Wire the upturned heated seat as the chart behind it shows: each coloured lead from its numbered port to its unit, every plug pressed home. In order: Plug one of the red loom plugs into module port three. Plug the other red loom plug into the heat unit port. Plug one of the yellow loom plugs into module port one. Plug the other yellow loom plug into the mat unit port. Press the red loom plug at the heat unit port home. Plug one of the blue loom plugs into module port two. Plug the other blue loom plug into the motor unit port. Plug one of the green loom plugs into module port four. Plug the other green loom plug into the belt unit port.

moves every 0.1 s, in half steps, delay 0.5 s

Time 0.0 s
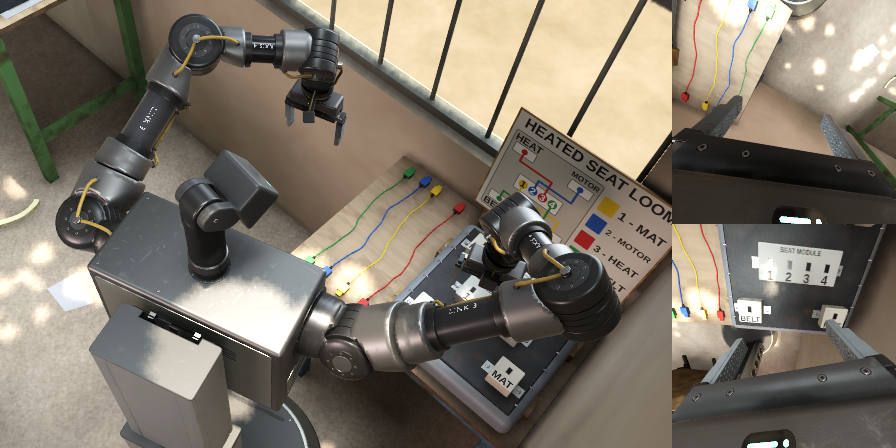C556 R603817420500600500592500460110e607716366 L512809514500600500408500539110e453731496

hold
R494492499 L494502502500502500500
R487482499501498502493 L483506504500506500494
R474464499502494503500 L464514508498512501500e470488509
R461444501503490505486 L443522513497518502493e454482511
R447424501505488507500 L422528518495528503500e440488518
R436410499506486508493 L407534522495536503491e431500527
R431402500507484510500 L400538525493544505500e428504527
R430402498507484510493 L398540526492550506489e433506523
R431402500507484510500e468480459 L400540525493556507500e444504518
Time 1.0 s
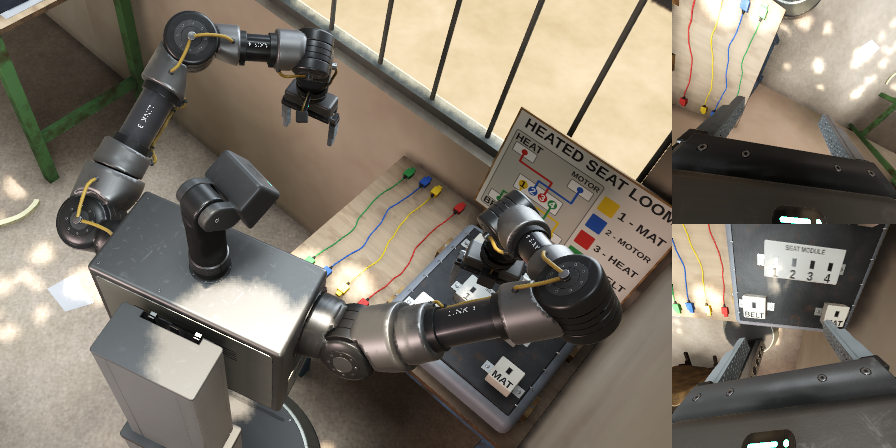C556 R600812420498600501593502463097e606714364 L507811515499600499411500545098e450731497

R433400499507484510493e477488465 L398540526494562509489e450502513
R431400500507482510500e475488469 L398540526495568511500e456504511
R430400498507482510493e471484474 L399540527494570512488e456516514
R430402498505484511500e472484481 L401538526496570512500e460516513
R428400499505484511493e475484486 L402538528498572514490e456520514
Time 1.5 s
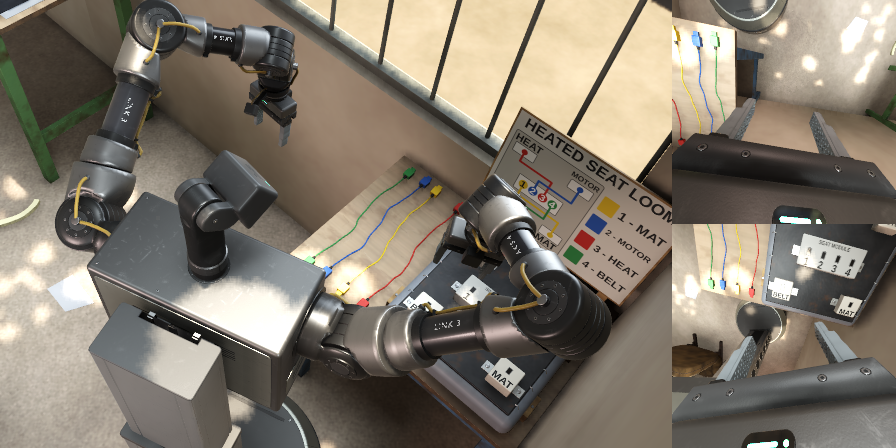C556 R584789420491599506596510475082e596706353 L484820521495600495432500574077e434730503

R431400500507484510500e475484493 L406534527500574514500e456518511
R431400500507484510493e476484497 L412534528502574513495
R431402500507484510500e475482503 L415532526504574512500e449516507
R430400498507484510493e472480505 L416532527505574514500e440522508
R430400498507484510500e467476506 L419532528506572513500e433524506
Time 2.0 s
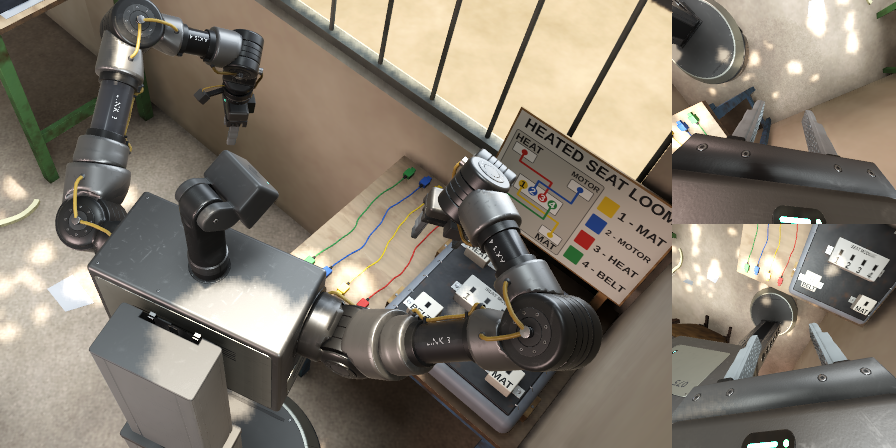C556 R567764420483598510598519490062e589702345 L458830528483598498485500599047e421732506

R430400501505482511495e461474508 L422532528508572511500e422530504
R434406500505484511500e464474511 L425530526510574510500e402542501
R443418499506486508500 L430528525510572507500e395548494
R456436500505490507500 L437526522510566507500e395546487
R470458502503494505500e487494499 L451520518509554506500e404548482
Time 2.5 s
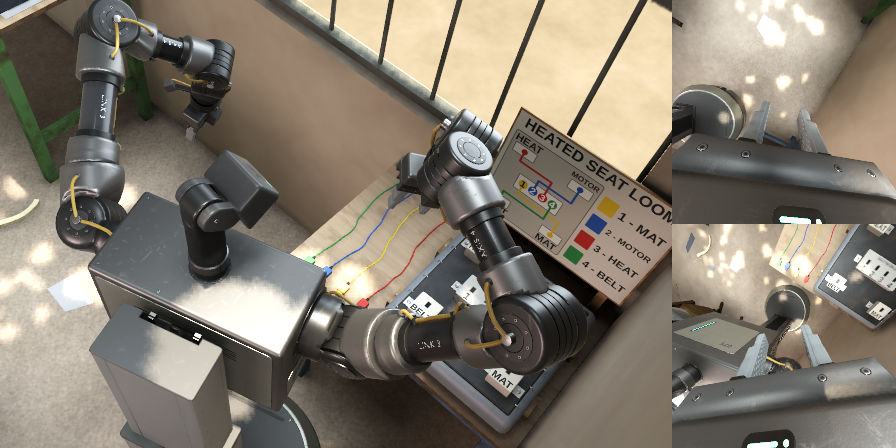C556 R549739419474596513597526505047e582697344 L437839535475596514548500588039e408737508

R484476502502496506500e497502485 L463516514508542504500e416550481
R497488500501498504497 L474510511505532504500e433540481
L485506506504520502500e455524485
R502500499500500500497 L492502503503510500500e480512492
hold
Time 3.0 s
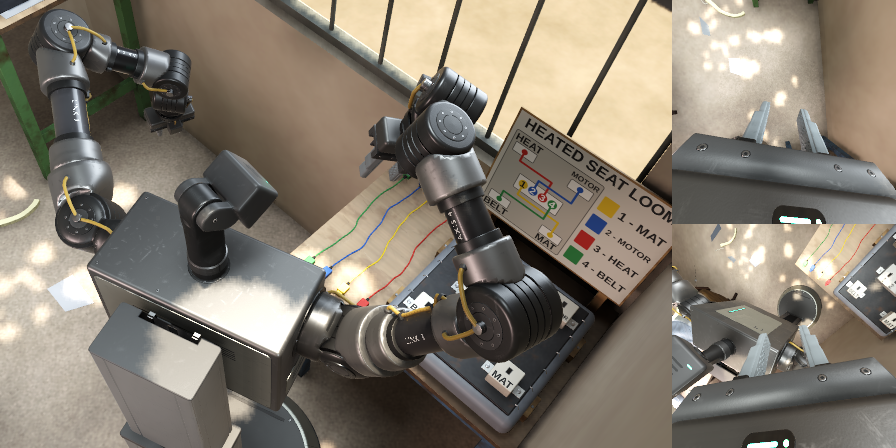C556 R535719419466593514594531517042e573691345 L419846541483592535589500545039e384747508

hold
hold
hold
hold
hold
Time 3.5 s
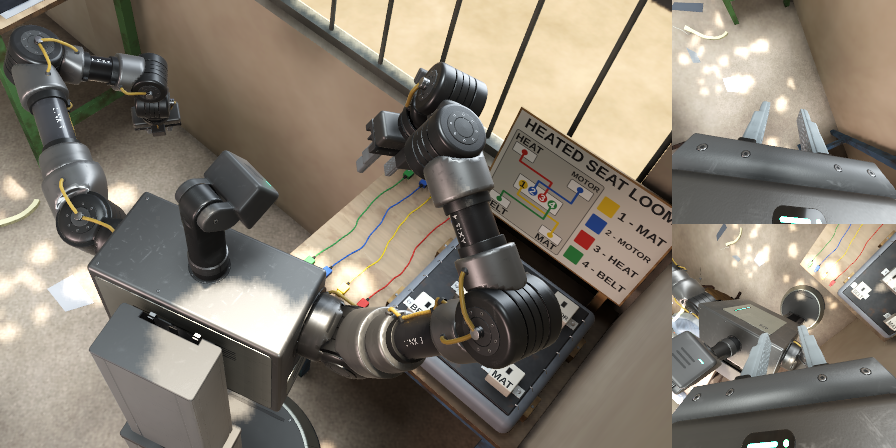C556 R534717419465593514593533518039e572692343 L414848543489590541597500525039e370755504

hold
R500498500 L500498500
R500490500e504492499 L500490500e500492500
R500480500e504480499 L500480500e500480500
R500468500e504468499 L500468500e500468500
R502458499e500460500 L500458500e500458500
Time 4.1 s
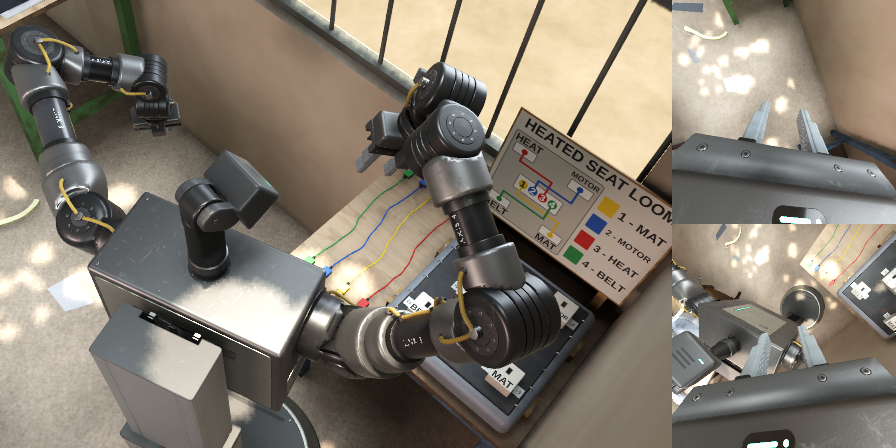C556 R534717419465593514593533518039e571692343 L414848543489590541597500526039e370755504

R500446500e494452499 L500446500e499450498
R499440498e490450500 L499440498e499446498
R499446498e496452501 L500448497e499450498
R499454498e501456502 L500454500e500454500
R500456500e503456500 L501456502e500456500
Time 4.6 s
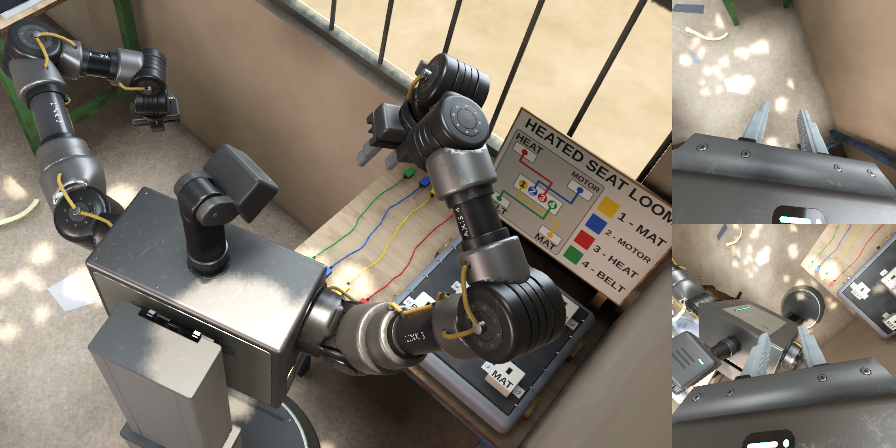C556 R534712419465592514593533518039e572688343 L414843543489590541597500526039e370751504

R501456502e503456500 L501454502e500454500
R503456500e501456502 L500454500e500454500
R500454500e500456500 L499454498e500454500
R499454498e500456500 L499454498e500456500
R499454498e500456500 L500454500e500456500
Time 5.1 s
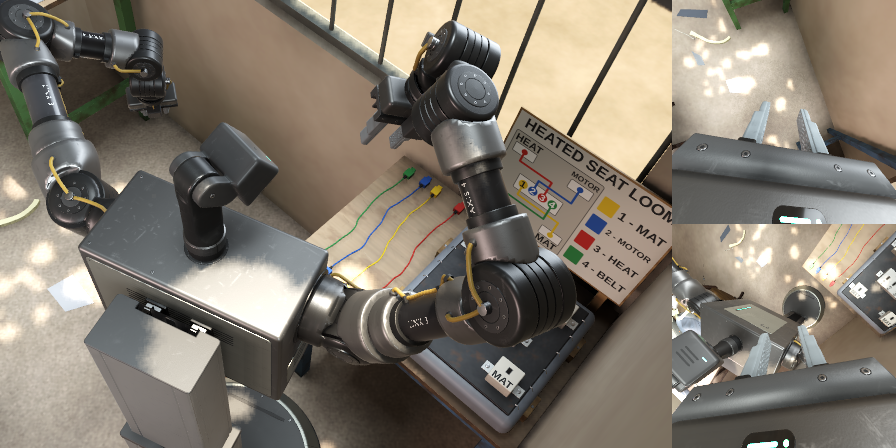C556 R534699419465593514593533518039e570676343 L414830543489590541597500526039e370739503

R500456500e503456500 L500456500e501456502
R500454500e501454502 L500454500e500454500
R502454499e503454500 L502454499e501454502
R500452500e503454500 L502452499e501452502
R500456500e504456499 L500456500e501454502
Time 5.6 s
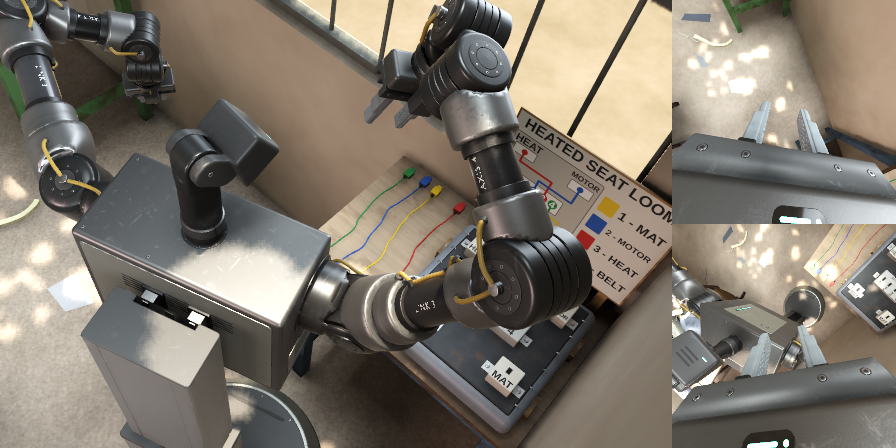C556 R534687419465593514593533518039e570664343 L414818543489590541597500526039e369727503

R500460500e507458500 L500460500e501456502
R500472500e511466502 L500472500e502466503
R500484500e508480501 L500484500e501480502
Re503494500
hold
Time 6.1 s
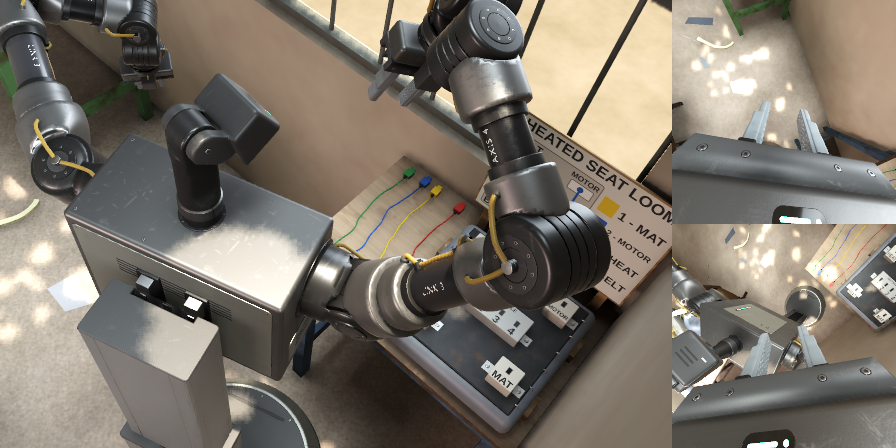C556 R534676419465593514593533518039e571652343 L414806543489590541597500526039e370716504

R500498500
hold
hold
hold
L500500500 B499500494
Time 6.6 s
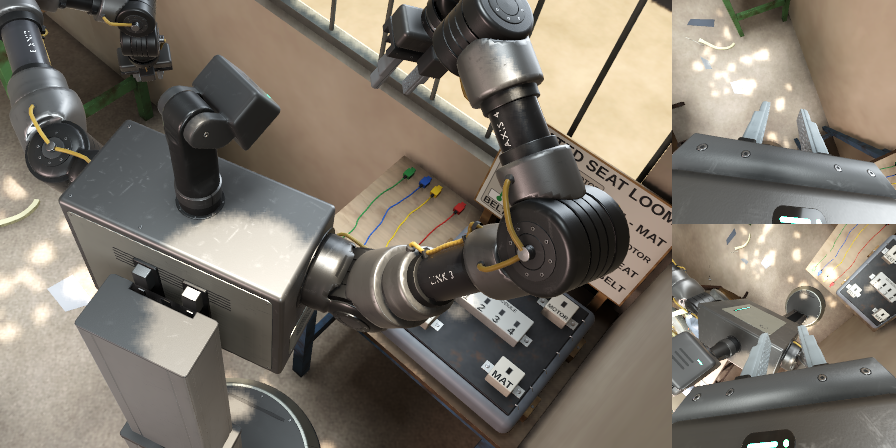C556 R534671419465592514593533518039e572645343 L414802543489590541597500526039e370709504

B498500484
B496500471
R502500496 L503498498 B494500460
B492500450
L505496497 B491500441
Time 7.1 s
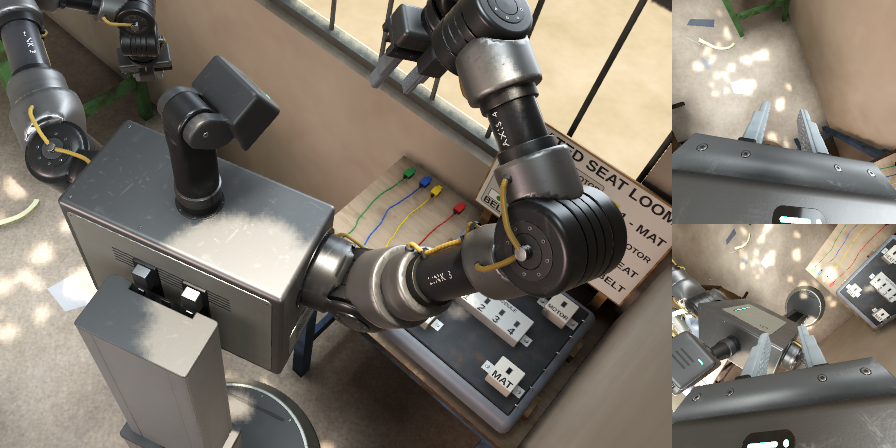C556 R534671419465593514593533518039e572645343 L414801543489590541597500526039e370709504

B490501432
R500498497 B489501426
L501500502 B488501421
B488501419
R498500497 B488501419
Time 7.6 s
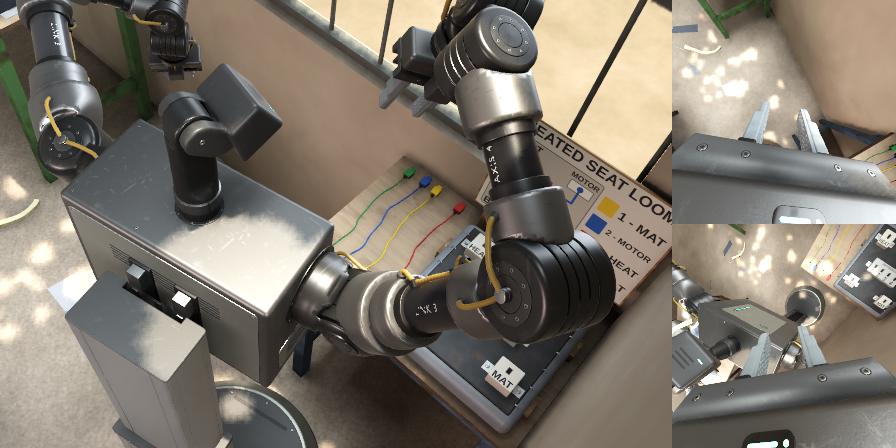C556 R537671407467593518594533506039e566645329 L435802546495590542599500513039e383709512

L499498498500502500500 B487501419
B488501422
B489501426
B490501433
B491501441
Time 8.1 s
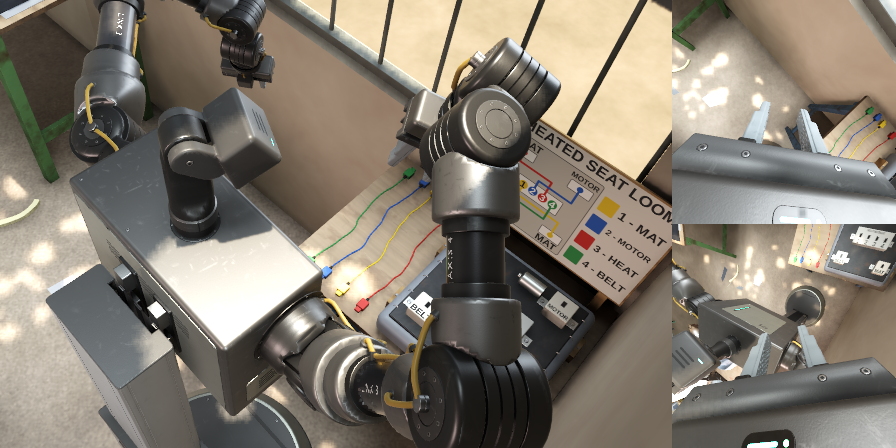C556 R539671381473593527592533480039e546645299 L479801543506590542599500485039e419709524

B492500451
R501500504 B494500460
L497502502 B496500471
B498500483
L498502504500498500500 B499500492
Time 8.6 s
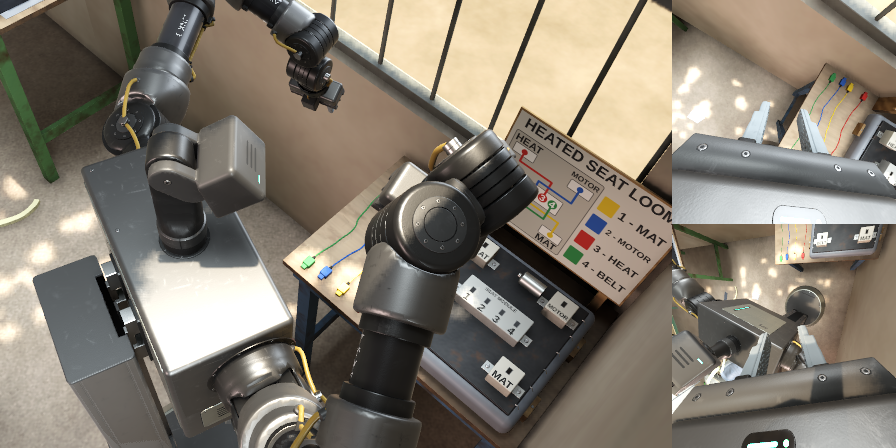C556 R534671356481593533584533456039e518645275 L519801528518590539591500459039e457709526

R501500504 B502500490
B506500477
B509500461
R507500495 L507500495 B512500448
B514499438
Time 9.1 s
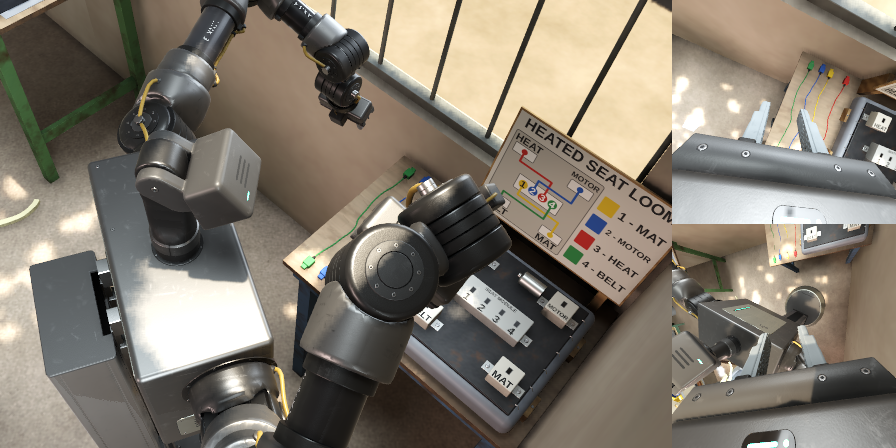C556 R530671346485593535578533447039e503645267 L534801519522590537586500449039e475709523

R503500493 B516499429
L503498498 B517499425
B518499425
L499498498500502500500 B518499425
B517499428
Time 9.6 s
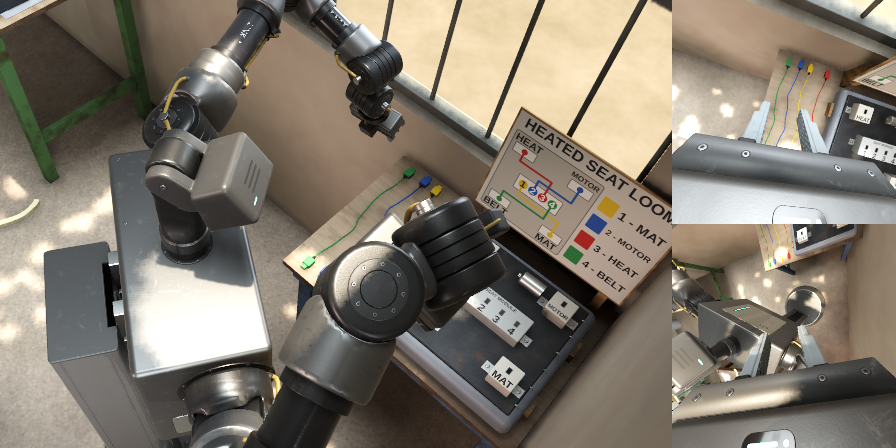C556 R530670339490593536571532438039e495645263 L555802510526590534579500439039e493709521

B515499435
L498500501 B513499445
B510500457
B507500471
L496498505 B503500486
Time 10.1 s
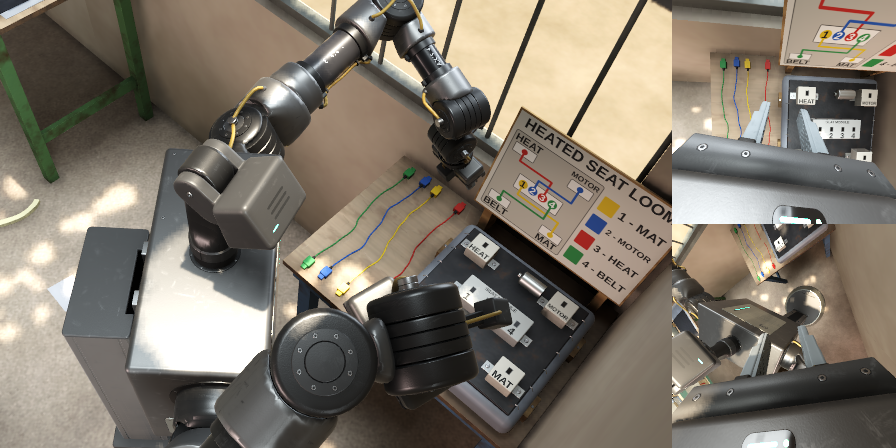C556 R529671321500593538552533421039e475645258 L599801479534590525560500420039e542709507

R497498507 L495500506500498500500
L496500505
R500500503
hold
hold
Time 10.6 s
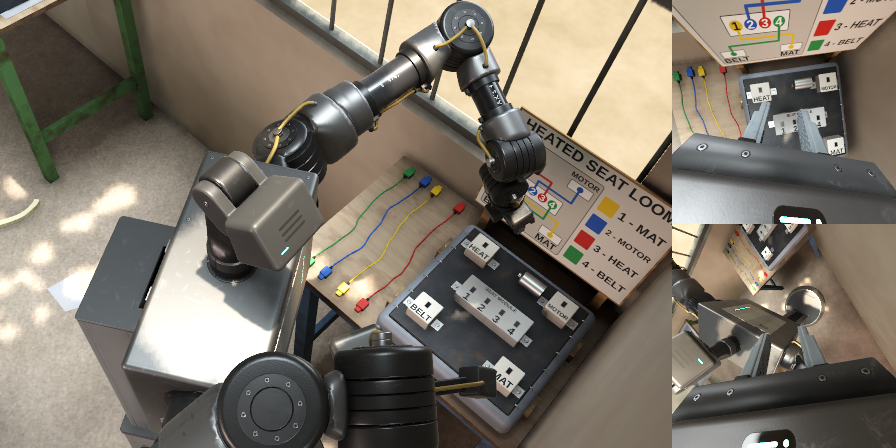C556 R525671311506592538538533414039e460645258 L621801455538590520546500411039e572709490

hold
hold
hold
L495510511
L489524523502500499500
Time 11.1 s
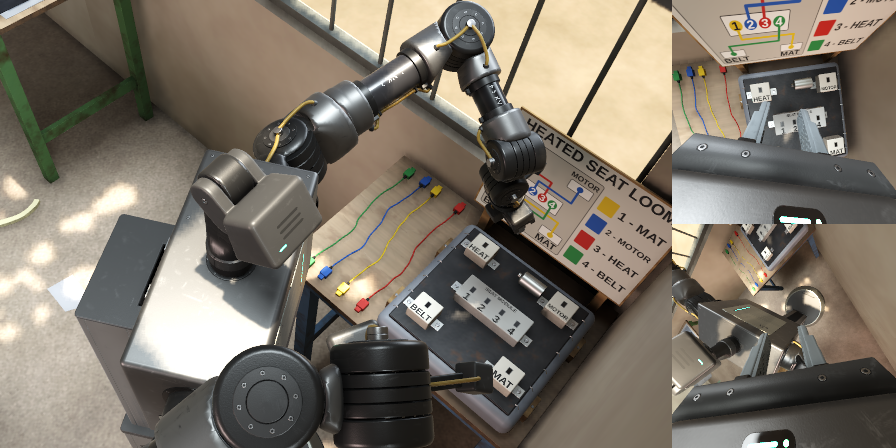C556 R525671312506593537538532413039e460645258 L620801456538590520546500411039e573709490

L481542538502498496500e478542535
L474558553503496493500e468560548
L469570566503494493500e455574557
L466576573504494492500e449574556
L466578573504494492500e443570555
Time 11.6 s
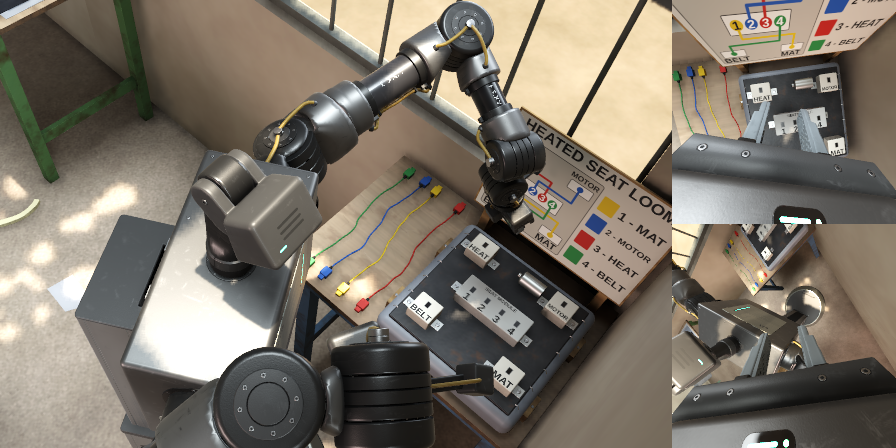C556 R525671311506593537538533414039e460645258 L620803457538590520546501411039e572709490

L468578569506496491500
L471582567506494491500
L476586566506494491500
L481586563504496492500e456548524
L485588565503496490500e463546517
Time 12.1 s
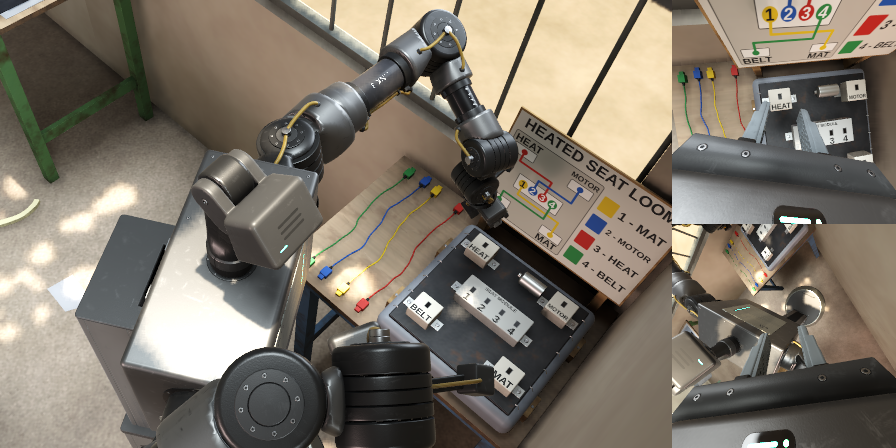C556 R525671312506593537538533414039e460645258 L613819472541588525550501413039e564724501

L492588565503496490500e479544505
L499586567505494489500e489546498
L506586567505496489500e496552491
L510582569503496490500
L514574568504496492500
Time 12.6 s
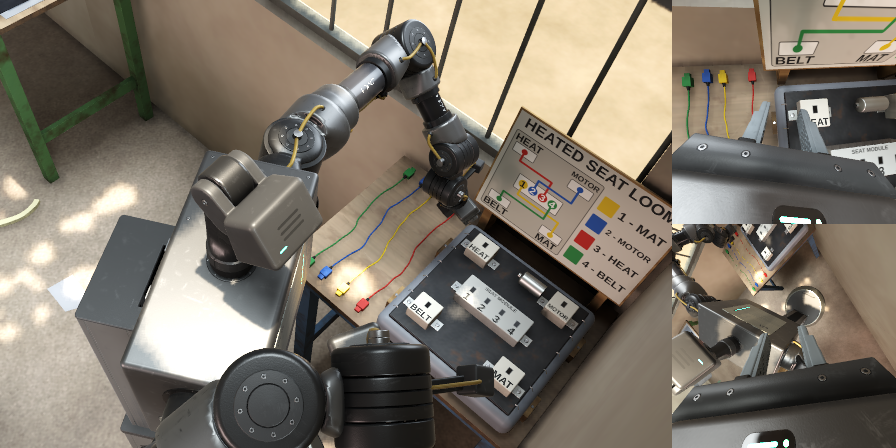C556 R525671311506593537538533414039e460645258 L606840488546583531554502416039e552737510

L516564564503496493500e508552480
L516548550501498494500e501544484
L512532534
L506514515
L502506503
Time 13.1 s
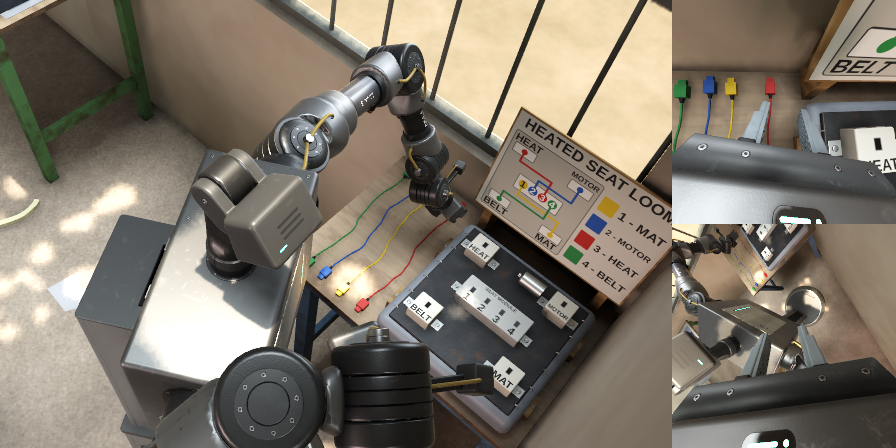C556 R525671311506593537538533414039e460645258 L607862507550578537558501419039e550749509

hold
hold
hold
hold
L504508502500498500500
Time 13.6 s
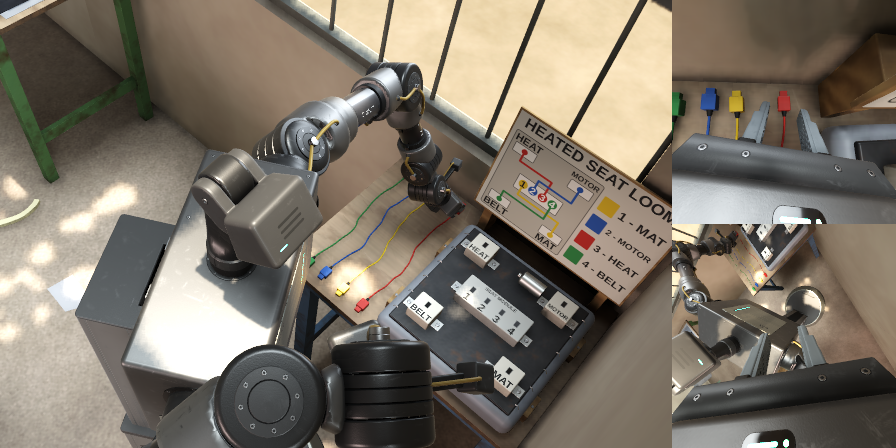C556 R525671312506593537538532414039e460645258 L609871517552576538560500420039e550758505

L508518504
L512530506500498500500
L517536510500496500500
L517538510
L514532510
L510524507
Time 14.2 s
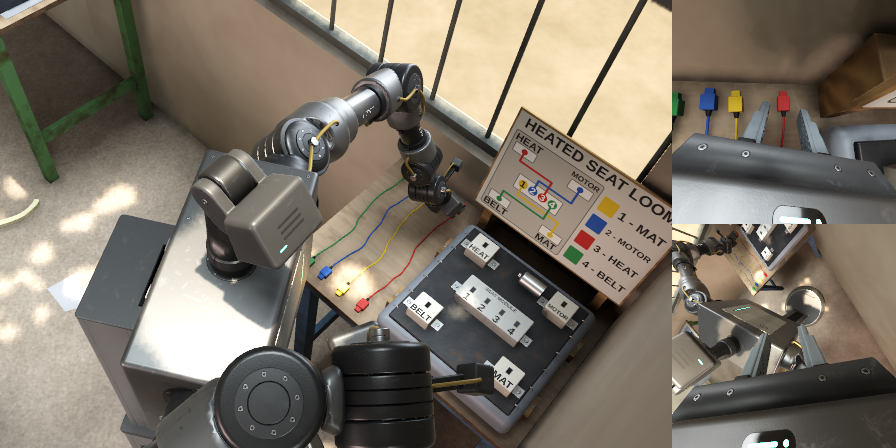C556 R525671312506593537538533414039e460645258 L610871517552576539560500420039e551758505

L506516505
L501508502
hold
L500500500
L500500500501500502461
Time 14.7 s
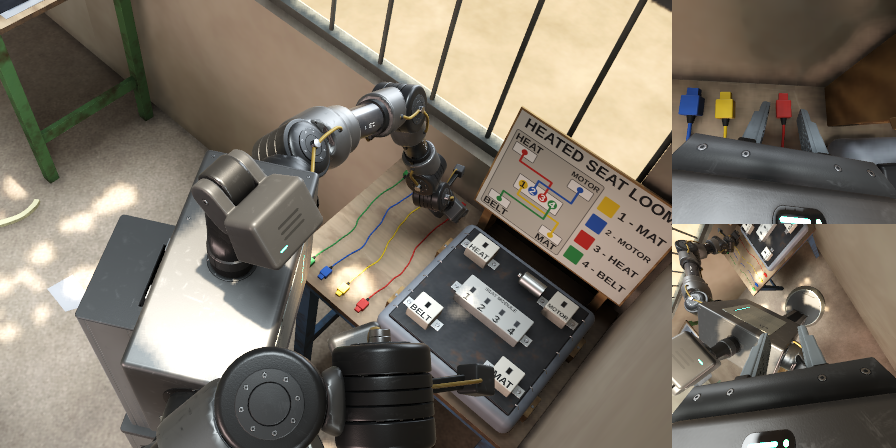C556 R525671311506593537538533414039e460645258 L614880519551576539562500421039e554767498

hold
hold
hold
hold
hold
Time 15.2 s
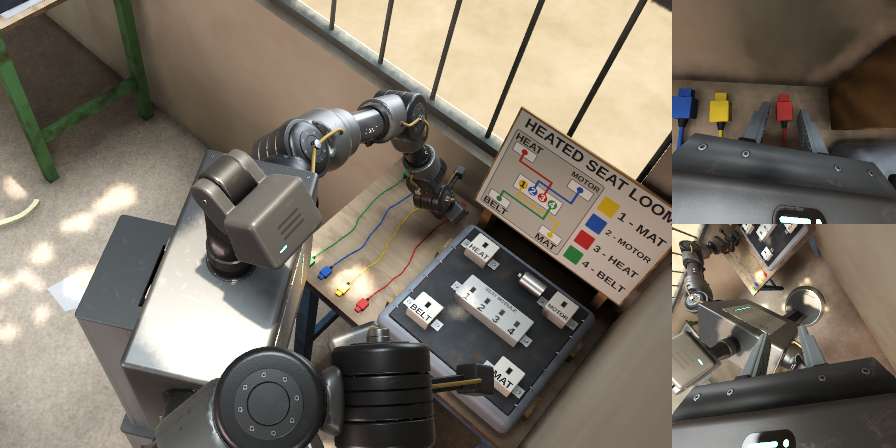C556 R525671311506593537538533414039e460645258 L614882520551576540562500421039e554769496

L499490496497500500500
L496478491494496499500
L492462479486490500500
L486448463475484503500
L484440450465476506500
L482436440456468507500
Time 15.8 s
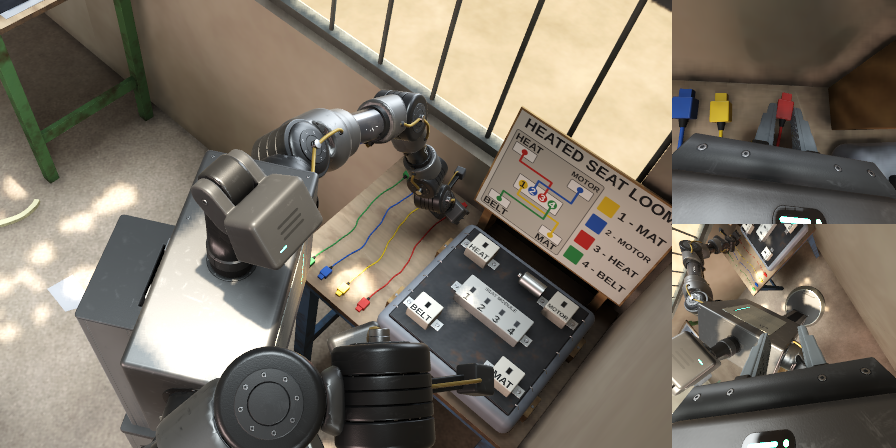C556 R525671311506593537538533414039e460645258 L614882520550577540562501421021e554769496

L484438433451464508500
L489438432450464509500
L493440431448464510500
L495440430448462510500
L499442427450462509500
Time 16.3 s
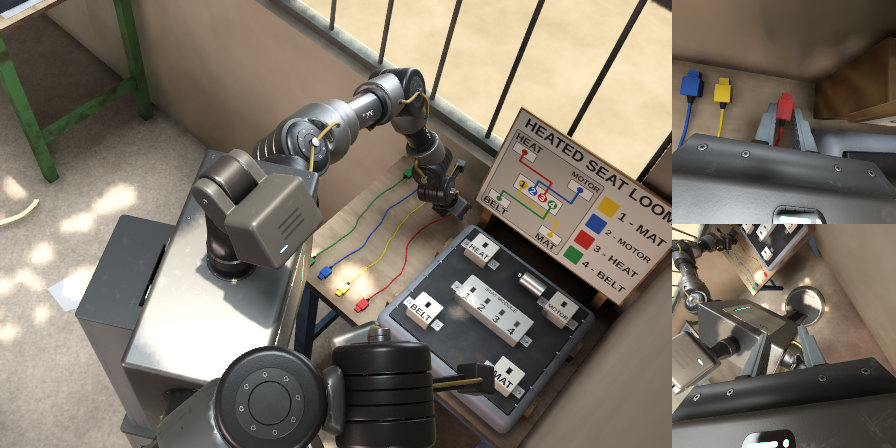C556 R525671312506593537538533414039e460645258 L612872513546583533570489429021e551758504

L504442423451460508500e493472510
L509444420451460508500e499478506
L517450417451460508500
L522456411452458505500
L524466407453458504500
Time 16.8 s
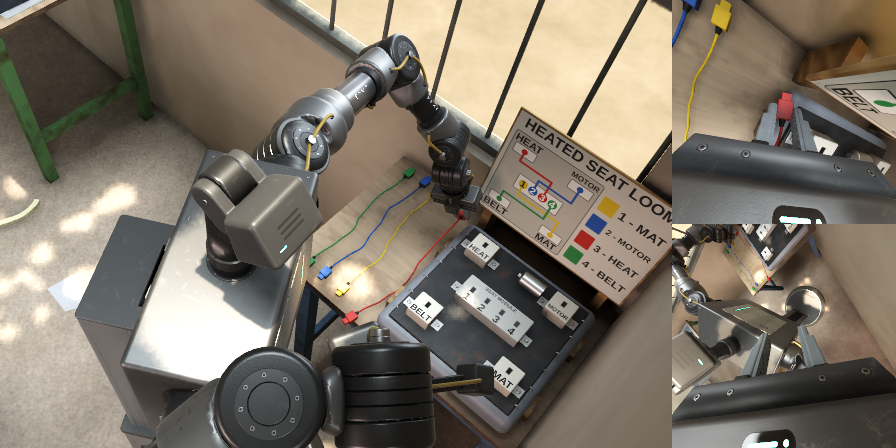C556 R525671311506593537538533414039e460645258 L609857496534594507588471463021e546747511

L528478404454458501500
L529488403453458499500
L531496399453458499500
L531502399454458498500
L532508404456460497500
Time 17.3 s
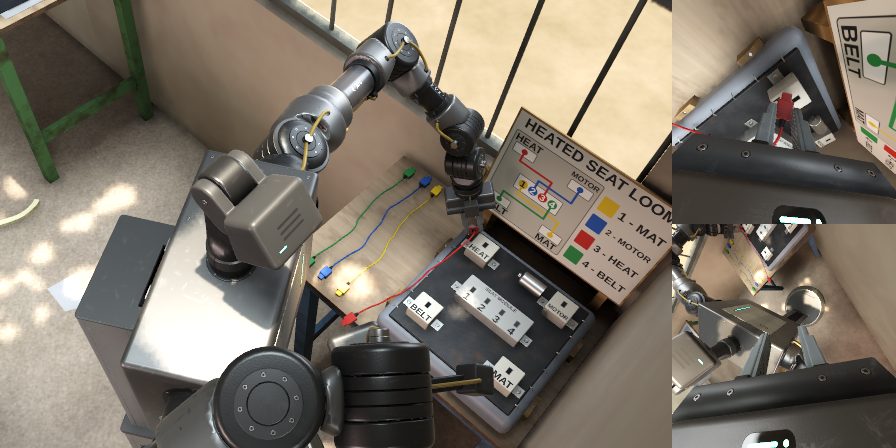C556 R525671311506593537538533414039e460645258 L612844476531593479595470509021e545742513

L530512408458462496500e517550473
L527514417465468496500e516550471
L523516429472474495500e518546470
L517520451483484497500e513540474
L510522469490492500500e509530479
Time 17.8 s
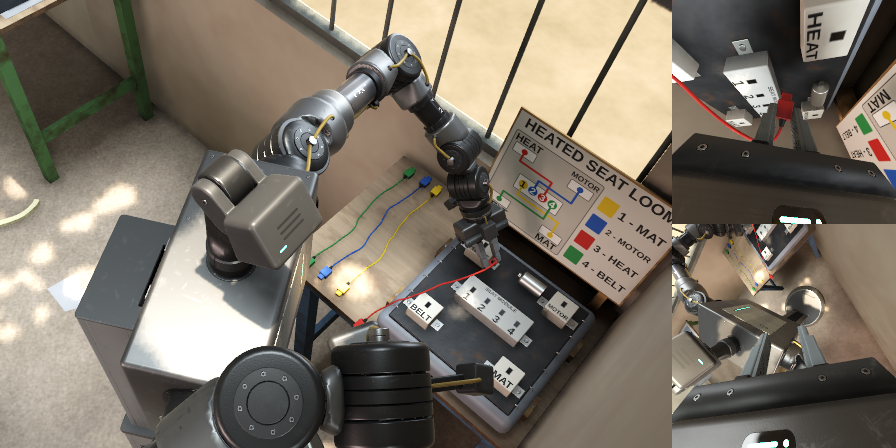C556 R525671311506593537538533414039e460645258 L620841451543580457583483552021e548749510

L504518485497496500500e505520487
L500514497e503510493
L499508498
hold
L500500500
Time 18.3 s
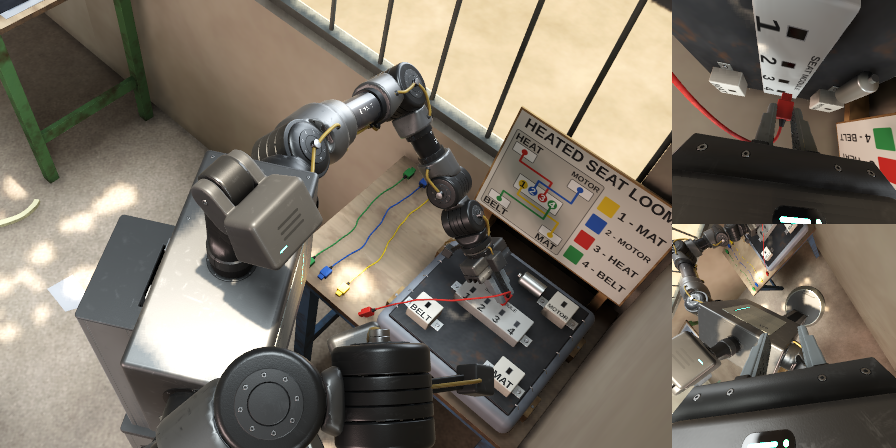C556 R525671311506593537538533414039e460645258 L626845432557565450567499574021e552761503

hold
hold
L500502500497500500500
L501504502
L498508501
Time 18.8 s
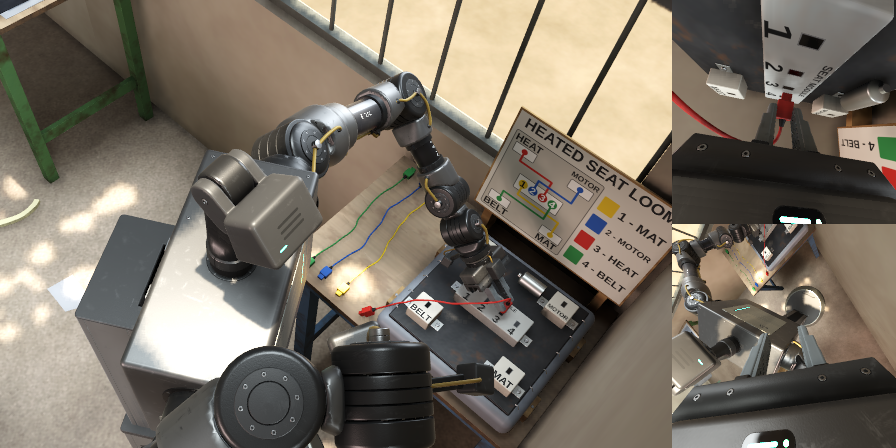C556 R525671311506593537538533414039e460645258 L627848430558565450566500575021e553764501

L498510501
L497514500
L500516500
L500516500
L500516500
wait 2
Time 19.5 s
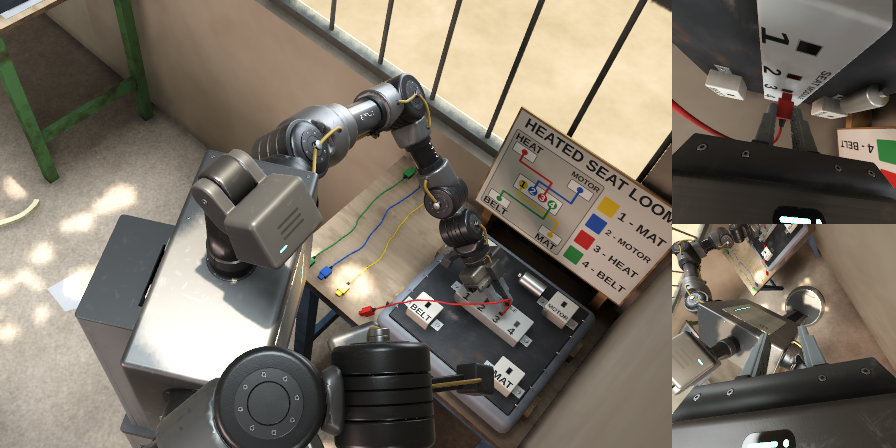C556 R525671311506593537538533414039e460645258 L627849430558564449566500575021e552765500

L500510500
hold
hold
L502516499
L502520499502500503500
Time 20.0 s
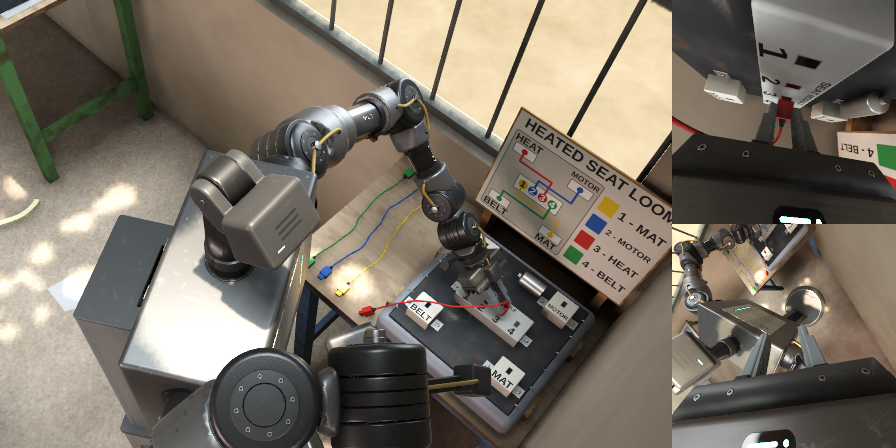C556 R525671311506593537538533414039e460645258 L626851430558563449566500575021e552766499

L503524498503502505500
L505528497505502507500
L503522498503500505500
L503520498
hold
hold
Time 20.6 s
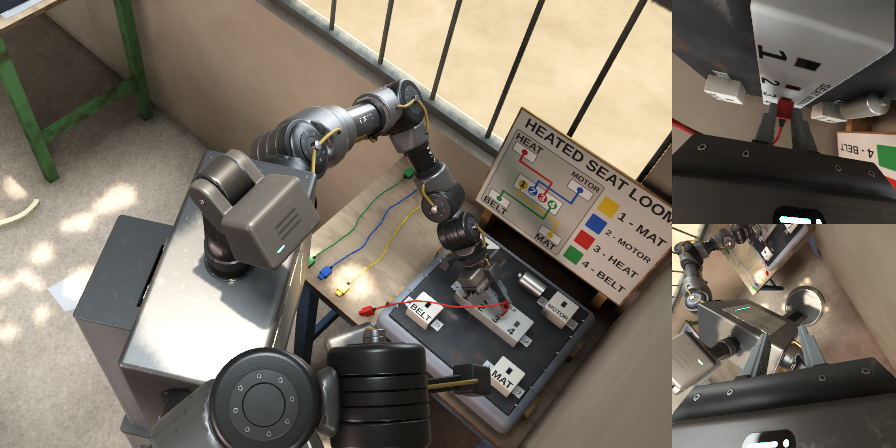C556 R524671311506593537538532414039e460645258 L626852430558563449566500575021e552767499

L502514499
L503508500501500502500
L501502502500500500500
L501498502499500498500
L500496500
hold
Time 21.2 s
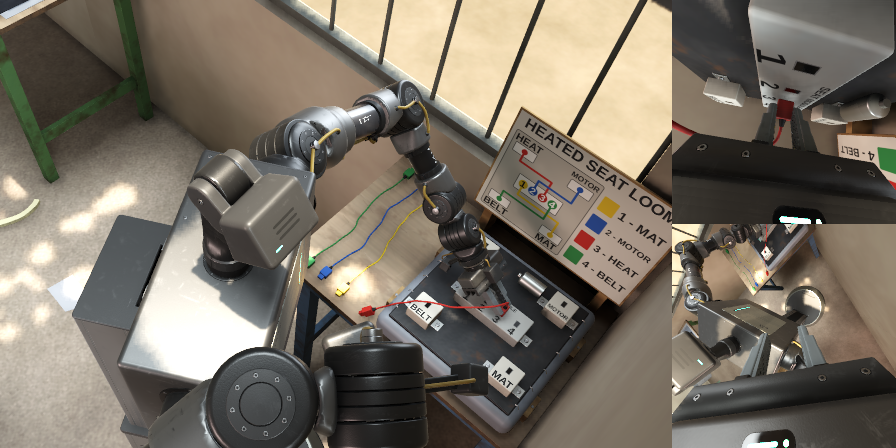C556 R524671311506593537538532414039e460645258 L627853430558564449566500575021e553767499

L500496500
hold
hold
L500496500499500498511
hold
hold
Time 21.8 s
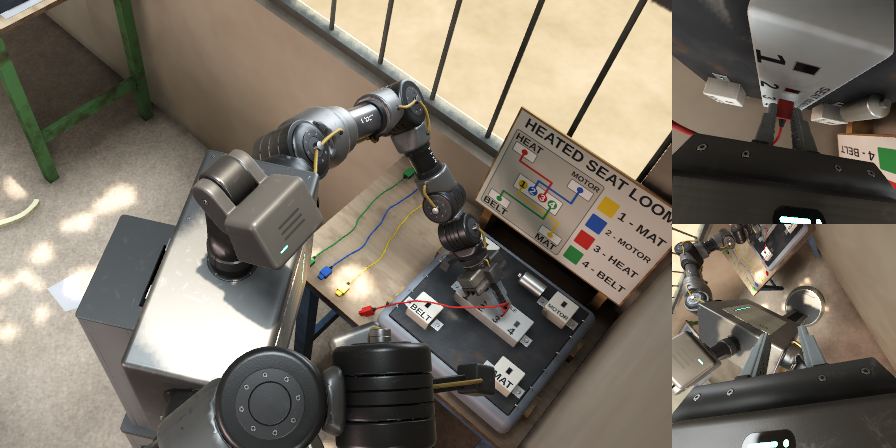C556 R525671311506593537538533413039e460645258 L627853430558564449566500575021e553767499

hold
L495498503
L493490507
L488472511501504502500
L482452513503508500500
L475432510509520499500
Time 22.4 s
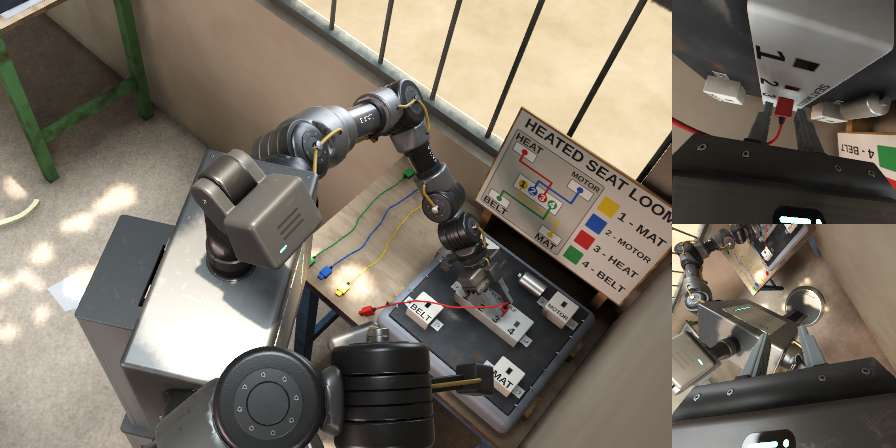C556 R525671311506593537538533414039e460645258 L627852430558563449566500575032e552767499

L470424502513534498500
L462424495518548497500
L449434490521554495500
L432450487523560494500e497448517
L417468488524560495500e498454514
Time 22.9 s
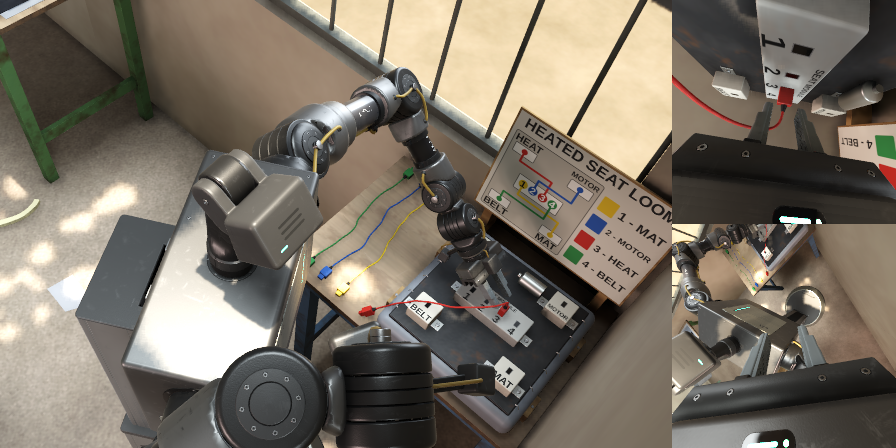C556 R525671311506593537538533414039e460645258 L624846432556564448569499573032e550763503

L411488492524560495500
L407504497523560494500
L407518500523560494500
L410530505524560493500
L414538507526560491500
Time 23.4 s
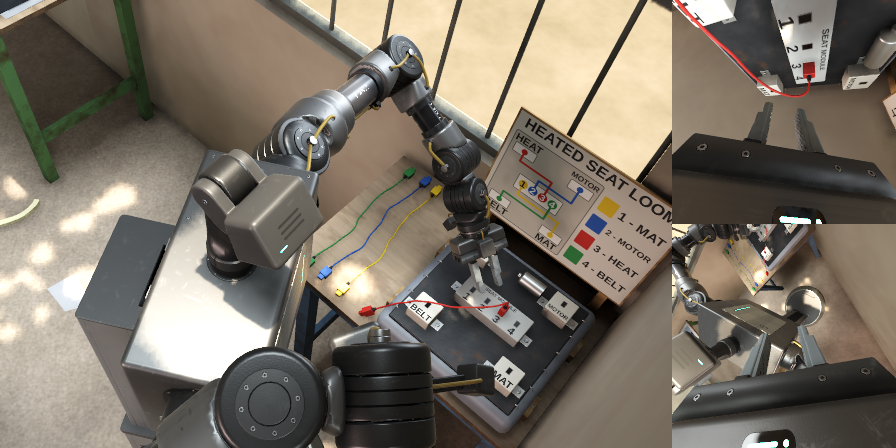C556 R525671311506593537538533414039e460645258 L611829430534572440592486536032e548748510

L419544511526560491500
L425548512526558491500
L430554513526556489500
L434558515526556489500
L434560515529558489500e537526466
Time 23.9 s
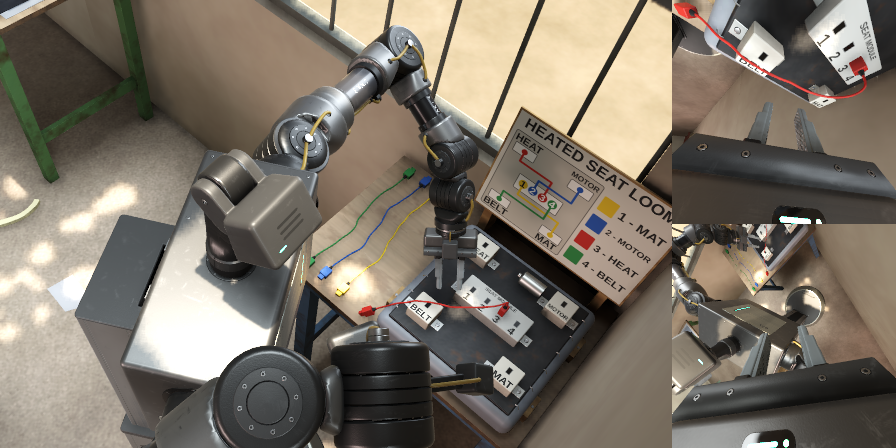C556 R525671312506593537538532414039e460645258 L588833430509583445596478483032e548744511

L442562515529556489500
L447562515529554489500
L447566515529552489500
L449568514527550490500
L456560511523542491500
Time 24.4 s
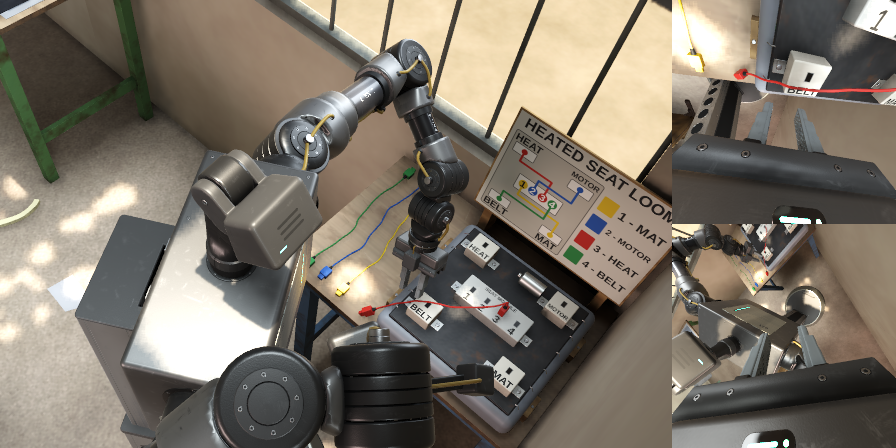C556 R525671311506593537538533414039e460645258 L570846434494593465572480434032e552748507

L467546509515530494500
L479528505509516496500
hold
L497504500502502499500
L500500500
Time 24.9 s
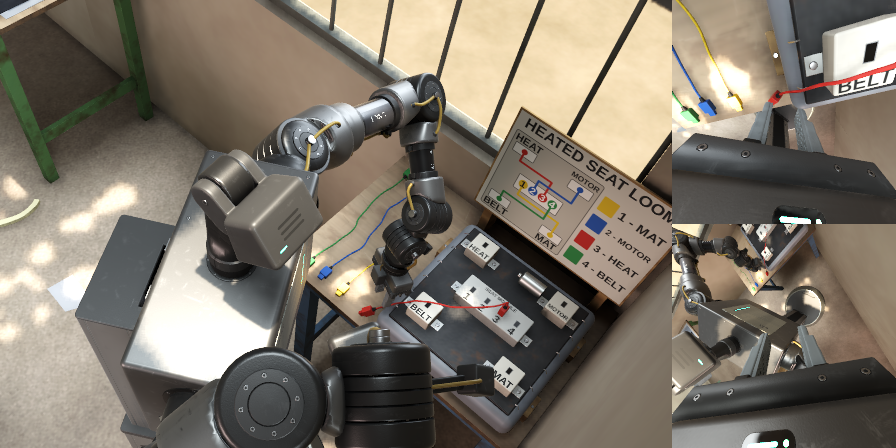C556 R525671311506593537538533414039e460645258 L556862437493599492533495406032e561758497

hold
L500500500
L500504500497506500500
L500510500493516500503
L498518501487526499500
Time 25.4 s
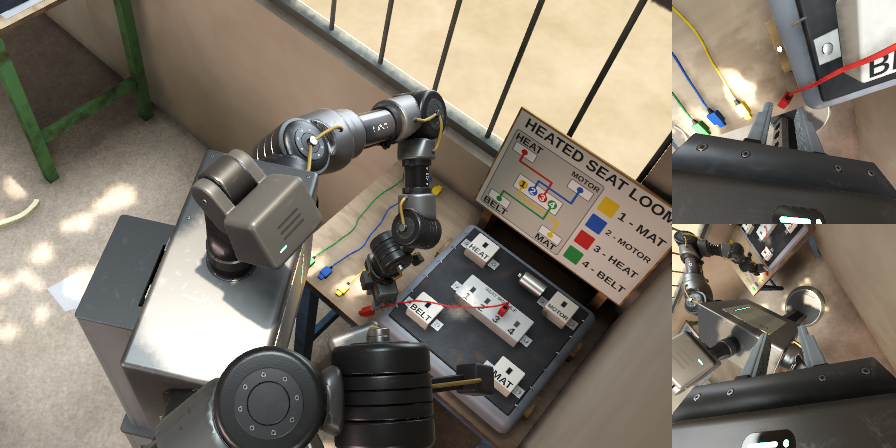C556 R525671311506593537538533414039e460645258 L553867438495600499522500403032e563764492

L499522498483534497500
L498526501483534497500e481498518
L499528498484530499500
L498532497490520500500
L497534495494510499500
L498528494497504500500
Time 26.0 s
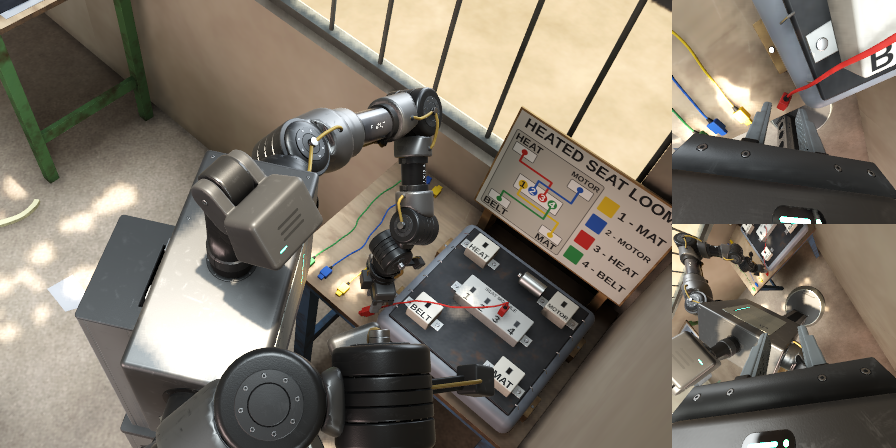C556 R525671311506593537538533414039e460645258 L553870438495600494510494401035e560764494

L499520496497500500465
L499510498500500500500
hold
hold
hold
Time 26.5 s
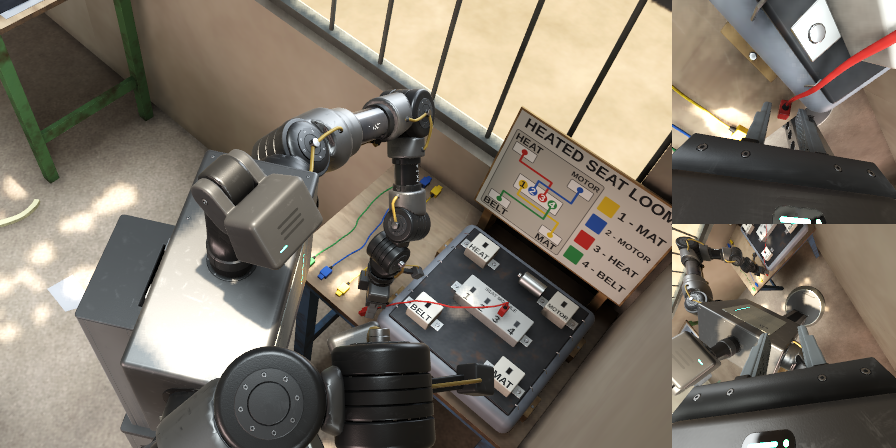C556 R525671311506593537538533414039e460645258 L552878437494599486491485402035e557766495

hold
hold
hold
L503490505500498500500
L508480511502496499500
L517464527509490496500
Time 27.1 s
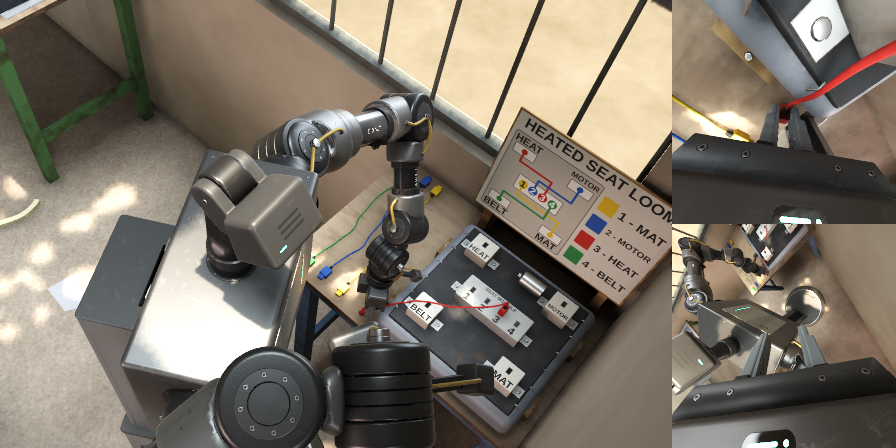C556 R525671311506593537538533414039e460645258 L552880437493599485490485402014e557768494

L525450546515484494500
L539440565525476490500
L551436579531472488500
L562438581537468486500
L571438579537468483500
L583444569535468477500e542472473
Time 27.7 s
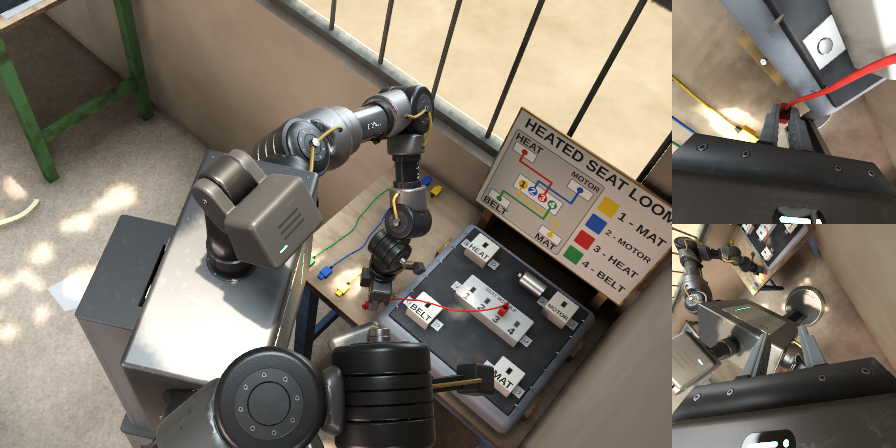C556 R525671311506593537538533414039e460645258 L554874441496599489495489401014e557765497

L594448560534468471500
L604456549531468464500
L611464539526470457500
L615470531520470452500
L615474527516470450500
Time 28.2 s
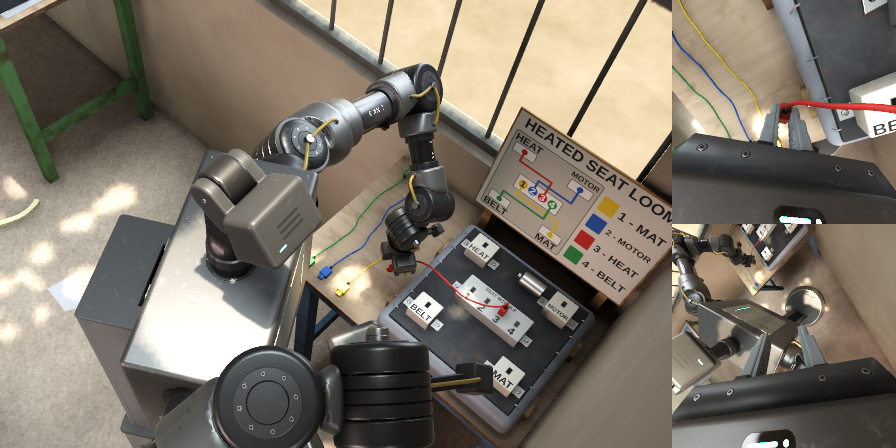C556 R525671312506593537538532414039e460645258 L569859460508598516520514403014e559755500

L609478523512470447500
L604482519510470449500e532516452
L593488517509474457500
L580492512506480467500
L556504507504486478500
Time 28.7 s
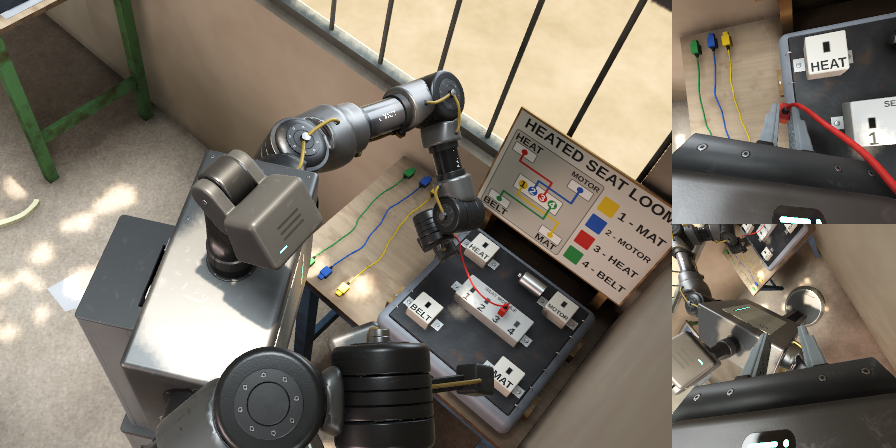C556 R525671311506593537538533414039e460645258 L595849471532586541552520417014e568752492

L535512504501492487500
L516516501
L506514501
L500510500500500500500
hold
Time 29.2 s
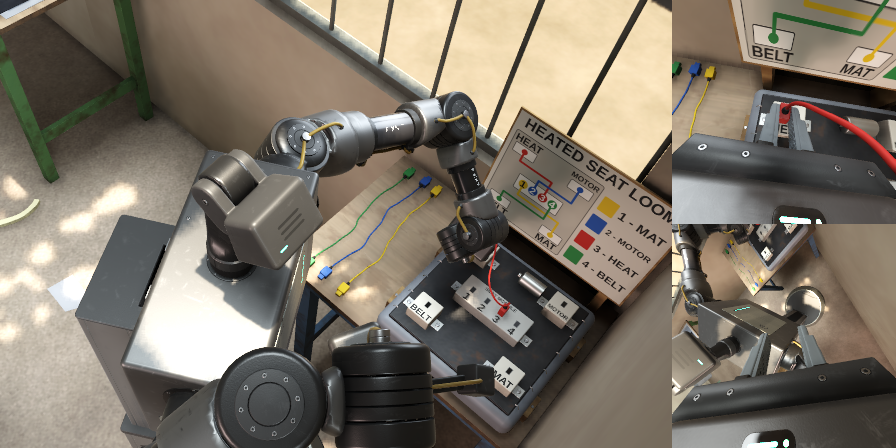C556 R525671311506593537538533414039e460645258 L619845476549567556574503432014e575755482

L499500498
hold
hold
hold
L499502498
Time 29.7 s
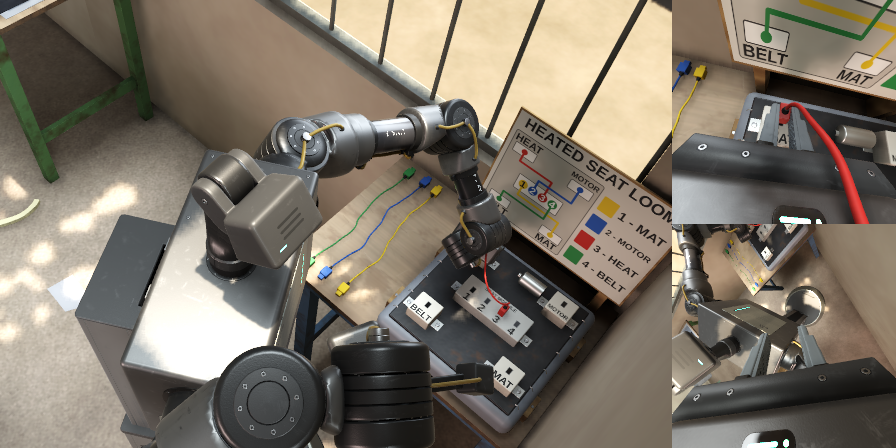C556 R525671312506593537538532414039e460645258 L622848476550565557575500434014e576757480

L500506497
L500510497500500497500
L500514500
L500518500
L500516500
L500516500
hold
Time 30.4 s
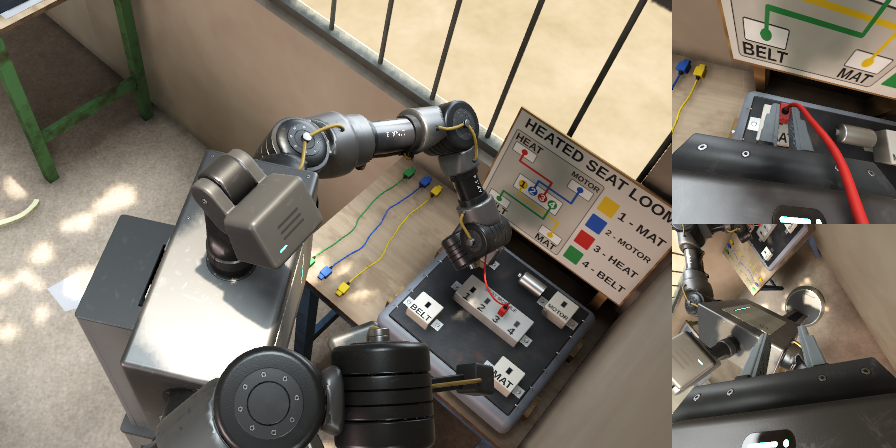C556 R525671311506593537538533414039e460645258 L622849476550565557575500434014e576758479

hold
hold
L503514500497500502500
L504520502495502503500
L504522502
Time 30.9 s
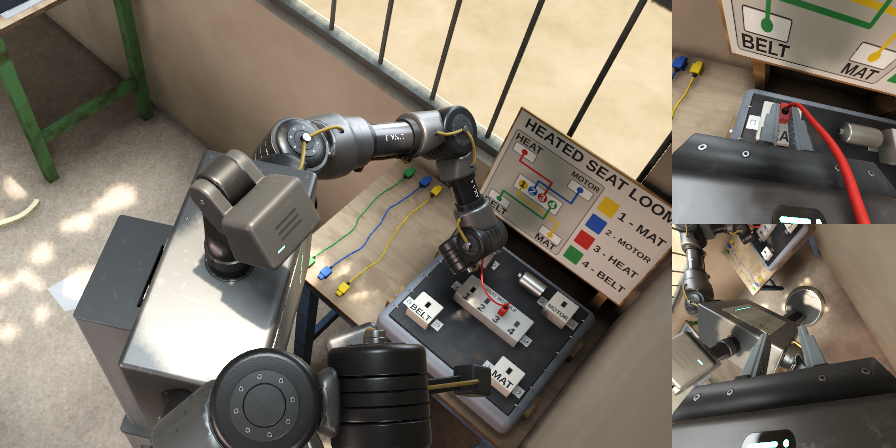C556 R525671311506593537538533414039e460645258 L622852476551564558575500434014e576760478

L505520504495500503500
L505520504
hold
hold
hold
L504514502498500501500
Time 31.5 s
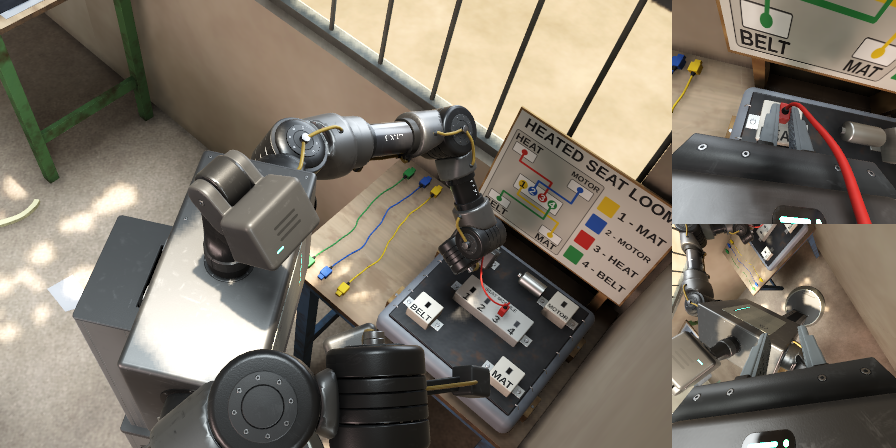C556 R524671311506592538538533414039e460645258 L622853476550565557575500434014e576760478

L503510500500500500500
L502504499
L502498499502502499500
hold
hold
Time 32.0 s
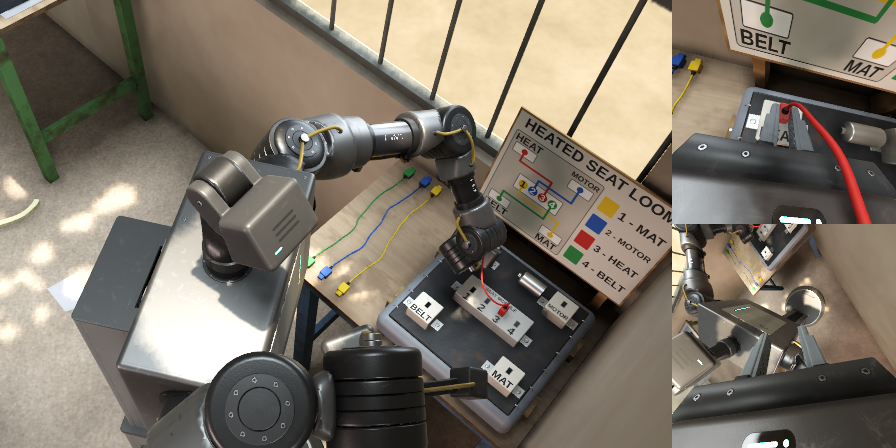C556 R524671311506592538538533414039e460645258 L622853476550566557575500434014e576760478

hold
L502498499499500498518
hold
hold
hold
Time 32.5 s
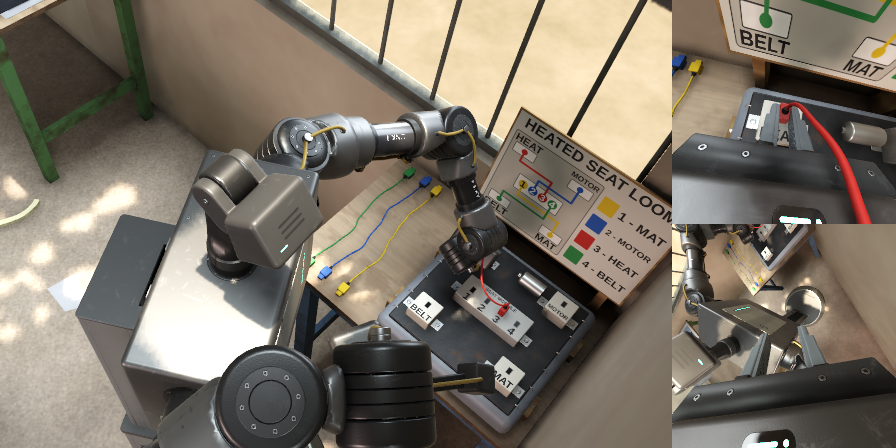C556 R526671312506593537538532413039e460645258 L622853476550565557575500434014e576760478

L497500500
hold
L496496498
L493488493
L479478491498500501500
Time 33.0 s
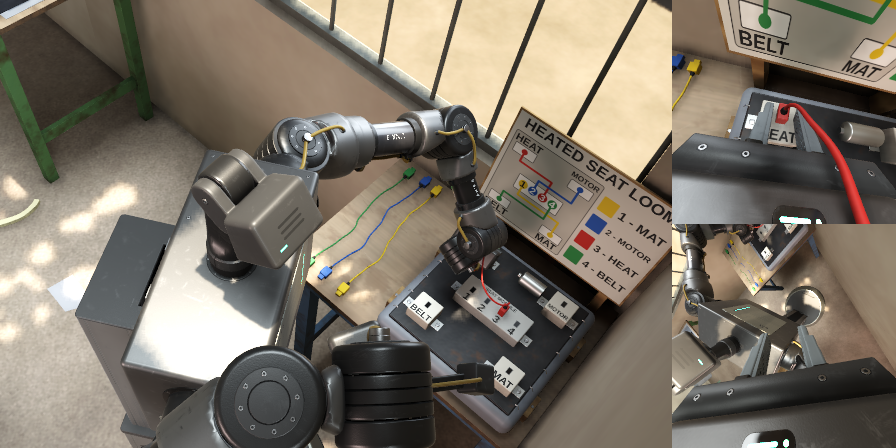C556 R525671312506593537538533413039e460645258 L622853476550565557575500434032e576760478

L461468491492500503500e492486520
L438470502482500506500
L417478517468498510500
L405494538458498513500
L405508556450498516500
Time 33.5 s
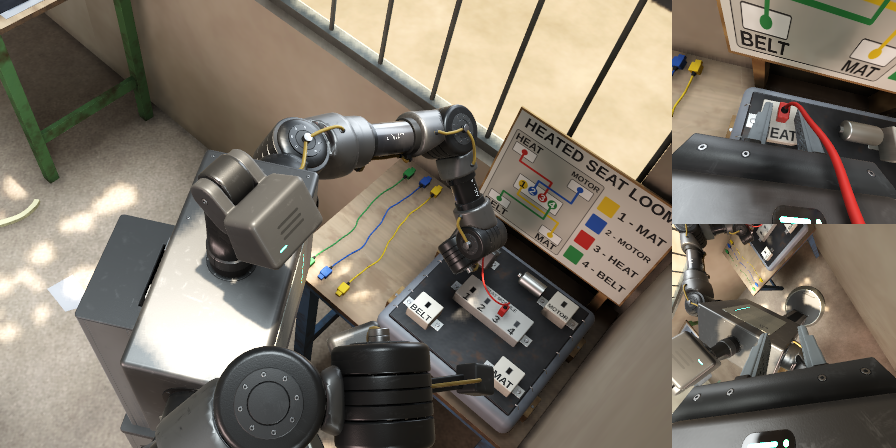C556 R525671311506593537538533414039e460645258 L621852475551565557575500434032e576760479

L424522569454502515500
L448532579462502512500
L475544589477504509500
L495554597493502505500
L507560600513502501503
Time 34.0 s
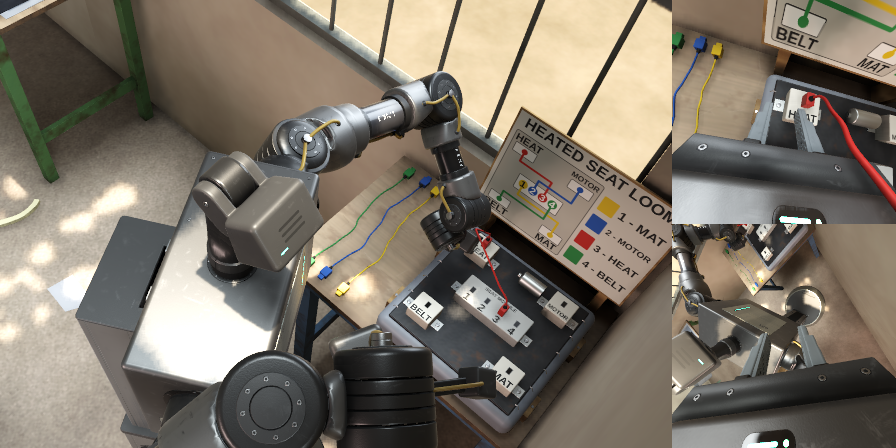C556 R526671311506592538538533414039e460645258 L605847477545578543576492435032e564751497

L511564605528502498500e523534481
L509558606537502496504e530544474
L508548605539500492500e529546472
L501536590534500493500
L500522566524500495500
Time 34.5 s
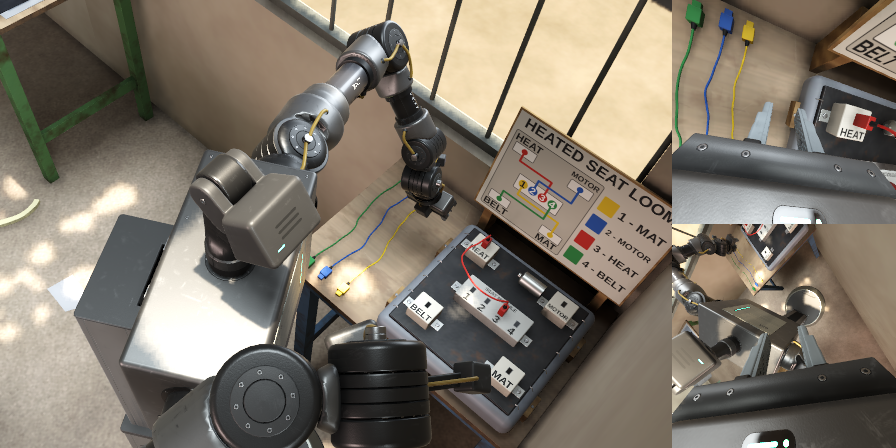C556 R525670311506593537538533414039e460645258 L593856498537590522577483438032e541743515

L501510539515500497500
L502504516
hold
hold
hold
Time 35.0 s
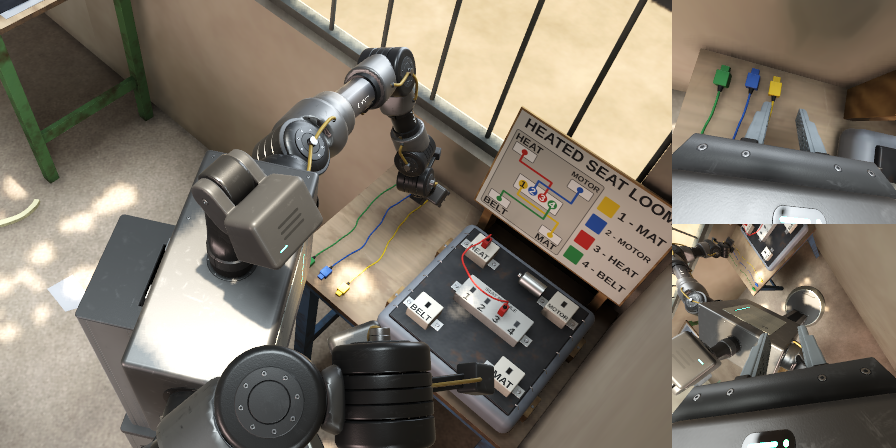C556 R525671312506593537538533414039e460645258 L595869523540580545576498435036e546753509

L502508503500498500500
L507518507497498500503
L511532512497496500500
L515538514497496500500
L515538514
L512532514500498500500
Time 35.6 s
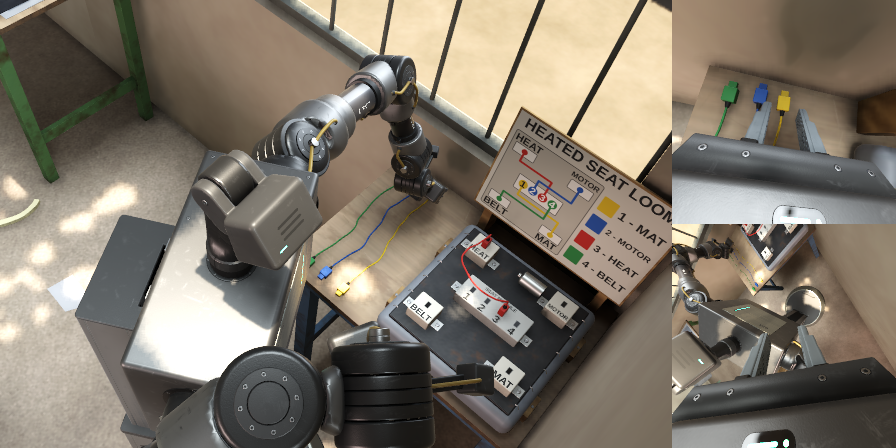C556 R525671311506593537538533414039e460645258 L595871528541576550576501435036e547756508

L506524508
L503516505
L502508503
L501502502
hold
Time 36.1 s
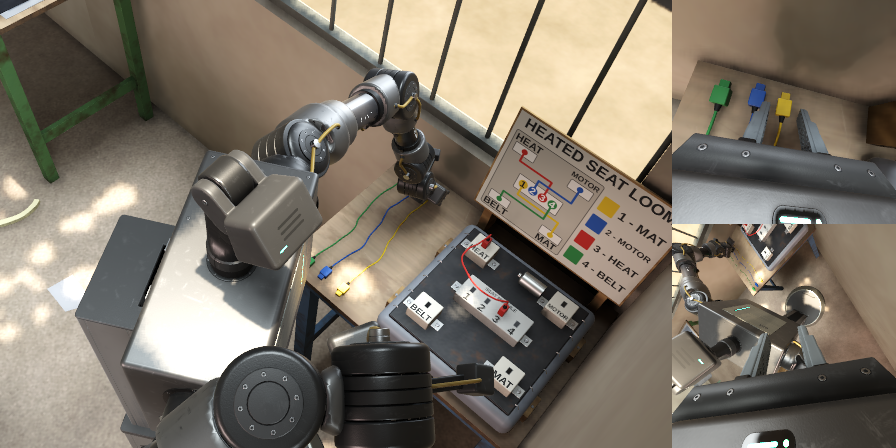C556 R525671311506593537538533414039e460645258 L598878531540577550578500437039e550763504

L500500500500500500461
L500500500
hold
hold
hold
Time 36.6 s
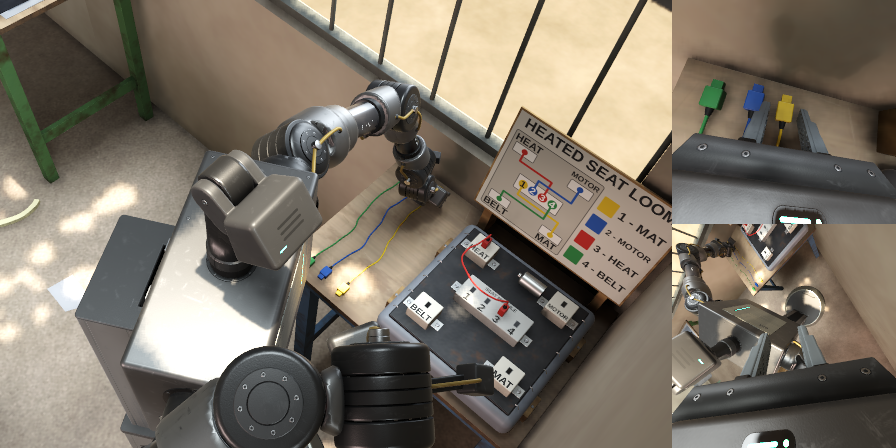C556 R525671311506593537538533414039e460645258 L599882533540577550578500438039e551767501

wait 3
L500488497
L500476493497498500500
L501454480489492498500
L499436464479486498500
L500422448468478496500
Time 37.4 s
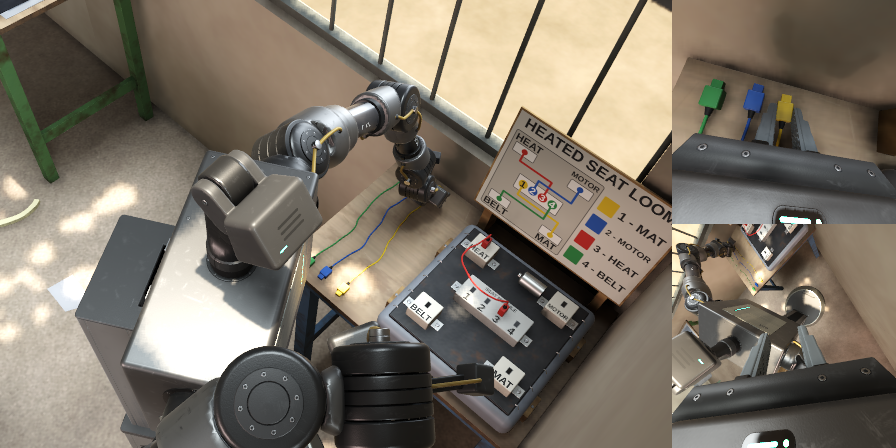C556 R525671311506593537538533414039e460645258 L599882533540577550578500438021e551767501

L501416436458472496500
L504416426452468495500
L509416420450466496500
L511420416450466496500
L513424412448466495500
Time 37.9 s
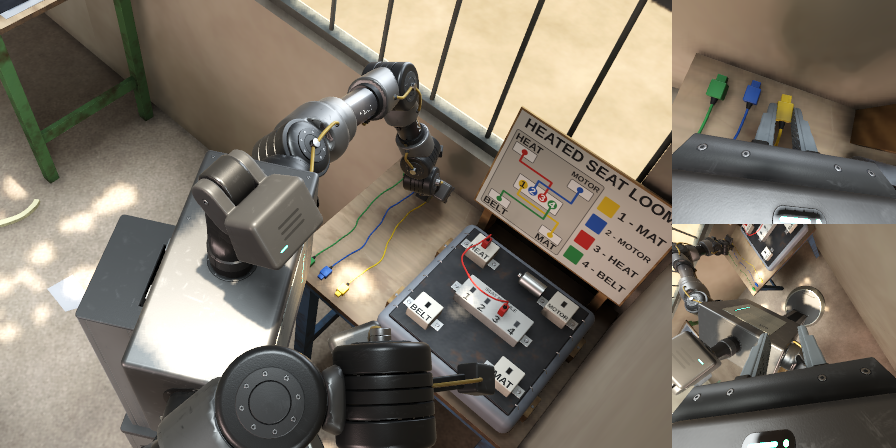C556 R525671312506593537538533414039e460645258 L599872527538581545582493443021e548759506

L513428407448466495500
L513428405448466495500
L515430401448466495500
L516434398446466497500
L518438394446466497500
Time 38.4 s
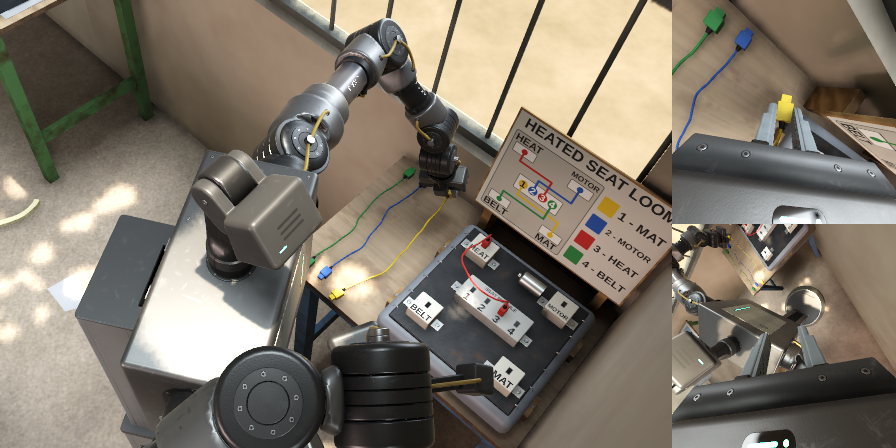C556 R525671311506593537538533414039e460645258 L601851508533592519593472475021e540743515

L518444391447466498500
L519454388447466498500e504496499
L518466387448466495500e509502496
L516488391448466495500e514514492
L513514397449466497500e521532488
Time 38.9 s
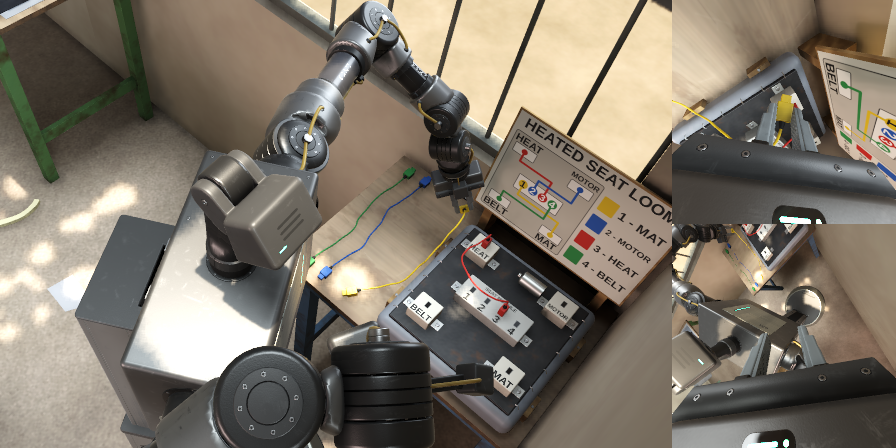C556 R525671311506593537538533414039e460645258 L604834484536592487592466518021e534736519

L513544415450468496500e529546482
L509564437456472497500
L505574462466478497500
L501574480476484497500
L499562491487490499500
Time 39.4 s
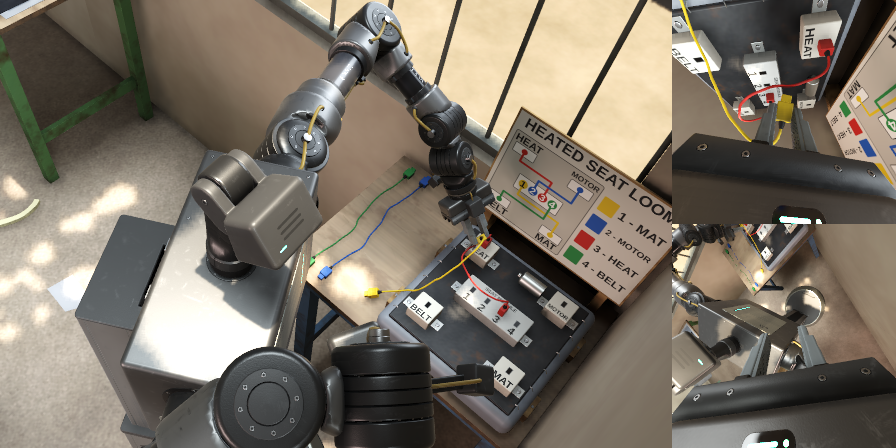C556 R525671311506593537538533414039e460645258 L609826456546579461580481557021e535736518

L498550497494496499500
L499532498
L500522500
hold
L500504500
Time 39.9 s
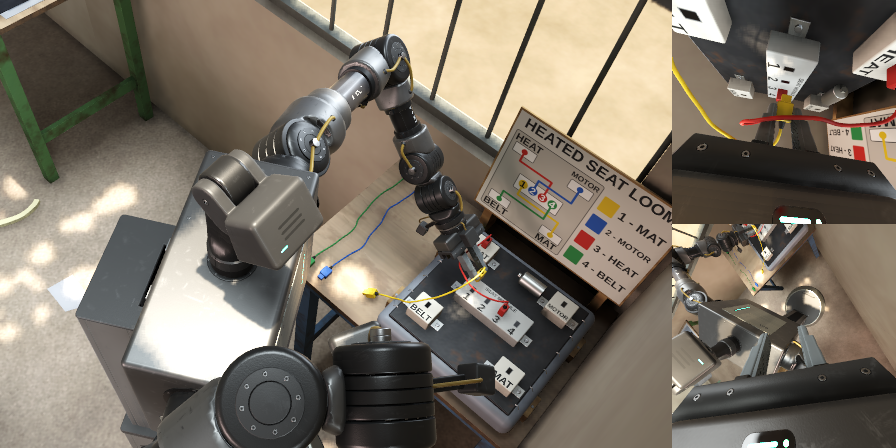C556 R526671312506593537538533414039e460645258 L611842444557565449567500574021e542749513

hold
hold
hold
L499502498500498500500
L499504498
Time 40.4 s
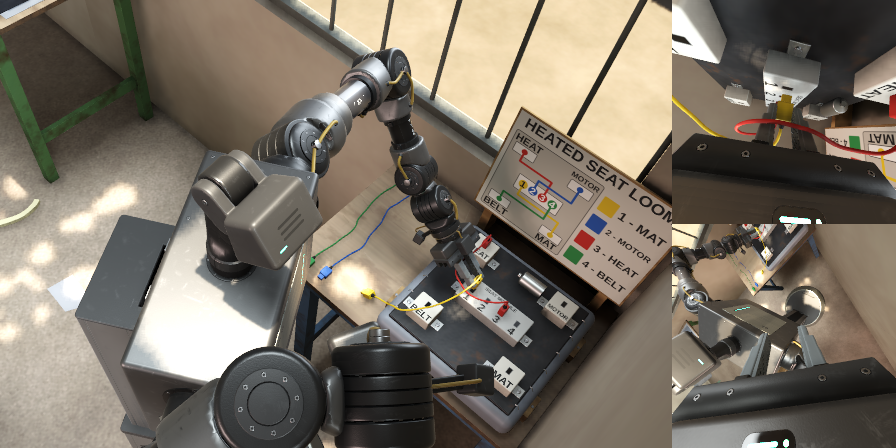C556 R525671311506593537538533414039e460645258 L611848444557564449566500575021e544755510

L499508498
L500512500
L500516500
L500518500
L500516500
L497516500500500500500
hold
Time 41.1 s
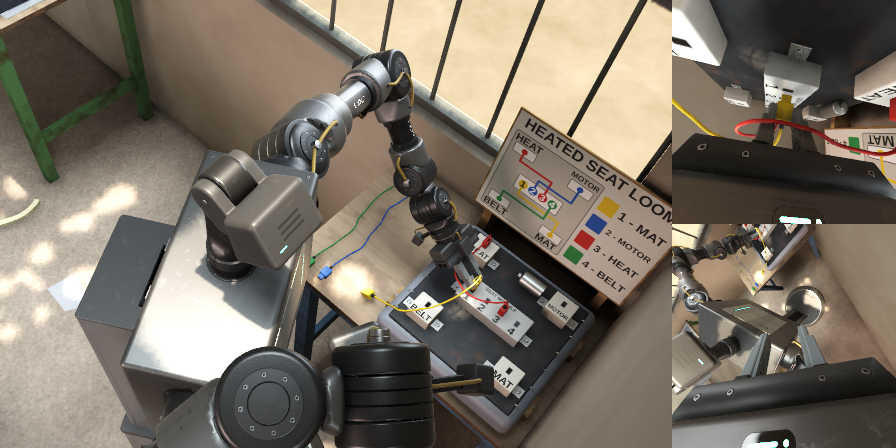C556 R525671311506593537538533414039e460645258 L610849444558564449566501575021e544756510

hold
hold
hold
L499514498502500503500
L500520497503500505500
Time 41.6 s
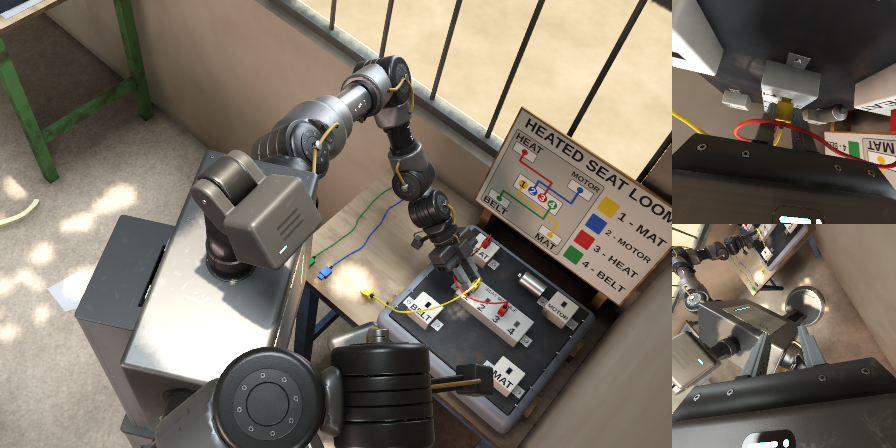C556 R525671311506593537538533414039e460645258 L611852444559563449566500575021e545759508

L500522497
L500524497505500507500
L500518497
hold
hold
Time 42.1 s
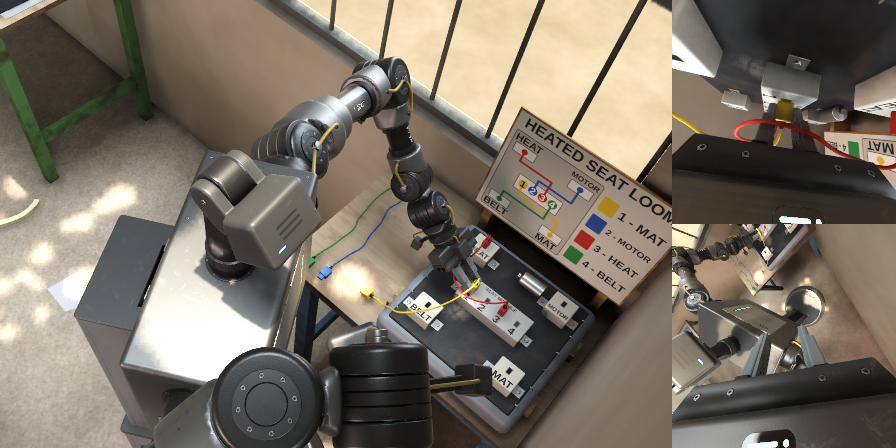C556 R525671311506593537538533414039e460645258 L611852444559563449565500576021e545759508

hold
L500514500501502504500
L500508500500502503500
L498502501500500500500
L498498501499500498500
L498496501
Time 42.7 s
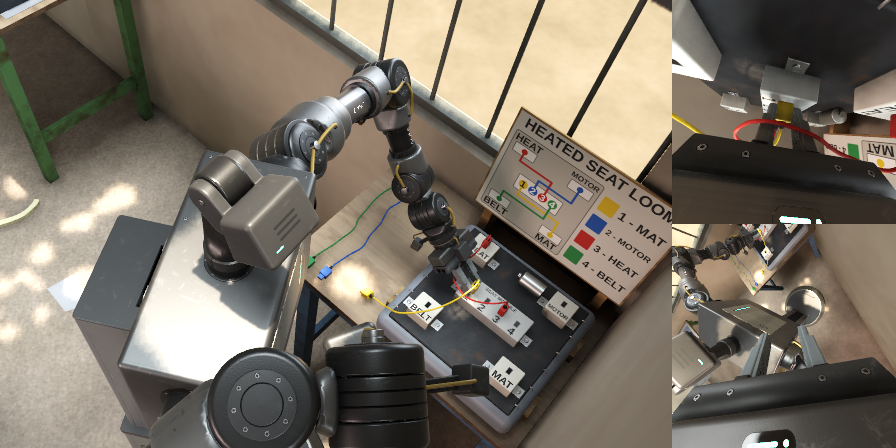C556 R524671311506593537538532414039e460645258 L611853444558564450565500576021e545760508

hold
hold
hold
hold
L497496500500500500511
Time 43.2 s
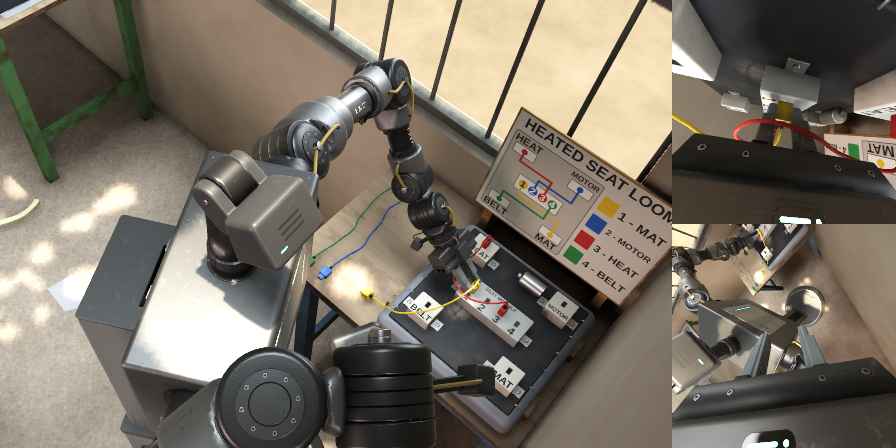C556 R526671311506593537538533413039e460645258 L611853444558563449566500576021e545759508

hold
hold
hold
L497496502
L493488507
L486472512501500502500
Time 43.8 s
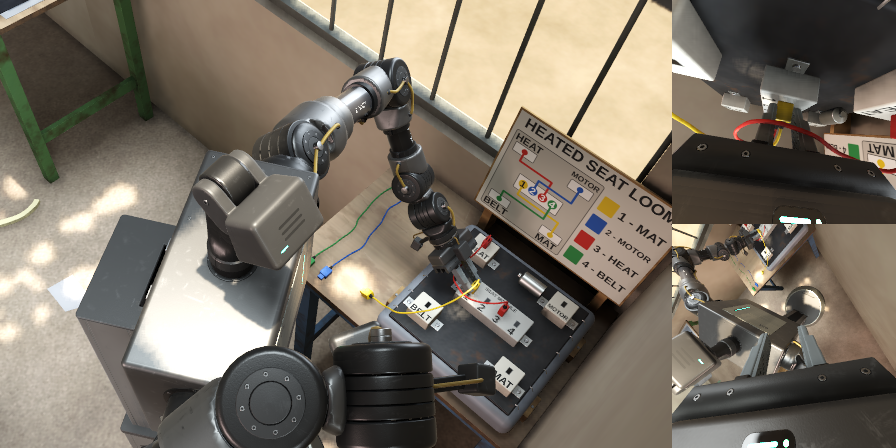C556 R526671311506593537538533414039e460645258 L611853444558563449566500576022e545759508

L480450514505502504500e484450526
L475430510513504511500
L466420500521506519500
L445430488529508526500
L421452478535510529500
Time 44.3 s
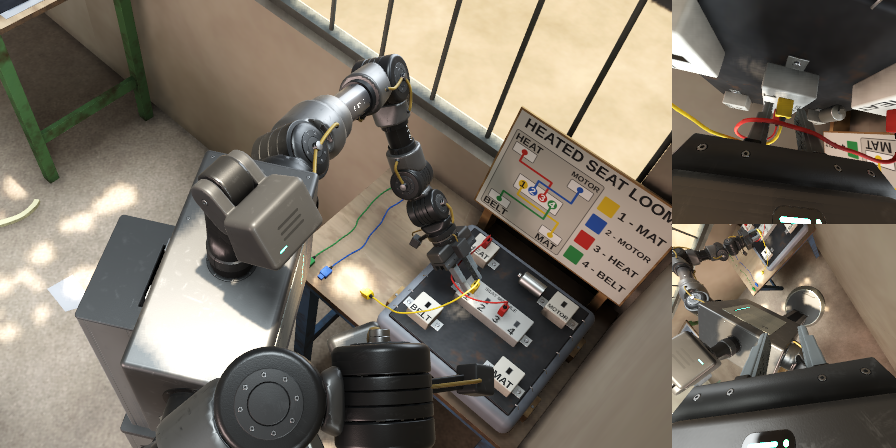C556 R525671311506593537538533414039e460645258 L610851445558563449565500576032e544758509

L399486476538512532504
L386518481540512535500
L388542494540510535506
L389562503544510538500e589532442
L398574511546510541500e605544420
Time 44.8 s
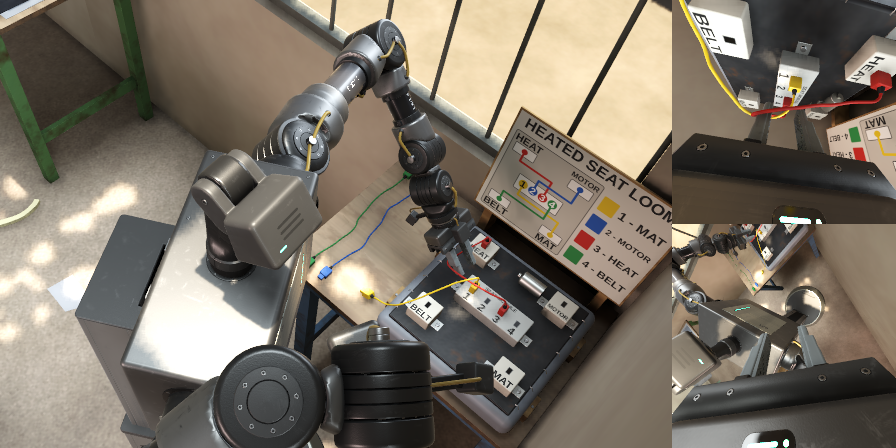C556 R525671312506593537538532414039e460645258 L600835445547578459569498573031e539743516

L408582516547510542500e611554401
L416588520545510542500
L427586518541508537500
L439574514534506530500
L457556509522504521500
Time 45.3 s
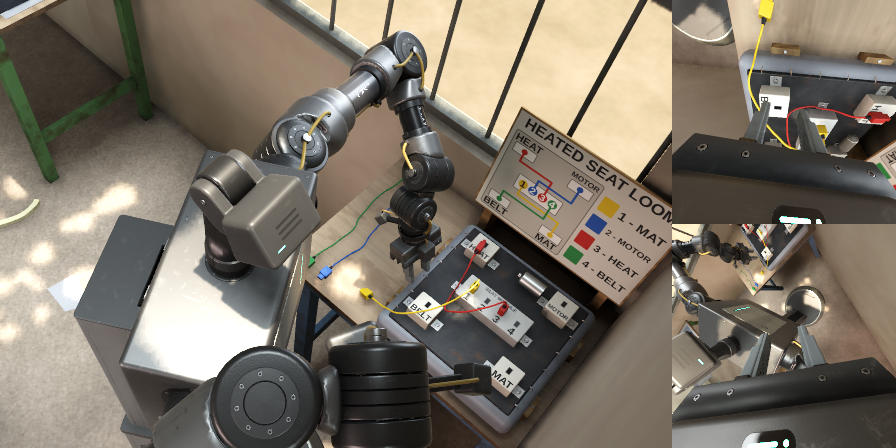C556 R525670312506593537538532414039e460645258 L573842443518597486576495565038e550745510

L475534506511504512500
hold
L497504500
hold
hold
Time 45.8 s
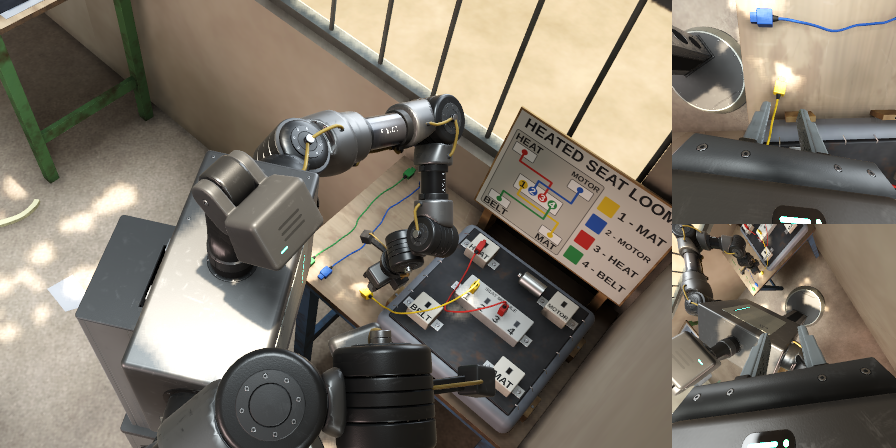C556 R525671311506593537538533414039e460645258 L555862447487597519581499558038e570760486

L497510502500500497500
L495522506501502494500
L491536511500502490500
L489544515499504488500
L490544514
L494540509
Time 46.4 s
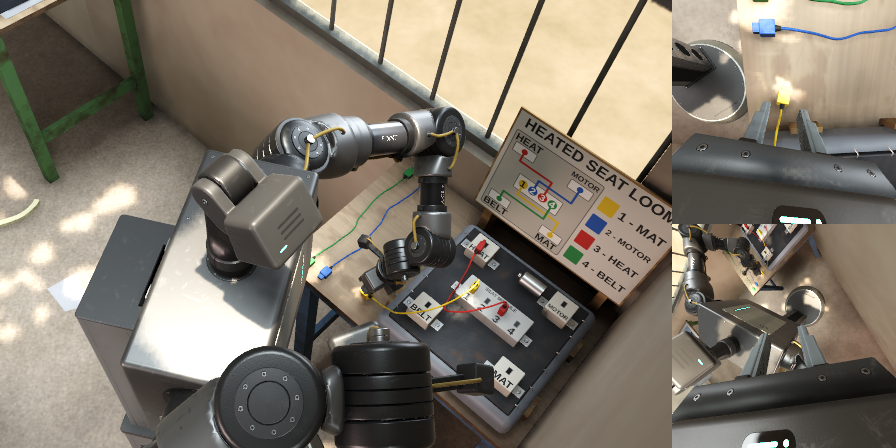C556 R525671311506593537538533414039e460645258 L552865447484596522582501557038e571764482

L500530503499500498500e494512499
L500522503e499506498
hold
hold
hold
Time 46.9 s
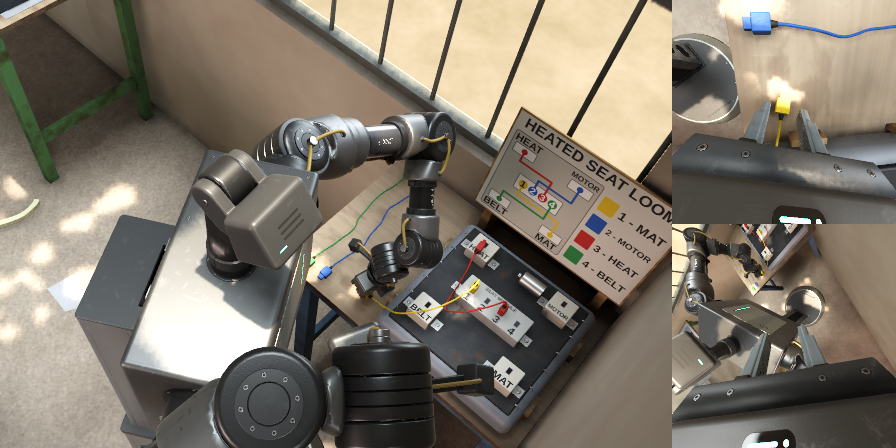C556 R525671311506593537538533414039e460645258 L550874450491597522583495555038e567770483

L500500500500500500462
hold
hold
hold
hold
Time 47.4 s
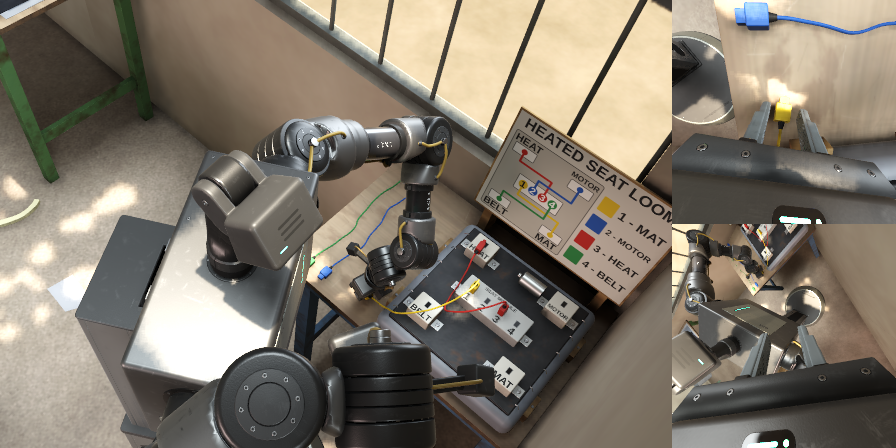C556 R525671311506593537538533414039e460645258 L550879450492597522583495555038e566771483

hold
hold
hold
L499490498500502500500
L500476493498506501500
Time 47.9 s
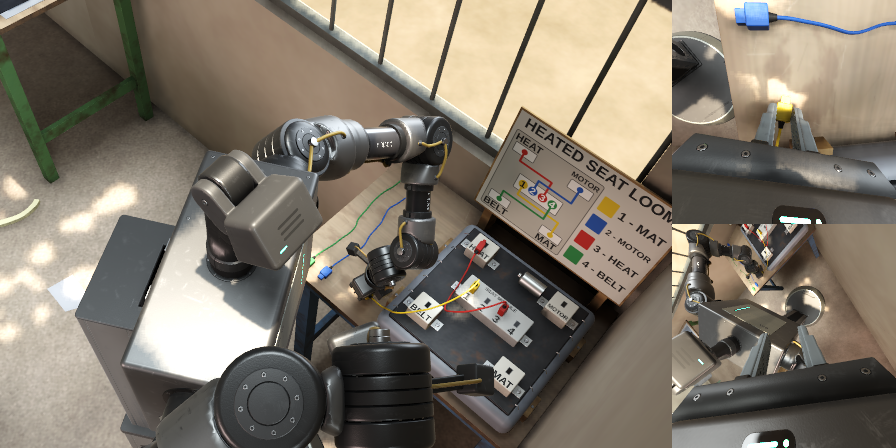C556 R525671311506593537538533414039e460645258 L550879450492597522583495555021e566771483

L502458479494516502500
L504442465490526503500
L508434453485540506500
L511434446482550506500
L514438441480556507500
L517442441479558505500
L520444439478560503500e521464492
L522450438478558501500e520466491
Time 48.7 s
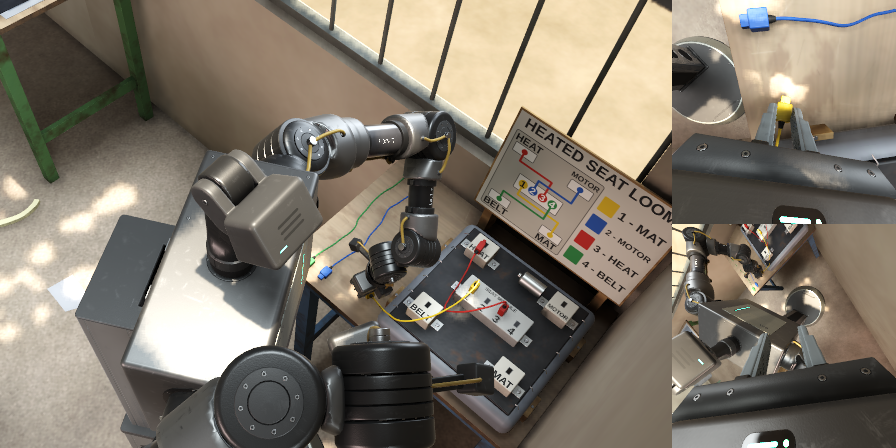C556 R525671312506593537538533414039e460645258 L551871447493598519588498547021e568768483

L527450434479560498500
L530454432479560495500
L536456433480558492500
L541458434480558489500
L545462436482558486500
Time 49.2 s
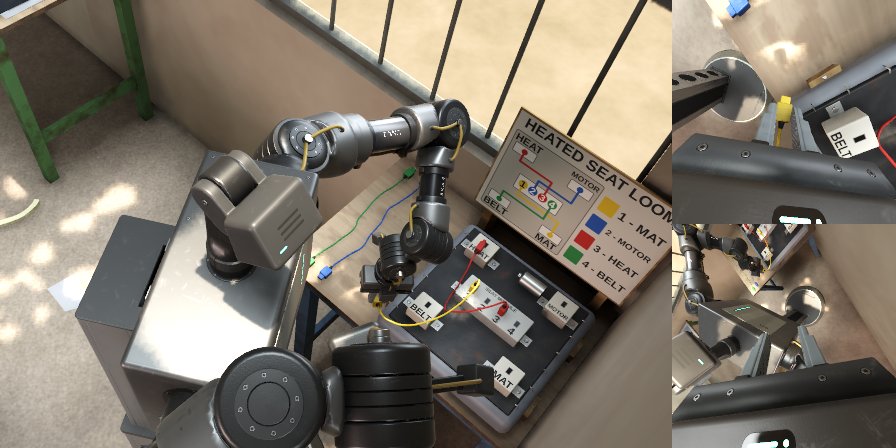C556 R525671311506593537538533414039e460645258 L554856433494600505600506500021e573759482

L549466438484558482500
L555470439485556479500
L559474441487556475500e514484485
L563478448489554471500
L565482454492552469500
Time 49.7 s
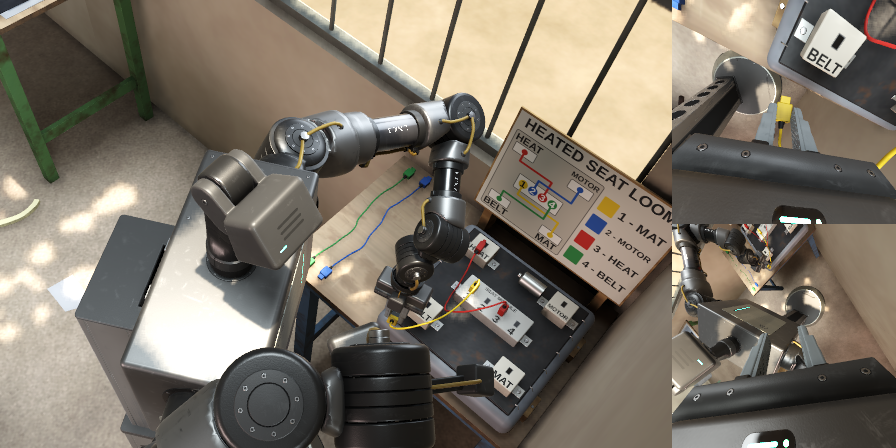C556 R525671311506593537538533414039e460645258 L563844416497599489586497450021e578753479

L570486460496552466500
L574490462498552462500
L574494469499550461500
L576500476501548460500
L576504483503548459500e491510511
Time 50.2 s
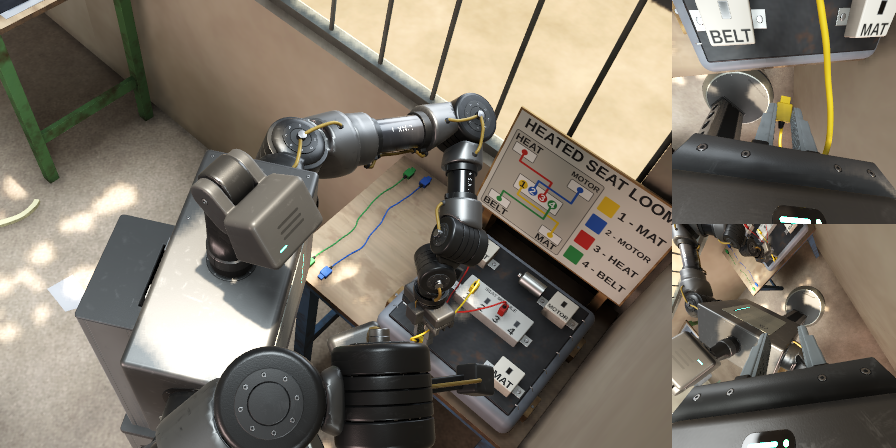C556 R525671311506593537538533414039e460645258 L577837401508597476549475416021e582749474

L576508490506546457500e489512513
L574512497509546457500e487516516
L573518502509546457500e483522517
L571524506510544456500e483522517
L569526510511540457500
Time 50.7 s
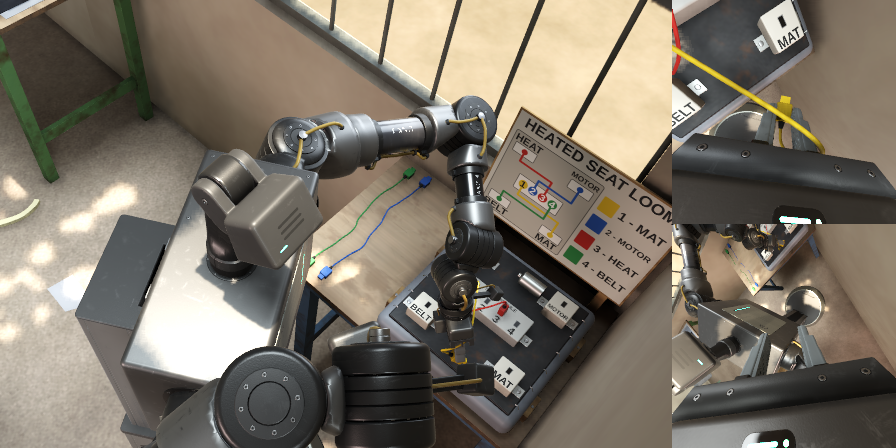C556 R525671311506593537538533414039e460645258 L595835392525591468499467406021e582750474

L562530515510532466500
L556532517507526473500
L541534513504516482500
L526532509502508489500
L511526505
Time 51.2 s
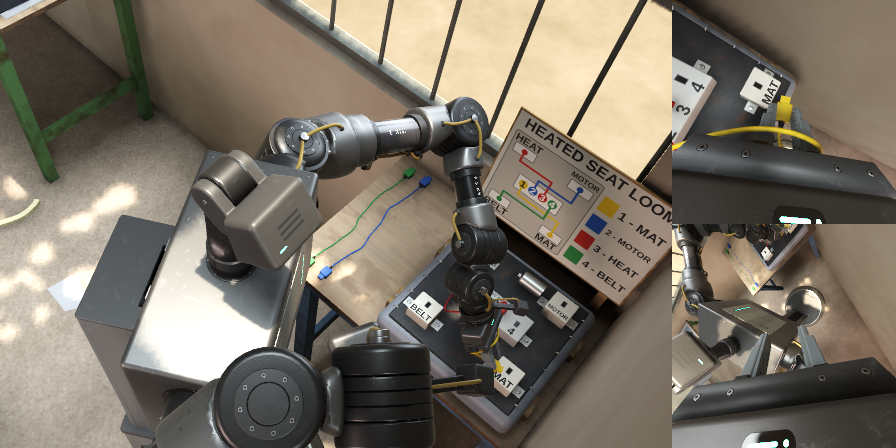C556 R525671311506593537538533414039e460645258 L614838391542581460452483414021e579754477

L502518503
hold
hold
hold
L498500501499494506500
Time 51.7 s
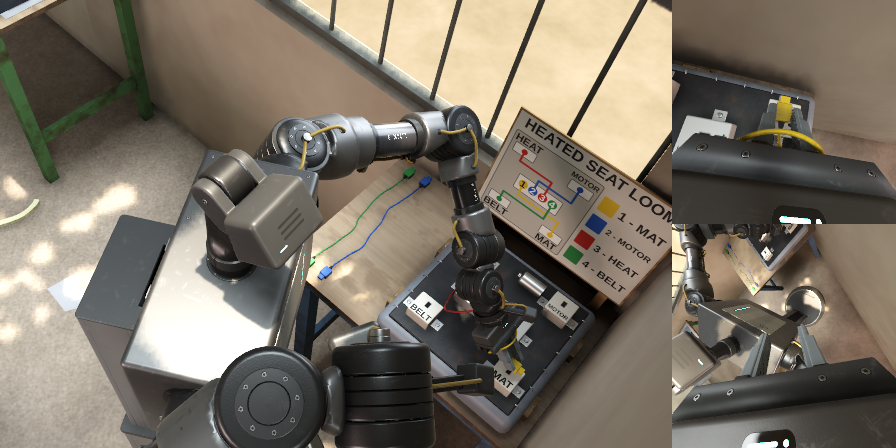C556 R525671311506593537538533414039e460645258 L627846394551574456434500425021e577759476

L498498501494484512500
L497492502488472521500
L495490503484462529500
L495488503480454534500
L495488503478450535500
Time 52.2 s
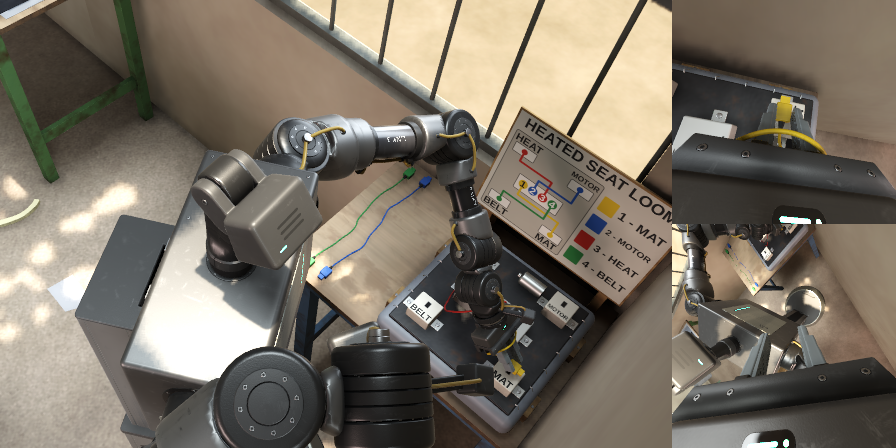C556 R525671311506593537538533414039e460645258 L627848394551574456434500425021e577761476

L493488505478446535500
L493488505478446535500e507492495
L495490503480446534500
L497490502479444532500
L495492503478442531500
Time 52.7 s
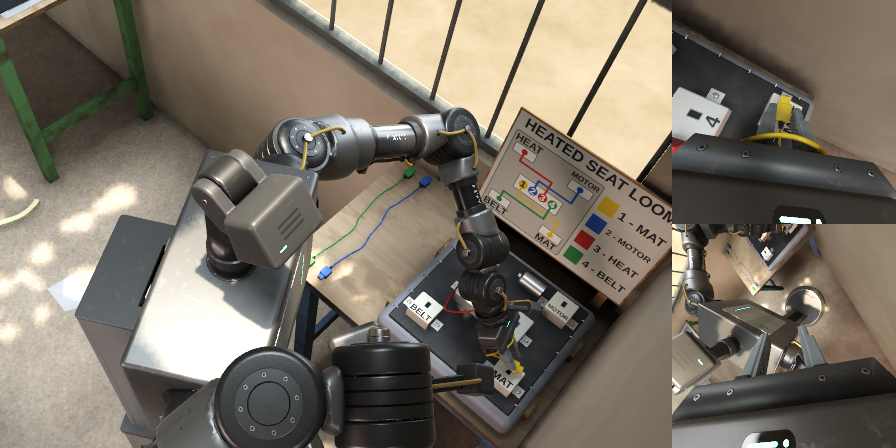C556 R525671311506593537538533414039e460645258 L626846395546579460462477410021e577760476

L495492503478442528500
L498494504477442526500
L497496502476444525500
L497498502473442524500
L498496501473442521500
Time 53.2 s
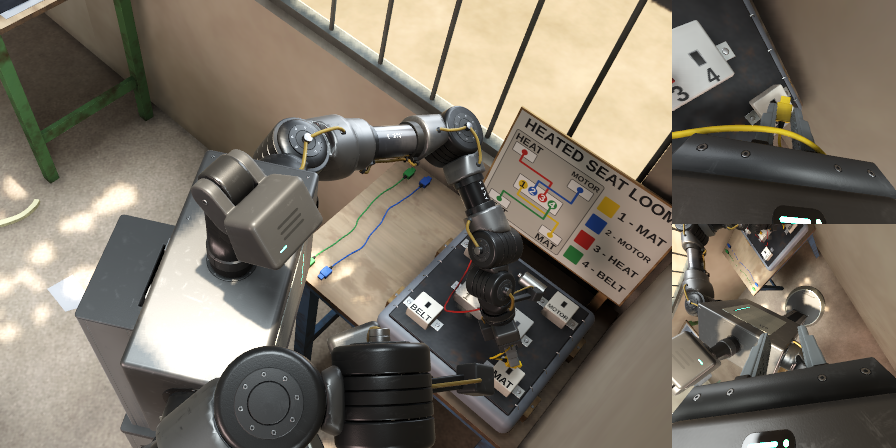C556 R525671311506593537538533414039e460645258 L625844396541584465511458410021e578760475

L498498501472444520500
L500500500468444518500e485514513
L498502501466444517500
L500502500464444516500
L500502500463446514500
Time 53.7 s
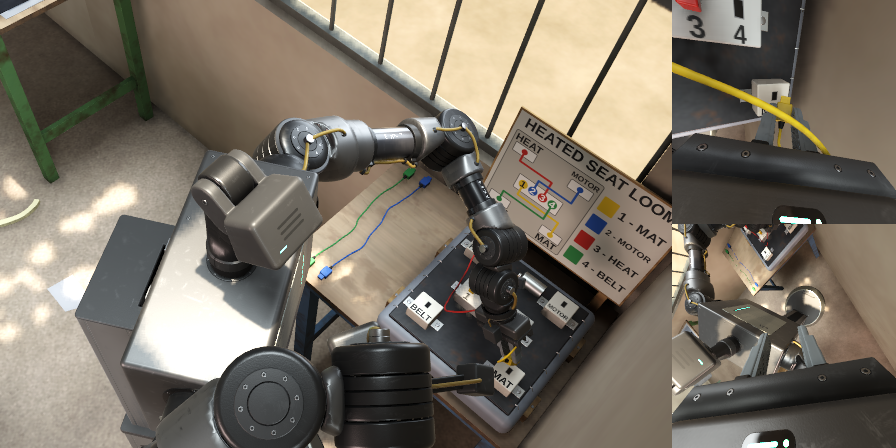C556 R525671311506593537538533414039e460645258 L624843396538586467561449439021e576763476

L502504499460446513500
L500506497458450513500
L500506497456452514500
L502506499455452512500
L502506499452454512500
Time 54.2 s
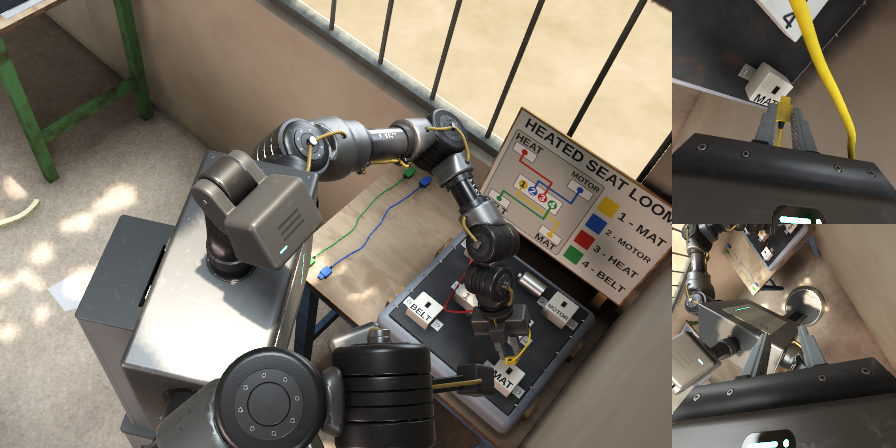C556 R525671311506593537538533414039e460645258 L624843396542583463587452491021e572767479

L500508497452456512500
L502508499455462512500
L502512499464470508500e472526502
L502516499475480506500e480520499
L499516498487490502500
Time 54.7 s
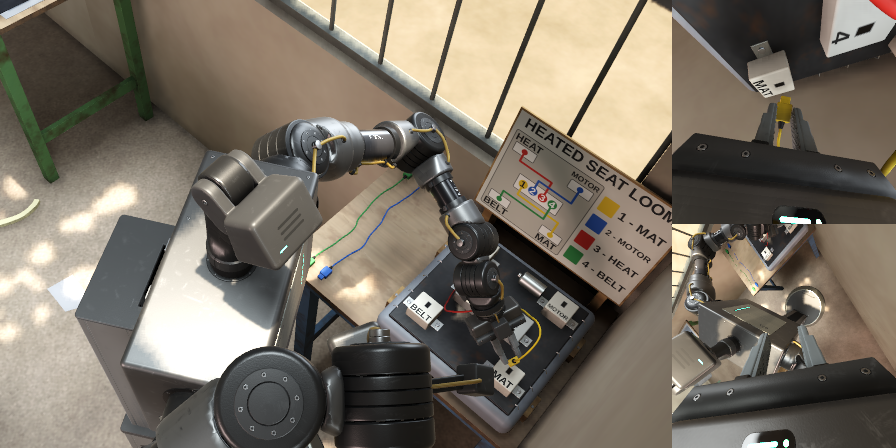C556 R525671311506593537538533414039e460645258 L625844396551574455584470545021e563776484

L500510500
L500506500
L500502500500500500500
hold
hold
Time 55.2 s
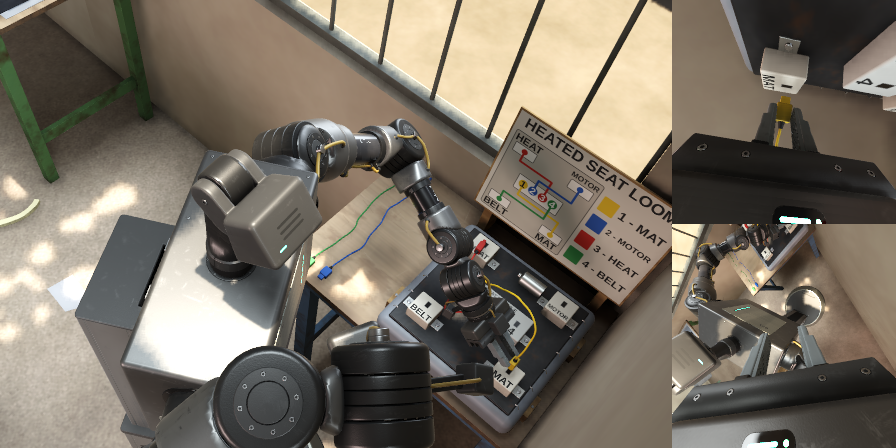C556 R525671311506593537538533414039e460645258 L625847396559562448567498574021e554783485

hold
L500502500501500502500
L502504499502500503500
L502508499503500505500
L502510499
L500514500
L499518498
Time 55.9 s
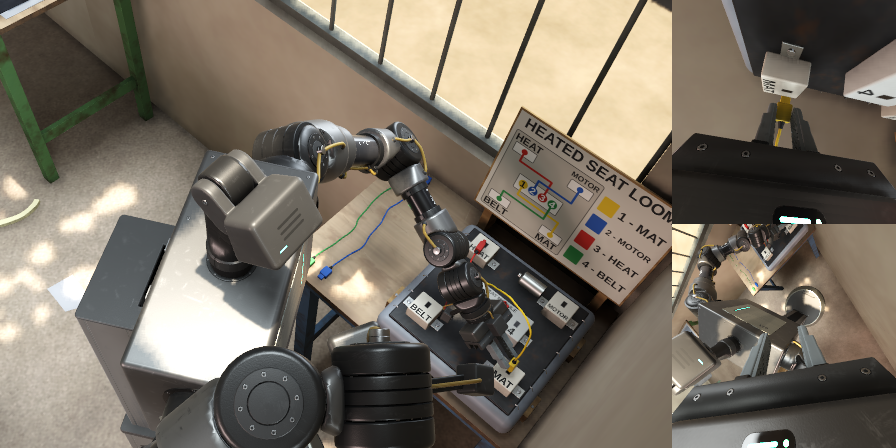C556 R525671311506593537538533414039e460645258 L625848396560561448566500575021e553785485

L499518498
L500516500
hold
hold
hold
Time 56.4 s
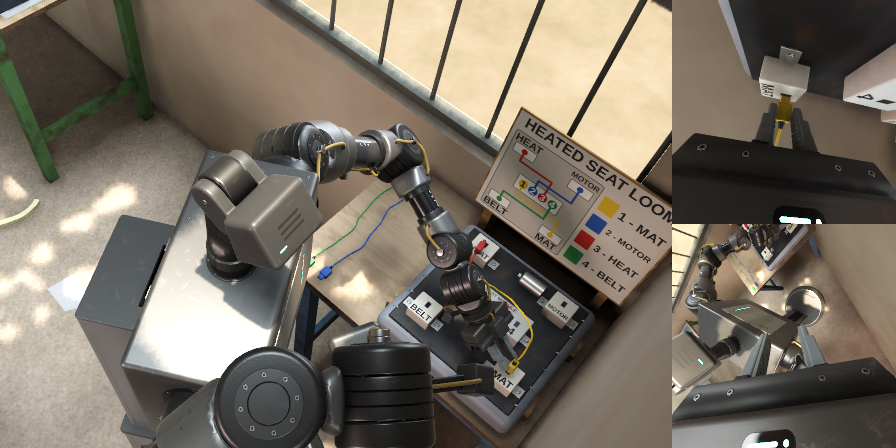C556 R525671311506593537538533414039e460645258 L625850396558563449566500575021e554785483

hold
L502516499503500505500
L503520498
L503524498506500505500
L503528498506500505500
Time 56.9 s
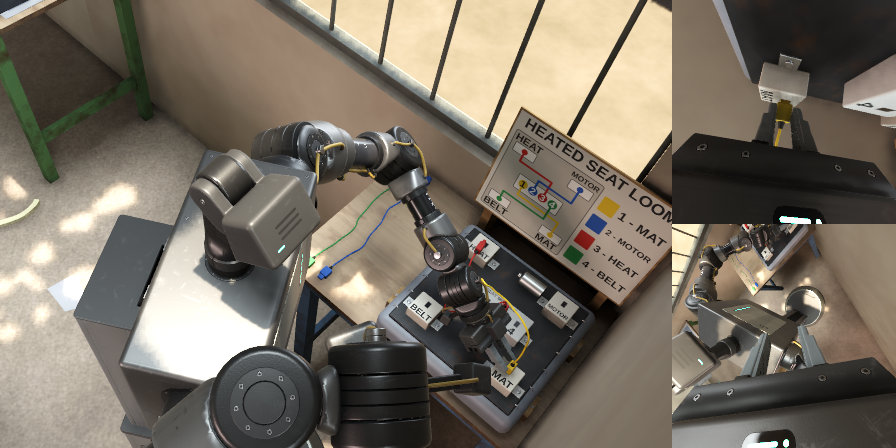C556 R525671311506593537538532414039e460645258 L625852396559562448566500575021e553786483

hold
hold
hold
hold
L502514499502500503500
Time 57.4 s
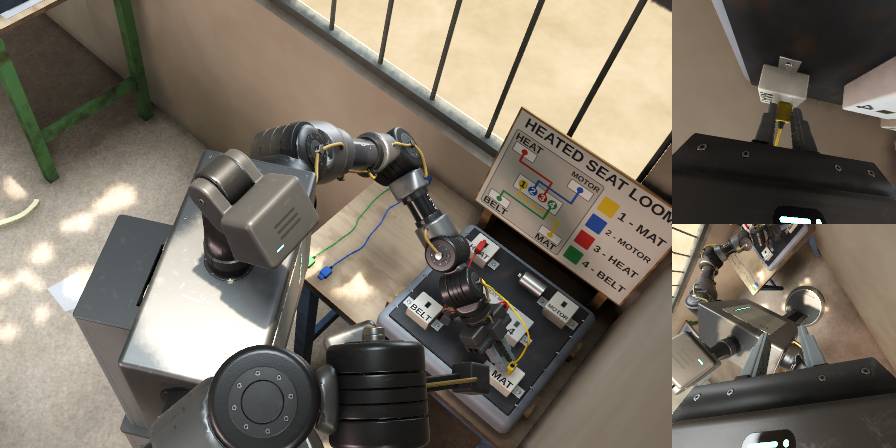C556 R524670312506593537538532414039e460645258 L625853395558564449566500575021e554786482

L500508500500500500500
L500502500499500498500
L498498501499500498500
L498496501
L498496501499500498500
hold
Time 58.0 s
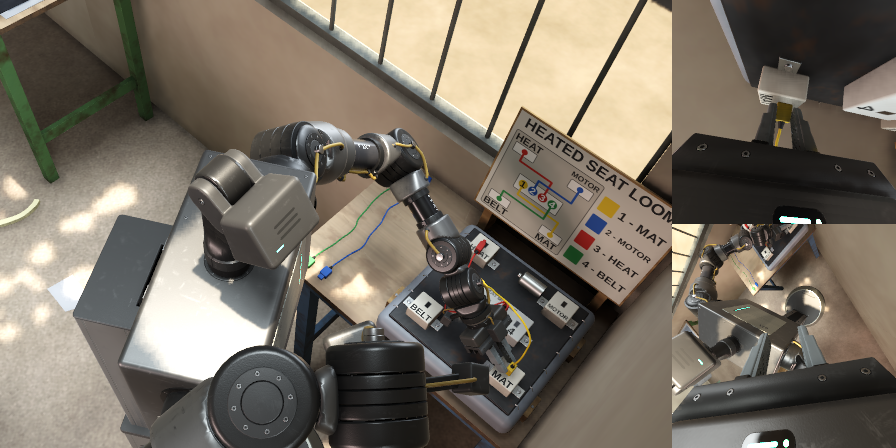C556 R525671311506593537538532414039e460645258 L625853395558564450566500575021e554786482

hold
hold
L500496500500500500511
hold
hold
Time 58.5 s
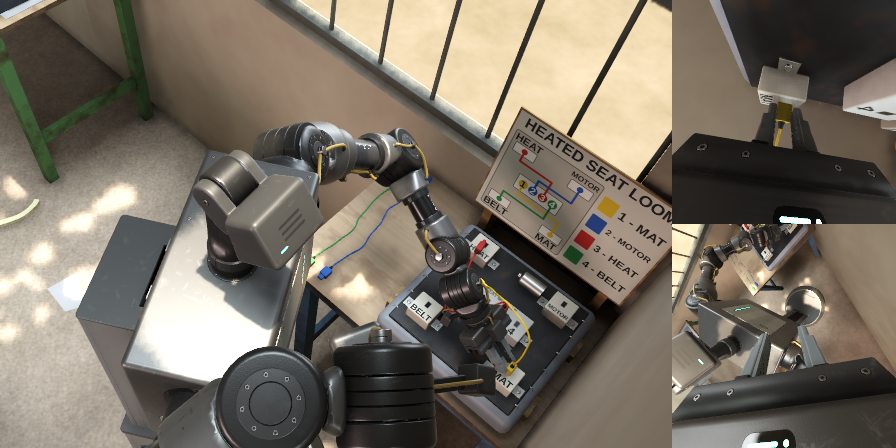C556 R526671311506593537538533414039e460645258 L625853395558563449566500575021e554787482

L498498501499500498500
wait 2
L497498502
L493494505
L487486509503502500500
L476478512504504499500
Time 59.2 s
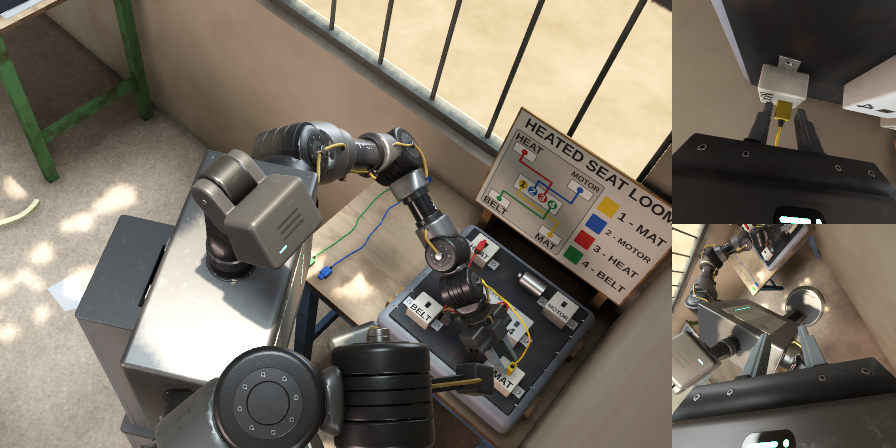C556 R525671311506593537538533414039e460645258 L625853395559563449566500575032e553786482

L468474513509506499500
L458476513512510499500
L459482507514512500500
L466490504513510498500
L478498501509506499500
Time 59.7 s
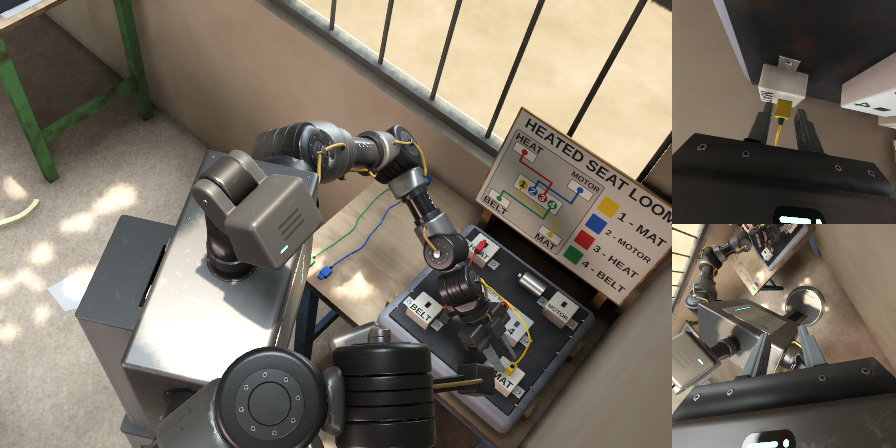C556 R525671311506593537538533414039e460645258 L624852396558563449566500575032e553786484

L490500500
hold
hold
L486496500504506499500e506488505
L470492502513512498500
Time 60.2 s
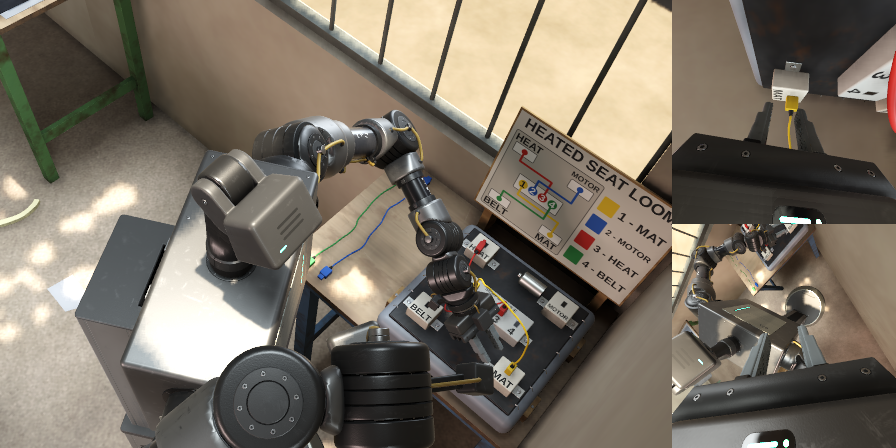C556 R525671311506593537538533414039e460645258 L615846399555567451571491569032e551781490

L452488505524522495500
L439488507534532493500
L435488509542544490500
L439490511548550488500
L446492517549554490500
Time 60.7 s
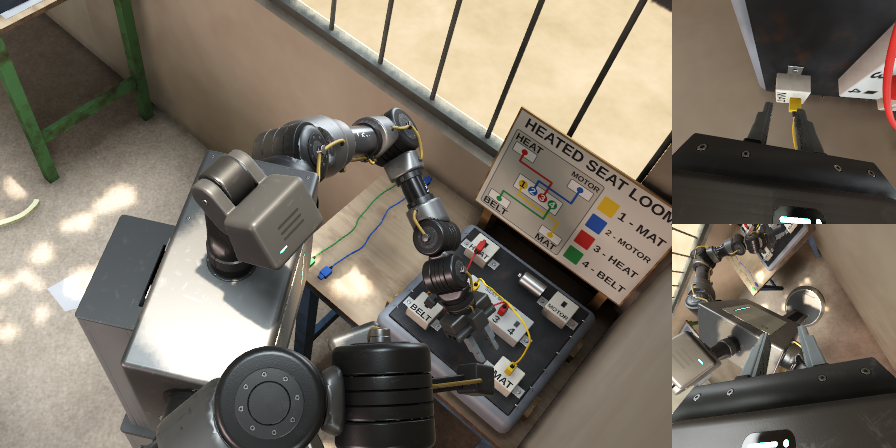C556 R525671311506593537538533414039e460645258 L612846399554569452574489567032e551780491

L448492520547558491500
L450494526544560493500
L450496530543560494500
L454496535541562495500
L459498539540564498500
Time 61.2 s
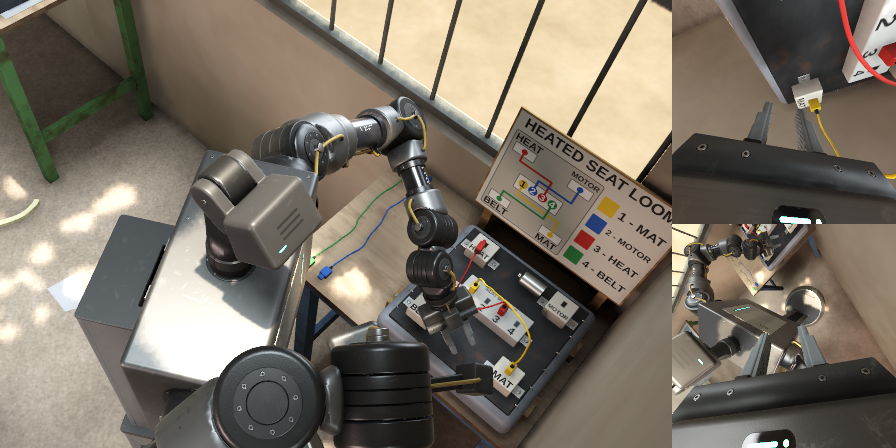C556 R525671311506593537538532414039e460645258 L597843401545580460588465531032e554774493

L464500543540566498500e532468490
L471502545538564498500
L476502549536566499500
L481504553534568500500
L487504554532568500500
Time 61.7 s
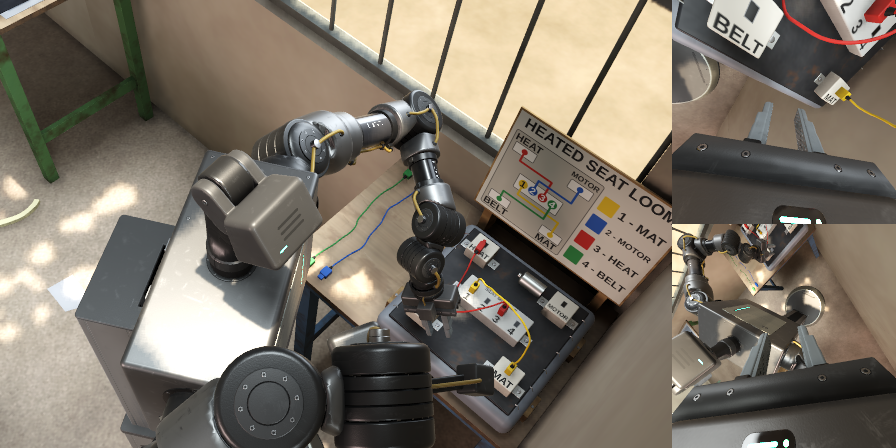C556 R525671311506593537538533414039e460645258 L585841408533590471586459469032e561768492

L489506554532568500500
L497504554532568500500
L501506553530568501500e506480505
L505506553530568501500e512470506
L508504553529568499500e511470502
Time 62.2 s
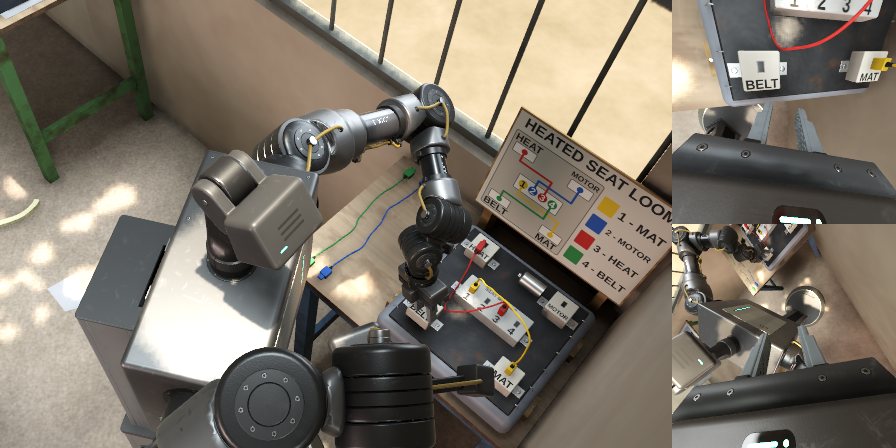C556 R525671311506593537538533414039e460645258 L578842420522596485551476417032e565761491

L514504554530568501500e516468498
L515506553530568501500e512476499
L520504552531568502500e515474494
L522504551531568502500e514476492
L528502549532568504500e515482490
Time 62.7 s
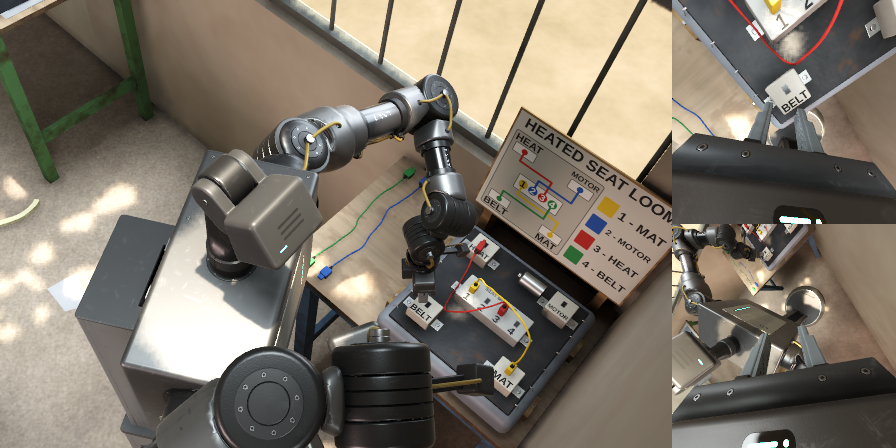C556 R525671311506593537538533414039e460645258 L578843434517599499493500400032e566756492

L527502545532566504500e517484486
L533502543535566504500e525480480
L535502542535564504500e522484479
L539500541537562508500
L541498537539562509500
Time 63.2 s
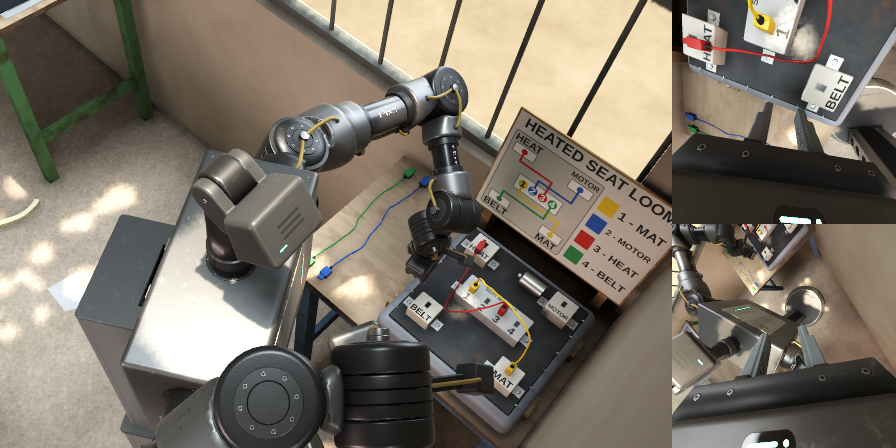C556 R525671311506593537538532414039e460645258 L583844447520597514439524424032e570749492

L546498534541562513500
L548498530540560515500
L550496526542560517500
L552496522543558519500
L554496518541552520500
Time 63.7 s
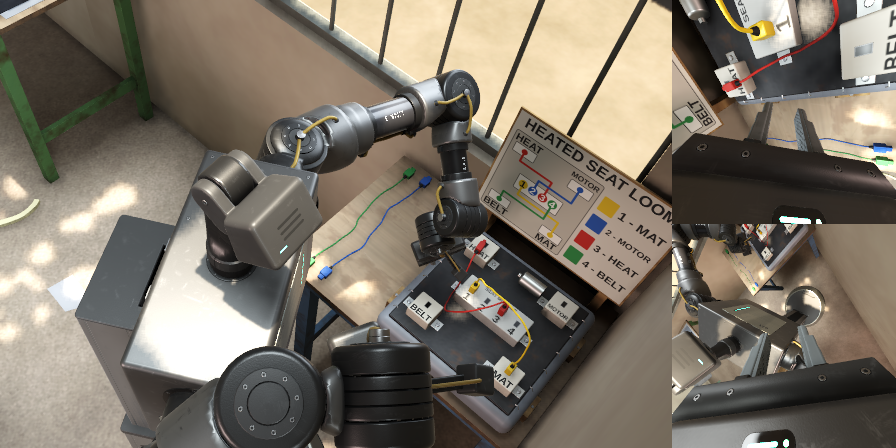C556 R525671311506593537538533414039e460645258 L591845458527591530409534479032e574746488

L555496512537546521500
L546496506528532515500
L535496504519522509500
L520496503
L507498503
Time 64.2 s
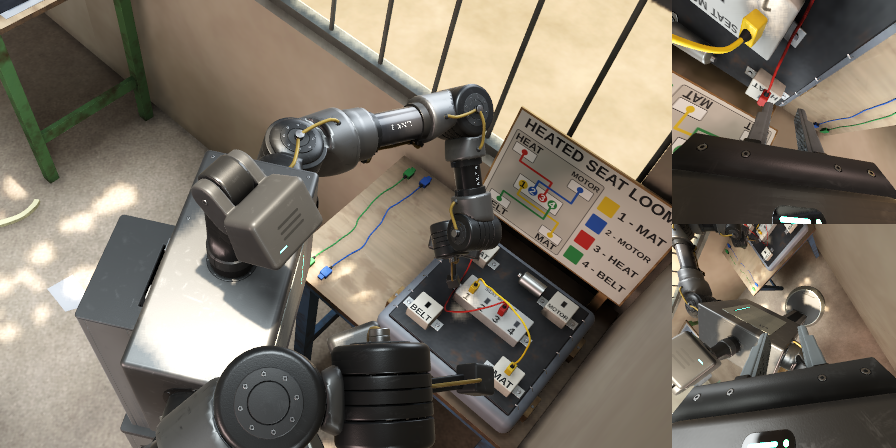C556 R525671311506593537538532414039e460645258 L604844465535582545409517538032e580746479

L500500500500500500500
hold
hold
L502508503
L506518508
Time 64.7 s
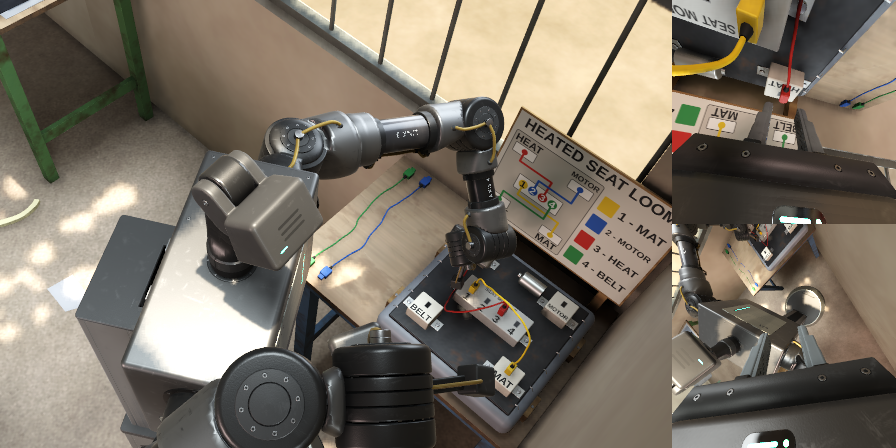C556 R525671311506593537538533414039e460645258 L613843467538577552419500559032e584746472

L508528514
L512536516
L512538516
L510534515
L509522509
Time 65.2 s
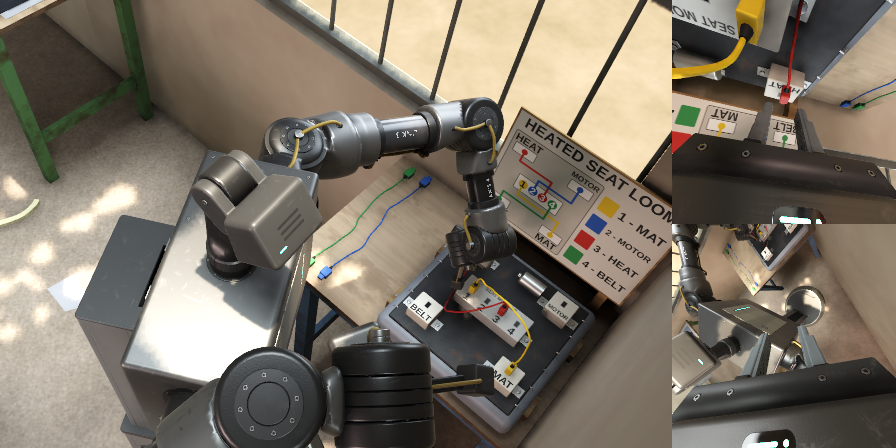C556 R525671311506593537538533414039e460645258 L613844467537577552419500559032e584746472

L505516507
hold
hold
hold
L500500500500500500468
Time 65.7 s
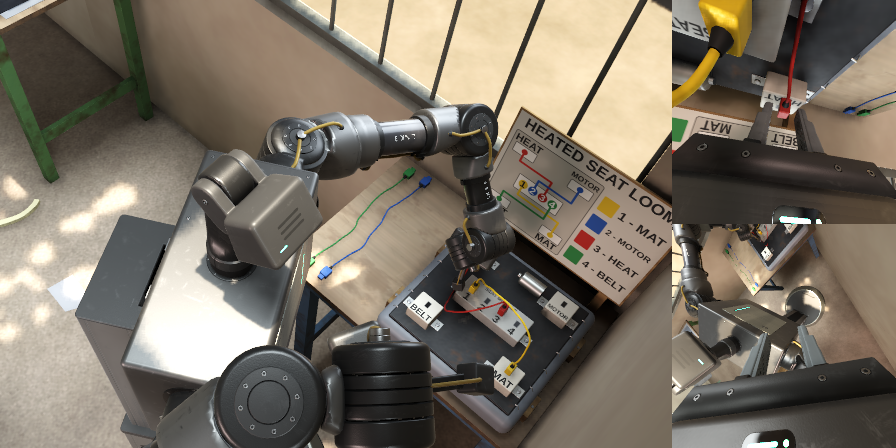C556 R525671311506593537538533414039e460645258 L616853471537577552419500558032e582751472

hold
hold
hold
hold
hold
hold
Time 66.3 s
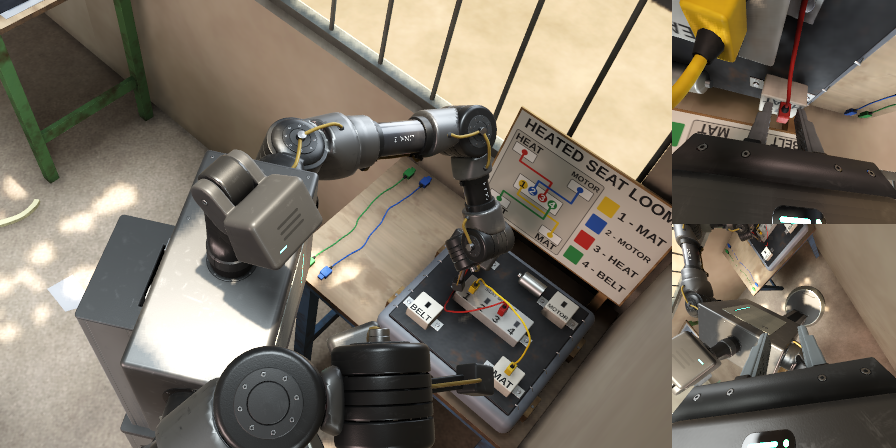C556 R525671311506593537538533414039e460645258 L617854471538577552419500559032e582751473

hold
L500494500499498498500
L500486500497494495500
L500480503490484490500
L498478504482474486500
L496480505473462480500
L496484505470452475500
L496488505469448473500e483490532
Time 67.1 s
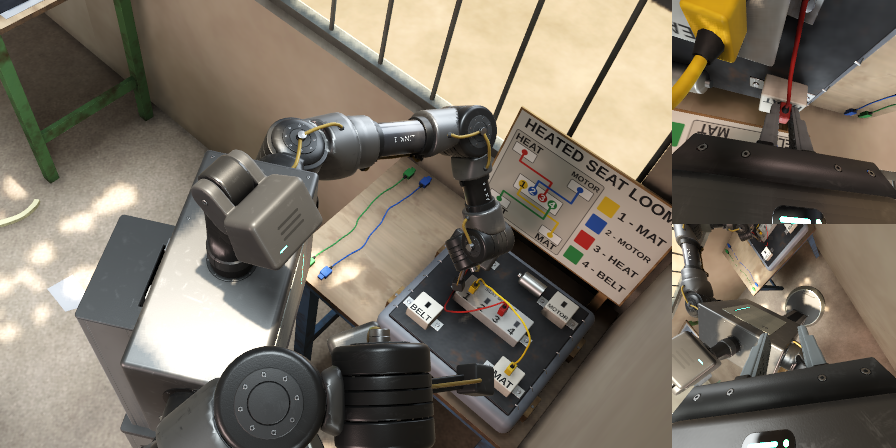C556 R525671311506593537538533414039e460645258 L617854471538577552419500558014e582751473

L498488504469446473500
L499488506469446473500
L498490504470446475500
L499490506471446474500
L499490506473444475500
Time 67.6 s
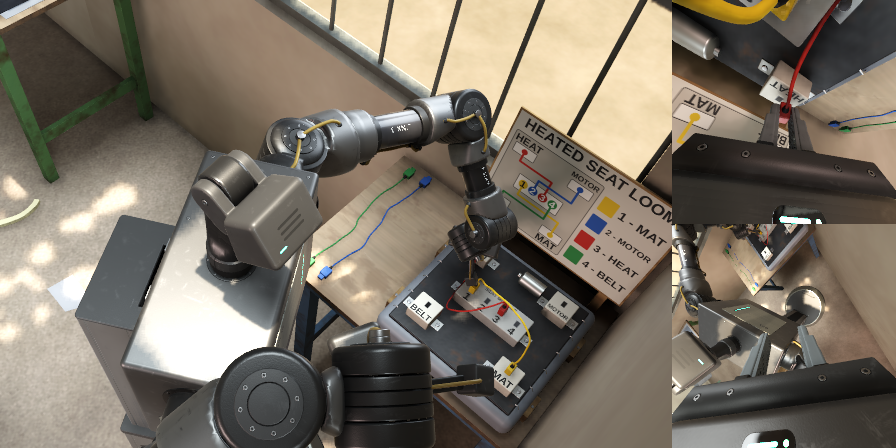C556 R525671311506593537538533414039e460645258 L616849472536580548408521534014e579748480

L501492504474444474500
L501494504476444473500
L502494503476444470500
L504494502476442470500
L504496502479444471500
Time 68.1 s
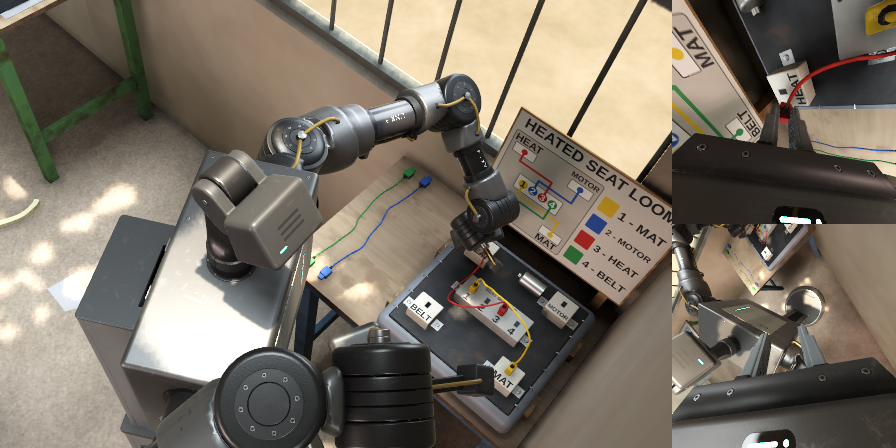C556 R525671311506593537538533414039e460645258 L616846473533584543413544481014e574747487

L505496504481444470500
L505498504483444466500
L507498503483444463500e500510497
L507500500483446463500
L508500501482446461500
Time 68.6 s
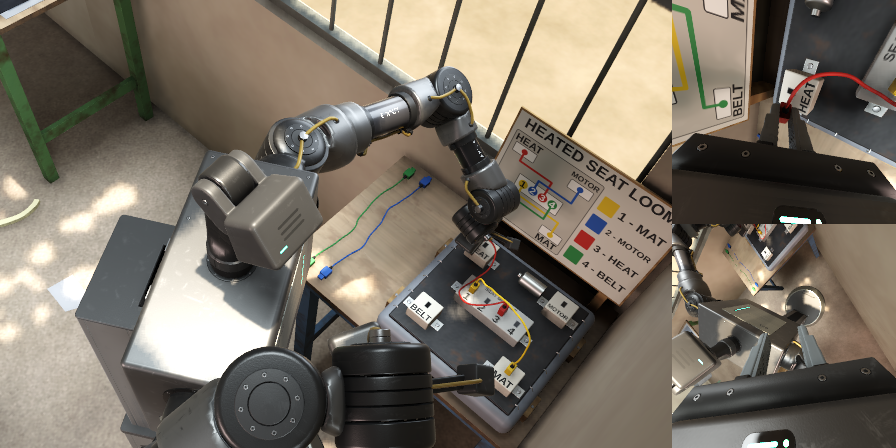C556 R525671311506593537538533414039e460645258 L616845474533585541447552433014e571748491

L508502501484448460500
L510500503484450457500
L510502503486452456500
L508502501485452454500
L510504500485456454500
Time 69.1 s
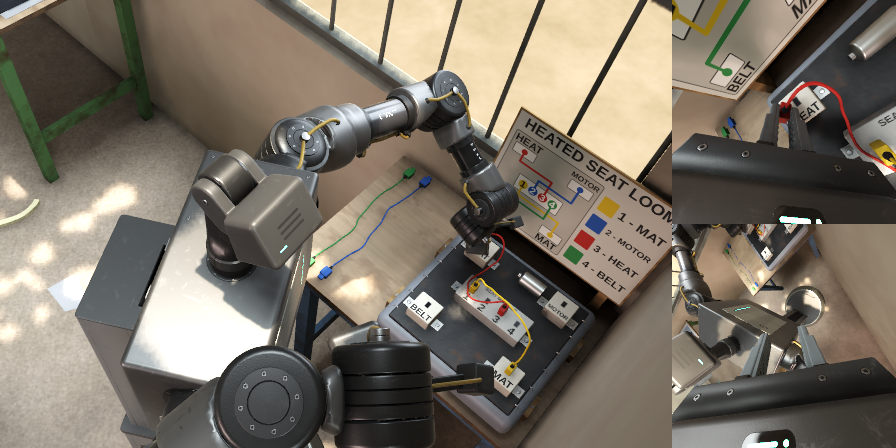C556 R525671311506593537538532414039e460645258 L618844475538581544501547412014e570751490

L510504500486460456500
L507510500490468465500
L504514499491478474500
L503514500495488486500
L500512500
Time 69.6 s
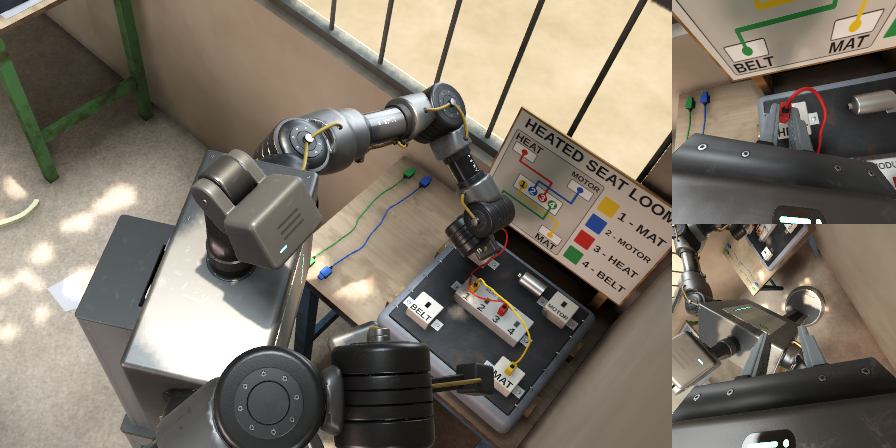C556 R525671311506593537538533414039e460645258 L620845475545573552553525419014e570758488

L500506500
hold
hold
hold
L500500500
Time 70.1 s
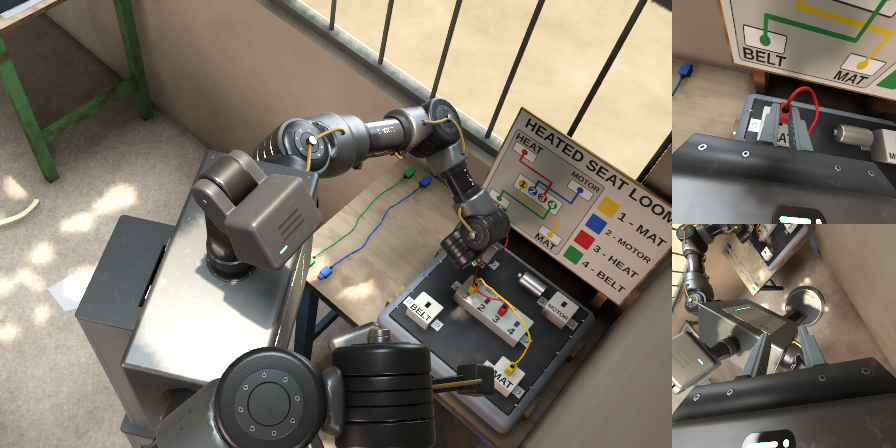C556 R525671311506593537538533414039e460645258 L622847476550564557575500434014e569765484

L500502500
L500506500
L500512500
L500516500
L500518500
L500516500
L500516500497500500500
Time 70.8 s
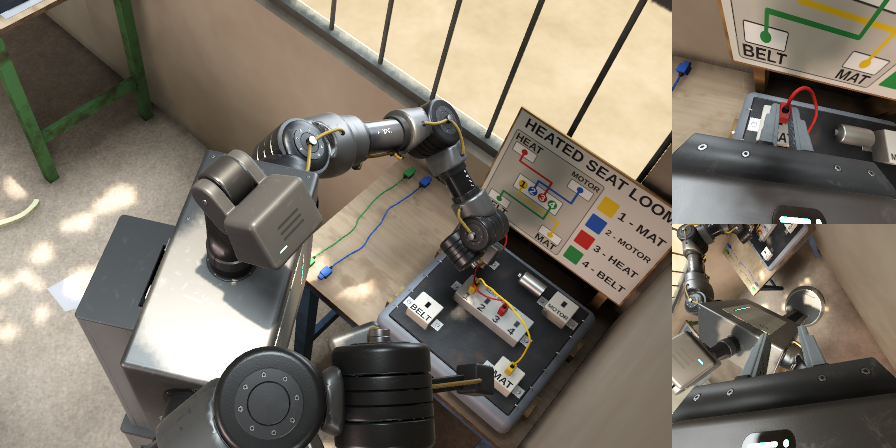C556 R525671311506593537538533414039e460645258 L622848476550565557575500434014e569765484

L500514500
hold
L500510500
hold
hold
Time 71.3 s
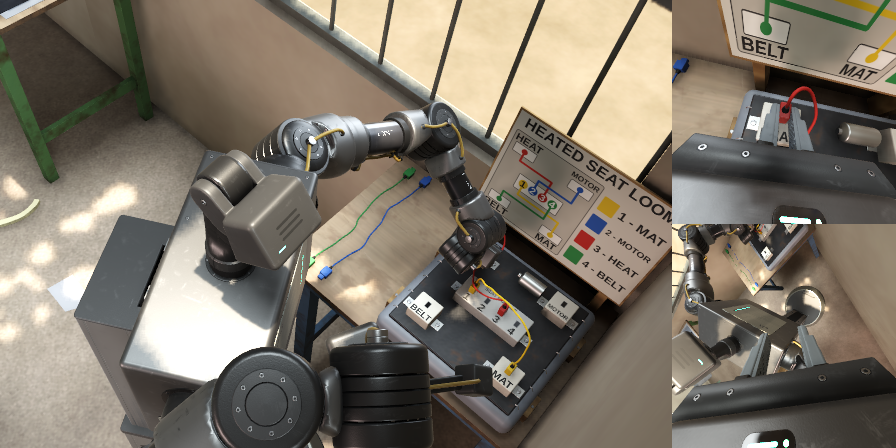C556 R525671311506593537538533414039e460645258 L622851476551564558575500434014e569766483

L501514502
L504520502498500504500
L504524502496500505500
L505520504
L505520504495500503500
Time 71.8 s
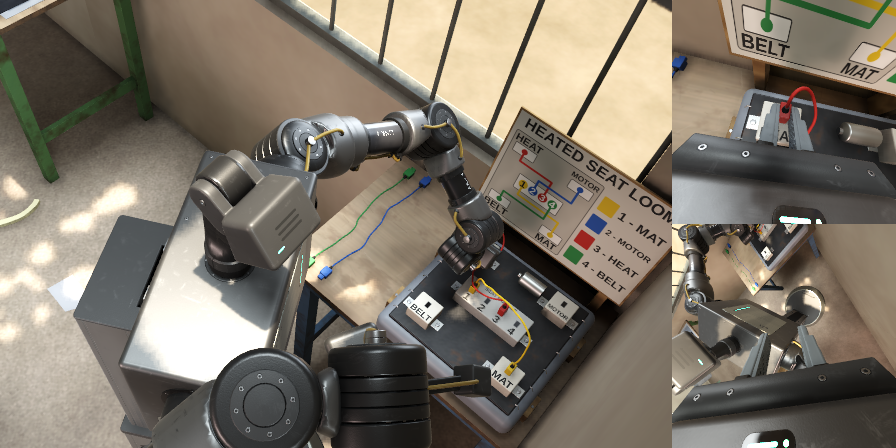C556 R525671311506593537538533414039e460645258 L622852476551564558575499434014e569766484

hold
hold
L502514503497500502500
L501508502498502501500
L500502500
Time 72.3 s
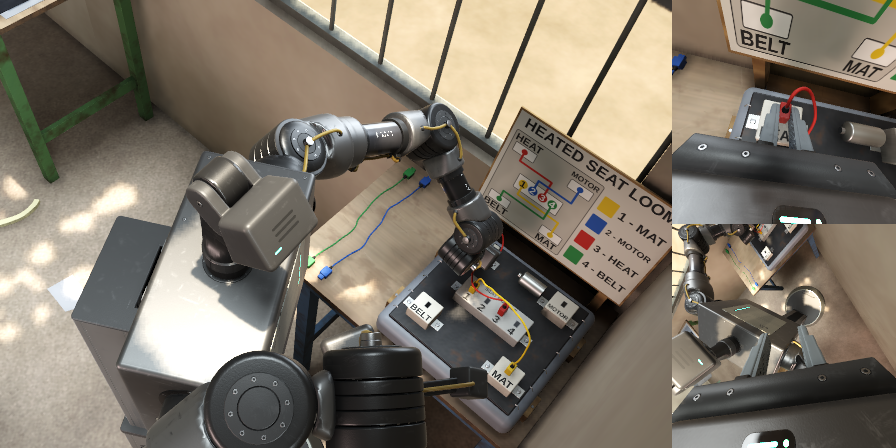C556 R524671311506592538538533414039e460645258 L622853476550564557575500434014e569766483

L502498499500500500500
L500496497
hold
hold
L502496499500500500518
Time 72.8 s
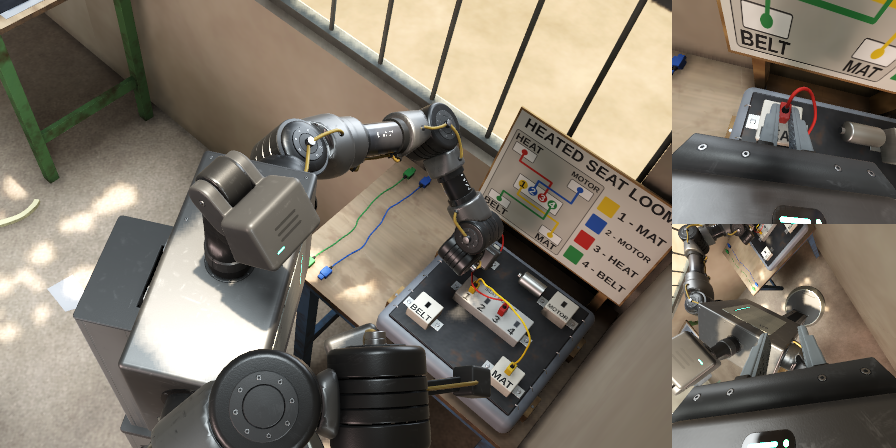C556 R525671311506593537538533414039e460645258 L622853476551565557575500434014e569766483

hold
hold
hold
L497500500
hold
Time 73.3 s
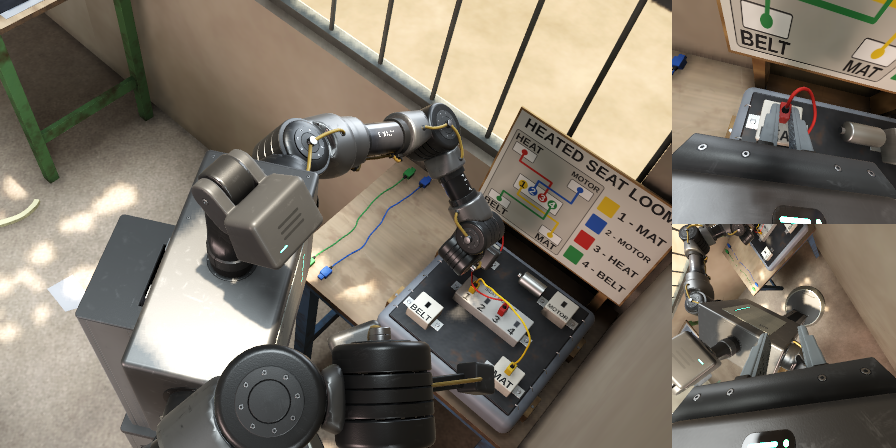C556 R525671312506593537538532413039e460645258 L622853476550565557575500434014e569766483

hold
L495494496e503498498
L487484489
L471476486494500499500
L450478489487500502500
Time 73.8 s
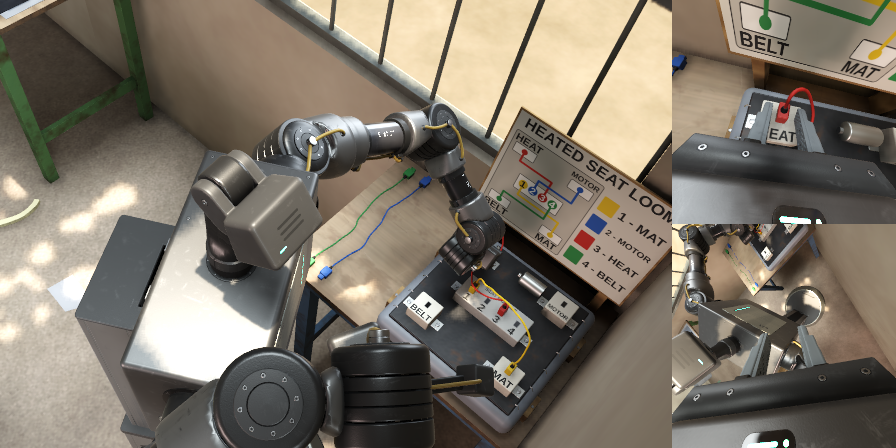C556 R525671311506593537538533414039e460645258 L622853475550565557575500434032e569766483

L424490503473500504500
L408502512462500505500
L405514526457500506500
L414518531457502506500
L426518541459502505500
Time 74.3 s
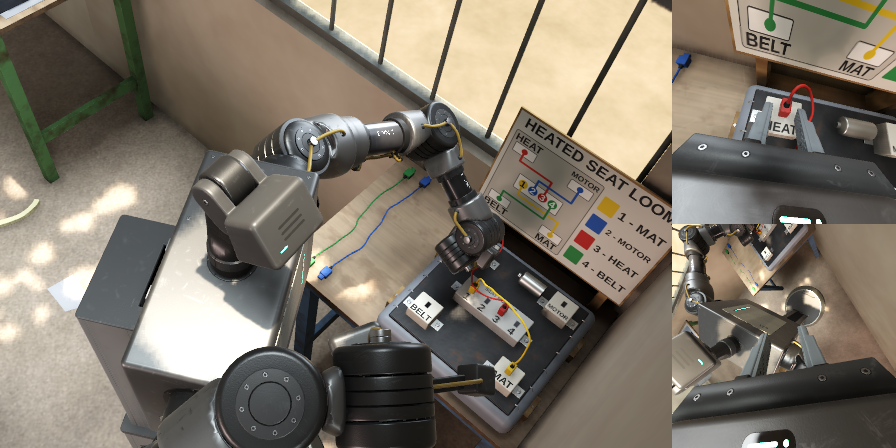C556 R526671311506593537538533414039e460645258 L618849473550566556575498434032e569766484

L437520557460502502500
L451522579468502500500
L467524599485504496500
L481528612504504495505
L493532615521502492500
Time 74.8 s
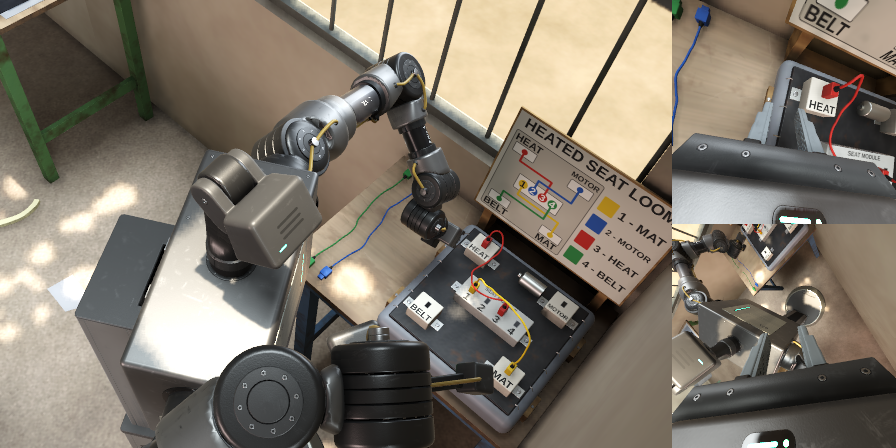C556 R525670312506593537538533414039e460645258 L597851478547582532576481437032e550755506

L500534618537502491506
L502538616551502488500
L500540613558502488500
L496542601555502491500
L494542588547500491500
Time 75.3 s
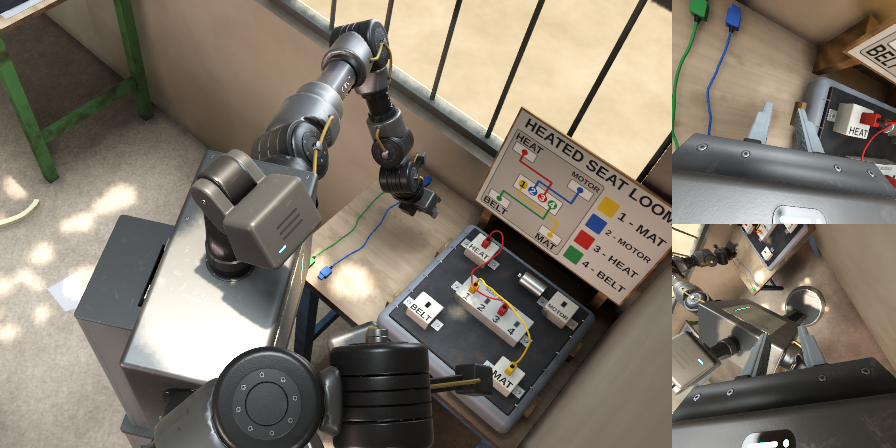C556 R525671311506593537538533414039e460645258 L587858500548585520574472439035e532745518

L495534565533500494500
L498524538519500496500
L497510517
hold
hold
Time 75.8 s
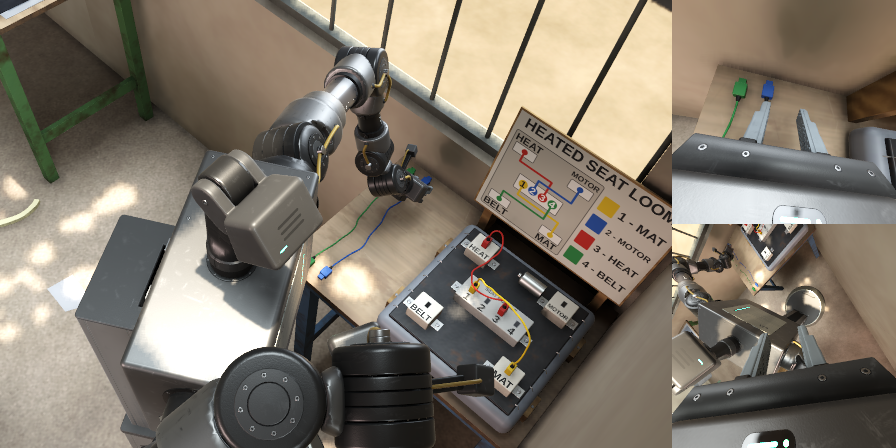C556 R525671311506593537538533414039e460645258 L587867528555565551572494431038e534757514

hold
L507508503500498500500
L513518508500496500500
L519528513500494500500
L519532516500494500500
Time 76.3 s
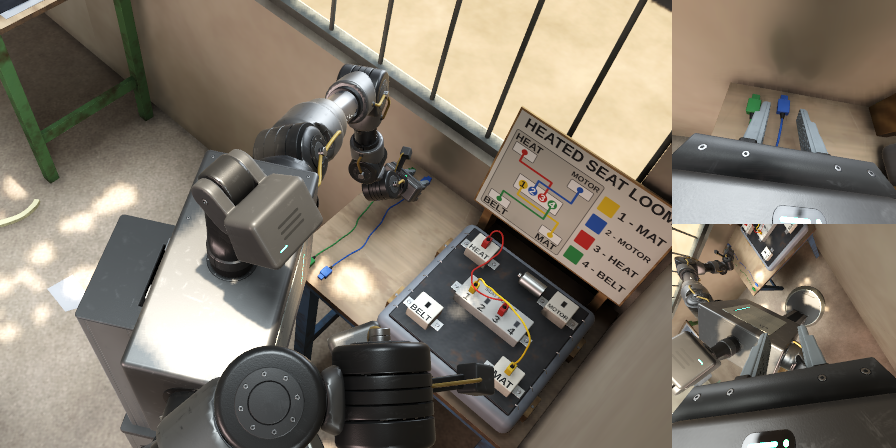C556 R525671311506593537538533414039e460645258 L586872535557557559572500430038e535766510

L519532516500494500500
L516528516
L512522514
L506516508
L503508505
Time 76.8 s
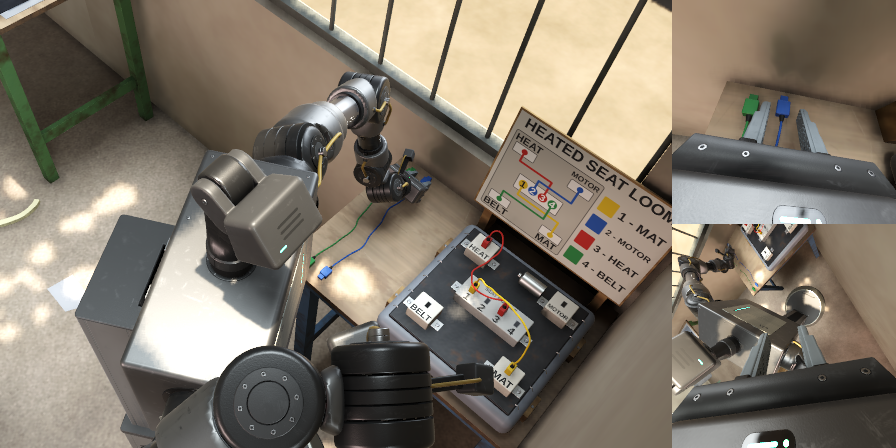C556 R525671311506593537538533414039e460645258 L589876537555557560574500432038e536770508

hold
hold
L499498498500500500462
L500498500
hold
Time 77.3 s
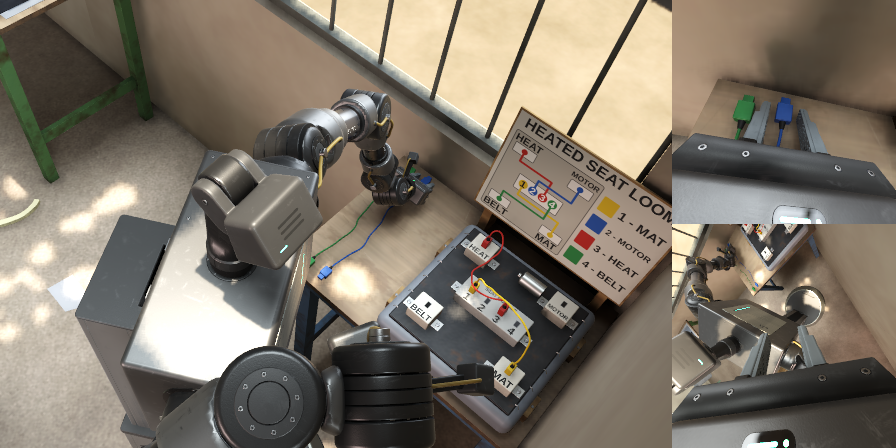C556 R525671311506593537538533414039e460645258 L592882540554557561575500434038e537777502

hold
hold
hold
L499490496
L499478491
L497458478494496499500
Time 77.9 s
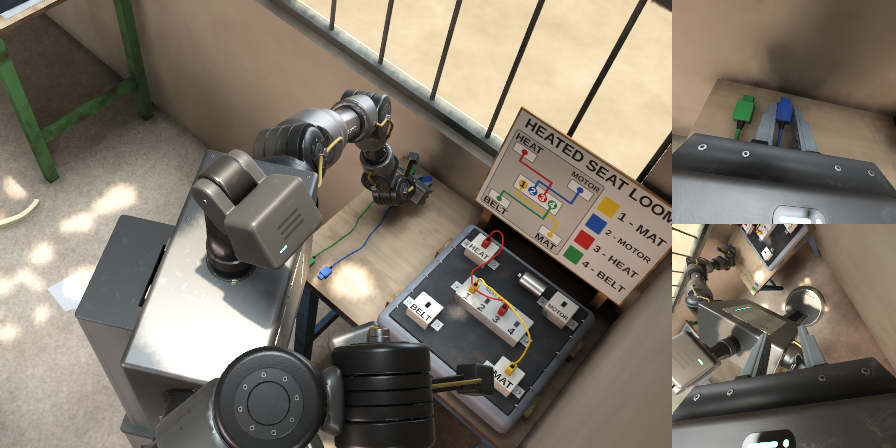C556 R525671311506593537538533414039e460645258 L592882541554557561575500434021e537777502

L493442463488492496500
L492428444477484495500
L496426432467478494500
L503424422457472494500
L510424414451470493500
L516430412450470492500
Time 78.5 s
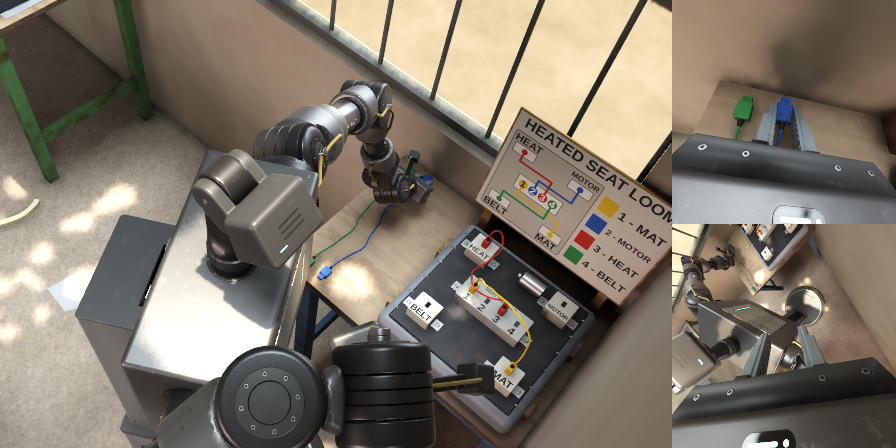C556 R525671312506593537538533414039e460645258 L592876537553559561576498435021e537772505

L519434410451470493500
L524436409451470493500
L526438408450470496500
L530442405449470497500e519478496
L534446402450470499500e524484495
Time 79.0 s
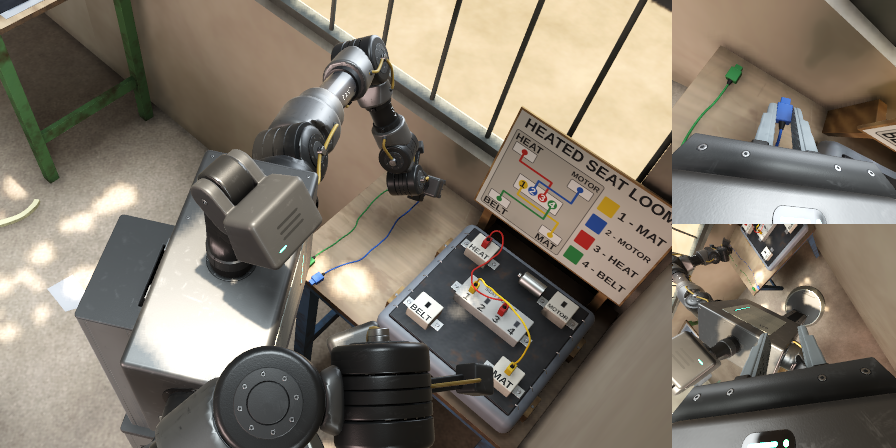C556 R525671311506593537538533414039e460645258 L592857519545574549587475457021e533753516

L535450401450470499500
L537452397451470500500
L539456396451470500500
L540460393452470502500
L540468391452472502500
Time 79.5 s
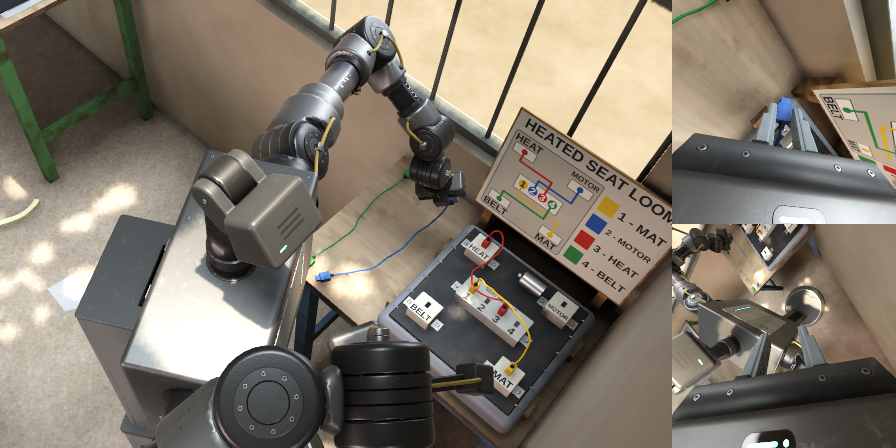C556 R525671311506593537538532413039e460645258 L599842496540588525591460495021e534744517

L538476392454472501500
L537492390452470502500
L535508394453470504500
L529534403455470502500
L524552419457470501500e511546477
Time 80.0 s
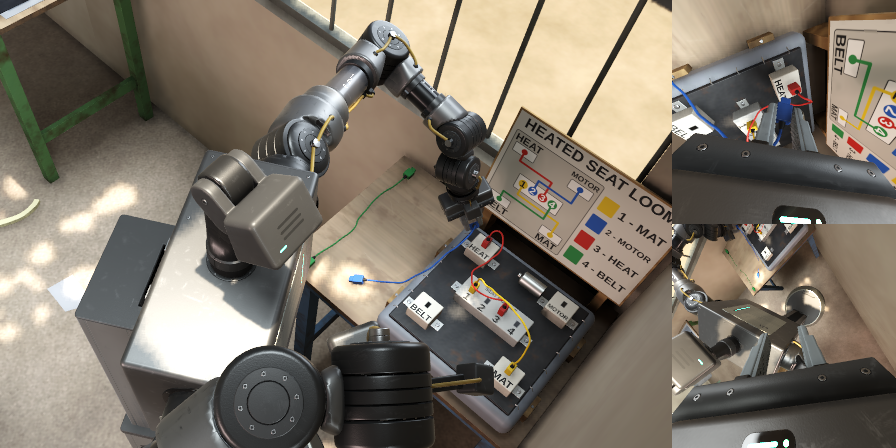C556 R525671311506593537538532414039e460645258 L608830470537593497587466535021e541744514

L514568444464476501500
L507570465473482500500
L500564483484488499500
L501548494
L500532500499498498500
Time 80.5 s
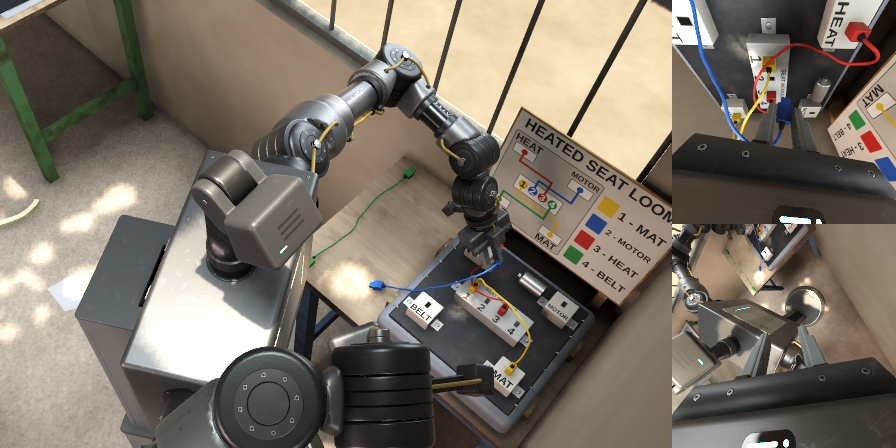C556 R525671311506593537538533414039e460645258 L617833444540587471574488566021e549753508

L498520501
L498510501
hold
hold
hold
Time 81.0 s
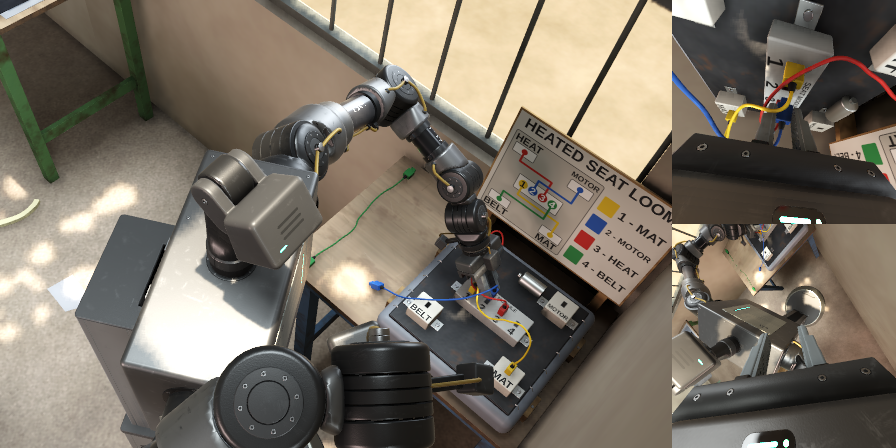C556 R525671312506593537538532414039e460645258 L619847437543582462566500575021e548763504

hold
hold
L500502500
hold
L500506500500500503500
L500510503
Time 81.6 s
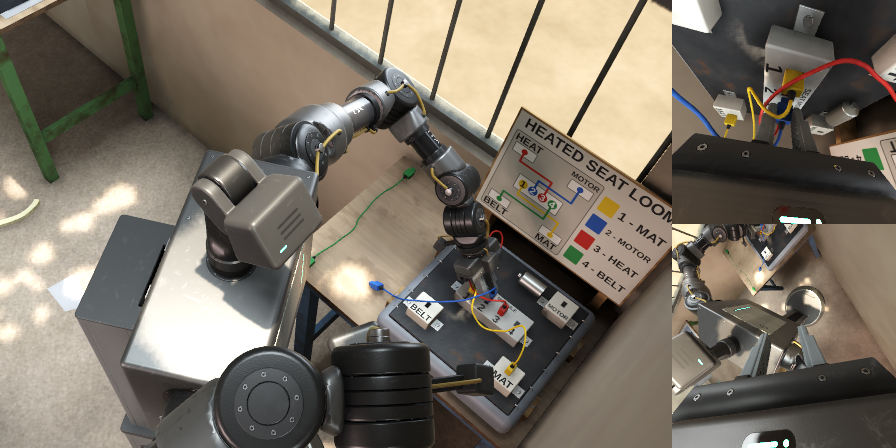C556 R525671311506593537538533414039e460645258 L618849437544581462566500575021e548765503

L501514502
L500518500
L500518500
L500518500
L501516502500502500500
hold
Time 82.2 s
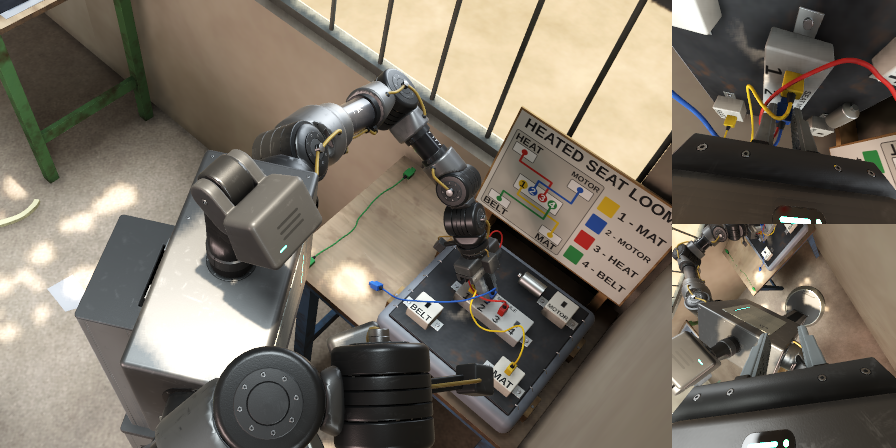C556 R525671311506593537538533414039e460645258 L618850437543582462566501575021e548765503

hold
L503516500501500502500
L504522499502500503500
L503526498
L505528497502500503500
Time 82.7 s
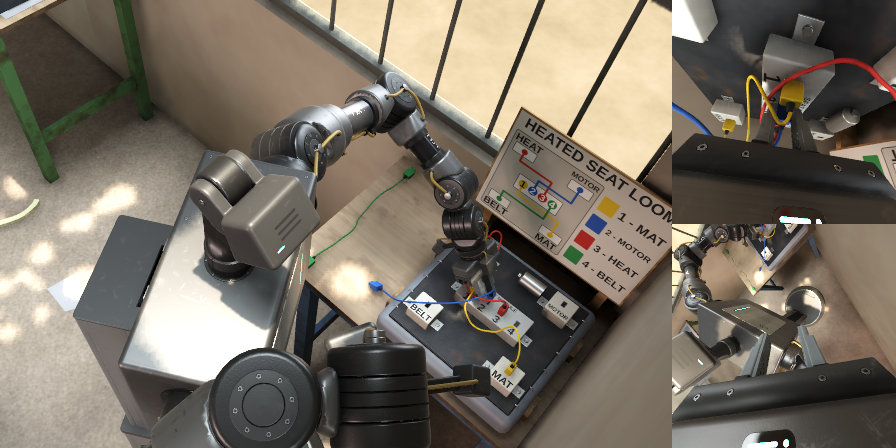C556 R525671311506593537538533414039e460645258 L618852437543582461566501575021e548767502

L503524498
hold
hold
hold
L504518499
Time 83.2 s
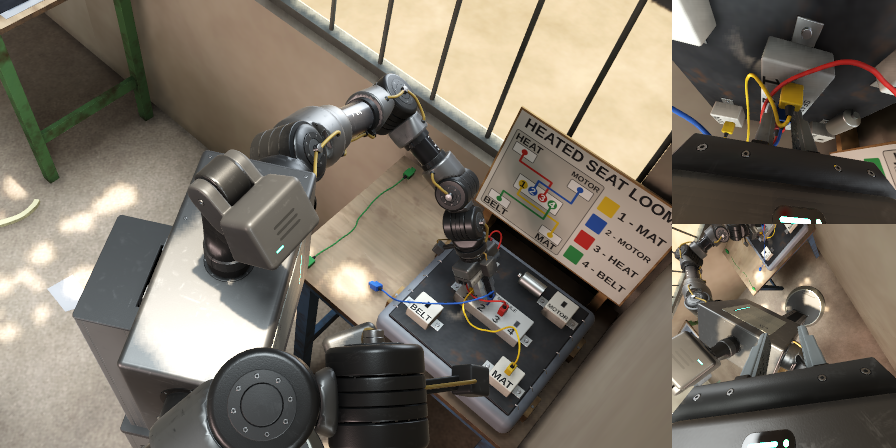C556 R524671311506593537538532414039e460645258 L618854437542582462566501575021e549767501

L503510500501500502500
L501504502500500500500
L501498502499500498500
hold
hold
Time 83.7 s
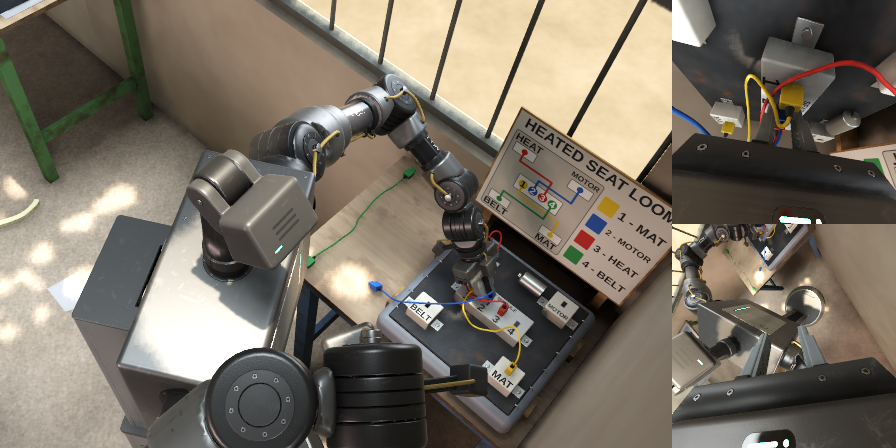C556 R524671311506593537538532414039e460645258 L618854437543582462566501575021e549768501

hold
hold
hold
L501496502499500498511
hold
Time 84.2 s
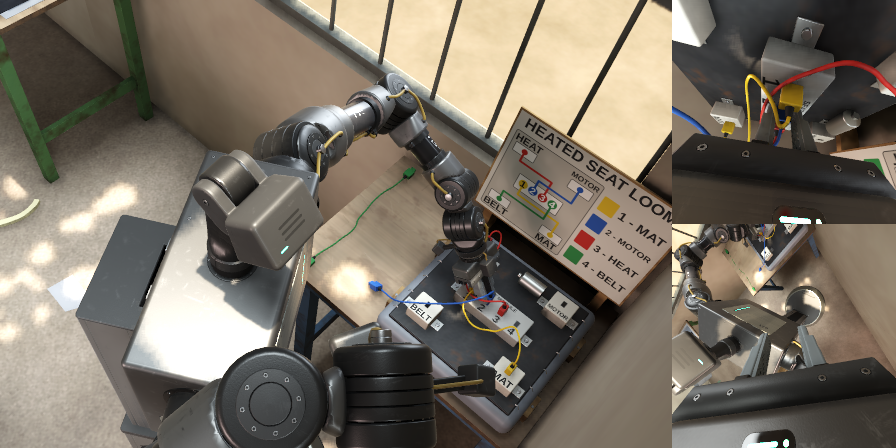C556 R526671311506593537538533413039e460645258 L618854437542582462566501575021e548767502

hold
hold
L497496500
L494488502
L489472508501500502500
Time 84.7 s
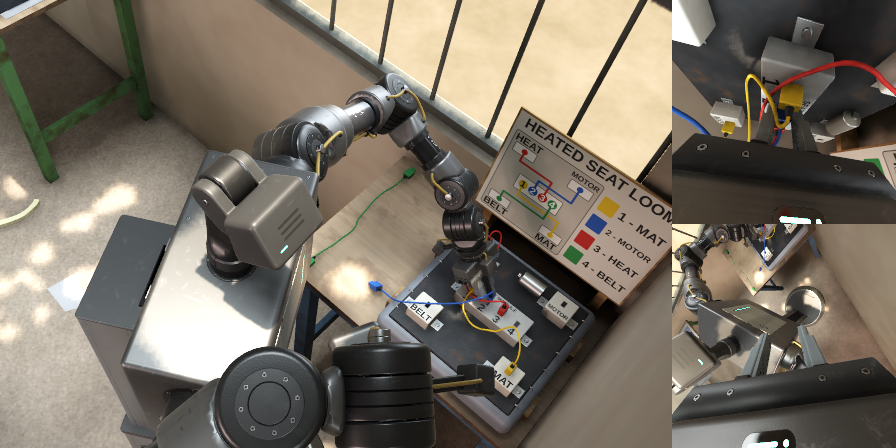C556 R525671311506593537538533414039e460645258 L619853437543582461566501575029e548767502

L482454513501500504500
L471434518501502509500
L460422519506504518500
L444424518511508529500
L427434518517510537500
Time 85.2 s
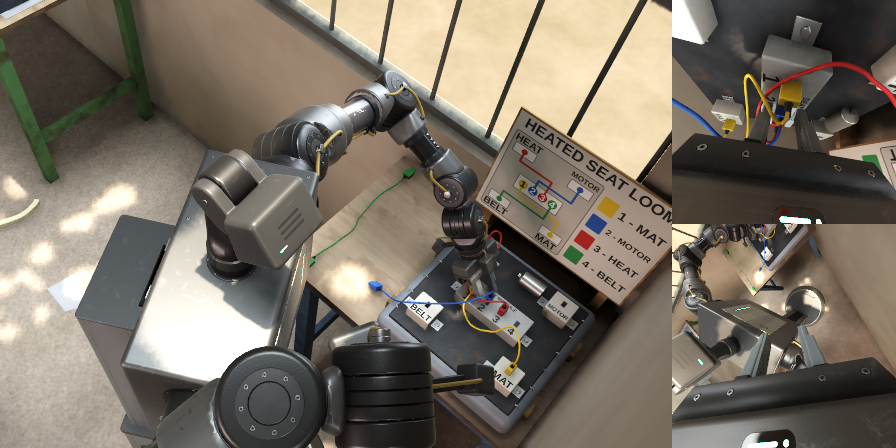C556 R525671311506593537538533414039e460645258 L618852438543582461566501575032e548766503

L410460518523512543500
L398490516526514543500e534480486
L394522514526516540503
L394544514528516536500
L400560517531516530506e540514467
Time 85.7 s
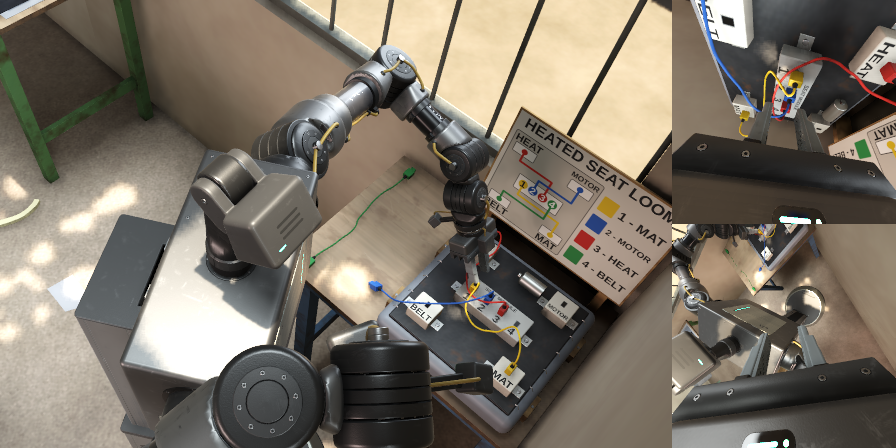C556 R525671312506593537538532414039e460645258 L608835442530589464568507573032e546755509

L407568522533516523500e547508462
L417574525536514519500e554508455
L424582524536514516500e559522441
L437582522534512513500e561526430
L445580519531510510500e551538427
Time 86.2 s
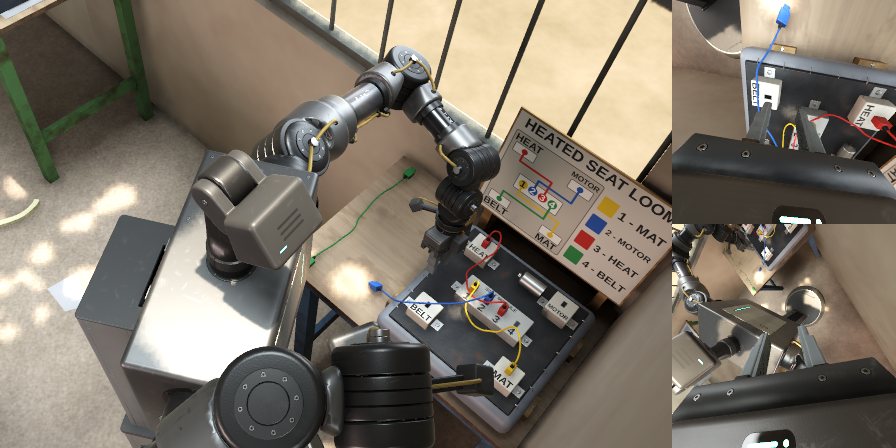C556 R525671311506593537538533414039e460645258 L583837446496599484573514567038e553752506

L459568515525508507500e535542436
L470550509516506506500
L485530506510502503500
hold
L498502501
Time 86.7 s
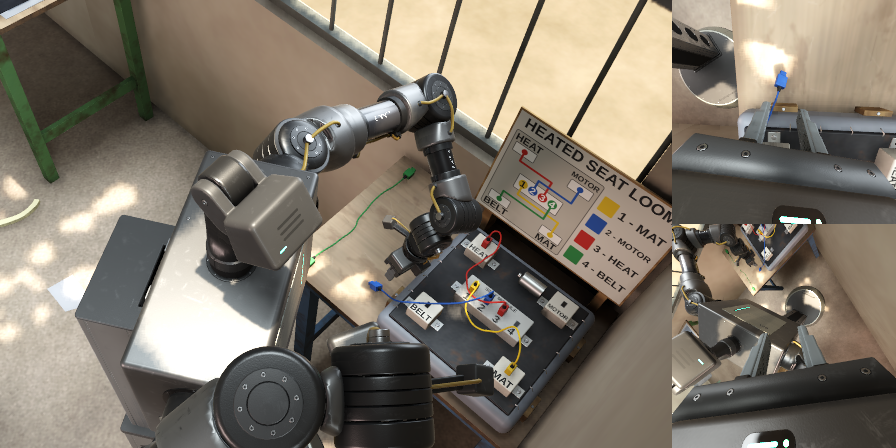C556 R525671311506593537538532414039e460645258 L563859452481597517579505561038e568758490

hold
hold
L500506500493502505500
L500516500486506508500
L500528503477508509500
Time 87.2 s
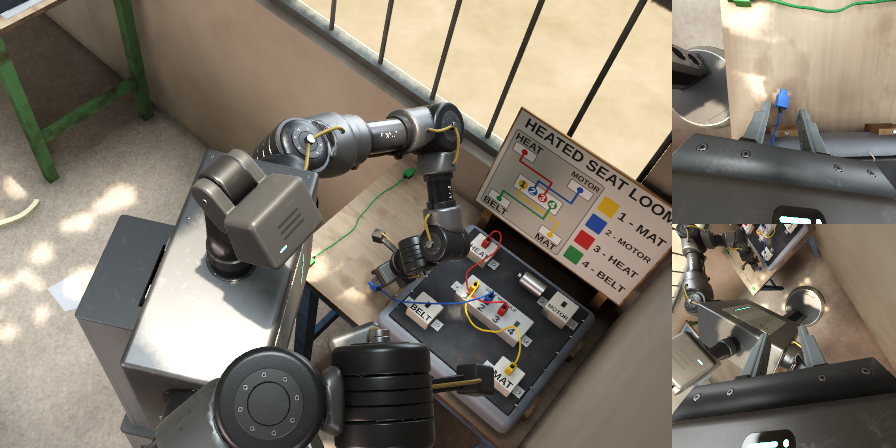C556 R525671311506593537538533414039e460645258 L558866454479594525580502559038e570763483

L501534504469512512500
L499538506469512512500
L498538504474510511500
L494536502483506507500
L493534500
L492526499497500500500
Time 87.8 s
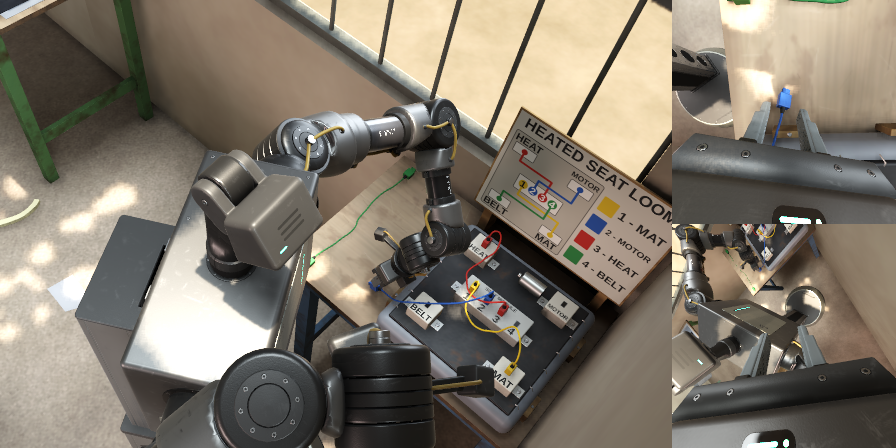C556 R525671311506593537538533414039e460645258 L558869453476595518582510556038e568763487

L492518499
L497510500
hold
hold
L500498500500500500462
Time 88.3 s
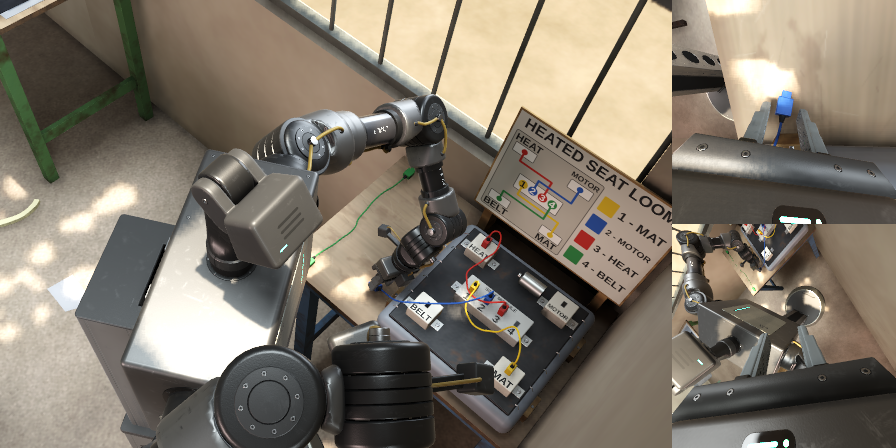C556 R525671311506593537538533414039e460645258 L558878455469595503584527547038e563766490

hold
hold
hold
hold
hold
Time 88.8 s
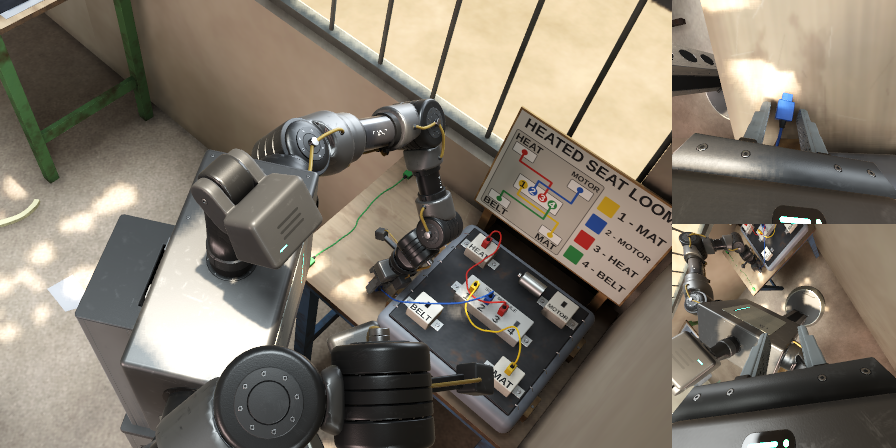C556 R525671311506593537538533414039e460645258 L557881454469595502584527547038e563768489

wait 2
L501490502
L503474505
L511448509
L519426513
L528410522500498497500e498432538
L535402524498498494500
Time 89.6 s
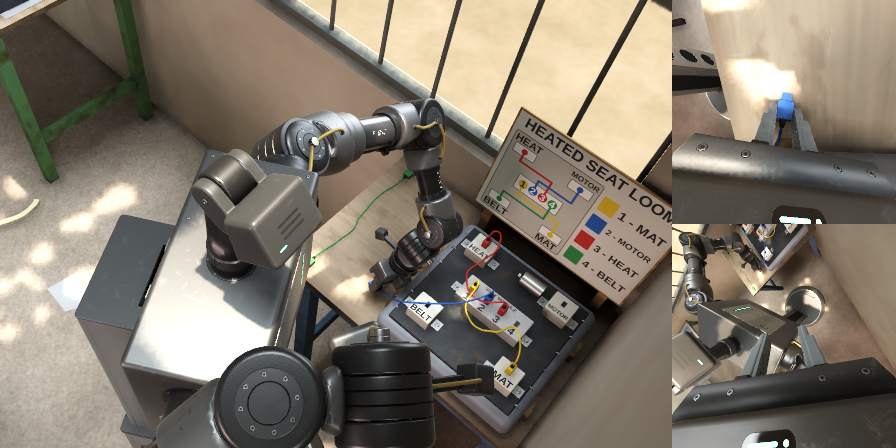C556 R525671311506593537538533414039e460645258 L557881454469595502584527547021e563768489

L543398526495496489500
L551400527492494486500
L557406528489490481500
L566408527487488478500
L575414526485490476500
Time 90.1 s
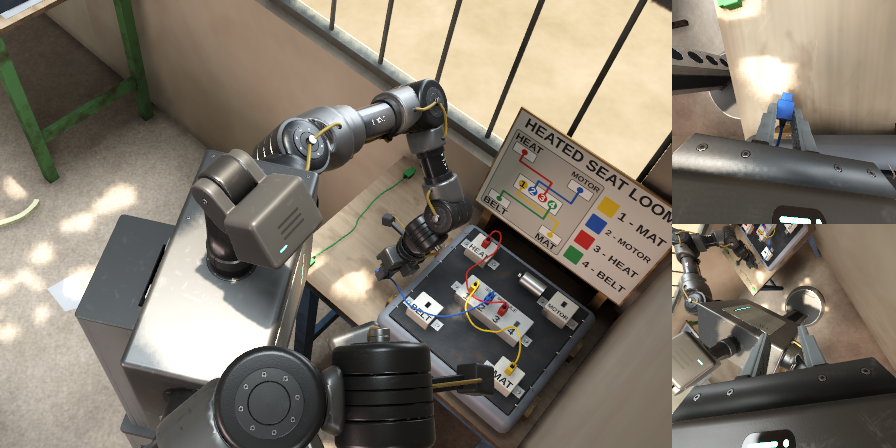C556 R525671311506593537538533414039e460645258 L560867457470595502585525547021e562758496

L582418522485490476500
L591424521484490474500
L596432518484488474500
L604440512483488476500
L608448507483490476500
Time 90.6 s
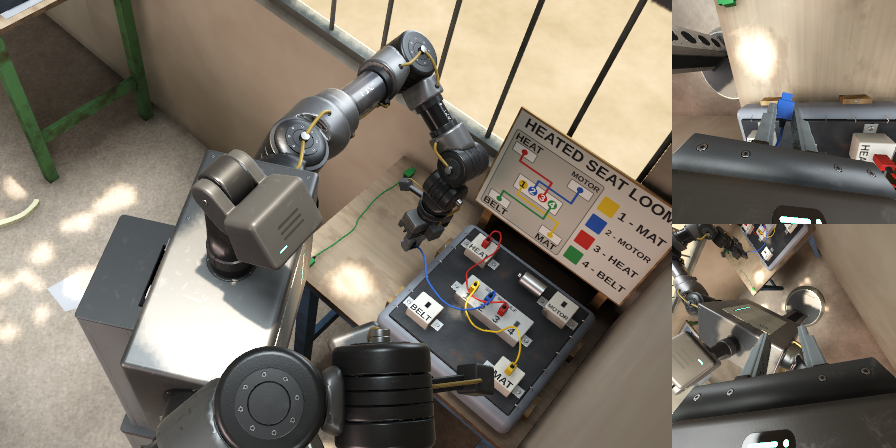C556 R525671311506593537538533414039e460645258 L574842464484599493584517551021e552741509

L614458498483490476500e517490493
L616468491483490476500
L618480480481488477500
L617490471481488477500
L613502462479490478500
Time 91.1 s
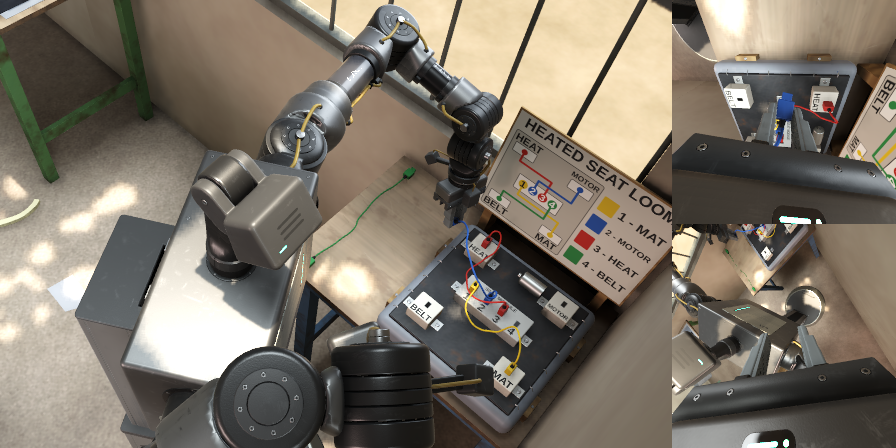C556 R525671311506593537538533414039e460645258 L596824469507598479582507557021e544734514

L608512452479490478500
L601526443479488478500
L594534436479488478500
L585546433479488478500e539554455
L576556431479488478500
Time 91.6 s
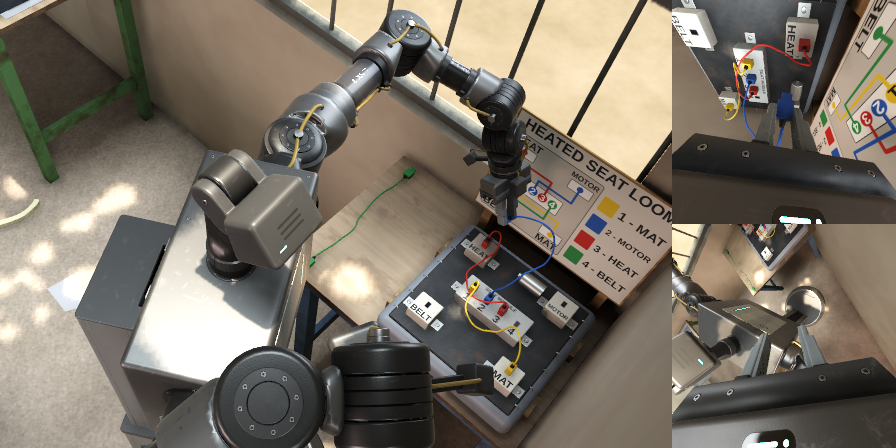C556 R525671311506593537538533414039e460645258 L625816466528590466577501564021e551734510

L564566435482488481500
L553574440485490486500
L541578451490494493500
L529576462495496496500
L519566474
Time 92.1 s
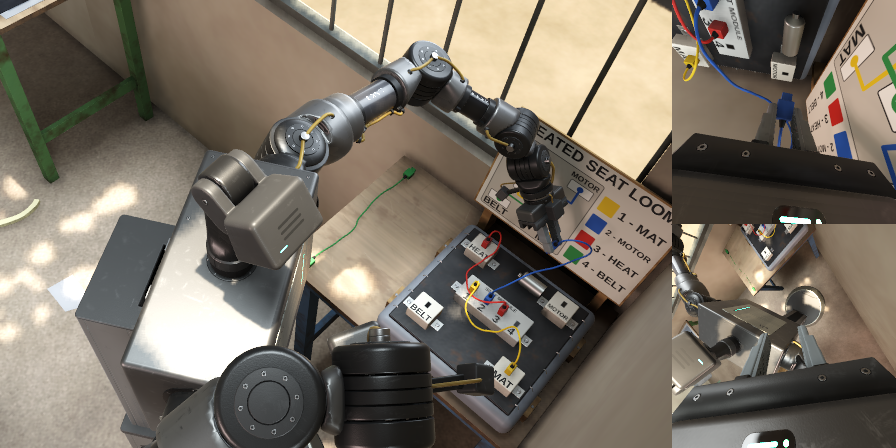C556 R525671311506593537538532414039e460645258 L651823452546576454571499570021e563745500

L508550484
L503534493
L499522498
hold
hold
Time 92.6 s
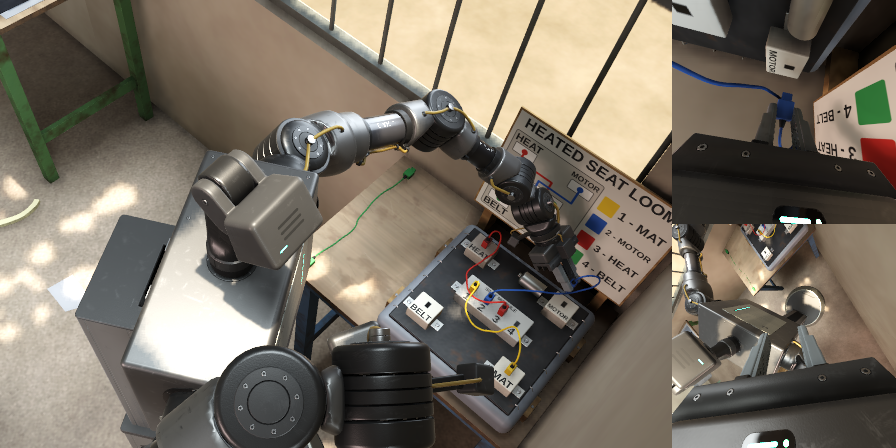C556 R525671311506593537538532414039e460645258 L665842438557565449566501575021e571764482

hold
L500500493
L500502486
L500502476
L501502470
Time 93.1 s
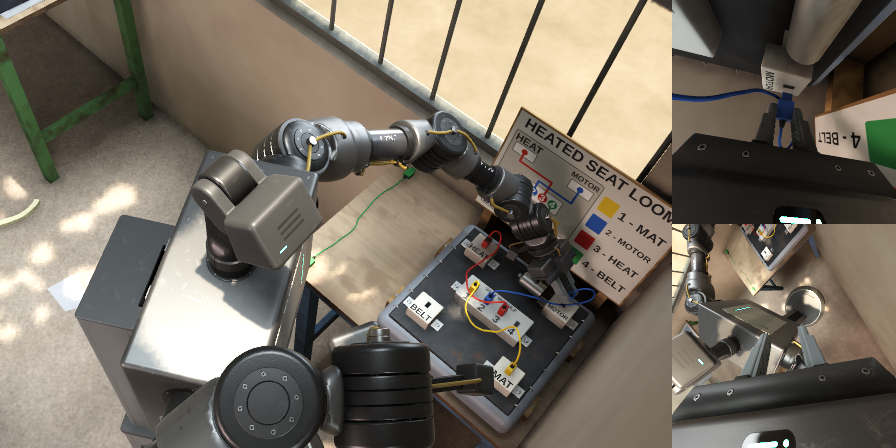C556 R525671311506593537538532414039e460645258 L665848437557565450566500575021e572767478

L501502470
L501502480
L499500496
L498500511
L497500524
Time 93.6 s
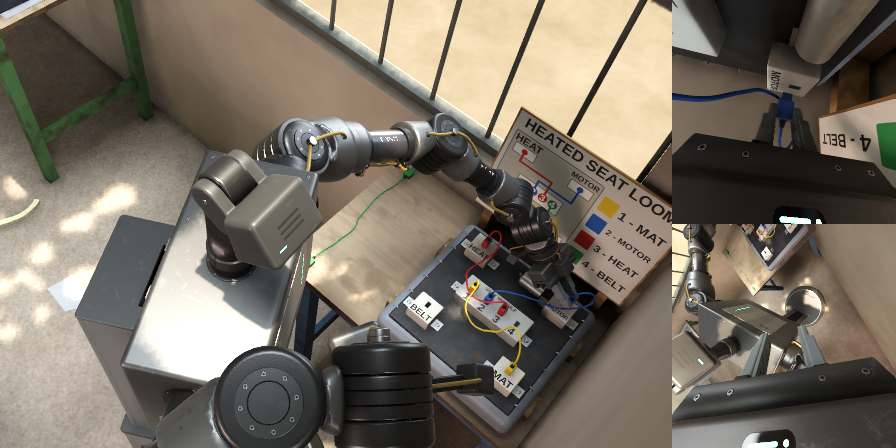C556 R525671311506593537538533414039e460645258 L665848433557565450566500575021e573768477

L498500531
L501500529
L501500522
L500500510
hold
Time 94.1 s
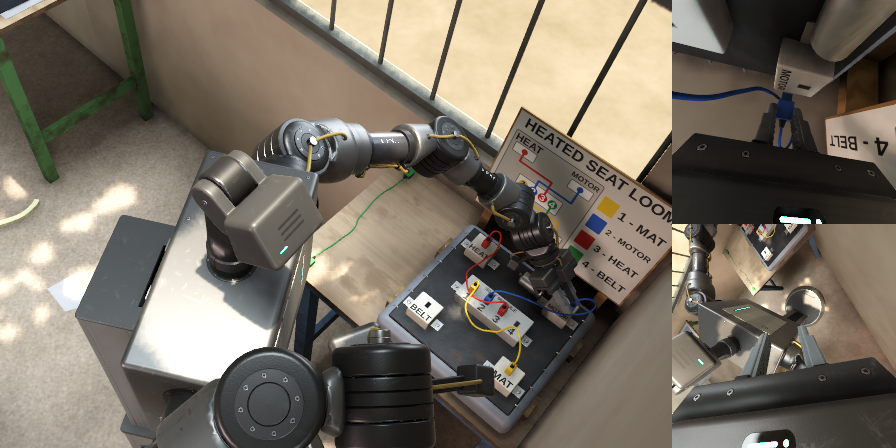C556 R525671311506593537538533414039e460645258 L665849431557565450566500575021e573768476

hold
hold
L500500500499500498500
L498502501
L498508501499500498500
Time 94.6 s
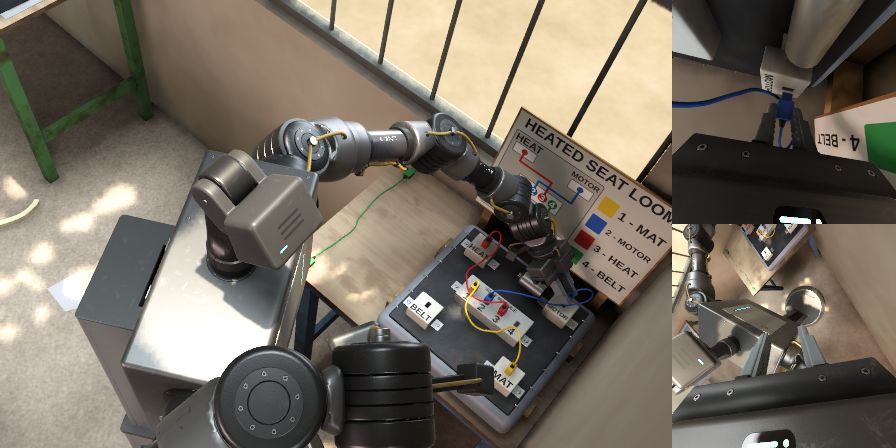C556 R525671311506593537538533414039e460645258 L665849437557565450566500575021e572768478

L500514500
L500518500497500500500
L500518500
L500512500500500500500
hold
L500508500
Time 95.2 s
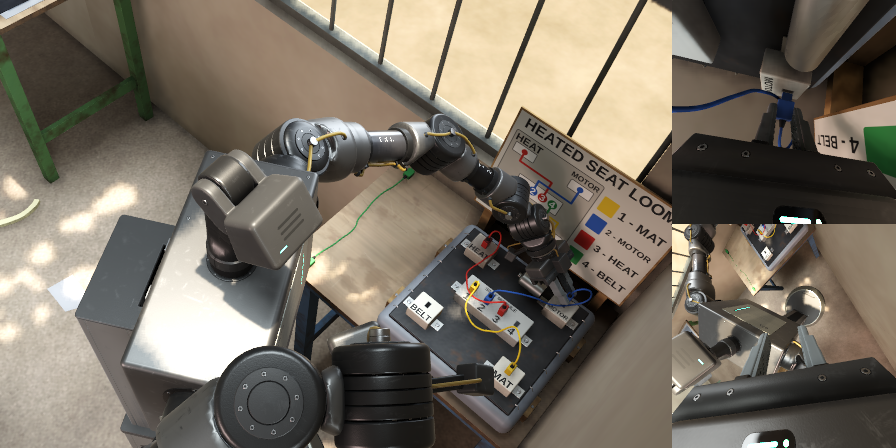C556 R525671311506593537538533414039e460645258 L665850437558564449566500575021e572769478

hold
hold
L500500500
L500492500
L500484500
L498478501500502500500
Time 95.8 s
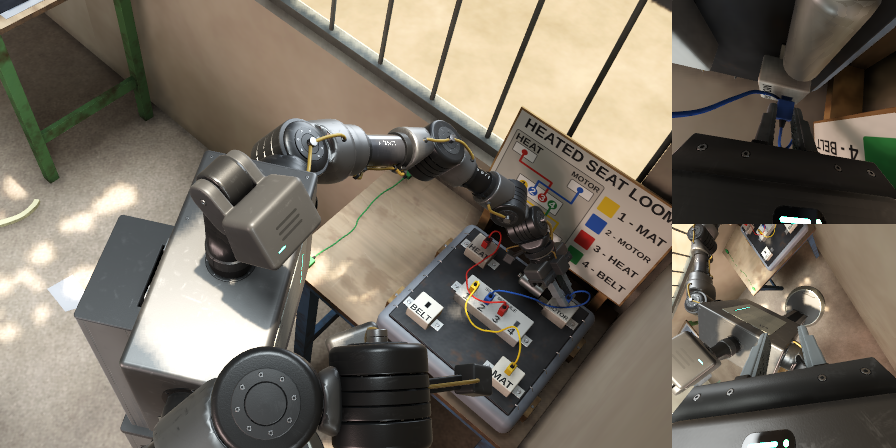C556 R525671311506593537538532414039e460645258 L665852437558563448566501575021e572771475

L493482500501510502500
L484492499505520504500
L479498498507532507500
L473502497510538507500
L473502497510542507500
L469500498510542507500
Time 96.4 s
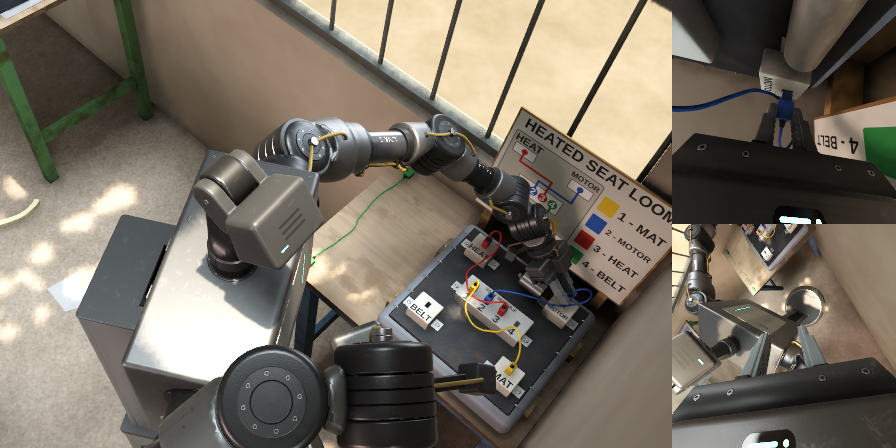C556 R525671312506593537538533414039e460645258 L665849437557564448567501574021e572769478

L469498498512542506500
L467498499513542505500
L469500498513542505500e527482459
L469502498513540505500e522484462
L474500499511536502500e517492466
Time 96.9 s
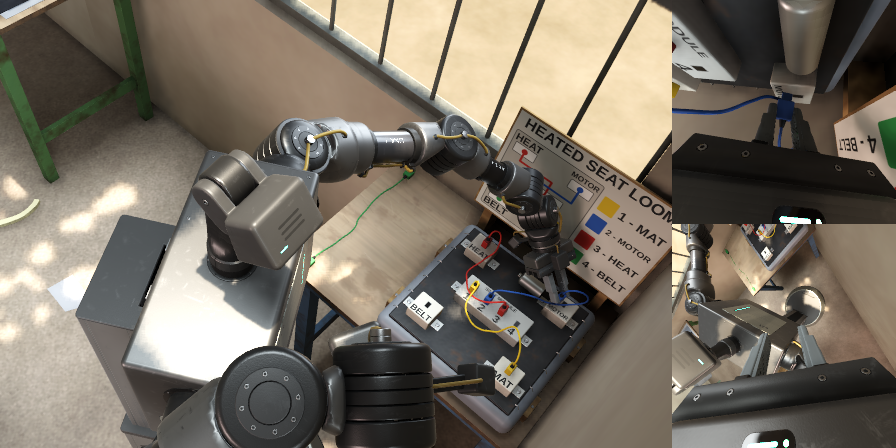C556 R526671311506593537538533414039e460645258 L659849437537570439586500552021e576764474

L479500498508528501500e513494474
L487500499506516501500
hold
hold
hold
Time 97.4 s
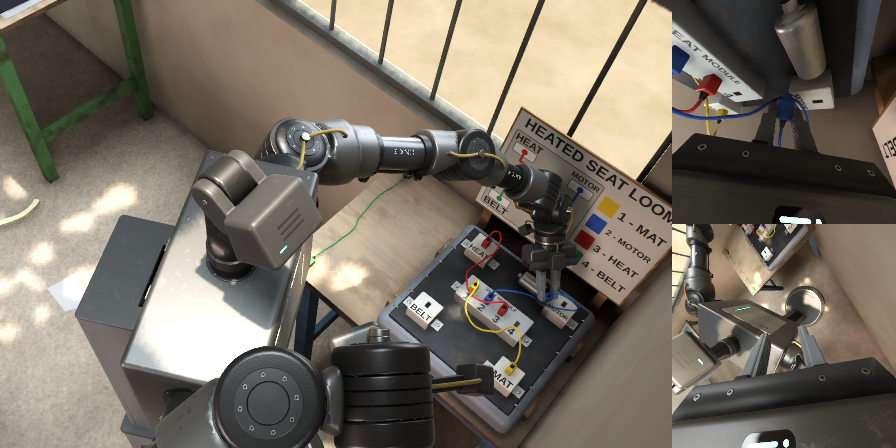C556 R525671311506593537538533414039e460645258 L651849436511578439598500518021e583760464

hold
L497490500500502500500
L496478498500506500500
L495462496500512500500
L494450495501516502500
L491442494501522502500
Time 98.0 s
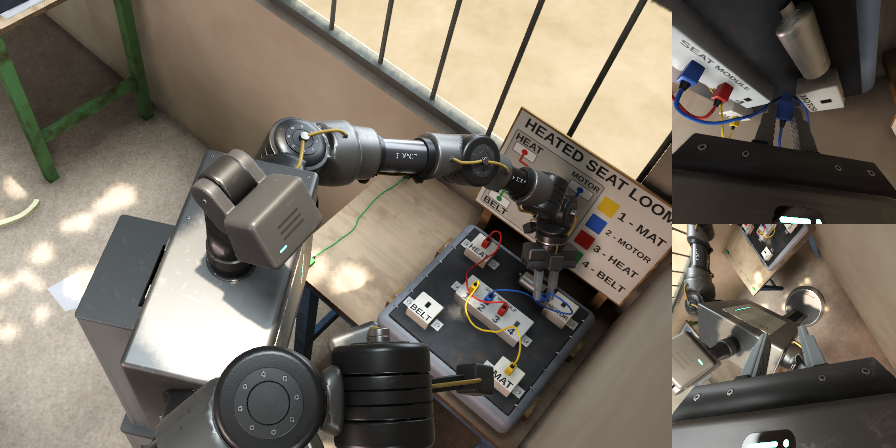C556 R525671311506593537538533414039e460645258 L649849436505580441600500508021e585759461

L491444491500526503500
L493454493498526501500
L494468495500518500500
L496484498500510500500
hold
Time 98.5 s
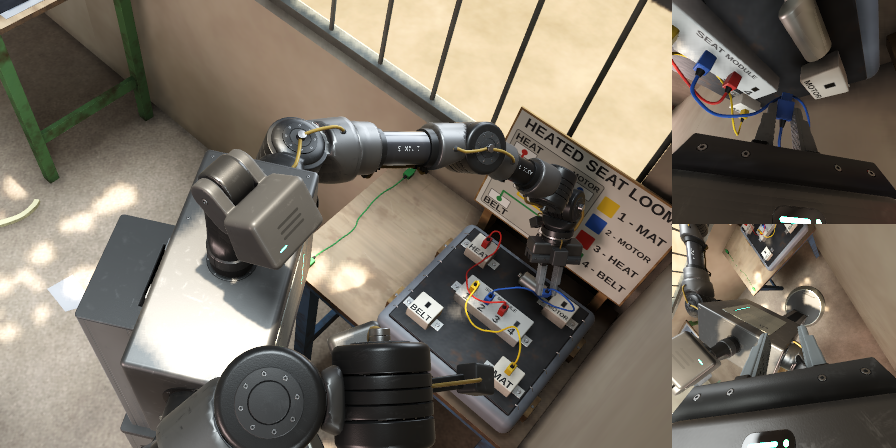C556 R525671312506593537538533414039e460645258 L648841435500581441600500500021e586752463

hold
L500500500
hold
hold
L504500495509498499500
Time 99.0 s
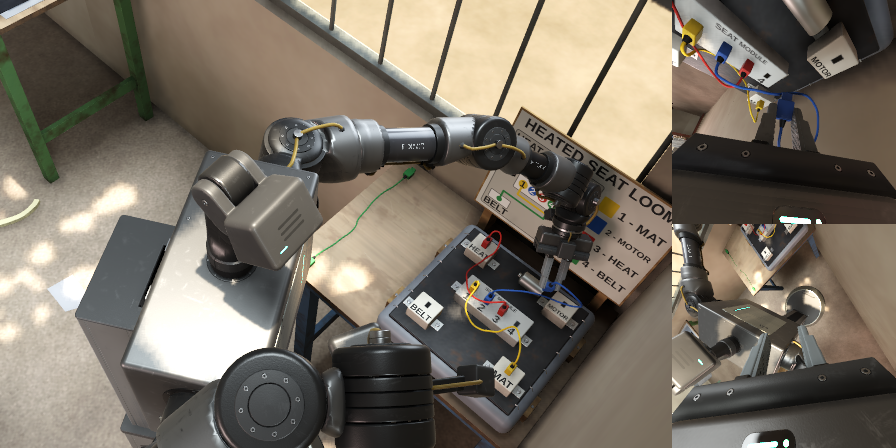C556 R525671311506593537538533414039e460645258 L647832434490580441599501484021e589745461

L506504491518496497500
L510506486527494496500
L513508484533494494500e514478471
L515516480531494495500
L514526478527492496500
L514542478516492498500
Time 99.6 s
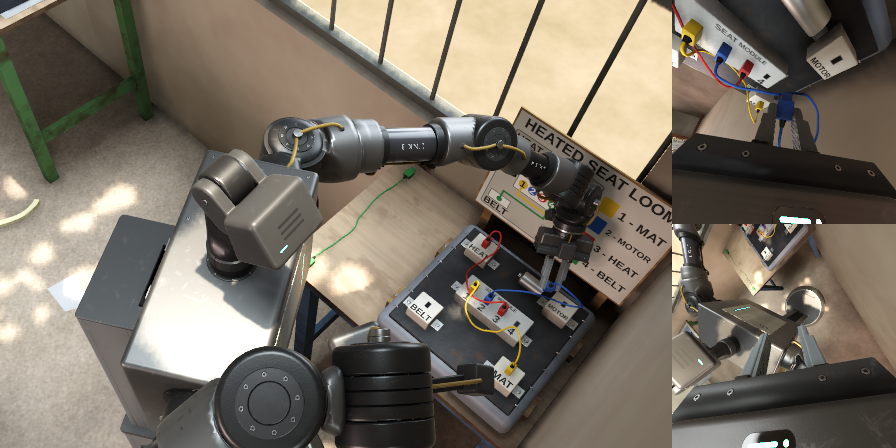C556 R525671311506593537538533414039e460645258 L647832433491582444599501484021e589745461

L513552481507492500500
L510558486500494500500
L509554491
L508544494
L505530497
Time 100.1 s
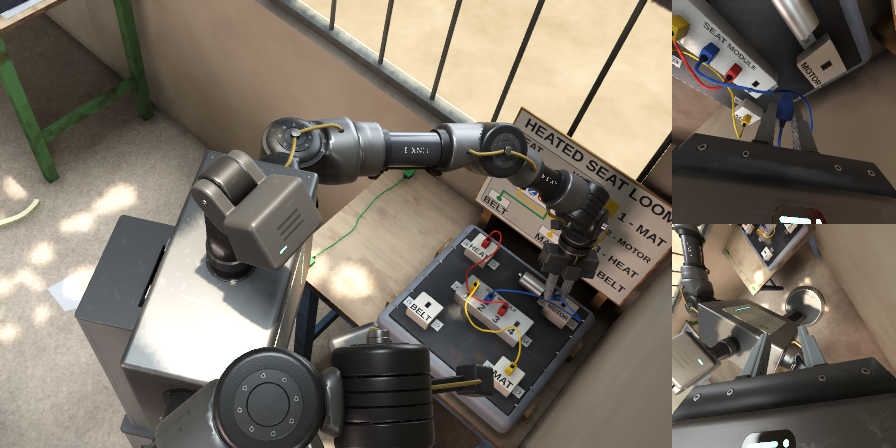C556 R525671311506593537538533414039e460645258 L650837429497593465600500491021e592741454

L502514496
L499506498
hold
hold
hold
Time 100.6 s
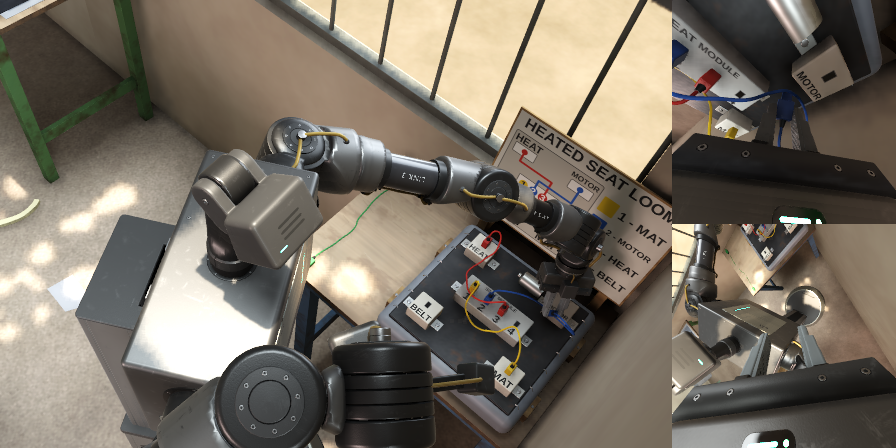C556 R525671312506593537538532413039e460645258 L653849426498594465600500494021e591756441

L504498502496492501500
L509496506490486500500
L513494511484476499500
L516492516479470498500
L517492517476466497500
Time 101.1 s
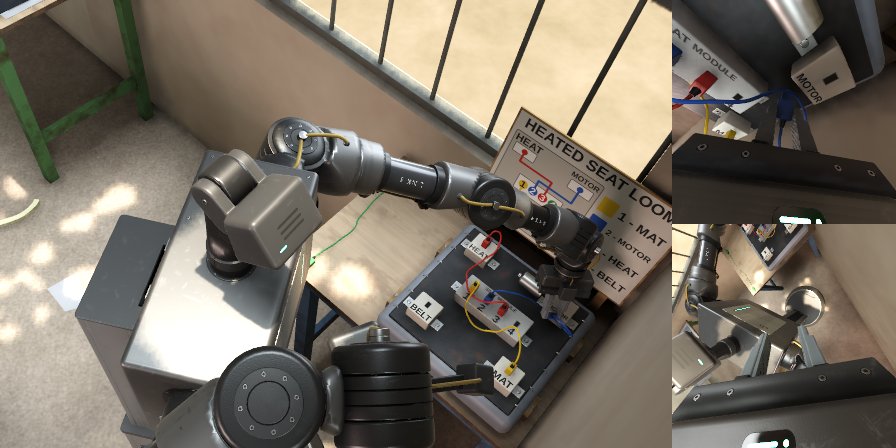C556 R525671311506593537538533414039e460645258 L653851426498594465600500494021e590759439

L518494519475464496500
L519496516475464493500
L519498516475464493500
L519496516477464492500
L516498516480462492500
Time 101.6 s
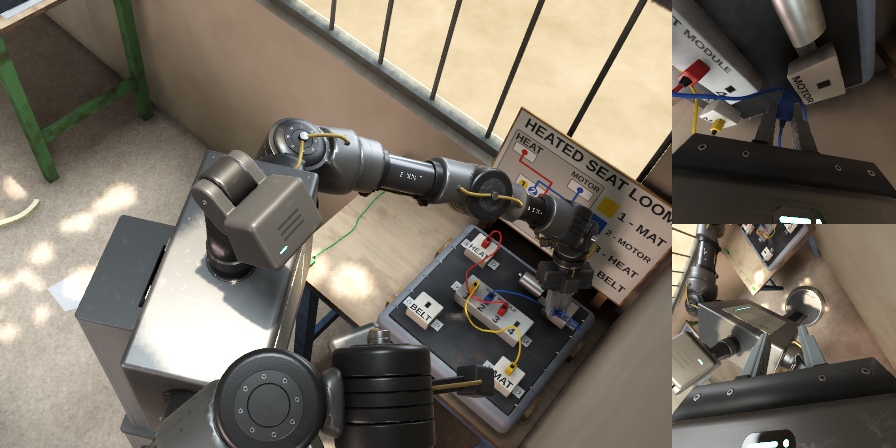C556 R525671311506593537538533414039e460645258 L655849428506589455599500512021e589760443

L517498517483462490500
L517498517482462488500
L517498517485460489500
L516498516487462489500
L513498511490468490500
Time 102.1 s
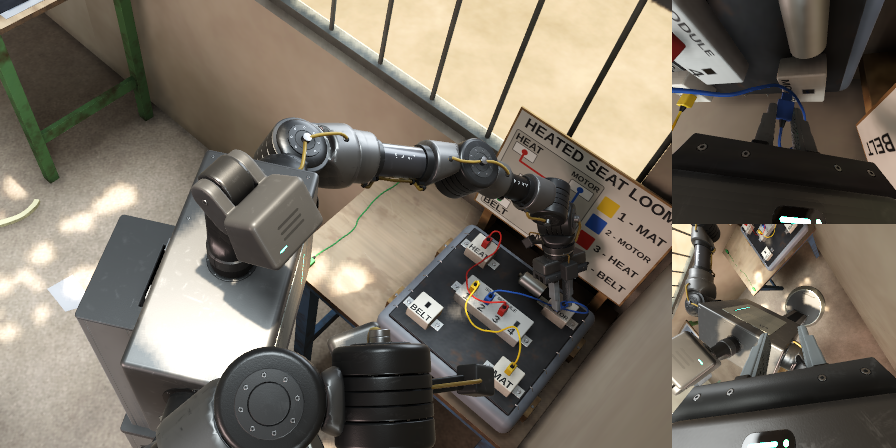C556 R525671311506593537538533414039e460645258 L660849432527577443591500542021e584762458

L509498509493478493500
L503500505495488496500
L501500502
hold
hold
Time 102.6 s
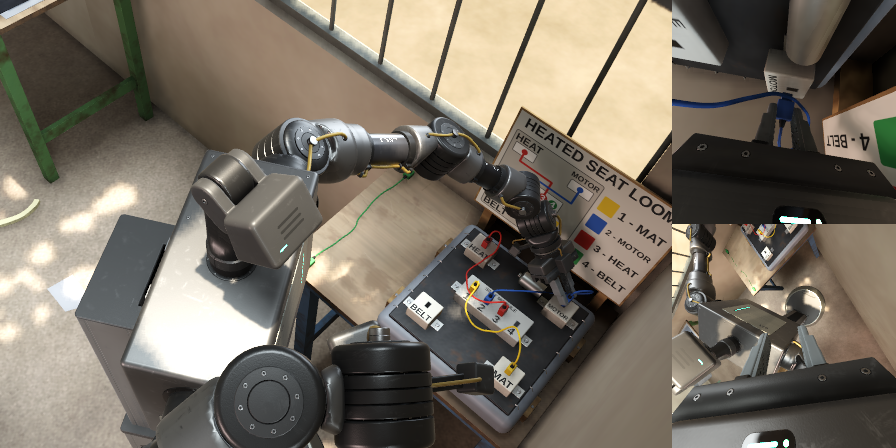C556 R525671312506593537538533414039e460645258 L664848436552567447572500570021e574769475

hold
L499502498
L499504498
L499508498
L500510500
L500514500
L498518501
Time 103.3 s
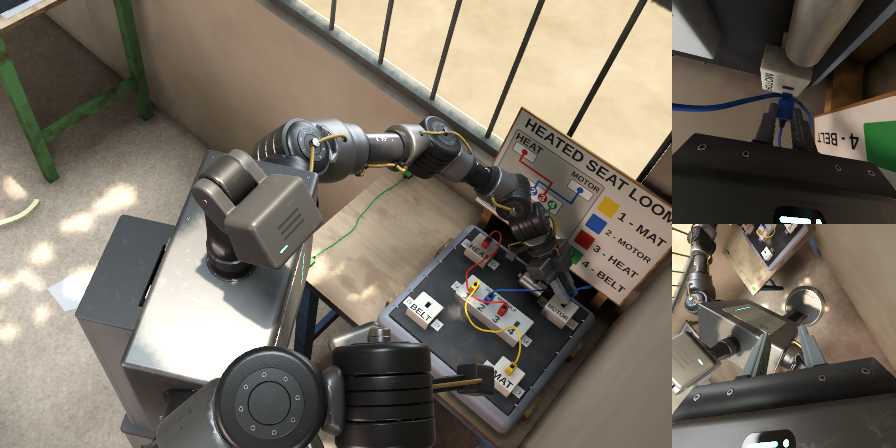C556 R525671311506593537538533414039e460645258 L665848437558564449566500575021e570772478

L498518501
L499516498
L500516500
hold
hold
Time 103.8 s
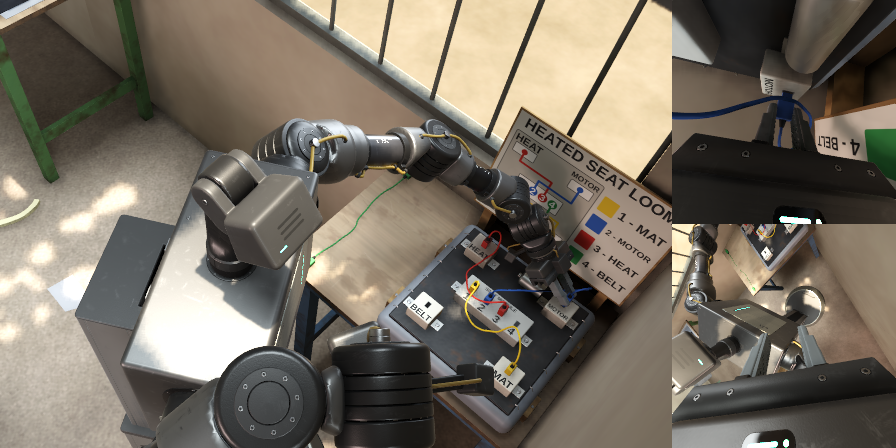C556 R525671311506593537538533414039e460645258 L665850437558564449566500575021e570773476

hold
L502516499504500502500
L500520497
L502524496503500505500
L503528498
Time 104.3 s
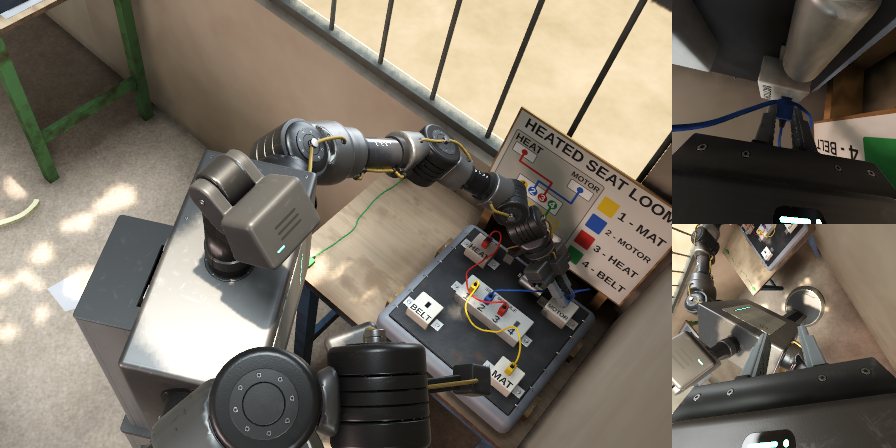C556 R525671311506593537538532414039e460645258 L665852437558563449566500575021e570774474

L503524498503500505500
hold
L503520498
hold
hold
L502514499501500502500
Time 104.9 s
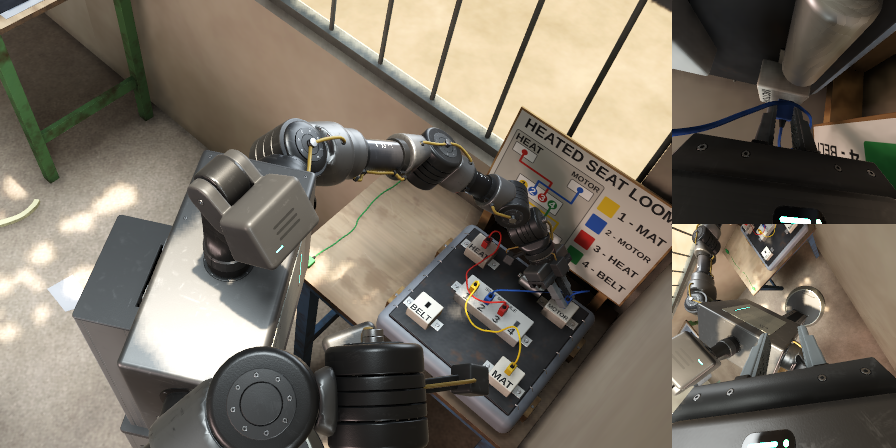C556 R524671311506593537538532414039e460645258 L665853437557564449566500575021e571774473

L500508500500500500500
L500502500
L498498501499500498500
L498496501
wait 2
L499496498500500500511
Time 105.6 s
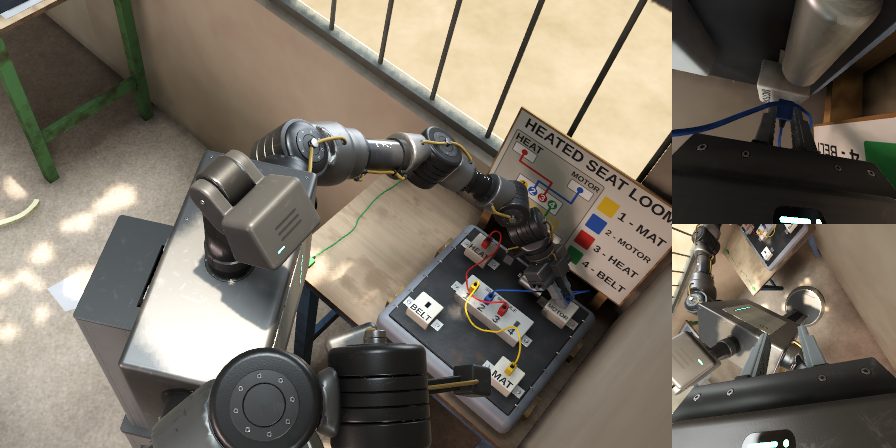C556 R525671311506593537538533414039e460645258 L665853437558564450566500575021e571774473

hold
hold
L498498501
L498500501
L497492502
L495480503500502500500
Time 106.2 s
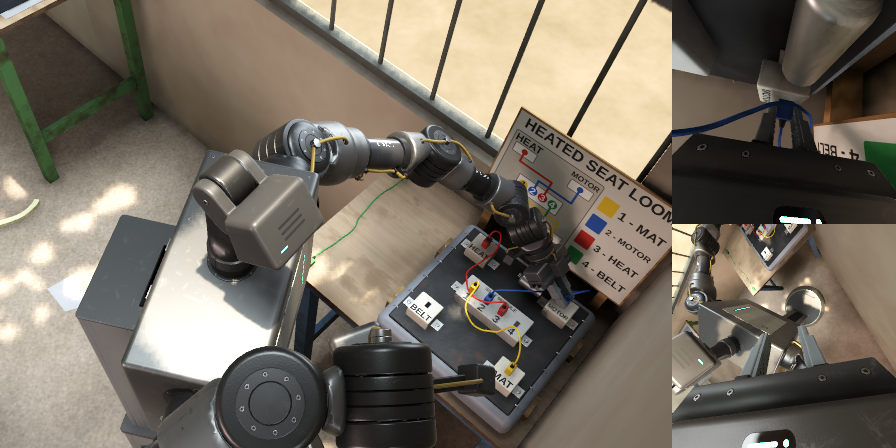C556 R526671311506593537538533414039e460645258 L665853437558564450566500575021e570774474

L490458503504508499500
L486440498512518499500
L483428490520530498500e514432537
L483424483528540498500
L478428479535546497500
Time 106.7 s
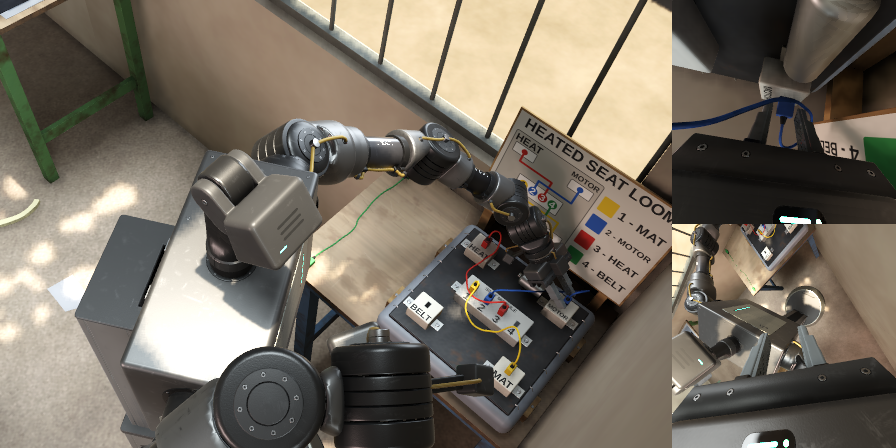C556 R525671311506593537538533414039e460645258 L665851437558564449566500575032e570774475

L474436477538550498500
L465444476539550499500
L458450476539550499500
L451462479542548500500
L442472480542548500500
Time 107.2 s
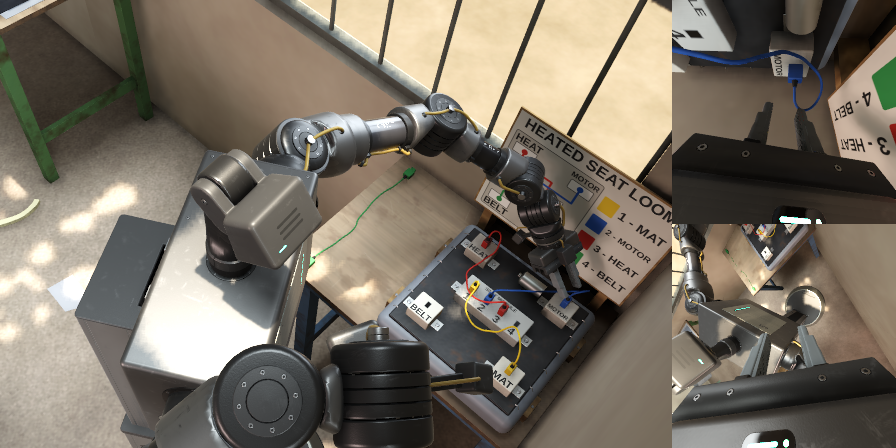C556 R525671312506593537538532414039e460645258 L661836435547571448581488558032e571761484

L437488481543548501500
L435502485544548503500
L437518488544546503500
L441530493544546503500
L446540497545544505500e531488446
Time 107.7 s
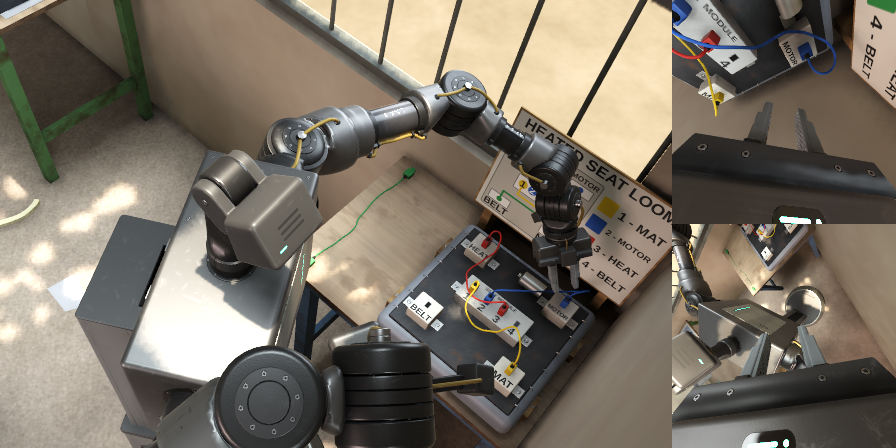C556 R525671311506593537538533414039e460645258 L651823429529587459596474513032e577745484

L451544500543544506500
L455546502541542505500
L462548505538536505500
L472538505527526503500
L481526504517516503500
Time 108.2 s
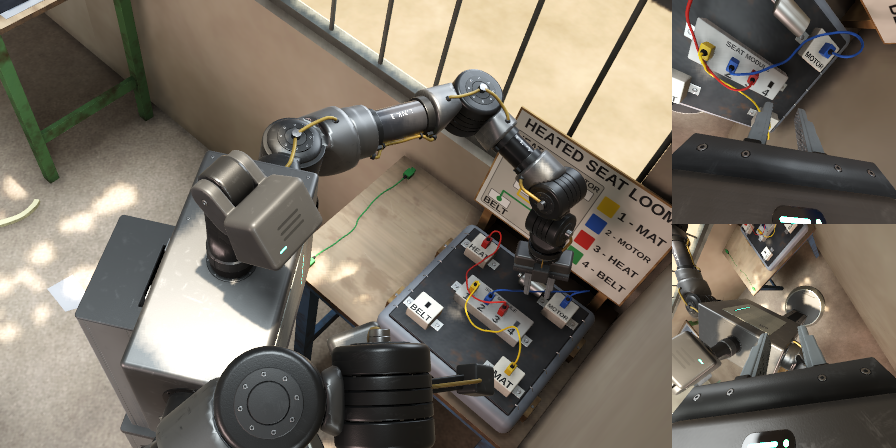C556 R525671311506593537538533414039e460645258 L635827427516598485592480465032e582737478

L488514504508508501500
hold
hold
hold
hold
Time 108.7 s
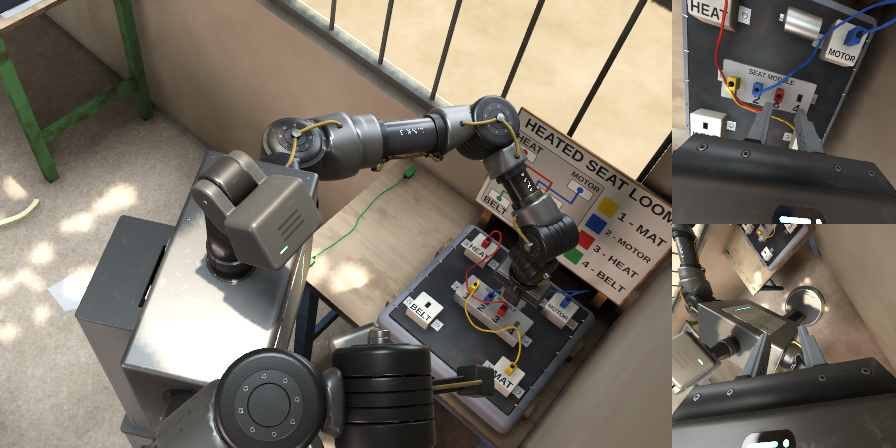C556 R525671311506593537538533414039e460645258 L626837427512599511577498436032e589739464

L500510500
L502522503
L503538505
L506548505
L506554505
L506552508
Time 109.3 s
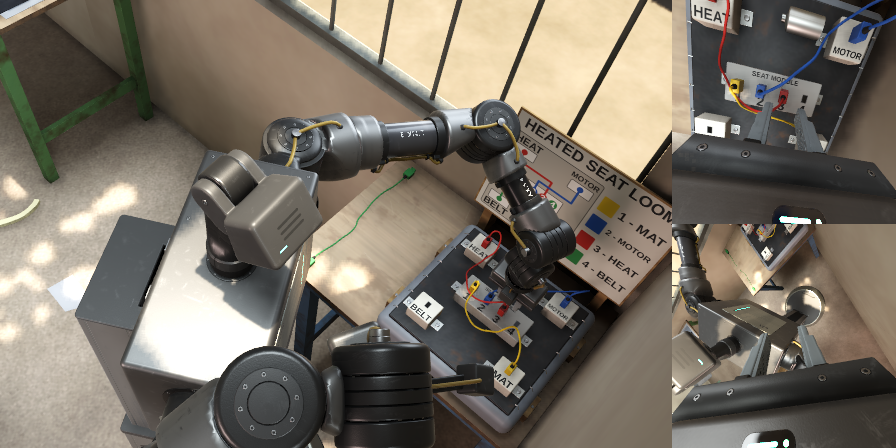C556 R525671311506593537538533414039e460645258 L625838428512598513575500434032e589740463

L505542507497500500500
L503530505
L501516502
hold
hold
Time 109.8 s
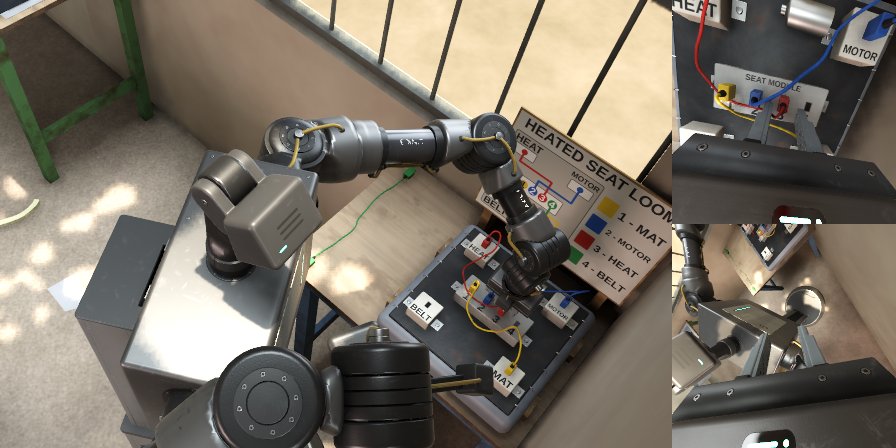C556 R525671311506593537538533414039e460645258 L626849429511598513575500434032e589746460

L500498500500500500468
hold
hold
hold
L500500500
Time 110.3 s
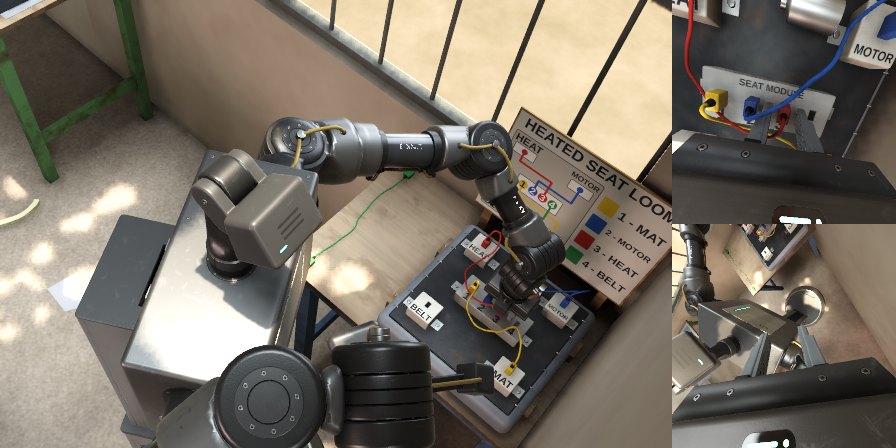C556 R525671312506593537538532414039e460645258 L627855430511599512575500434032e588750460

hold
hold
L500508500
L500514500
L501520502
L501526502
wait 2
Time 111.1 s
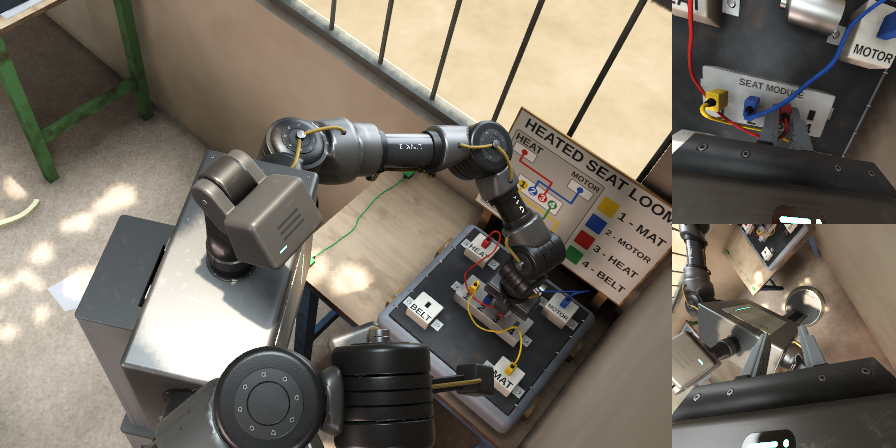C556 R525671311506593537538533414039e460645258 L627854430511599512575500434014e588750460

L501526502
hold
hold
L501520502
L501512502
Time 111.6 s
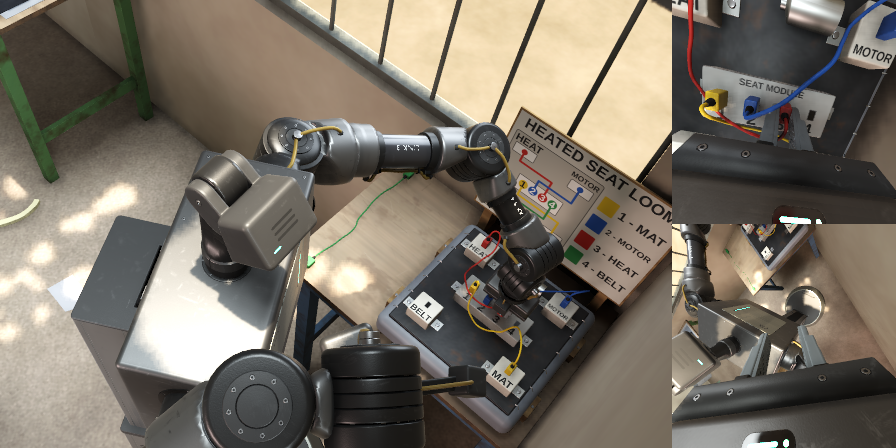C556 R524671311506592538538532414039e460645258 L627855430513598513575499434014e588751459

L500504500
L500498500
L500496500
L500496500500500500500
hold
hold
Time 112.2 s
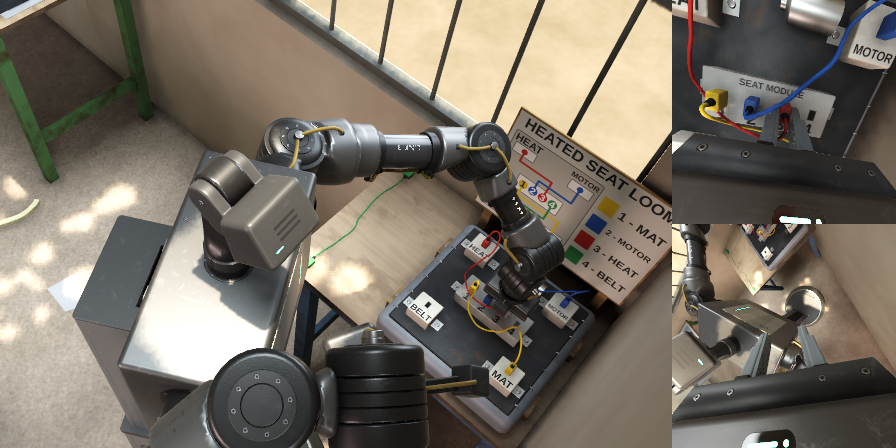C556 R525671311506593537538533414039e460645258 L627855430512598513575500434014e588751459

hold
L500496500500500500518
hold
hold
L499500498
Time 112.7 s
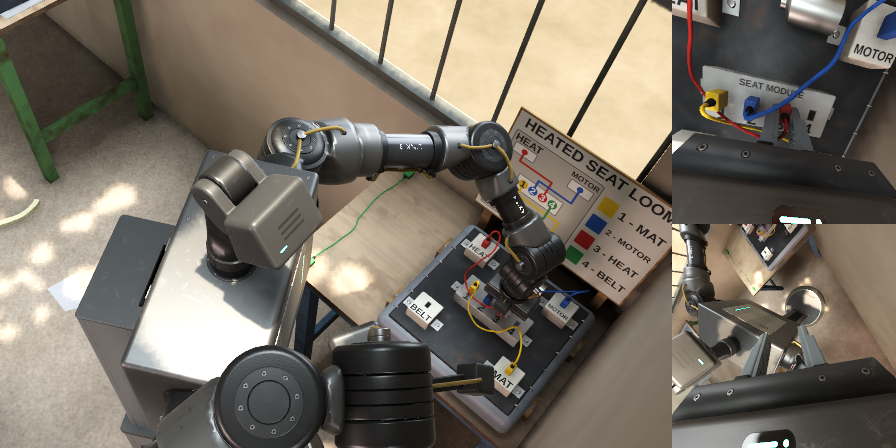C556 R525671311506593537538533414039e460645258 L627855430511599512575500434014e588750460

Le502496496
hold
L499494498
L497484500
L496464501
L493444500
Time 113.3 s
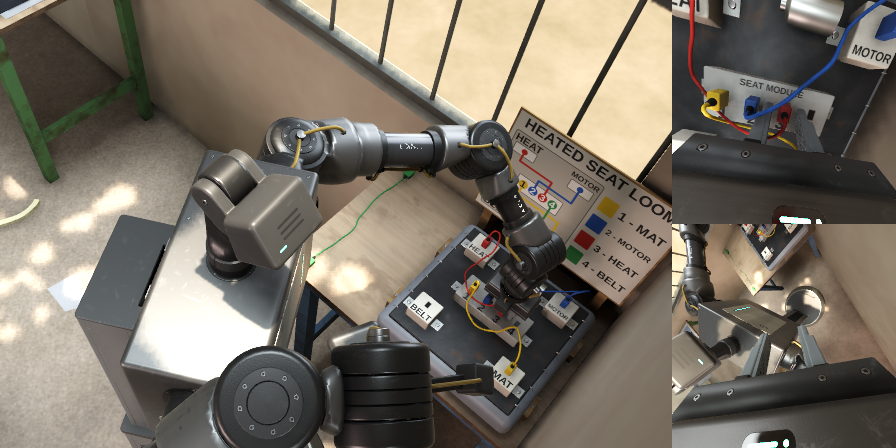C556 R525671311506593537538533414039e460645258 L627854430511599512575500434032e588750460

L487430509497500500500
L480424527492500499500
L470432551488500496500
L462444571485500493500
L455462586485500489500e424468625
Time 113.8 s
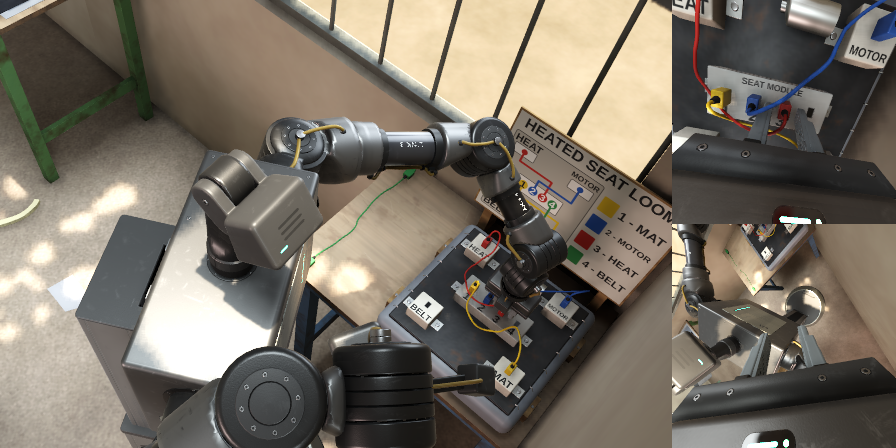C556 R525671311506593537538533414039e460645258 L626851429511599512575500434032e588747461

L454478591484500484500
L454494597487500482503
L458506596491498480500
L460516599493496480504
L463524600496496481500
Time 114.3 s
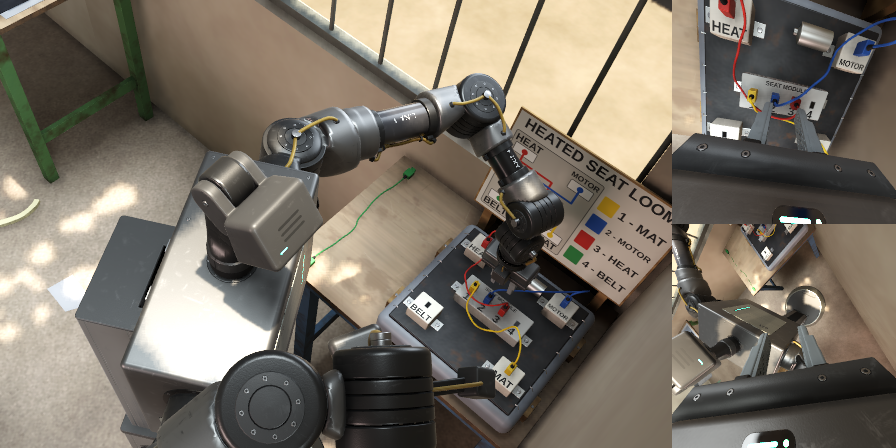C556 R525671311506592538538533414039e460645258 L621834438514599505575493434032e581737479

L465530603501496480500
L467534602506496481500
L468538604512494482500
L467544602517494483500
L464546602524494483500
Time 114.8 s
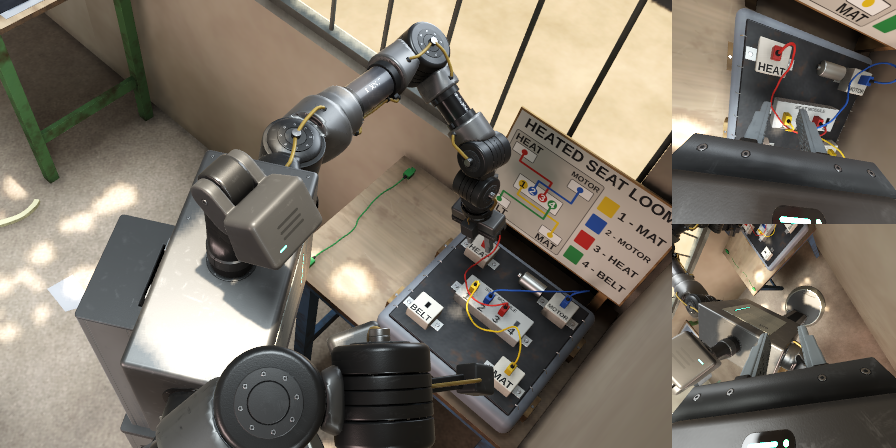C556 R525671311506593537538533414039e460645258 L610833462530595496573474437037e556735507

L463548603532494482500
L461548601537496483500
L460550599541496485500
L460552595544498486500
L457552592547498486500
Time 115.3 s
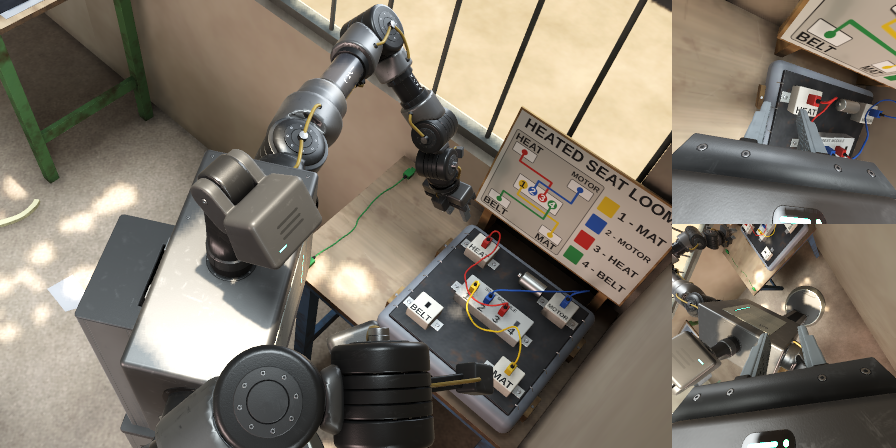C556 R525671312506593537538533414039e460645258 L601841488545589504571467438037e536737518

L453554590544498489500
L454556587539500492500e507576475
L451558584533500498500e497576478
L451556576527500500500
L460546561518500502500
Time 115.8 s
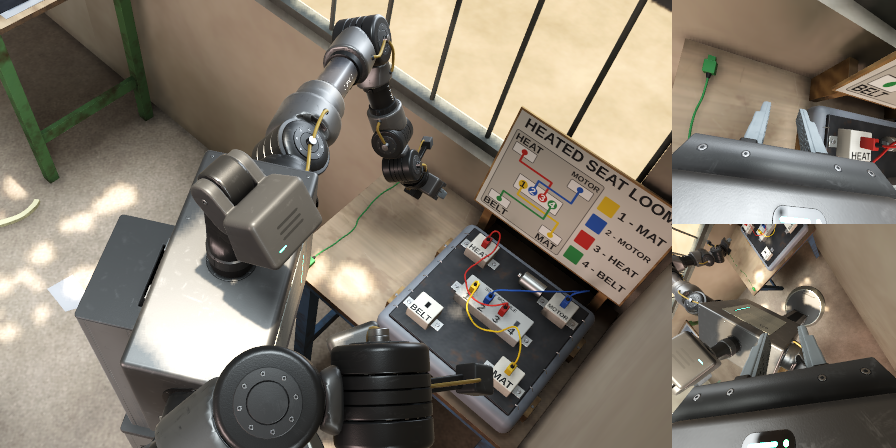C556 R525671311506593537538533414039e460645258 L590855516556575536569481430037e534746517

L470534544511500502500
L483522524506500501500
hold
hold
hold
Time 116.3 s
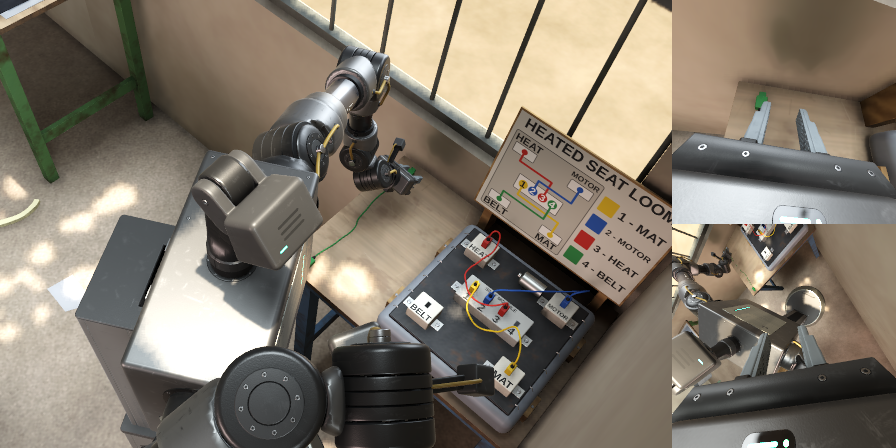C556 R525671311506593537538533414039e460645258 L580867536558560555569498428037e534760513

hold
L505508504499496498500
L510516507499492498500
L516526513499488498500
L522530517498488497500
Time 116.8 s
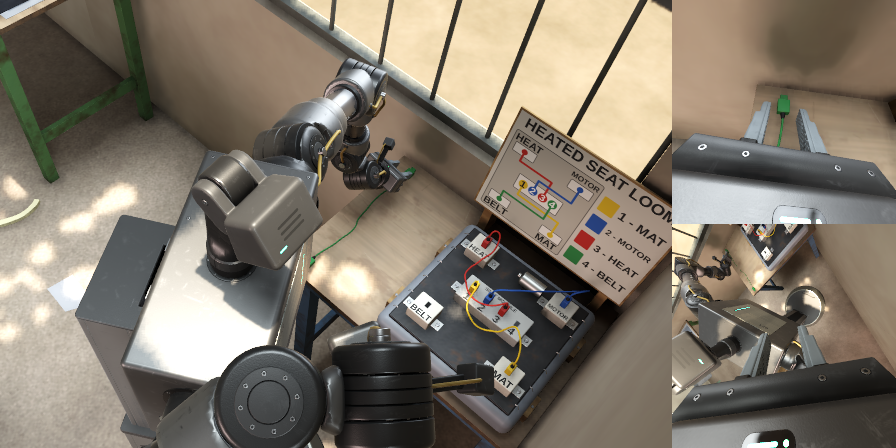C556 R525671311506593537538533414039e460645258 L575872542558557558569503428037e534765511

L520532518499490498500
L514530517
L511522512500498500500
L507516507
hold
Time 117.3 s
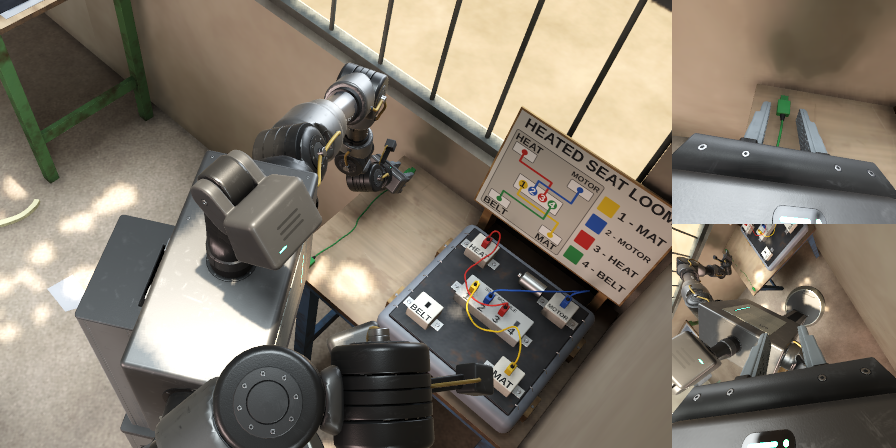C556 R525671311506593537538533414039e460645258 L577875543556557560572502431037e534768509

hold
hold
L500500500500500500463
L500500500
hold
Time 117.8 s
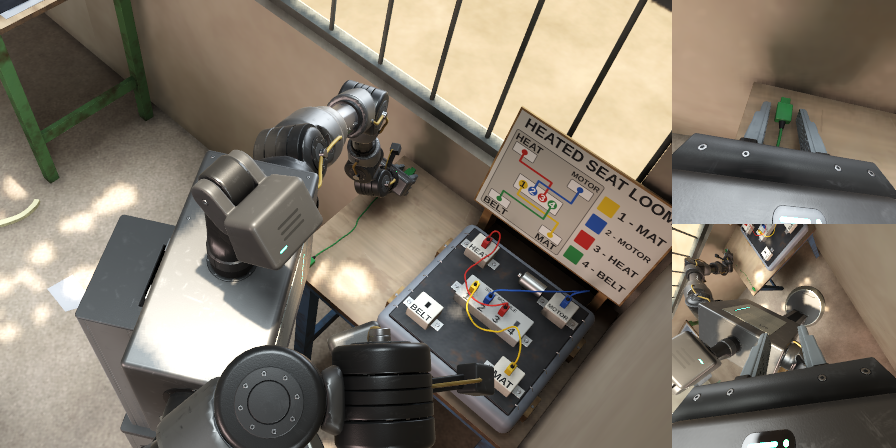C556 R525671311506593537538533414039e460645258 L581881547554557562575500434037e535775505

hold
hold
hold
hold
hold
L502488496
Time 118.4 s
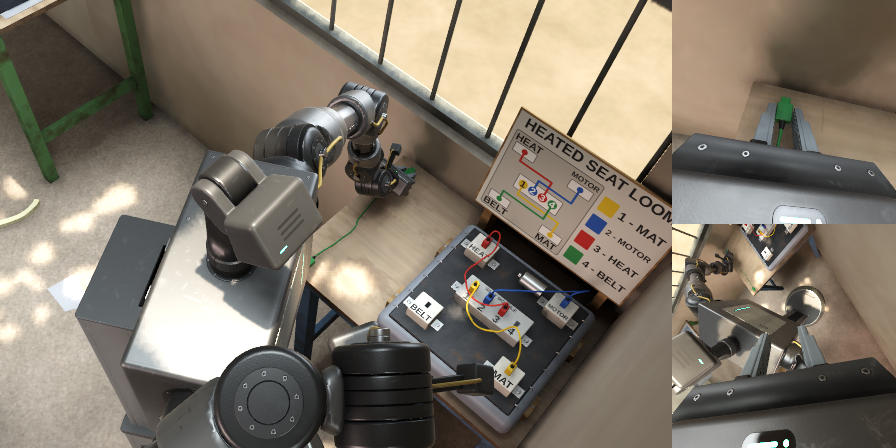C556 R525671311506593537538533414039e460645258 L581882547554557562575500434021e535775504

L503476490499500498500
L510454476496500498500
L515436460492498496500
L524422441483492493500
L528420429473488490500
L532420418460482489500
L533426415452478488500
L534428410445476488500
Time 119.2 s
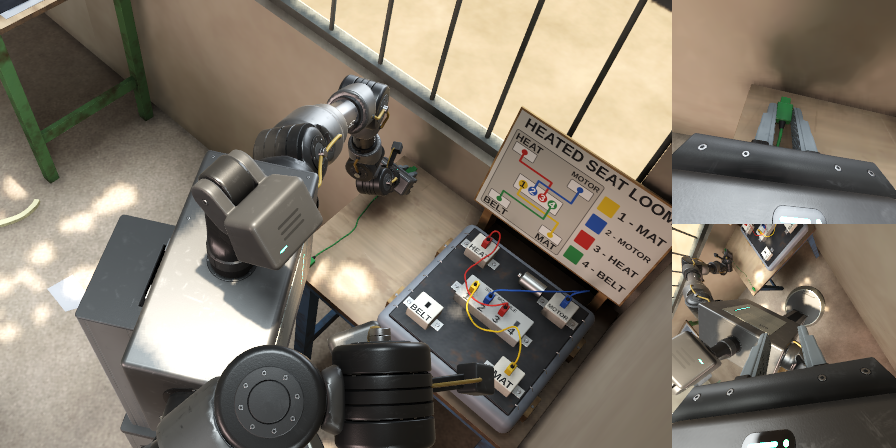C556 R525671312506593537538532414039e460645258 L582877545554557561575499434021e536770507

L533432408443476489500
L536434406443476489500
L538436402444476491500
L540440401444478493500
L540442398443478496500
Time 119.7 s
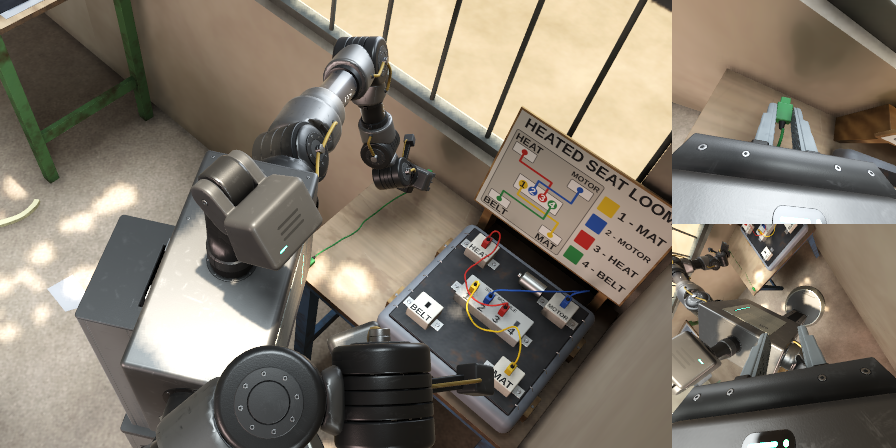C556 R525671311506593537538533414039e460645258 L589858527552568552582477447021e532750517

L542446397444478498500
L543448395448478500500
L547450393450478502500
L546454392453478504500e543502484
L548460392455478505500
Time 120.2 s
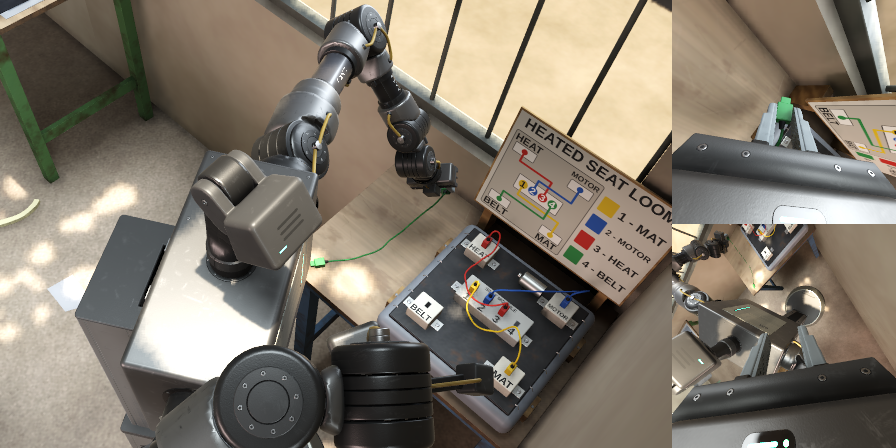C556 R525671311506593537538533414039e460645258 L598841503552582526586452482021e529738520

L551464392459480507500
L550474391460478509500
L550478391461478511500
L553488391464476511500
L553498396466476512500
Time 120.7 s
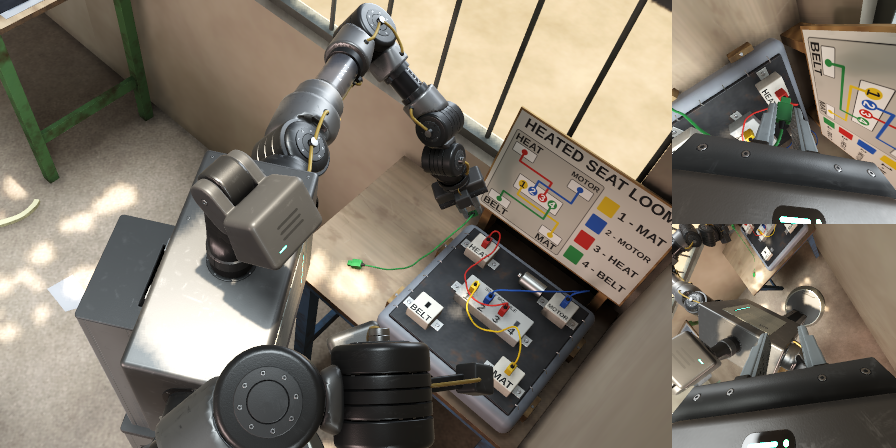C556 R525671312506593537538532414039e460645258 L608829477550587497585452521021e534738518

L552516397466476512500
L549532404466476512500
L543554415470476509500
L535570431474476509500
L520580456483482507500e521550458
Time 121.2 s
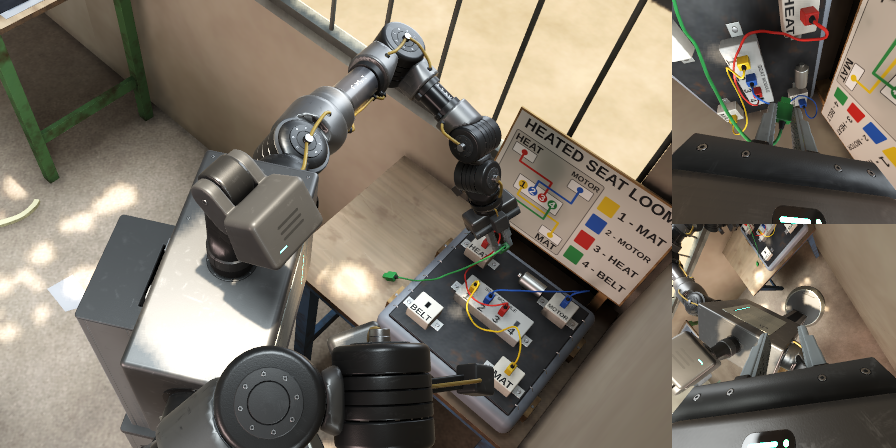C556 R525671311506593537538532414039e460645258 L621822450545586476581471551021e550743510

L511578475491490504500
L505566489
L500552497500498500500
L498534501
L498520501
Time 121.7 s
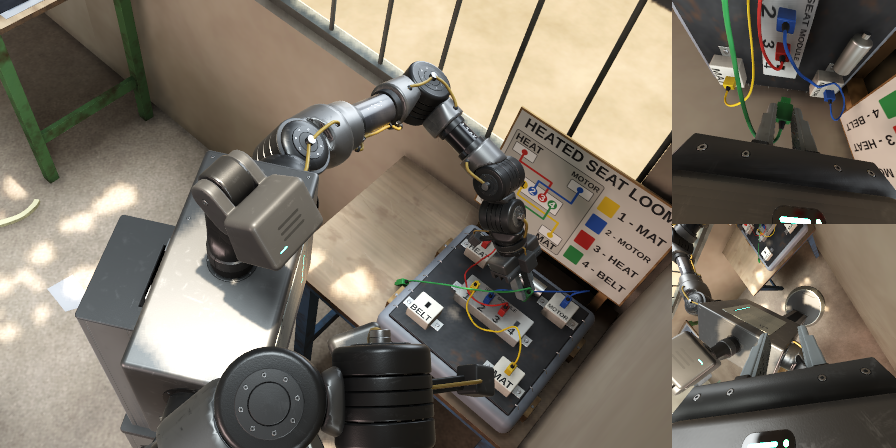C556 R525671311506593537538533414039e460645258 L633832427543582463569496572021e563755496

L498510501
hold
hold
hold
L500500500
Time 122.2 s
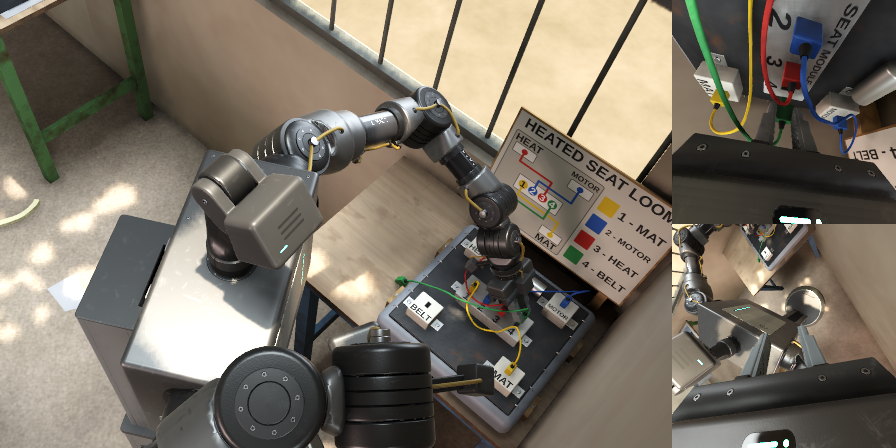C556 R525671311506593537538533414039e460645258 L635847423543582462566501575021e565764490

L499502498501500502500
L497506500
L497510500501502502500
L498516501
L500518500
L500516500
L500514500
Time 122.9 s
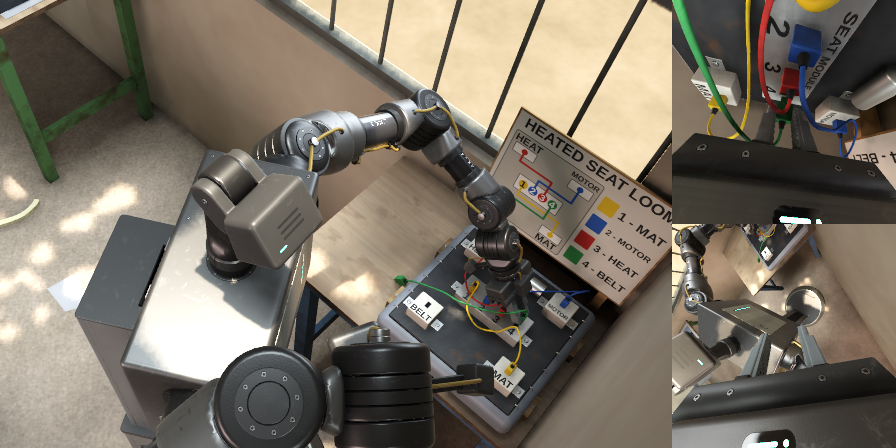C556 R525671311506593537538533414039e460645258 L634849423543582462566500575021e565764490

L500514500
hold
hold
L502516499
L502520499502500503500
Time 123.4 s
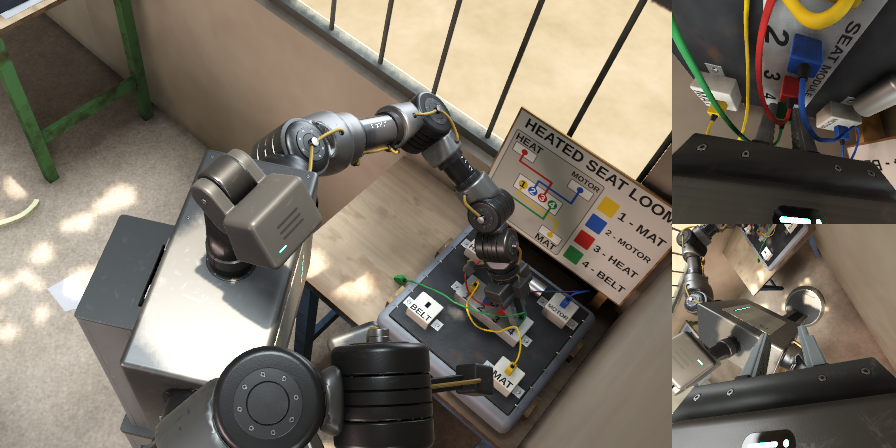C556 R525671311506593537538532414039e460645258 L634852423542582462566501575021e565766489

L503524498
L503528498503500505500
L503522498
hold
hold
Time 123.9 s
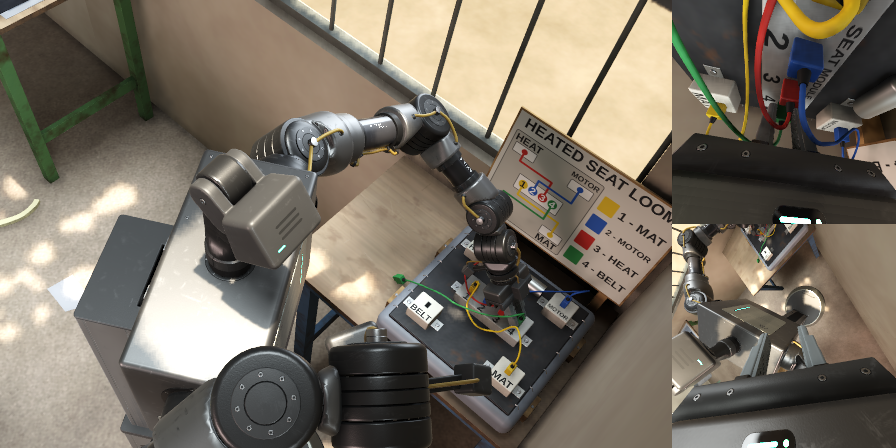C556 R525671311506593537538532414039e460645258 L634853423543582462566500575021e565766488

hold
L502516499
L502510499501500502500
L500502500500500500500
L500496500
L500496500
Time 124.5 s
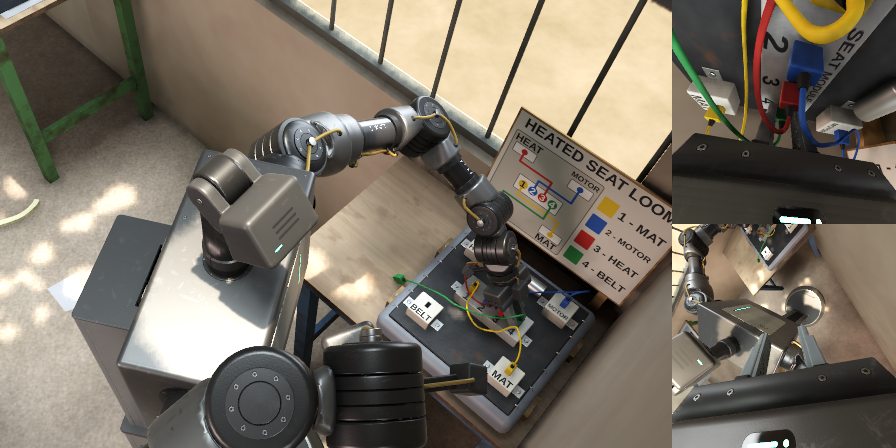C556 R524671311506593537538532414039e460645258 L634854423542582462566500575021e565767487

L500496500499500498500
hold
hold
hold
L500496500500500500511
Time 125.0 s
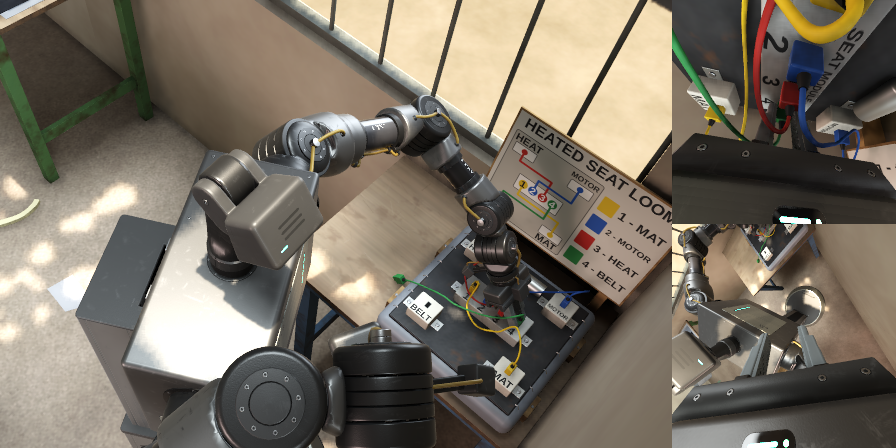C556 R526671311506593537538533413039e460645258 L634854423542583462566501575021e565767488

hold
hold
hold
L497496502
L495488506
L490472510
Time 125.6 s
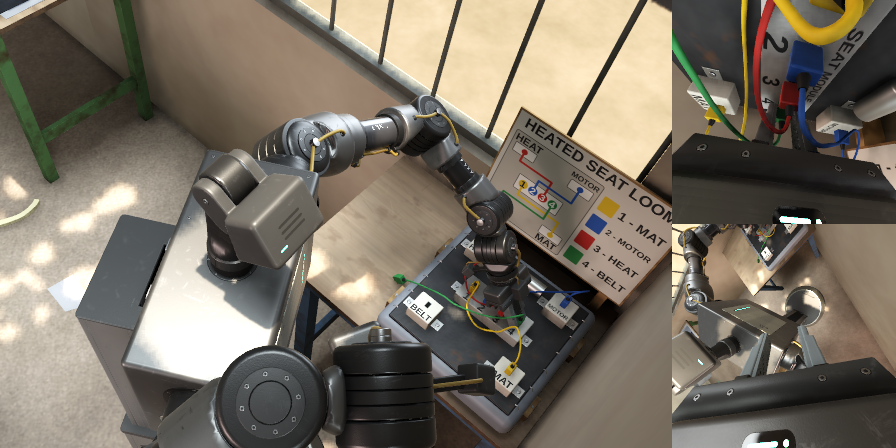C556 R525671311506593537538533414039e460645258 L634853423542582462566501575032e565767488

L483456514
L475440520e486458539
L466432529
L456430534504498502500
L441436542507496507500
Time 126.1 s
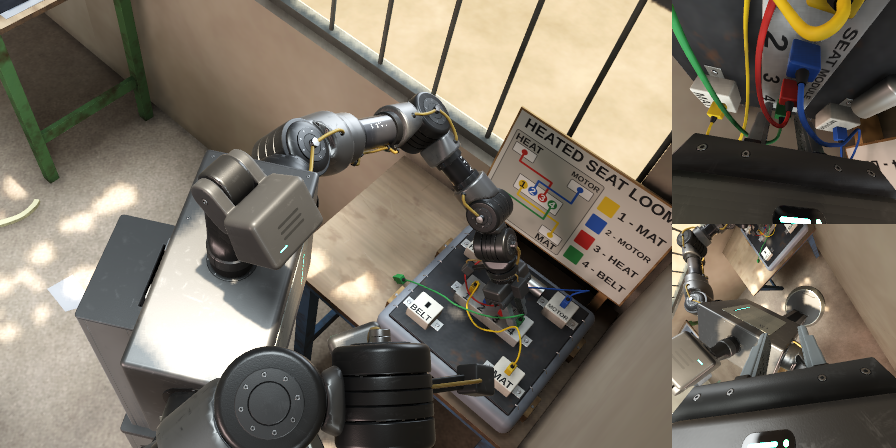C556 R525671311506593537538533414039e460645258 L634851424542582462566500575032e564766489

L428450547511496512500
L416468555513494518500
L409488555515494521500
L405506556516494523500
L405524556517494524500
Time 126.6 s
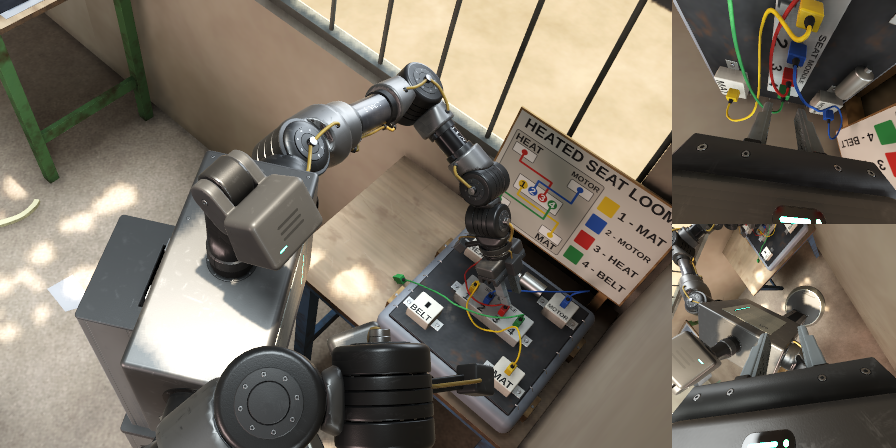C556 R525671311506593537538533414039e460645258 L625836430542583464565500576032e559756499

L408542553519492526500
L412558548521492529500e505506494
L420572542522492531500
L429582538522494531500
L438592534522494534500
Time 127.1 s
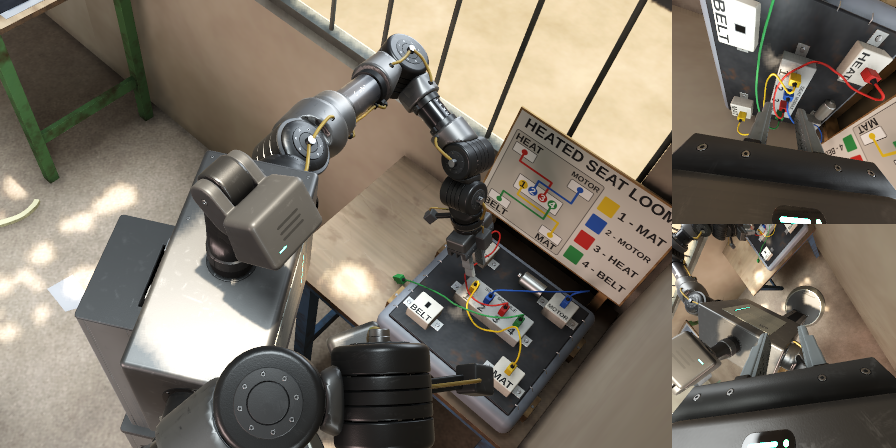C556 R525671311506593537538533414039e460645258 L603831444530592476561500579032e551747509

L448592530520494532500
L456588524520494528500
L467572519515494521500
L476552512510496515500
L486532508
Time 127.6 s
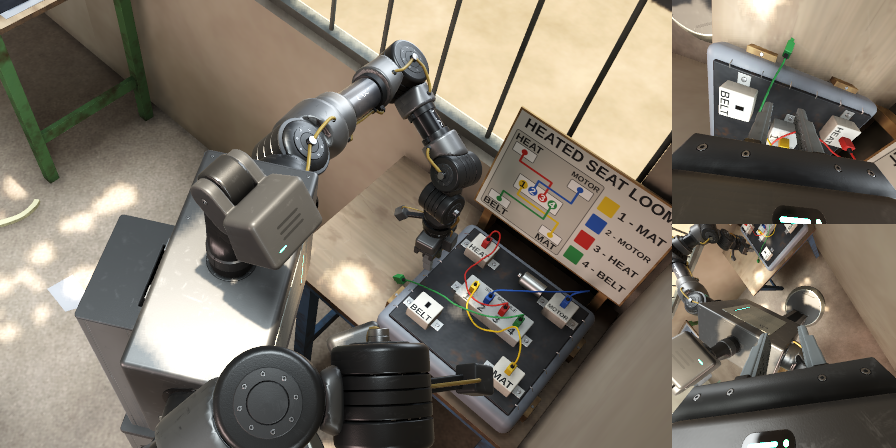C556 R525671311506593537538533414039e460645258 L583847455507600495556500583032e551750508

L494514502
hold
hold
hold
L498506501501510502503
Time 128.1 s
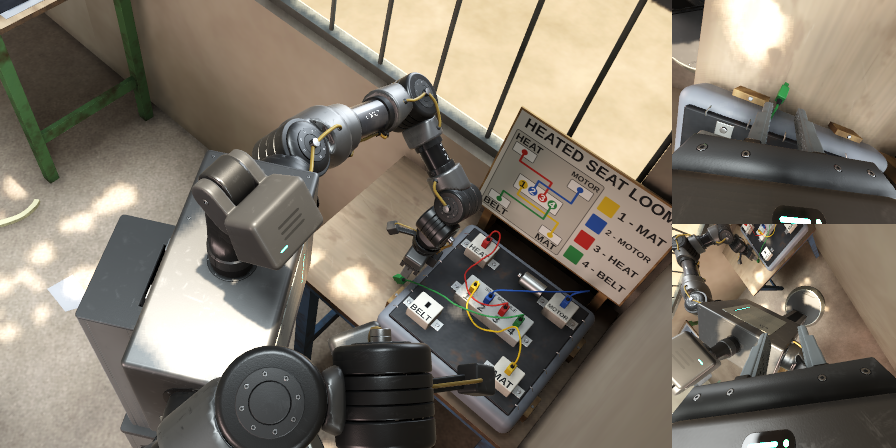C556 R525671311506593537538533414039e460645258 L574866460487599507552501585032e557761498

L496516501501520502506
L494528499501532502500
L492536499502538499500e510516483
L494540499502530499500
L494540502500518500500
L497534502
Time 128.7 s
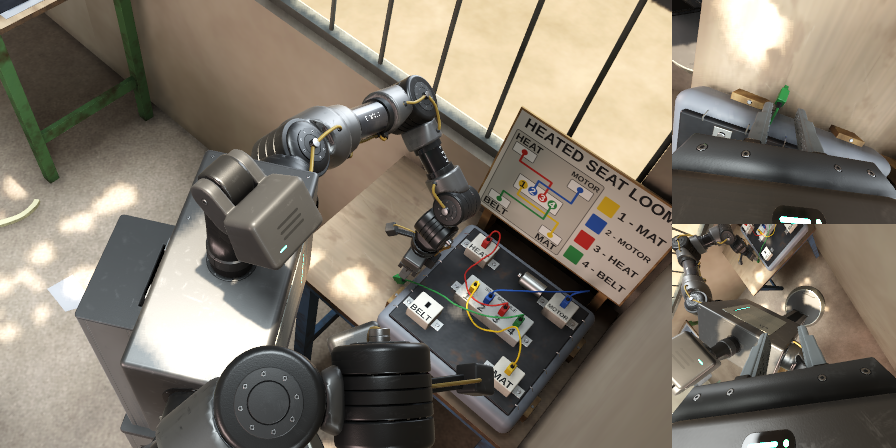C556 R525671311506593537538533414039e460645258 L574867460487599508554500584032e558763497

L497526502500502500462
hold
hold
L500500500
hold
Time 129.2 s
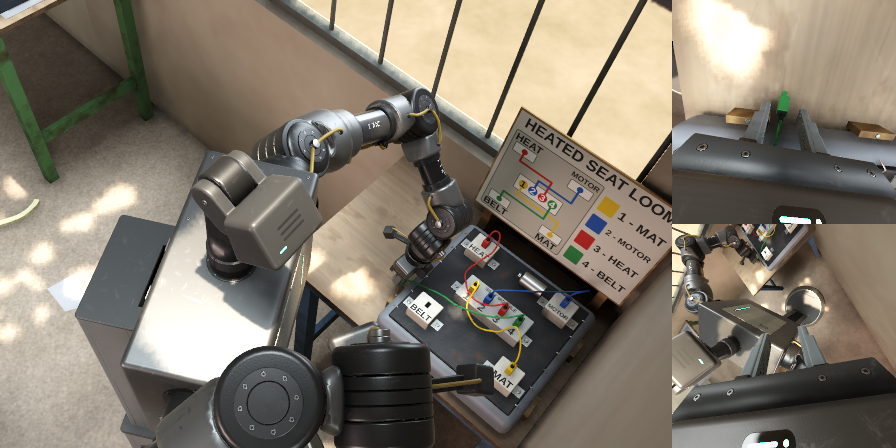C556 R525671311506593537538533414039e460645258 L572876460489599512573500569038e559767494

hold
hold
hold
L498490501500502500500
L498478501497506500500
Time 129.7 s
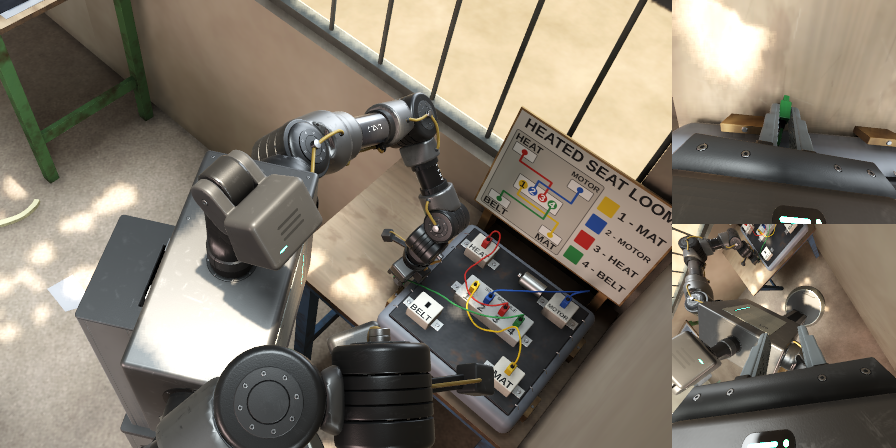C556 R525671311506593537538533414039e460645258 L572879461489599512573500568014e559769493

L497460502492516499500
L492446506487528499500
L492434506482542498500
L494432502479550498500
L499432496477554499500
L505436487476554500500
L511444475474554501500
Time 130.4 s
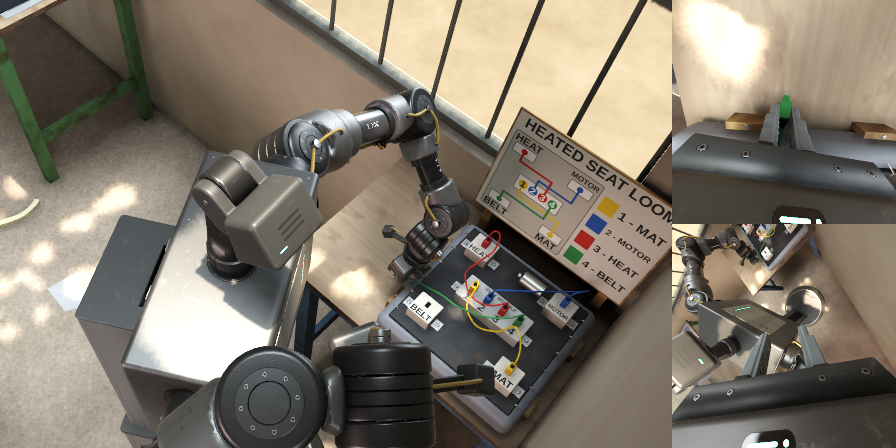C556 R525671311506593537538533414039e460645258 L571875461490599510576501564014e558766496

L518450463472554502500
L521458453471552504500
L522466448469552505500e525486487
L524474444469550505500e534494478
L524478441469550505500
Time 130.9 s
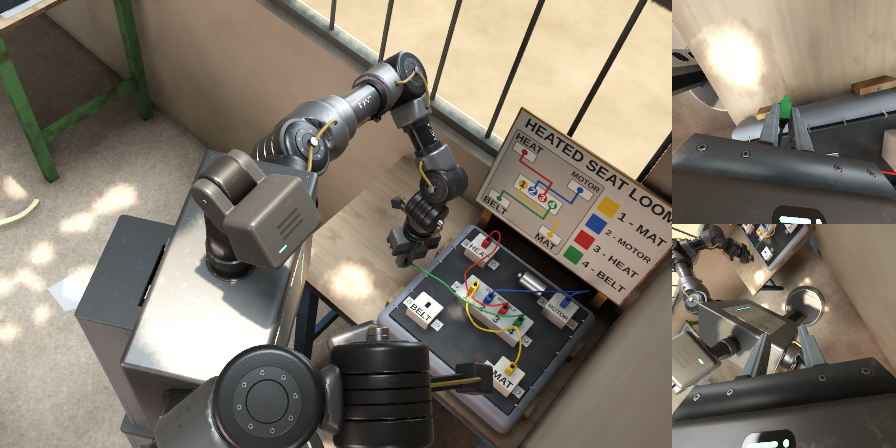C556 R525671312506593537538533414039e460645258 L571858461493600496596508526014e551753507

L522484441467550506500
L523486442466548504500
L525492445468544503500
L524498454473536504500
L519508464482526503500
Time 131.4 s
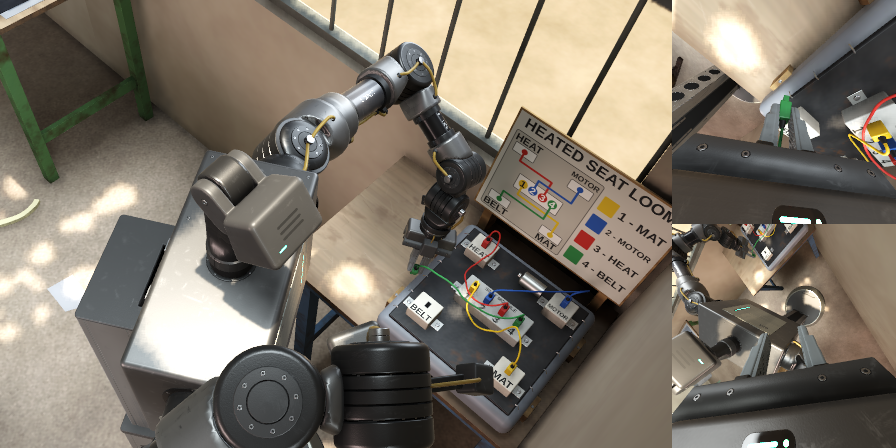C556 R525671311506593537538532414039e460645258 L576848449483596476597511478014e554749506

L513514476490516500500
L505516489
L500512497497502500500
L500508500
L500502500500500500500
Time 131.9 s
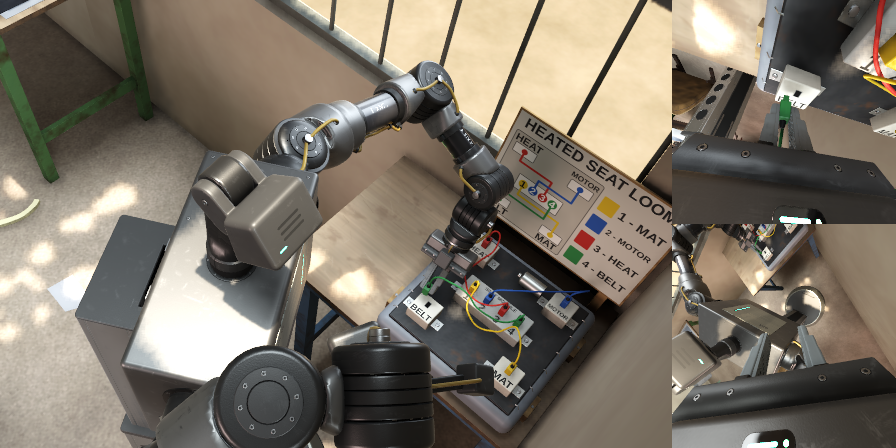C556 R525671311506593537538532414039e460645258 L582846435467586460580503440014e565753496

L500500500
hold
hold
L500502500
L499504498
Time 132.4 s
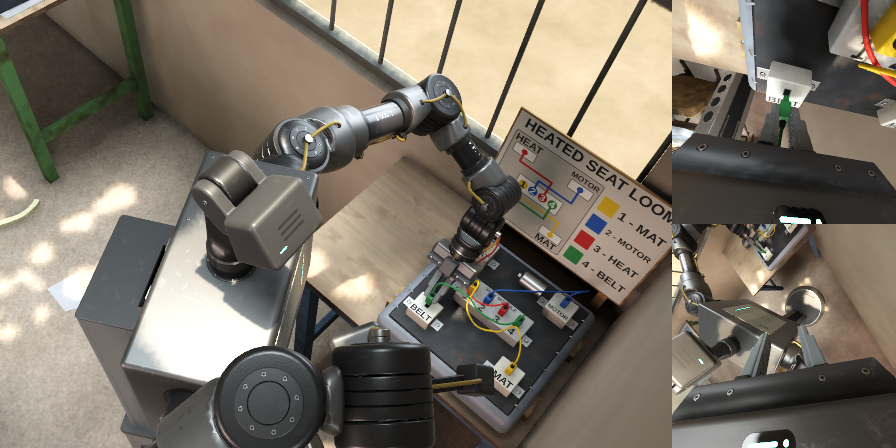C556 R525671311506593537538532414039e460645258 L583849432464583459575500434014e568755491

L499508498
L499510498
L500514500
L500518500
L500516500
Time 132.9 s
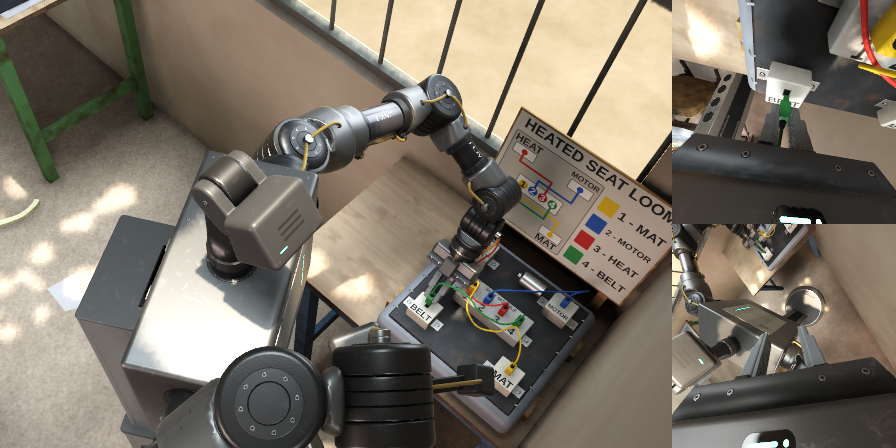C556 R525671311506593537538533414039e460645258 L583849432464584459575500434014e568755491

L500514500
L500512500
hold
hold
hold
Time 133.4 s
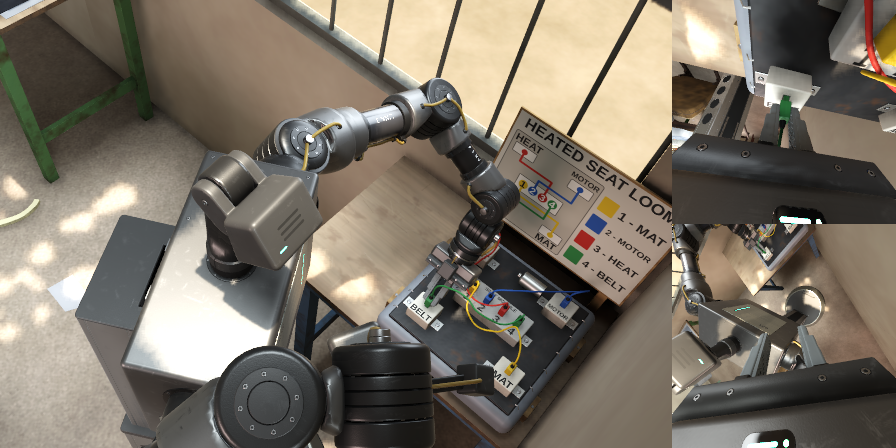C556 R525671311506593537538533414039e460645258 L583852432463583459575500434014e568757490

L499514498
L497520500
L496524498502500496500
L496522498
hold
hold
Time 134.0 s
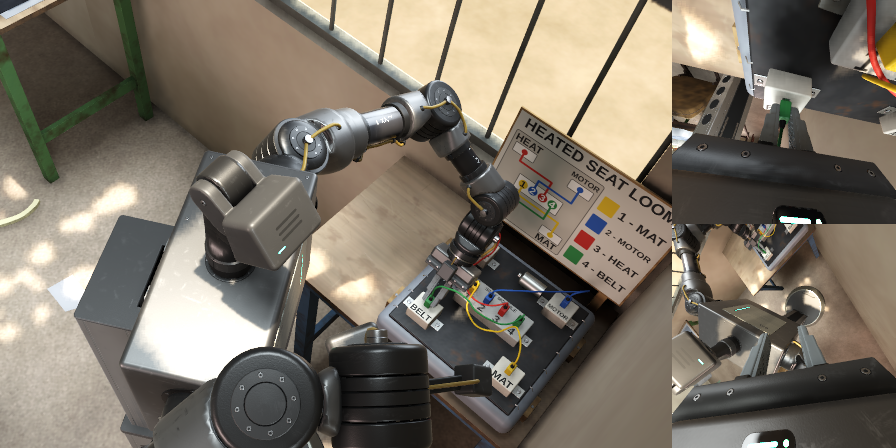C556 R525671311506593537538533414039e460645258 L583853432463583459575500434014e568758490

hold
hold
hold
L498516497
L499510498503502500500
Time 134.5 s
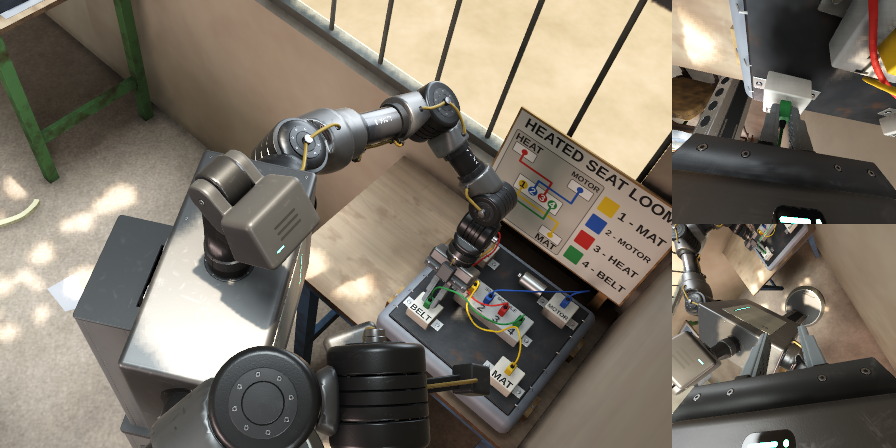C556 R524671311506593537538532414039e460645258 L583854432464584458575499434014e568758490

L500502500501502502500
L500498500
L500496500500500500500
hold
hold
L500496500500500500518
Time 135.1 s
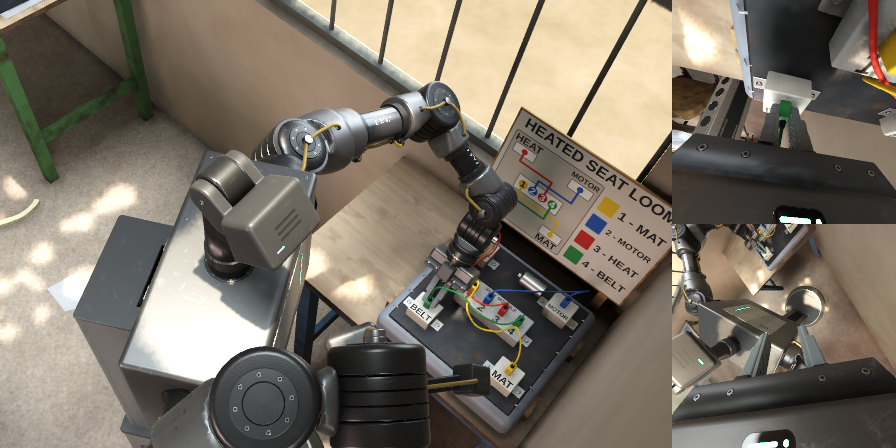C556 R525671311506593537538532414039e460645258 L583854432464584459575500434014e568758489

hold
hold
hold
L501498502
L503492505
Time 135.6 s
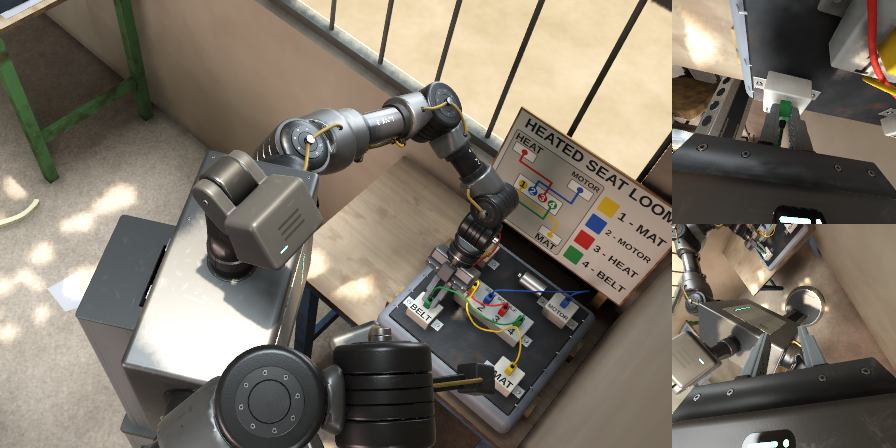C556 R525671312506593537538533414039e460645258 L583854432463584459575500434014e568758489

L507480510
L508462521502500496500
L507446537505500494504
L489440554511500487500
L471442562514500482515
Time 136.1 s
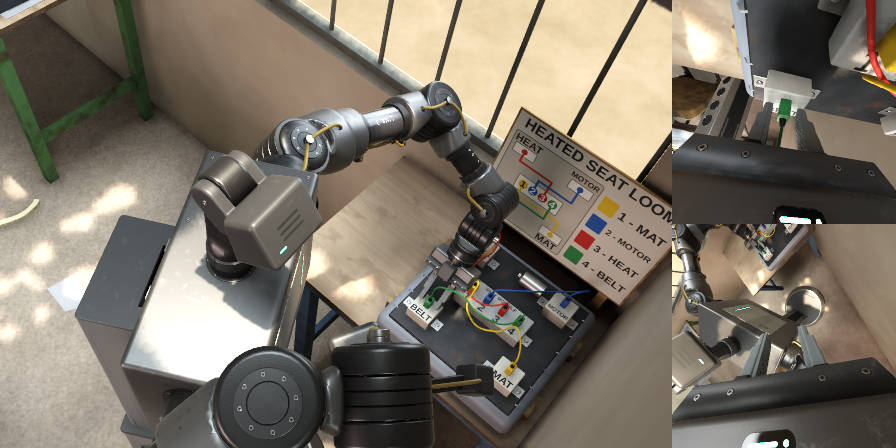C556 R525671311506593537538533414039e460645258 L583853432463583459575500434032e568758490

L442446553516500481500
L423446537517500483503
L414448514516500488500
L417450497514500492500
L433460489511500495500e482480513
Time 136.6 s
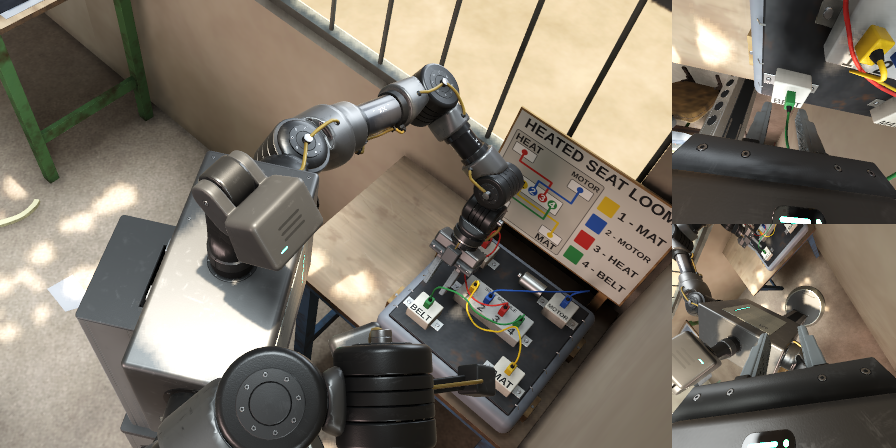C556 R526671311506593537538533414039e460645258 L584843439467587462575499434036e564750497

L456476490508500497500e495482506
L478490493e502494499
hold
L498500501500500503500
hold
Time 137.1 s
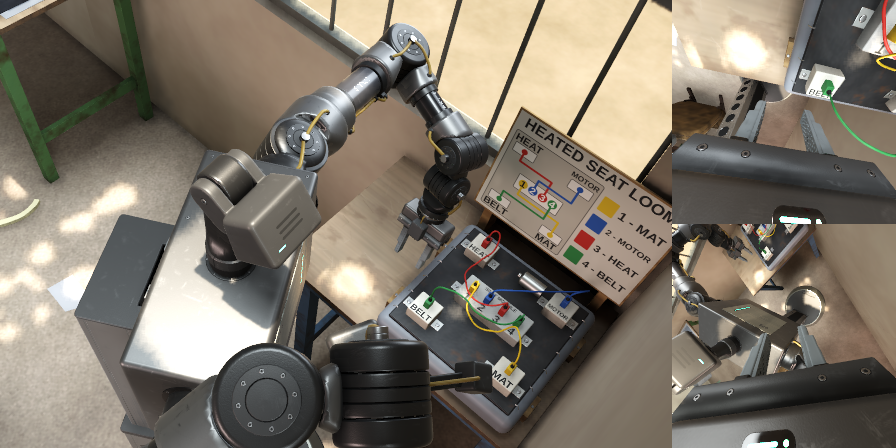C556 R525670312506593537538532414039e460645258 L566829447480595475575498434050e549741511

hold
hold
hold
hold
hold
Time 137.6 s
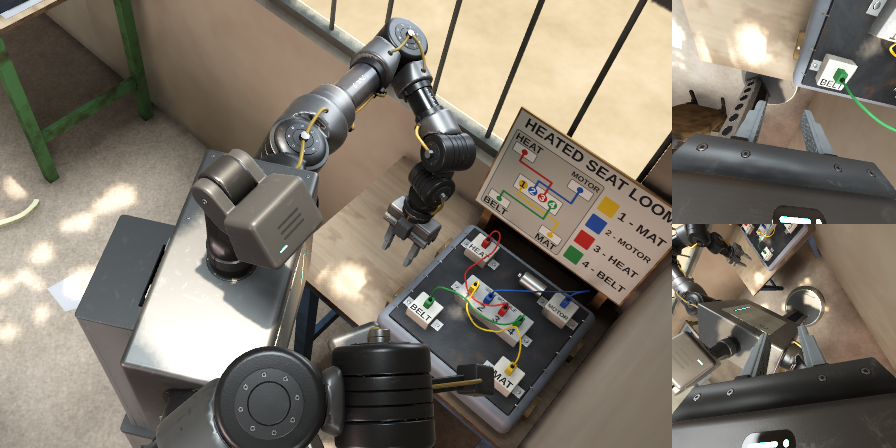C556 R525671311506593537538533414039e460645258 L560826445481596478575500434050e549739511

hold
hold
hold
hold
hold
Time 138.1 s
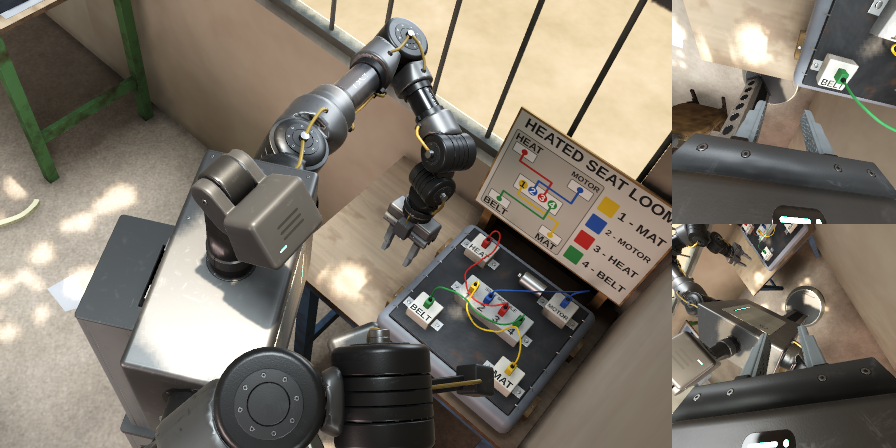C556 R525671311506593537538533414039e460645258 L560826445481596478575500434050e549739511

hold
hold
hold
hold
hold
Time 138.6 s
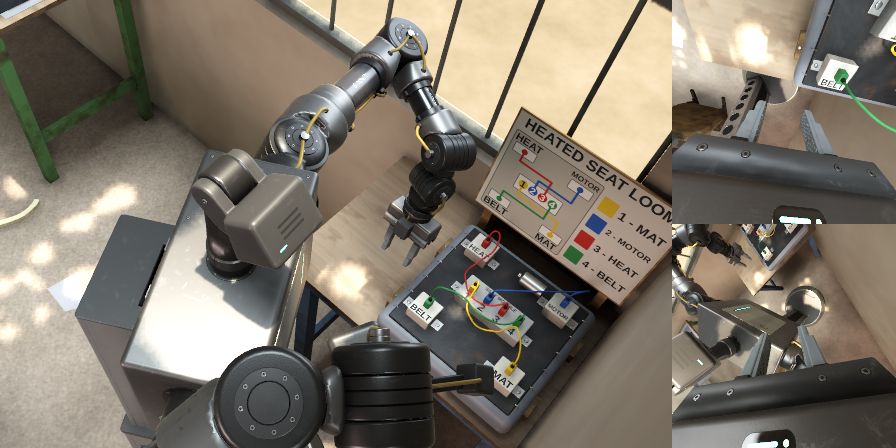C556 R525671311506593537538533414039e460645258 L560826445481596478575500434050e549739511

done
